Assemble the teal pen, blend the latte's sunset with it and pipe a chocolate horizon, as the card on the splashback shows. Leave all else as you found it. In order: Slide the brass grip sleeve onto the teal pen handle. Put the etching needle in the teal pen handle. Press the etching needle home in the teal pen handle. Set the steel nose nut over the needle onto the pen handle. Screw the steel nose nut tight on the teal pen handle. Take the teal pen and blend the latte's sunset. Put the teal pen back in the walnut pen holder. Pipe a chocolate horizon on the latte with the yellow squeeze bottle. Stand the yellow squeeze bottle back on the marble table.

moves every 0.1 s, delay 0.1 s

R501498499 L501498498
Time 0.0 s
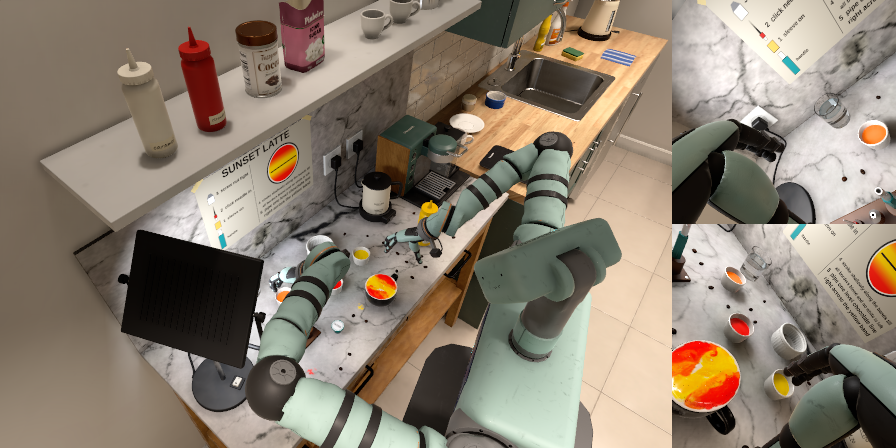C546 R545744455500600500411500545081t513490603i518589604m503590605e626662466 L473720405500600500589500455081t513510603i518411604m503411605e475663322

Rm500499500
Ri498500500m500484499
Ri496500500m500463488 L500499499
Ri496500500m501452468
Ri497500500m502463463
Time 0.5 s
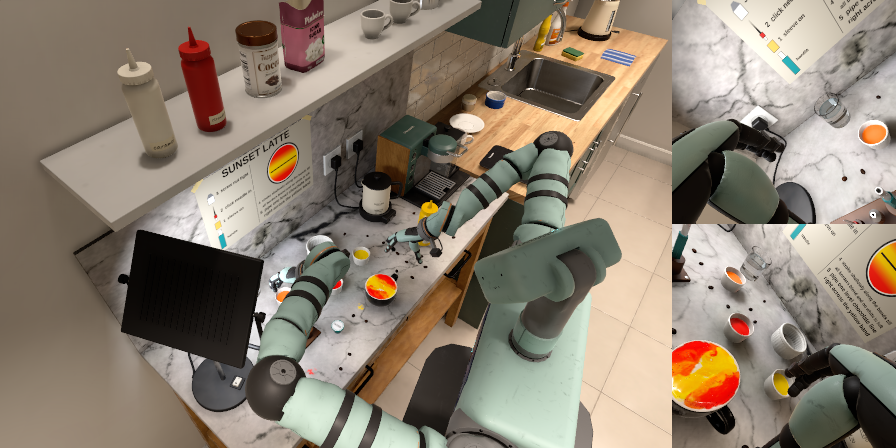C546 R545744455500600500411500545074t513490603i515589604m503563600e626661465 L473720405500600500589500455081t513510603i518411604m503411605e475663322

Rm501483472
Rm501496487
Rm500499494
Rm500500496
R495499498500499500500t500506501i500495501m500500497 L504498494
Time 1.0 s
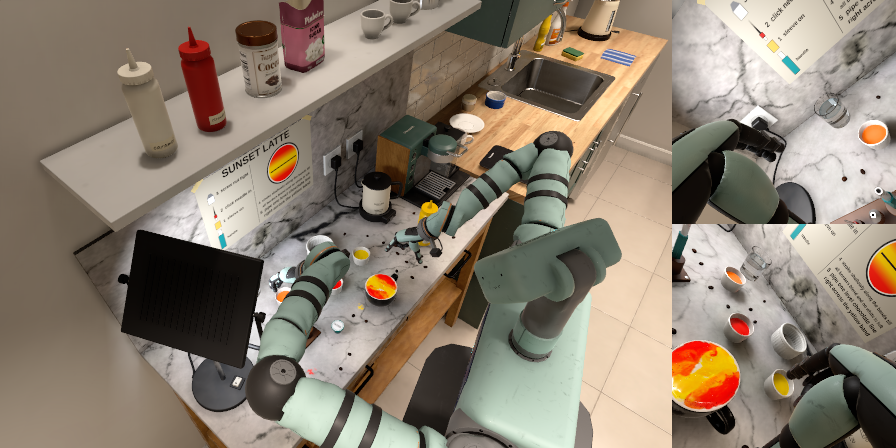C546 R545744455500600500411500545061t513489603i513589604m505537565e626661465 L473720405500600500589500455081t513510603i518411604m503411605e475663322

R487499499501498500500t500509500i499490498 L509498486
R476500501501496501500t500512495i500488494 L516499476
R462502500500492501500t500513488i500487486 L524499466
R454502498500491500500t500511487i500489488 L528499460
R452502497501491500500t500511491i500490493 L529499457
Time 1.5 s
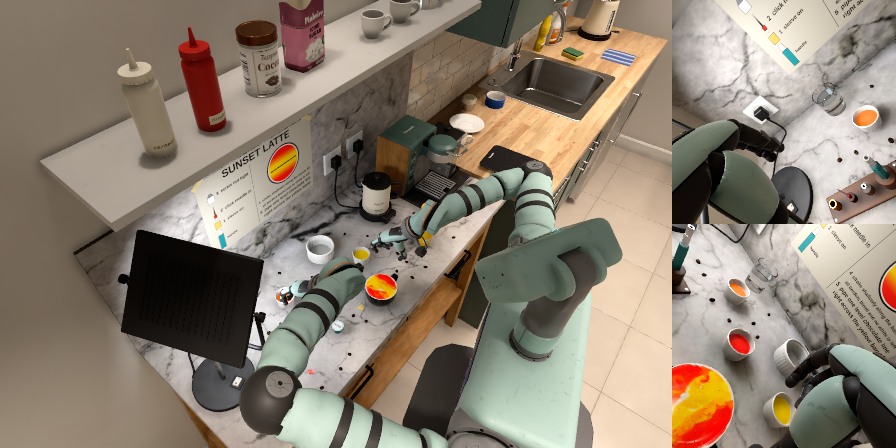C546 R534745456500600500408500539039t513503600i513574598m505537563e625688471 L480720396500600500589500455081t513510603i518411604m503411605e474659316

R459501497501492501500t501511495i501491498 L529499456
R471500498500494501500t500504499i500497499 L529499457
R485499499t501512497i502488496m500500498 L526498464
R496498499501499501500t500502500i500498500m501500500 L520498474
R501499500m500500501 L512499485
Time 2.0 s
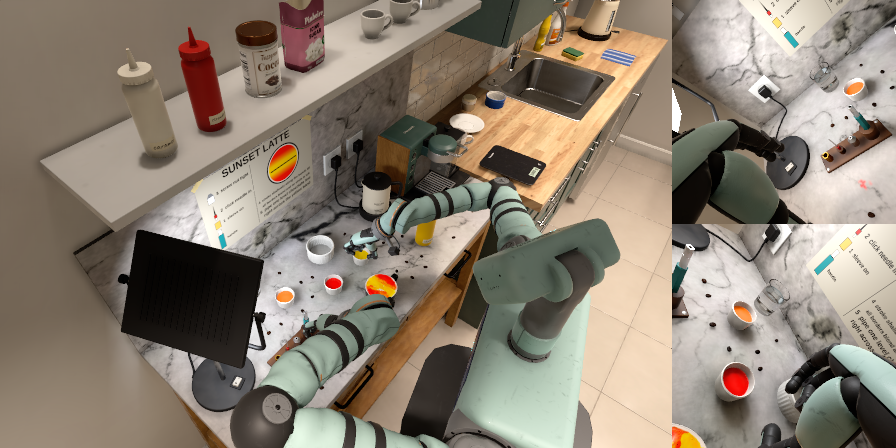C546 R515747455500600500404500527016t514519590i514559589m505537562e608704473 L495720372500600501589500455081t513510603i518411604m503411605e475651305

R501499500500500500500i500502502m500500501 L504499494
Rt500499500i500502501 L500499498
hold
hold
hold
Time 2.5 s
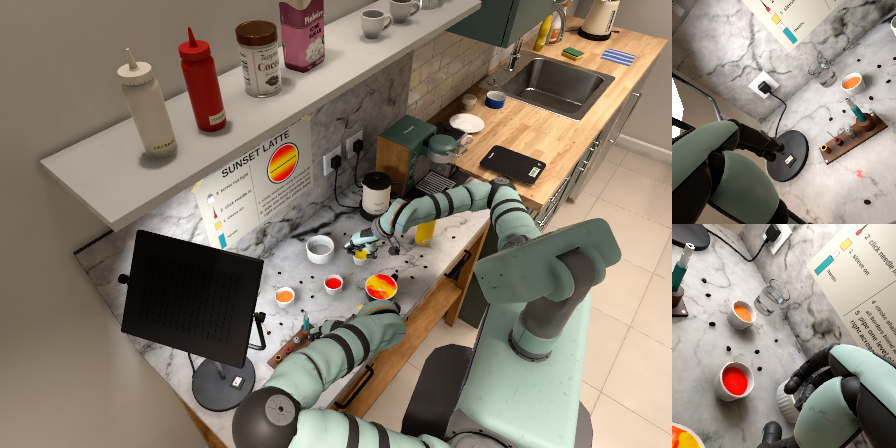C546 R515747456500600500403500526018t514518590i514561591m505537563e608704473 L497720370500600500589500455081t513510603i518411604m503411605e476649304

hold
R502497498 L502497497
R502496498 L502497497
hold
hold
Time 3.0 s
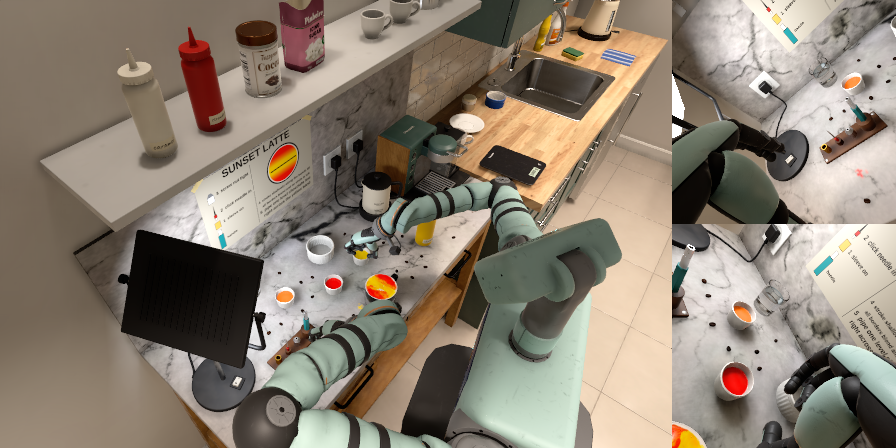C546 R515746456500600500404500526018t514518590i514561592m505537563e608704473 L497719370500600500589500455081t513510603i518411604m503411605e476649303

hold
B498505502
B494517506
B490532511
B486543516
B483550518
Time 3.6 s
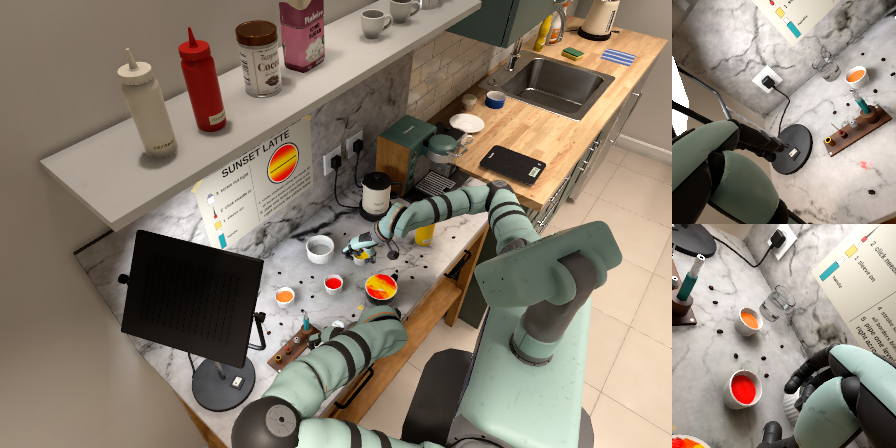C546 R513747449500600499403500525018t514518590i514561592m505537563e604704466 L496719363500600499590499456081t513510603i518411604m503411605e476649293

B483551518
B485546517
B488536513
B492522508
hold
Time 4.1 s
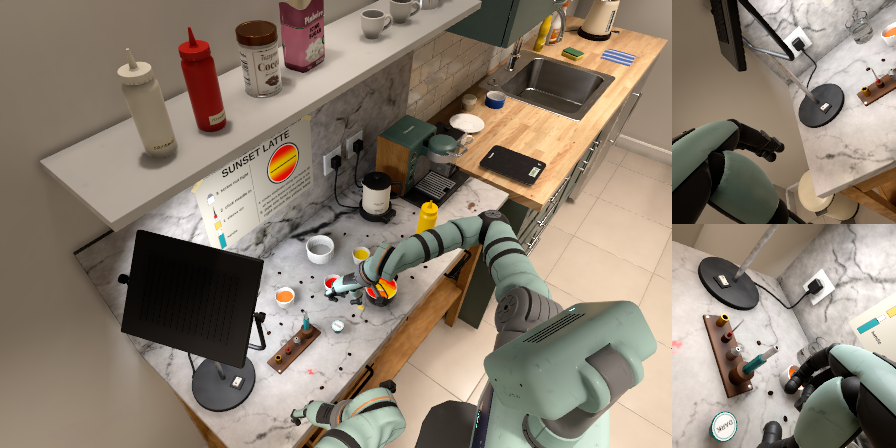C546 R502745414500600501402500518018t514518590i514561592m505537563e594703442 L491719326500600501593500462081t513510603i518411604m503411605e476649261

hold
hold
hold
hold
hold
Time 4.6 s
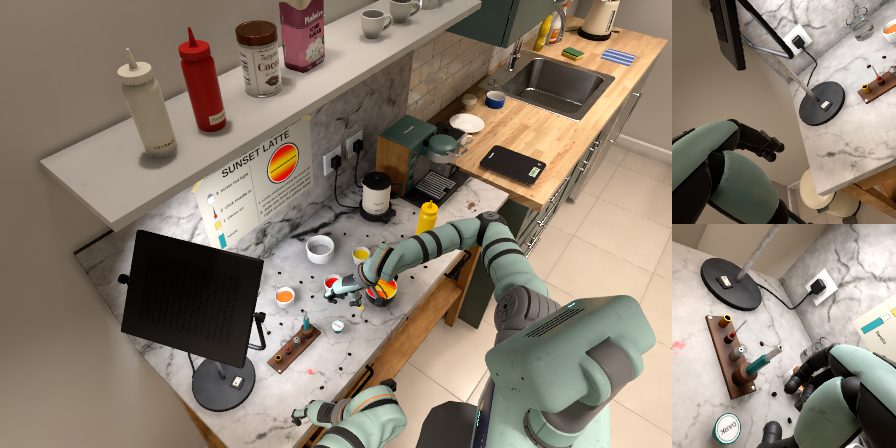C546 R502747415500600500402500518018t514518590i514561592m505537563e593704440 L491719328500600499593500463081t513510603i518411604m503411605e476649259

hold
hold
hold
R501500501
R499499498i500499500
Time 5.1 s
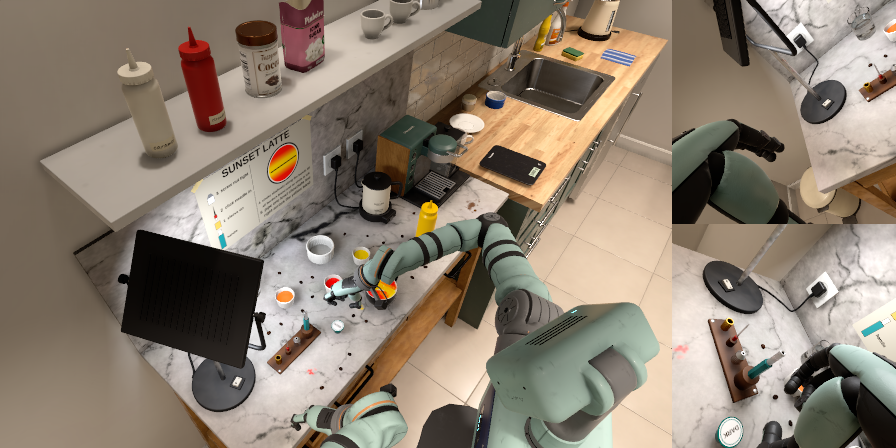C546 R502746414500600500402500518018t514518590i514561592m505537563e593703440 L491719326500600500593500463081t513510603i518411604m503411605e476649259

R492501494t500503500i500497499m500500499
R483505490t500501500i500499500m500500499
R472510485m500499500
R463513482m500500501
R459515480
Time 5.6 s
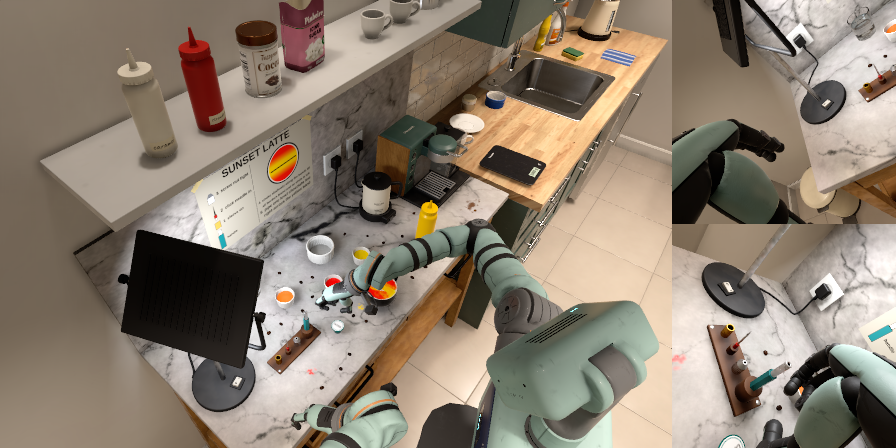C546 R494749410500600500402500518016t514519590i514560591m505537562e584710438 L492719327500600500593500463081t513510603i518411604m503411605e476649259

R459516479
R459515479
R459515479
R460516480500501501500
R465517482
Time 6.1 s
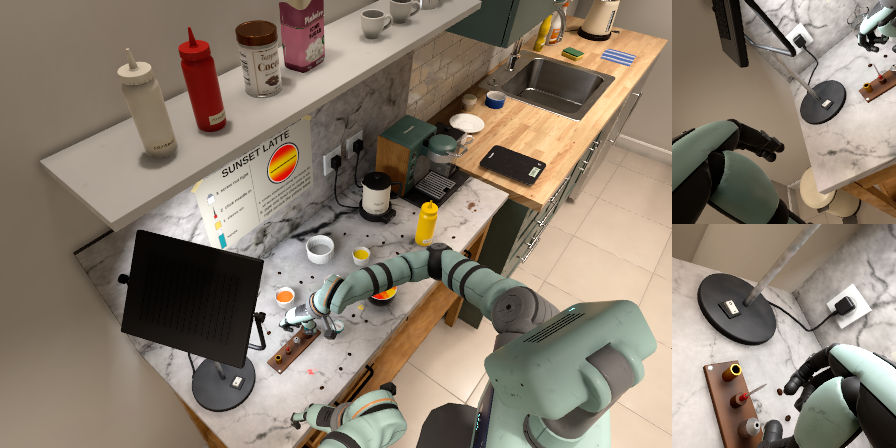C546 R471759400501600500402501518017t514519590i514560591m505537563e561721428 L491719327500600500593500463081t513510603i518411604m503411605e476649259

R475519487
R485520492
R494517497
R500511499
R502505499
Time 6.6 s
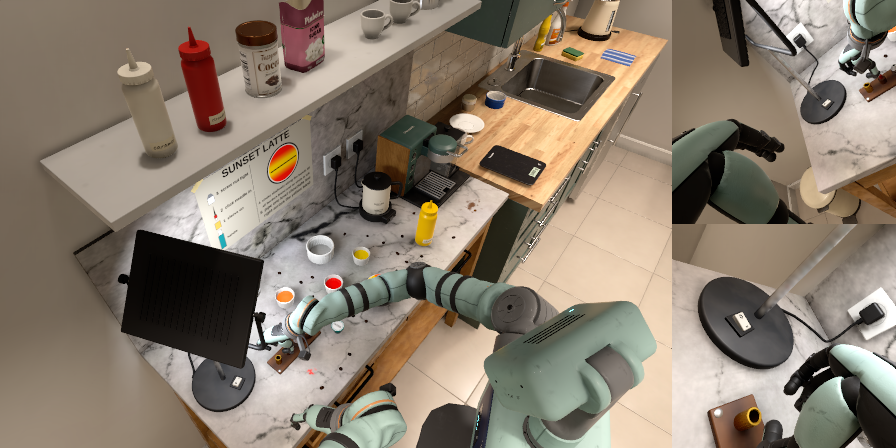C546 R458770394501600500402501519017t514519590i514560591m505537563e550726418 L491719326500600500593500463081t513510603i518411604m503411605e476649259

hold
hold
R500498500
hold
R501499499
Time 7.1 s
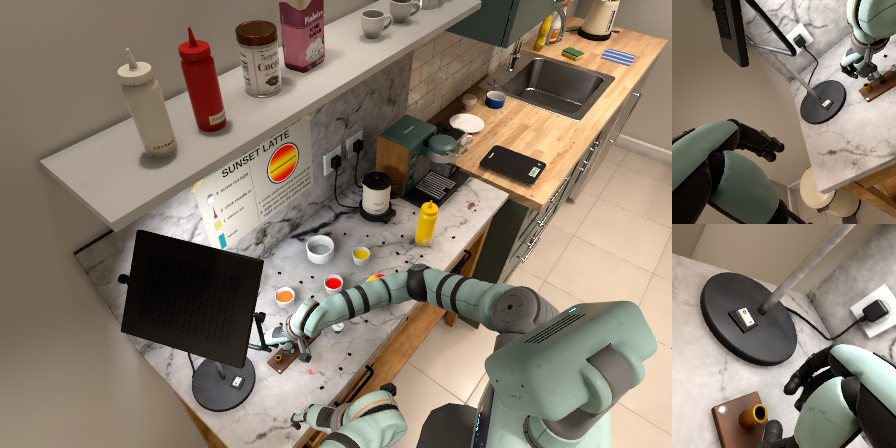C546 R458771394500600500402500519017t514519590i514560591m505537563e551727418 L491719327500600500593500463081t513510603i518411604m503411605e476649259

R501503499
R501508498500499500500t500504500i500496500
R501513498t501505500i501495500
R501515498
R501512498i501495500
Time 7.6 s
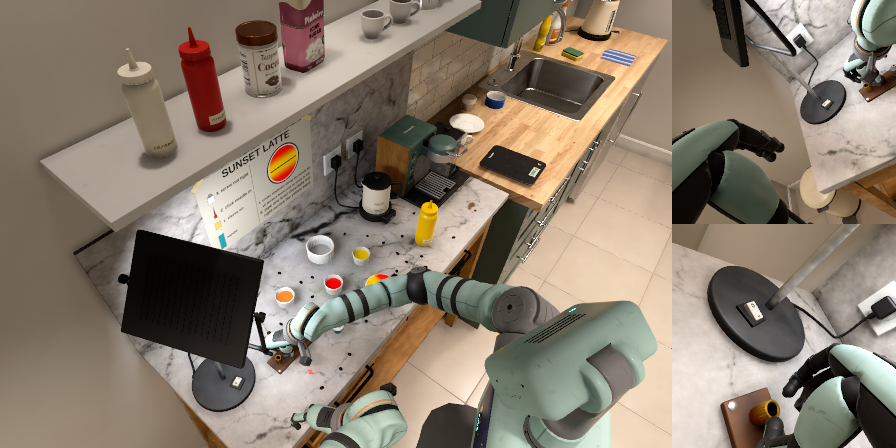C546 R458775394500600500402500518013t514521590i514557592m505537563e551728417 L491719327500600500593500463081t513510603i518411604m503411605e476649259

R501507499i500495500
Rt500501500i500495500
Rt500502500i500495500
Rt500503500i501495500
Rt500500499i500499499m500500499
Rt500503499i500497498m500500497
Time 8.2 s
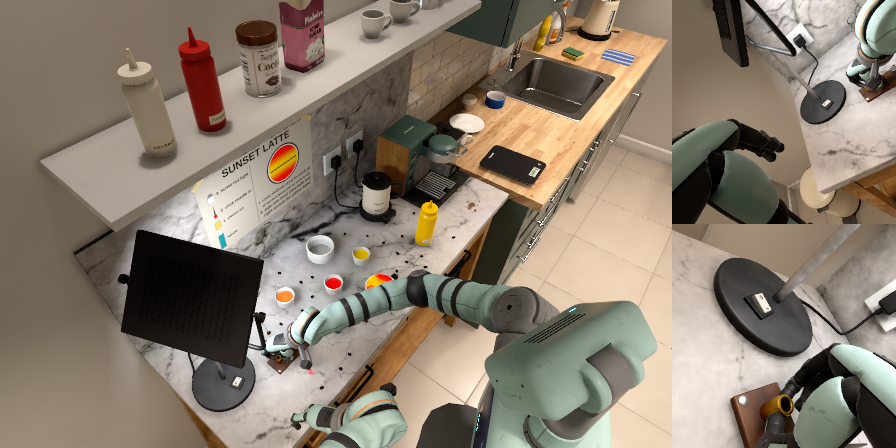C546 R459779394500600500402500518006t514525591i515550592m505537563e551730415 L491719327500600500593500463081t513510603i518411604m503411605e476649259

Rt500503498
R500499499t501505499i501496498m500500497
Ri501496498m500500497
hold
Rm500500497
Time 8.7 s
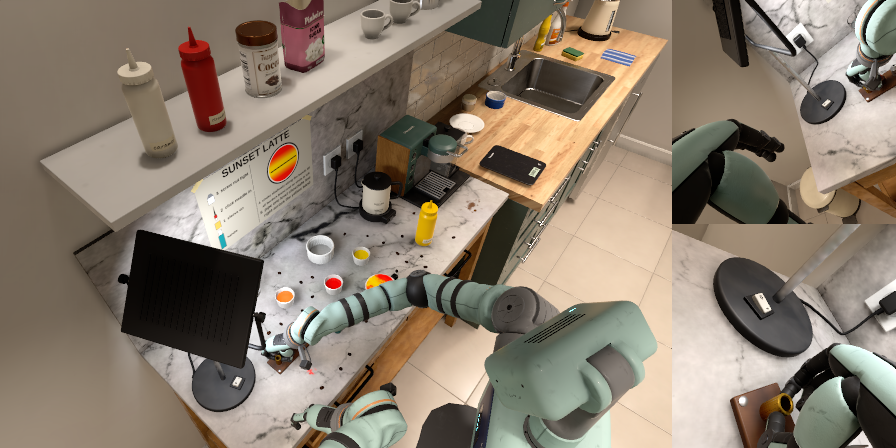C546 R458780394500600500402500518005t515525590i515550591m505537559e551730415 L491719327500600500593500463081t513510603i518411604m503411605e476649259

hold
hold
R501496499t500504498m500500498
R501492499
R501482500
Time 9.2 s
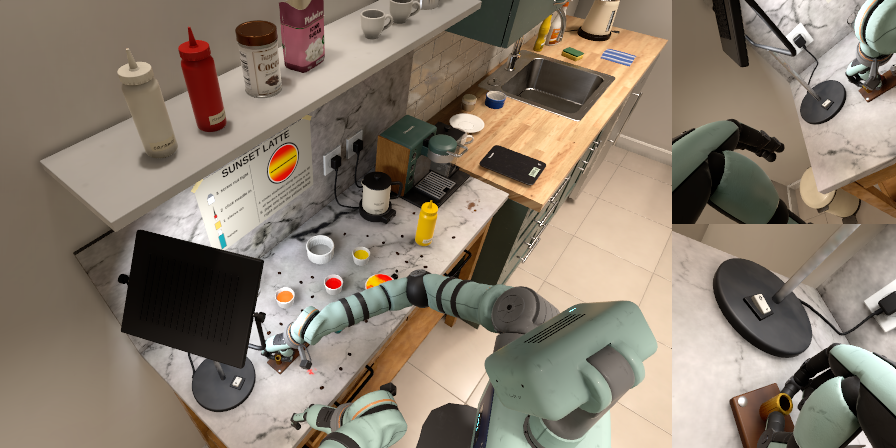C546 R458779394500600500402500518005t515526590i515550591m505537556e551730415 L491719327500600500593500463081t513510603i518411604m503411605e476649259

R501470501m500501498
R506462506
R511457512
R517457519i501495498
R522462525
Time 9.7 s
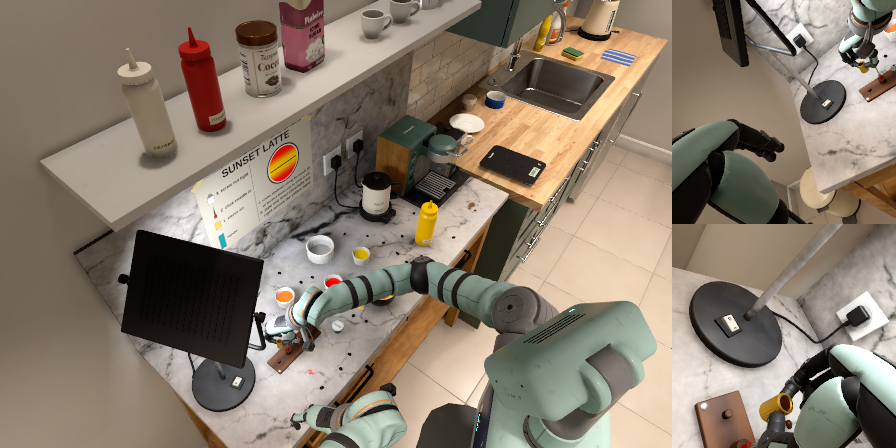C546 R461761398500600500402500518005t515526590i515550591m505538553e552724421 L491719327500600500593500463081t513510603i518411604m503411605e476649259

R526468529500500500500
R527473531
R523483527
R518494520
R511500512
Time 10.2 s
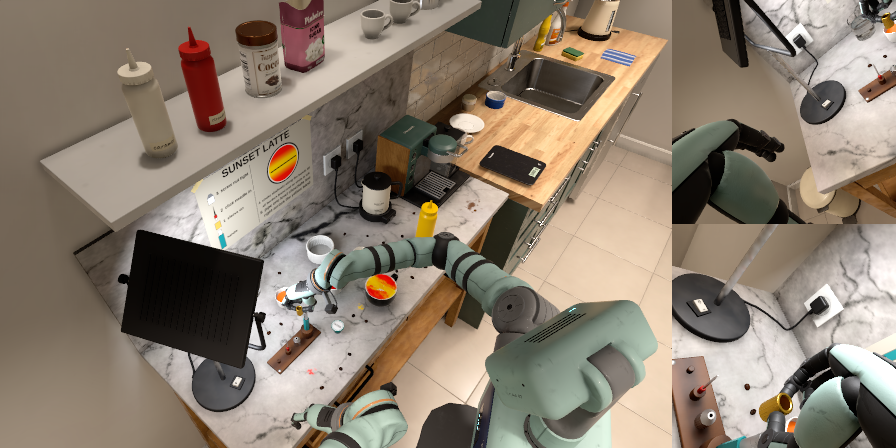C546 R474748413499600500402499518005t515526590i516549592m505538553e566714433 L492719327500600500593500463081t513510603i518411604m503411605e476649259

R505502505
hold
hold
R501499498
hold
hold
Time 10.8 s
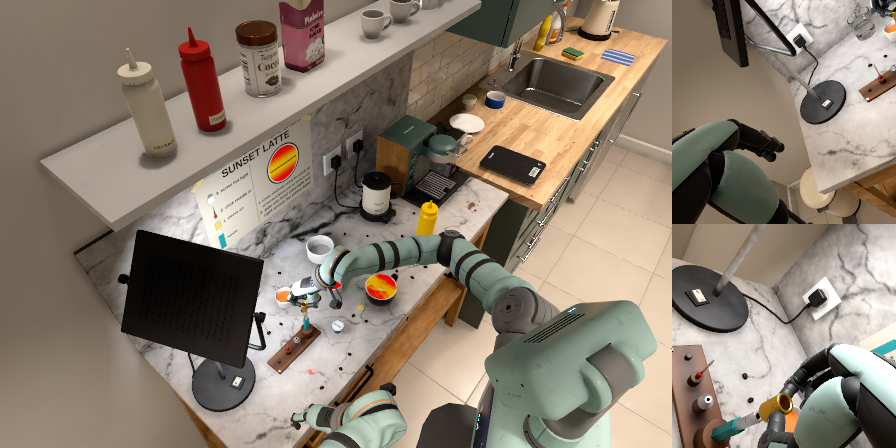C546 R476749415500600500402500518005t515526590i516549592m505538553e570714434 L491719327500600500593500463081t513510603i518411604m503411605e476649259

hold
R501499499
R501500499500500501500
R501502499499500502500
R502504499
R502505499499500501500
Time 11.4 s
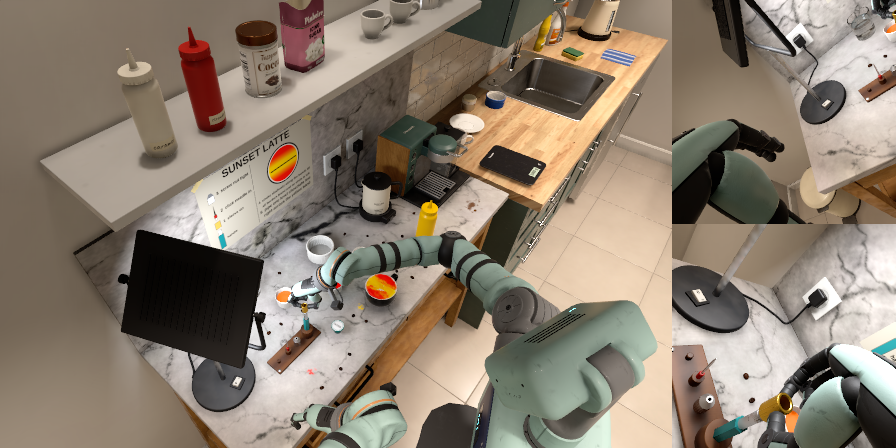C546 R476750415498600499402498518005t515526590i516549592m505538553e570714434 L491719327500600500593500463081t513510603i518411604m503411605e476649259

R501507499
R500510499
R500511498t501504499
R501511498
R501511499
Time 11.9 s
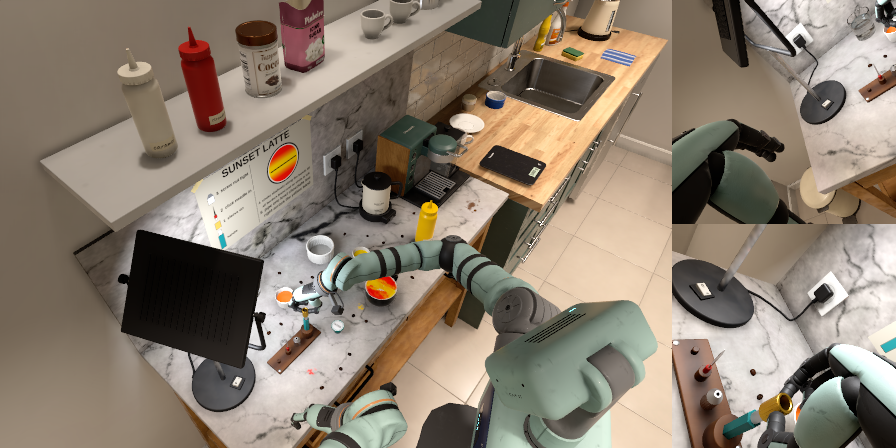C546 R476756415498600498402498518005t515526590i516549592m505538553e572717433 L491719327500600500593500463081t513510603i518411604m503411605e476649259

R501507499
R501503499
hold
hold
hold
Rt501502499i500498499
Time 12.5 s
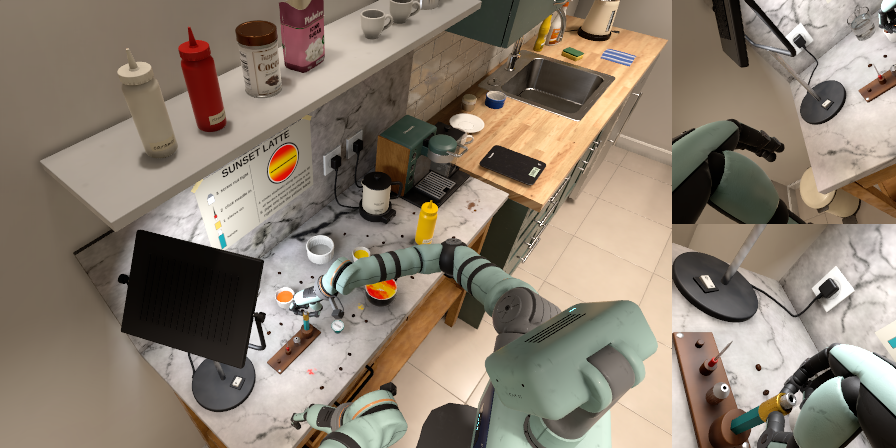C546 R477760415498600498402498518005t515526590i516549592m505538553e572719432 L491719327500600500593500463081t513510603i518411604m503411605e476649259

Rt500501500i500499500
Rt500499500i500501500
Rt499498500i500502500
Rt500497500
Rt500497500i500503499
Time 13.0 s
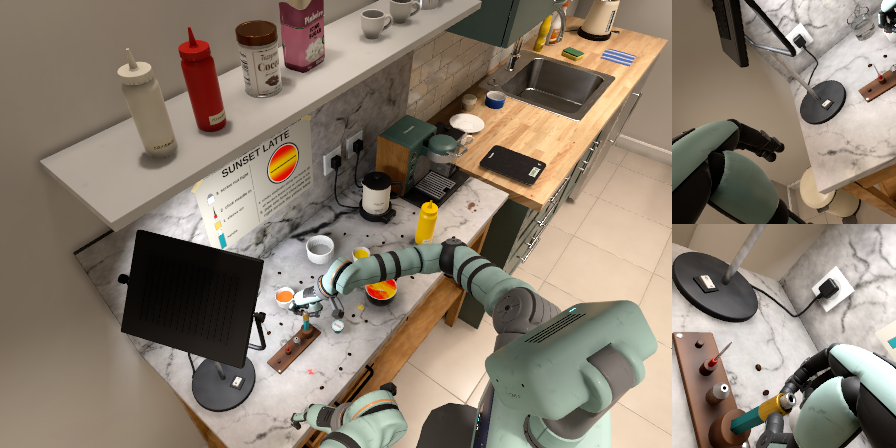C546 R477760415498600498402498518008t515524591i516551592m505538553e572719432 L491719327500600500593500463081t513510603i518411604m503411605e476649259

Rt499496500i499506500m500499503
Rt499498500i499506500m500499506
Rm500498506
Rm500500505
Rm500500504
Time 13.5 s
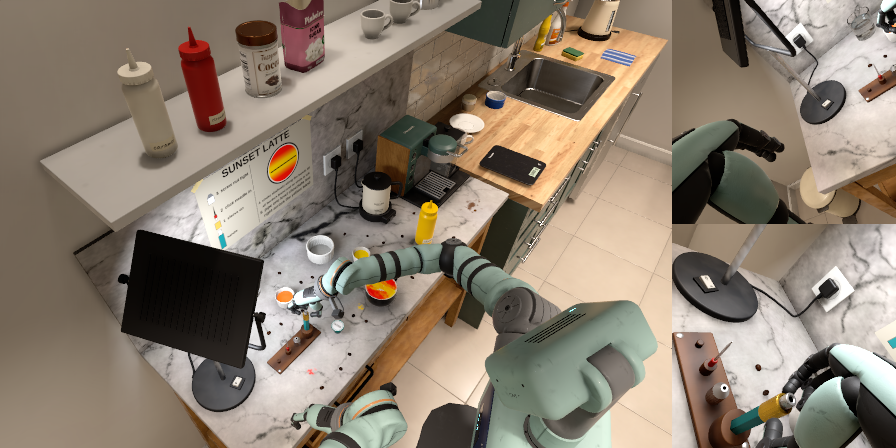C546 R477760415498600498402498518014t514520591i515558592m505536559e572719432 L491719327500600500593500463081t513510603i518411604m503411605e476649259

hold
R501494499
R500489498
R497485494
R492483487
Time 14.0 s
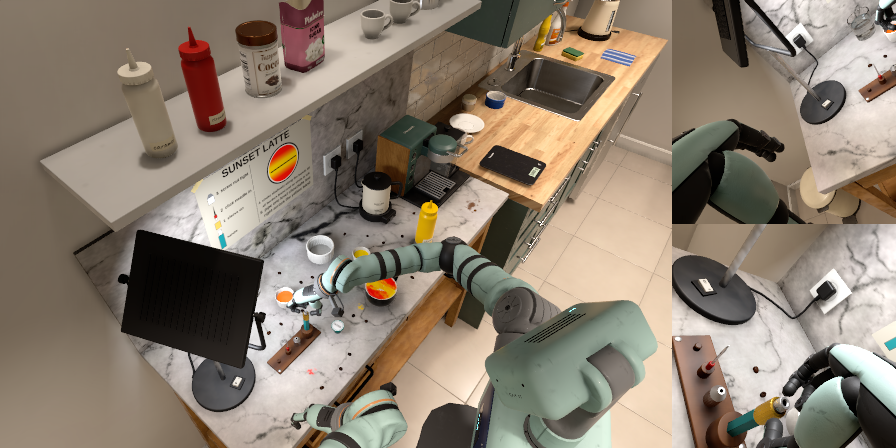C546 R477758415498600498402498518014t514520591i515558592m505536562e572719433 L491719327500600500593500463081t513510603i518411604m503411605e476649259

R487488480500502500500t501501500i500499500
R483496475499505500500t500503499i500497499m500500499
R483504476499509500500t501502500i500498500m500500501
R487510481498513500500t500501500i500498500m500500501
R491514486498515500500t500503499i500497499m500500499
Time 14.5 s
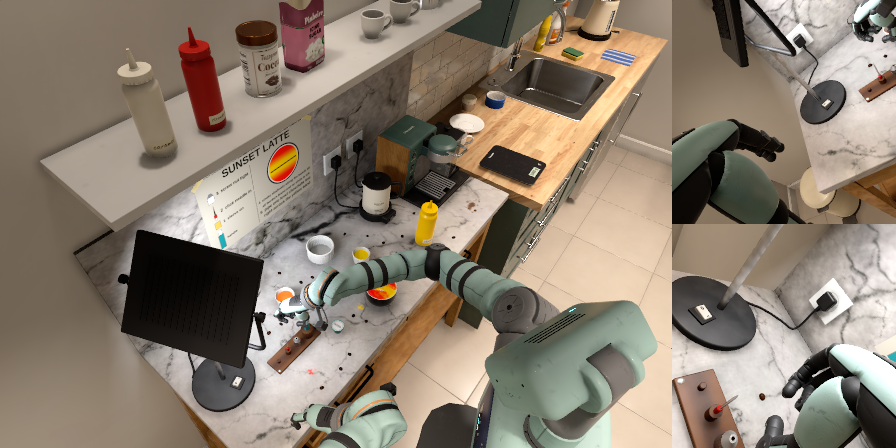C546 R469755406498600497403498525011t514522590i515556591m505536562e561720428 L491719327500600500593500463081t513510603i518411604m503411605e476649259

R493515489498516500500t500499500i500499500m500501500
R495519492498513500500t500502499i500497499m500500499
R497524495499508500500t500500501i500501501m500500501
R499525497500504500500t500501500i500499500
R500524499500502501500t500500501i500501501
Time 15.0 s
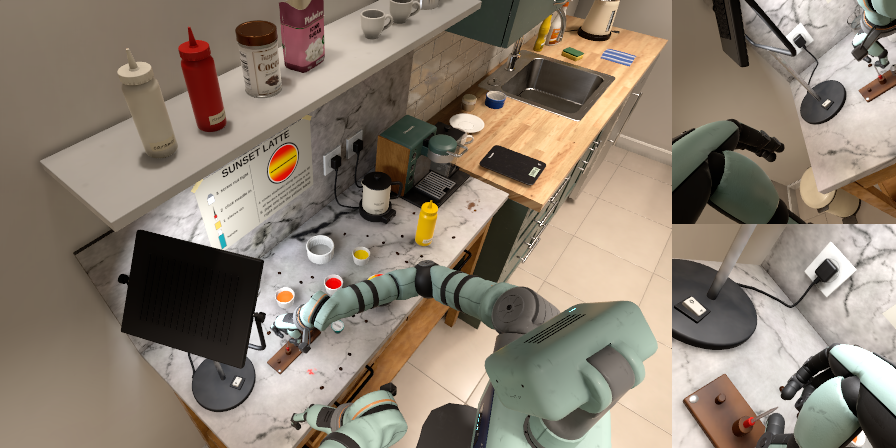C546 R465767400497600494413501549009t514524590i515554591m505536562e556727421 L491719327500600500593500463081t513510603i518411604m503411605e476649259

R501520499
R502513499i500501500
R501506500
hold
hold
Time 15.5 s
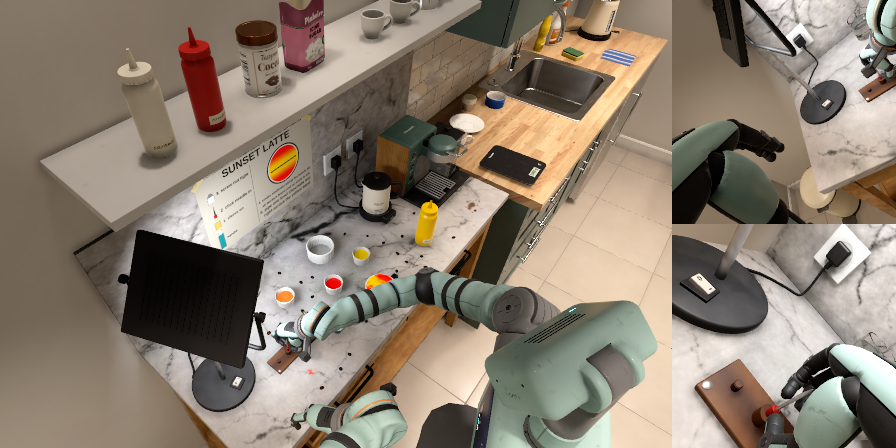C546 R465775400497600494413500550009t514524591i515555592m505536562e557731418 L491719327500600500593500463081t513510603i518411604m503411605e476649259

hold
R501499499
R501501499t500503500i500497500
R501503499t500505500i500495500
R501503499
R501503499i500495500
R501502499i500495500
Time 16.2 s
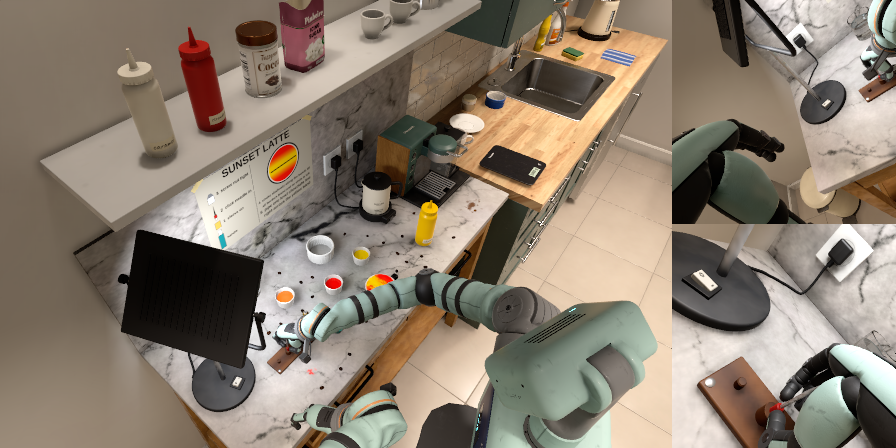C546 R465777400496600494413500550003t514528591i515551592m505537562e557732418 L491719327500600500593500463081t513510603i518411604m503411605e476649259

Ri500495500
Rt500502500i501495500
Rt500504500i500499500
Rt500501499i500498499
Rt501503497i501496497m500500498
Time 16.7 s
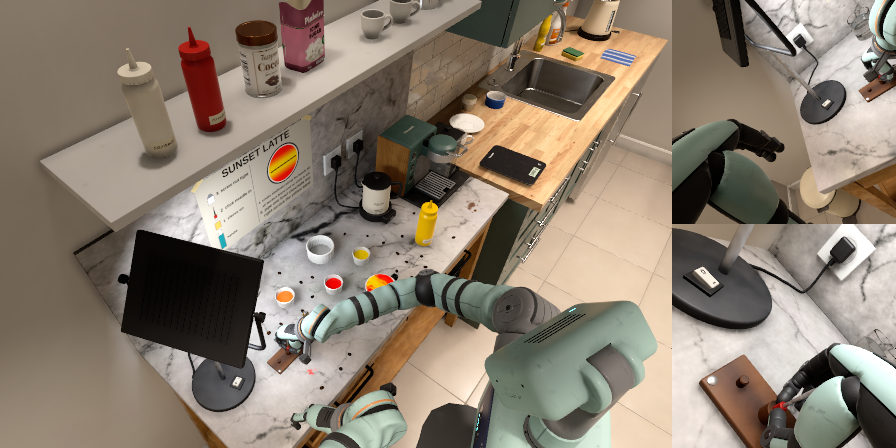C546 R465778400496600494413500550000t514529591i516546592m505537562e557732417 L491719327500600500593500463081t513510603i518411604m503411605e476649259

R501496500m500500497
R501491500t501504498i501495498
R501482500m500500497
R502473501m500500497e497488508
R505463504t500503499i500496498
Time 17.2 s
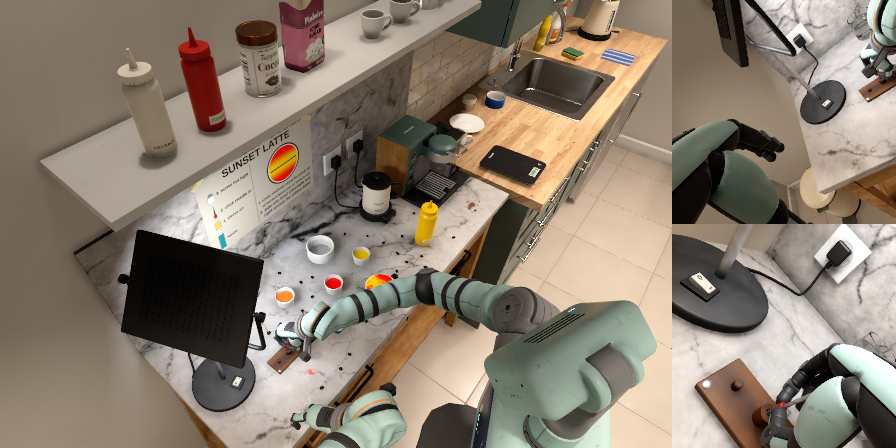C546 R465774401497600494413500550000t515530590i516546592m505537559e557731418 L491719327500600500593500463081t513510603i518411604m503411605e476649259

R508458507t500502500i500497499m500500498
R512458512
R515460517t500503499
R518467520t501504498i501496497
R519475521t501505498i501495497m500500499
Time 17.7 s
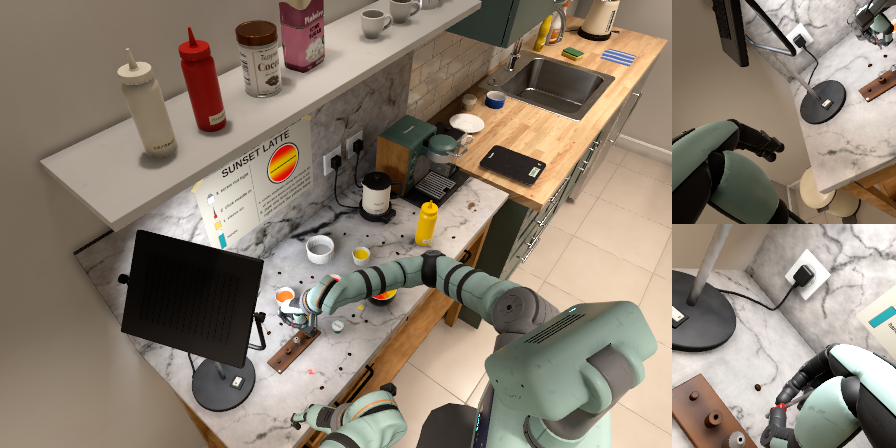C546 R470753406496600494413500550000t515529591i516545592m506537556e560722427 L491719327500600500593500463081t513510603i518411604m503411605e476649259

R516486518
R512496512t500504499i501496498m500501499
R506501506t500503499
R502502501
R501501500i500497498m500500501
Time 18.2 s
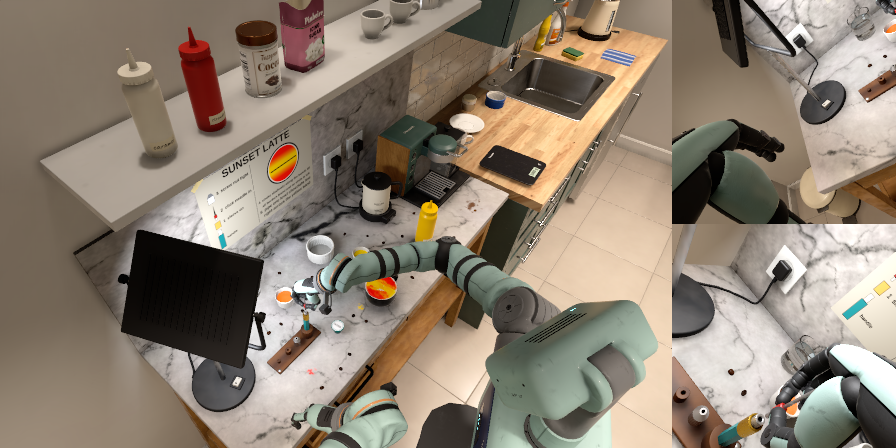C546 R477748415496600494413500549000t515530591i516545592m506537555e568717432 L492719327500600500593500463081t513510603i518411604m503411605e476649259

hold
hold
Rm500499501
hold
R500499498501500500500
R500500498502500501500
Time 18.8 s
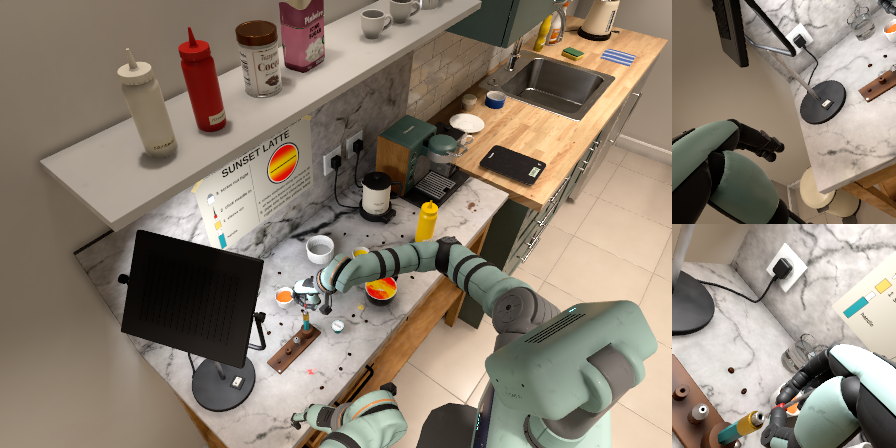C546 R477748415496600494413500550000t515530591i516545592m506537557e568717432 L491719327500600500593500463081t513510603i518411604m503411605e476649259

R500502498504500502500
R500503498504500502500
R500504498503500501500
R501504498
R501504499
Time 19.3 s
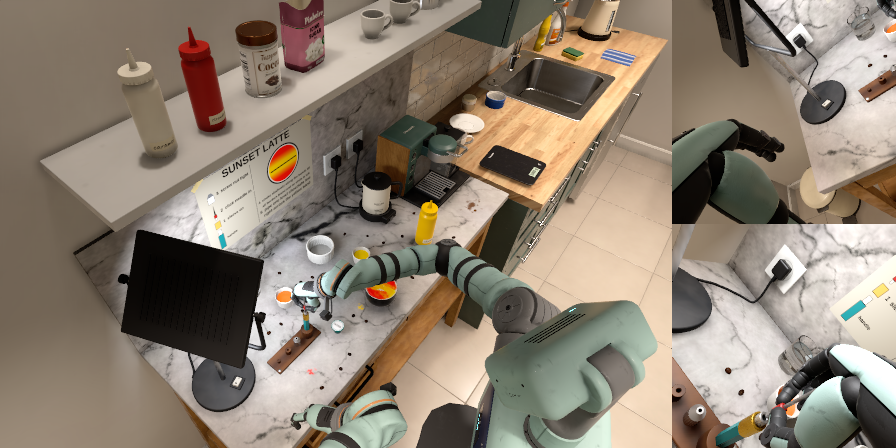C546 R476750415494600499413495549000t515530591i516545592m506536557e568719431 L491719327500600500593500463081t513510603i518411604m503411605e476649259

R501503499
R501502499
R500502499
hold
hold
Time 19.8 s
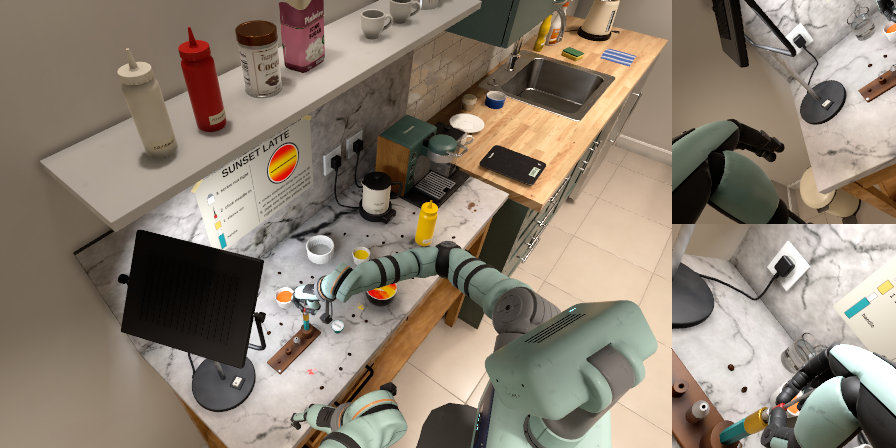C546 R476753415494600500413495549000t515530591i516545592m506536557e568720431 L491719327500600500593500463081t513510603i518411604m503411605e476649259

R501498499
hold
Rt500502499
Rt500501500i500499500
R501498499t500499500i500501500
Rt500499500i500502500
Rt500498500
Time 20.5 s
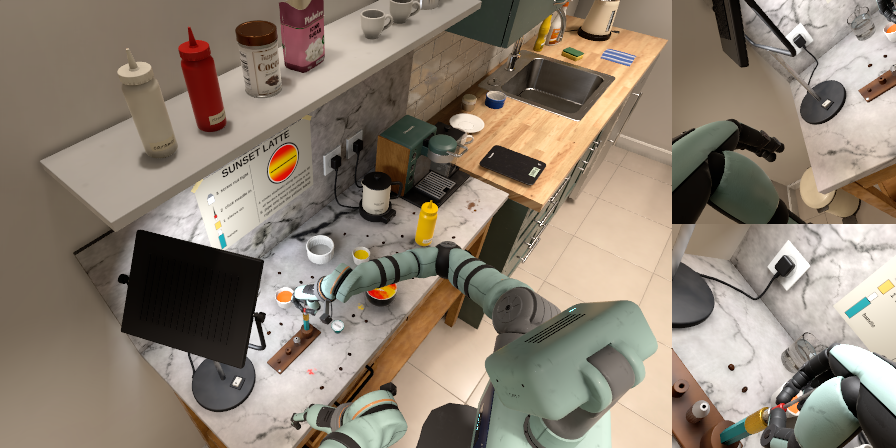C546 R476753415494600500413495549000t514529591i515546593m506536557e568720431 L491719327500600500593500463081t513510603i518411604m503411605e476649259

Rt500497500i500502500
Rt500496500i499503500
Rt500498500i499505500m500500502
Rt500501500m500500504
Ri500502499m500500504
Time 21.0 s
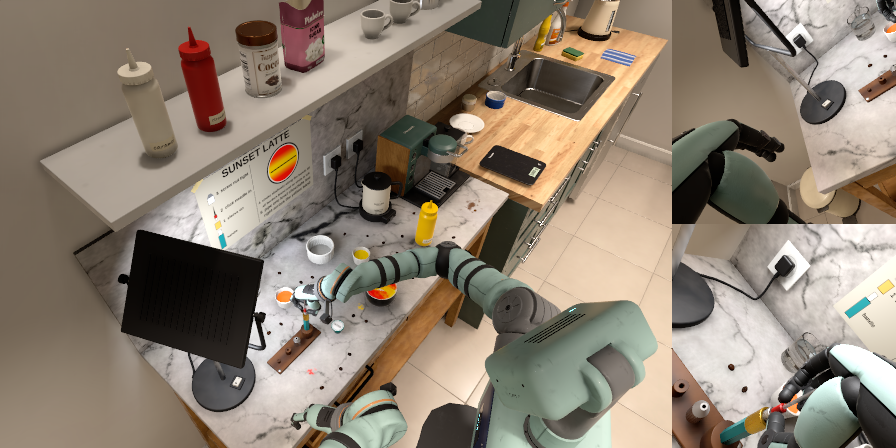C546 R476753415494600500413495549005t514525591i515550592m506536557e568720431 L491719327500600500593500463081t513510603i518411604m503411605e476649259

Rm500500503
R501497499m500500502
hold
R501496499
R501494499
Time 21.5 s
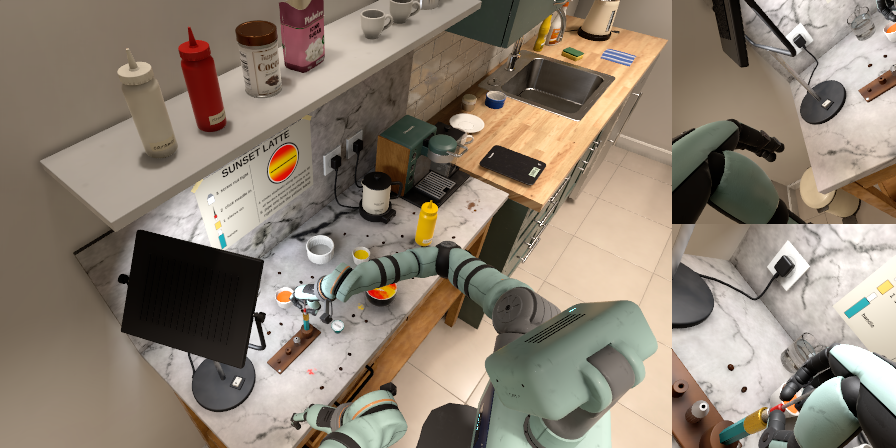C546 R477753415494600500413495549004t514527591i515552591m506536562e568720431 L491719327500600500593500463081t513510603i518411604m503411605e476649259

R501493499
R502493499
hold
hold
Rt500502500i500497500
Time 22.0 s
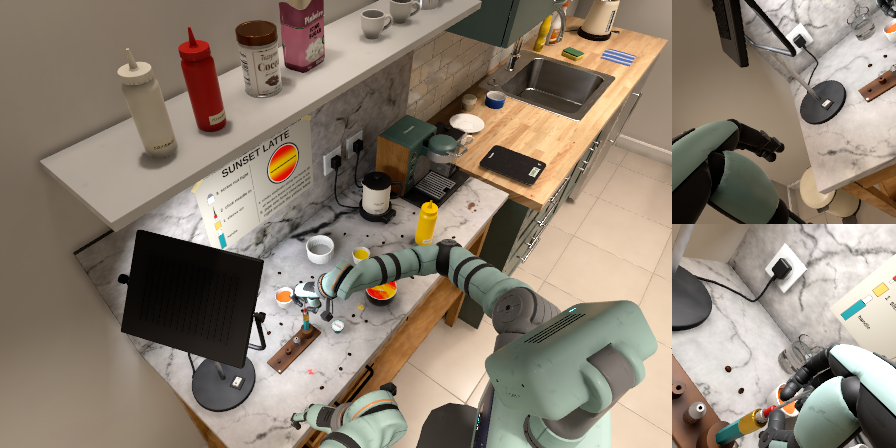C546 R477751415494600500413495549004t514527591i515552591m506536562e569719431 L491719327500600500593500463081t513510603i518411604m503411605e476649259

Rt500504500i500495500
Rt500504500
Rt500504500i500495500
Rt500503500i500495500
Rt500503500i501495500
R500499499t500499499i500499499
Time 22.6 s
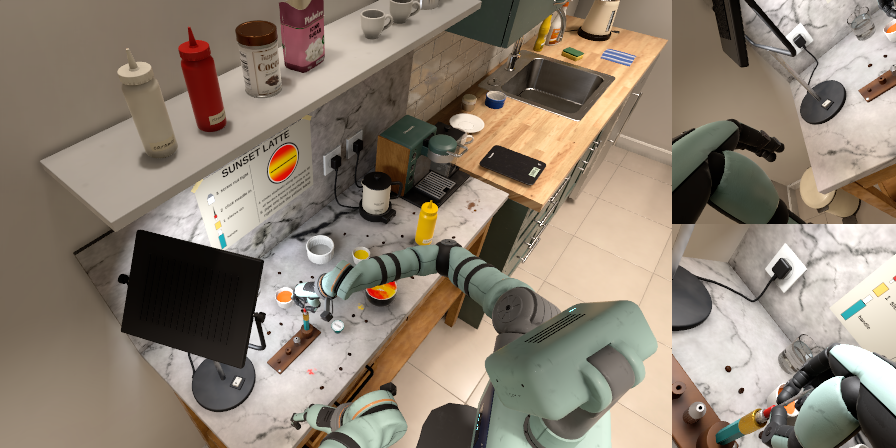C546 R477751415494600500413495549000t514532591i516546592m506536562e568719431 L491719327500600500593500463081t513510603i518411604m503411605e476649259

Rt500501498i500499498m500500499
R501499498m500500498
R501500498t501503499i501498499m500500497
R501501499i500498500
R501502499m500500498
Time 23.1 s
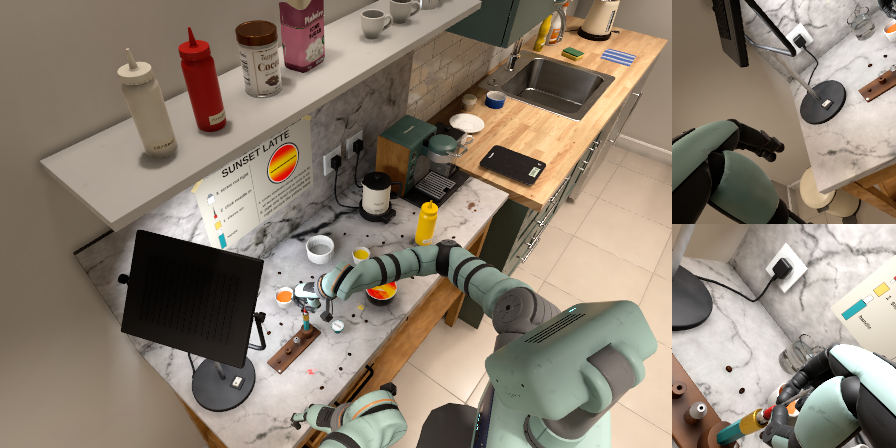C546 R477751415494600500413495549000t514532590i516545591m506536560e568719431 L491719327500600500593500463081t513510603i518411604m503411605e476649259

R501504499
R501506499t500501500m500501499
R501508499
R500508499
R500509500
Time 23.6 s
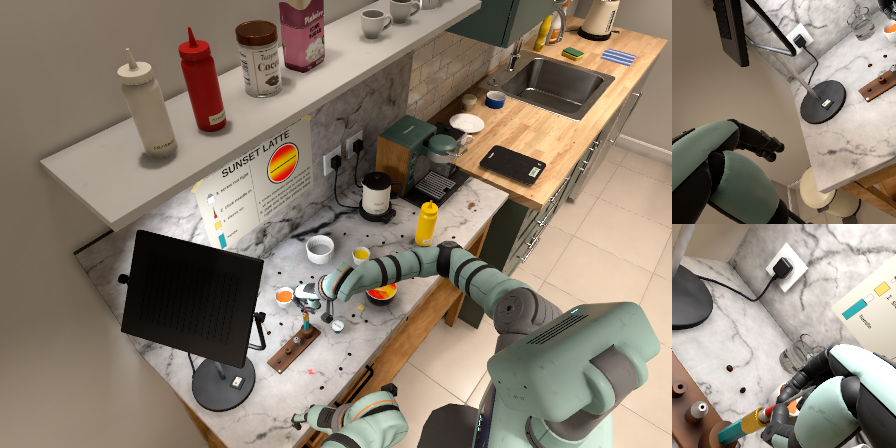C546 R477752415494600500413494549000t515533589i516544590m506537558e569720431 L492719326500600500593500463081t513510603i518411604m503411605e476649259

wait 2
Ri500498501
Rt500499504i500501504m499499503
Rt500488513i498516515m499501519
Rt499471517i499533517m498516539
R502510500t497461514i503541514m498543543
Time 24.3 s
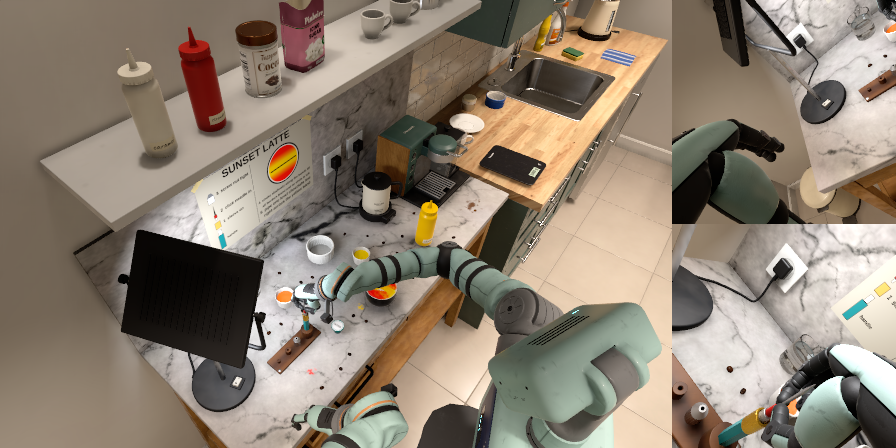C546 R476752415493600500413494549000t515533590i516544592m505536563e568720431 L492719326500600500593500463081t513510603i518411604m503411605e476649259

Ri503535503m501551528
Rt496459508i505514498m502539510
Rt500475498i503507498m502519500
hold
Rt501495499
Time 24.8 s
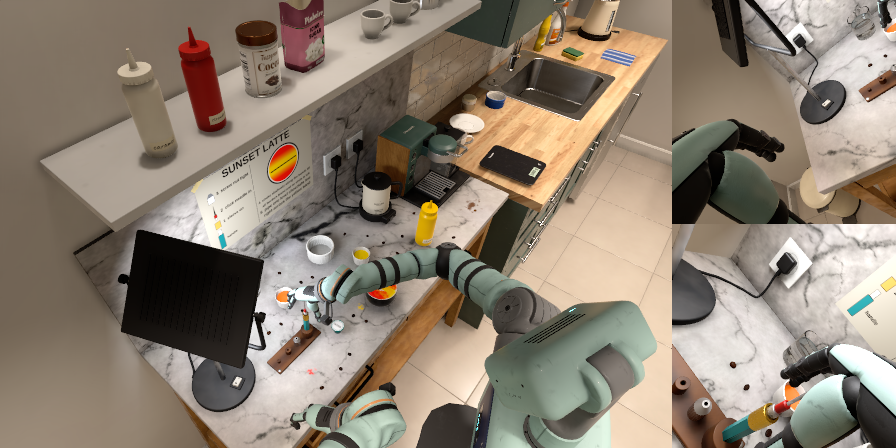C546 R476755415495600500413495549079t512494605i519585606m505587606e569721430 L491720327500600499593499463081t513510603i518411604m503411605e476649259

Rt500505501i500497501m500498500
R502493498t500512501i500490501m500491500
R499489498t500513501i500488501m500488500
R496484495500502499500i500490500m500488500
R494480491500504498500t500506499i500491499m500488500
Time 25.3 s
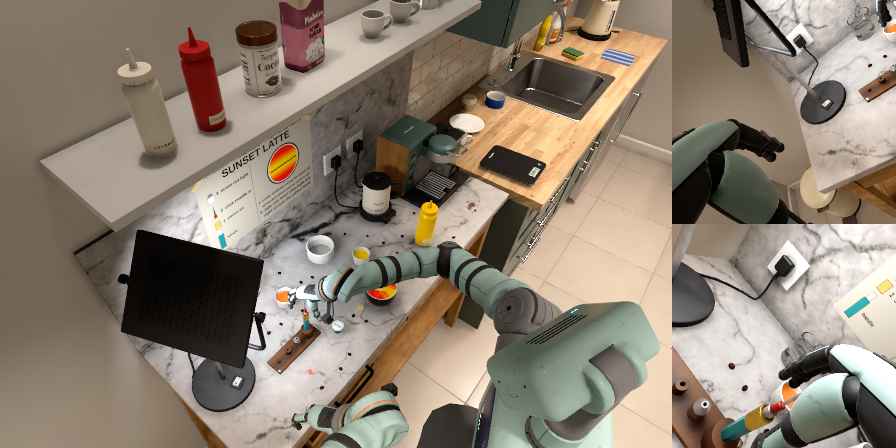C546 R477752415494600500413495550069t513499605i520579606m505581605e569720431 L492719326500600500593500463081t513510603i518411604m503411605e476649259

R492483485501505497500t500504499i500490500m500488500
R490490481501506497500t500508500i500489500m500488500
R490508483500505498500t500510500i500489500m500489500
R492527487500503499500t500509500i500495500m500495500
R496539492t500509500i500495500m500496500
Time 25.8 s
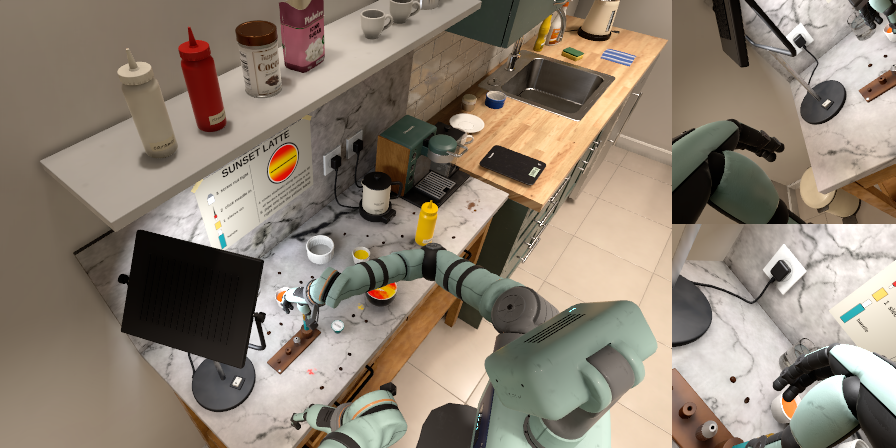C546 R472748408499600500418499557041t513510605i520564606m505564605e558719427 L491719327500600500593500463081t513510603i518411604m503411605e476649259

R499543497500500500500t500501499i500497499m500497499
R501538499t500505499i500494499m500495499
R501529499t500500499i500499500m501500500
R501519499t500505499i500499500m500499500
R501509499t500501500i500502500m500502500
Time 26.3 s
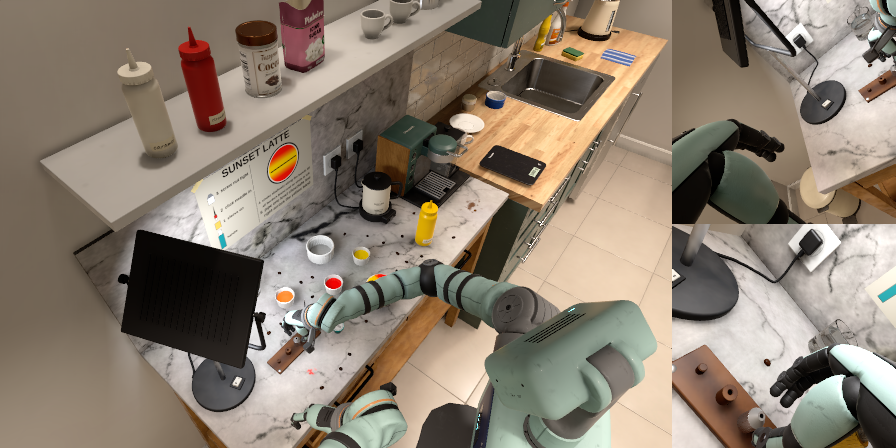C546 R471769406500600500418500558028t513518604i520558605m505558605e559728422 L491719327500600500593500463081t513510603i518411604m503411605e476649259

R501503499t500502500i500499500m500499500
R501500499t500500501i500501500m500501500
hold
hold
R501500499
R500502500t500503500i500498501m500498501
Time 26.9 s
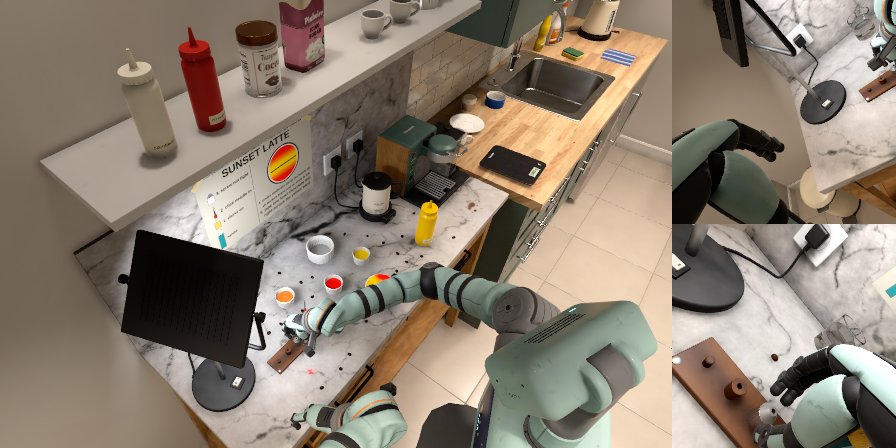C546 R471772406499600500418499558027t513519605i520559605m506559605e559729421 L491719327500600500593500463081t513510603i518411604m503411605e476649259

R499505500t500506499i500496500m500496500e498498500
R499507500t500506500i500495500m500495500
R500505500t500505500i500494500m500495500
R501503500499500499500t500503500i500495500m500495500
R501501500t500504500i500495500m500495500
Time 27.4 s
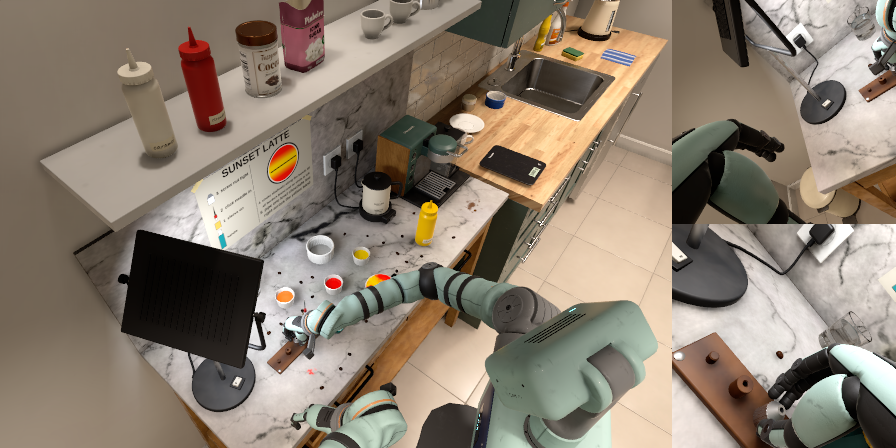C546 R470776406499600500418499558017t513525605i520554605m505555605e559730421 L491719327500600500593500463081t513510603i518411604m503411605e476649259

R500499499500500500500t499500500i500494500m500499500
Rt500501500i500498500m500499500
Rt500506498i499498499m500497499
Rt501511497i499498498m500495498
Rt501510497
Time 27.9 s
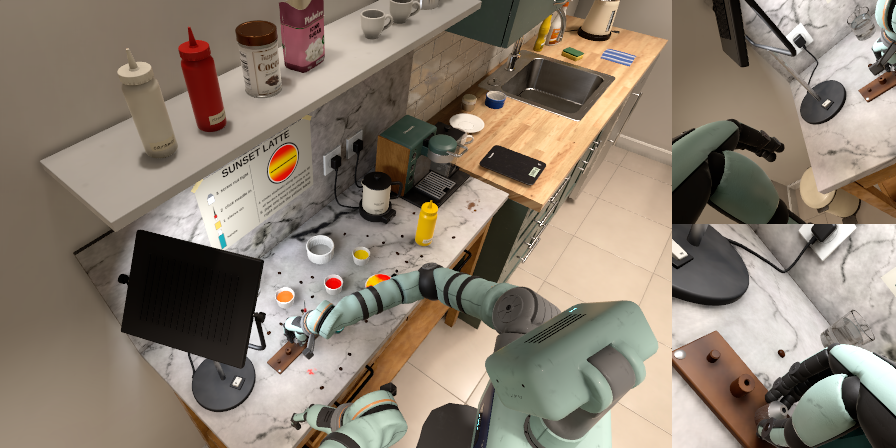C546 R470776406500600500419500558014t512524605i520550606m506553606e559730421 L491719327500600500593500463081t513510603i518411604m503411605e476649259

R501498500i499496499
R501495500m499495498
R501491499
R501482499
R501472499
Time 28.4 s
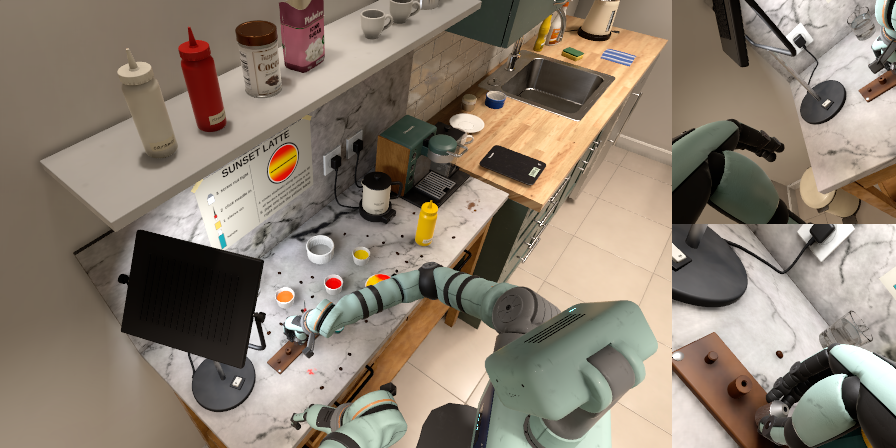C546 R470775406500600500418500558012t513527604i520550605m505552606e559729421 L491719327500600500593500463081t513510603i518411604m503411605e476649259

R500462499
R501455499
R501452499
R501451500t500510497m500494497
R503452502t501511497i499495498m500493497
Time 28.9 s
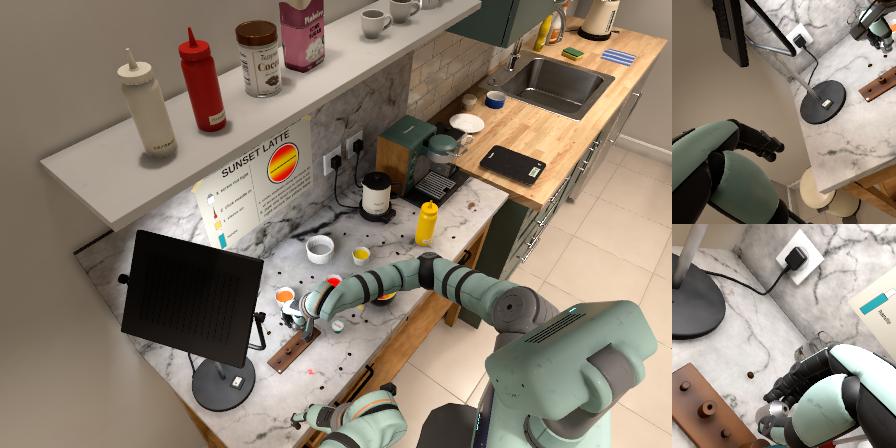C546 R470754406500600500418500558012t513527604i520550605m505552605e556722424 L491719327500600500593500463081t513510603i518411604m503411605e476649259

R505454504
R509461509
R513471514
R514485514t500510497i500497499m500494498
R512496511t500508498m500495498
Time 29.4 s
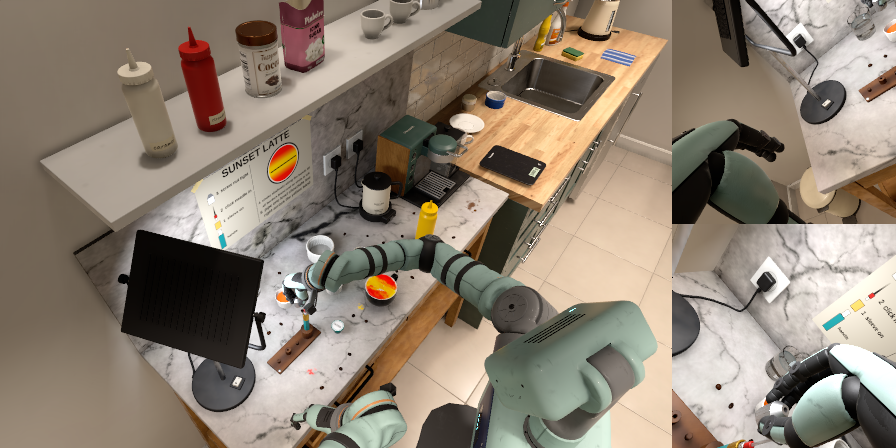C546 R474733411500600500418500558011t513527604i520549605m505552605e556712430 L491719327500600500593500463081t513510603i518411604m503411605e476649259

R507501506
R502503502
hold
hold
hold
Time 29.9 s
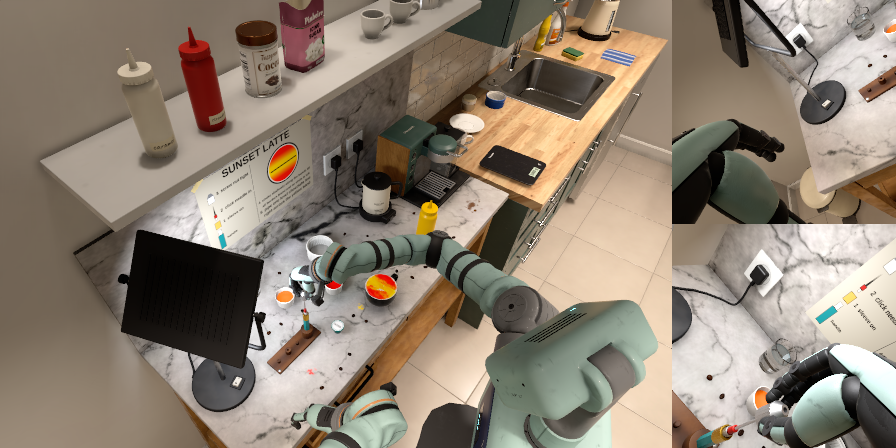C546 R477733414500600500418500558012t513526604i520549605m505552605e560711432 L491719327500600500593500463081t513510603i518411604m503411605e476649259

hold
R501501499501500500500
R501504498502500499500
R501509497502500499500
R500513497502500499500
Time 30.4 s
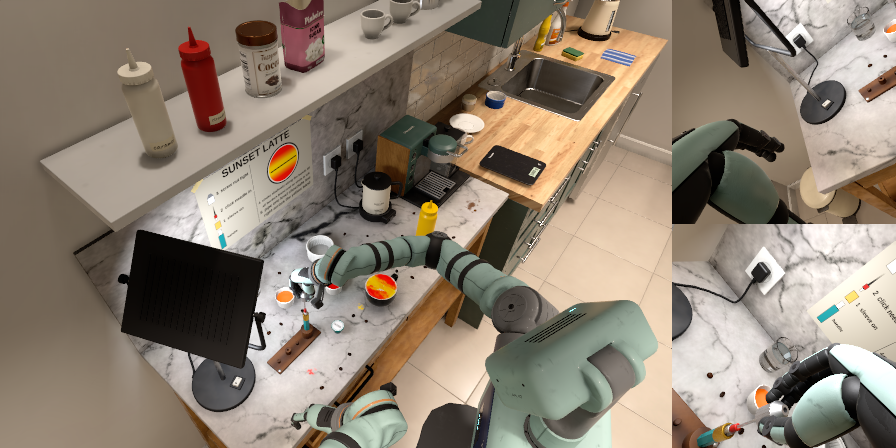C546 R477735414501600502418500558012t513526604i520549605m505552605e560712431 L491719327500600500593500463081t513510603i518411604m503411605e476649259

R500515498
R501515499
R501514499
R501514499
R501514499
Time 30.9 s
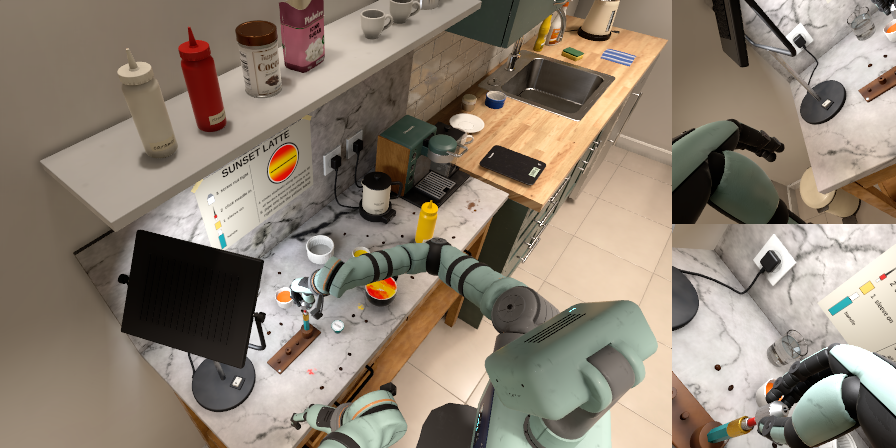C546 R476744414502600503418500558012t513526604i520549605m505552605e561716430 L491719327500600500593500463081t513510603i518411604m503411605e476649259

R501512499
R501508499
R501504499
hold
hold
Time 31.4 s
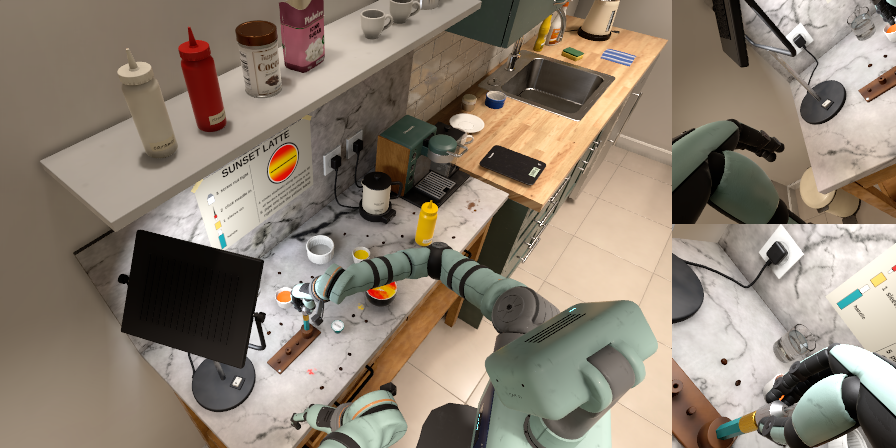C546 R477749414502600503418500558012t513526604i520549605m505552605e562719429 L491719327500600500593500463081t513510603i518411604m503411605e476649259

R501499500499508502500
R501499501497516503500
R501499501498521501500
R501499500500525500500t500510497m500494498
R501499499500527500500t501512497i499496499e480502488
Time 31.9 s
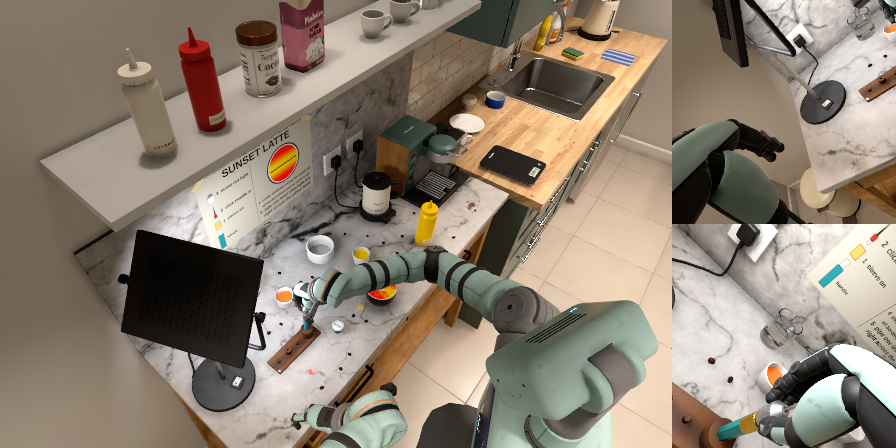C546 R477749414500600500436500577012t512526604i520549605m505552605e560721427 L491719327500600500593500463081t513510603i518411604m503411605e476649259

R500499499500522500500t501509497i499497499m500495498
R501499499500493500500t500503499i500499499m500498499
R502499499500462500500t500499500i500501500m499500500
R503499500500448500500t500498500i500502500m500501500
R502498500500445501500t500498500i500502500m500502500
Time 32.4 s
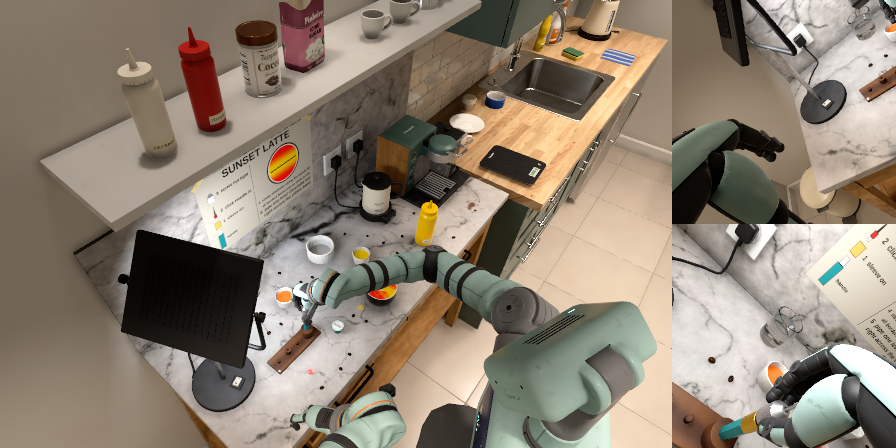C546 R477750414500600499433501575013t513526604i520550605m505552605e560720427 L491719326500600500593500463081t513510603i518411604m503411605e476649259

R501497499500444501500t500498500i500502500m500503500
R501497499500444501500t500496500i500506500m500505500
R500497500500445501500t500497500i500506500m500503500
R500497500500446502500t500504500i500498500m500496500
R500497500500445502500t500506500i500496500m500495500e480502493
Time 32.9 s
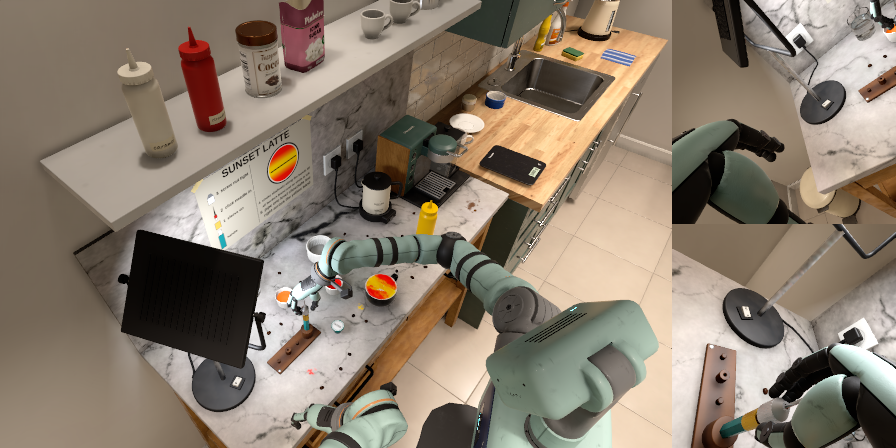C546 R477750414501600500404501470023t512521604i520556605m505557605e570715434 L491719327500600500593500463081t513510603i518411604m503411605e476649259

R500497500500446501500t500506500m500495500
R501498498499446500500t500505500i500495500m500495500
R501497498500453500500t500501500i499500500m500499500
R500497498500492500500t500505498i499498499m500498498
R501498498501533500500t501510496i499496498m500496497
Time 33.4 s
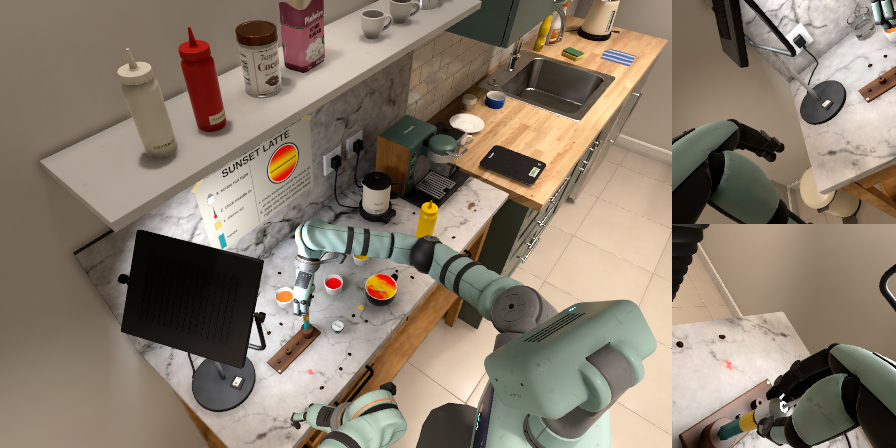C546 R477749414500600499463499407014t513525605i520552606m505552606e555713428 L491719327500600500593500463081t513510603i518411604m503411605e476649259

R503498499501550500500t501512496i499495498m500495497
R503498499500554501500e532504511
R501498499500555501500
R499498498500555501500
R499498497500554501500e501503499
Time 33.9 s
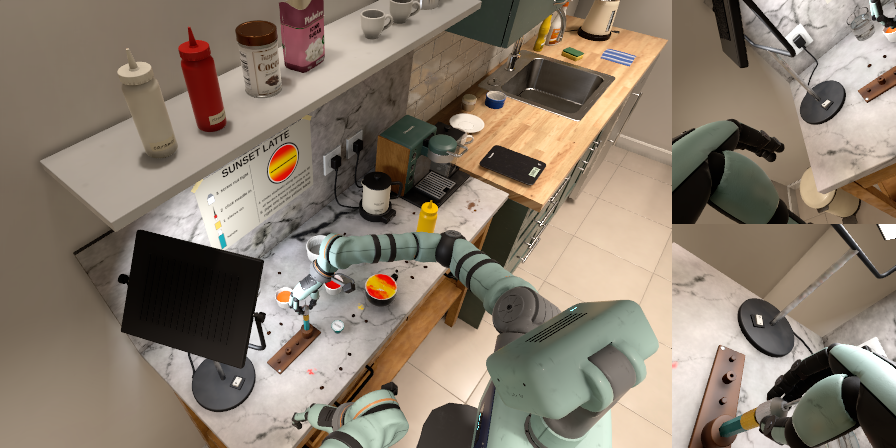C546 R477750415501600501403501475012t512528604i520552605m506552605e570714434 L492719327500600500593500463081t513510603i518411604m503411605e476649259

R499498498500554501500
R500498499500555501500
R500498499500555501500
R500498499501555501500
R500497499501547500500t501508498i500497499m500496499
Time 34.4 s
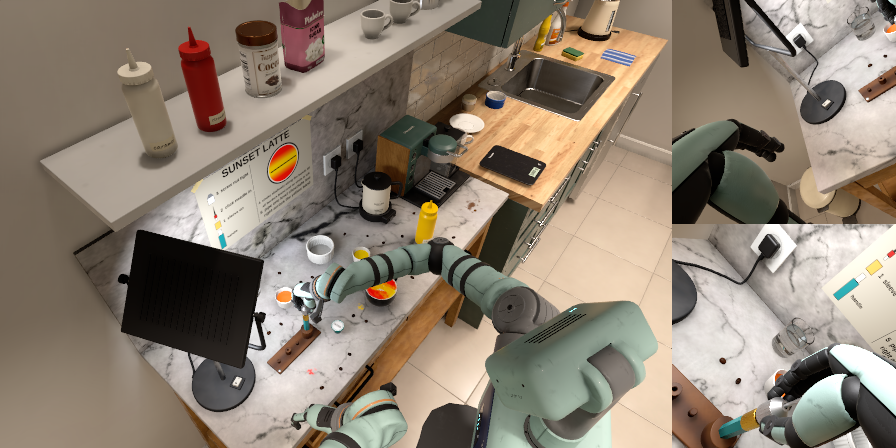C546 R477750414500600499429501571012t512527604i520552605m506552605e563717431 L491719327500600500593500463081t513510603i518411604m503411605e476649259

R499497498501509500500t500503500i500499500m500499500
R500498499501468500500t500499500i500501500m500501500
R503498499501450501500t500499500i500502500m500501500
R504498500500446501500t500498500i500502500m500502500
R502498500500445501500t500498500i500502500m500503500
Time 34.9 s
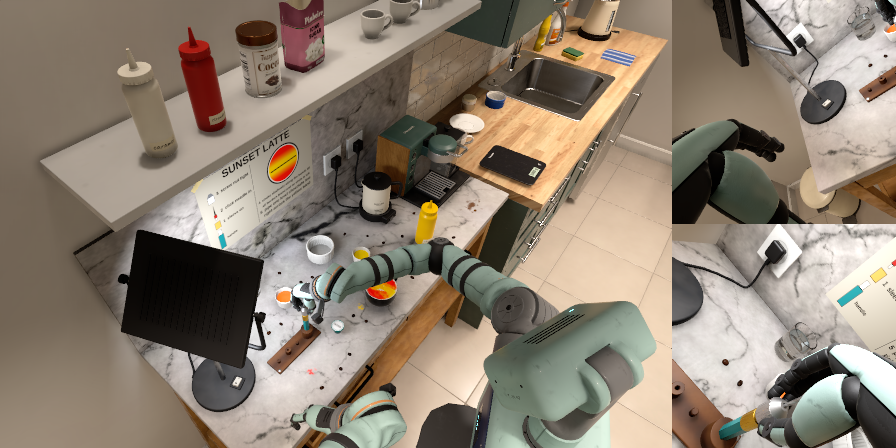C546 R477750414501600500414501550016t512525605i520554605m506553605e563717431 L491719327500600500593500463081t513510603i518411604m503411605e476649259

R500497499500445501500t500498500i500503500
R500497499500446500500t500497500i500502500
R500498499499446500500t500504500i500498500m500497500e492500498
R500498499499446501500t500506500i500496500m500495500
R501498499499446501500
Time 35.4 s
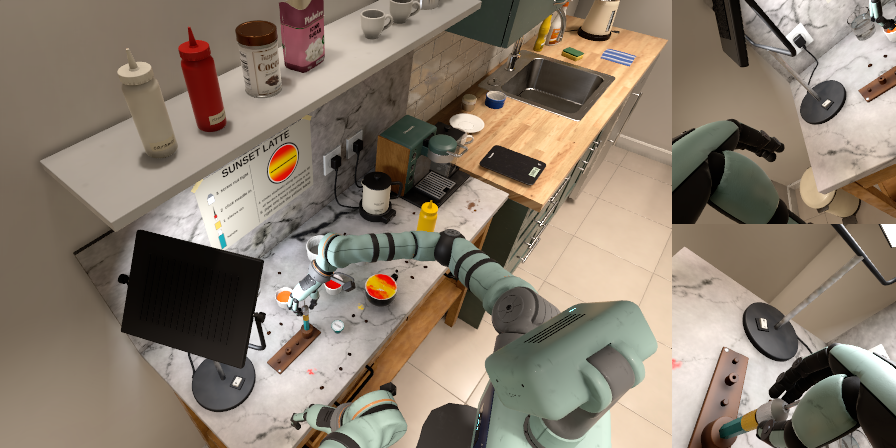C546 R477750414501600500413501451018t512525605i520555605m506555605e569713434 L491719327500600500593500463081t513510603i518411604m503411605e476649259

R501497499500446500500t501500500i500496500m499500500
R501497499500453500500t500502499i500500501m500499499
R500498498500491500500t500506498i499499500m500497499
R500498498501532500500t500511497i499498499m500495498
R502498499501551500500t500512497i499496498m500494498
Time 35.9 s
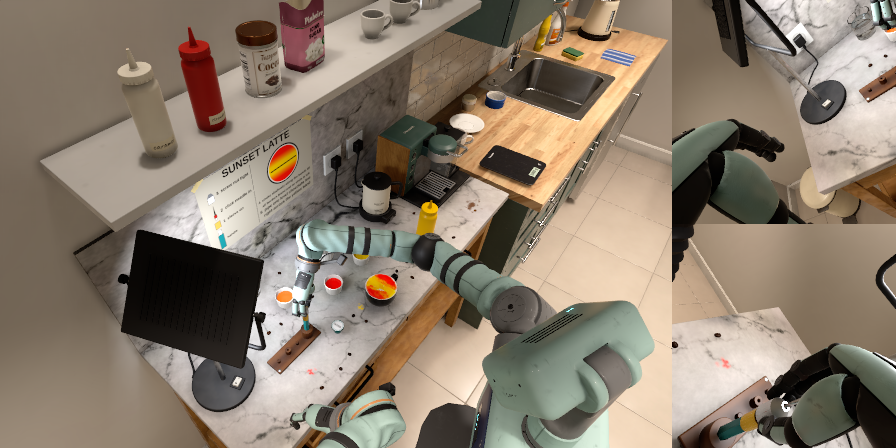C546 R477750414501600500451500413014t513527604i520553606m505553605e556712430 L491720327500600500593499463081t513510603i518411604m503411605e476649259

R503498499500554501500i499495498e533502511
R501498498500554501500t501511497m500494498
R499498497500554501500
R499498497500554501500e501502500
R499498498500554501500
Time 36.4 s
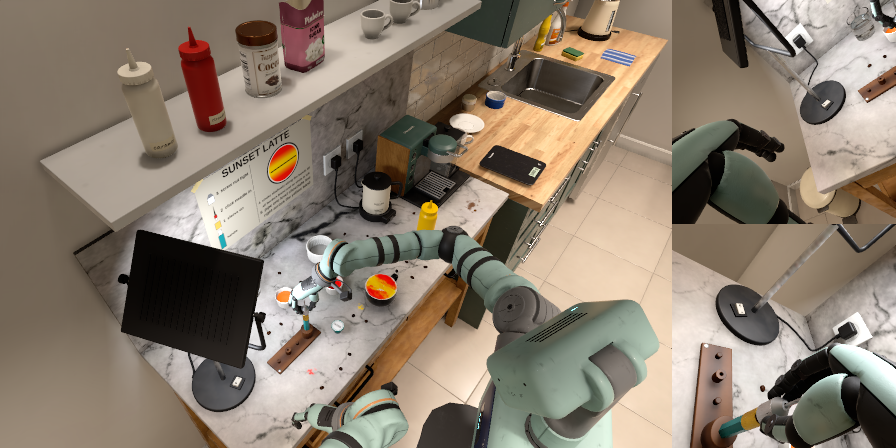C546 R477750414501600500400501496012t512528604i520553605m506553605e571711435 L492719327500600500593500463081t513510603i518411604m503411605e476649259

R499498499500554500500
R500498499500555500500t502508497i500497499m499495498
R500498499501555500500t501503499i500499499m500498499
R500498500501551500500t500499500i500501500m500501500
R500498499502531500500t500499500i500502500
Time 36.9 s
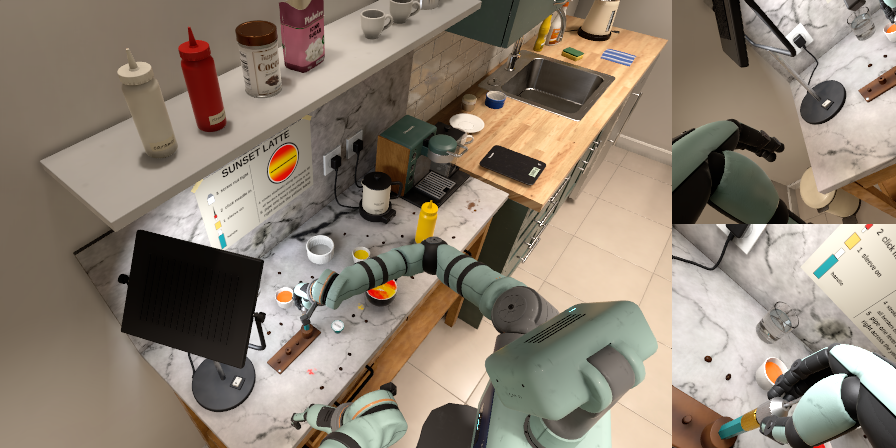C546 R477750414500600499445501584013t511527604i520553605m505553605e559715429 L491719327500600500593500463081t513510603i518411604m503411605e476649259

Rt500499500i500502500m500502500
R501498499t501498500i500503500m500503500
R501498500500500500500t501496500i500504500m500504500
Ri500502500m500503500
R501499499500497500500
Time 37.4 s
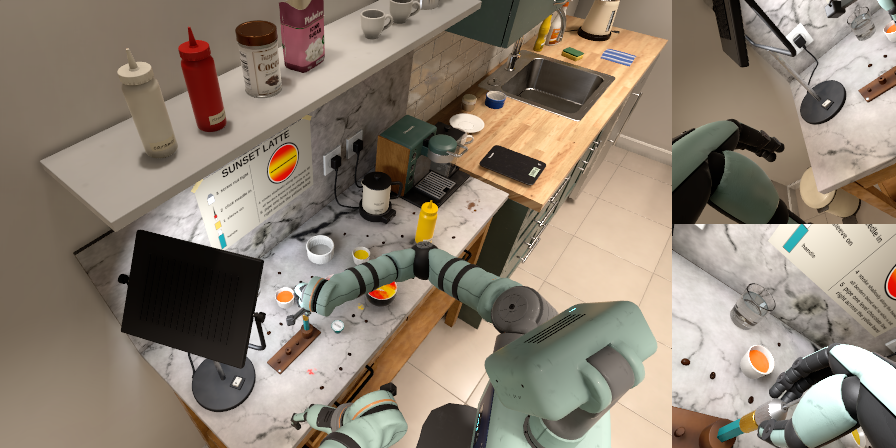C546 R477750414500600500461499592020t511524605i520556605m506556605e553715426 L491719327500600500593500463081t513510603i518411604m503411605e476649259

R501498498500478500500t500498500
R501498499500457500500t501499500
R502497500500447500500i500500501
R503497500500445500500
R502498499500445501500
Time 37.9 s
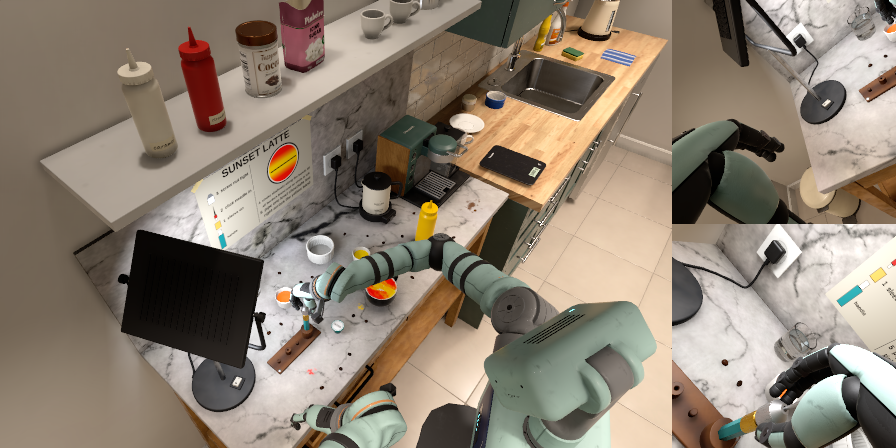C546 R477750414501600500414501550024t512521605i520557605m506558605e563714432 L491719327500600500593500463081t513510603i518411604m503411605e476649259

R501498499500445501500
R500498500500445500500
R500497500499446500500t500503500i500496500m500497500e492501497
R500497499499446501500t500505500i500494500m500495500
R501498499499445501500t500505500i500494500m500495500
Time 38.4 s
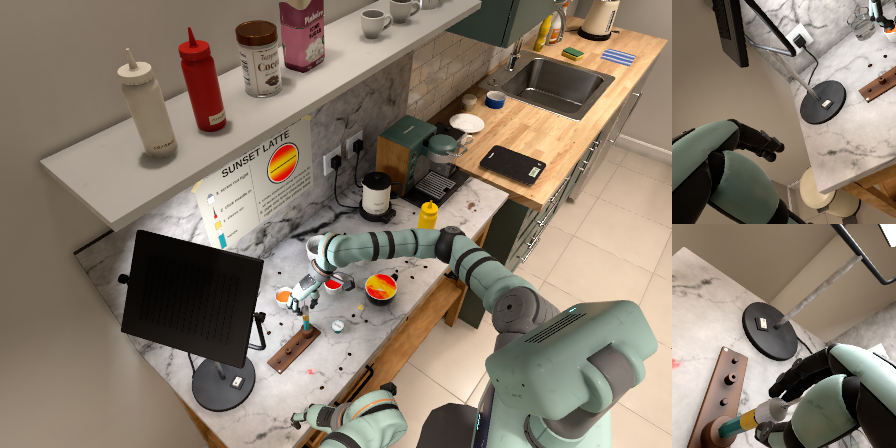C546 R477750414501600500413501452021t513522605i520555606m506557605e569711435 L491719327500600500593500463081t513510603i518411604m503411605e476649259

R501498499500445500500t500505500i500493500m500495500
R501497498500453501500t500501500i500498500m500495500
R500498498500492500500t500503499i500498499m500498499
R501498498501533499500t500508497i499497498m500498498
R503498499501551500500t501513496i499495498m499497498
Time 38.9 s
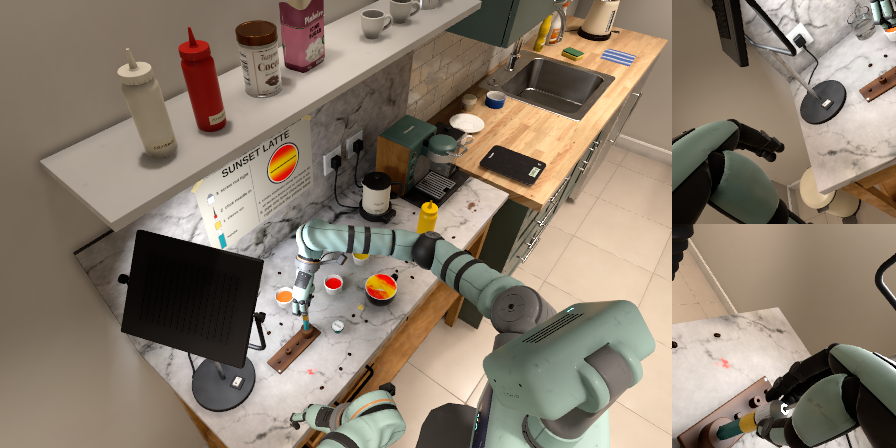C546 R477750414501600500451500413014t513525605i520550606m506552606e556711430 L491720327500600500593499463081t513510603i518411604m503411605e476649259

R502498499500554501500i499495498m499495497e533500512
R501498499500554501500m499493497
R499498498500554501500
R499498497500554501500e500502500
R499498498500554501500
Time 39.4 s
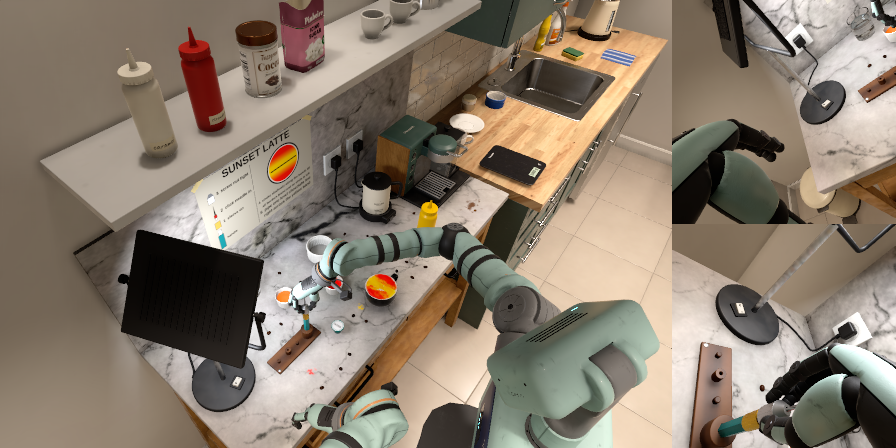C546 R477750414501600500400501495011t513528604i520549605m505553605e571709436 L492719327500600500593500463081t513510603i518411604m503411605e476649259

R499498499500555501500
R500498499500555500500
R501498499500555500500
R501498499501547500500t501507498i499497499m500495498
R500498499501508500500t500503500i500499500m500498500
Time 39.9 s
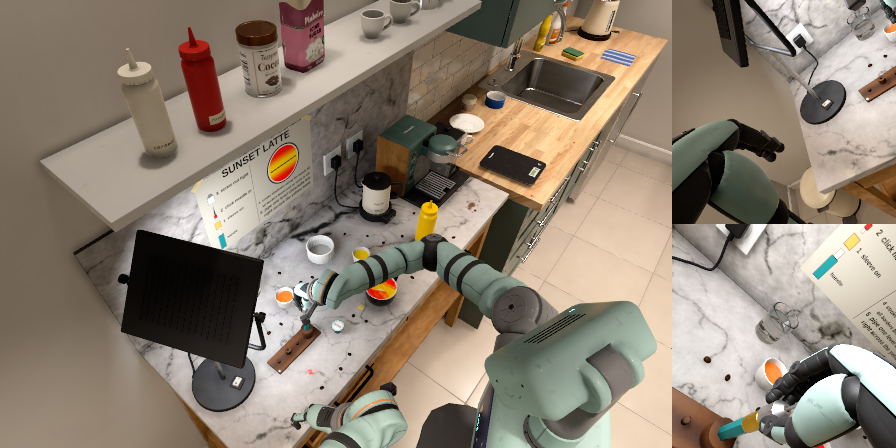C546 R477750414499600499444500583011t513528604i520549605m505553605e558713430 L491719327500600500593500463081t513510603i518411604m503411605e476649259

R501498498500468499500t500499500i500501500m500501500
R503498499500450499500t500499500i500501500
R504498500500445500500t500498500i500502500m500502500
R503498500500444501500t499498500i500503500m500503500
R501498499500445501500t499496500i500504500m500504500
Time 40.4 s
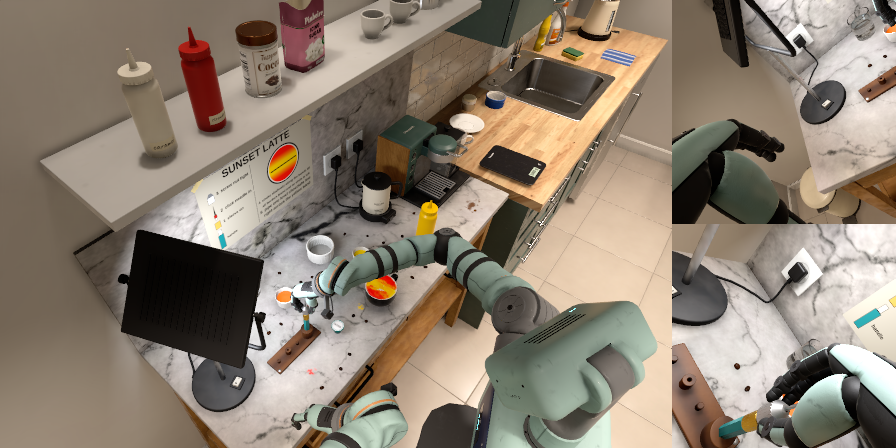C546 R477750414501600500405501531015t513525605i520551605m505555605e566712434 L492719327500600500593500463081t513510603i518411604m503411605e476649259

R500498499500445500500t500497500m500502500
R500498500499445500500t500504500i500498500m501497500
R500498500499446500500t500506500i500496500m501495500
R500497499499446501500m500495500
R501497498499446501500t500500499i500501500m500495500
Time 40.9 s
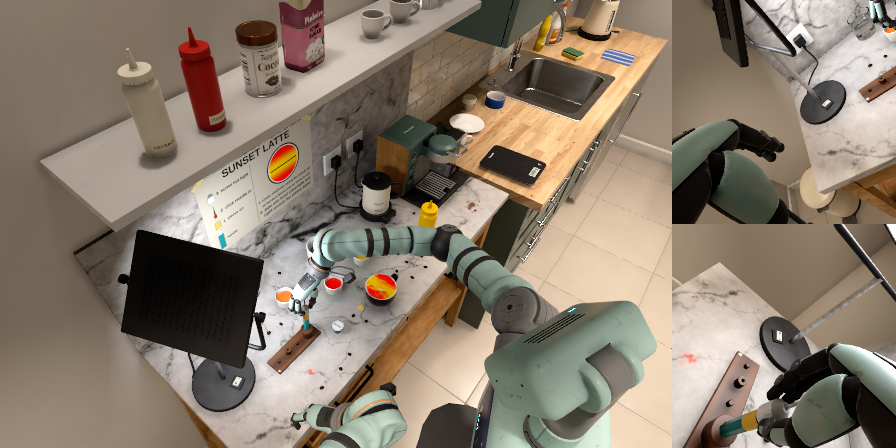C546 R477750415501600501424501435014t513526605i520552605m506554605e567709435 L491719327500600500593500463081t513510603i518411604m503411605e476649259

R501498498499453500500t500503499i499499500m500499499
R500498498500491500500t500508498i499496499m500498499
R500498498501532500500t501513497i499493498m500497498
R502498499501551500500m500496498
R503498499500554500500i499493498m500495498e532498512
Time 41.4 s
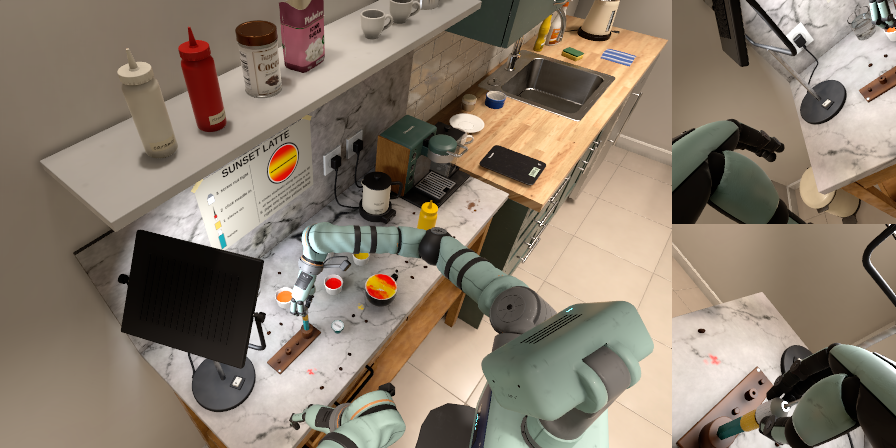C546 R477750414500600500443500418013t512527604i520552605m506553605e560710433 L491720327500600500593499463081t513510603i518411604m503411605e476649259

R501498499500554501500
R499498498500554501500m499494498
R499498497499554501500e501500500
R499498498499554501500
R500499499500555500500
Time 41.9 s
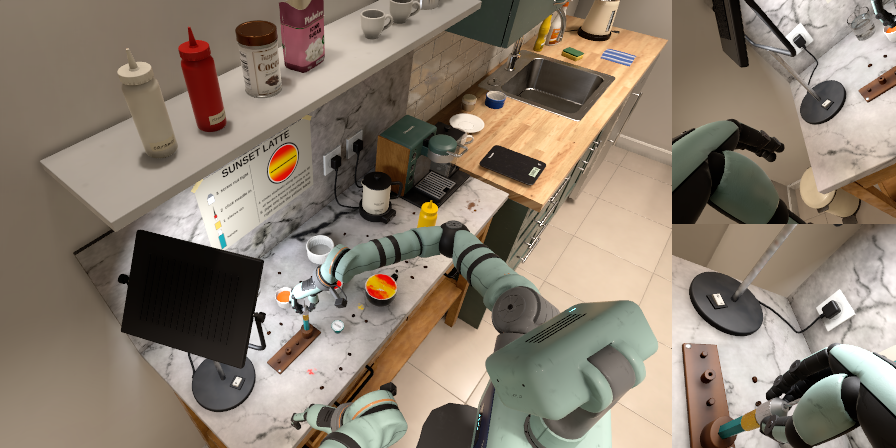C546 R477750414501600500401501516011t511528604i521551605m505552605e570708436 L491719327500600500593500463081t513510603i518411604m503411605e476649259

R500498499501555500500
R500498499501555500500
R500499499501547500500t503509498i499495499m500497499
R500498499501508500500t501503499i499498499m500499499
R501498499500468499500t500499500i500501500m500501500
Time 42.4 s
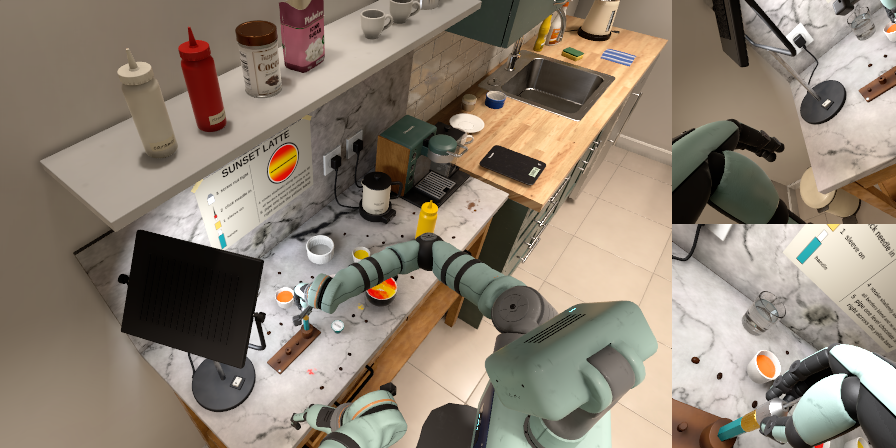C546 R477750414499600500450500587011t511528605i521551605m505552605e555711429 L491719327500600500593500463081t513510603i518411604m503411605e476649259

R503499500500450500500t500499500i500502500m500501500
R503498500500445500500t500499500i500502500m500502500
R502498499500445500500t500498500i500502500m500503500
R501499499500445500500t500495500i500505500m500505500
R500498499500445501500
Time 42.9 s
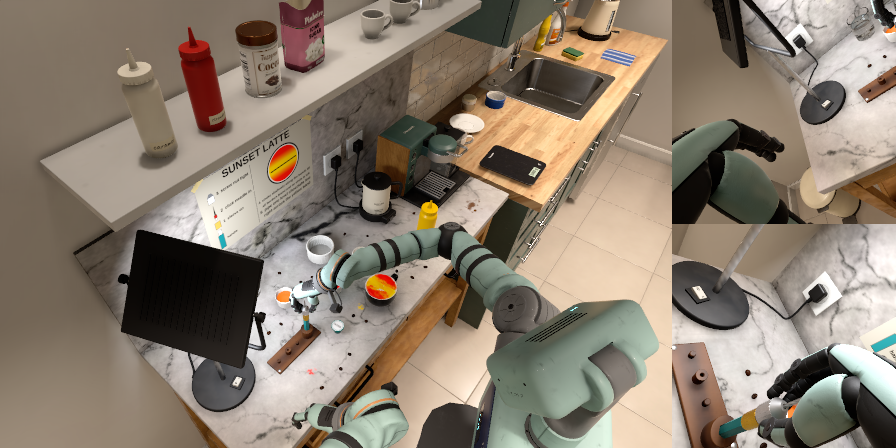C546 R477750414501600500401501511017t512525605i521554606m505555605e569708436 L492719327500600500593500463081t513510603i518411604m503411605e476649259

R500498500499446501500t501497500i499503500m500501500
R500498499499446500500
R500497499499446500500t501505500i499496500m501498500
R501497499499446500500t501507500i500494500m501496500
R501497498500449501500i500494500m500496501
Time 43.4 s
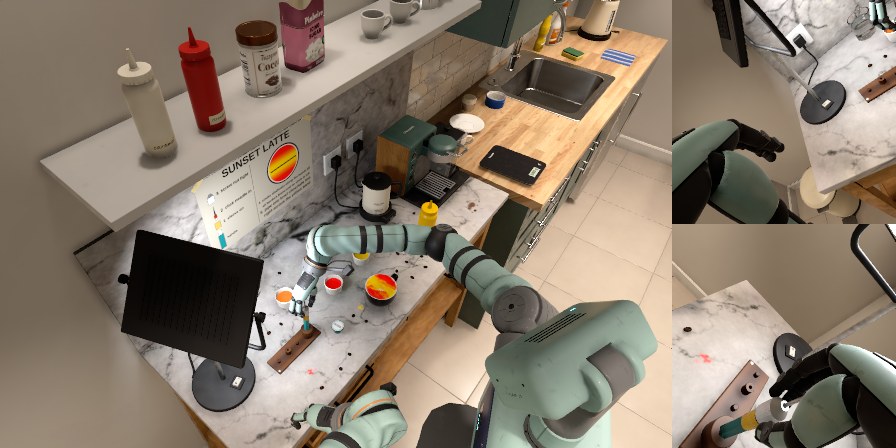C546 R477750415500600500439500420021t513523605i520556606m505557605e563708434 L491719327500600500593500463081t513510603i518411604m503411605e476649259

R500498498500468501500t500506499i500494499m500495500
R501498498501489500500t500501500i500497500m500495500
Rt500502499m500499499
Rt500507498i499497499m500498499
Rt500512496i499495498m500497498
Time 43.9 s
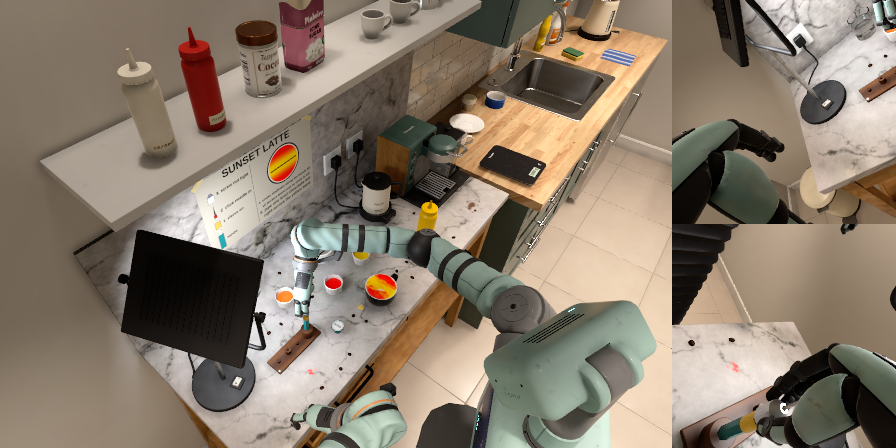C546 R477750414499600500474500403014t513526605i520552606m506553606e553707429 L491719327500600500593500463081t513510603i518411604m503411605e476649259

Rt500510497
R500498499500512499500m500496498
R500498498500534499500
R500498498500549500500
R501498499500554501500t501510497m500495498e536500514
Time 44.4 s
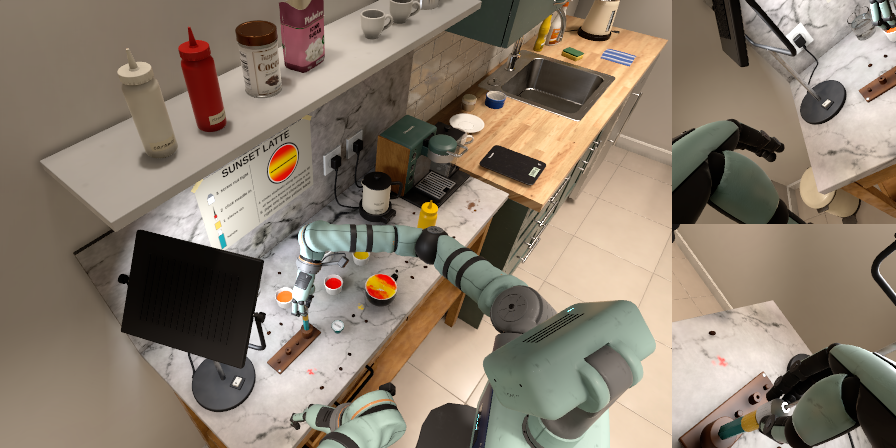C546 R477750414501600500443501418012t512528604i520551605m506553605e558708432 L491719327500600500593500463081t513510603i518411604m503411605e476649259

R501499499500555501500t502511497i499495498m499494498
R500499498500554501500t503512496i499494498
R500499497500554501500
R499499498500554501500
R499498499500554501500
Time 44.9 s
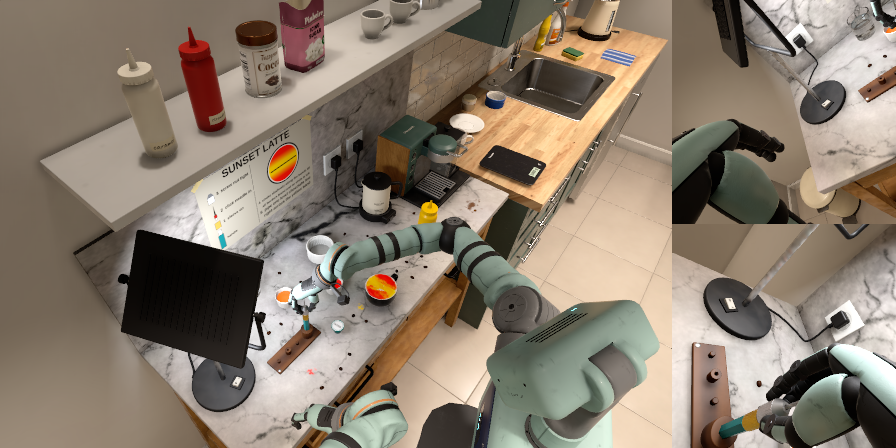C546 R477750414501600500400501506011t513528604i520551605m505553605e570705437 L492719327500600500593500463081t513510603i518411604m503411605e476649259

R499498499500554500500
R500499500500555500500
R500499500500555500500
R500498499501530500500t501506498i499497499m500497499
R500498498501486500500t499500500i500500501m500500501
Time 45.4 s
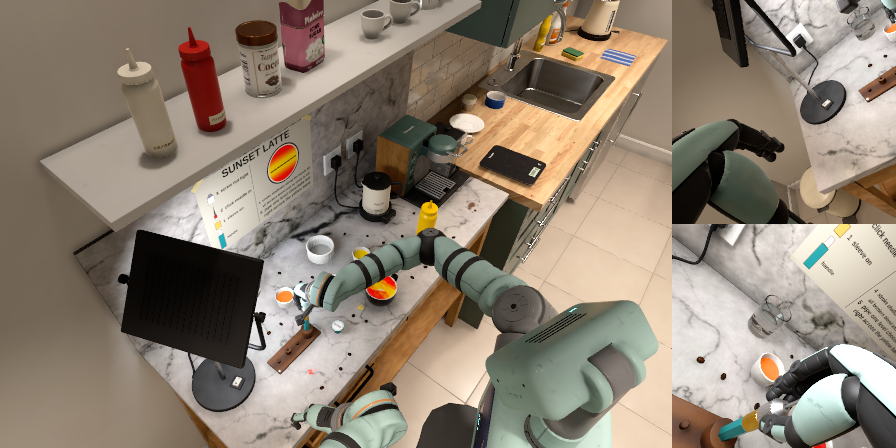C546 R476750414499600499449500586011t513528604i520551605m505553605e556708431 L491719327500600500593500463081t513510603i518411604m503411605e476649259

R502499499500456499500t500499500i500501500m500501500
R504499500501446500500t500499500i500502500m500502500
R503498500500445500500t500498500i500503499m500502499
R501498500500445500500t500497500i500504500m500503500
R500498499500445501500t500496500i500504500m500503500
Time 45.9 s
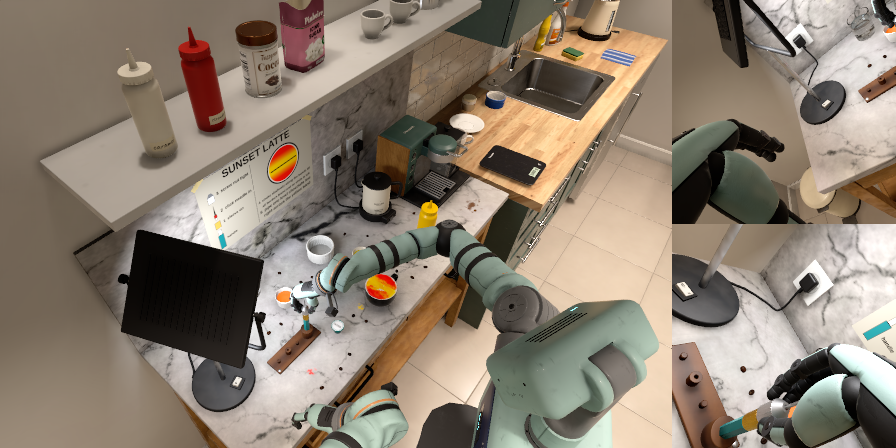C546 R477750414501600500405501531016t513526604i520553605m505555605e567706436 L492719327500600500593500463081t513510603i518411604m503411605e476649259

R500498499499445501500t500497500m500501500e500502500
R500497500499446500500t500505500i500495500m501495500
R500497500499446500500t500505500i500495500
R500497499499446501500t500505500i499495500m500495500
R501498498500445501500t499500500i499498500m500494500
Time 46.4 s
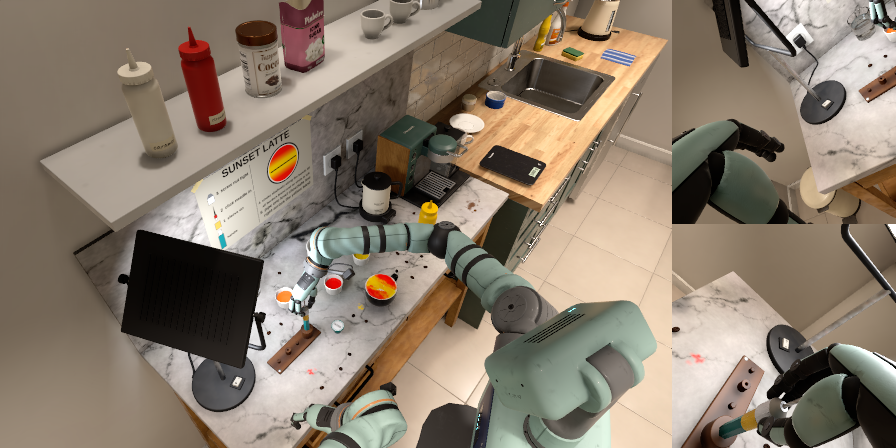C546 R477750415501600500432501427015t513526605i521553606m506553606e565707435 L491719327500600500593500463081t513510603i518411604m503411605e476649259

R501498498500470501500t500503499m500498499
R500498498500514500500t500508498i499496499m500497499
R502498499501544499500t501513496i499494498m500497498
R503498499501554500500m500496498
R502498499500555501500t501512496i499493498m500494497
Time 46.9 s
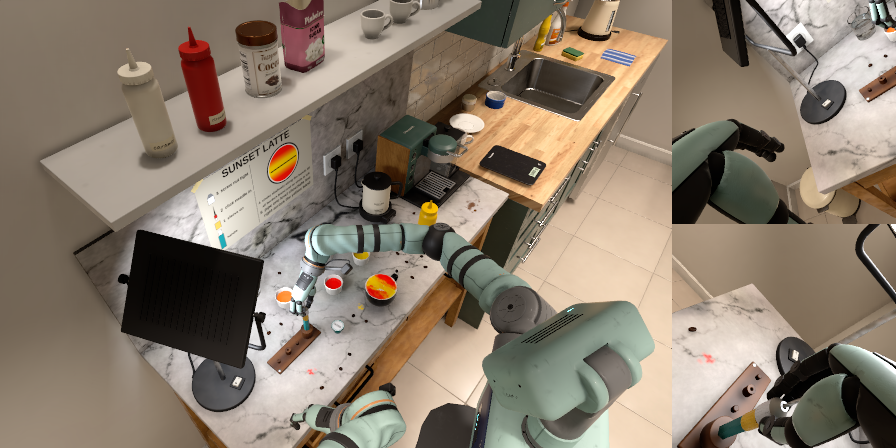C546 R477750414501600500436501423012t512527604i520552606m505552606e562707434 L491719327500600500593500463081t513510603i518411604m503411605e476649259

R500498498499554501500e516492507
R499498497499554501500
R498498497500555501500t502511497
R499498498501555501500
R500498498501555501500
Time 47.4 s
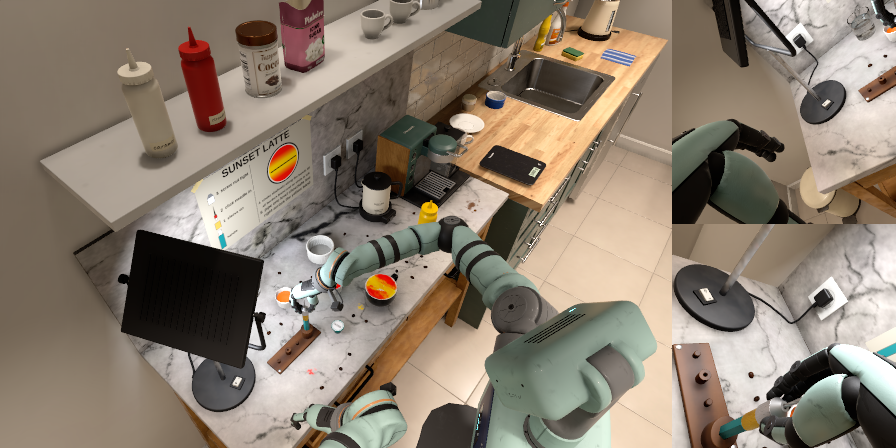C546 R477750414501600499403501526012t512527604i520551605m506552605e569704437 L491719327500600500593500463081t513510603i518411604m503411605e476649259

R500498499500555501500
R499498499501555501500
R499498499501530500500t501506498i500497499m500497499
R500498498501486500500t500501500i500501500m500501500
R501498499501457501500t500499500
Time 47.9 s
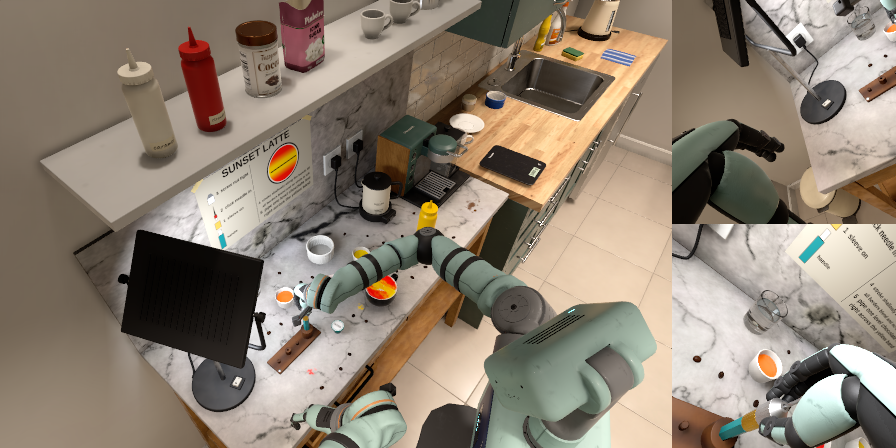C546 R476750414501600499446501584012t512526604i520551605m506551605e554707431 L491719326500600500593500463081t513510603i518411604m503411605e476649259

R502498499500447501500t500499500i500502500m500502500
R502498499500445501500t500498500i500502500m500502500
R501497499500445501500t500498500i500503500m500503500
R500497499500446501500t500496500i500505500m500504500
R500498500500446501500
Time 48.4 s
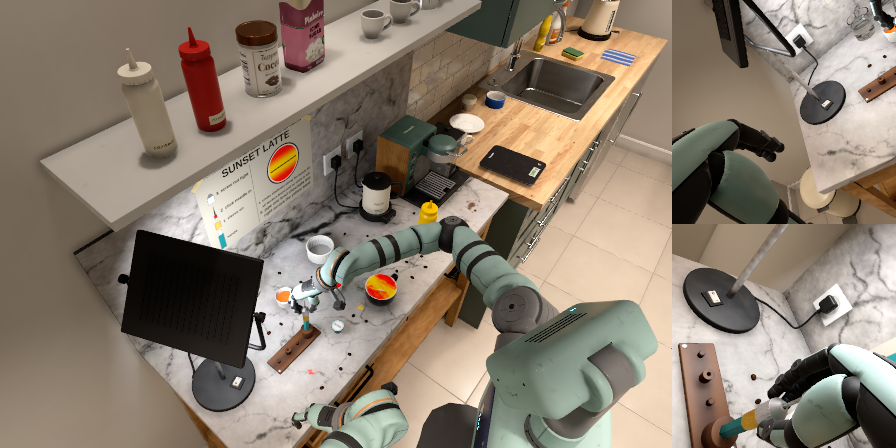C546 R477750414501600500400501500019t512524605i520555606m506555605e569704437 L492719327500600500593500463081t513510603i518411604m503411605e476649259

R500498500499446500500t501506500i500494500m500495500
R500497499499446500500t501507500i500494500m500495500
R501498499500446501500i500493500
R501498498500446501500t500501500m500495500
R501497498500470500500t500505498i499496498m499498499
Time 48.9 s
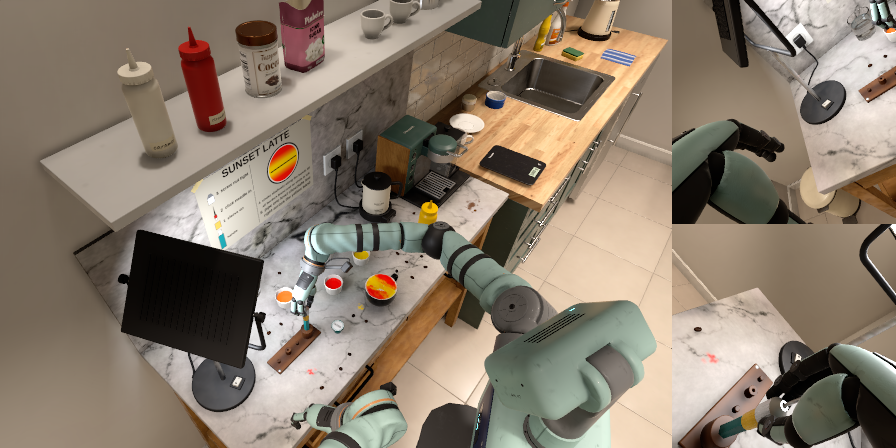C546 R477750415500600500448500415014t513526605i521553606m506553605e561706434 L491719327500600500593500463081t513510603i518411604m503411605e476649259

R501498498500514500500t500509497i499494498m499497498
R501498498501544499500t500514496i498493498m499496498
R503498499500553500500t501513496i499494498
R502498499500554501500m500495498
R500498498500555501500e517490507
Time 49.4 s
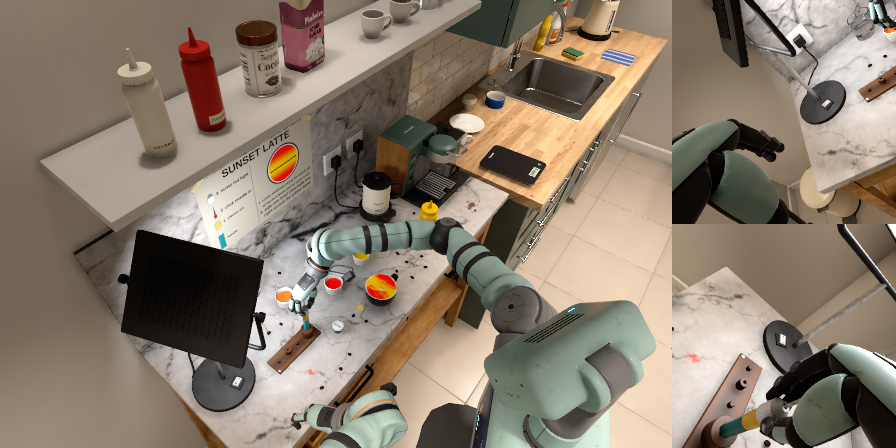C546 R477750415501600500415501447011t511528604i520551606m505552605e566704436 L492719327500600500593500463081t513510603i518411604m503411605e476649259

R499498497500555501500t503511497
R499498497500554501500
R499498498500554501500
R499498499500555501500
R500498499501555501500t501506498i499497499m500497499
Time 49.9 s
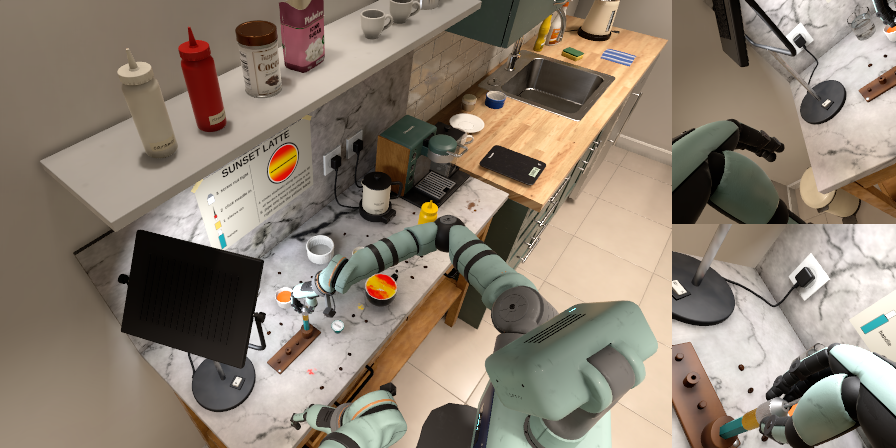C546 R477751414501600499407501536011t512527604i521551605m505552605e567703437 L491719327500600500593500463081t513510603i518411604m503411605e476649259

R500498499501555500500t500501500i500501500m500500501
R499498498501542501500t500499500m500501500
R499498498502520501500t500499500i500502500m500502500
Rt501498500i500502500m500502499
Rt501498500i500503500m500503500
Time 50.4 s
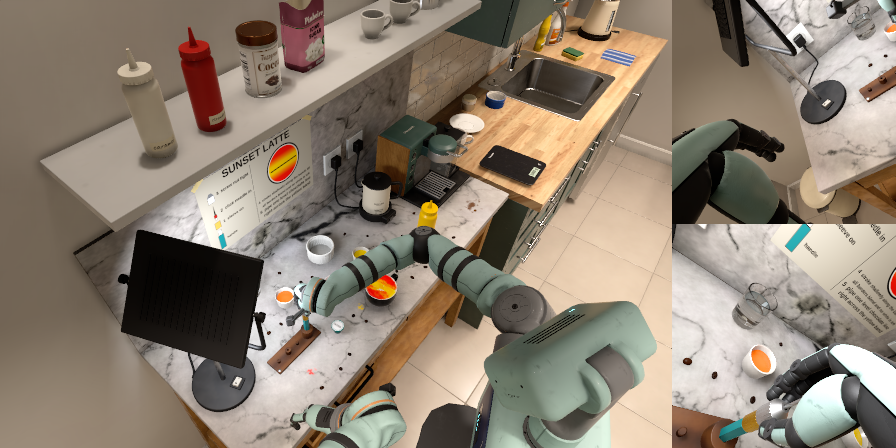C546 R476750414500600500461500592016t511525605i521553605m505554605e552705430 L491719326500600500593500463081t513510603i518411604m503411605e476649259

Rt501496500i500505500m500504500
R501498499m500503500
Rt501498500
Ri499501500
R501498499500488500500
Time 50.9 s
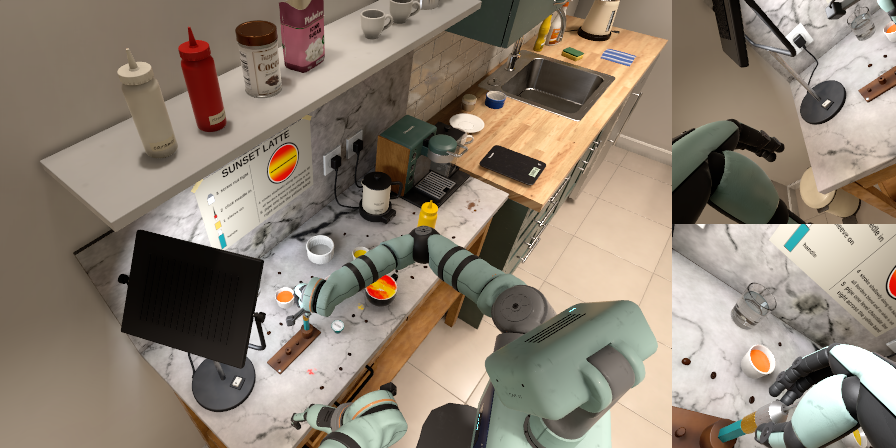C546 R476750414500600500461499592024t512521605i521558605m505557605e551705429 L491719327500600500593500463081t513510603i518411604m503411605e476649259

R502498498500466500500
R503498499500451500500
R503497500500446500500
R502497499500445500500
R501498499499445501500
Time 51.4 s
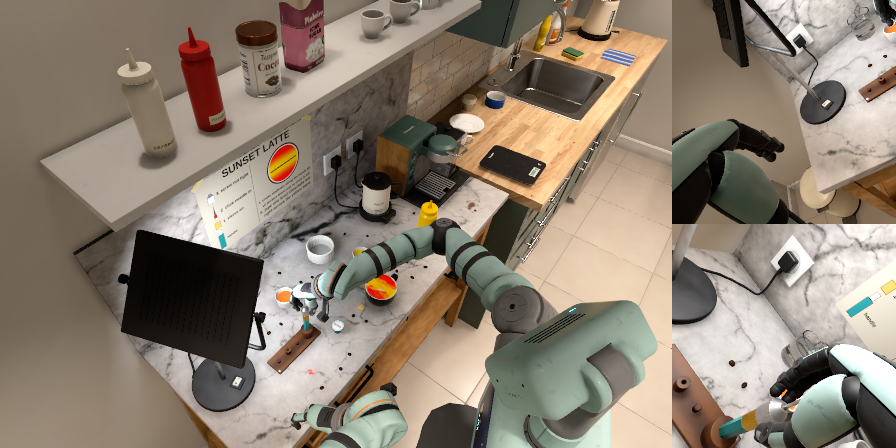C546 R477750414501600500409501541024t513521605i520558605m505558605e564704435 L492719327500600500593500463081t513510603i518411604m503411605e476649259

R500498499499446501500
R500498500500446501500
R500497500500446501500t500506500i500495500m500496500
R500497499499446500500
R501498499499445500500t500506500i500495500m500496500
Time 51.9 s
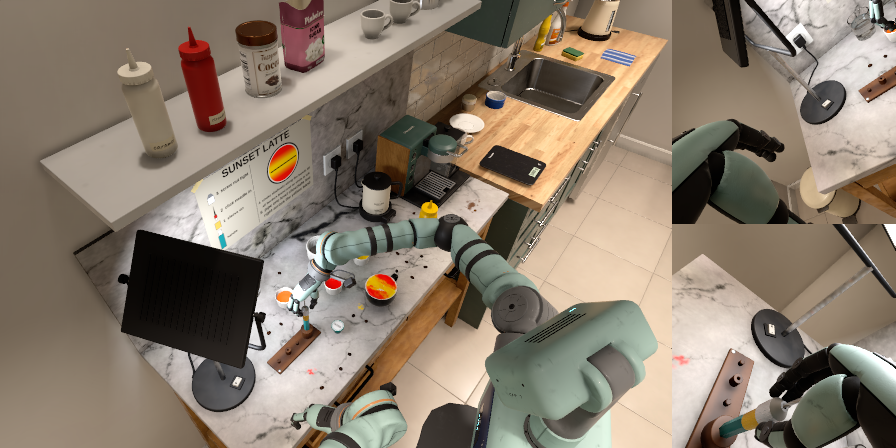C546 R477750415501600501418501443020t513523605i520556605m505556605e568703437 L491719327500600500593500463081t513510603i518411604m503411605e476649259

R501498498499445500500t500506500i500495500m500496500
R501498498500470501500t500501499i500497500m500495500
R500498498501514500500t500504498i500499499m500499499
R502498498501544499500t500509497i499497499m500498499
R502498499500554500500t501514496i499496499m500497498
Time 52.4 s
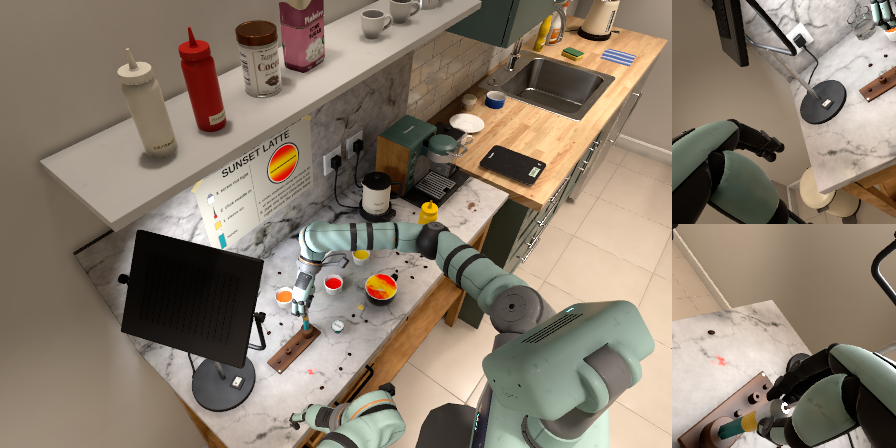C546 R477750414501600500444500417014t513526605i520552605m505553605e559705433 L491720327500600500593499463081t513510603i518411604m503411605e476649259

R502498499500555501500i499496499m500495498
R500498498500554501500i499495498m500493497
R499499497500554500500t501510497
R499498497500554500500
R499498498500555501500
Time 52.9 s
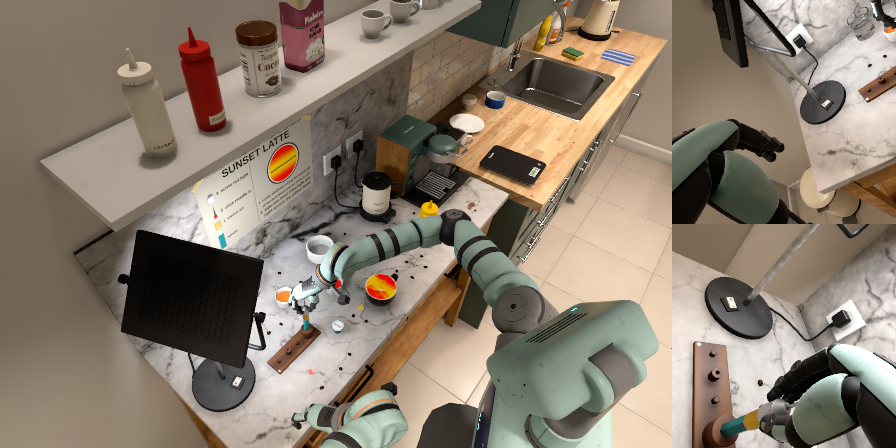C546 R477751414502600500400502506011t512529604i520551605m506554605e570699438 L491719327500600500593500463081t513510603i518411604m503411605e476649259

R499498499500555501500
R500498500500555501500
R501499499501554500500
R501498499t501505499i500498500m500497499
R500498498501486500500t500499500i500500501m500499500
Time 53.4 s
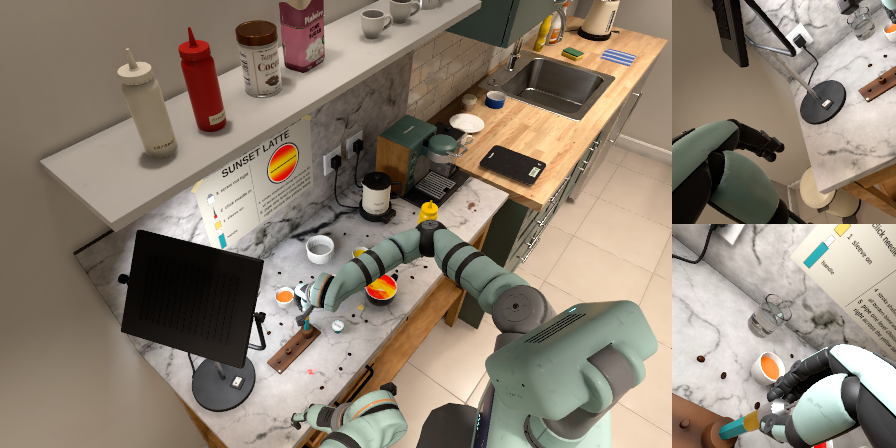C546 R477750414499600499450500586012t512528604i520551605m506554605e555702432 L491719327500600500593500463081t513510603i518411604m503411605e476649259

R502498499500456500500i500501500m500501500
R504498500500446500500t500499500i500502500m500502500
R503498500500445500500t499499500m500503500
R501498499500445500500t499498500i500503500m500503500
R500498499500445501500t499497500i500504500m500503500
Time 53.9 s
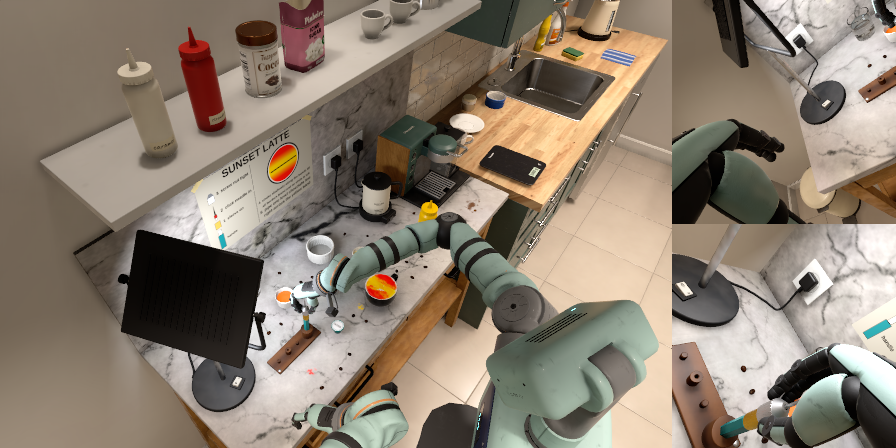C546 R477750414501600500402501522017t513526605i520554606m506556605e567701437 L492719327500600500593500463081t513510603i518411604m503411605e476649259

R500498499500445501500m500501500
R500498500500445501500t500506500i500495500m500495500
R500497500499446501500t501506500i500495500
R501497499499446500500t501506500i500494500m499495500
R501498498499446500500t500502500i500498500m499499500
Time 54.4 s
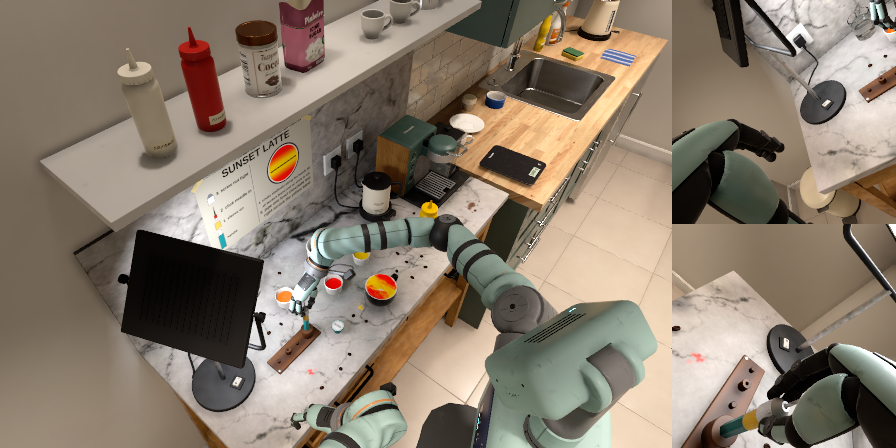C546 R477750415500600500424501434015t512527605i520553606m506555605e565702436 L491719327500600500593500463081t513510603i518411604m503411605e476649259

Rt500506498i499497499m500498499
R500498498501514500500t500510496i499495498m500496498
R501498498501544500500t500513495i499494498m500495498
R502498499500553500500
R502498499500554500500
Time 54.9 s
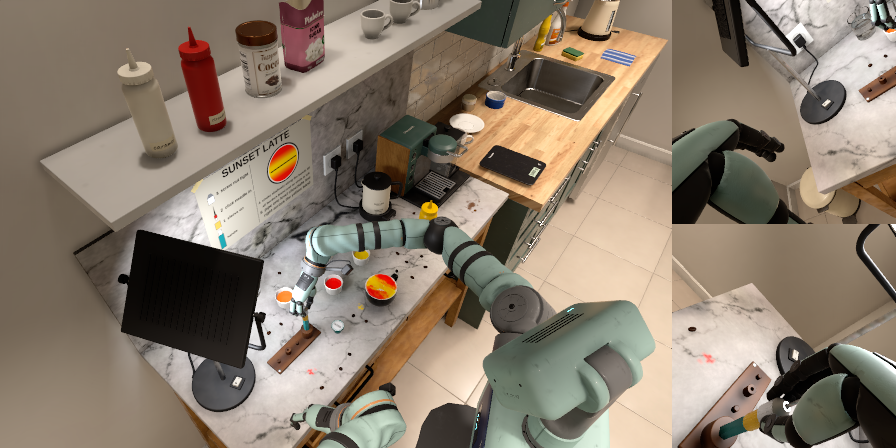C546 R477751414501600500428501431012t512529604i520552605m505554605e563703435 L491719327500600500593500463081t513510603i518411604m503411605e476649259

R500498498500554501500m500494498e515487507
R499498497500554501500t502511497
R499498498500554500500
R499498499500555501500
R499498499500555501500
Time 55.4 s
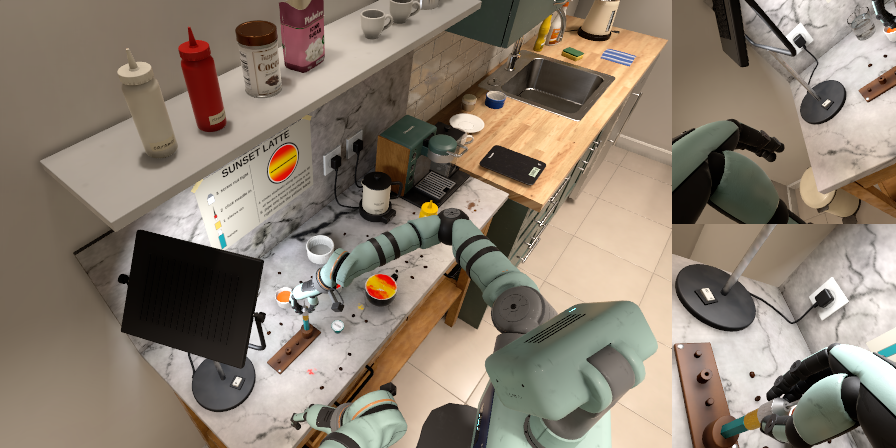C546 R477751414501600499403501526011t512529604i520552605m506554605e568698438 L491719327500600500593500463081t513510603i518411604m503411605e476649259

R500498499500555500500
R500498500501555499500
R500498499502530500500t501506498i499497499m500497499
R500498498501486500500t499500500i500500501m500500501
R502498499500456499500t500499500i500501500m500501500
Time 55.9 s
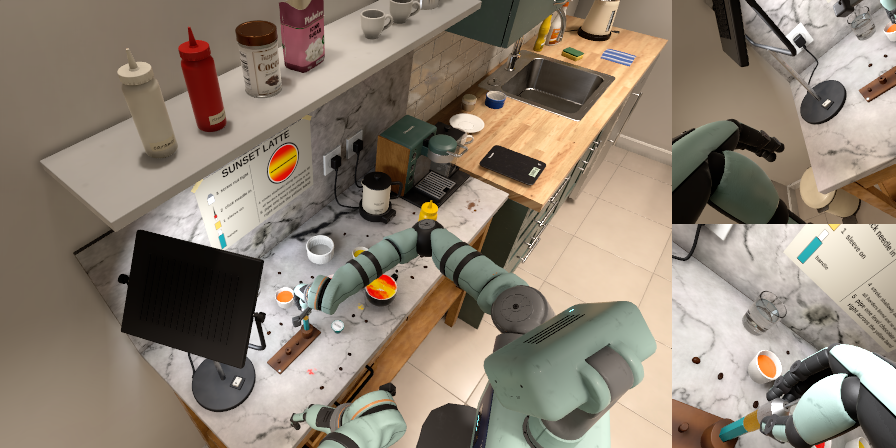C546 R476751414499600500450500587012t512528605i520551605m506554605e554701432 L491719327500600500593500463081t513510603i518411604m503411605e476649259

R504498500500446500500t500499500i500502500m500502500
R503498500500445500500t500498499i500502499m500502499
R502498500500445500500t500497500i500503500m500503500
R500499499500445500500t500494500i500504500m500504500
R499498499500445501500t501495500m500502500
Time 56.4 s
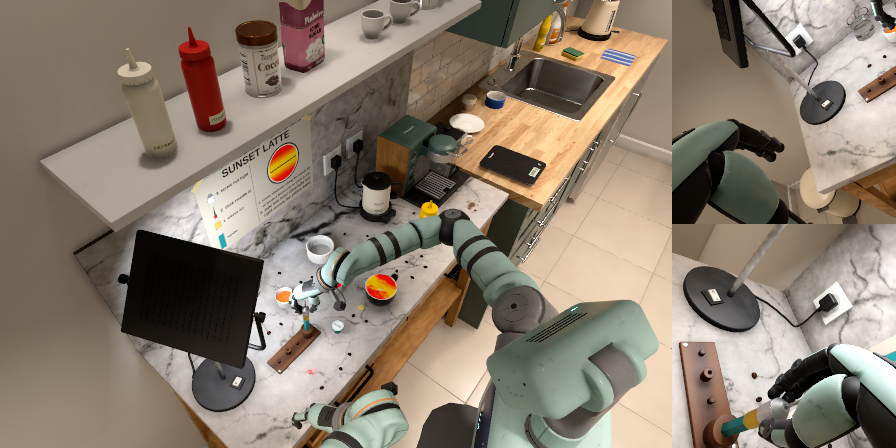C546 R478751414502600500400502501019t511525604i520555605m506557605e569699438 L492719327500600500593500463081t513510603i518411604m503411605e476649259

R499497500499446501500t501497500m500500499
R500497500499446501500m500499500
R501497499499446501500t501506500i500494500m500495500
R501498499499445500500
R501498498500457500500i500494500m500495500
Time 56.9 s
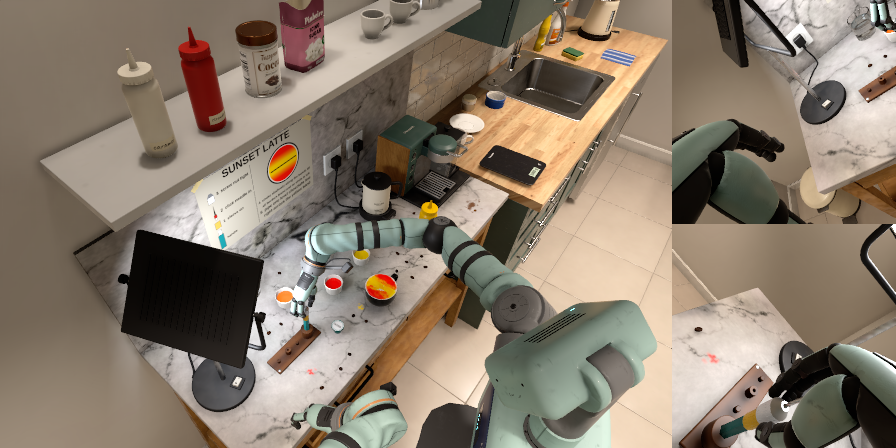C546 R477751415500600500448500415020t513523605i520555606m506556605e562702435 L491719327500600500593500463081t513510603i518411604m503411605e476649259

R500498497500480500500t500505500i500494500m500495500
Rt500499500i500497500m500495500
R502498499501500500500t500504499i499497499m500499499
Rt500509497i499496498m500498498
Rt501514496i499495498m500497498
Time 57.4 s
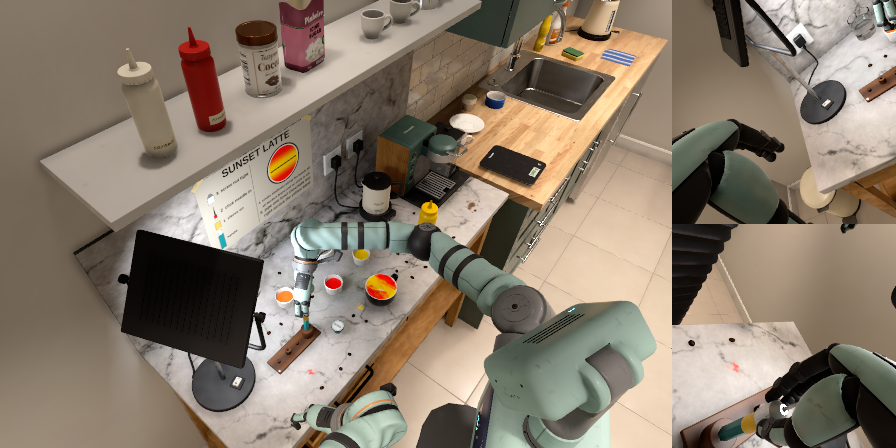C546 R477750414500600499474499403014t513525605i520550606m506552605e553703431 L491719327500600500593500463081t513510603i518411604m503411605e476649259

hold
R500498499500511500500i499494498m499495498
R500498499500532500500m499494498
R501498499501546500500
R502498499500549500500
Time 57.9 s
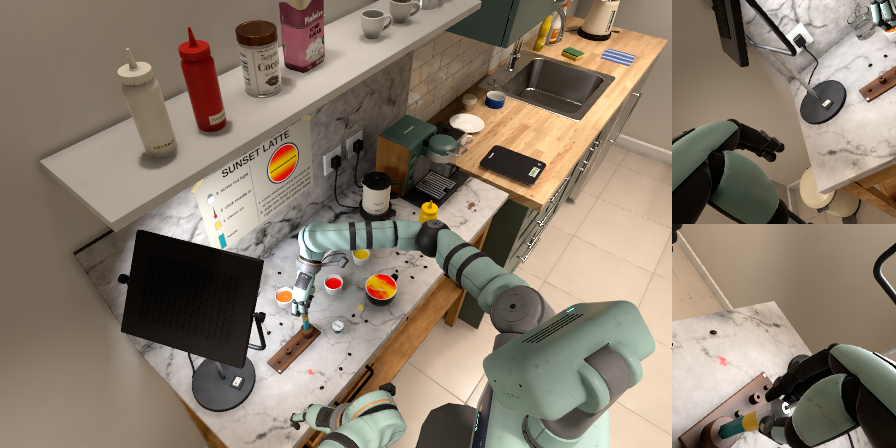C546 R477750415500600500445500416011t513527604i521550605m505552605e558703433 L491719327500600500593500463081t513510603i518411604m503411605e476649259

R501499498499550501500
R500499498500550501500
R499498498500550500500
R499499498499550500500
R499499498500550501500
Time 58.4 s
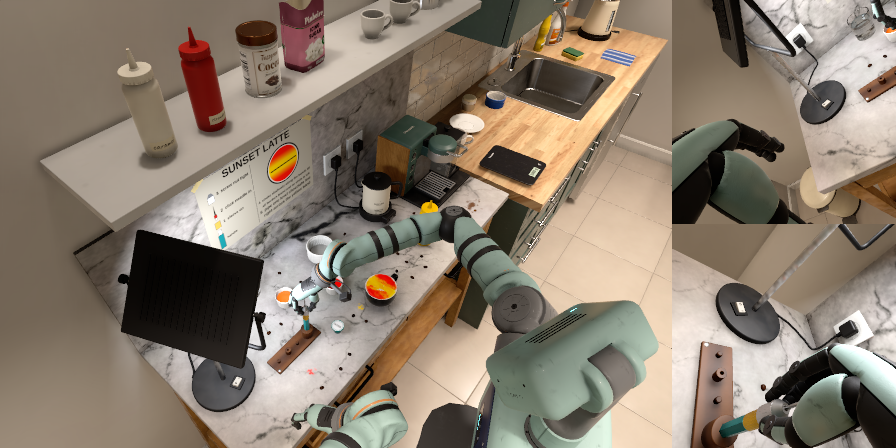C546 R477751414501600500400501496011t512527604i521550605m505552605e569696439 L491719327500600500593500463081t513510603i518411604m503411605e476649259

R500499499500550501500
R500498500500551501500t501506498i499497499m500497499
R500499500500551500500t501500500i500500501m500499500
R500499500501539500500t500499500i500501500m500501500
R500498499501519499500t500499500i500502500m500502500
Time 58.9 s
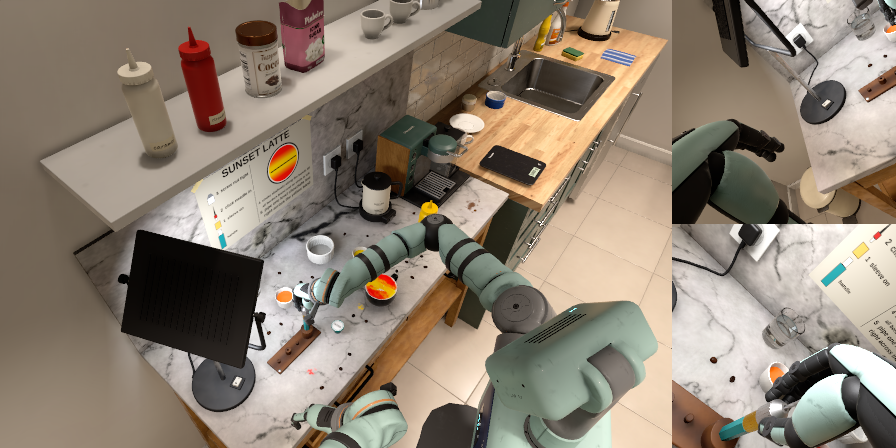C546 R477751414499600499437500577013t512526605i521551606m505552605e558699434 L491719327500600500593500463081t513510603i518411604m503411605e476649259

Rt500499500i500503499m500503500
Rt500498500i500503500m500503500
Rt500496500i500506500m500504500
hold
hold
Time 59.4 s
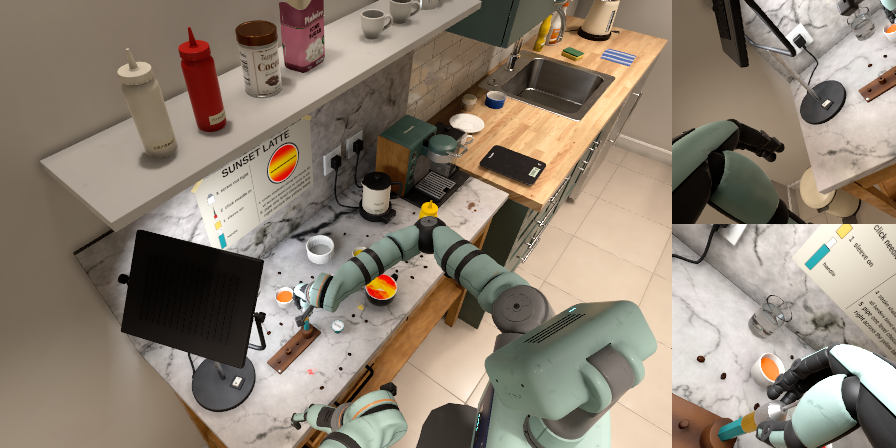C546 R477750415500600500444500583021t512522605i521555606m505557605e554699433 L491719327500600500593500463081t513510603i518411604m503411605e476649259

Ri499501500
R501499498500489500500t501500500
R502499498500468500500
R503499499500455501500e531495514
R503498500500450501500
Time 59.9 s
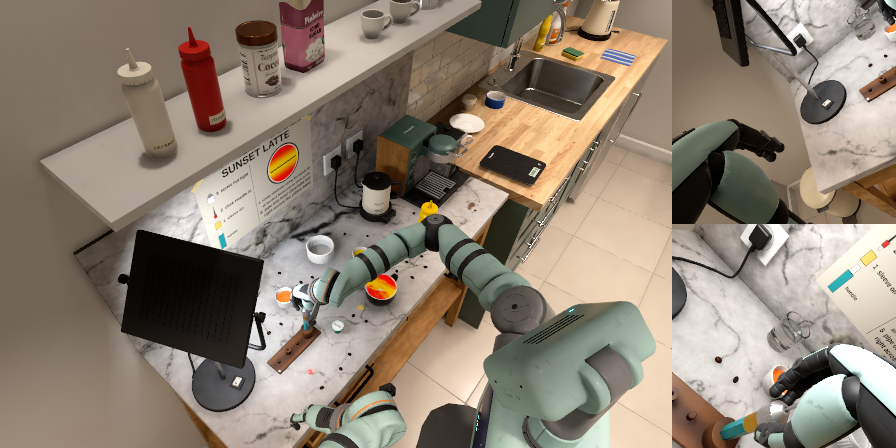C546 R476751414501600500421501562024t513521605i520557606m505558605e559699435 L491719326500600500593500463081t513510603i518411604m503411605e476649259

R502498500500449500500
R501498500500450500500
R500498500500450501500
R499498500499450501500
R499497500499450500500
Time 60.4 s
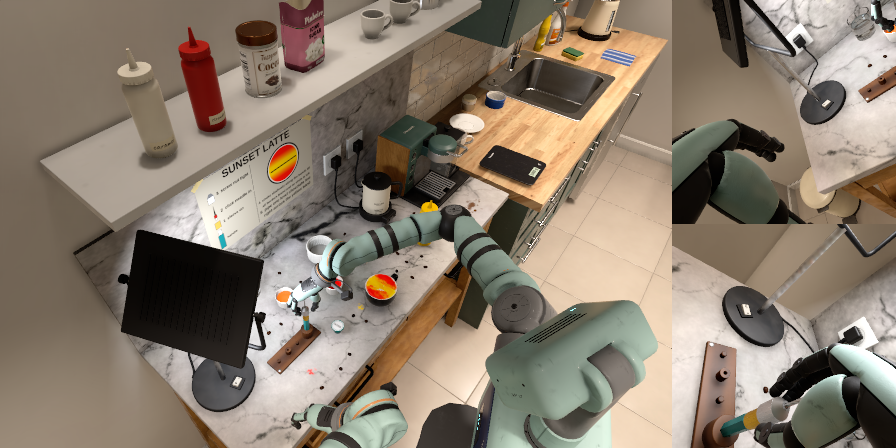C546 R477751414501600501404501472024t513521605i520557606m505558605e569696439 L491719327500600500593500463081t513510603i518411604m503411605e476649259

R500498499499450500500
R501498499500450501500
R501498498500450501500
R500498497500461500500
R500497497500481500500
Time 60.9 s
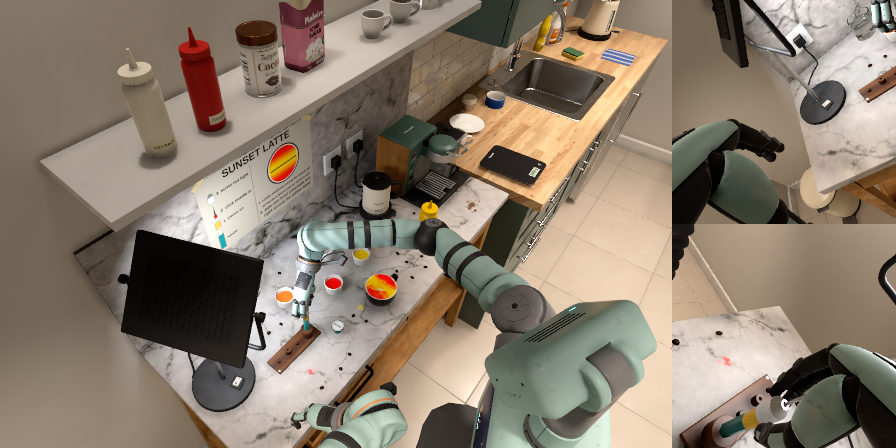C546 R477751415500600499465499406024t513521605i520557606m505558605e556702433 L491719327500600500593500463081t513510603i518411604m503411605e476649259

hold
R502498499
Rt500506500i500494500m500495500
hold
Ri500494500m500495500
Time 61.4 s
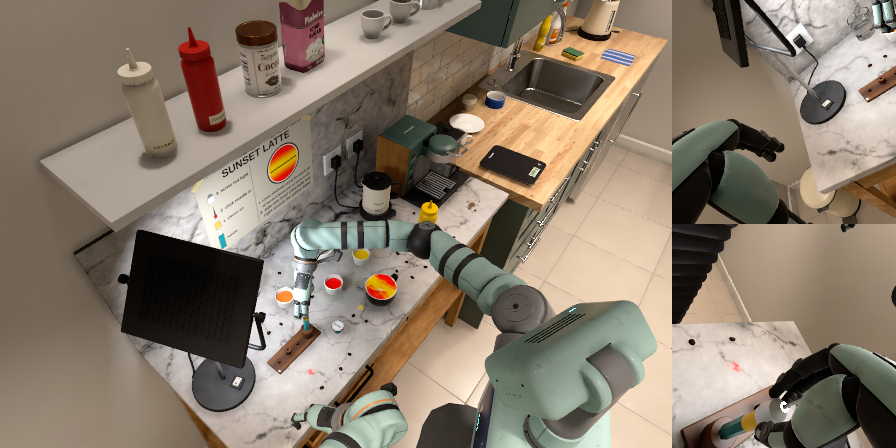C546 R477751415500600499474499403020t513523605i520555606m505556605e552702431 L492719327500600500593500463081t513510603i518411604m503411605e476649259

Rt500505500i500494500m500495500
Rt500500499i500499500m500495500
Rt500502499i500498499m500499499
Rt501509497i499495498m500497498
Rt501517495i499492497m500495497
Rt501515496
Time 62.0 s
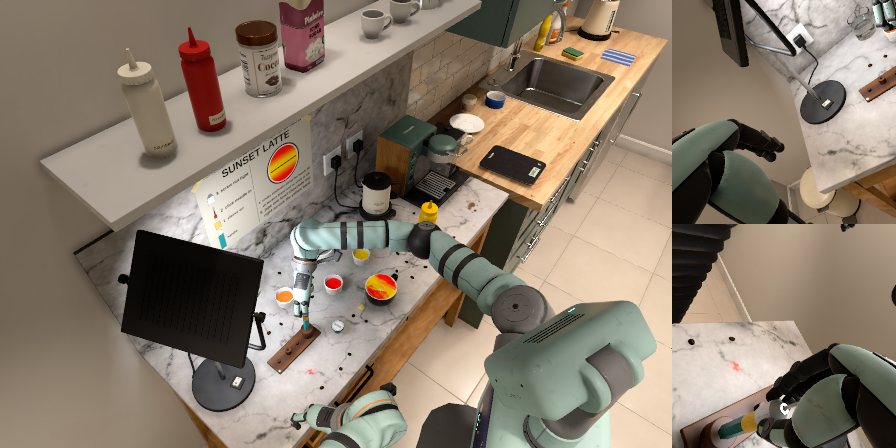C546 R477751414500600499474499403013t513525604i520551605m505552605e552702431 L491719327500600500593500463081t513510603i518411604m503411605e476649259

Rt501514496
R501498499500510500500m500494498
R501498499501529500500t502514495m500494497
R501498499501542500500i498492497m500493497
R502498499500546500500t503516494i498491497
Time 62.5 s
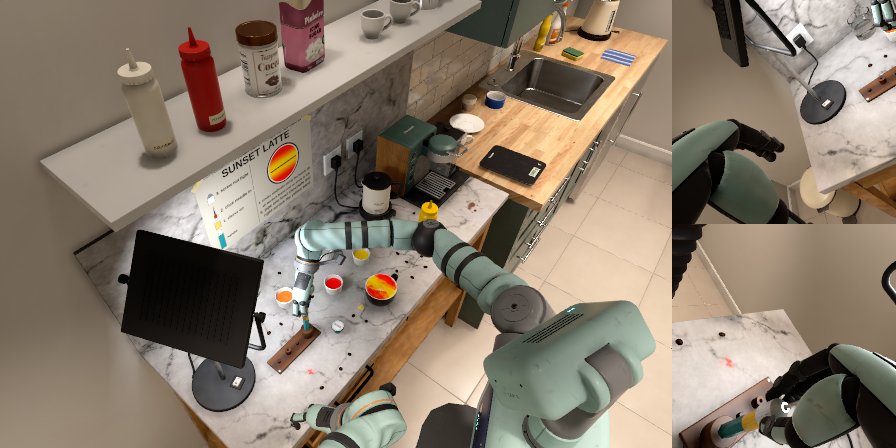C546 R477751415500600500462500407011t512527604i521550605m505552605e557702433 L491719327500600500593500463081t513510603i518411604m503411605e476649259

R501498499499546501500t503518494m499492497
R501499499500546501500t503518493m499491496
R501499499500546500500i498490497
R500499499499545500500t505518494
R500498500500536501500
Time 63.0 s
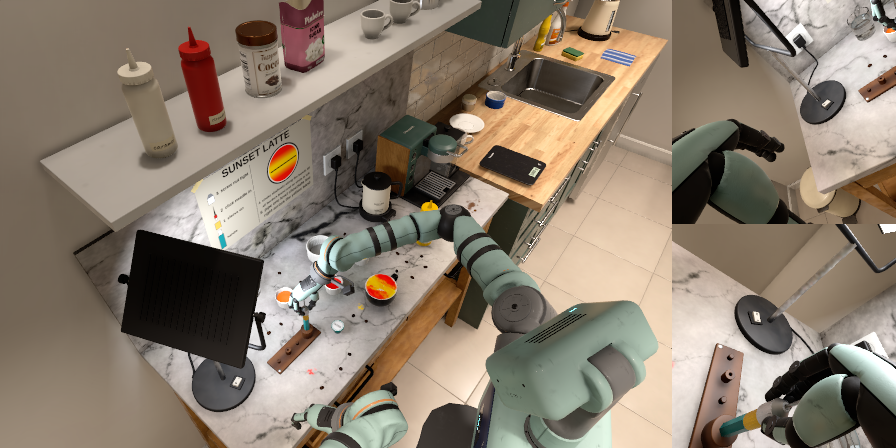C546 R477751414501600500403501477010t511528604i521549605m505552605e569695439 L492719327500600500593500463081t513510603i518411604m503411605e476649259

R500498500500518501500
R500498501500505501500
Rt507518493i498494497m500489495
hold
hold
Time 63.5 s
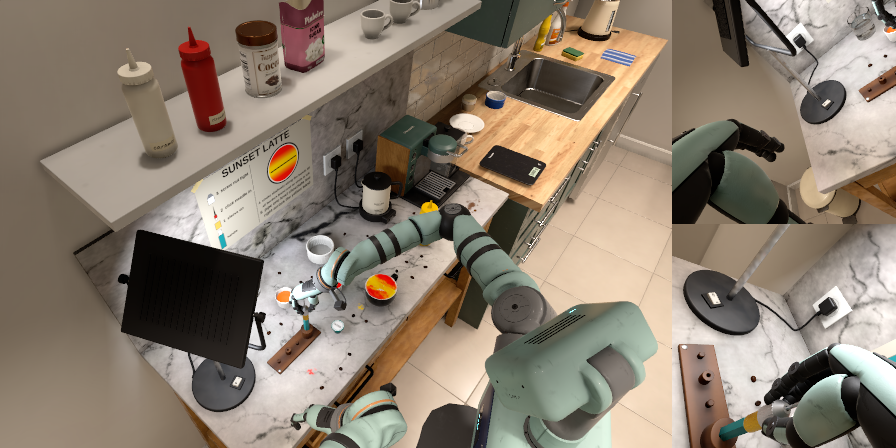C546 R477751414499600500400499509009t510528604i521547605m505553605e569694439 L491719327500600500593500463081t513510603i518411604m503411605e476649259

R500499500500517499500
R501499500500534499500t508518493
R501498500500540500500
R500498501500538500500t505514495i498497499
R501498502500524500500t497512496i499497499m499490496
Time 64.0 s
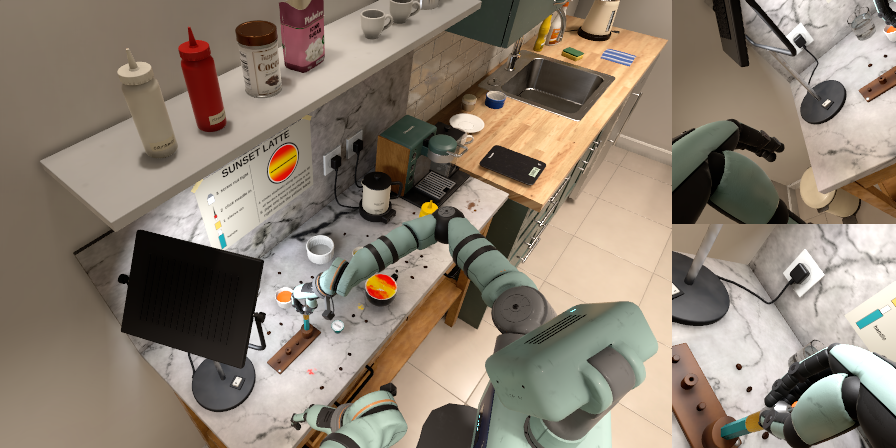C546 R477751414500600500412500547004t517532603i520544603m505554605e564696437 L491719326500600500593500463081t513510603i518411604m503411605e476649259

R503499501500509500500t495507497i499497499
Rt495507497i499495498m500494497
Rm500493497
R502498500500500500500
hold
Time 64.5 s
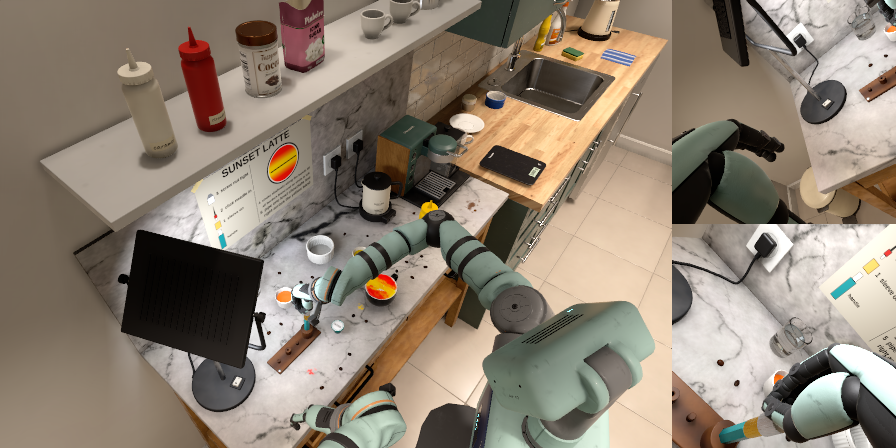C546 R476751414499600500424499565000t520539600i519546604m505549604e560697435 L491719326500600500593500463081t513510603i518411604m503411605e476649259

Rt495507497i499493497
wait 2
Rt495503499i499496498m500496498
Rt494491502i500505500m500504500
Rt493481503i501512501m500510501
Rt493479503i501512501m500511501
Rt492478504
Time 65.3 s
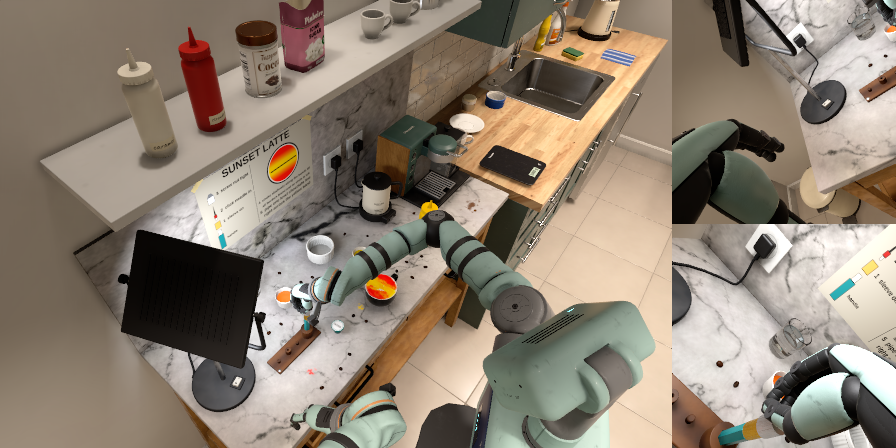C546 R476750414499600501424499565002t519537601i520551604m506552604e560697435 L491719326500600500593500463081t513510603i518411604m503411605e476649259

Rt491480503
Rt496492501
Rt500501500
hold
Rt502504500
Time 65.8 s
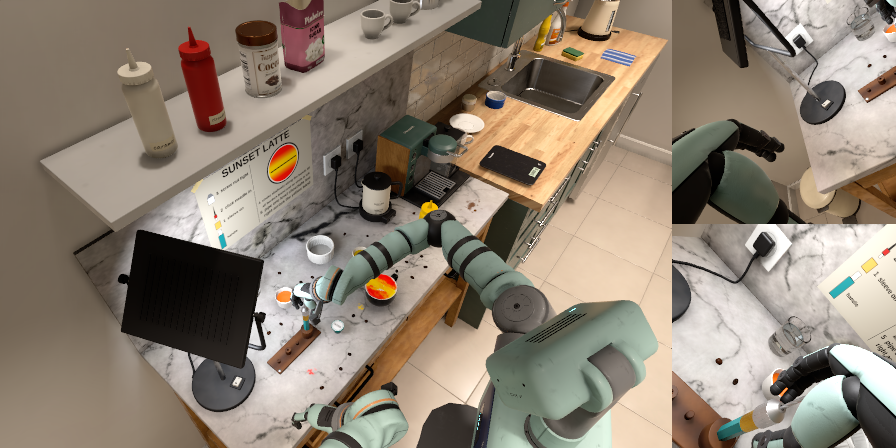C546 R477750415499600500424499565033t511515605i520560605m506560605e560697435 L492719327500600500593500463081t513510603i518411604m503411605e476649259

hold
hold
Rt500501500
Re501514498
Re504531495
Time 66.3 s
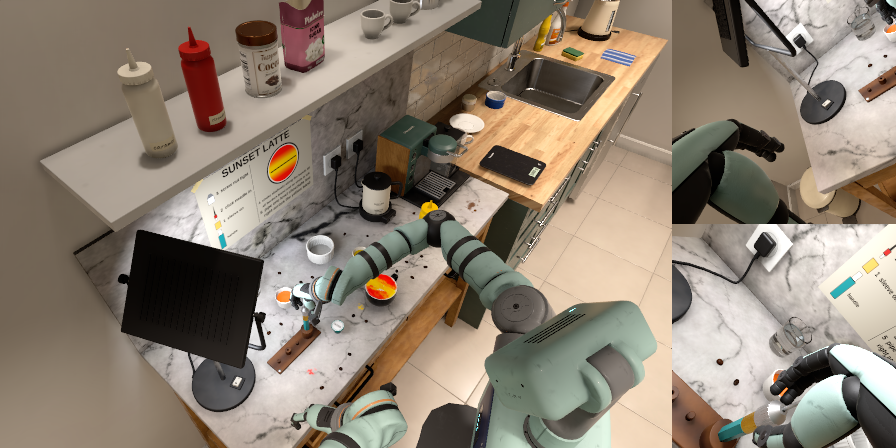C546 R476750414499600500424499565029t513519605i520560605m506560605e560697435 L491719327500600500593500463081t513510603i518411604m503411605e476649259

Re504540491
Re503542487
Re502544483
Re500544478
Re498543474
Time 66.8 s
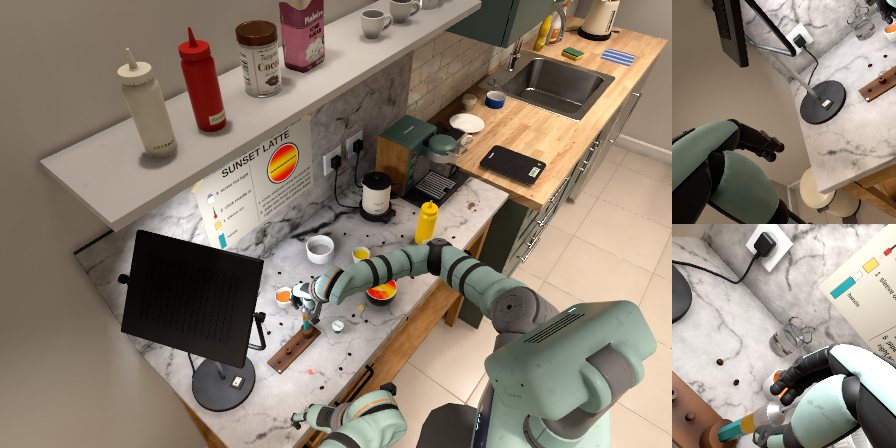C546 R476750414500600500424500565028t513519605i520560605m506560605e562717430 L491719327500600500593500463081t513510603i518411604m503411605e476649259

Re496541469
Re496529475
hold
hold
hold
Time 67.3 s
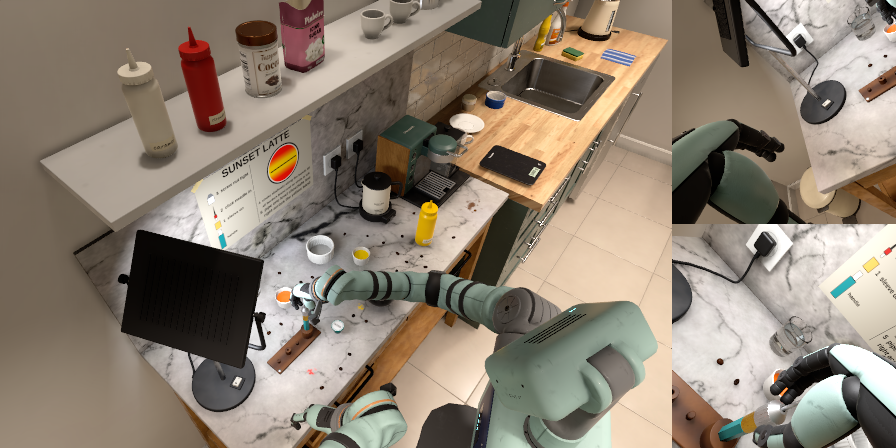C546 R476751414500600500424500565028t513519605i520560605m506560605e561734418 L491719327500600500593500463081t513510603i518411604m503411605e476649259

R502498500499493501500
R503499500496487503500
R504499500491488506500
R503499501486493510500
R503500502481504514500
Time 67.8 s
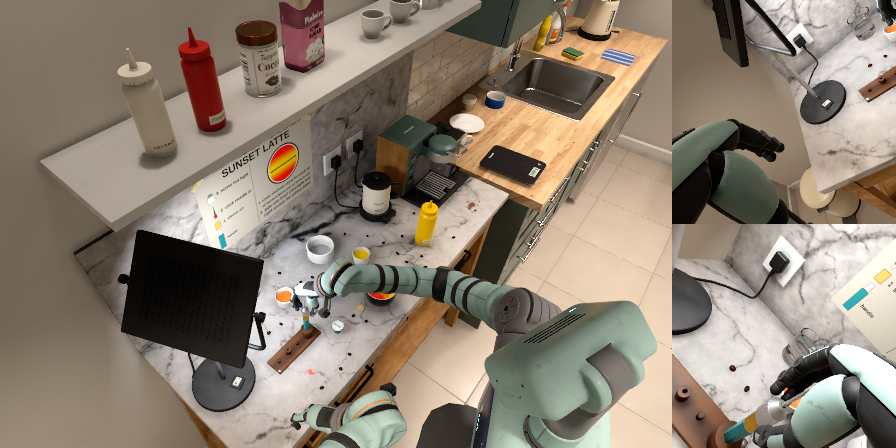C546 R477751414494599490415500553028t513519605i520560605m506560605e567734421 L491719327500600500593500463081t513510603i518411604m503411605e476649259

R503501502478513516500
R504503502477517518500
R504506501478517519500
R504510500480517520500e526533467
R505513499481518521500e525534459
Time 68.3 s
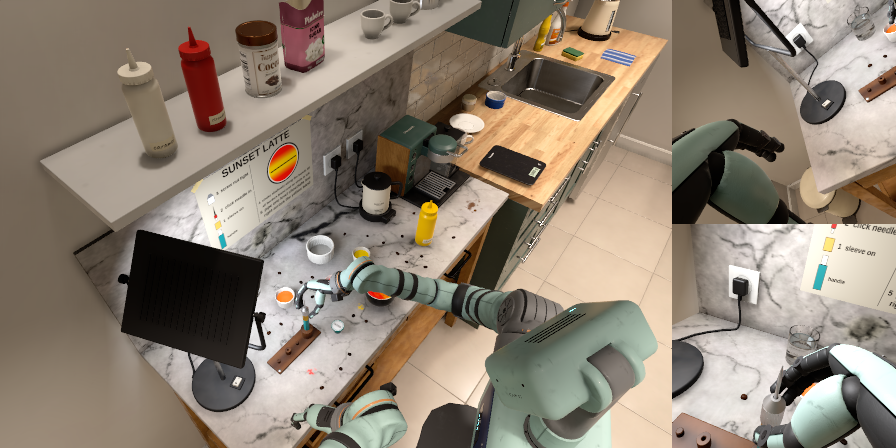C546 R477753415456580459431499573028t513519605i520560605m506560605e581744415 L491719327500600500593500463081t513510603i518411604m503411605e476649259

R505514499483517522500
R504514498486516522500
R503513498488516521500
R503511498490514520500
R502509498493511515500
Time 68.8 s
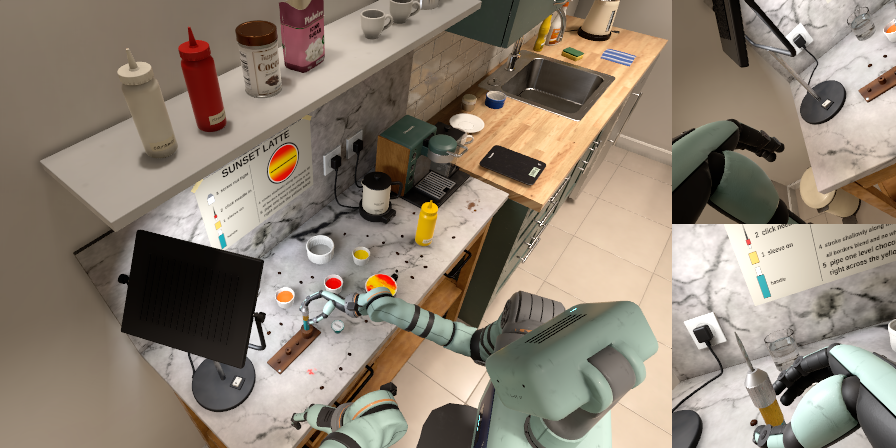C546 R478759415418542461457500590028t513519605i520560605m506560605e592759391 L491719327500600500593500463081t513510603i518411604m503411605e476649259

R501506498495507510500e502505478
R501502498497504506500e502502491
hold
hold
hold
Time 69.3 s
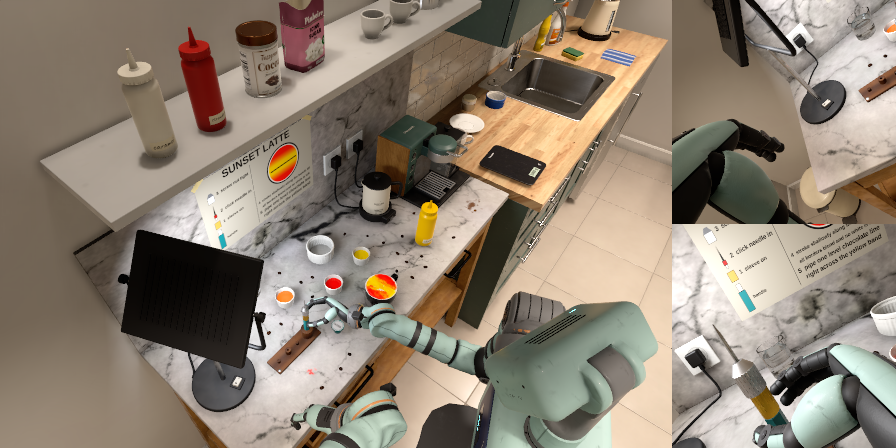C546 R478762415410527467466500594028t513519605i520560605m506560605e593762380 L491719327500600500593500463081t513510603i518411604m503411605e476649259

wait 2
R500501500t500505500i500495500m500495500
R499504500501499500500
R499505499t500505500i500495500
R500505499t500505500i500495500m500495500
Rt500504500i500495500m500495500
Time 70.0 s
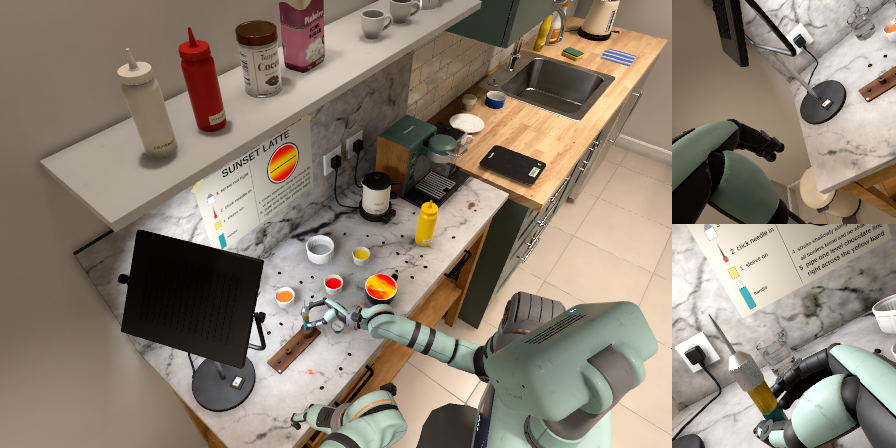C546 R478764415410528466465500594019t513524605i520555605m506555605e593762381 L491719327500600500593500463081t513510603i518411604m503411605e476649259

Rt500504500i500495500m500495500
Rt500505500i500494500m500495500
Rt500500499i500499500m500495500
Rt500505498i499498499m499499499
Rt501511496i498495498m499497498
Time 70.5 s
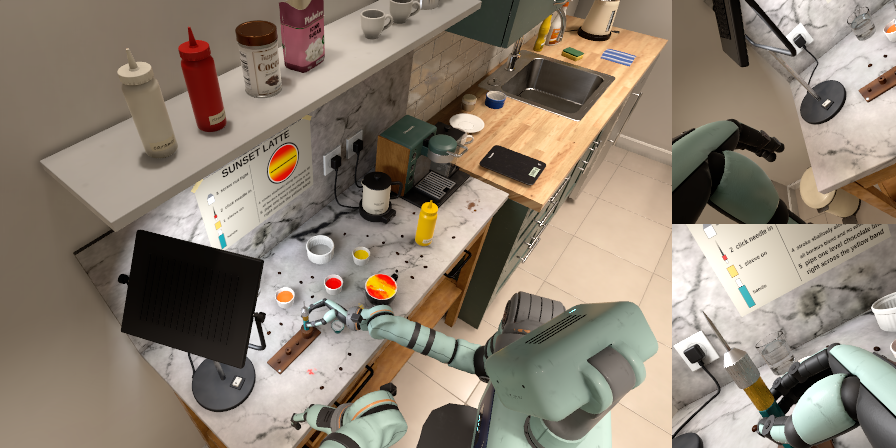C546 R478764415410528467465500594012t513526605i521550606m506550606e593762381 L491719327500600500593500463081t513510603i518411604m503411605e476649259

R500498499t502518494i498493497m499495496
R500494499i499492497m500493496
R501488500m500493497
R501483500
R501480499i498492497e498499504
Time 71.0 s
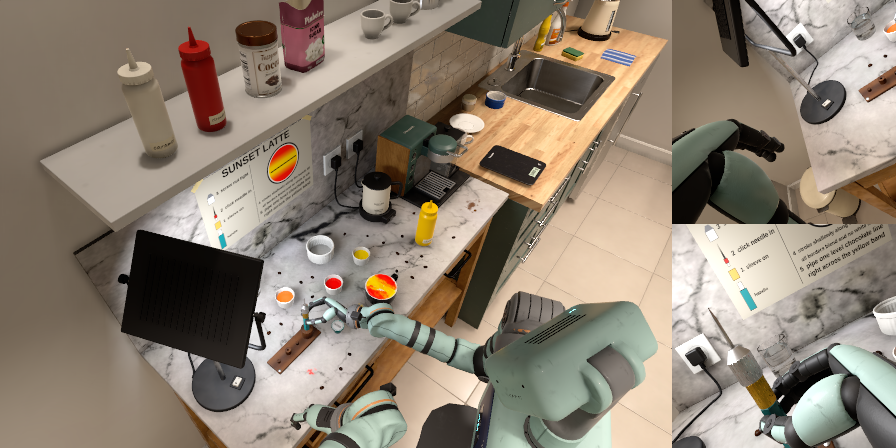C546 R477761415410528467465500594009t513528604i520550605m506550605e593762381 L491719327500600500593500463081t513510603i518411604m503411605e476649259

R501483499
R502487500502500499500
R505486502507500497500
R510484504514500494500
R516484507522501491500
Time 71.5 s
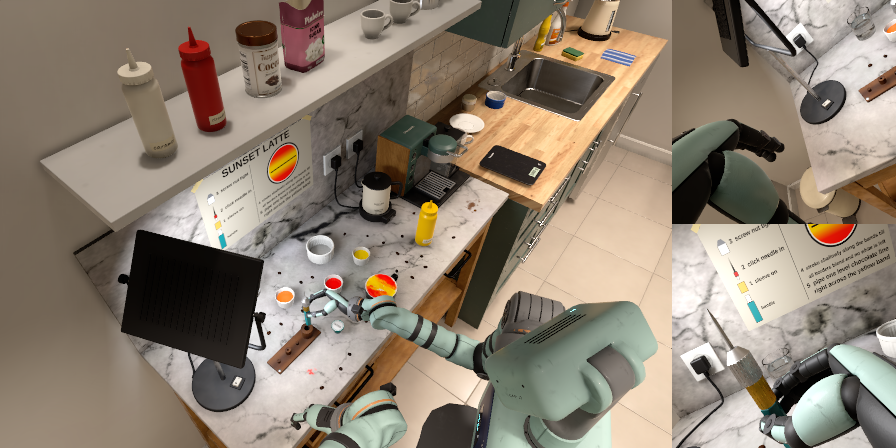C546 R478754415411532468465496594009t513528604i520550605m506550605e593762383 L491719327500600500593500463081t513510603i518411604m503411605e476649259

R520485510529501488500
R522485512531500486500
R522486512532500485500e516491523
R522488511532500484500e516490522
R522489510532500484500e516489520
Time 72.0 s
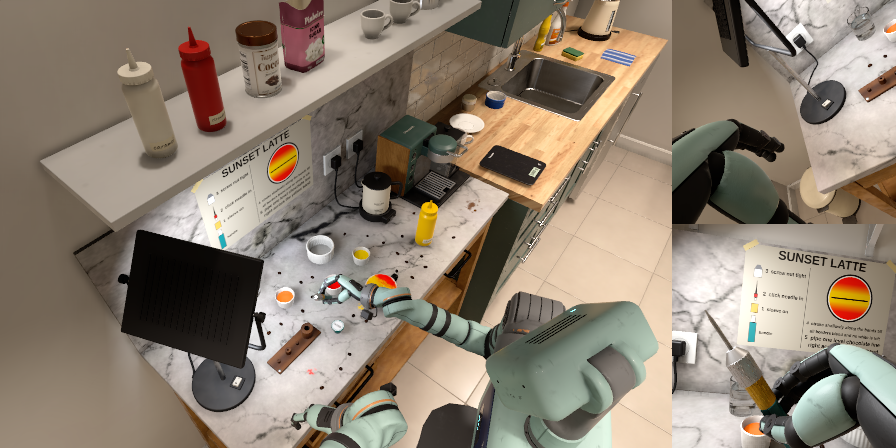C546 R491748423424565498459454579009t513528604i520550605m506550605e600759391 L491719327500600500593500463081t513510603i518411604m503411605e476649259

R522489510532500484500e516488520
R523490510531500483500e516487520
R523491510531500482500e517485520
R522493511531500482500e517483520
R522494511530500481500e517482520
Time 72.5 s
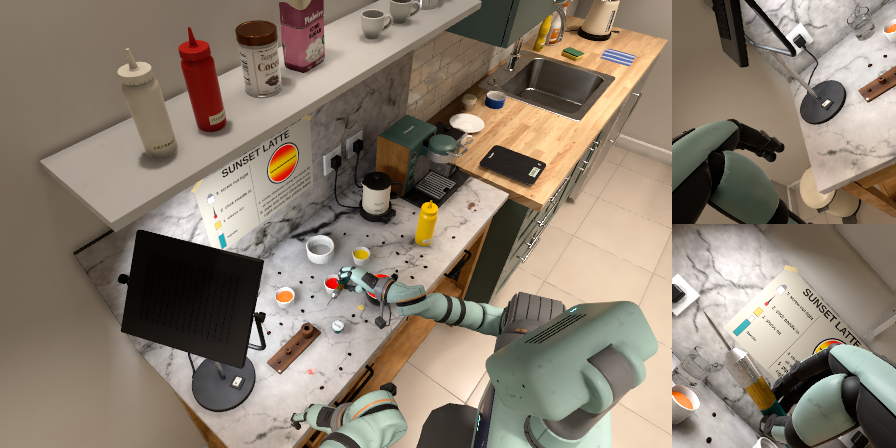C546 R504743431449575542439434543009t513528604i520550605m506550605e609752402 L491719327500600500593500463081t513510603i518411604m503411605e476649259

R522495510529500481500e517480520
R523496510529500480500
R523496511528500479500
R523497511527499478500
R523498511527499477500e515473518
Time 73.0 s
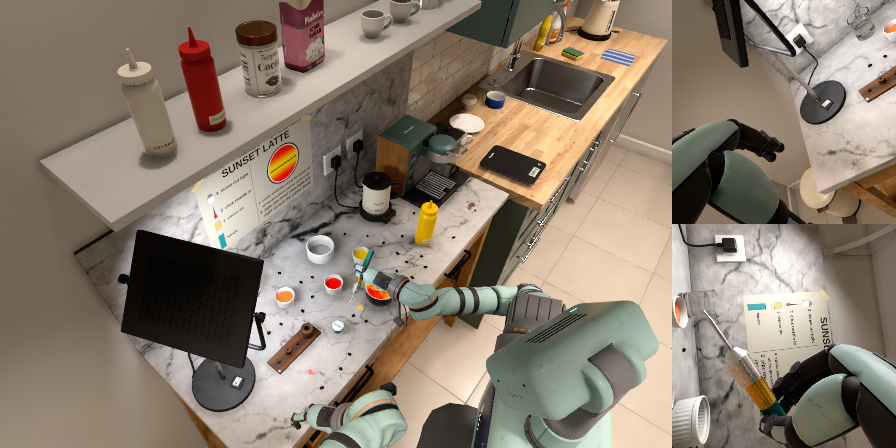C546 R517741439475556579414449509009t513528604i520550605m506550605e619741412 L491719327500600500593500463081t513510603i518411604m503411605e476649259

R523499510526500477500e513472518
R522500510524500477500
R520500510520500478500
R517500508517500481500
R513500505512500486500
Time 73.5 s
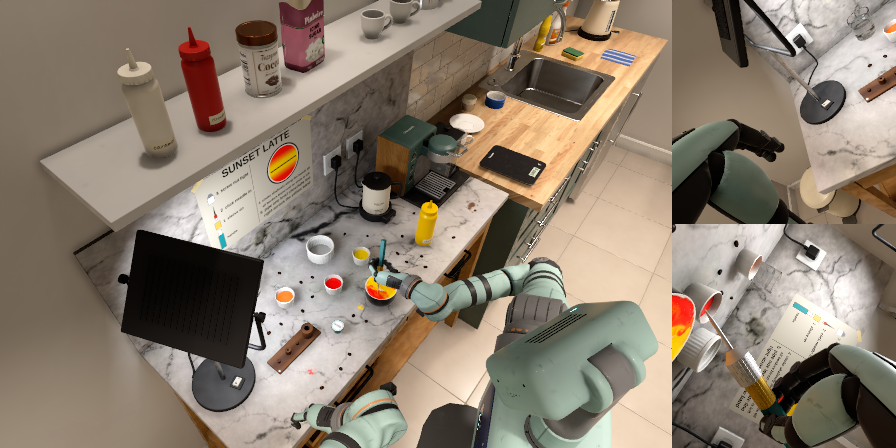C546 R529741445491523597401490493009t513528604i520550605m506550605e627725421 L491719327500600500593500463081t513510603i518411604m503411605e476649259

R509499503508500491500
hold
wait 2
R501498498500500500500
hold
R502500496
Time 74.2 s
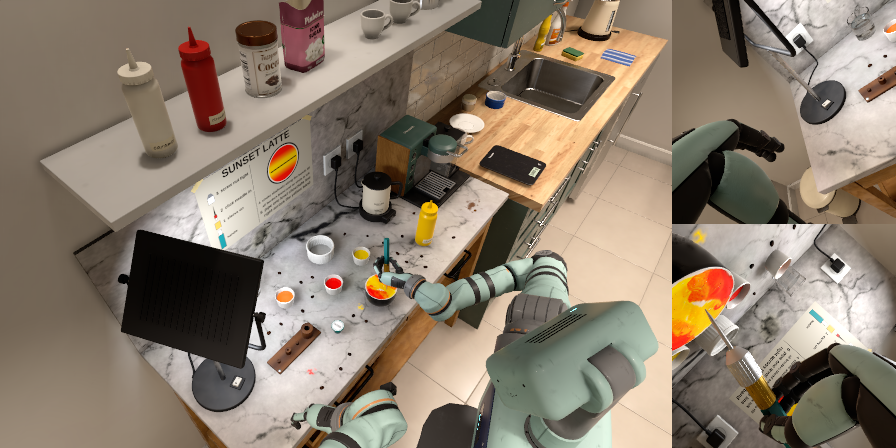C546 R532741447493514599400502492009t513528604i520550605m506550605e629721423 L491719327500600500593500463081t513510603i518411604m503411605e476649259

R504503493
R504507493t501515495
R503509495e500504497
R502508497e499502499
R499505499
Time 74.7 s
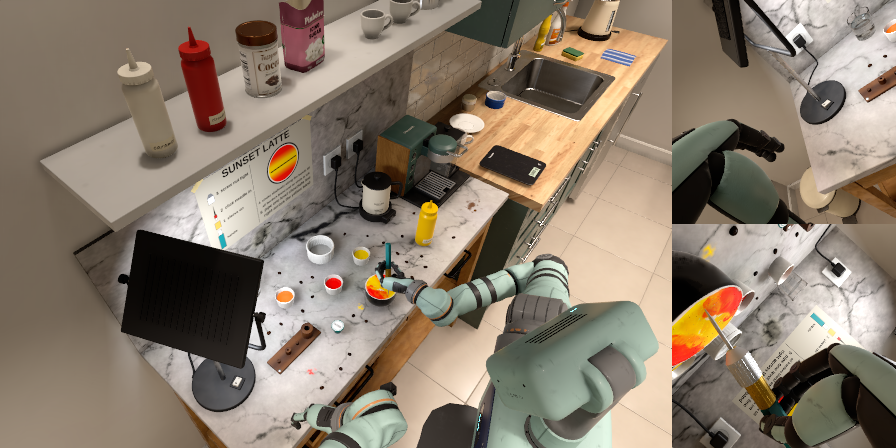C546 R534745445493514599400502492009t513528604i520550605m506550605e630723421 L491719327500600500593500463081t513510603i518411604m503411605e476649259

R490502509
R481499518
R478498517
R482498511
R499497495
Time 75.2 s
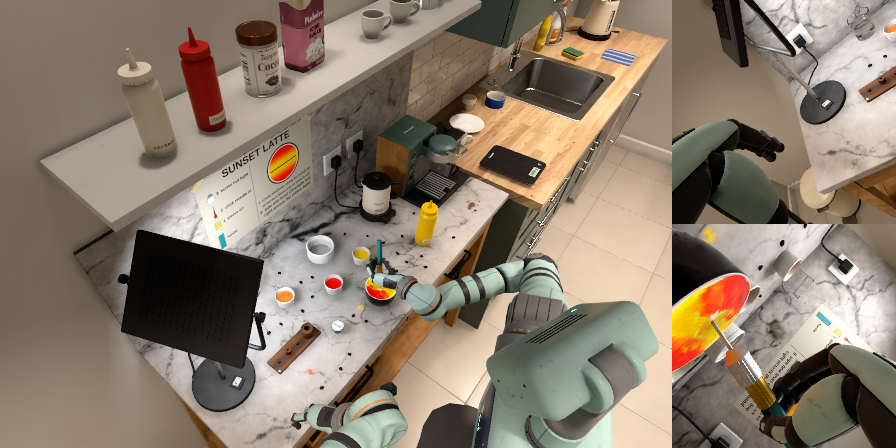C546 R528746451493514599400502493009t512528604i520550605m506550605e623724424 L492719327500600500593500463081t513510603i518411604m503411605e476649259

R517497481e513498494
R524497479e518495493
R520497486e515494495
R502498502
R485499516
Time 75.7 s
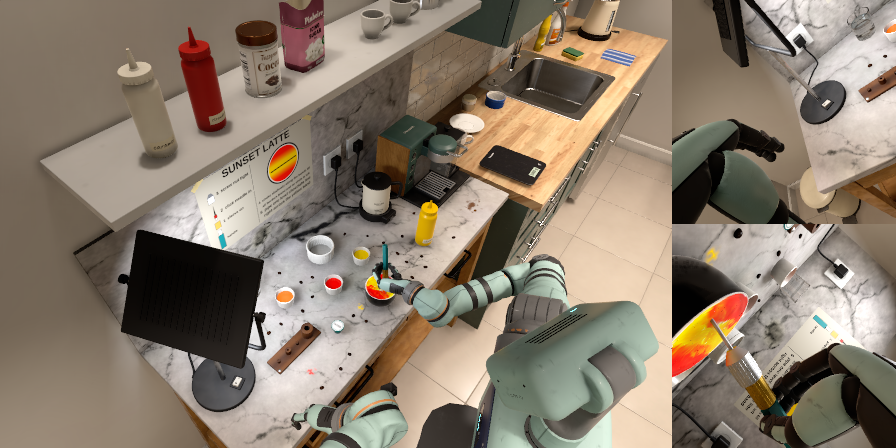C546 R532746446493514599400502492009t512528604i520550605m506550605e628723422 L492719327500600500593500463081t513510603i518411604m503411605e476649259

R477499518
R480498512
R498498496
R517497481
R525497478e518495493
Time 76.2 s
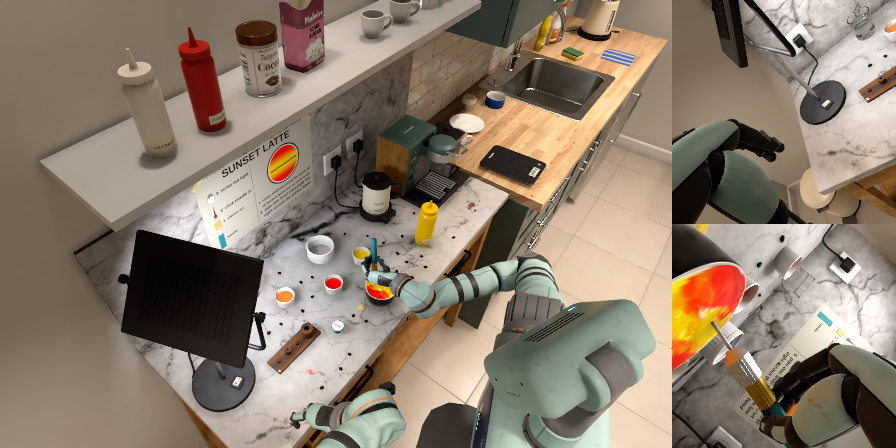C546 R525747452493514599400503492009t512528604i520550605m506550605e623725424 L491720327500600499593499463081t513510603i518411604m503411605e476649259

R521497485
R502498502
R484499516
R477499518
R480499512
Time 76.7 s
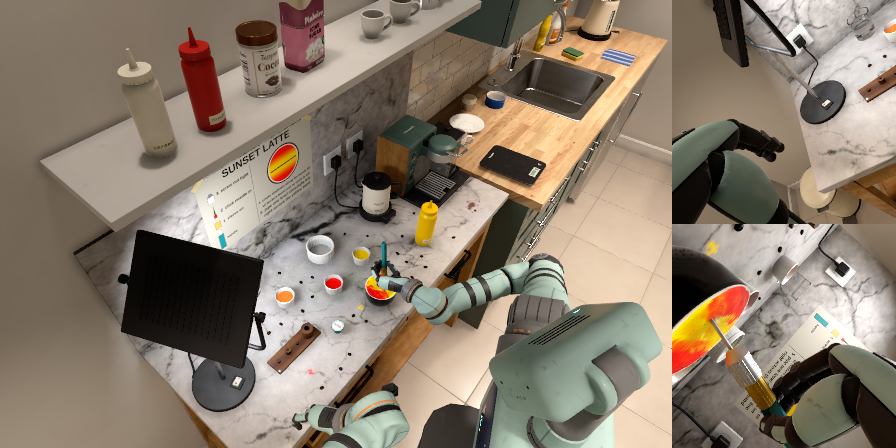C546 R530746449493514599400502492009t512528604i520550605m506550605e626723423 L492719326500600500593500463081t513510603i518411604m503411605e476649259

R498498496
R517497481e512498495
R525496479
R521497486
R502499502
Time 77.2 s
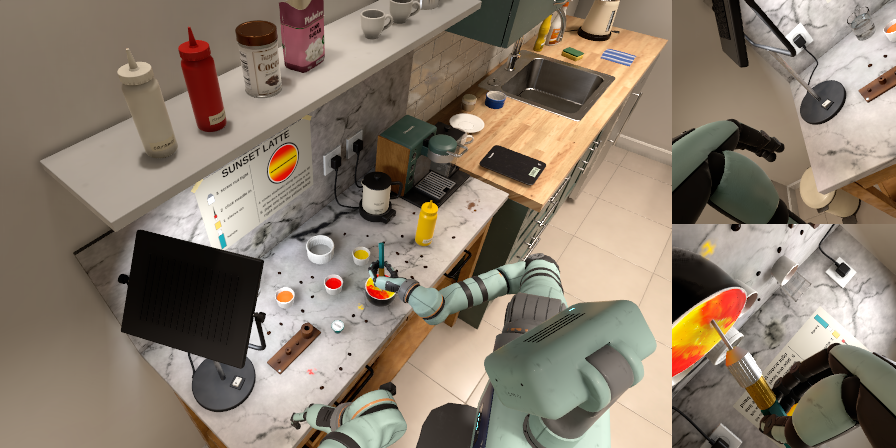C546 R531746447493514599400502492009t512528604i520550605m506550605e627723422 L491719327500600500593500463081t513510603i518411604m503411605e476649259

R484499516
R477499518
R480499512
R498498495
R517496481e512498495
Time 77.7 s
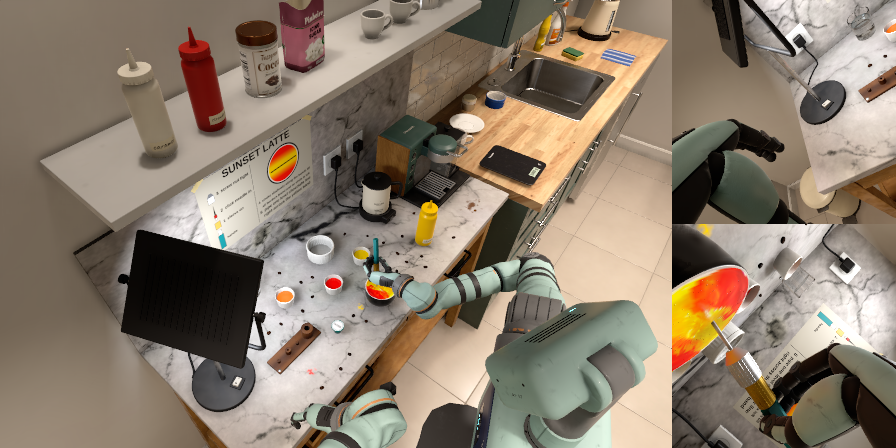C546 R525747453493514599400503492009t512528604i520550605m506550605e622725424 L491720327500600500593500463081t513510603i518411604m503411605e476649259

R525496479t501515495m499492496e518494494
R523498484e517494494
R516499493
R507499501
R492498511
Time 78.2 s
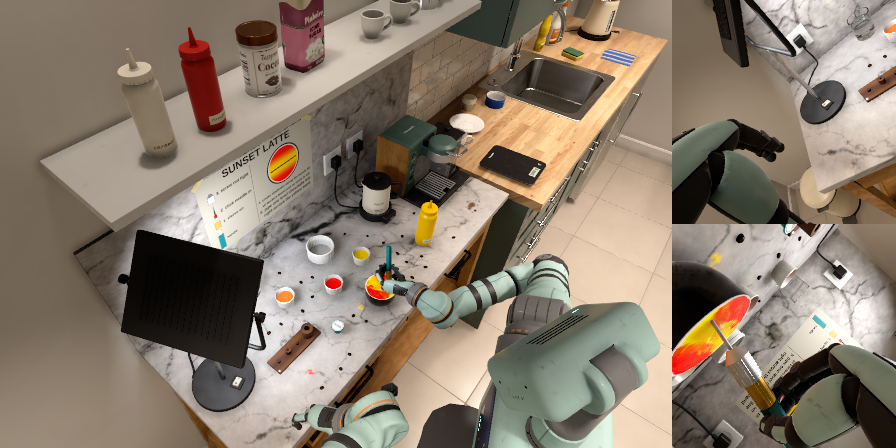C546 R535746445492514599400502492009t512528604i520550605m505549605e630722421 L492719326500600500593500463081t513510603i518411604m503411605e476649259

R478498519
R470498523
R470498523
R478497515e479500509
R490497503
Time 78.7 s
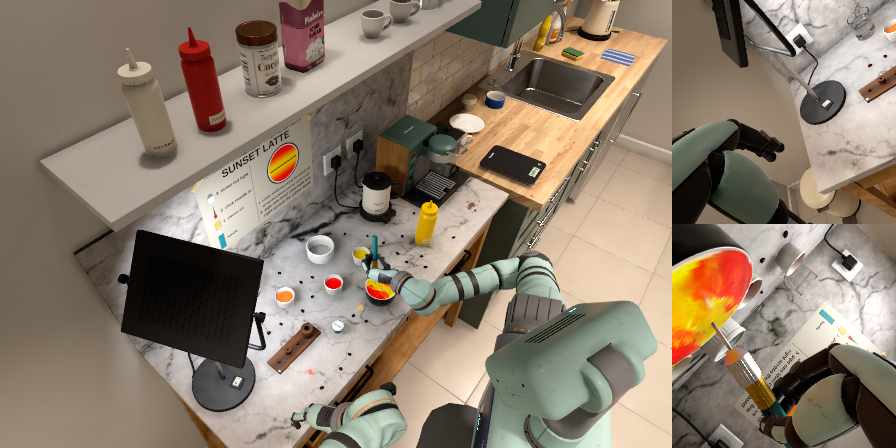C546 R525747454493514599400502493009t512528604i520549605m505549604e621724425 L491719327500600500593500463081t513510603i518411604m503411605e476649259

R507497489
R522498479
R530498474
R531498474
R520498480
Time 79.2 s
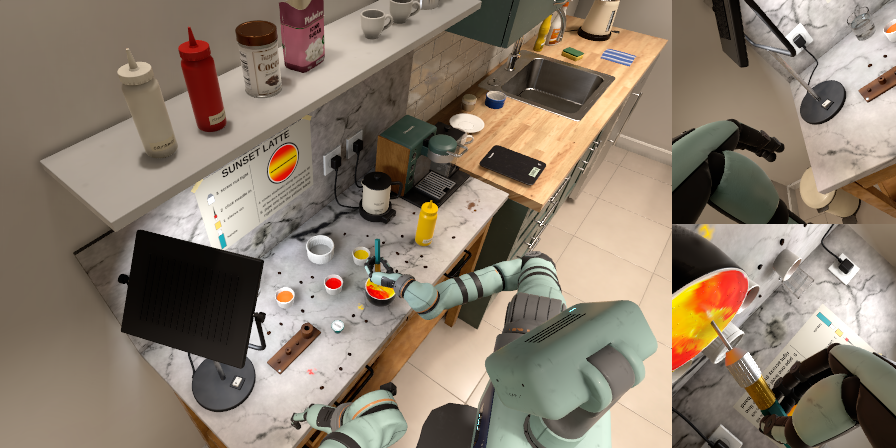C546 R528746450493514599400502492009t512528604i520549605m505549604e625723424 L491719327500600500593500463081t513510603i518411604m503411605e476649259

R506498490e503500498
R490499504
R477499515
R471498521
R471498522
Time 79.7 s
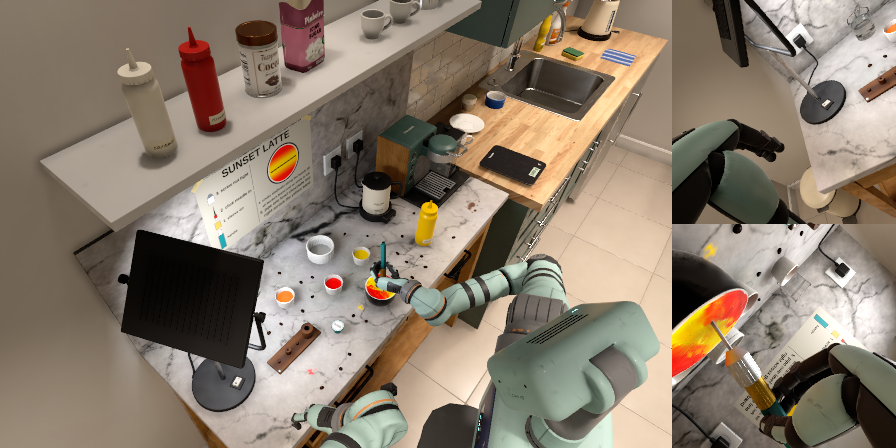C546 R529747448493514599400502492009t512528604i520549605m505549604e625724423 L491719327500600500593500463081t513510603i518411604m503411605e476649259

R480497514
R490497504
R497498499
hold
hold
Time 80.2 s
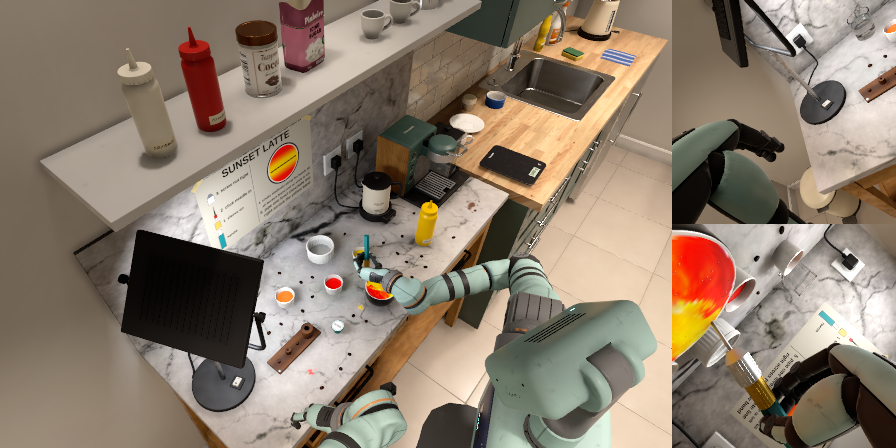C546 R519747455493514599400502492009t512528604i520549605m505549604e617726426 L491719327500600500593500463081t513510603i518411604m503411605e476649259

R500498499
hold
hold
R512497488e508497498
R523497477t500515495i499493498m500493497e518497494
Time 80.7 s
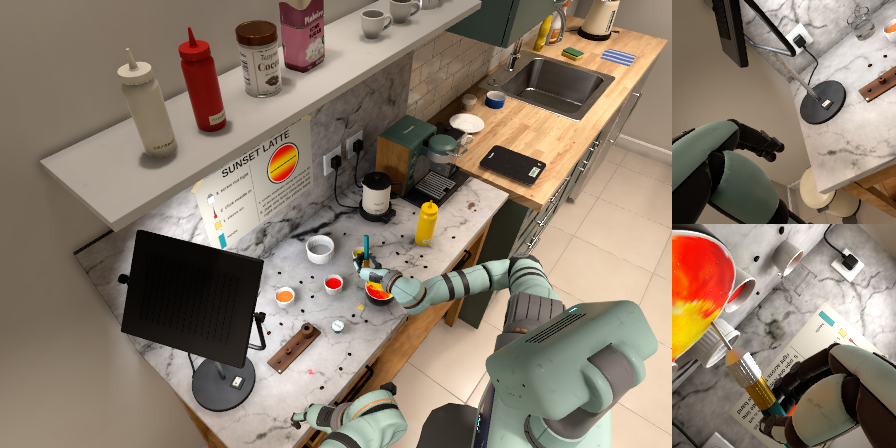C546 R519747455493514599400502492009t512528604i520549605m505549604e617726426 L491719327500600500593500463081t513510603i518411604m503411605e476649259

R528497474e522498491
R528498476e522499489
R518498482e514500492
R506498491
R491499503
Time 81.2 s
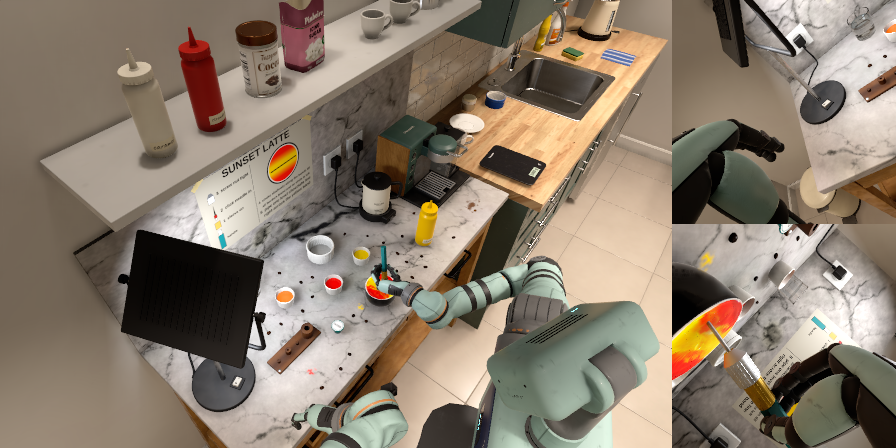C546 R531746444492514599400502492009t512528604i520549605m506550605e627725422 L492719327500600500593500463081t513510603i518411604m503411605e476649259

R480499513
R475498518
R475498518
R483498510500500500500
R493497501
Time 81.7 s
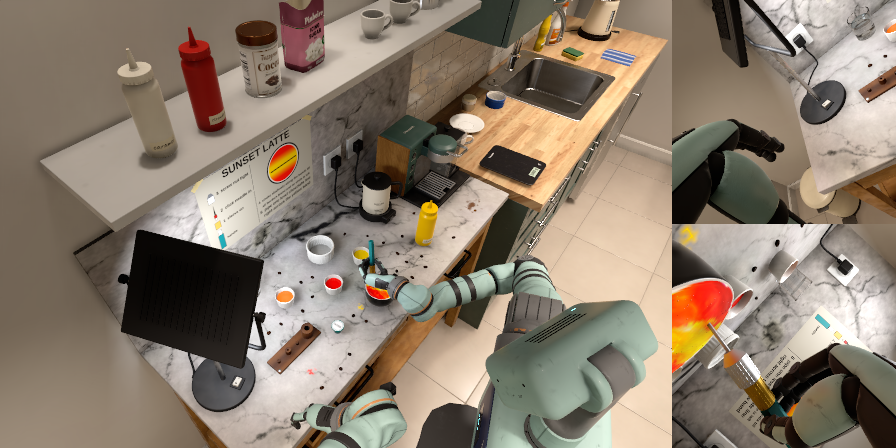C546 R521747451493514599400502493009t512528604i520549605m506550605e618727424 L491719327500600500593500463081t513510603i518411604m503411605e476649259

R506497491e503498500
R517497483
R522498480
R521498481
R513498486
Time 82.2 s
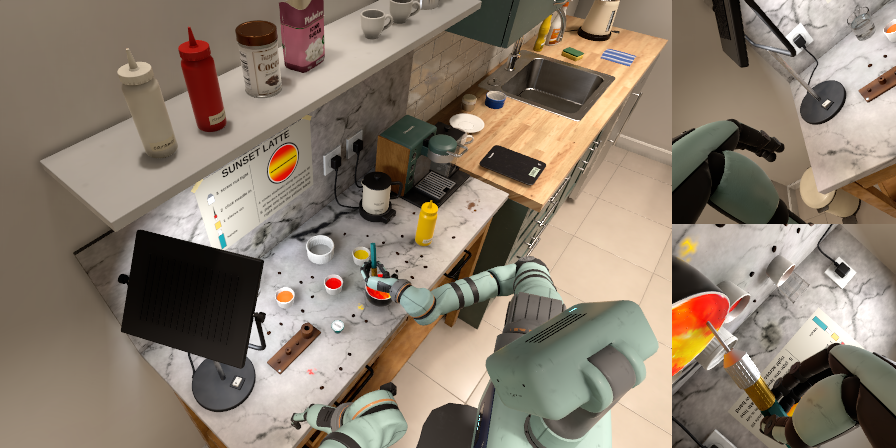C546 R525746446493514599400503492009t512528604i520549605m506550605e621727423 L491719327500600500593500463081t513510603i518411604m503411605e476649259

R503498493
R492498502
R485498509
R483499512
R483498513e484499508
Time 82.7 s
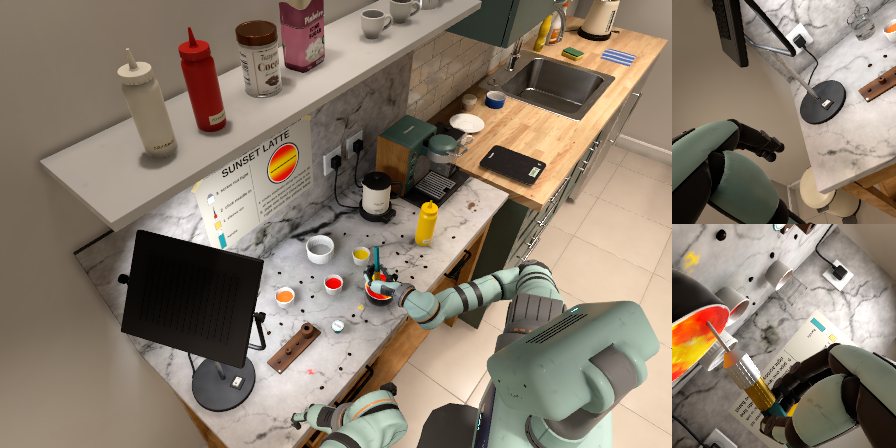C546 R526746444493514599400503493009t512528604i520549605m506550605e621729422 L491719327500600500593500463081t513510603i518411604m503411605e476649259

R488498511e488496508
R495497507
R506497497
R517498487
R522498482
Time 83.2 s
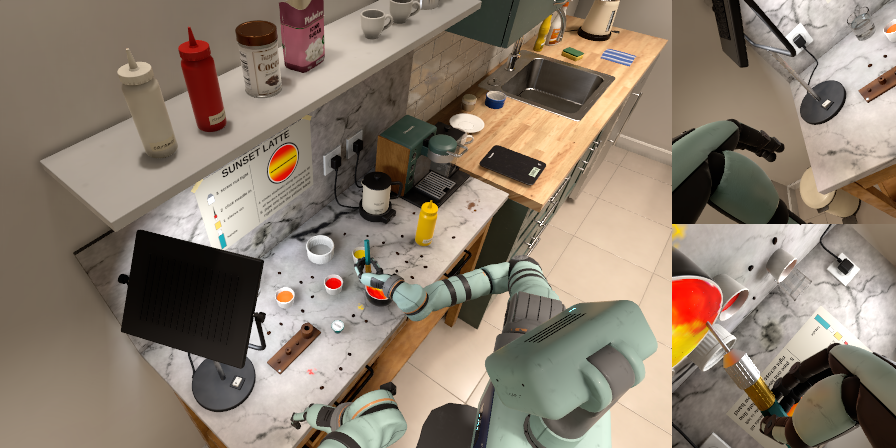C546 R520746450493514599400503493009t512528604i520549605m506550605e617728424 L491719327500600500593500463081t513510603i518411604m503411605e476649259

R522498482t502515495i499493497
R518498487
R510498495
R496498506
R484498515e485498509
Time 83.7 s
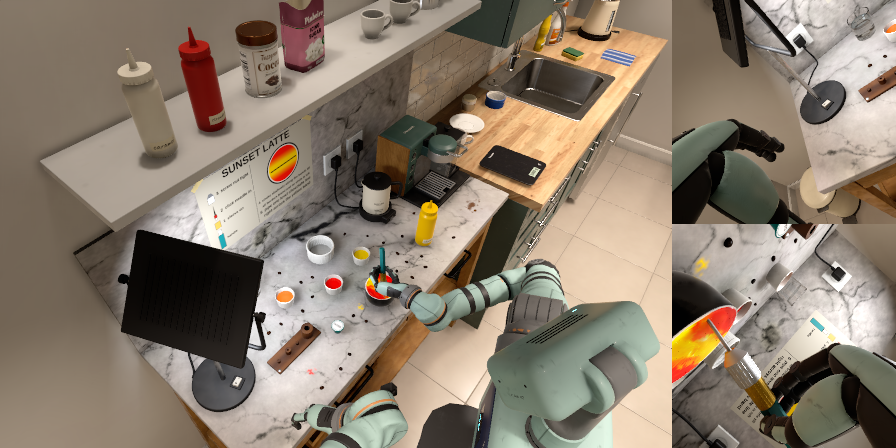C546 R530746443493514599400502492009t512528604i520549605m506550605e626727421 L492719327500600500593500463081t513510603i518411604m503411605e476649259

R477499519
R477498519
R484497514
R494497507
R509498495
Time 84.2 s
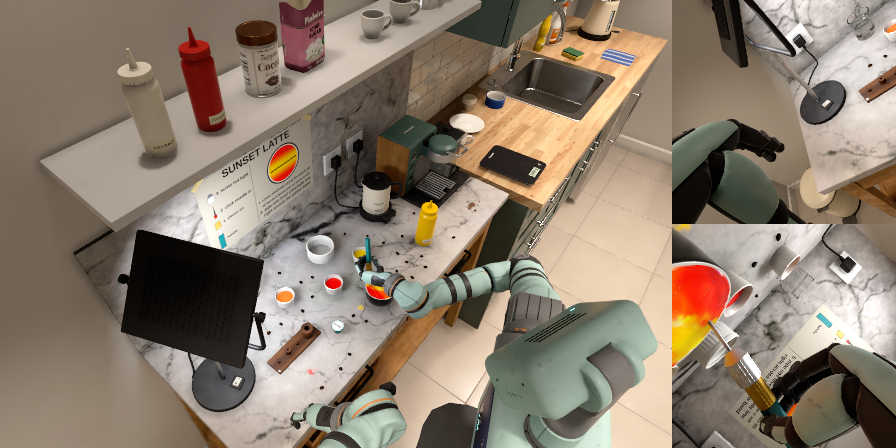C546 R520746453493514599400503493009t512528604i520549605m506550605e617727425 L491720327500600500593500463081t513510603i518411604m503411605e476649259

R522498483
R528498478e523495493
R528498477e522495492
R521498484e517496493
R511499494
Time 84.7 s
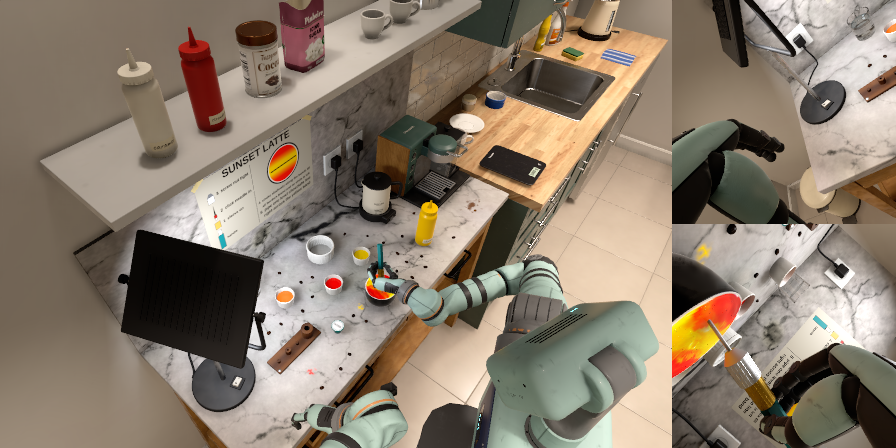C546 R530746445493514599400502492009t512528604i520549605m506550605e626725422 L492719327500600500593500463081t513510603i518411604m503411605e476649259

R495499507
R481498517
R473498522
R472498522
R481497517e482498509
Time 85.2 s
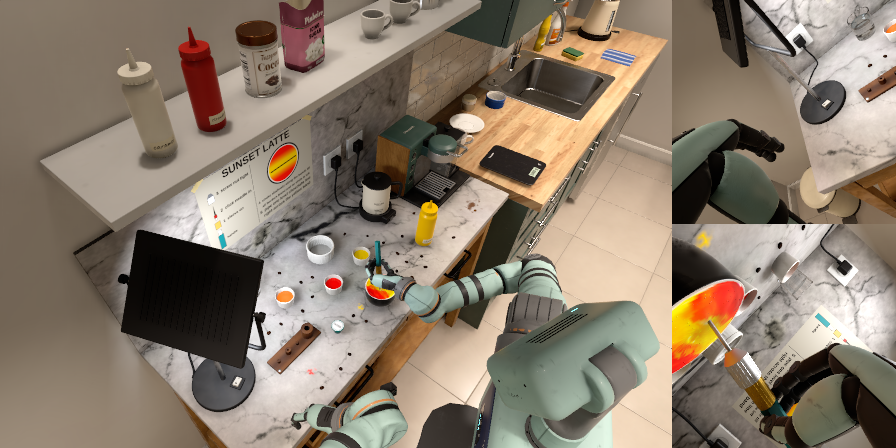C546 R525746451493514599400503493009t512528604i520549605m506550605e622725424 L491719327500600500593500463081t513510603i518411604m503411605e476649259

R494497508
R510497493
R524498481
R531498475
R531498475e525494490
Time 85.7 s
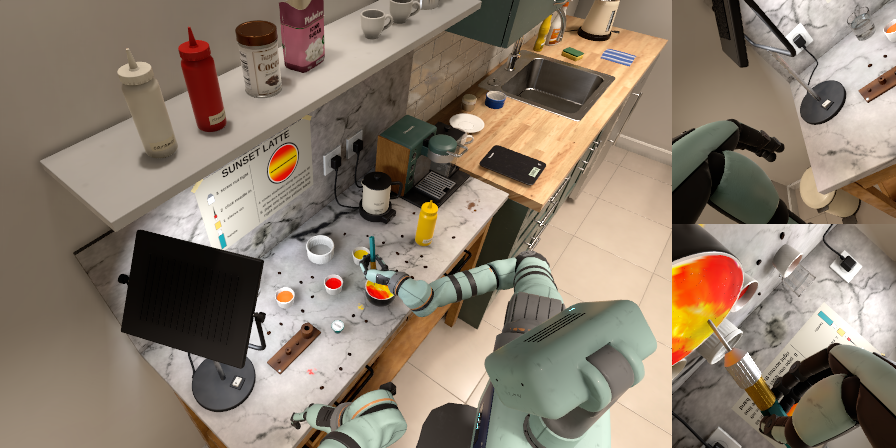C546 R525746452493514599400503492009t512528604i520549605m506550605e622724425 L491719327500600500593500463081t513510603i518411604m503411605e476649259

R523498483
R511499494
R494499508
R479498519
R470498524
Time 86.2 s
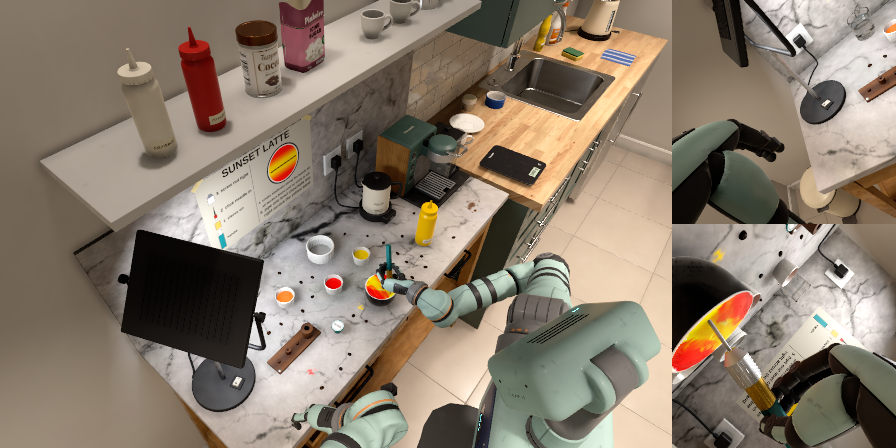C546 R533746447493514599400502492009t512528604i520549605m506550605e629722422 L492719327500600500593500463081t513510603i518411604m503411605e476649259

R470498523e473503512
R478497514
R488497505
R496497500
hold
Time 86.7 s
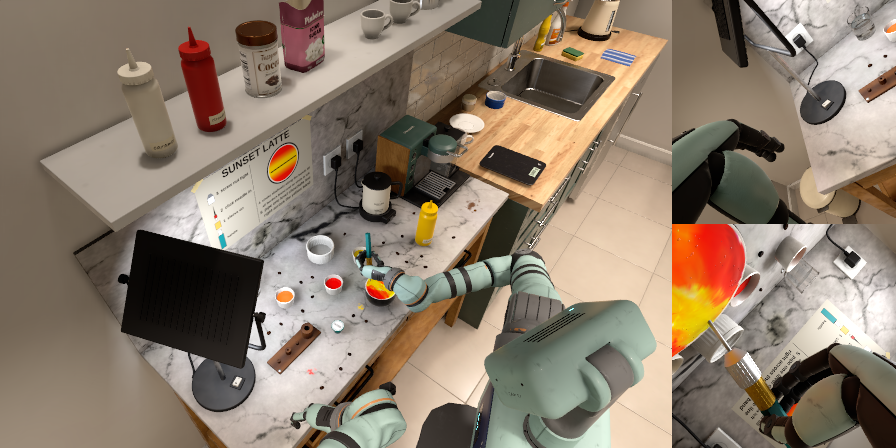C546 R520746457493514599400503493009t512528604i520549605m506550605e618724427 L491719327500600500593500463081t513510603i518411604m503411605e476649259

hold
hold
R510498489t503515495
R522499478
R529498473
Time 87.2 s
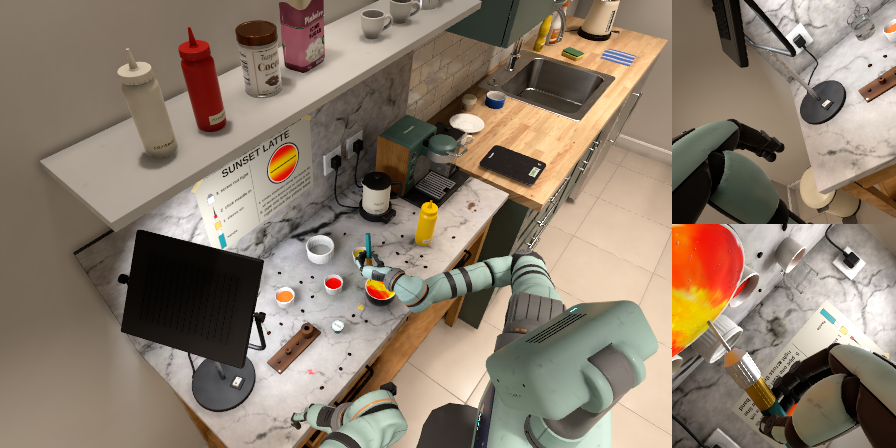C546 R522746456493514599400503492009t512528604i520549605m506550605e619724426 L491719327500600500593500463081t513510603i518411604m503411605e476649259

R530497474e524495490
R521498481e515496493
R508499490
R491499504
R477499516
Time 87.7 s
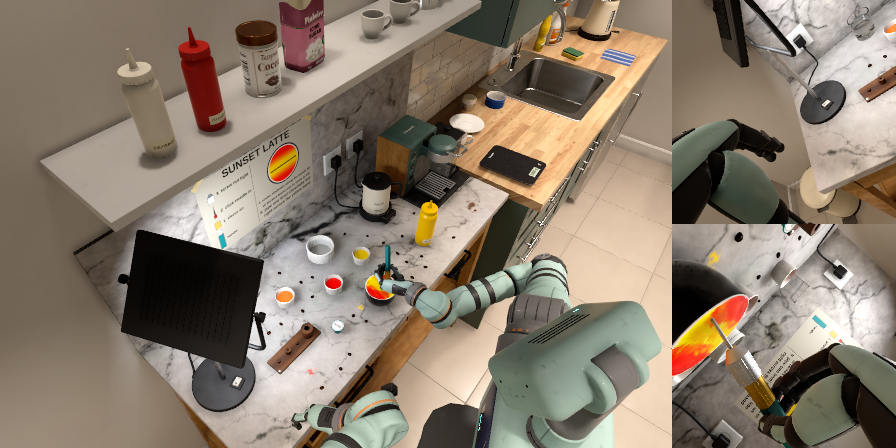C546 R533746445493514599400502492009t513528604i520549605m506549605e629723422 L492719327500600500593500463081t513510603i518411604m503411605e476649259

R470498522
R470498522
R479497514e480500509
R492497503
R508497490
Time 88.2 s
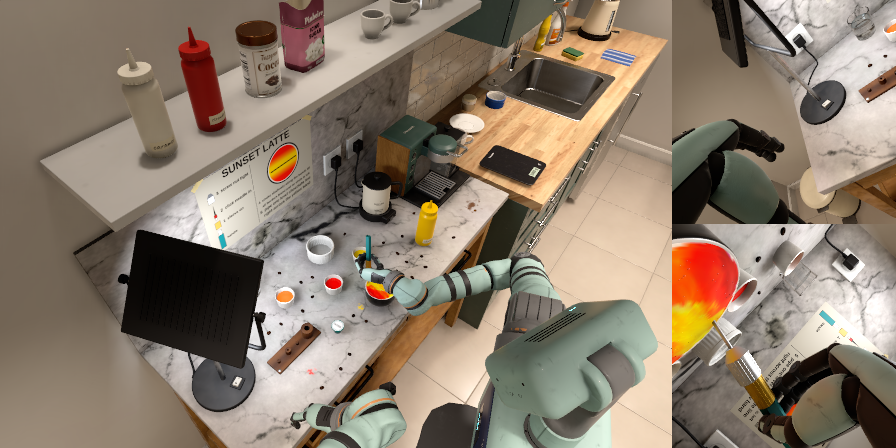C546 R520747455493514599400503493009t513528604i520550605m506549605e617725426 L491719327500600500593500463081t513510603i518411604m503411605e476649259

R521498480
R528498475
R528498475
R518498482t500515495
R506499492
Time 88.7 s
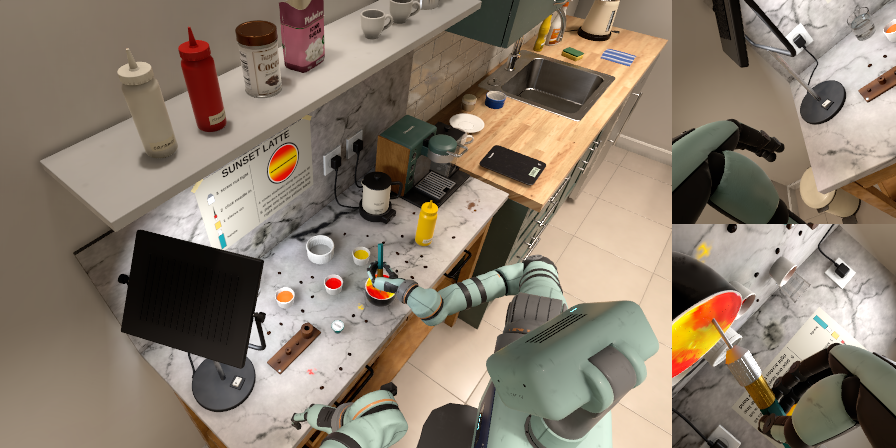C546 R530746446493514599400502492009t513528604i520550605m506549605e626725422 L492719327500600500593500463081t513510603i518411604m503411605e476649259

R491499504e491501504
R479498514e481502509
R473498519e477503510
R474498519e477502509
R482497512
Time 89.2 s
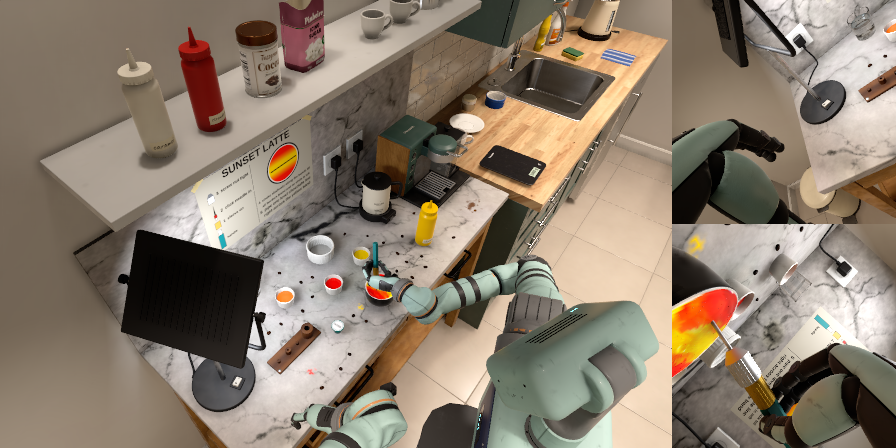C546 R523747450493514599400503493009t513528604i520549605m506549605e620726424 L491720327500600500593500463081t513510603i518411604m503411605e476649259

R493497502
R507498490
R518498482
R524498479
R524498479
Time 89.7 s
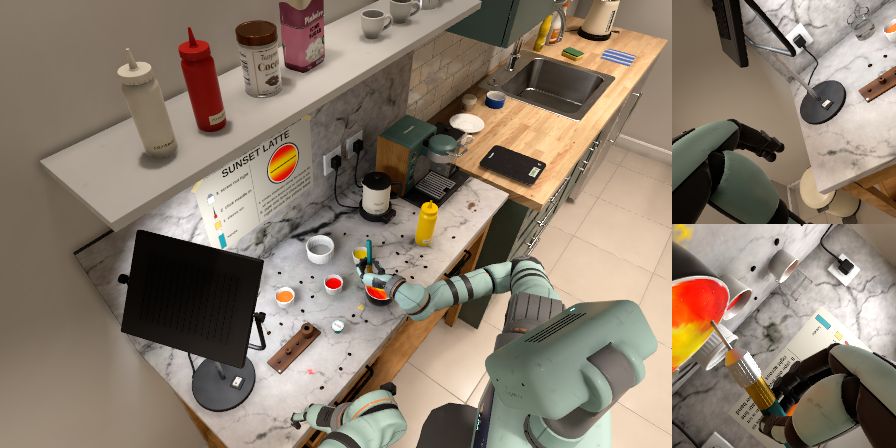C546 R522746450493514599400503492009t513528604i520549605m506549605e619727424 L491719327500600500593500463081t513510603i518411604m503411605e476649259

R516498485e512499495
R504498492e502500500
R492498503
R483498511
R479499515
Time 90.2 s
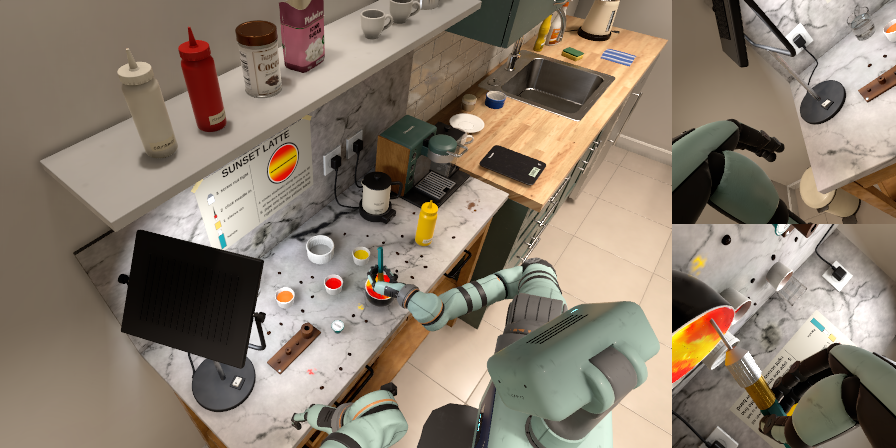C546 R527746444493514599400502492009t513528604i520549605m506549605e623727422 L492719327500600500593500463081t513510603i518411604m503411605e476649259

R479498515
R486497509
R495497500
R506498491
R514498486
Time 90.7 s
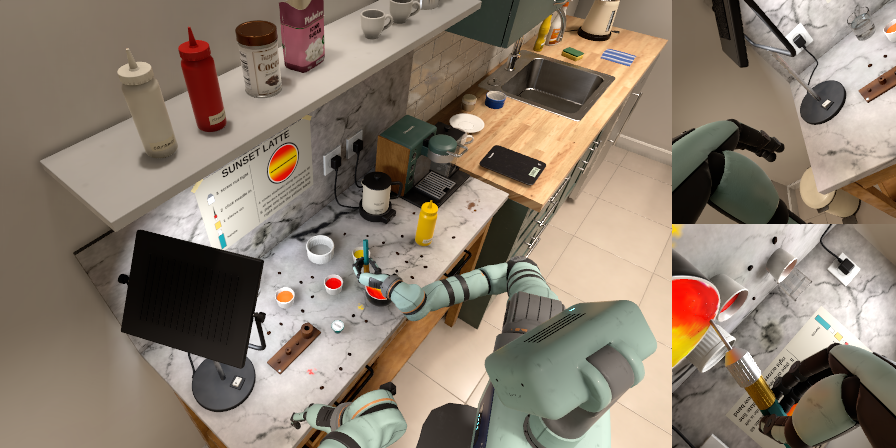C546 R518746451493514599400503493009t513528604i520549605m506549605e616729425 L491719327500600500593500463081t513510603i518411604m503411605e476649259

R517498484e513498496
R518498484e513497496
R515498489
R509498495
R498498504
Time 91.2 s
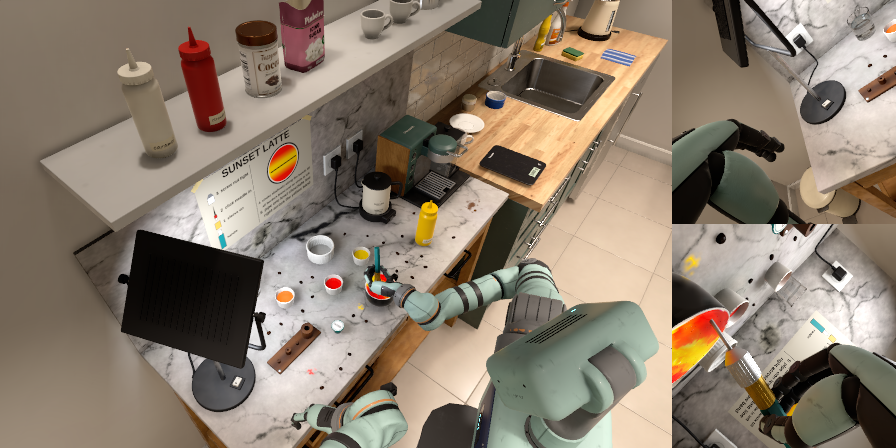C546 R527746444493514599400503492009t513528604i520549605m506549605e622728422 L492719327500600500593500463081t513510603i518411604m503411605e476649259

R487498512
R481498515
R481498515
R487498512
R495498506
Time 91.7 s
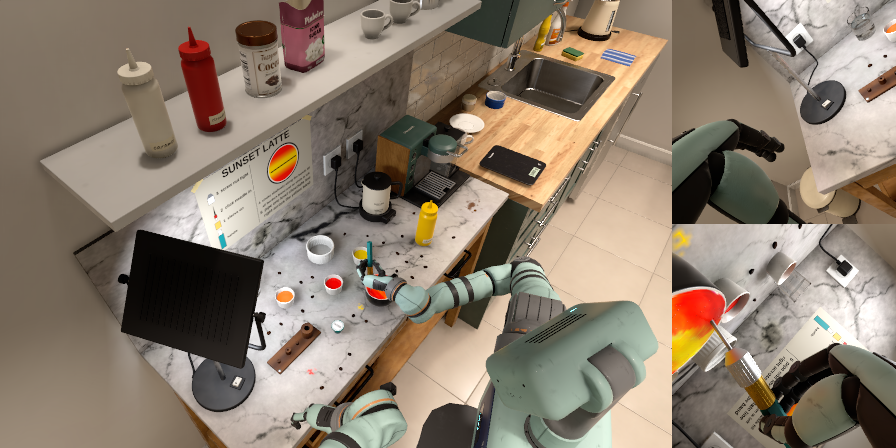C546 R520746450493514599400503493009t513528604i520549605m506549605e617728424 L491719327500600500593500463081t513510603i518411604m503411605e476649259

R508498496
R519497486e515495497
R525497480e519495495
R524498479
R518499486
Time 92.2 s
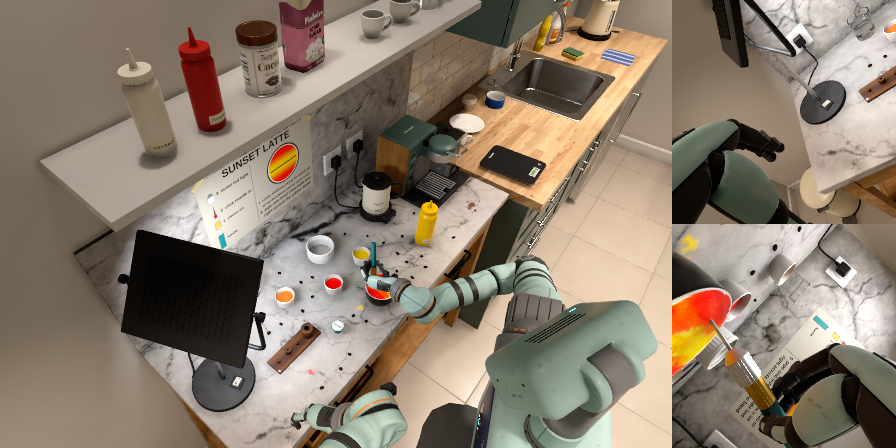C546 R525746447493514599400503492009t513528604i520549605m506549605e621726424 L492719327500600500593500463081t513510603i518411604m503411605e476649259

R510498495
R496498506
R483498515
R475499520
R475498520
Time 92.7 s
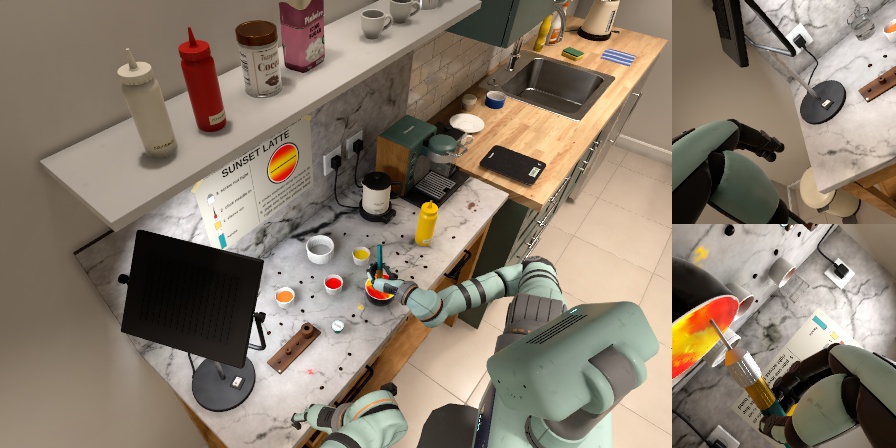C546 R527746447493514599400502493009t513528604i520549605m506549605e623726423 L492719327500600500593500463081t513510603i518411604m503411605e476649259

R483497515e484497508
R492497508
R498498503
hold
hold
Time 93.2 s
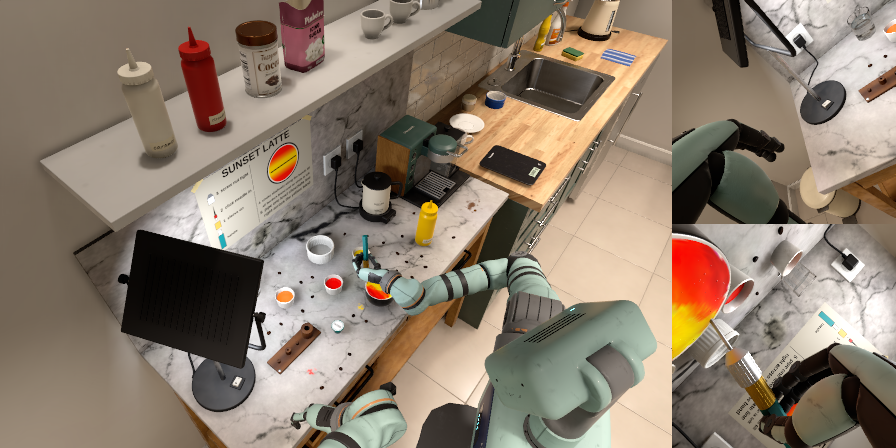C546 R518747455493514599400503493009t513528604i520549605m506549605e616726426 L491719327500600500593500463081t513510603i518411604m503411605e476649259

hold
R500498498
hold
R507498494
R519497486
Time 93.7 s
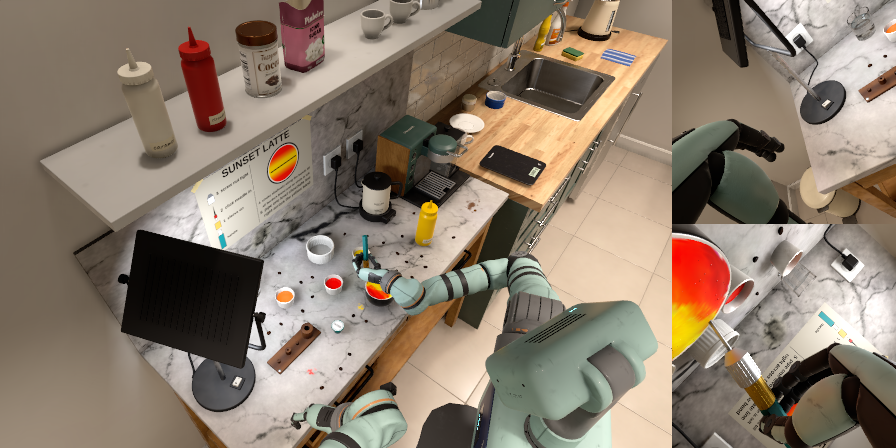C546 R518746455493514599400503493009t513528604i520549605m506549605e616726426 L491719327500600500593500463081t513510603i518411604m503411605e476649259

R528497479
R531498475e525495491
R526498479
R517498488
R502499500
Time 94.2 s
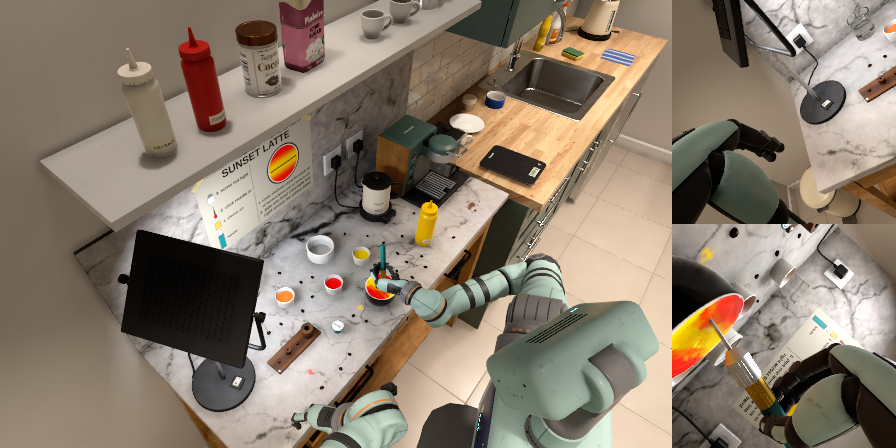C546 R531746445493514599400503492009t513528604i520549605m506549605e627724422 L492719327500600500593500463081t513510603i518411604m503411605e476649259

R486499513
R475498521
R471498524
R476498520e478499510
R486497512
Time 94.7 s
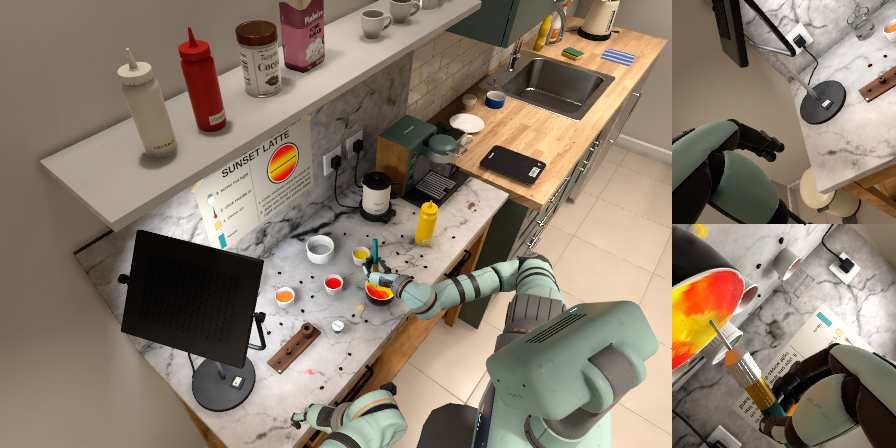C546 R523746453493514599400503493009t513528604i520549605m506549605e620725425 L491719327500600500593500463081t513510603i518411604m503411605e476649259

R502496500
R518498487
R528498478
R532498474
R528498478e522495491
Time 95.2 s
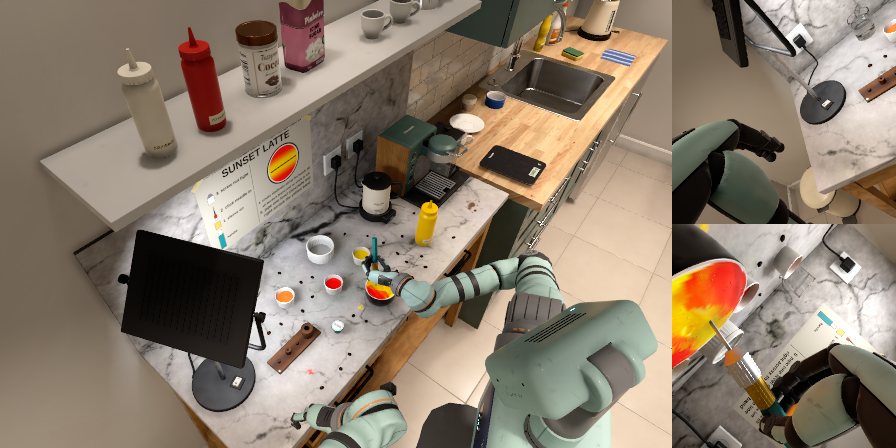C546 R527746451493514599400503492009t513528604i520549605m506549605e623723424 L491719327500600500593500463081t513510603i518411604m503411605e476649259

R518498487e514494496
R502499500
R485499513
R474498522
R469498525
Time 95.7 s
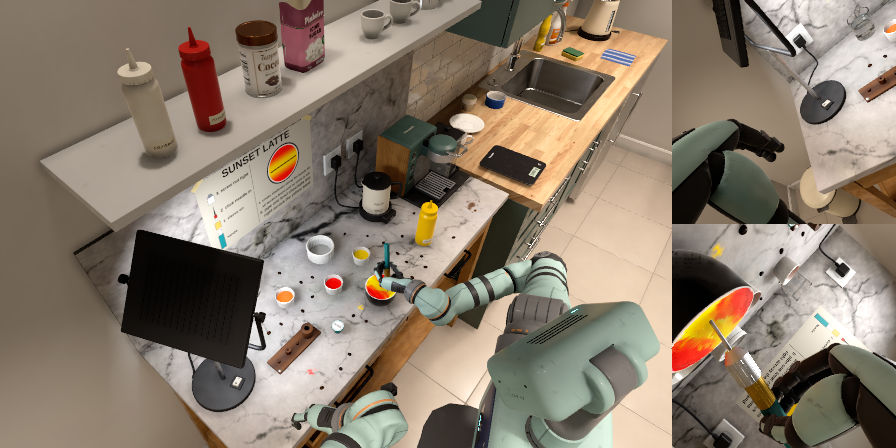C546 R532746448493514599400502493009t513528604i520549605m506549605e627722423 L492719327500600500593500463081t513510603i518411604m503411605e476649259

R474498519
R484497510e484500507
R499497497e497498502
R516497484e512497496
R527497475
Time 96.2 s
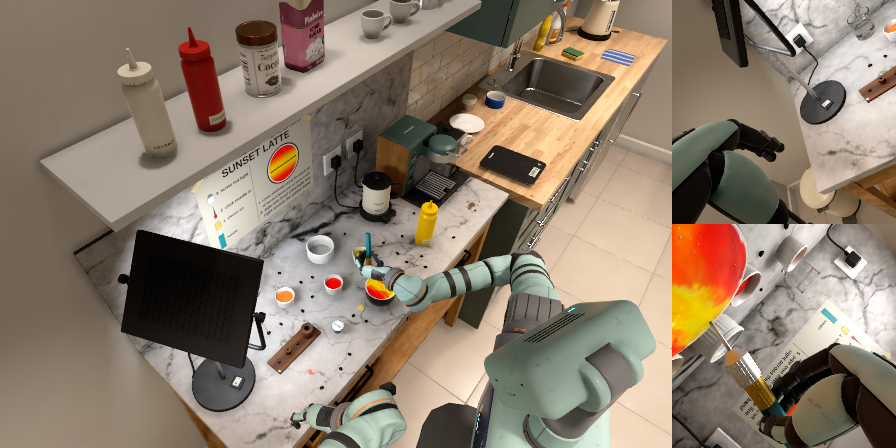C546 R521747457493514599400503493009t513528604i520549605m506549605e618723427 L491719327500600500593500463081t513510603i518411604m503411605e476649259

R532498473
R526498477
R515499485
R499499497
R483498510
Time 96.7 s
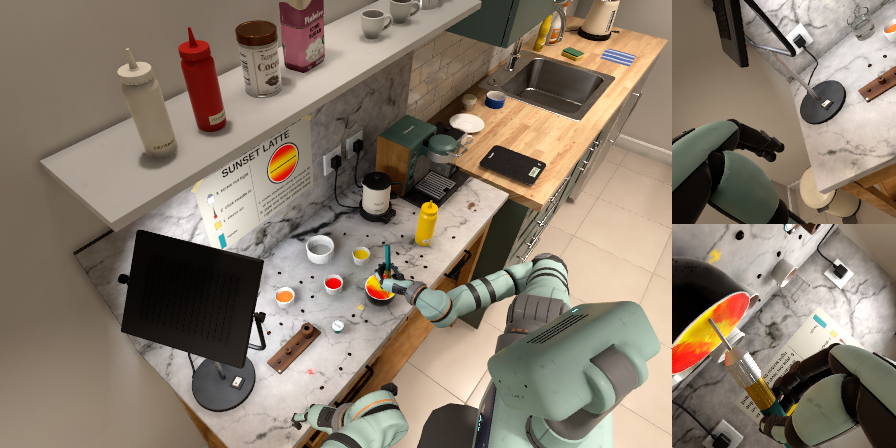C546 R534746445493514599400502492009t513528604i520549605m506549605e629722422 L492719327500600500593500463081t513510603i518411604m503411605e476649259

R473498519e476503511
R470498523e472501513
R474498519
R484498509
R500496497
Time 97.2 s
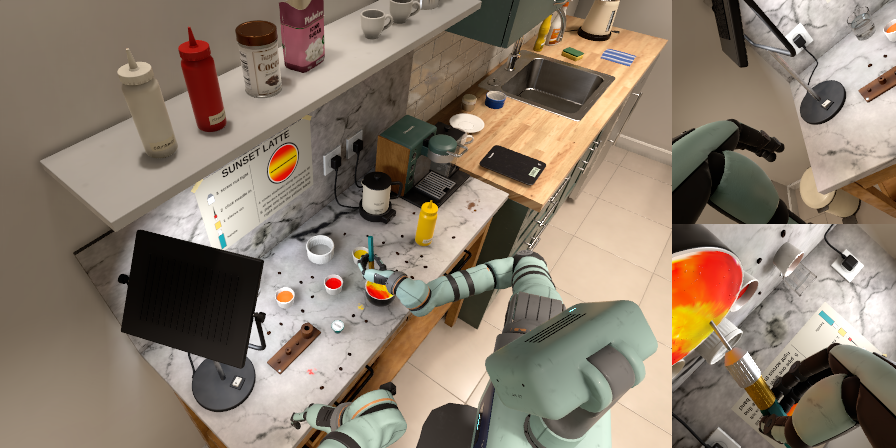C546 R521747455493514599400503493009t513528604i520549605m506549605e618724426 L491720327500600500593500463081t513510603i518411604m503411605e476649259

R516497484
R526498477
R530498474
R525498478e519496492
R513498486
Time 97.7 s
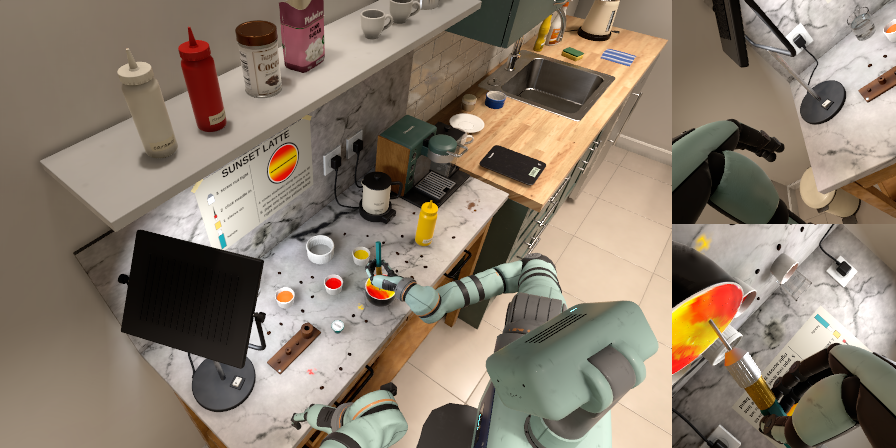C546 R529746447493514599400503492009t513528604i520549605m506549605e625724423 L492719327500600500593500463081t513510603i518411604m503411605e476649259

R498499497
R484499510
R475499518
R472498521
R477497517
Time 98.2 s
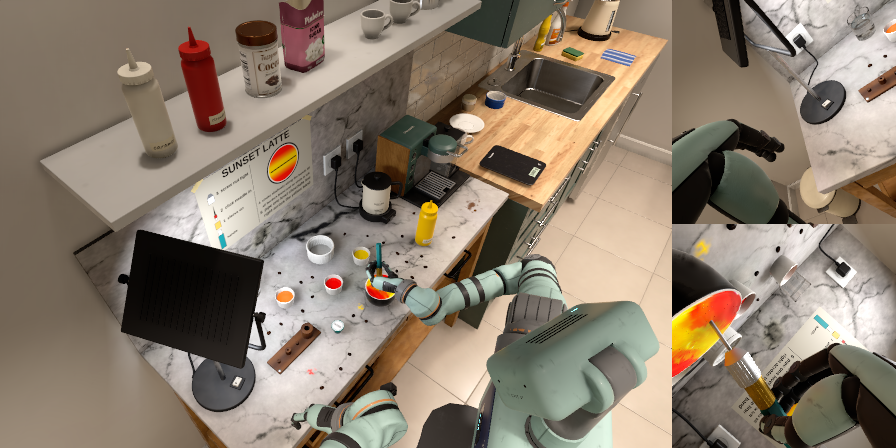C546 R526747449493514599400503493009t513528604i520549605m506549605e622725424 L491719327500600500593500463081t513510603i518411604m503411605e476649259

R486497508
R500497497e498498502
R514497486e510497498
R523498479e518498493
R527498476e521498491
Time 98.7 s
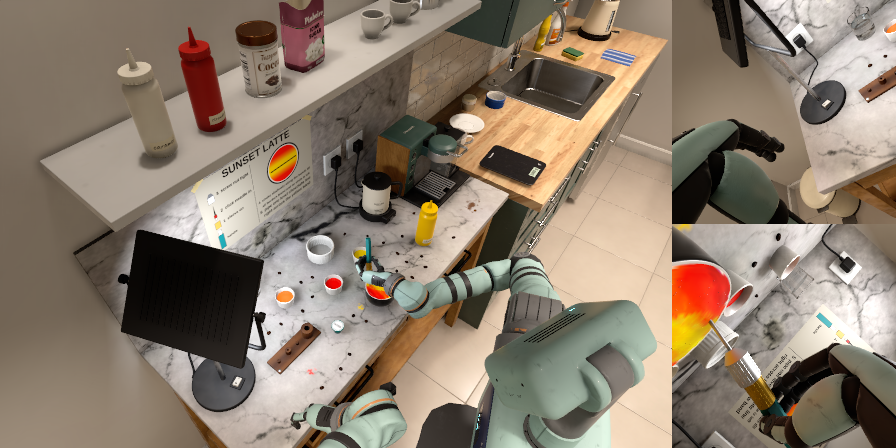C546 R522746451493514599400503493009t513528604i520549605m506549605e618726425 L491719327500600500593500463081t513510603i518411604m503411605e476649259

R522498480
R511498488
R498499498
R486499508
R479498515
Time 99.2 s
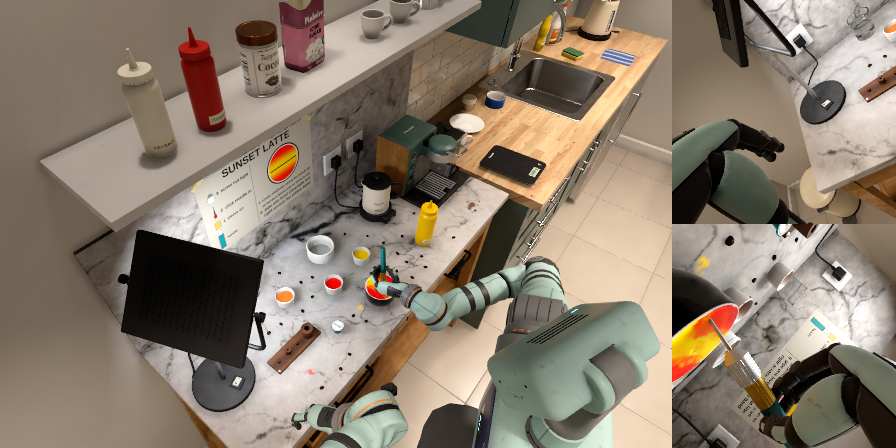C546 R529746444493514599400502492009t513528604i520549605m506549605e625726422 L492719327500600500593500463081t513510603i518411604m503411605e476649259

R476498518
R480498514
R489497506
R496497500
hold
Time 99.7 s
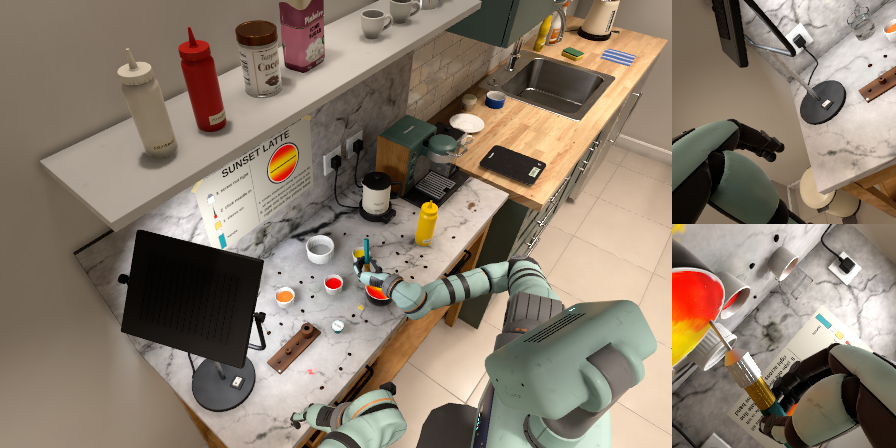C546 R519746452493514599400503493009t513528604i520549605m506549605e616728425 L491719327500600500593500463081t513510603i518411604m503411605e476649259

hold
hold
hold
R508498491e505498499
R516498484
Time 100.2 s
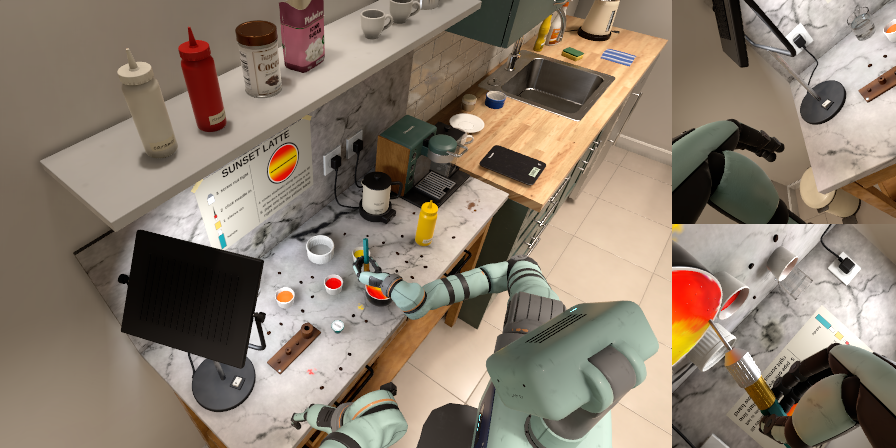C546 R519746452493514599400503493009t513528604i520549605m506549605e616728425 L491719327500600500593500463081t513510603i518411604m503411605e476649259

R521498481
R521498481
R513498486
R503498494
R493499502
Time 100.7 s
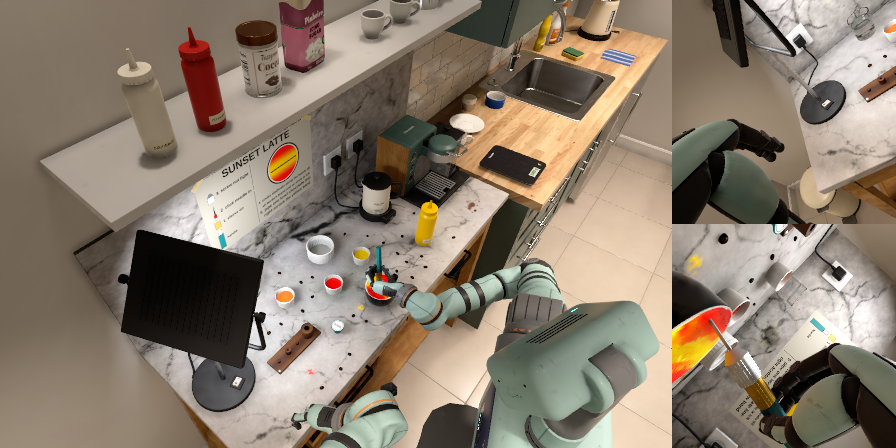C546 R527746443493514599400502492009t513528604i520549605m506549605e623727422 L492719327500600500593500463081t513510603i518411604m503411605e476649259

R486499509
R483498512
R484497513e484498508
R488497510
R495497506
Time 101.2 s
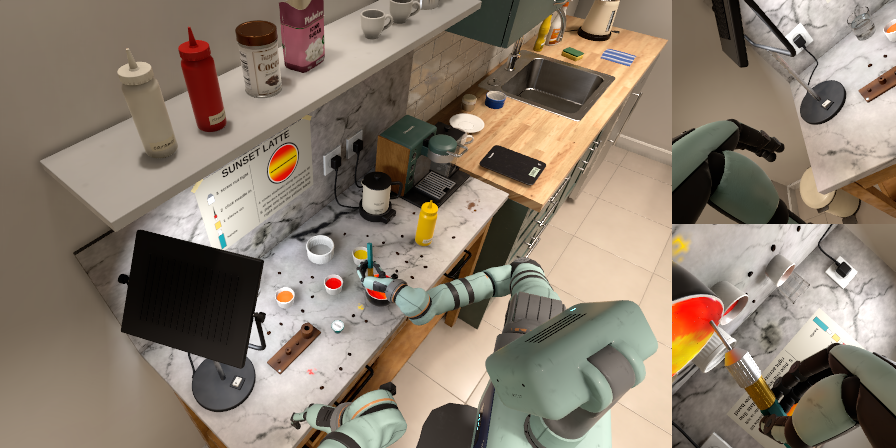C546 R521747448493514599400503493009t513528604i520549605m506549605e617728424 L491719327500600500593500463081t513510603i518411604m503411605e476649259

R507498497
R516498488
R521498483
R521498482t502515495i499494498
R516498487
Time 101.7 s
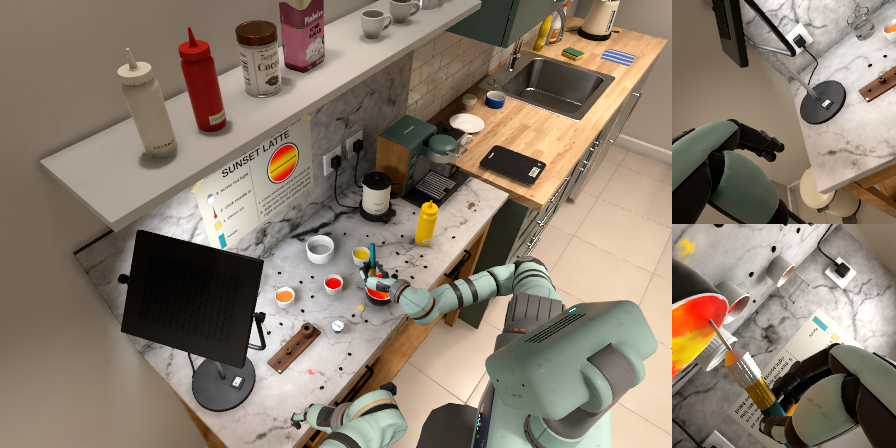C546 R524746446493514599400503492009t513528604i520549605m506549605e621727423 L491719327500600500593500463081t513510603i518411604m503411605e476649259

R509498495
R496498505e495497504
R484498513e485499508
R478499518e481500509
R478498518
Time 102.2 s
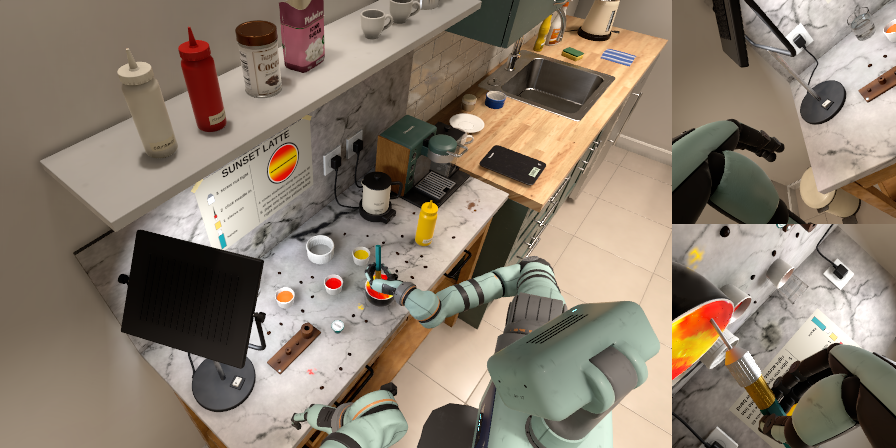C546 R525746446493514599400502493009t513528604i520550605m506549605e621726423 L492719327500600500593500463081t513510603i518411604m503411605e476649259

R485497513
R495497505
R509498494
R521498485
R526498479
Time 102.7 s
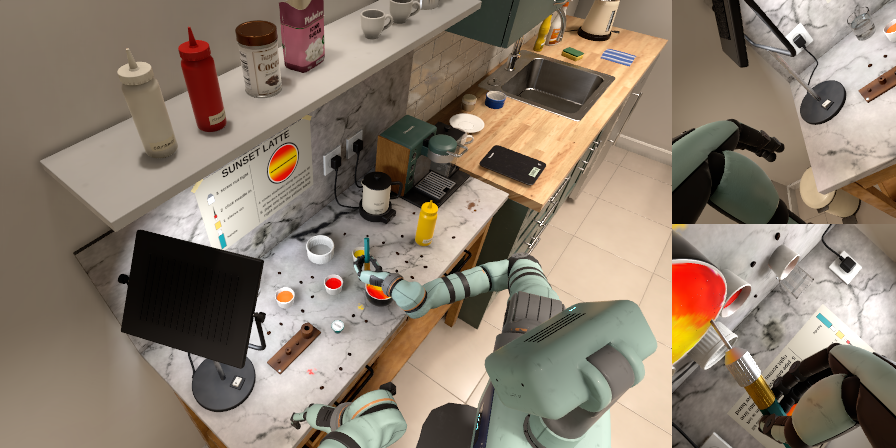C546 R520746452493514599400503493009t513528604i520550605m506549605e617726425 L491719327500600500593500463081t513510603i518411604m503411605e476649259

R526498478e520497492
R519498485
R509498494
R495498506
R482498516
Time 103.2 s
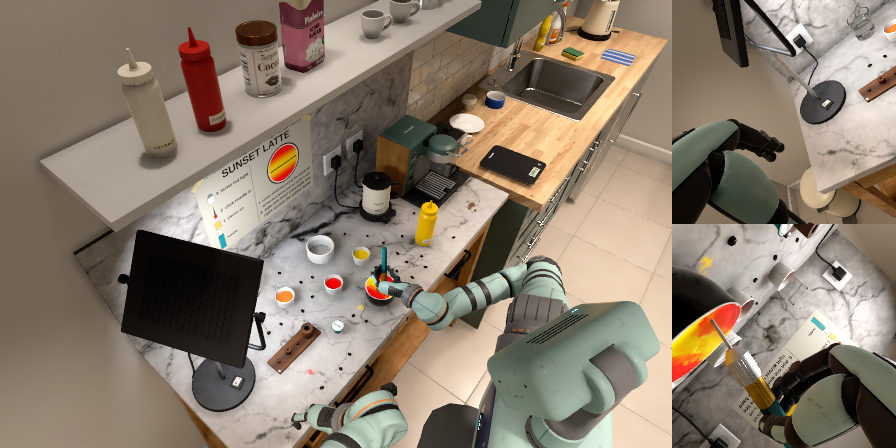C546 R531746444493514599400502492009t513528604i520550605m506549605e626725422 L492719327500600500593500463081t513510603i518411604m503411605e476649259

R474498521
R474498521
R482498515e483497509
R493497507e493495506
R510497494
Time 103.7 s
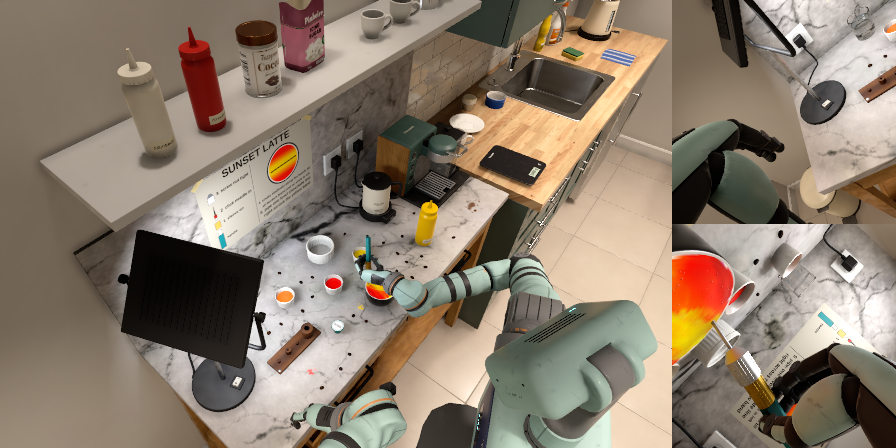C546 R519746454493514599400503493009t513528604i520550605m506549605e617725426 L491719327500600500593500463081t513510603i518411604m503411605e476649259

R523498482
R529498476
R529498476
R521498483
R510499494e507495499
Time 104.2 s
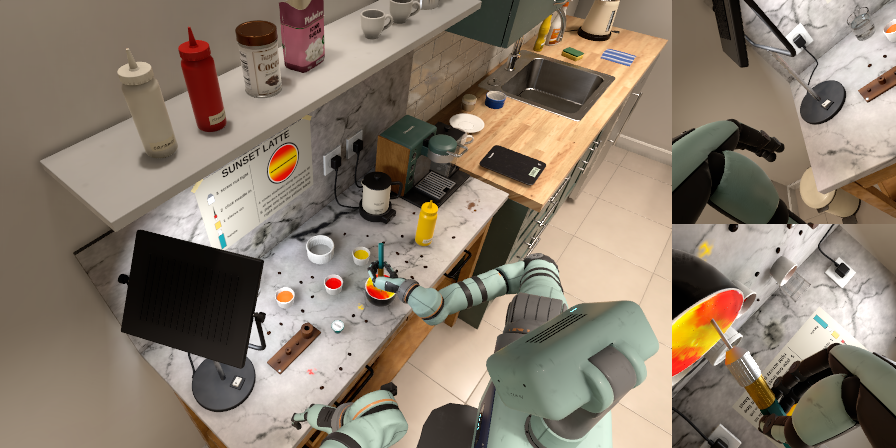C546 R529746447493514599400503492009t513528604i520550605m506549605e626724423 L492719327500600500593500463081t513510603i518411604m503411605e476649259

R494499507
R480498518
R472498523
R471498522
R480497516
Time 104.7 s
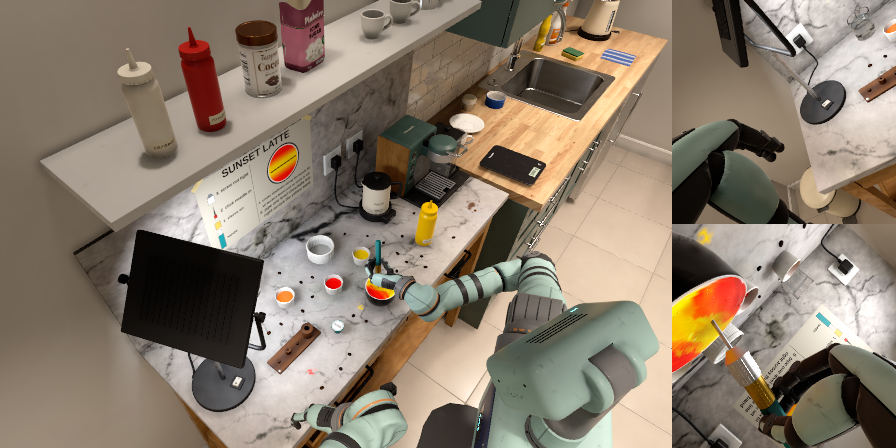C546 R525747452493514599400503493009t513528604i520550605m506549605e622724425 L491719327500600500593500463081t513510603i518411604m503411605e476649259

R493497507
R510497493e507495500
R524497481e519493496
R531498475
R531499475
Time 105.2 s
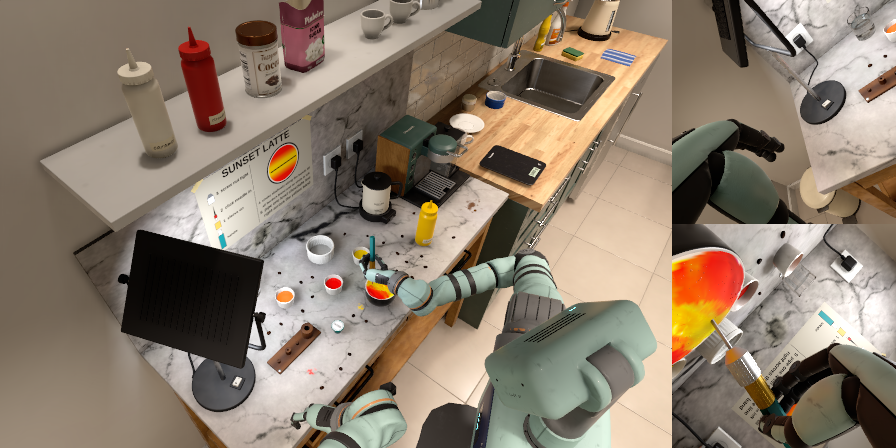C546 R523746454493514599400503492009t513528604i520550605m506549605e621723426 L491719327500600500593500463081t513510603i518411604m503411605e476649259

R523498482
R511498493
R493499507
R479499519t500515495
R471498524e474501513
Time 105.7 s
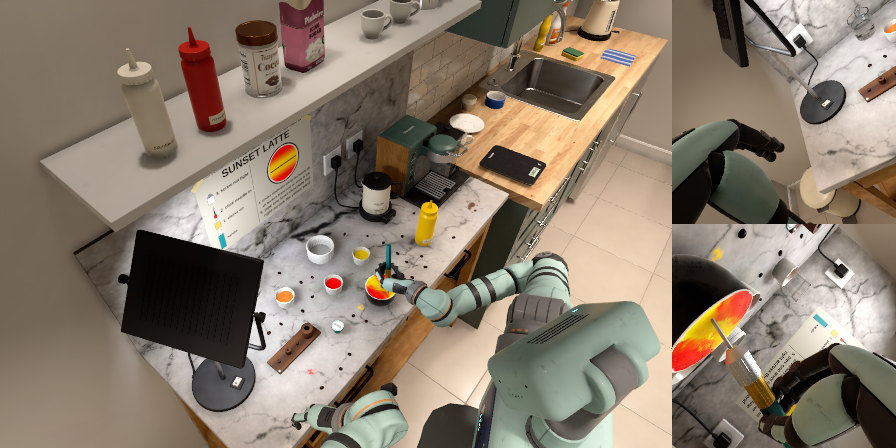C546 R533746447493514599400502492009t513528604i520550605m506549605e628722423 L492719327500600500593500463081t513510603i518411604m503411605e476649259

R470498524
R480497518
R492497510
R499497504
hold
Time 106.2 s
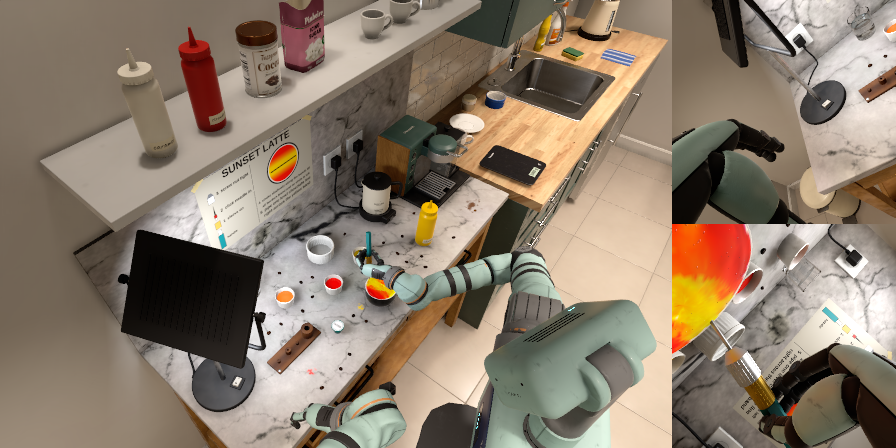C546 R521746458493514599400503493009t513528604i520550605m506549605e618722428 L491719327500600500593500463081t513510603i518411604m503411605e476649259

hold
hold
hold
hold
R516498490
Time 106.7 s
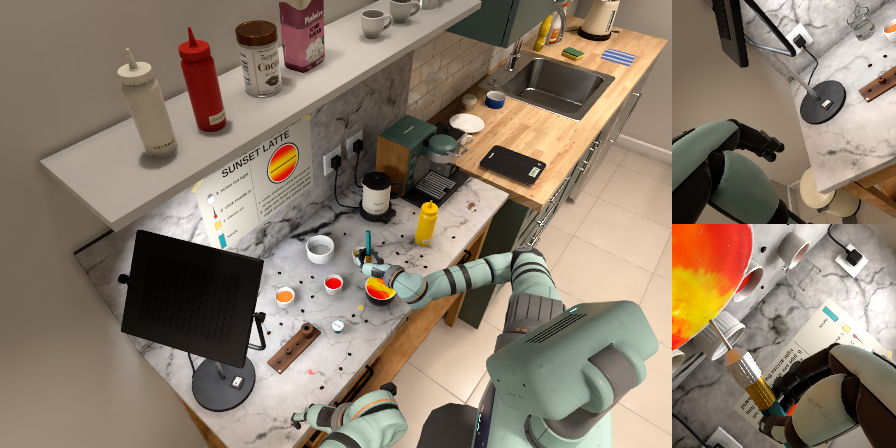C546 R521746459493514599400503493009t513528604i520550605m506550605e618722428 L491719327500600500593500463081t513510603i518411604m503411605e476649259

R531498482
R536497476e529490491
R534498474e526491490
R523498482
R510498493
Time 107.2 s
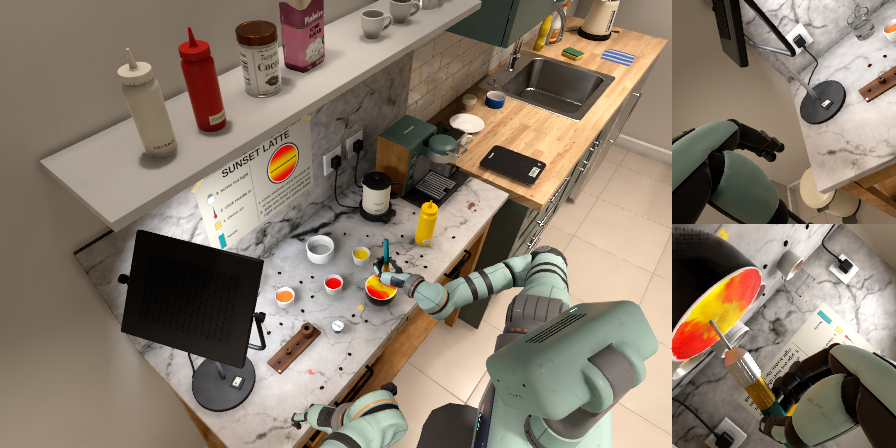C546 R533746451493514599400503492009t513528604i520550605m506550605e630718424 L492719327500600500593500463081t513510603i518411604m503411605e476649259

R493499507
R479499519
R472499524
R471498523
R480497516
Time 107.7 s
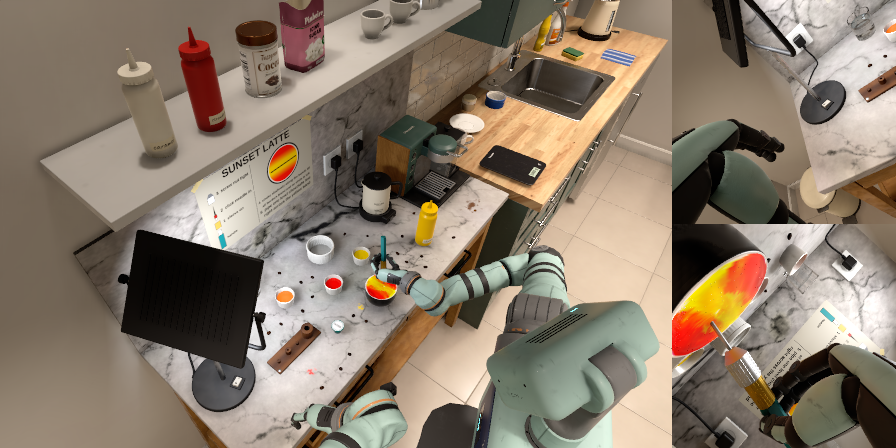C546 R531746454493514599400503493009t513528604i520550605m506550605e625719426 L491719327500600500593500463081t513510603i518411604m503411605e476649259

R494497507
R511497493e508493500
R524497481e518491496
R530498476
R530498476
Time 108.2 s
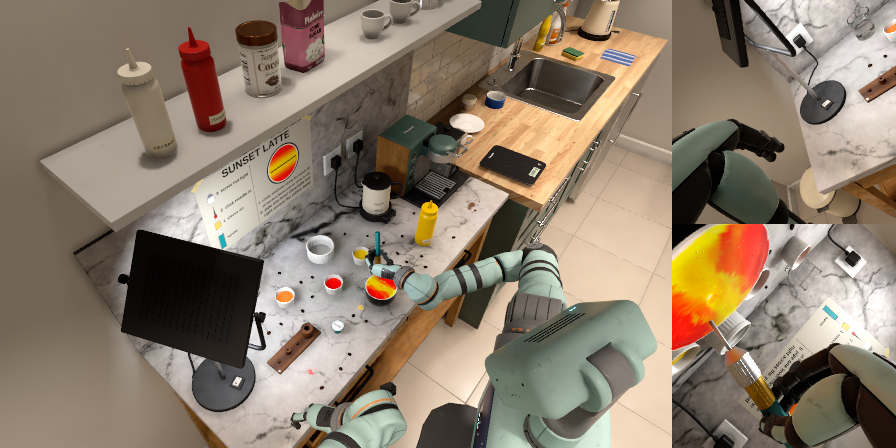C546 R529746457493514599400503492009t513528604i520550605m506550605e625718427 L491719327500600500593500463081t513510603i518411604m503411605e476649259

R522498484
R510498494
R494499507
R480499517
R473498522e476503512
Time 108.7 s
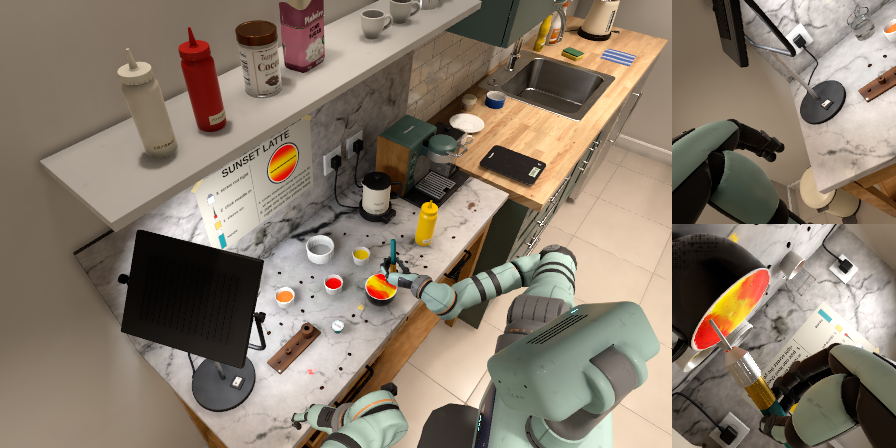C546 R537746452493514599400502492009t513528604i520550605m506550605e632716424 L492719327500600500593500463081t513510603i518411604m503411605e476649259

R473498521
R482498514
R495497506
R510497494
R522497483
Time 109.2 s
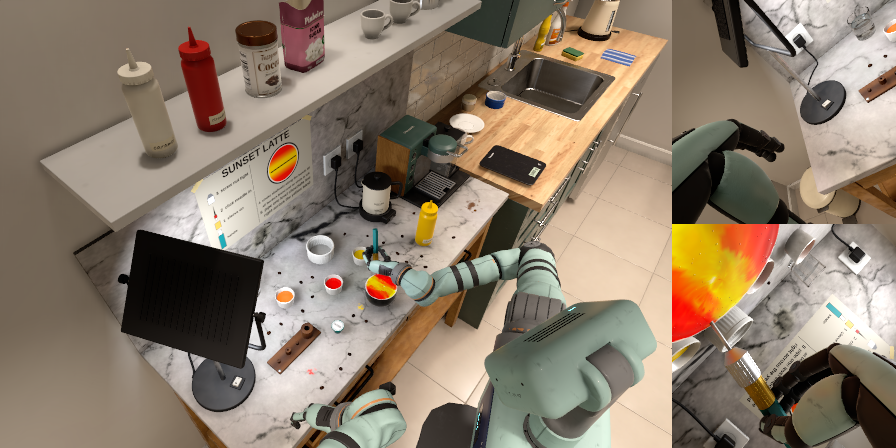C546 R526746462493514599400503493009t513528604i520550605m506550605e622718428 L491719327500600500593500463081t513510603i518411604m503411605e476649259

R528498478
R527498478e521492492
R518498485
R508499496
R495498507
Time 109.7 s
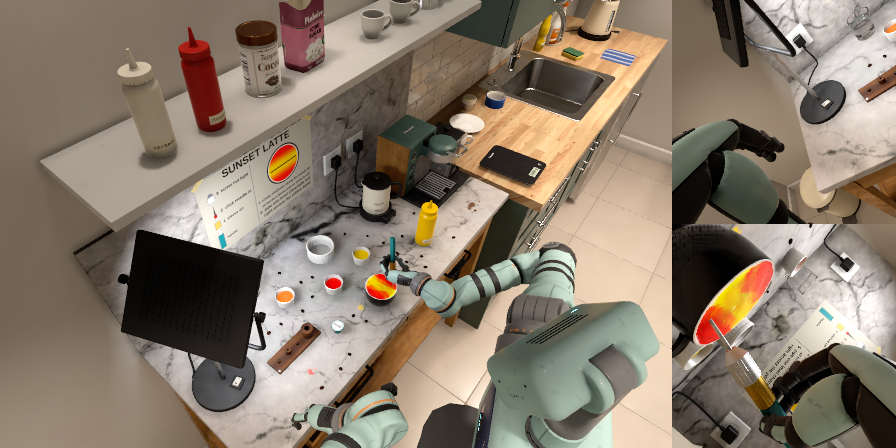C546 R538746452493514599400503492009t513528604i520550605m506550605e632714424 L492719327500600500593500463081t513510603i518411604m503411605e476649259

R483498515
R477498518
R477498518
R482497512
R491498503
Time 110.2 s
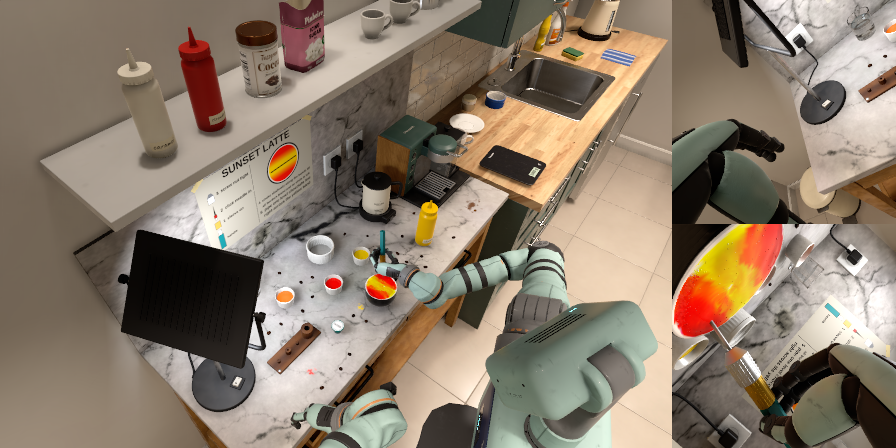C546 R530746461493514599400503493009t513528604i520550605m506550605e625716427 L491719327500600500593500463081t513510603i518411604m503411605e476649259

R506498491e503496500
R519497482
R525497478
R526499477
R518498482
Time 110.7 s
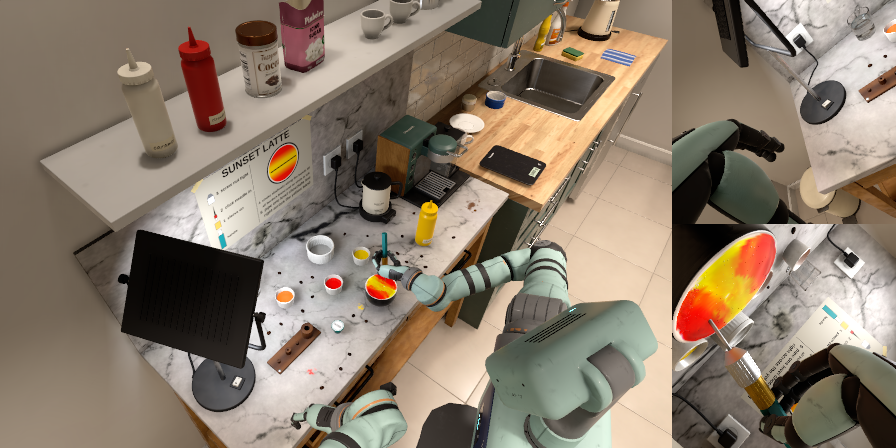C546 R534746456493514599400503492009t513528604i520550605m506550605e629715426 L491719327500600500593500463081t513510603i518411604m503411605e476649259

R507498490
R491499503
R479499515
R473498520e476504512
R472498520
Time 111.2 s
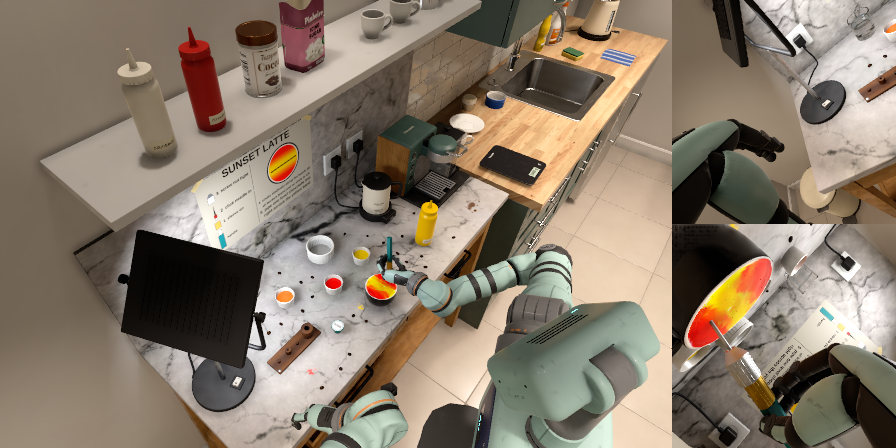C546 R534746455493514599400502493009t513528604i520550605m506550605e629717425 L492719327500600500593500463081t513510603i518411604m503411605e476649259

R480498513
R491496504
R507497490
R521498479
R529498475
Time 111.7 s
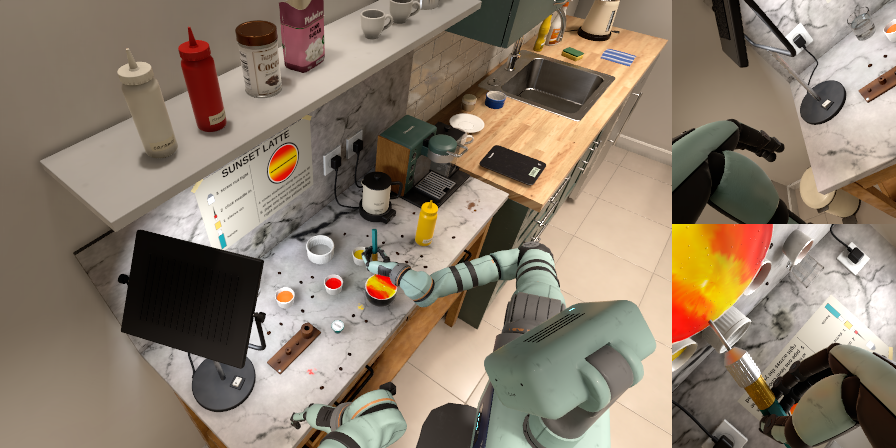C546 R526746460493514599400503493009t513528604i520550605m506550605e623718427 L491719327500600500593500463081t513510603i518411604m503411605e476649259

R529498475e523493490
R520498481e515495493
R507498490
R491499504t502515496i499493498
R477498516
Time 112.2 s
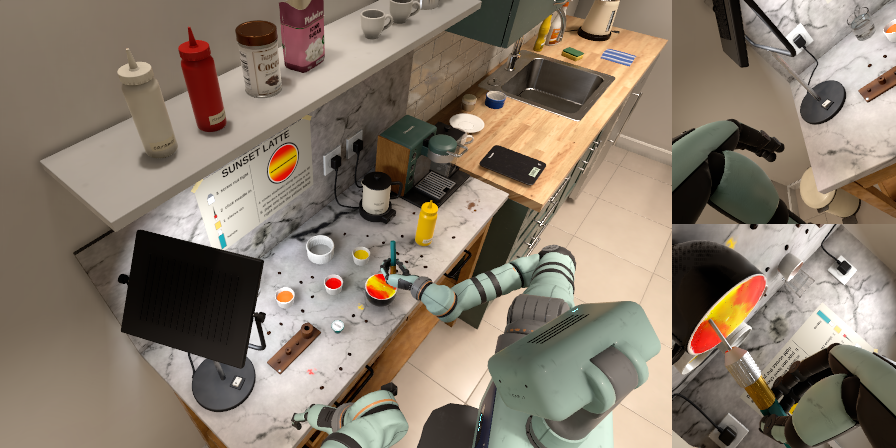C546 R537746449493514599400502492009t513528604i520550605m506550605e632716423 L492719327500600500593500463081t513510603i518411604m503411605e476649259

R470498522
R470498522e474504512
R479497515
R488497506
hold
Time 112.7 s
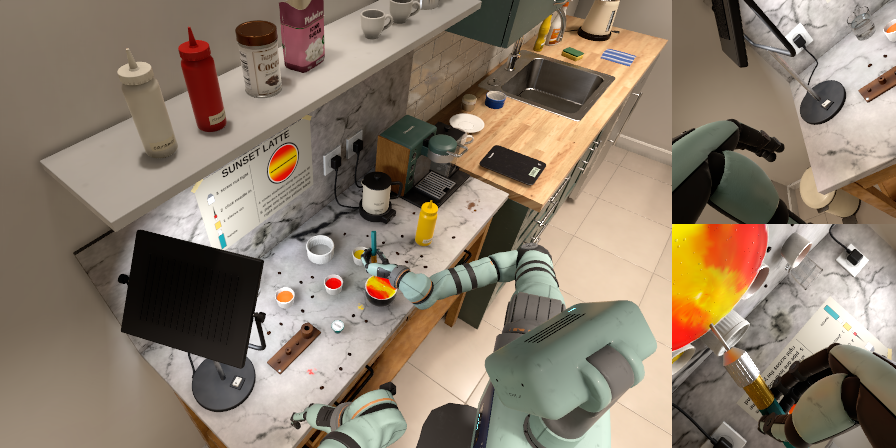C546 R524747460493514599400503493009t513528605i521550605m506550605e620720428 L491720327500600500593500463081t513510603i518411604m503411605e476649259

R500497498
hold
R500498499
hold
hold
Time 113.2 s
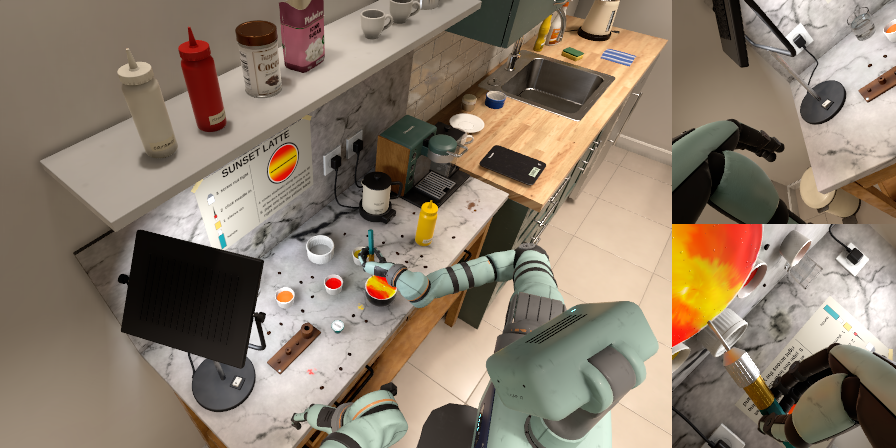C546 R523746460493514599400503493009t513528605i521550605m506550605e619720428 L492719327500600500593500463081t513510603i518411604m503411605e476649259

R512498488
R524497477
R531497472
R532498473e525493489
R523498482
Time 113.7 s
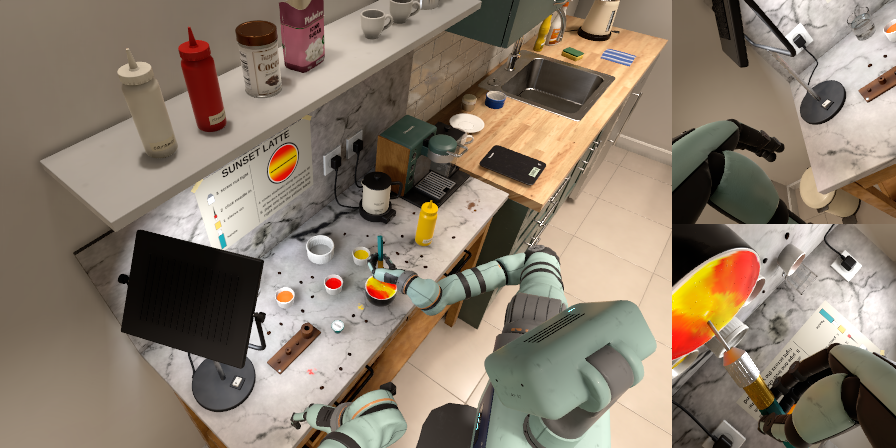C546 R531746453493514599400503492009t513528605i521550605m506550605e627719425 L491719327500600500593500463081t513510603i518411604m503411605e476649259

R510498493
R493499507
R479498518
R471498524
R470498524e474503512
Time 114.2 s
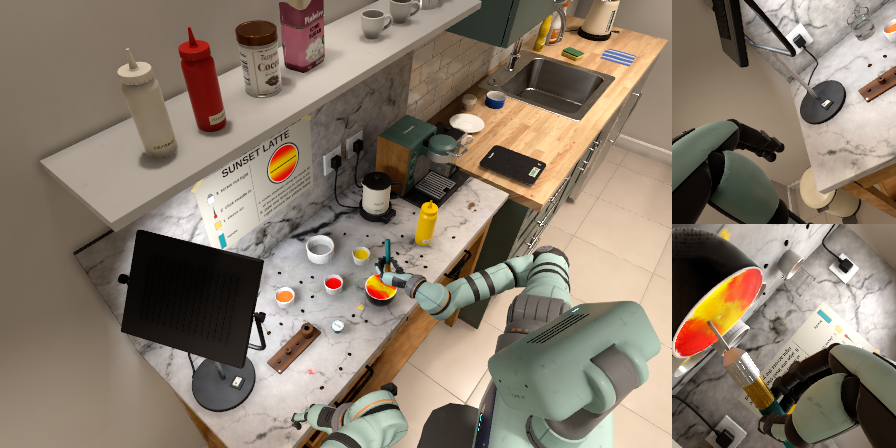C546 R532746452493514599400503493009t513528605i521550605m506550605e628718425 L492719327500600500593500463081t513510603i518411604m503411605e476649259

R480498516
R494497506
R511497493
R524497481
R530498475t501515494m499493497
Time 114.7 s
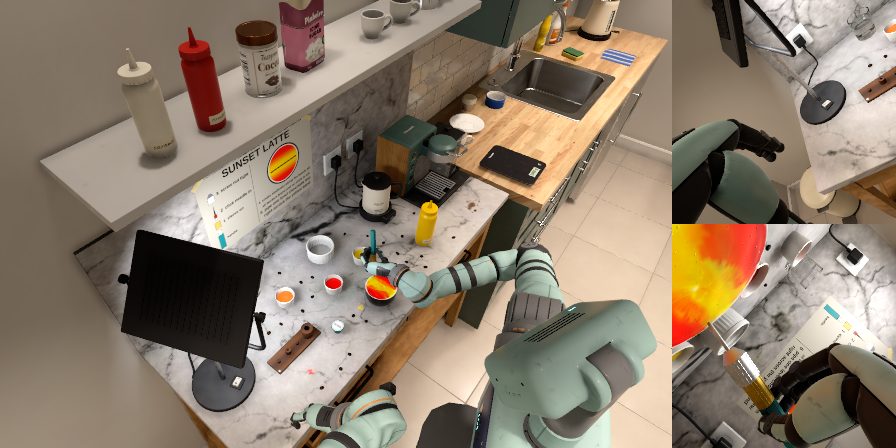C546 R525746459493514599400503493009t513528605i521550605m506550605e622719428 L491719327500600500593500463081t513510603i518411604m503411605e476649259

R530498475e523493491
R522498483
R510499494
R493499507
R480498517
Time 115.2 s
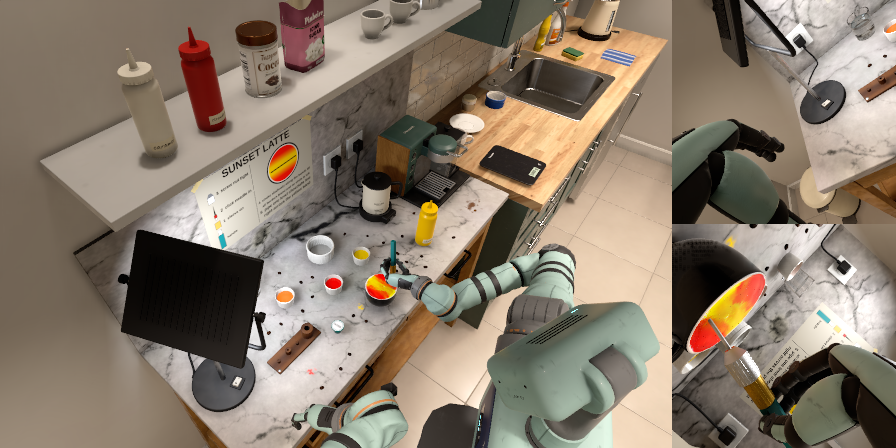C546 R538746450493514599400502492009t513528604i521550605m505550605e632715424 L492719327500600500593500463081t513510603i518411604m503411605e476649259

R472498522
R472498522
R482497515
R494497506
R510498493e506493500
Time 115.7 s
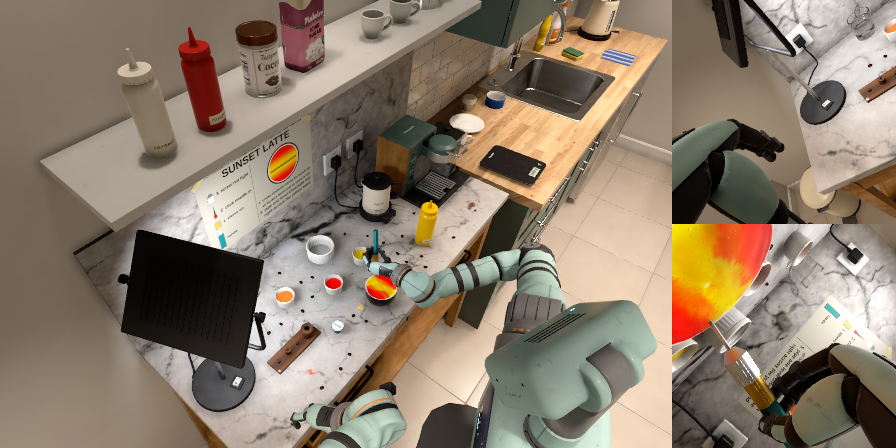C546 R526746460493514599400503493009t513528604i521550605m505550605e622719428 L491719327500600500593500463081t513510603i518411604m503411605e476649259

R523498483
R528498477
R528498477
R520498485
R508498495
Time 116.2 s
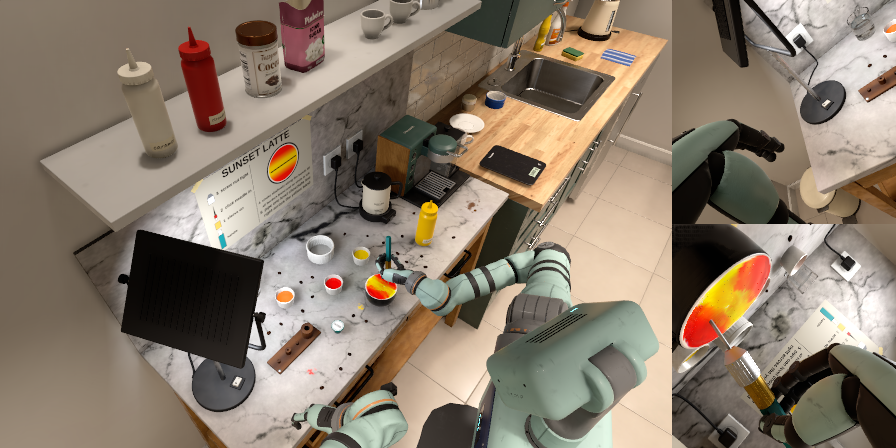C546 R536746453493514599400503492009t513528604i521550605m505550605e631715424 L492719327500600500593500463081t513510603i518411604m503411605e476649259

R494499506
R482499516
R475498520e478503511
R475497519e477502511
R484497513
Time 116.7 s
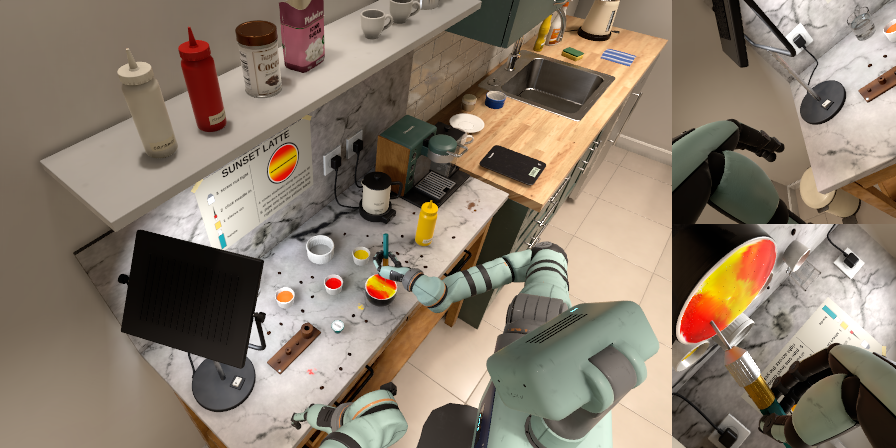C546 R531746458493514599400502493009t513528604i521550605m505550605e627716426 L491719327500600500593500463081t513510603i518411604m503411605e476649259

R496497505
R510498494
R520498484
R524498480
R524498480
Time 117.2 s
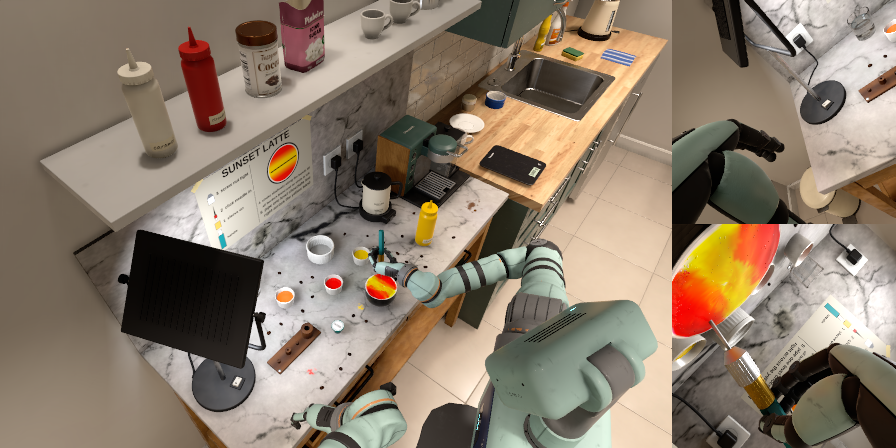C546 R531746459493514599400503492009t513528604i521550605m505550605e627715427 L491719327500600500593500463081t513510603i518411604m503411605e476649259

R517498484e513496494
R507498490e504498498
R493498502
R481498513t500515495i498492497m499494497
R475499518
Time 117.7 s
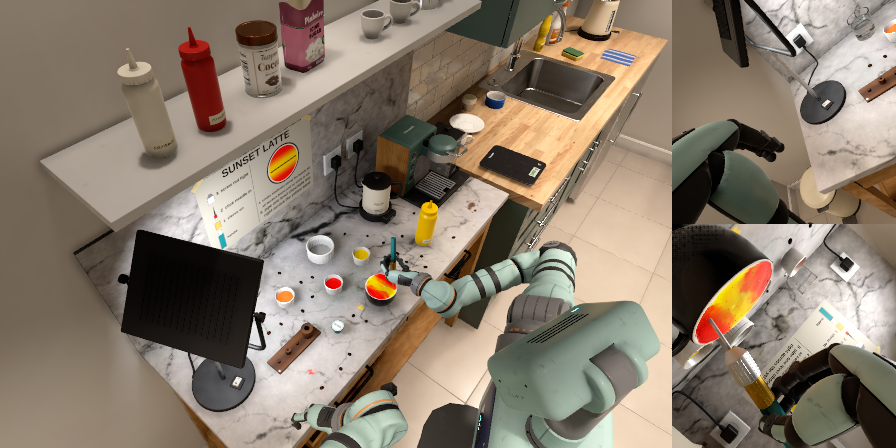C546 R537746453493514599400502492009t513528604i521550605m505550605e631714425 L492719327500600500593500463081t513510603i518411604m503411605e476649259

R475498519
R482498513
R491497503
R506497491
R520497481e515494496
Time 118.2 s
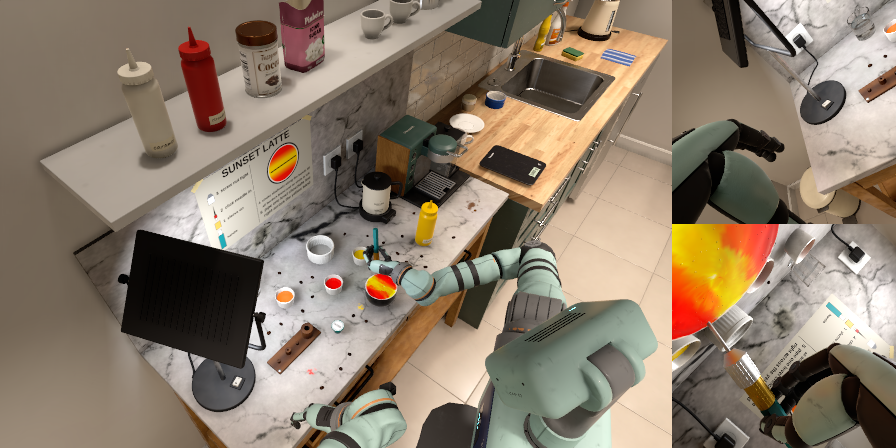C546 R526746462493514599400503493009t512528604i521549605m504550605e622717428 L491719327500600500593500463081t513510603i518411604m503411605e476649259

R527498477e521492493
R527498476e521493491
R519498482
R508499491
R492499504
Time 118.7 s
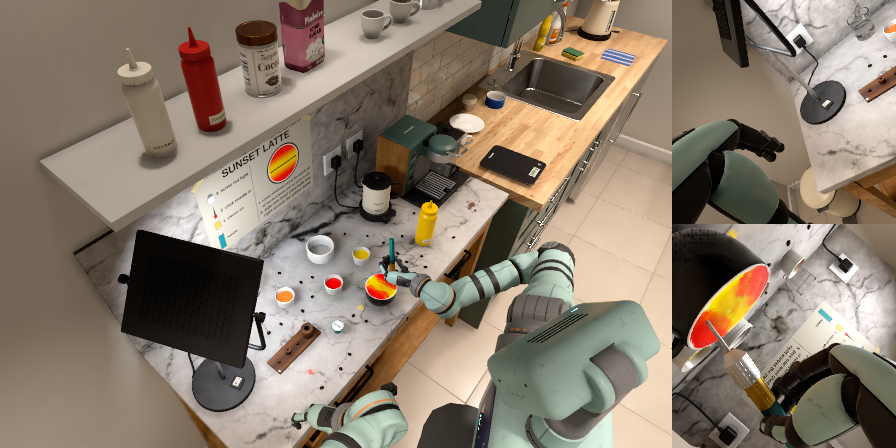C546 R537746451493514599400502492009t512528604i521549605m504550605e632714424 L492719327500600500593500463081t513510603i518411604m503411605e476649259

R479498515
R472498521
R472498521
R479497514
R488497505
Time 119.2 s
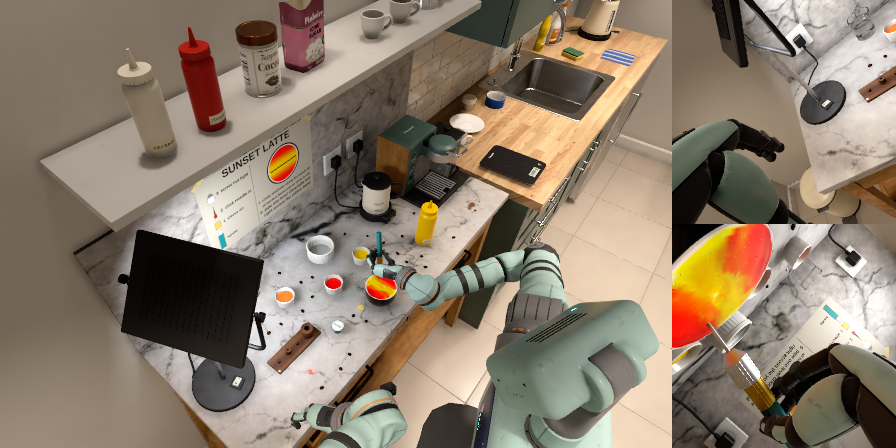C546 R527746459493514599400503493009t512528604i521549605m504550605e623718427 L491719327500600500593500463081t513510603i518411604m503411605e476649259

hold
hold
hold
R500498499
R502498498
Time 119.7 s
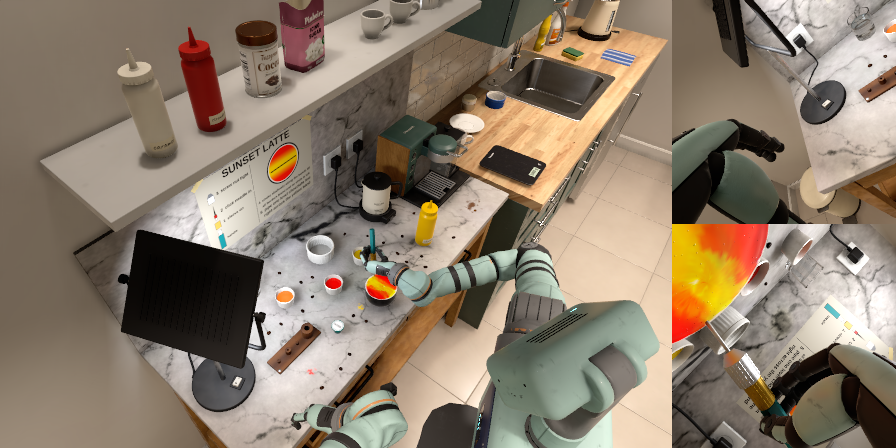C546 R524746461493514599400502493009t512528604i521549605m504550605e620719428 L492719327500600500593500463081t513510603i518411604m503411605e476649259

R511498489e508496499
R521499479e517495495
R529499474e523495491
R530497474
R521498480
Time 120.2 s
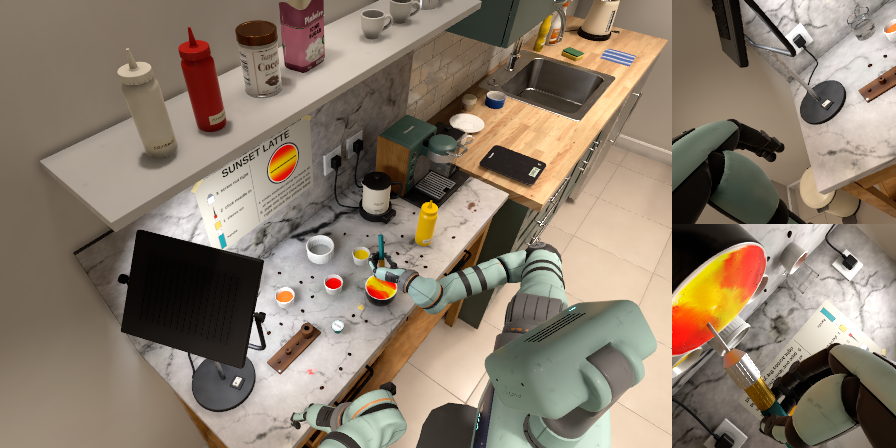C546 R532746454493514599400503492009t512528604i521549605m504550605e627717426 L491719327500600500593500463081t513510603i518411604m503411605e476649259

R508498489
R491499504
R477499516
R470499523
R470498523e474503512
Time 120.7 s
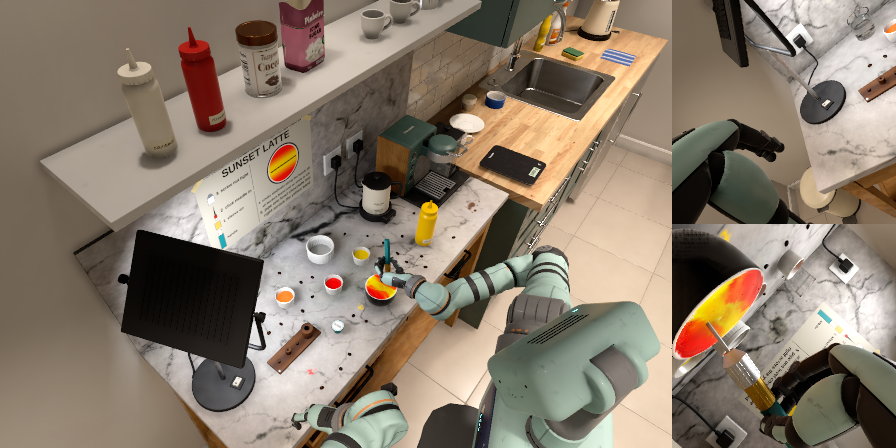C546 R532746452493514599400503493009t512528604i521549605m504550605e627718425 L492719327500600500593500463081t513510603i518411604m503411605e476649259

R479497515
R491496504
R508497490
R522498479
R530498474
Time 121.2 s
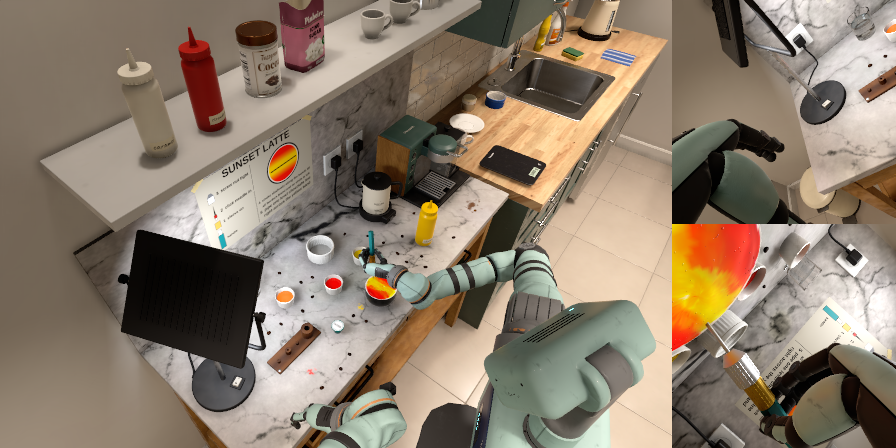C546 R524746458493514599400503493009t512528604i521549605m504550605e621720428 L491719327500600500593500463081t513510603i518411604m503411605e476649259

R531498474e524493490
R523498482
R510498493t502515495i498491497m500494498
R493499507
R479498518
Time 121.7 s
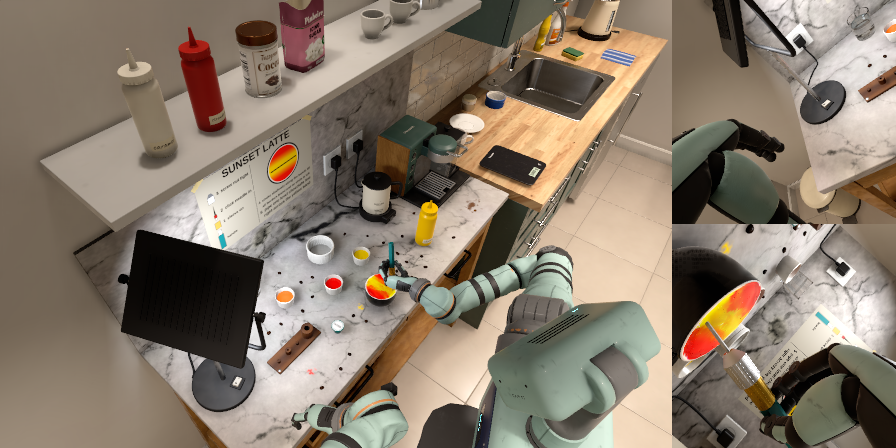C546 R537746448493514599400502492009t512528604i521549605m505550605e631717424 L492719327500600500593500463081t513510603i518411604m503411605e476649259

R471498523
R470498523
R480497516e481500509
R493497507
R510498493
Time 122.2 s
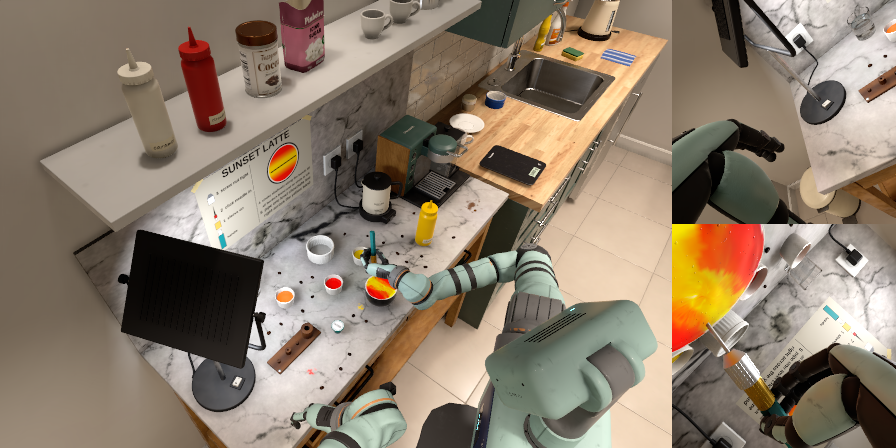C546 R524746460493514599400503493009t512528604i520549605m505550605e620719428 L491719327500600500593500463081t513510603i518411604m503411605e476649259

R524497481
R531497475
R530498475
R522499483e516494493
R510499493
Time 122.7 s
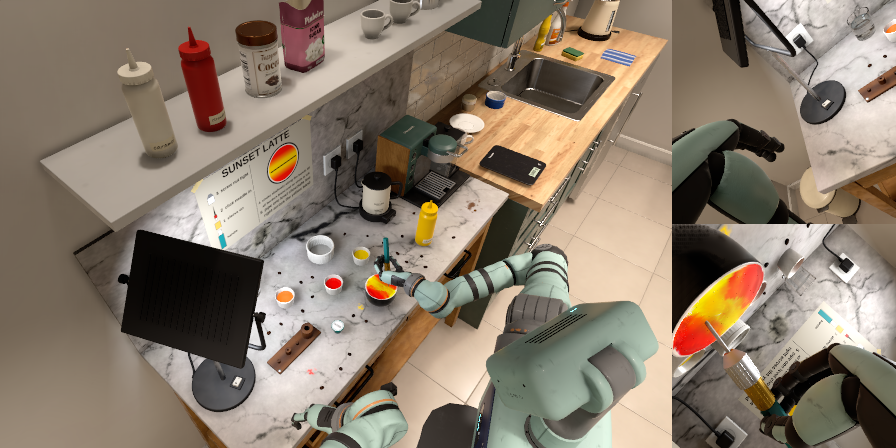C546 R535746451493514599400502492009t512528604i520549605m505550605e630717424 L492719327500600500593500463081t513510603i518411604m503411605e476649259

R493499507
R479498517
R472498522
R472498522
R481497515
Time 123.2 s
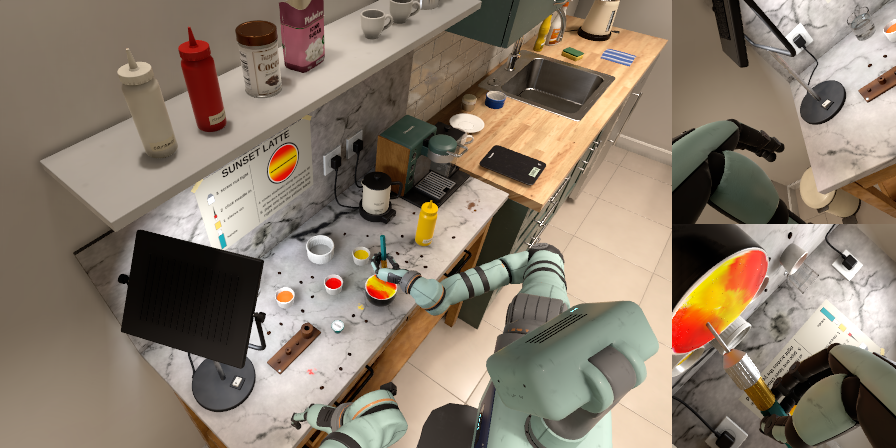C546 R530746456493514599400503493009t512528604i520549605m505550605e625718426 L491719327500600500593500463081t513510603i518411604m503411605e476649259

R494497506
R510498493e507493500
R523498482
R529498477
R528498477
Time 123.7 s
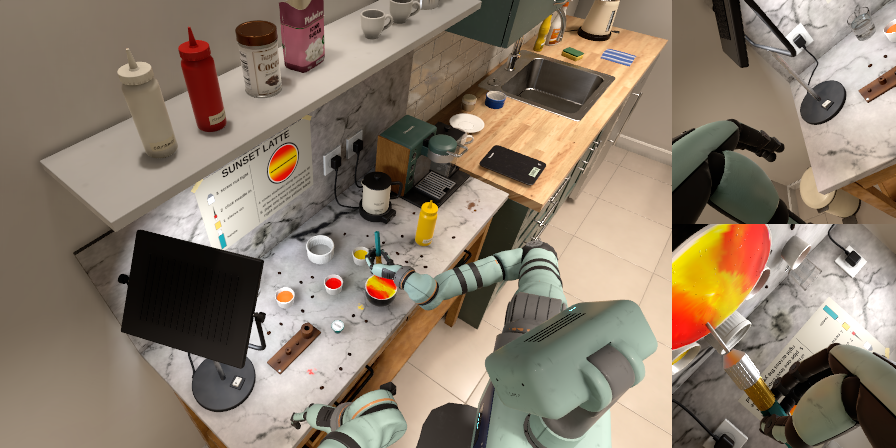C546 R529746457493514599400503492009t512528604i520549605m505550605e625717427 L491719327500600500593500463081t513510603i518411604m503411605e476649259

R520498484
R509498494
R494498506
R481499516e482503509
R474498521e477503512
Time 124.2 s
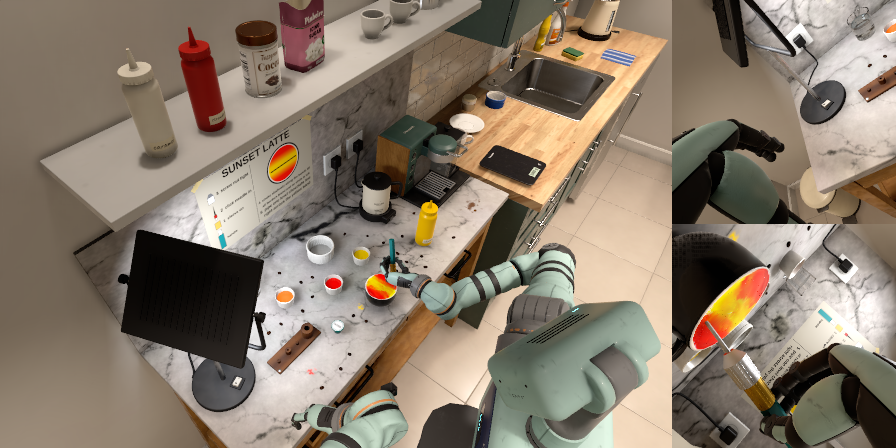C546 R536746452493514599400503492009t512528604i520549605m505550605e631715424 L492719327500600500593500463081t513510603i518411604m503411605e476649259

R474498521e477504510
R483497514
R494497504
R509497493
R521497484
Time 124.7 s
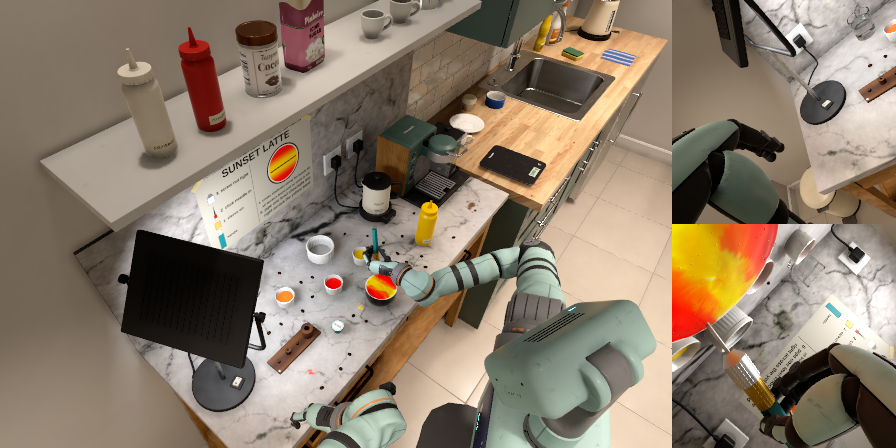C546 R526746461493514599400503493009t512528604i520549605m505550605e622717428 L491719327500600500593500463081t513510603i518411604m503411605e476649259

R527498479
R526498478t503515495i498491496m500493497
R518498485e513494495
R508499495
R494499506
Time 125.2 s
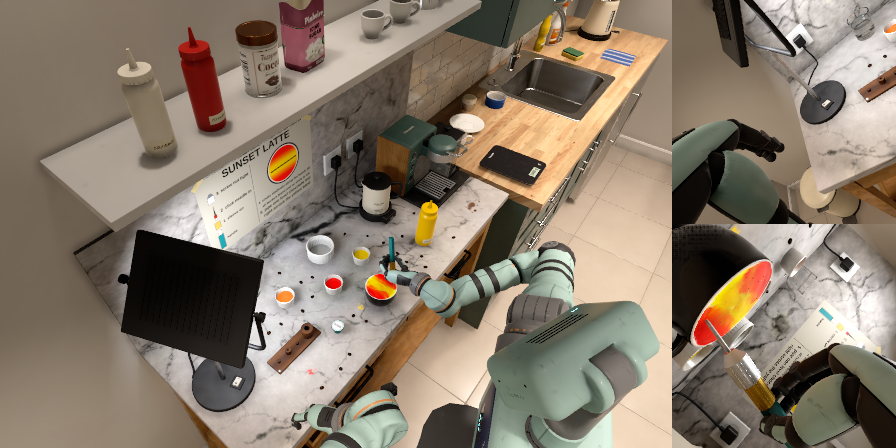C546 R538746452493514599400502492009t512528604i520549605m505550605e632713425 L492719327500600500593500463081t513510603i518411604m503411605e476649259

R483498515
R477498518
R477498518
R483498511
R490497504
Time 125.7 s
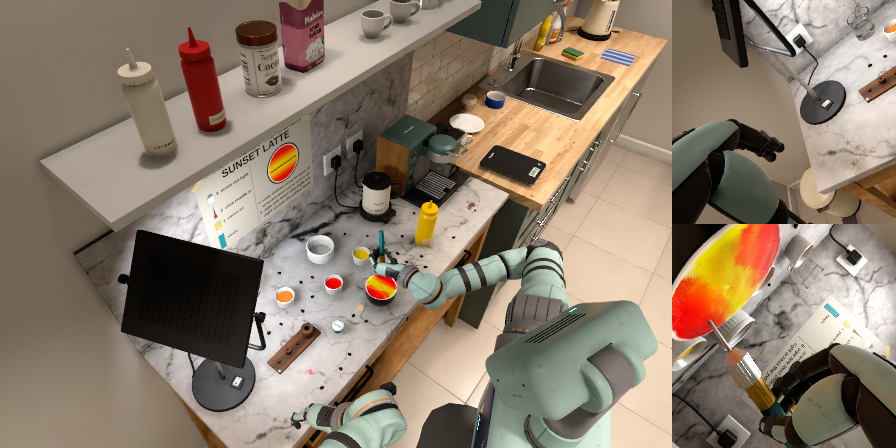C546 R529746460493514599400503493009t513528604i520549605m505550605e625716428 L491719327500600500593500463081t513510603i518411604m503411605e476649259

R496497501
hold
hold
hold
R510498491e507495499
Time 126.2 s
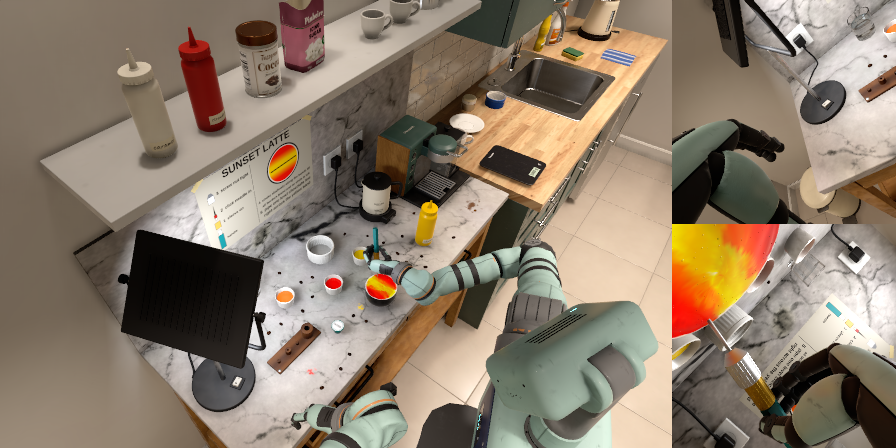C546 R526746462493514599400502493009t513528604i520549605m505550605e622717428 L491719327500600500593500463081t513510603i518411604m503411605e476649259

R520499483e514492496
R525499479e520494492
R525498479e520495491
R518498484
R507498491
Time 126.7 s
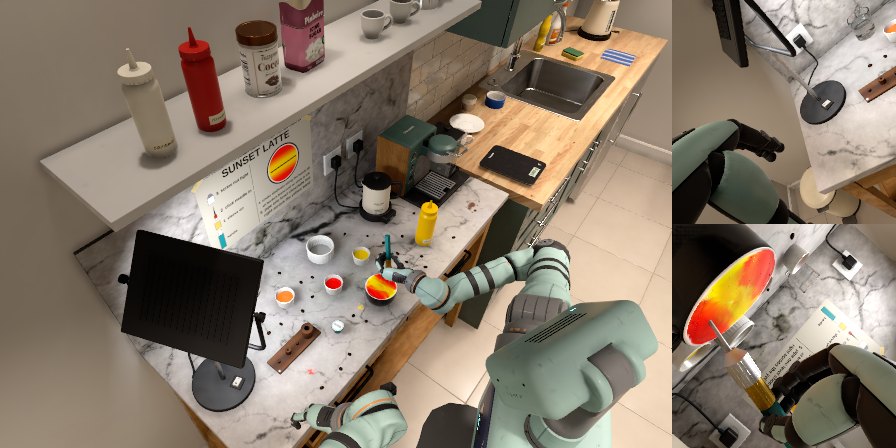C546 R536746454493514599400503492009t513528604i520549605m505550605e630714425 L491719327500600500593500463081t513510603i518411604m503411605e476649259

R492498503
R480499514
R474498520
R474498520
R481497513
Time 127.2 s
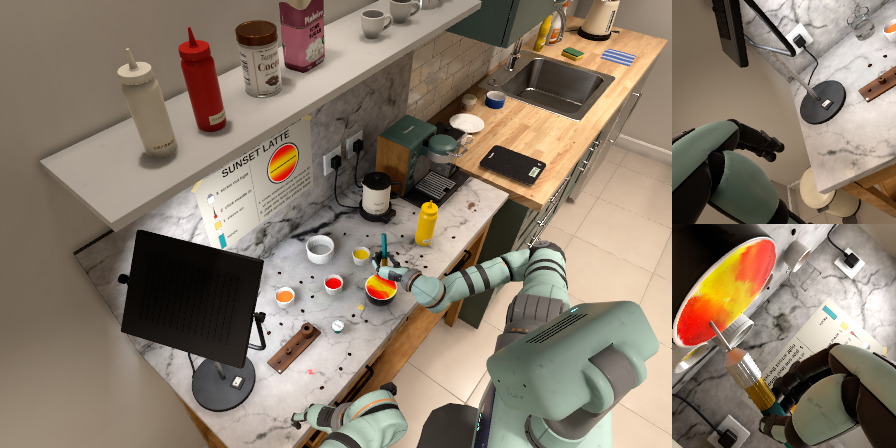C546 R530747458493514599400503493009t513528604i520549605m505550605e626716427 L491719327500600500593500463081t513510603i518411604m503411605e476649259

R491497503
R507497491e504496500
R521498481e515493496
R527498476
R528498476
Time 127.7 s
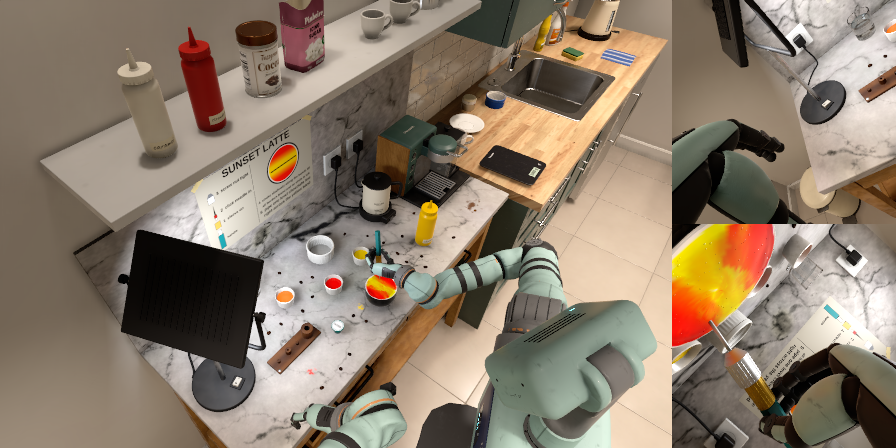C546 R529746458493514599400503492009t513528604i520549605m505550605e625716428 L491719327500600500593500463081t513510603i518411604m503411605e476649259

R520498482
R508498491
R491498504
R478499515
R472499521e475505511
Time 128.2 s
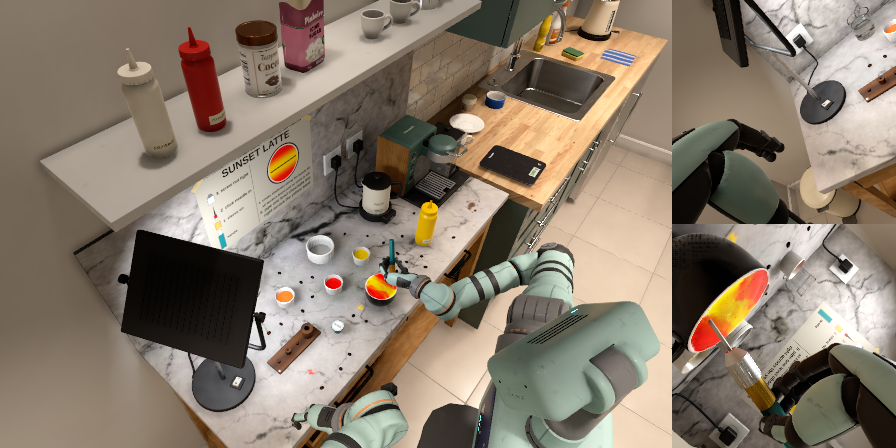C546 R536746452493514599400502492009t513528604i520549605m505550605e630716425 L492719327500600500593500463081t513510603i518411604m503411605e476649259

R471497522
R479497515
R491497504
R508497490
R522498479
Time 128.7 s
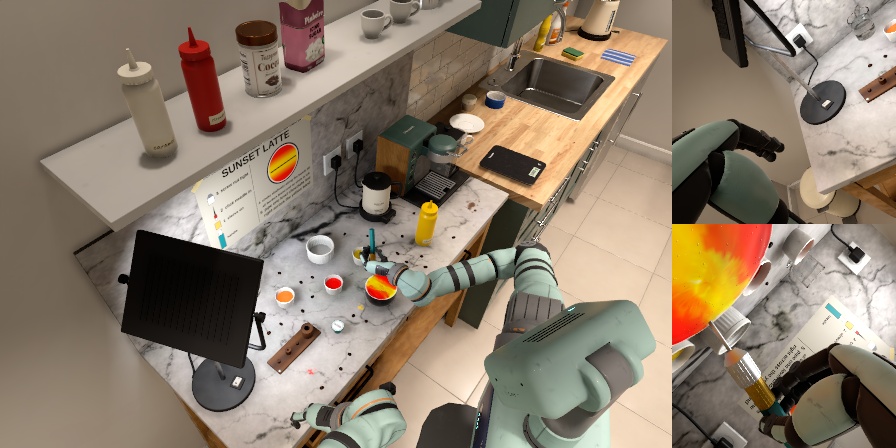C546 R524747461493514599400503493009t513528604i520549605m505550605e620718429 L491719327500600500593500463081t513510603i518411604m503411605e476649259

R529498474
R530498475e523492491
R521498481
R508498490
R491499504
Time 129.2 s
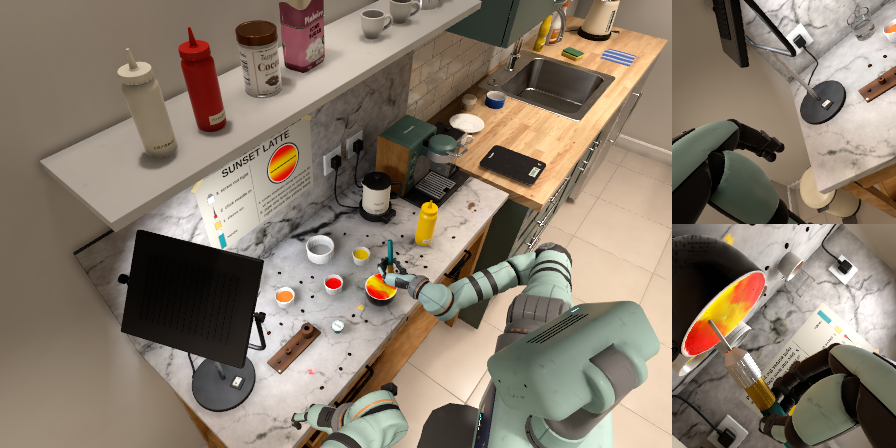C546 R536746450493514599400502492009t513528604i520549605m505550605e630716424 L492719327500600500593500463081t513510603i518411604m503411605e476649259

R477498516
R470498523
R470498523
R479497515e480501508
R491497504
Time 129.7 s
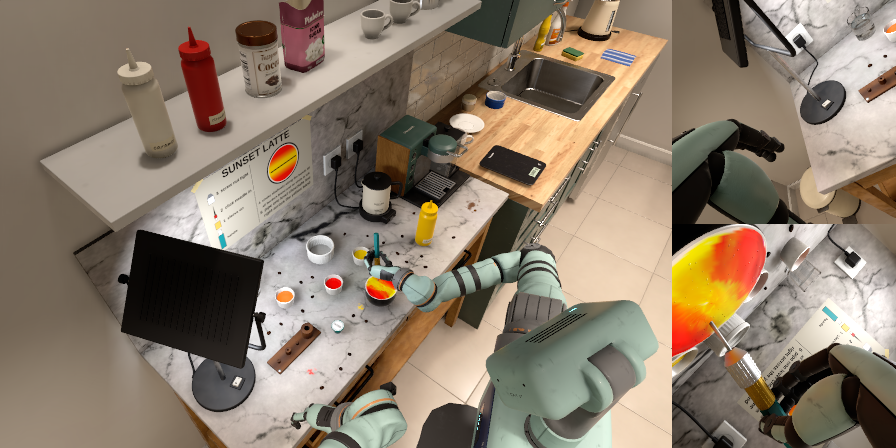C546 R525747459493514599400503493009t513528604i520549605m505550605e621719428 L491719327500600500593500463081t513510603i518411604m503411605e476649259

R508498490
R523498479t501515495m500493496
R531497474
R531498474e524493491
R522498481
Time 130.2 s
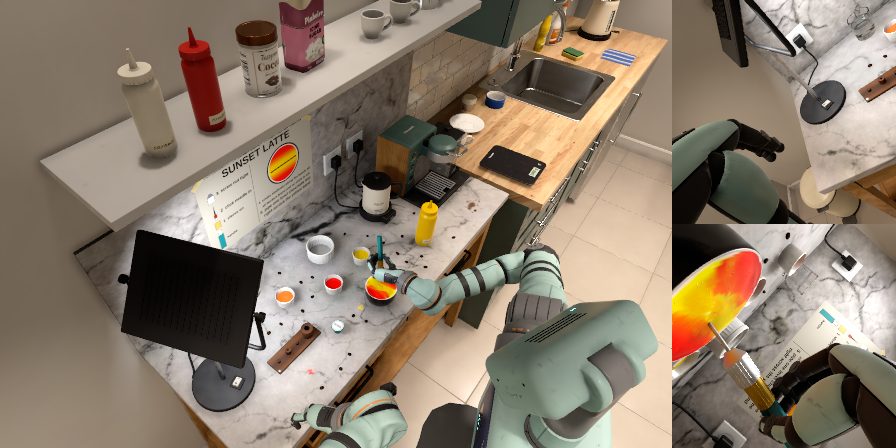C546 R531746453493514599400503492009t513528604i520549605m506549604e626718426 L491719327500600500593500463081t513510603i518411604m503411605e476649259

R511499490
R504499496
hold
hold
hold
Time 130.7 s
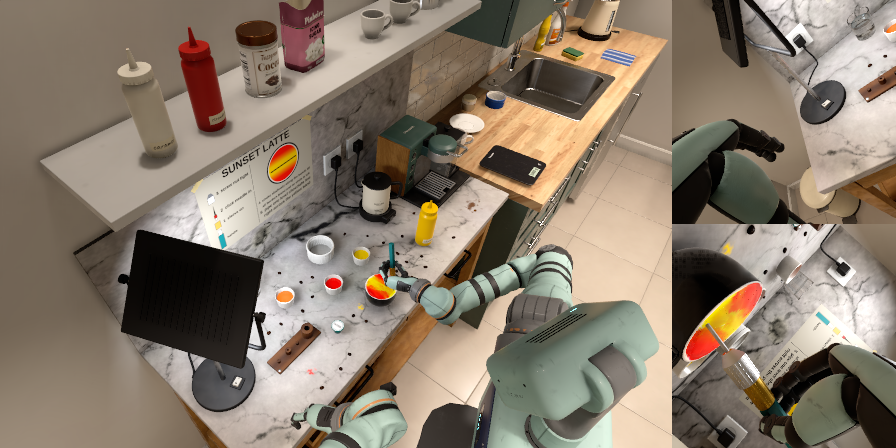C546 R537747448493514599400503492009t512528604i520549605m506550604e631716424 L491719327500600500593500463081t513510603i518411604m503411605e476649259

hold
hold
R501498498
R500498498
hold
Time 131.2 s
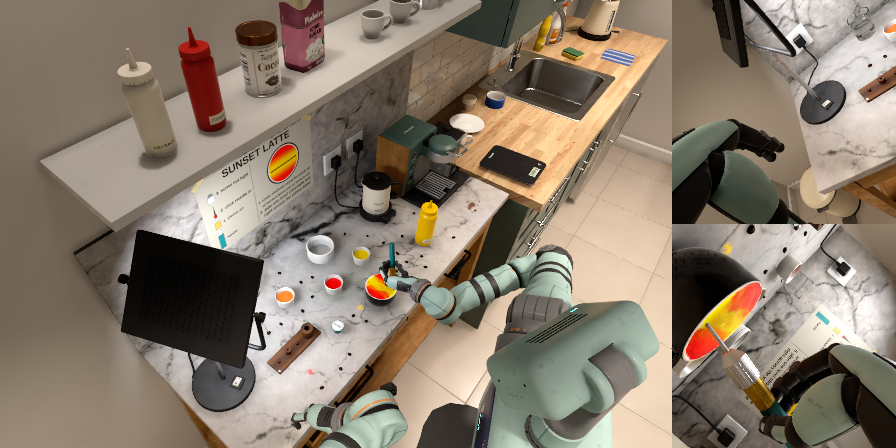C546 R537746448493514599400503493009t512528604i520549605m506550604e631716424 L491719327500600500593500463081t513510603i518411604m503411605e476649259

hold
hold
R490497504
R479497511
R475497515
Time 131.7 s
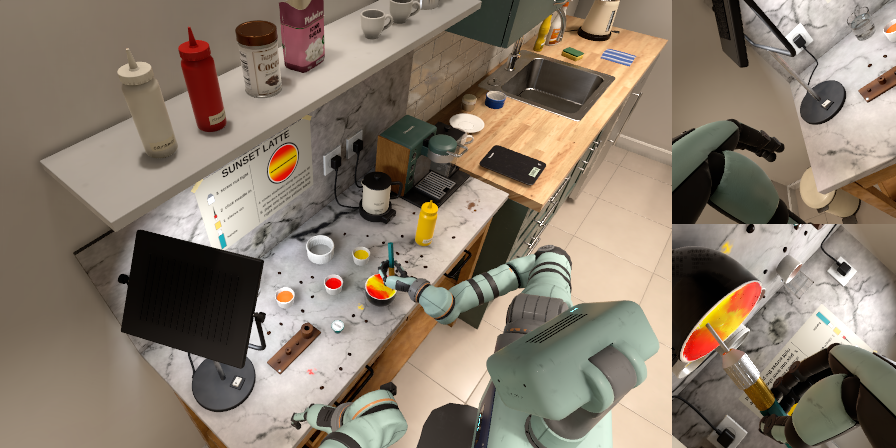C546 R535746449493514599400503493009t512528604i520549605m506550604e629718424 L492719327500600500593500463081t513510603i518411604m503411605e476649259

R477497514
R492497503
R509498489e506497499
R519497482
R520498483
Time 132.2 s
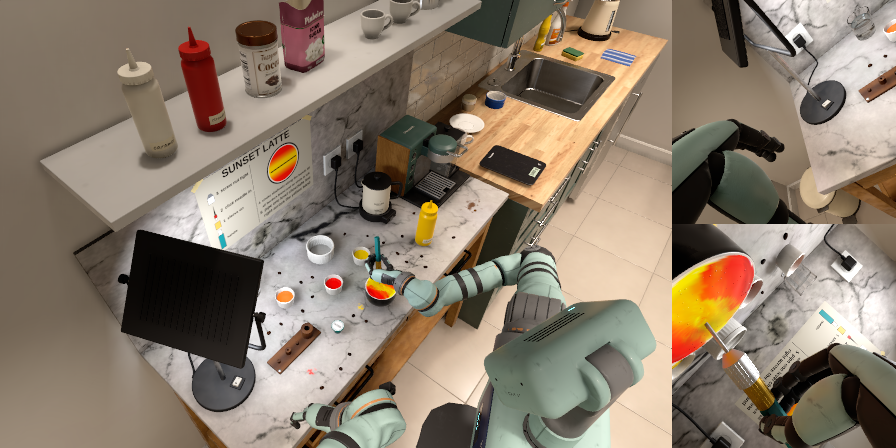C546 R527746454493514599400503493009t512528604i520549605m506550604e624720426 L491720327500600500593499463081t513510603i518411604m503411605e476649259

R508498495
R493498508
R482499515
R480499515
R493498503
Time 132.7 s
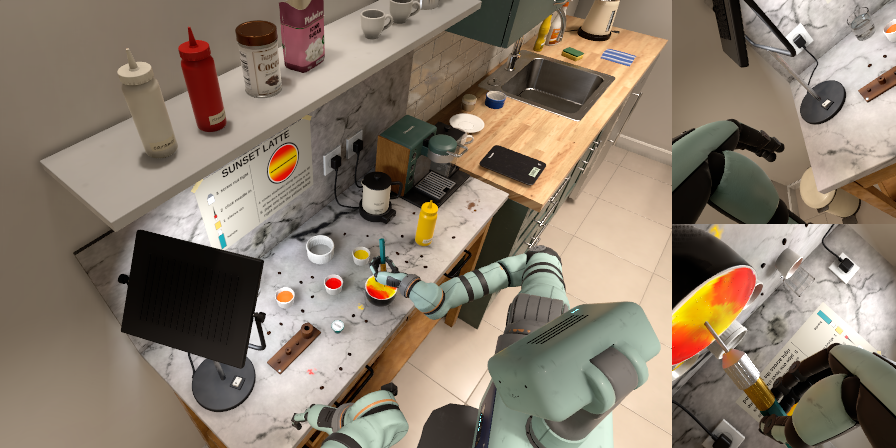C546 R529746453493514599400502493009t512528604i520549605m506549604e624720426 L492719327500600500593500463081t513510603i518411604m503411605e476649259

R509497489e506496499
R520496482
R521497483t502516495i498492497m499494498
R506498495
R490499507
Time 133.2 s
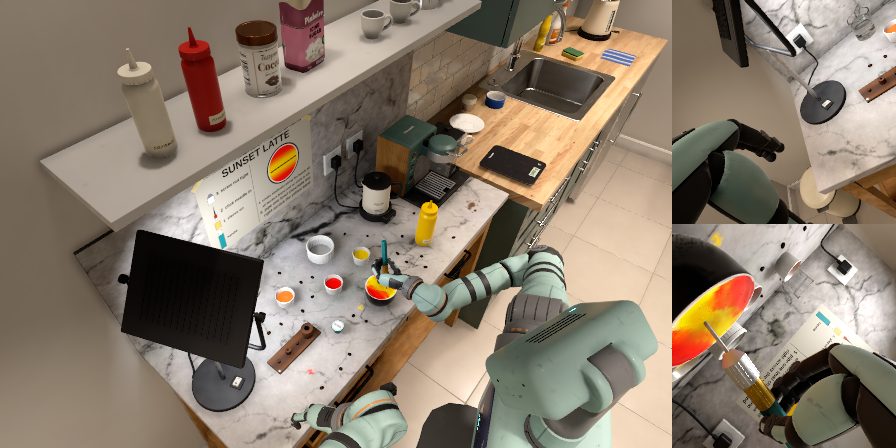C546 R533746449493514599400503492009t512528604i520549605m506550604e627718425 L492719327500600500593500463081t513510603i518411604m503411605e476649259

R482499513
R480499513
R483498510
R489497506
R495496502
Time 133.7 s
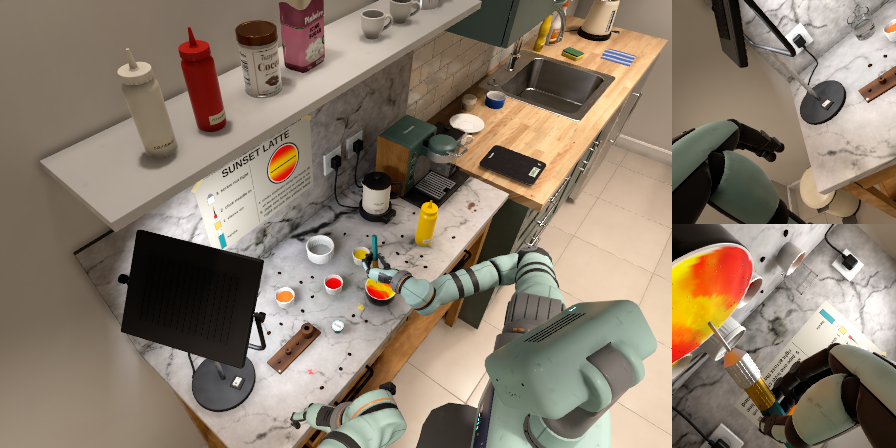C546 R524746455493514599400503493009t512528605i520549605m505550605e621721427 L491720327500600500593500463081t513510603i518411604m503411605e476649259

hold
hold
hold
hold
hold
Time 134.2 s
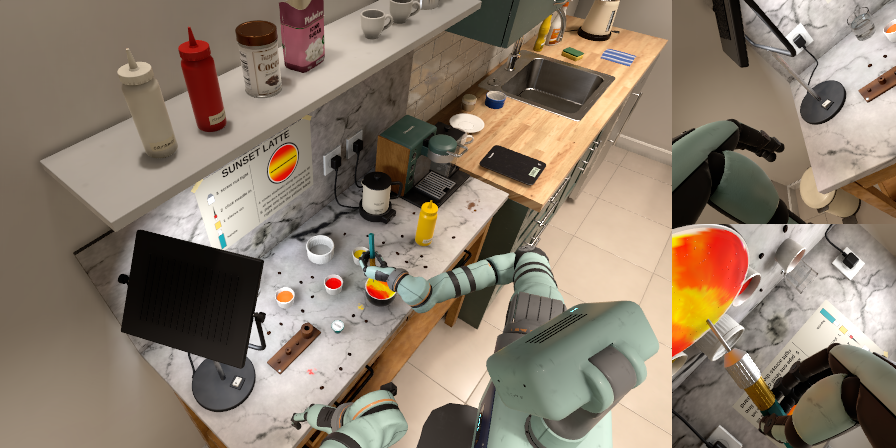C546 R523746456493514599400503493009t512528605i520549605m505550605e619721427 L491719327500600500593500463081t513510603i518411604m503411605e476649259

R501495498
R501490498
R498486496497500504500e499495503
R494485493493500509500
R489488488486500516500
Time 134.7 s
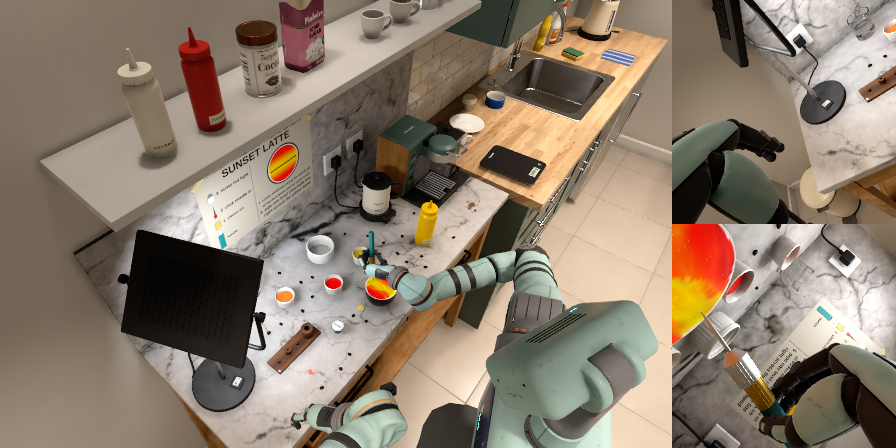C546 R522743456493516598400500492009t512528605i520549605m505550605e619720428 L491719327500600500593500463081t513510603i518411604m503411605e476649259

R484492484480501522500
R482494482476501524500
R482495482474500525500e491526486
R482496482473500525500e490525485
R482498482472500524500e489526482
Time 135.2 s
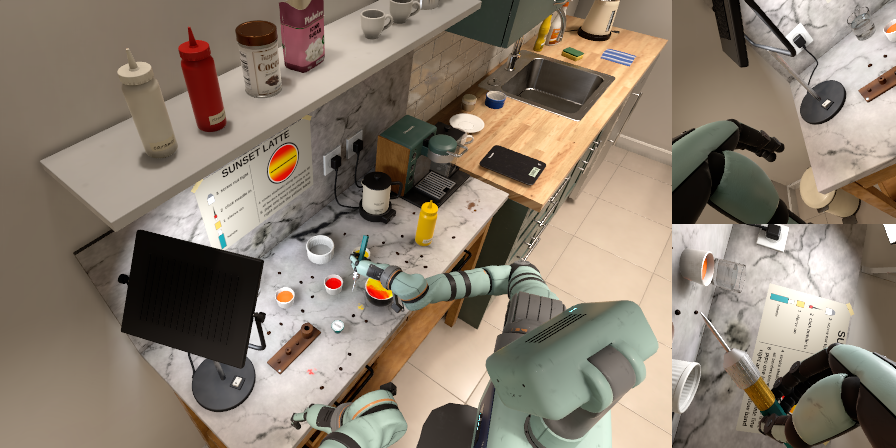C546 R513741448481547586409460502009t512528605i520549605m505550605e616732422 L491719327500600500593500463081t513510603i518411604m503411605e476649259

R482499482471500523500e488525481
R482500483470500522500e487523480
R482501483469500521500e486522480
R483502483469500520500e486521479
R483503483469500519500e486519478
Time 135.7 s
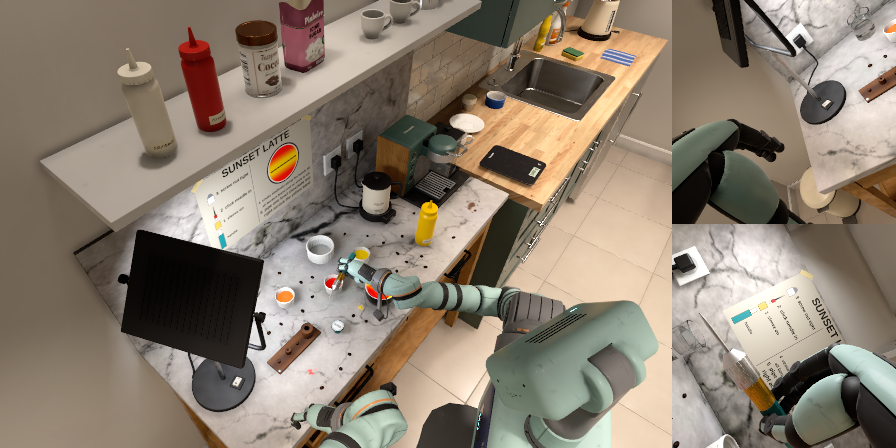C546 R502742438455573551433434535009t512528605i520549605m505550605e609745412 L491719327500600500593500463081t513510603i518411604m503411605e476649259

R482504483469500518500e486517478
R483505483468499518500e487516478
R483507483467499518500e487515478
R483507483468500517500e487513478
R482508482468499516500
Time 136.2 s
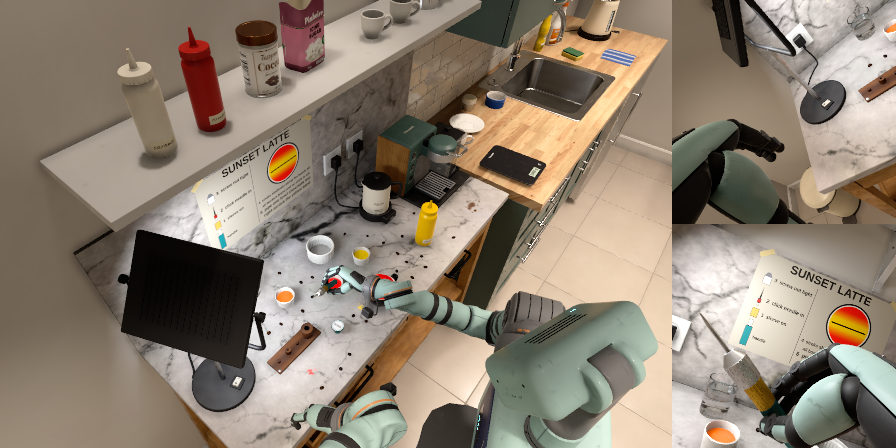C546 R491746427428569505455448573009t512528605i520549605m505550605e601755400 L491719327500600500593500463081t513510603i518411604m503411605e476649259

R483509483468499515500
R485510485469499514500
R486509486473499512500
R488508487477499510500
R492509490483500508500
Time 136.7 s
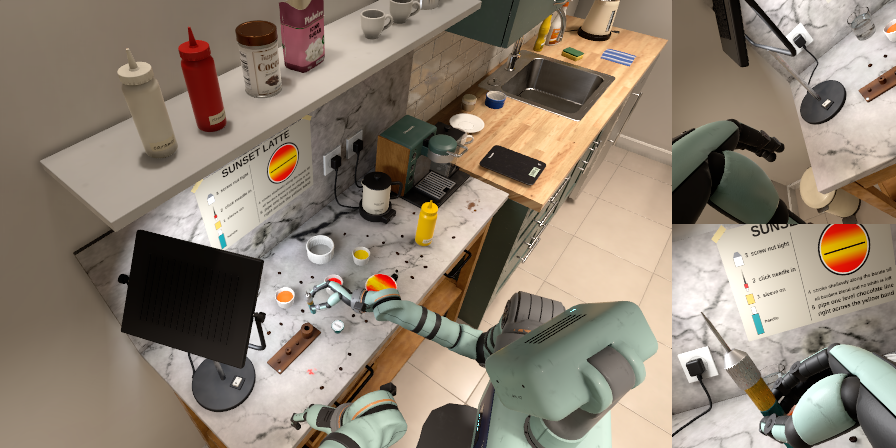C546 R481750419413542473464483592009t512528605i520549605m505550605e594760388 L491719327500600500593500463081t513510603i518411604m503411605e476649259

R495509494489500505500
R498507497495500502500
R500504498
hold
hold
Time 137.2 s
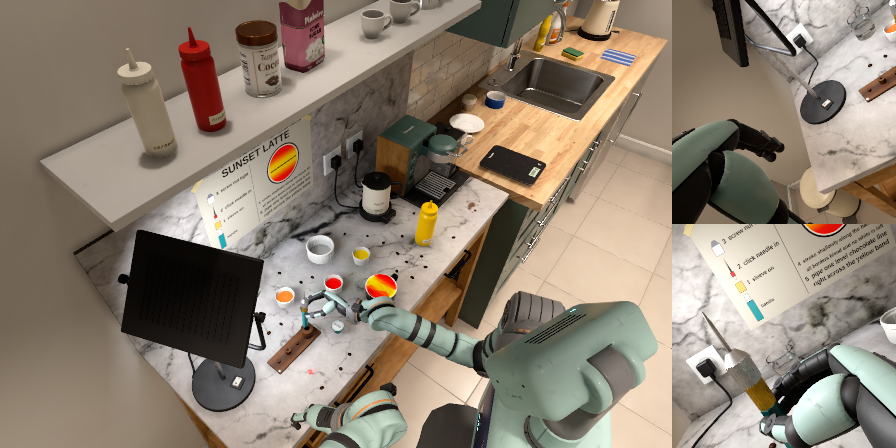C546 R477755415410525465464501593009t512528605i520549605m505550605e593761384 L491719327500600500593500463081t513510603i518411604m503411605e476649259

hold
hold
hold
R501499500
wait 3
R501499499499500499500
R501500499
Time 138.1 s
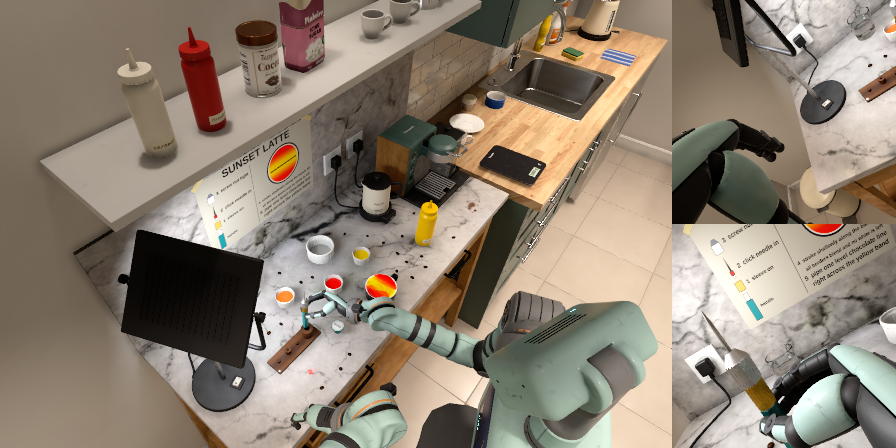C546 R477755415410525465464501593009t512528605i520549605m505550605e593761384 L491719327500600500593500463081t513510603i518411604m503411605e476649259

R502500499499500499500
R502500498499500498500
hold
R501499499
hold
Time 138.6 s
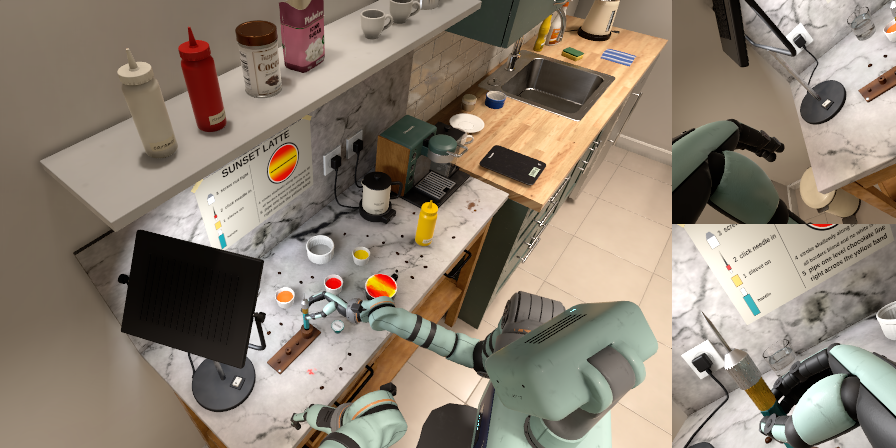C546 R478756415410527465464504593009t512528605i520549605m505550605e593761384 L491719327500600500593500463081t513510603i518411604m503411605e476649259

hold
hold
R500499499500501500500
R500501499
R501502499
R501502499
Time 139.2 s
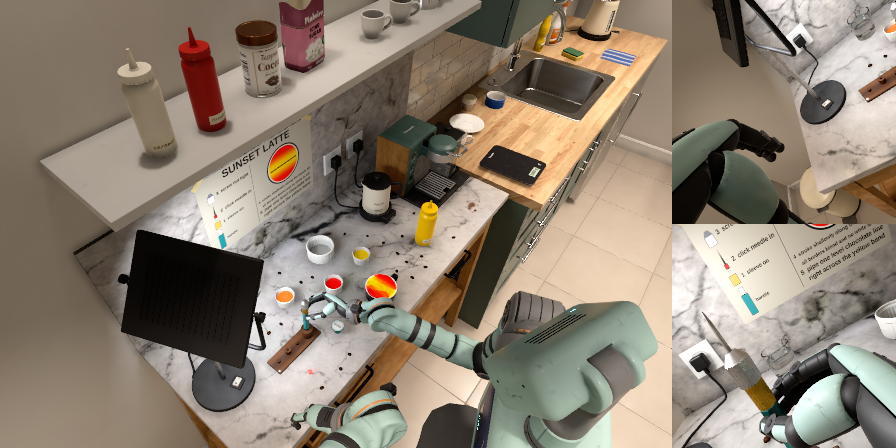C546 R477757415410527465465504594009t512528605i520549605m505550605e593762383 L491719327500600500593500463081t513510603i518411604m503411605e476649259

R501502499
R501502499t502516494i499493498m500493497
R501503499
R501503499
R501503499
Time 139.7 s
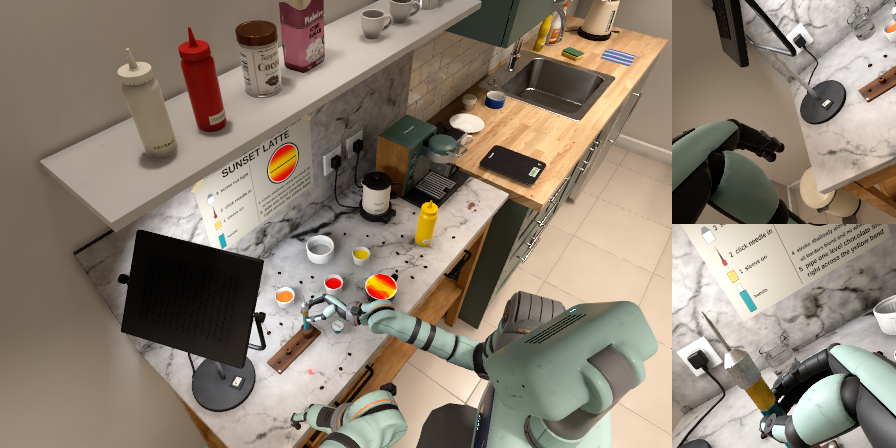C546 R477759415410527465465504594009t512528604i520550605m506550605e593762383 L491719327500600500593500463081t513510603i518411604m503411605e476649259

R501504499501500499500
R501504500
R501503500
R501503499
R501504499
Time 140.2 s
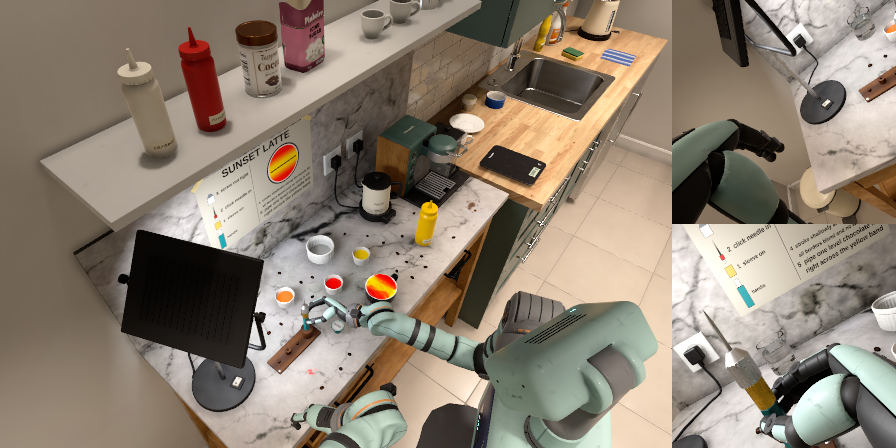C546 R478762415410528466465504594009t512528604i520550605m506550605e593762383 L491719327500600500593500463081t513510603i518411604m503411605e476649259

R501504499
R501503499
hold
hold
hold
Rt501508498i499496499m500496499
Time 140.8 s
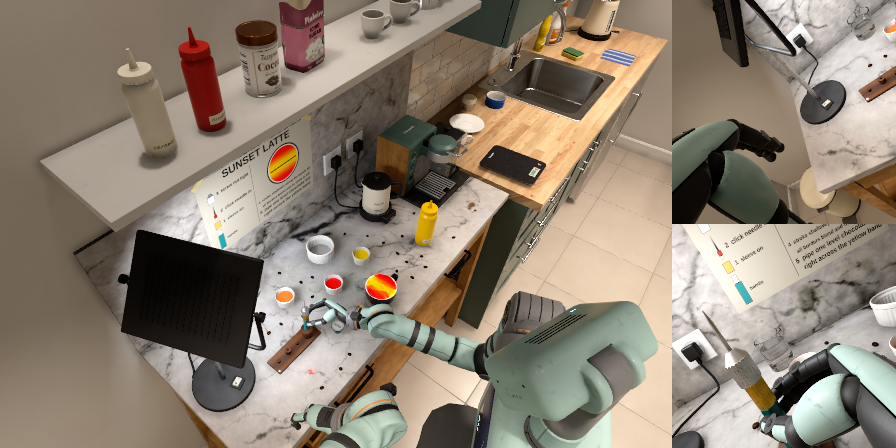C546 R478764415410528466465504594009t512528604i520550605m506550605e594762383 L491719327500600500593500463081t513510603i518411604m503411605e476649259

Rt501500500i500499500m500499500
Rt500499500i500501500m500501500
Rt500499500i500502500m500502500
Rt500499500i500503500m500503500
Rt500498500i500503500m500503500
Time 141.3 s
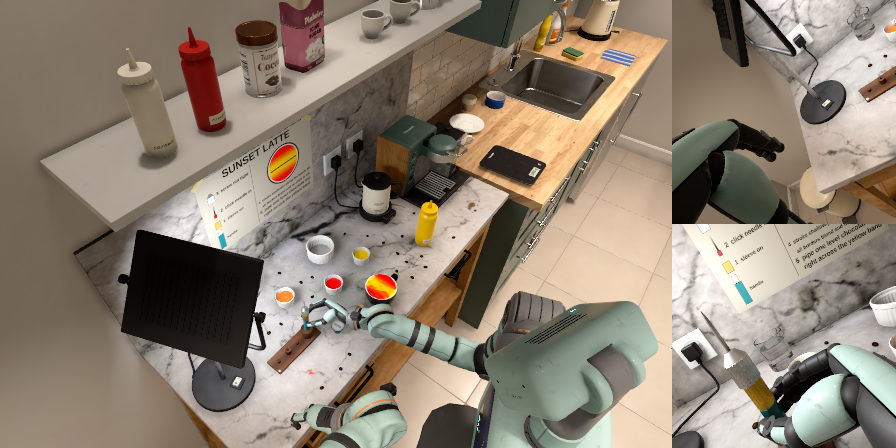C546 R478764415410528466465504594013t512526605i520551606m506552606e594762383 L491719327500600500593500463081t513510603i518411604m503411605e476649259

Rt500495500i500505500m500504500
Rt500496500
hold
hold
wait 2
R502498500t500496500i500504500m499505500
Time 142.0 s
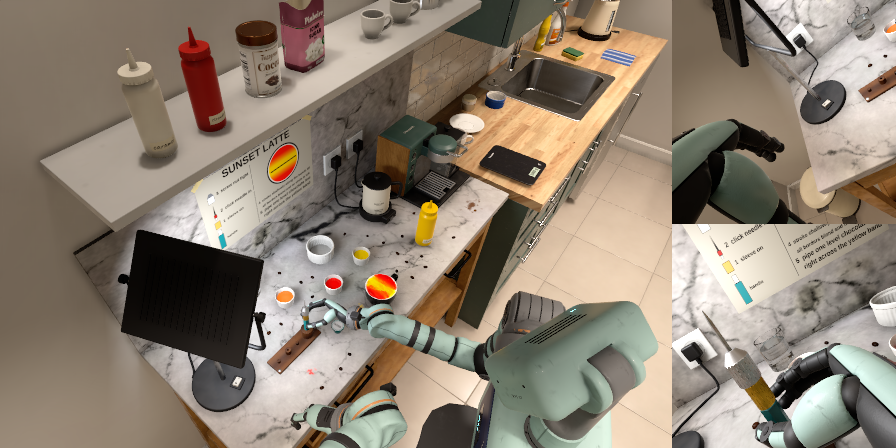C546 R478764415410528466465504594022t512522605i520557606m506556606e594762383 L491719327500600500593500463081t513510603i518411604m503411605e476649259

R505497501t500490500i500510500m499510500
R509496503t500485500i500515500m500515500
R513495504t500482500i500517500m500517500
R516493506500502501500t501484500i500515500m500515500
R520493509500503501500
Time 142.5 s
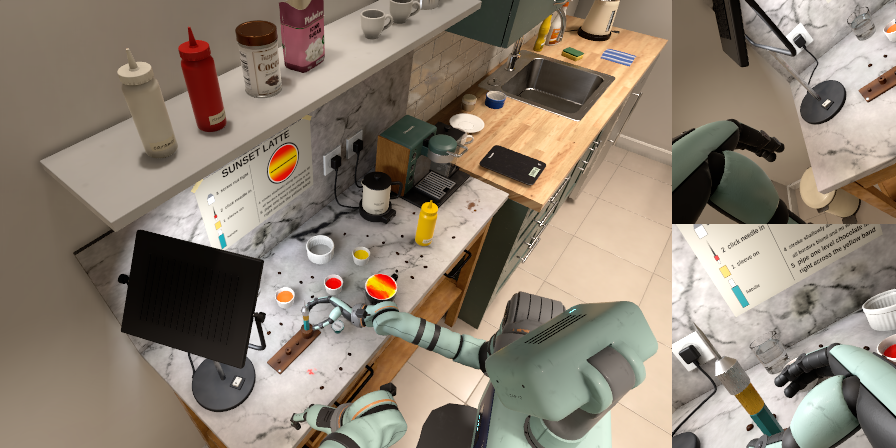C546 R482763416410528466466504594055t512506605i520574606m505573606e597761384 L491719327500600500593500463081t513510603i518411604m503411605e476649259

R524492512501505501500
R527492515502507501500
R528492516502508501500
R529491516501509501500e516499488
R531491518501510501500
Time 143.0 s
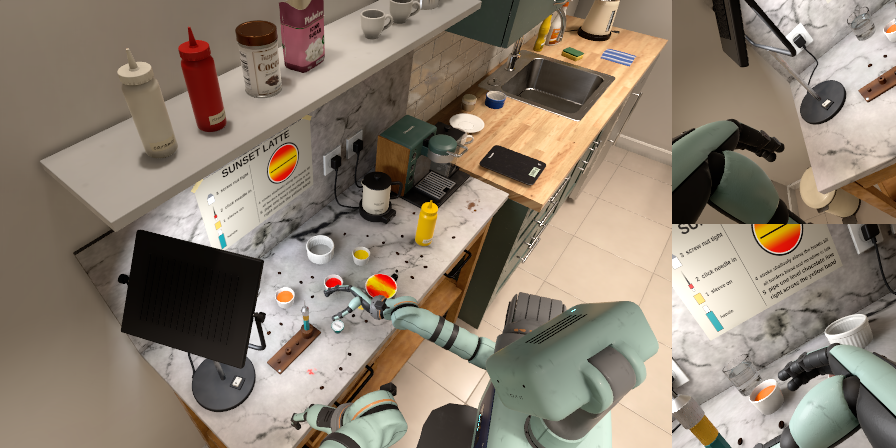C546 R494760424407527476475501597070t513498605i520580606m505580606e606761380 L491719327500600500593500463081t513510603i518411604m503411605e476649259

R534492521501511501500
R537493523501512501500
R540492525501513501500
R541492527500514501500
R541494527500515501500
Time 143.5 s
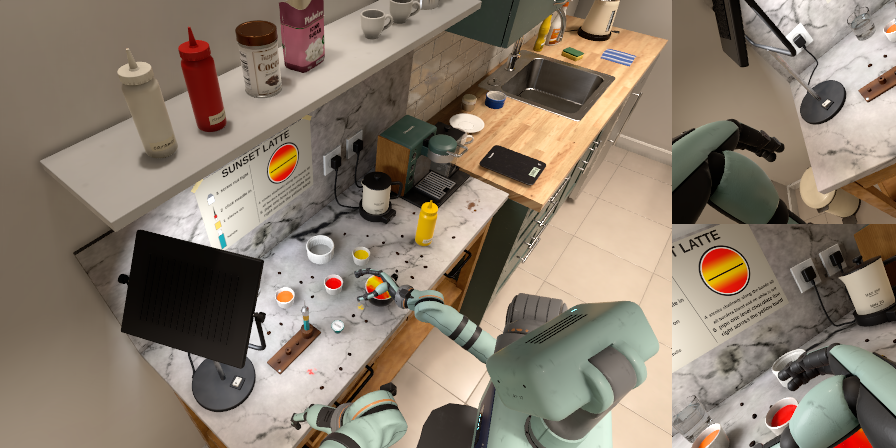C546 R516756438403526499499500600070t513498605i520580606m505580606e615760372 L491719327500600500593500463081t513510603i518411604m503411605e476649259

R541495527500515501500
R541495528500514502500
R541497529501514502500
R540499529501515501500e499501493
R539500529500515501500
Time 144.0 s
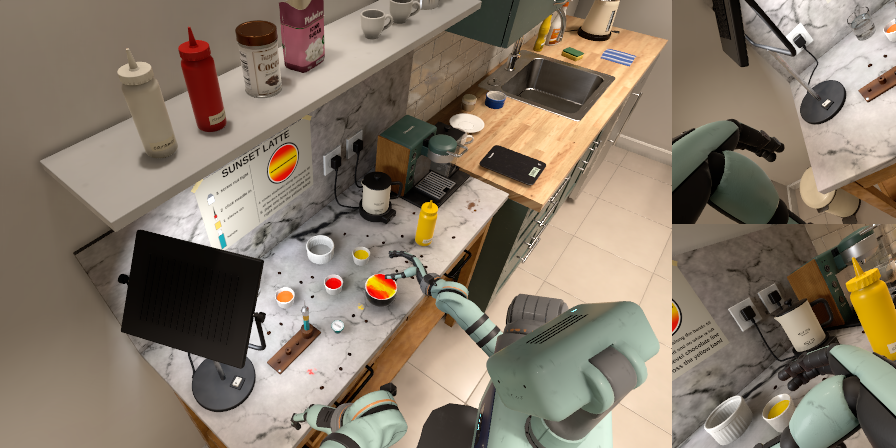C546 R537754453406524523523500597070t513498605i520580606m505580606e618759365 L491719327500600500593500463081t513510603i518411604m503411605e476649259

R539500530500515501500
R539501531501515501500
R538503530501515501500
R537504530500515500500
R534504529500514500500
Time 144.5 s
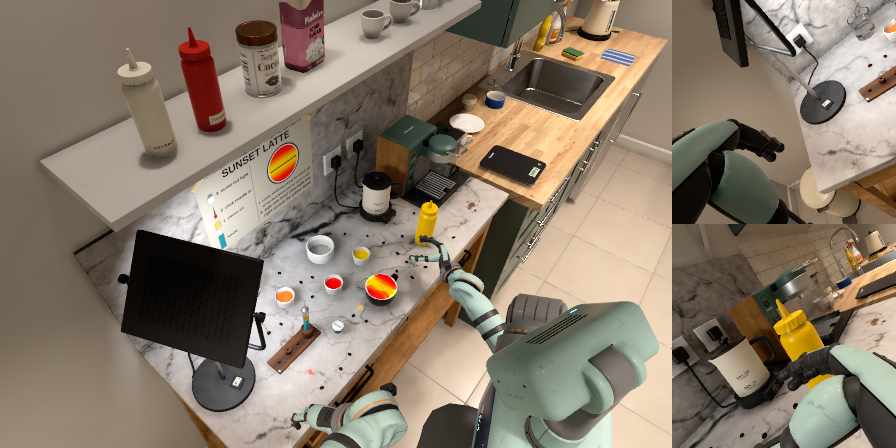C546 R561756472416522550551500586070t513498605i520580606m505580606e616760364 L491719327500600500593500463081t513510603i518411604m503411605e476649259

R530505526500512501500
R527505523500511501500
R524505522501511500500
R523505520501510500500
R519504517500508501500
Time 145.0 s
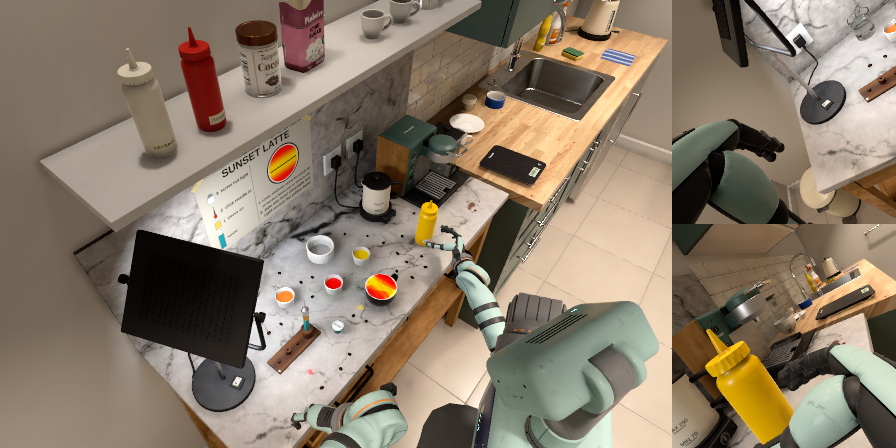C546 R577759487428522566568499573070t513498605i520580606m505580606e609762369 L491719327500600500593500463081t513510603i518411604m503411605e476649259

R514502512500506501500e493500508
R508500506500504500500e496500505
hold
hold
R500498499
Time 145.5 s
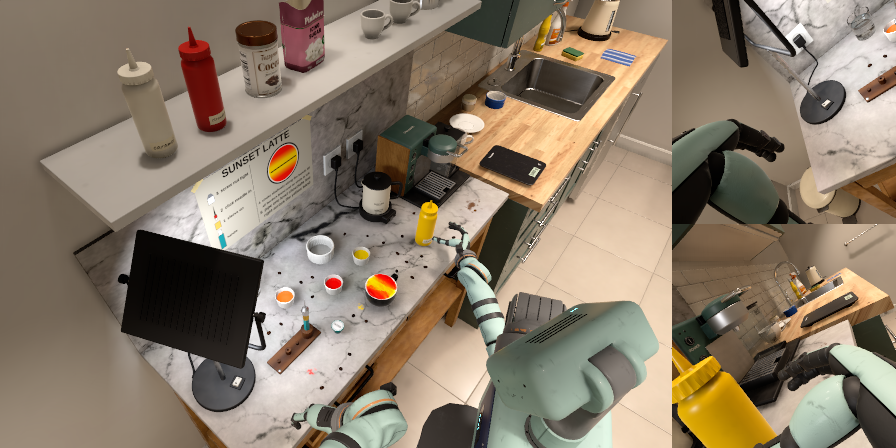C546 R583761492433521572573500568070t513498605i520580606m505580606e606762372 L491719327500600500593500463081t513510603i518411604m503411605e476649259

hold
R499498500t500501500
R498498502t500504501m500498500
R495499506499500499500t500501500
R491499509499501498500i500501500m500500499
R489500511499501498500t500504500i499499500m500499499
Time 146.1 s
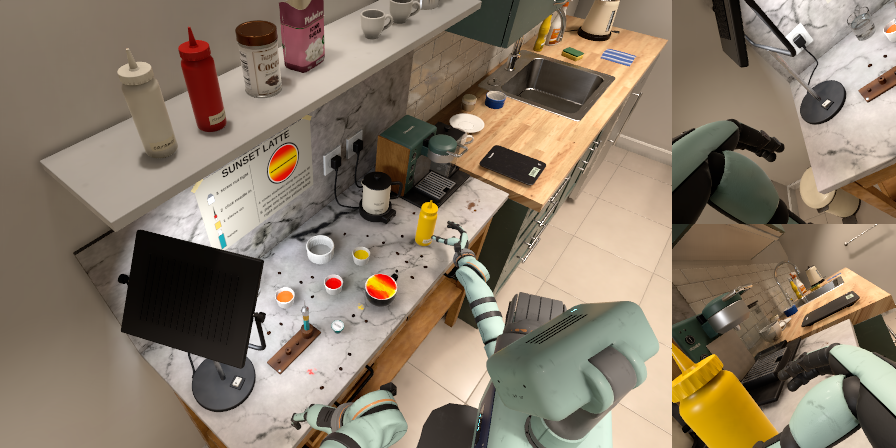C546 R581761493434522572573500568067t513500605i520580606m505579606e605762374 L491719327500600500593500463081t513510603i518411604m503411605e476649259

R488500512498500499500t499499500i500500499
R488501512499500499500t499500500i500501500m500499500
R489502511t500504500i500499500m500497500
R491501509t500499500i500499500m500499501
R493500507t500502500i500497500m500498500
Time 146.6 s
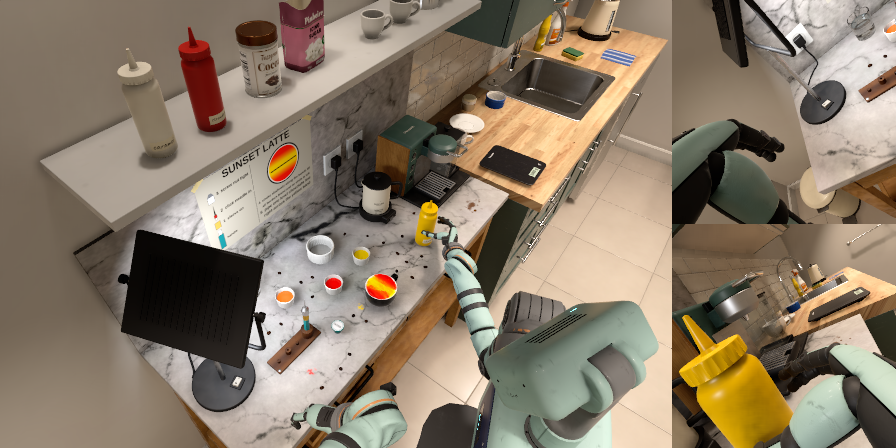C546 R575763500435525572574499567066t513501605i520581606m505578605e597762381 L491719327500600500593500463081t513510603i518411604m503411605e476649259

R495500505499501500500t500499499i500500499m500498500
R496499503t500502499i500496500m500495500
R498499501t500502499i500496500m500495500
Rt500504500i500494500m500495500
Rt500506500i500495500m500495500
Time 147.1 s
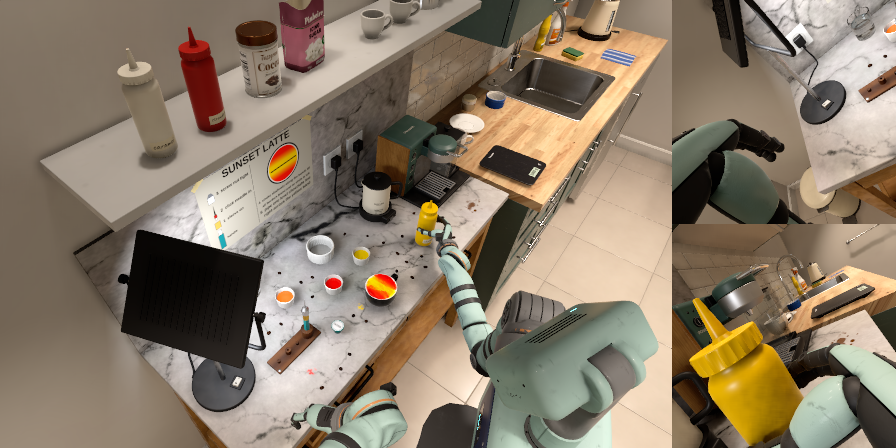C546 R572763504435525572574500567059t513503604i520576605m505573605e593761384 L491719327500600500593500463081t513510603i518411604m503411605e476649259

Rt500506500i500495500m500495500
Rt500501500i500495500m501500500
Ri500495500
Ri500499500
Rt500506500i500499500m499497499
Rt500511500i500497500m499495499
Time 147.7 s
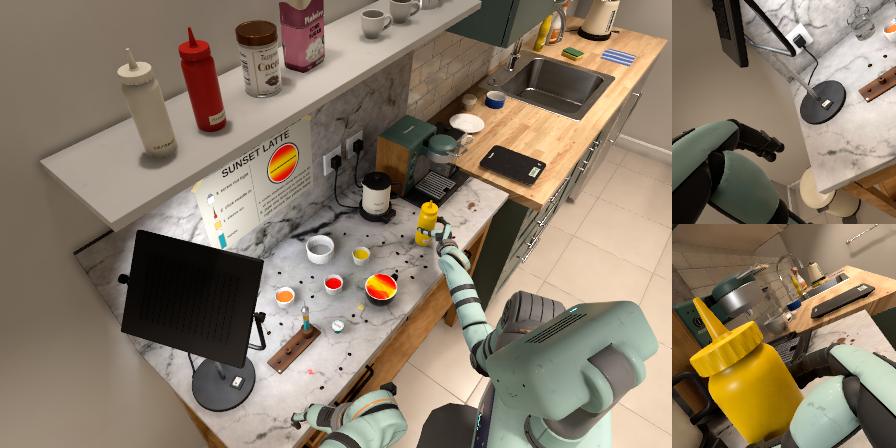C546 R572763504435525572574500567053t513504604i520570605m506571605e593761384 L491719327500600500593500463081t513510603i518411604m503411605e476649259

Rt500514500i499495500m499494499
hold
Ri499494499m500494499
hold
hold
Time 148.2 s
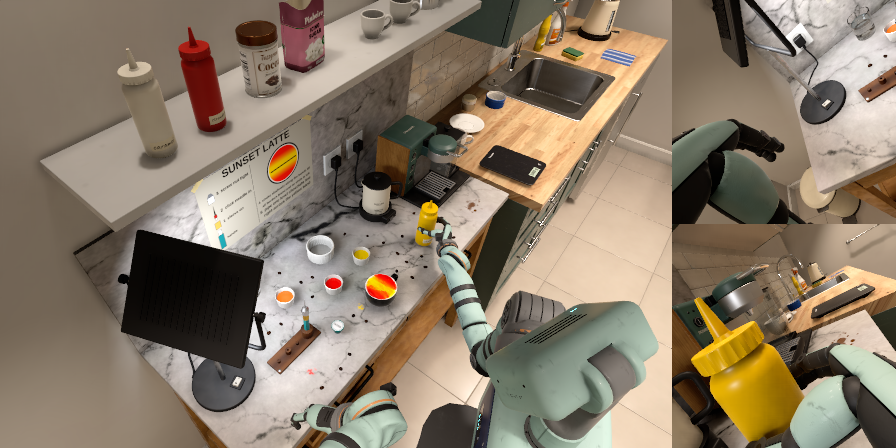C546 R572763504435525572574500567050t512507605i520570605m505570605e593761384 L491719327500600500593500463081t513510603i518411604m503411605e476649259

Rt501510499i500495500e508499501
R500498498e519498503
Rt500509499i500496500m500495500e525497505
Rt500508500e527495507
Rm500496500e528493508
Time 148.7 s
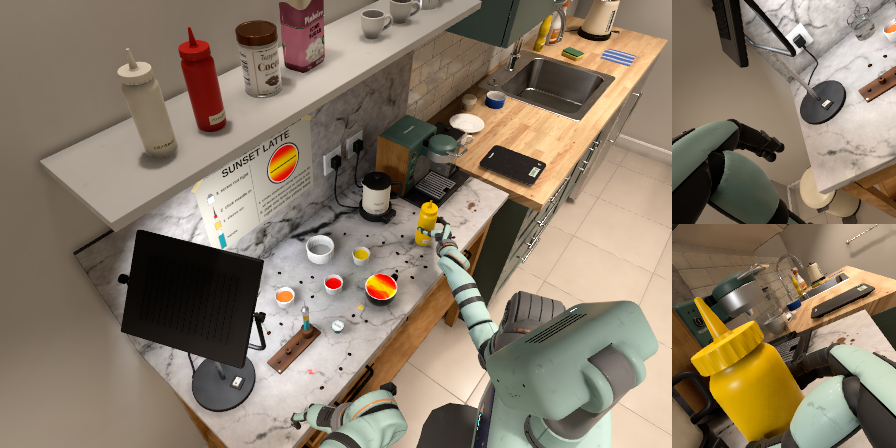C546 R572763504436525572574500567050t513506604i520569605m505570605e600761385 L491719327500600500593500463081t513510603i518411604m503411605e476649259

R501497499e523493507
R501494499500499500500
R500489498
R500482497
R499478491501500500500t502508500i500497500
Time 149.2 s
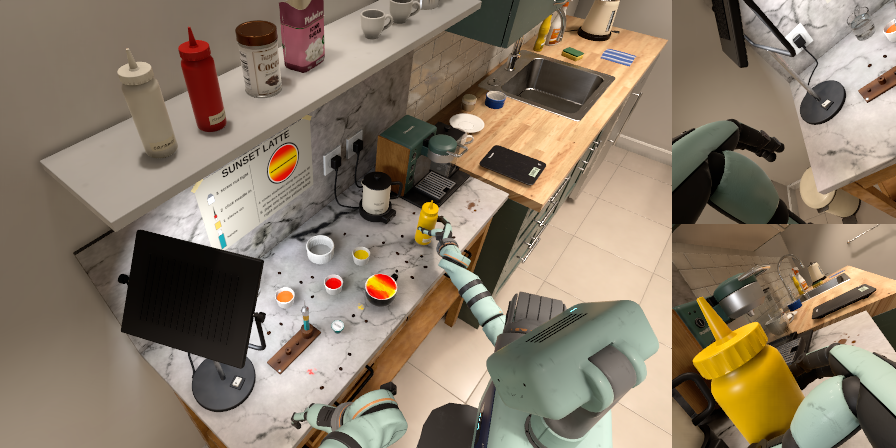C546 R572762504435526572574500567051t511506604i520569605m505570605e610758388 L491719327500600500593500463081t513510603i518411604m503411605e476649259

R496476482502501499500
R492477470503501498500e500506481
R489479460504501496500e500507473
R486481454506502493500e495508466
R486482452509502490500e491508461
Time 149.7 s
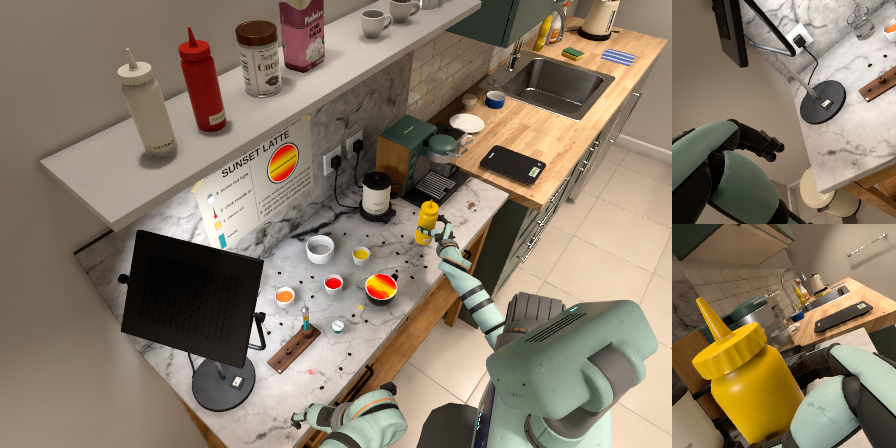C546 R568751492437526574575495566051t511506604i520569605m505570605e611760380 L491719327500600500593500463081t513510603i518411604m503411605e476649259

R486484452512502488500e496505462
R486484452514503485500e507500469
R487485455515503482500e516496479
R488486458515504481500e519494487
R488488462515504482500e519494496
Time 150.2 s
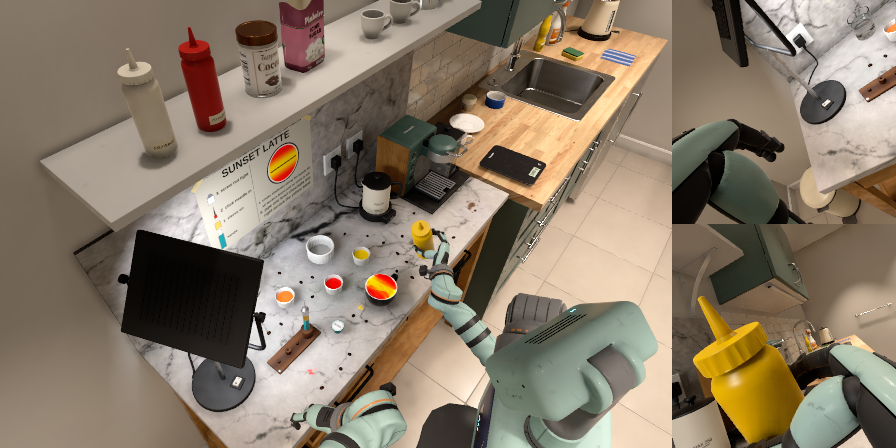C546 R561744469447524581574466558051t512506605i520569605m505570605e612761363 L491719327500600500593500463081t513510603i518411604m503411605e476649259

R489490468514504483500e519494504
R492492475511504485500e515496509
R495494483508503489500e510497508
R497496490505502494500e505498505
hold
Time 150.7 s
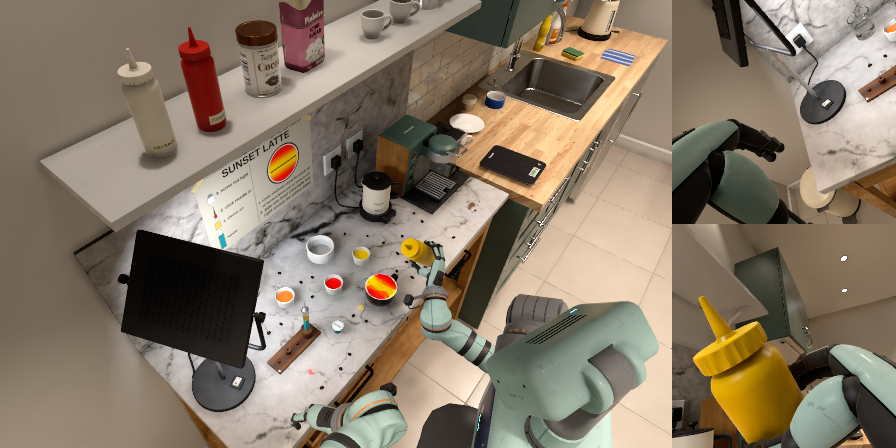C546 R556739452461519590562433541051t513506605i520569605m505569605e620759363 L491720327500600500593500463081t513510603i518411604m503411605e476649259

R500498498501500499500
hold
hold
hold
hold
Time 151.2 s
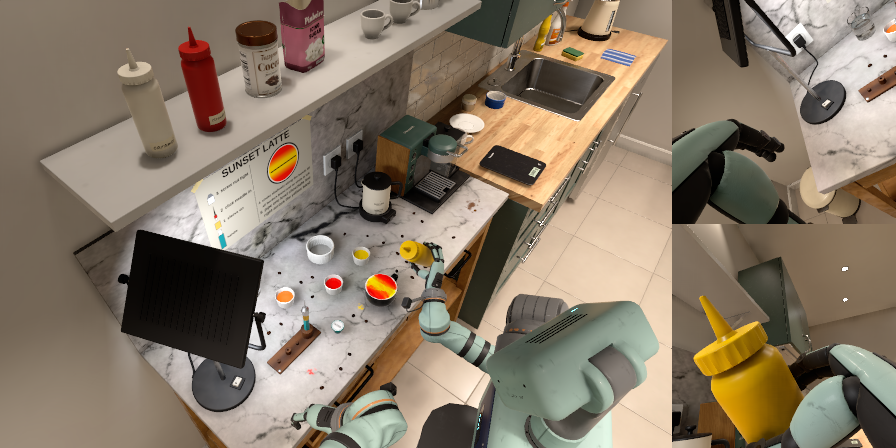C546 R556738451463518591560429538051t513506605i520569605m505569605e620759364 L491719327500600500593500463081t513510603i518411604m503411605e476649259

R501498499
R501499500
hold
hold
hold
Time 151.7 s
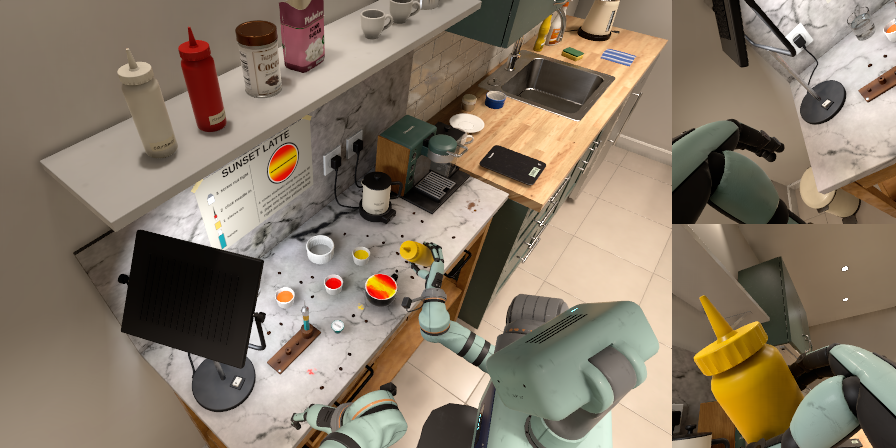C546 R556739451463518591560429538051t513506605i520569605m505569605e620759364 L491719327500600500593500463081t513510603i518411604m503411605e476649259

R503495498504501494500e509497509
R506493497508503487500e517493517
R510491496512506479500e519491517
R512490495515509474500e518490513
R511489491514512472500e514492509
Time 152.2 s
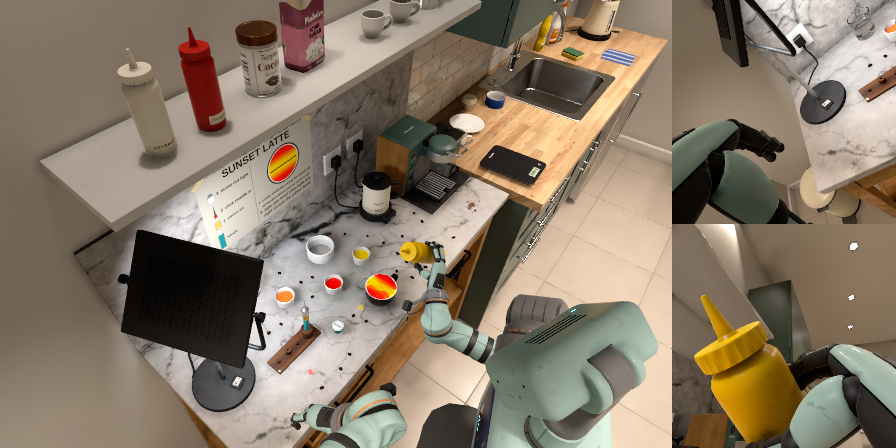C546 R558737450471514595546415527051t513505605i520569605m505569605e626756369 L491719327500600500593500463081t513510603i518411604m503411605e476649259

R508489487513515471500e511493505
R505490484511517471500e507495503
R502491482509518472500
R499492481506519472500
R496494481504519472500
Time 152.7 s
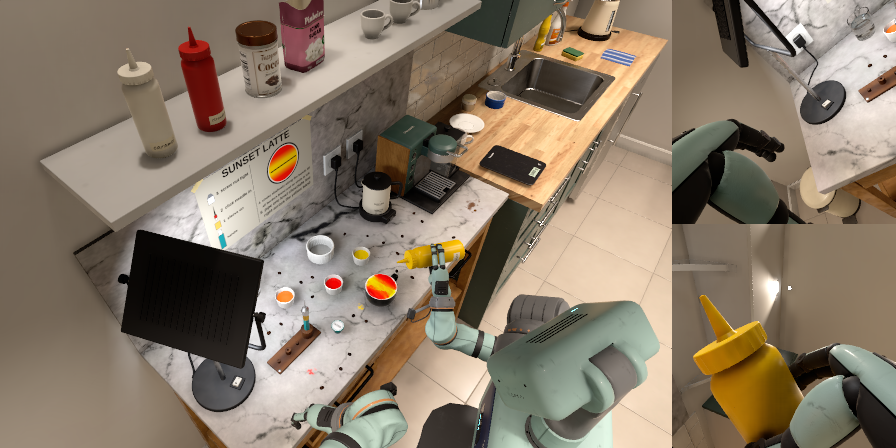C546 R563732444504500600497400500051t513505605i520569605m505569605e632753371 L491719327500600500593500463081t513510603i518411604m503411605e476649259

R493496482502520472500
R489498483500520472500t499509500i499497500m501498500
R485501485498520472500
R483504488496520472500
R480507492493518472500
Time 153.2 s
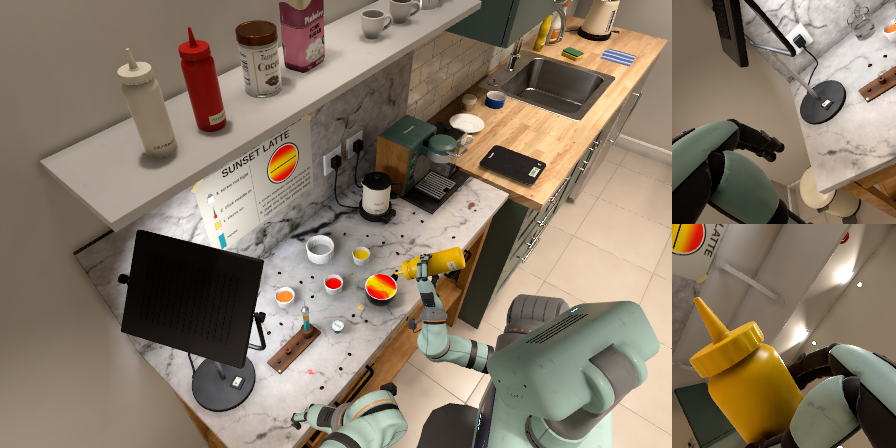C546 R559731434537487592447416510051t513505605i520569605m506569605e627756370 L492719327500600500593500463081t513510603i518411604m503411605e476649259

R478509495491516472500e477509502
R479512499490514474500e479507512
R481514502490511476500e480506511
R485511503492508482500e483505504
R490507502494505488500
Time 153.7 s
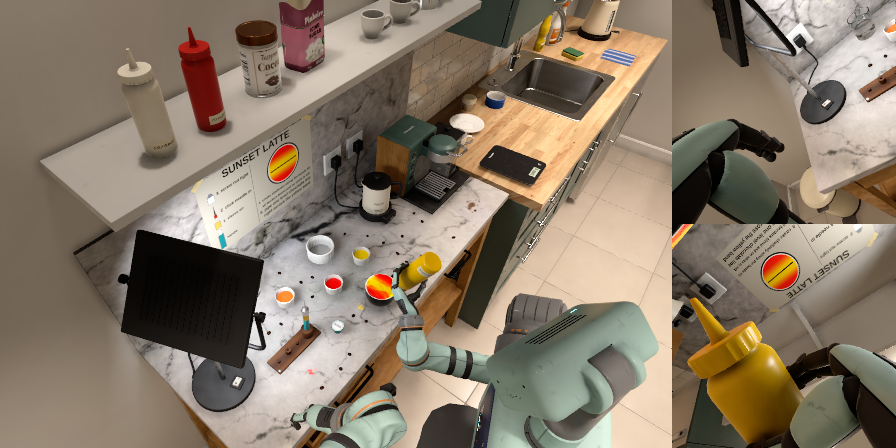C546 R548738432554478581420456541051t513505605i520569605m507569606e615760372 L491719327500600500593500463081t513510603i518411604m503411605e476649259

R496503501497503494500
R500499500499501498500
R501498499
hold
Rt499511499m499496499
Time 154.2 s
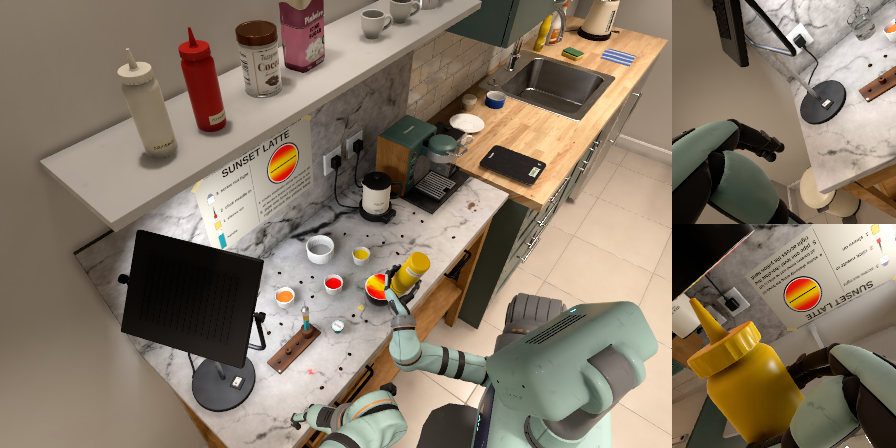C546 R545740433555476580418468547051t513505605i520569605m507569606e611761372 L491719327500600500593500463081t513510603i518411604m503411605e476649259

R500497499t500518498i500493499m499493498
R498497500t500523497i499490499m499490498
R498497500
R499497501t500523497i499489499m499489498
R499498501
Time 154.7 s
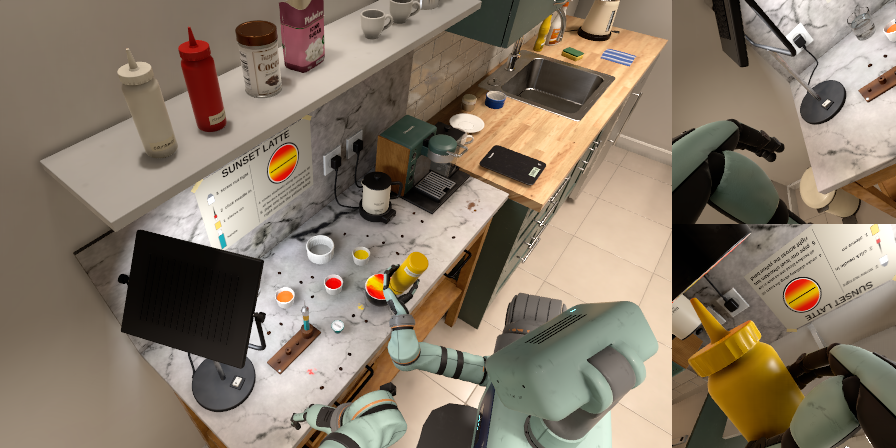C546 R544740434555476580418468547049t513507604i520569605m506569605e610761373 L491719327500600500593500463081t513510603i518411604m503411605e476649259

R498498501
R498498501
R498498501
R498498501
R499498501
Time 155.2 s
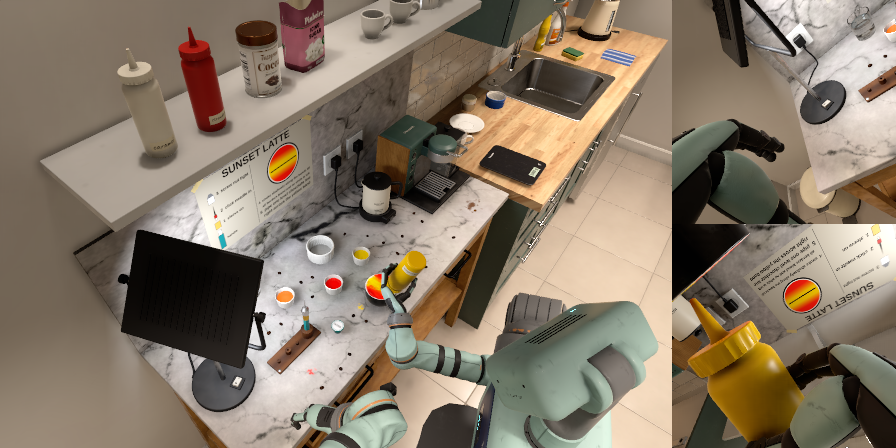C546 R543740435555476580418468547049t513507604i520568605m506568605e609762373 L491719327500600500593500463081t513510603i518411604m503411605e476649259

R499498501
R498498501
R498498501
R498497501
R499497502
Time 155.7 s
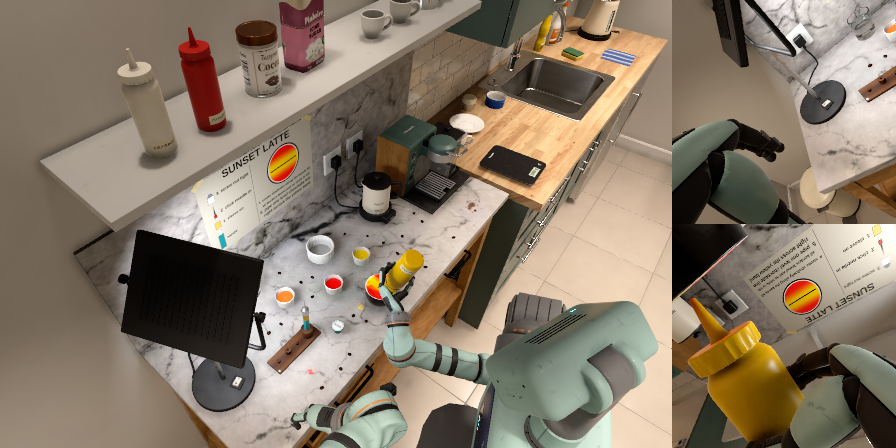C546 R541740436555476580418468547049t513507604i520568605m506568605e607762374 L491719327500600500593500463081t513510603i518411604m503411605e476649259

R499498502
R498498501
R498498501
R498498501
R498498501
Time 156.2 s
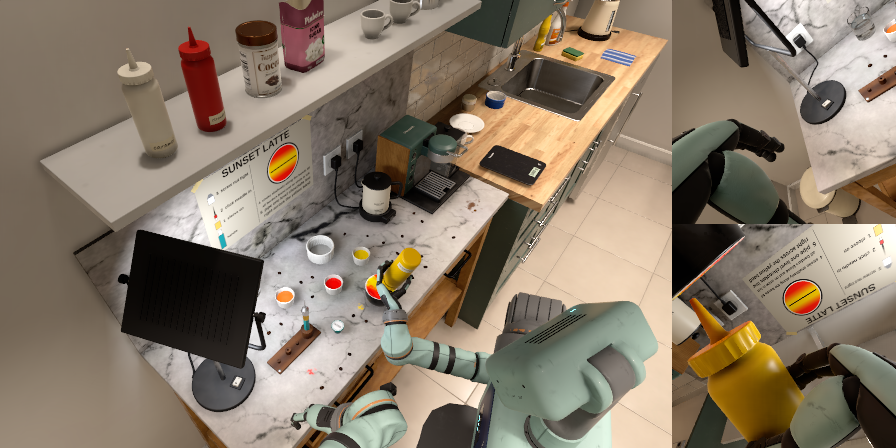C546 R540740437555476580418468547049t513507604i520568605m506568605e606762375 L491719327500600500593500463081t513510603i518411604m503411605e476649259

R499498501
R499498501
R498498501
R498498501
R498498501
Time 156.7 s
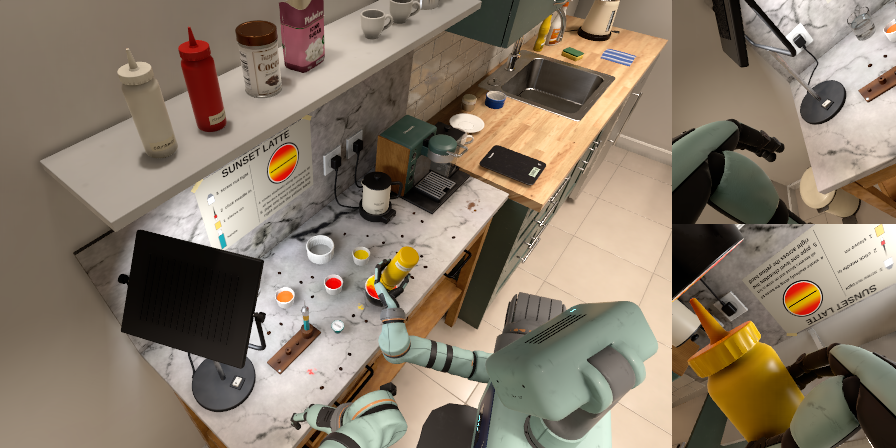C546 R538740439555476580418468547049t513507604i520568605m506568605e604762376 L491719327500600500593500463081t513510603i518411604m503411605e476649259

R498497501
R499497501
R499498501
R498498501
R498498501
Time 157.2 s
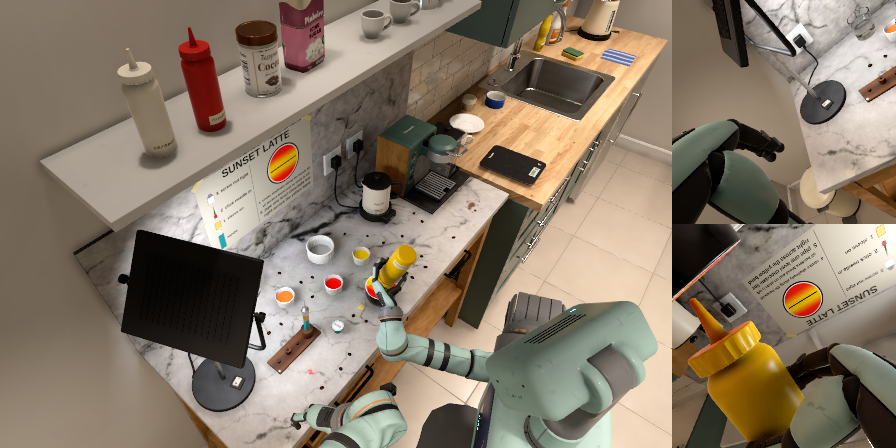C546 R537740440555476580418468547049t513507604i520568605m506568605e603762377 L491719327500600500593500463081t513510603i518411604m503411605e476649259

R498498501
R499498501
R499498501
R498497501
R498497501
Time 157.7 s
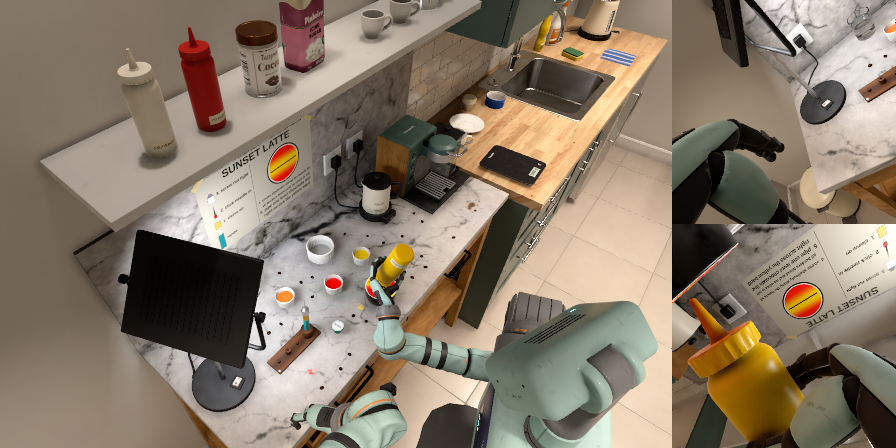C546 R535740441555476580418468547049t513507604i520568605m506568605e601762378 L491719327500600500593500463081t513510603i518411604m503411605e476649259

R499498501t499523497i500490499
R499498501
R498498501
R498498501
R498498501
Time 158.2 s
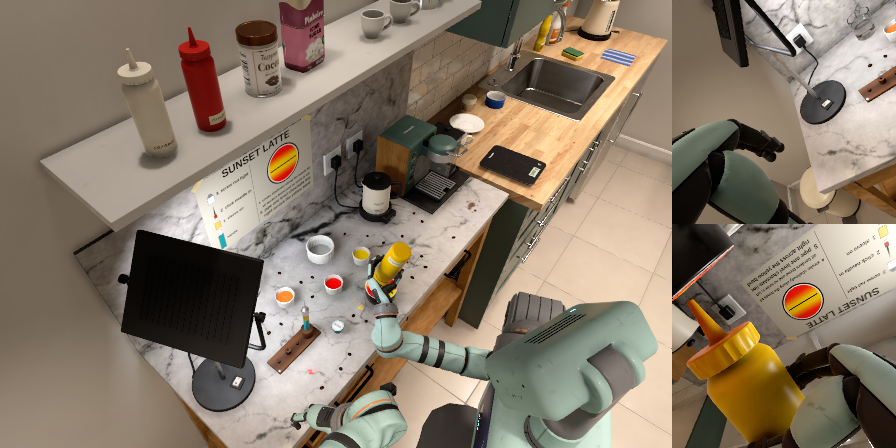C546 R534740442555476580418468547049t512507604i520568605m506569605e600762379 L491719327500600500593500463081t513510603i518411604m503411605e476649259

R498498501
R498498501
R499498501
R499498501
R498497501
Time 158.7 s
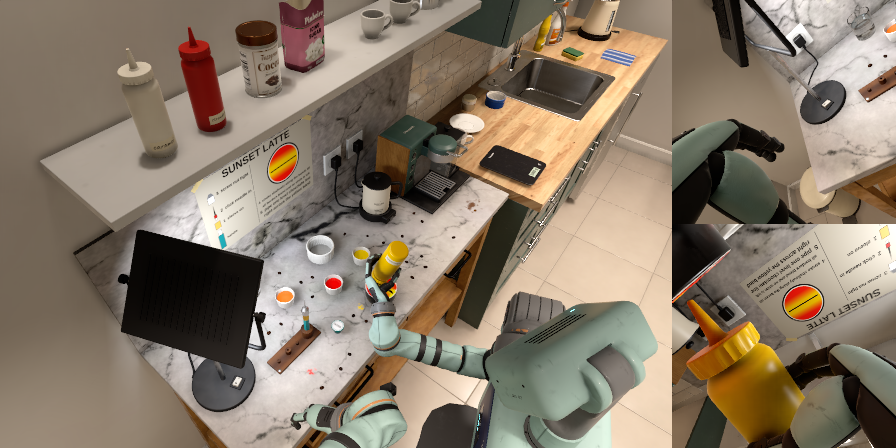C546 R532740443555476580418468547049t512507604i520568605m506569605e598762379 L491719327500600500593500463081t513510603i518411604m503411605e476649259

R498497501
R498498501
R498498501
R499498501
R499498501t501523497
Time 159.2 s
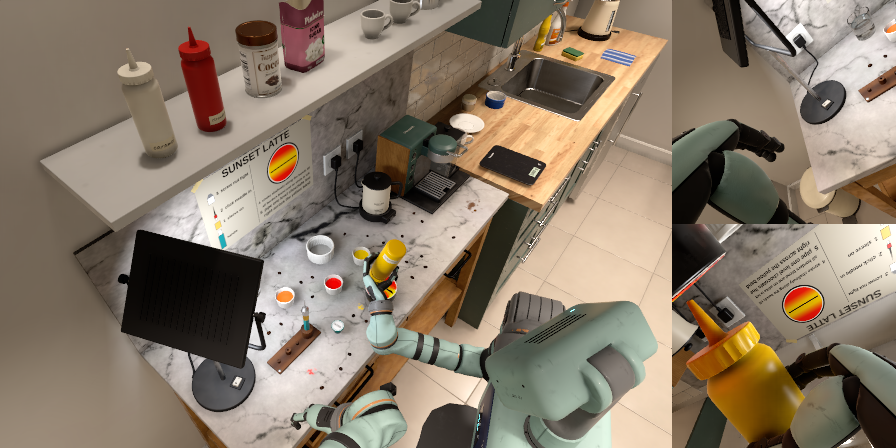C546 R531740444555476580418468547049t512507604i520568605m506569605e597762380 L491719327500600500593500463081t513510603i518411604m503411605e476649259

R498498501
R498498501
hold
hold
hold
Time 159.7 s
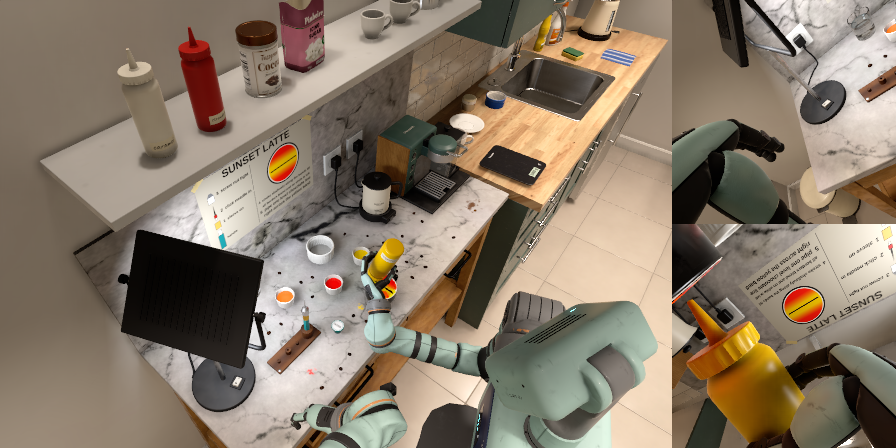C546 R530740445555476580418468547049t512507604i520568605m506569605e596762381 L491719327500600500593500463081t513510603i518411604m503411605e476649259

R507491497503497507500t501519498i499492500m499492499
R514485495507493515500t501516499i499494500m499493499
R522481495510489523500t501513499i499495500m499494499
R527479496512486529500t501512499e528495505
R527482500511483532500t500511499i500496499m500495499
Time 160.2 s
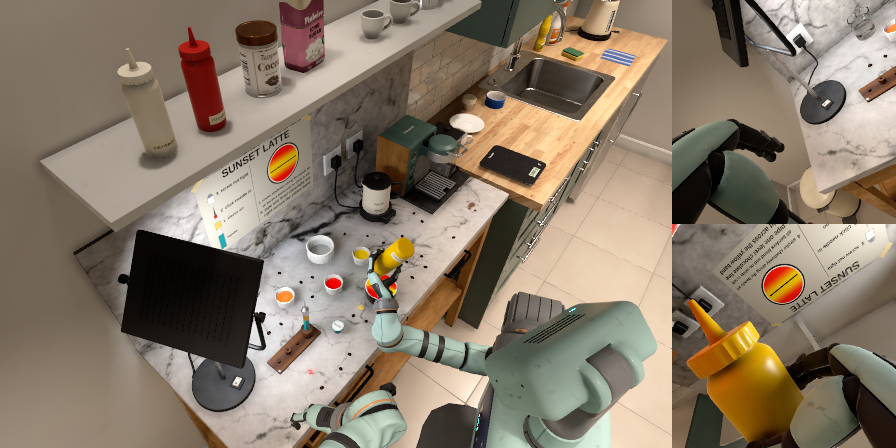C546 R535735444552480583423447535050t513506604i520569606m506569605e602762381 L491719327500600500593500463081t513510603i518411604m503411605e476649259

R525487506509480532500t500511499
R522491511507479532500t500510500i500497500m500496500
R518494514504479532500m499497500
R514497516501478531500
R510500518498478531500t500510500
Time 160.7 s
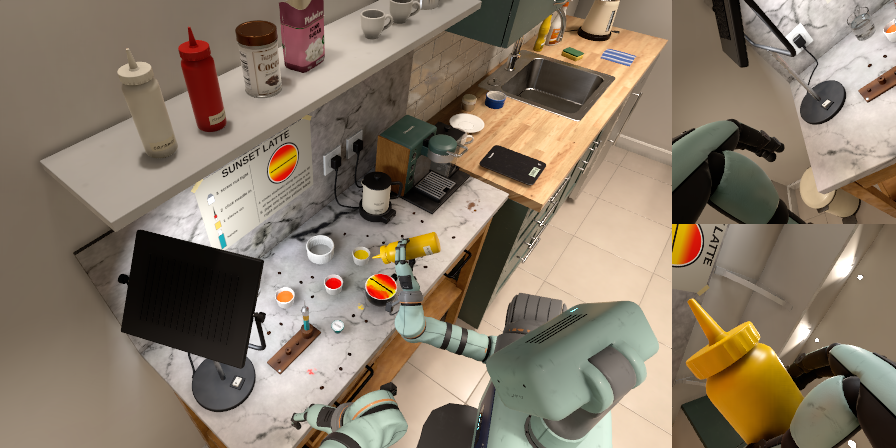C546 R547730449527492596463407502051t513505604i520568605m506569605e615758383 L491719327500600500593500463081t513510603i518411604m503411605e476649259

R505502518495478532500
R501504517493479532500i500498500
R498506516490481532500
R494507513487483532500e490504498
R491508509485486531500
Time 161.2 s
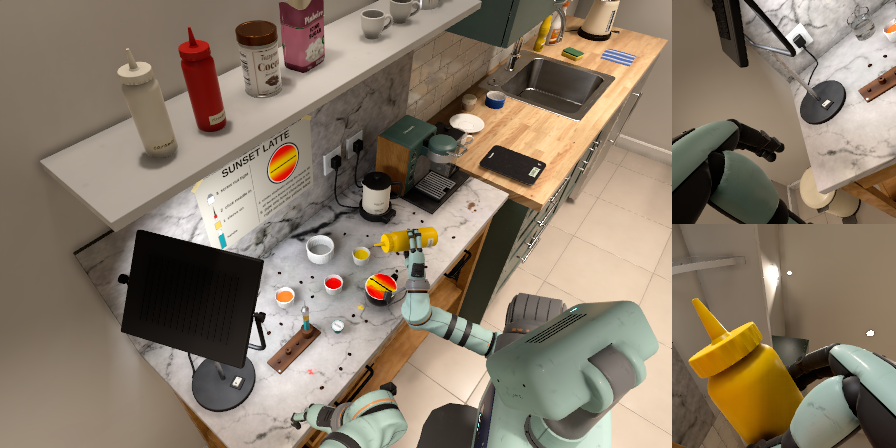C546 R548733459491505600515401506051t513505604i520568606m505568605e615758382 L491719327500600500593500463081t513510603i518411604m503411605e476649259

R491508506483488531500
R497507509483490529500
R506508515483491527500
R516509522483493525500
R523509529483494523500e507497504
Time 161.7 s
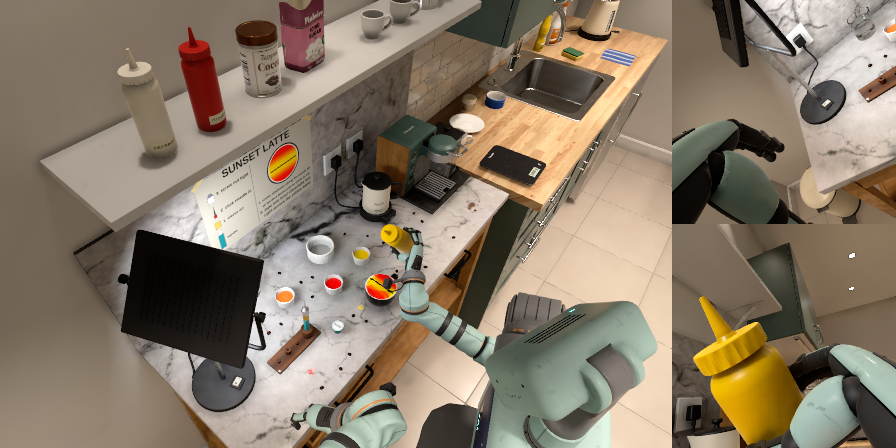C546 R544740467458519589564437544051t512505604i520569606m505568606e609761378 L491719327500600500593500463081t513510603i518411604m503411605e476649259

R527511534483495522500e510495511
R530513537484496521500e511494514
R531513539486497518500e512493517
R532513540487498514500e507493517
R532513539490498511500e508491519
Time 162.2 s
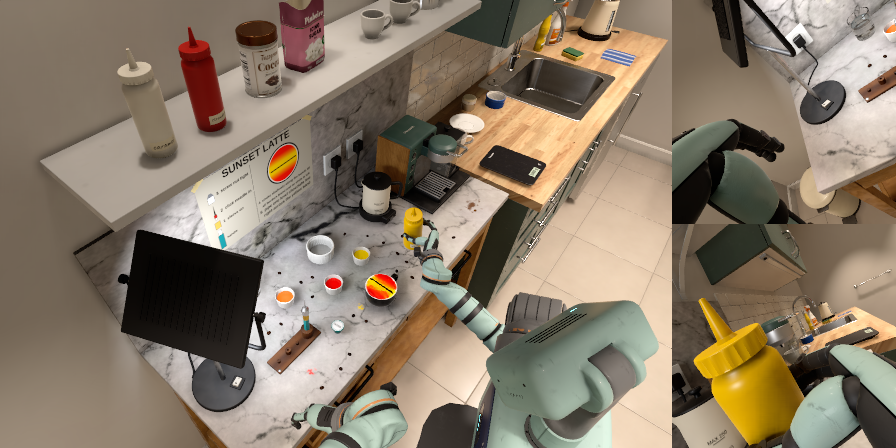C546 R558748486441523577576484563051t511505604i520569606m505569606e614758384 L491719327500600500593500463081t513510603i518411604m503411605e476649259

R530513536494498508500e513488522
R524513528496499504500
R517512519498499501500
R509510509t503509500i499496500m501496499e495501503
R503507502e490505497
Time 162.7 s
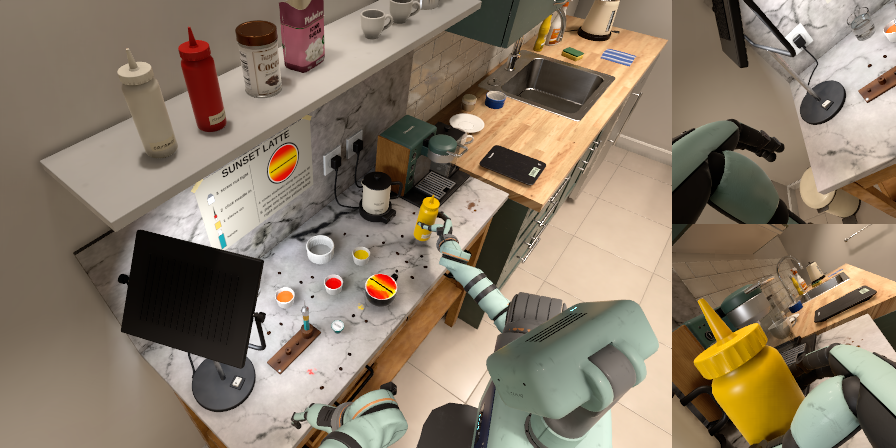C546 R571757503434523572574503567051t511506604i520569606m505569606e619754392 L492719327500600500593500463081t513510603i518411604m503411605e476649259

hold
hold
R501498498
hold
hold
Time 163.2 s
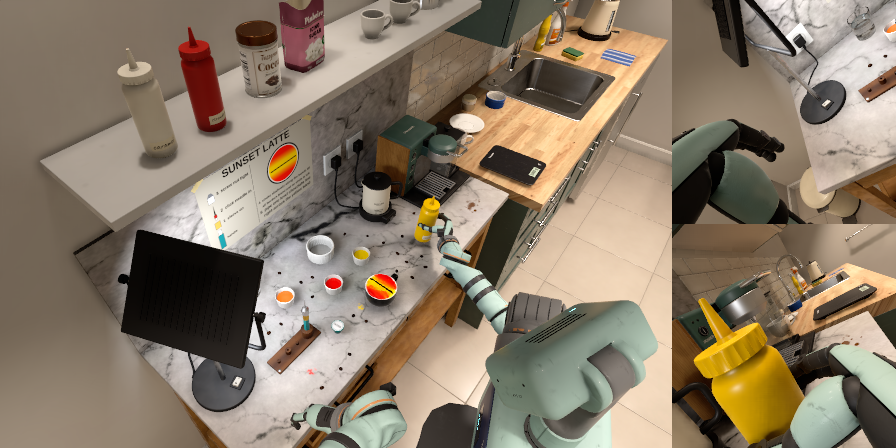C546 R572759504435523572574502567051t511506604i519569606m506569605e616755391 L491719327500600500593500463081t513510603i518411604m503411605e476649259

R500499498500500499500
R500501498500500497500
R501503497500501496500
R501504497499501497500
R500504498
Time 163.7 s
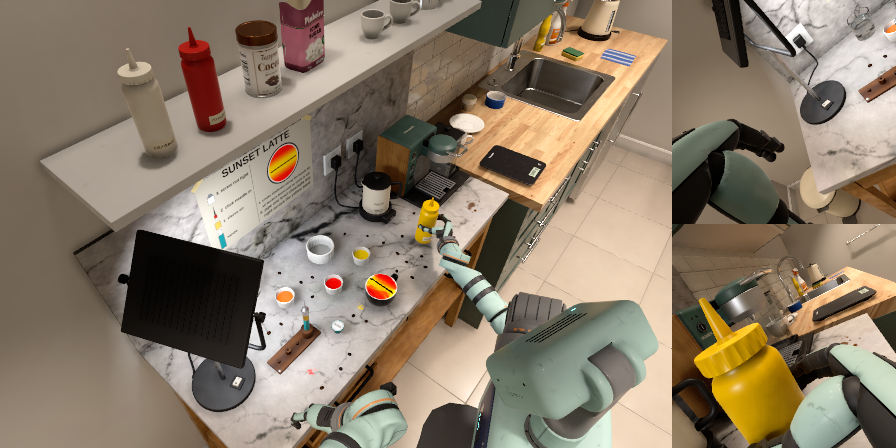C546 R572761504436525572575500567051t511506604i519569606m506569605e616755391 L491719327500600500593500463081t513510603i518411604m503411605e476649259

R500502499t503507500i500497500m500497500
R501500498t501502500i500499500m500499500
Rt500499500i500501500m500501500
R502498498t499499500i500501500m500501500
Rt499498500i500502500m500502500
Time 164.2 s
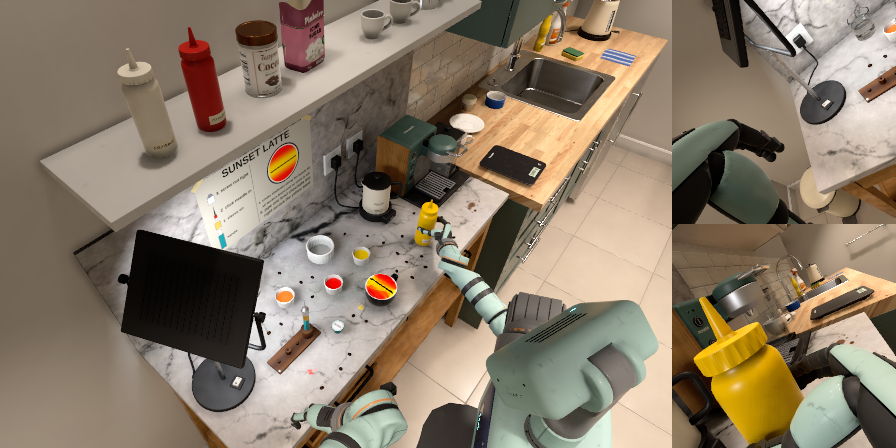C546 R572763504436527572575499566052t512505604i519570606m506570606e615756391 L491719327500600500593500463081t513510603i518411604m503411605e476649259

Rt500498500i500503500m500503500
Rt500495500i500507500m500507500
Rt501491500i500511500m500511500
Rt501493500
Rt501497500
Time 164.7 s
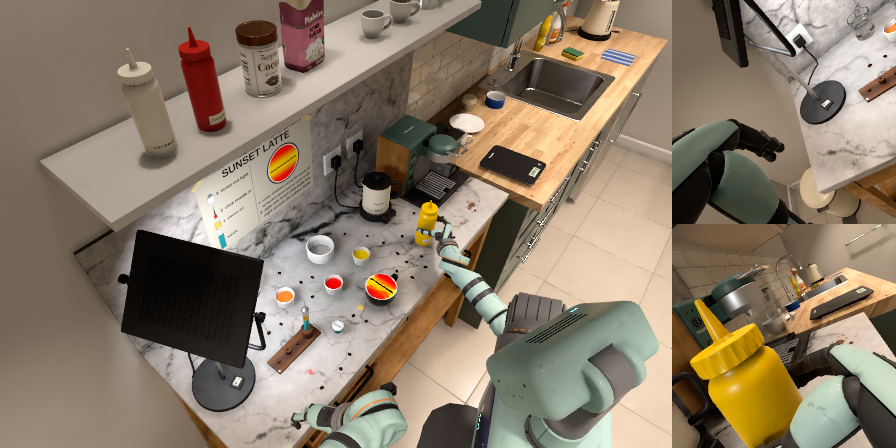C546 R572763504436527572575499566066t511499605i520577606m506577606e615756391 L491719327500600500593500463081t513510603i518411604m503411605e476649259

hold
hold
R501498498
hold
R502498497
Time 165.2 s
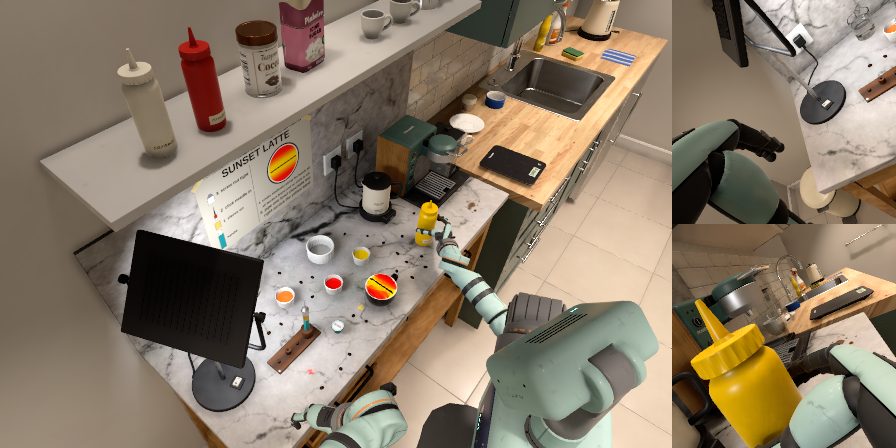C546 R572763504436527572575499566074t512496605i520583606m506582606e615756391 L491719327500600500593500463081t513510603i518411604m503411605e476649259

R504497495
R507496492
R511495486
R515494482
R517490481e521496485
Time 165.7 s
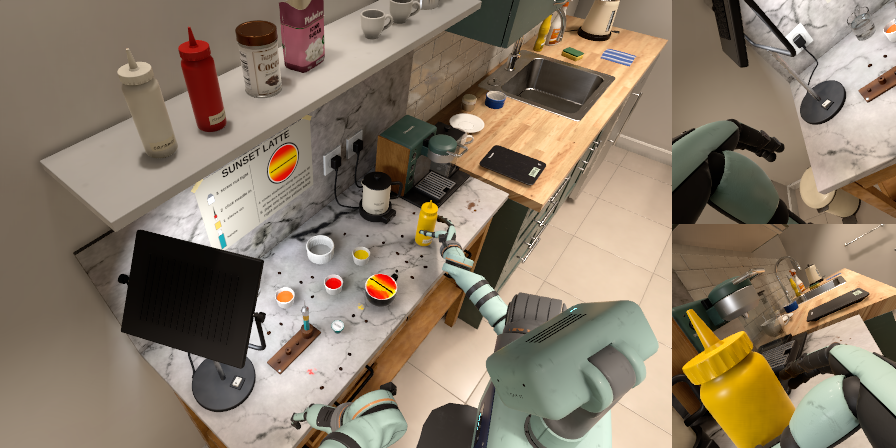C546 R575762501437527572575499566074t512496605i520583606m506582606e618756387 L491719327500600500593500463081t513510603i518411604m503411605e476649259

R517485480
R517477480501499500500
R517470480
R517467481e527487490
R516467482500500500500e525486492
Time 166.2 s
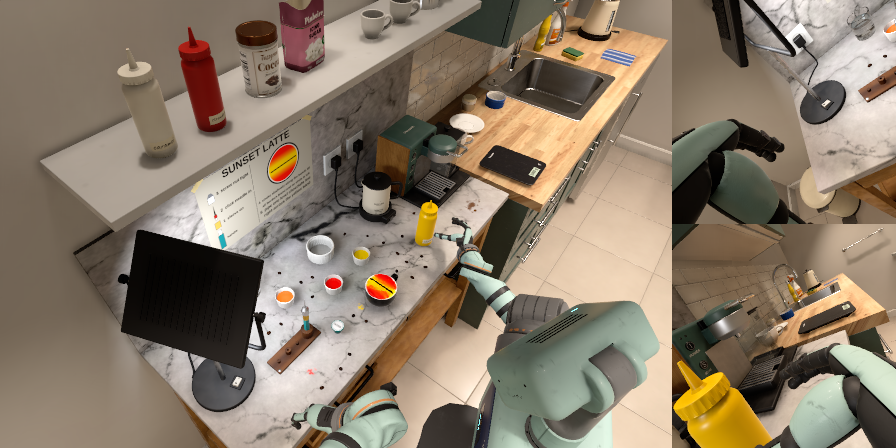C546 R584755491436527572575499566074t512496605i520583606m506582606e630752379 L492719327500600500593500463081t513510603i518411604m503411605e476649259

R513473486e519489494
R508482490e512493495
R504491495e506497497
R501496498e501499499
R500498499
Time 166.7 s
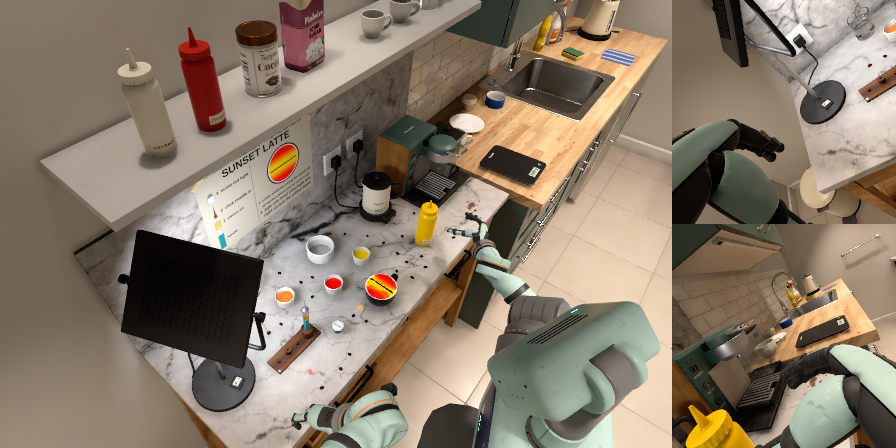C546 R590742483436527572575499567074t512496605i520583606m506582606e639747376 L492719327500600500593500463081t513510603i518411604m503411605e476649259

hold
hold
hold
hold
hold
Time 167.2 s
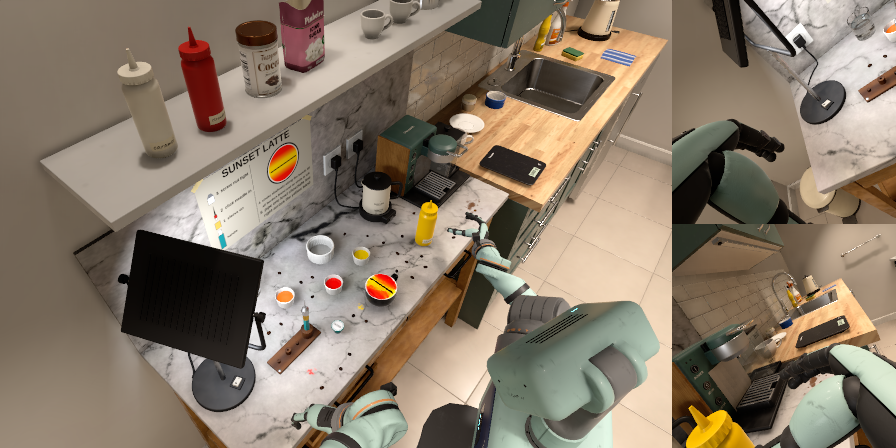C546 R590742483436527572575499567074t512496605i520583606m506582606e639747376 L492719327500600500593500463081t513510603i518411604m503411605e476649259

hold
hold
hold
hold
hold
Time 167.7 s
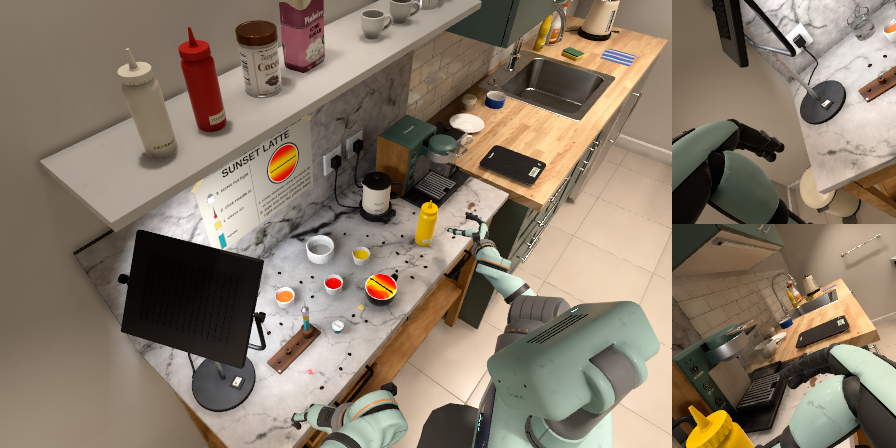C546 R590742483436527572575499567074t512496605i520583606m506582606e639747376 L492719327500600500593500463081t513510603i518411604m503411605e476649259

done
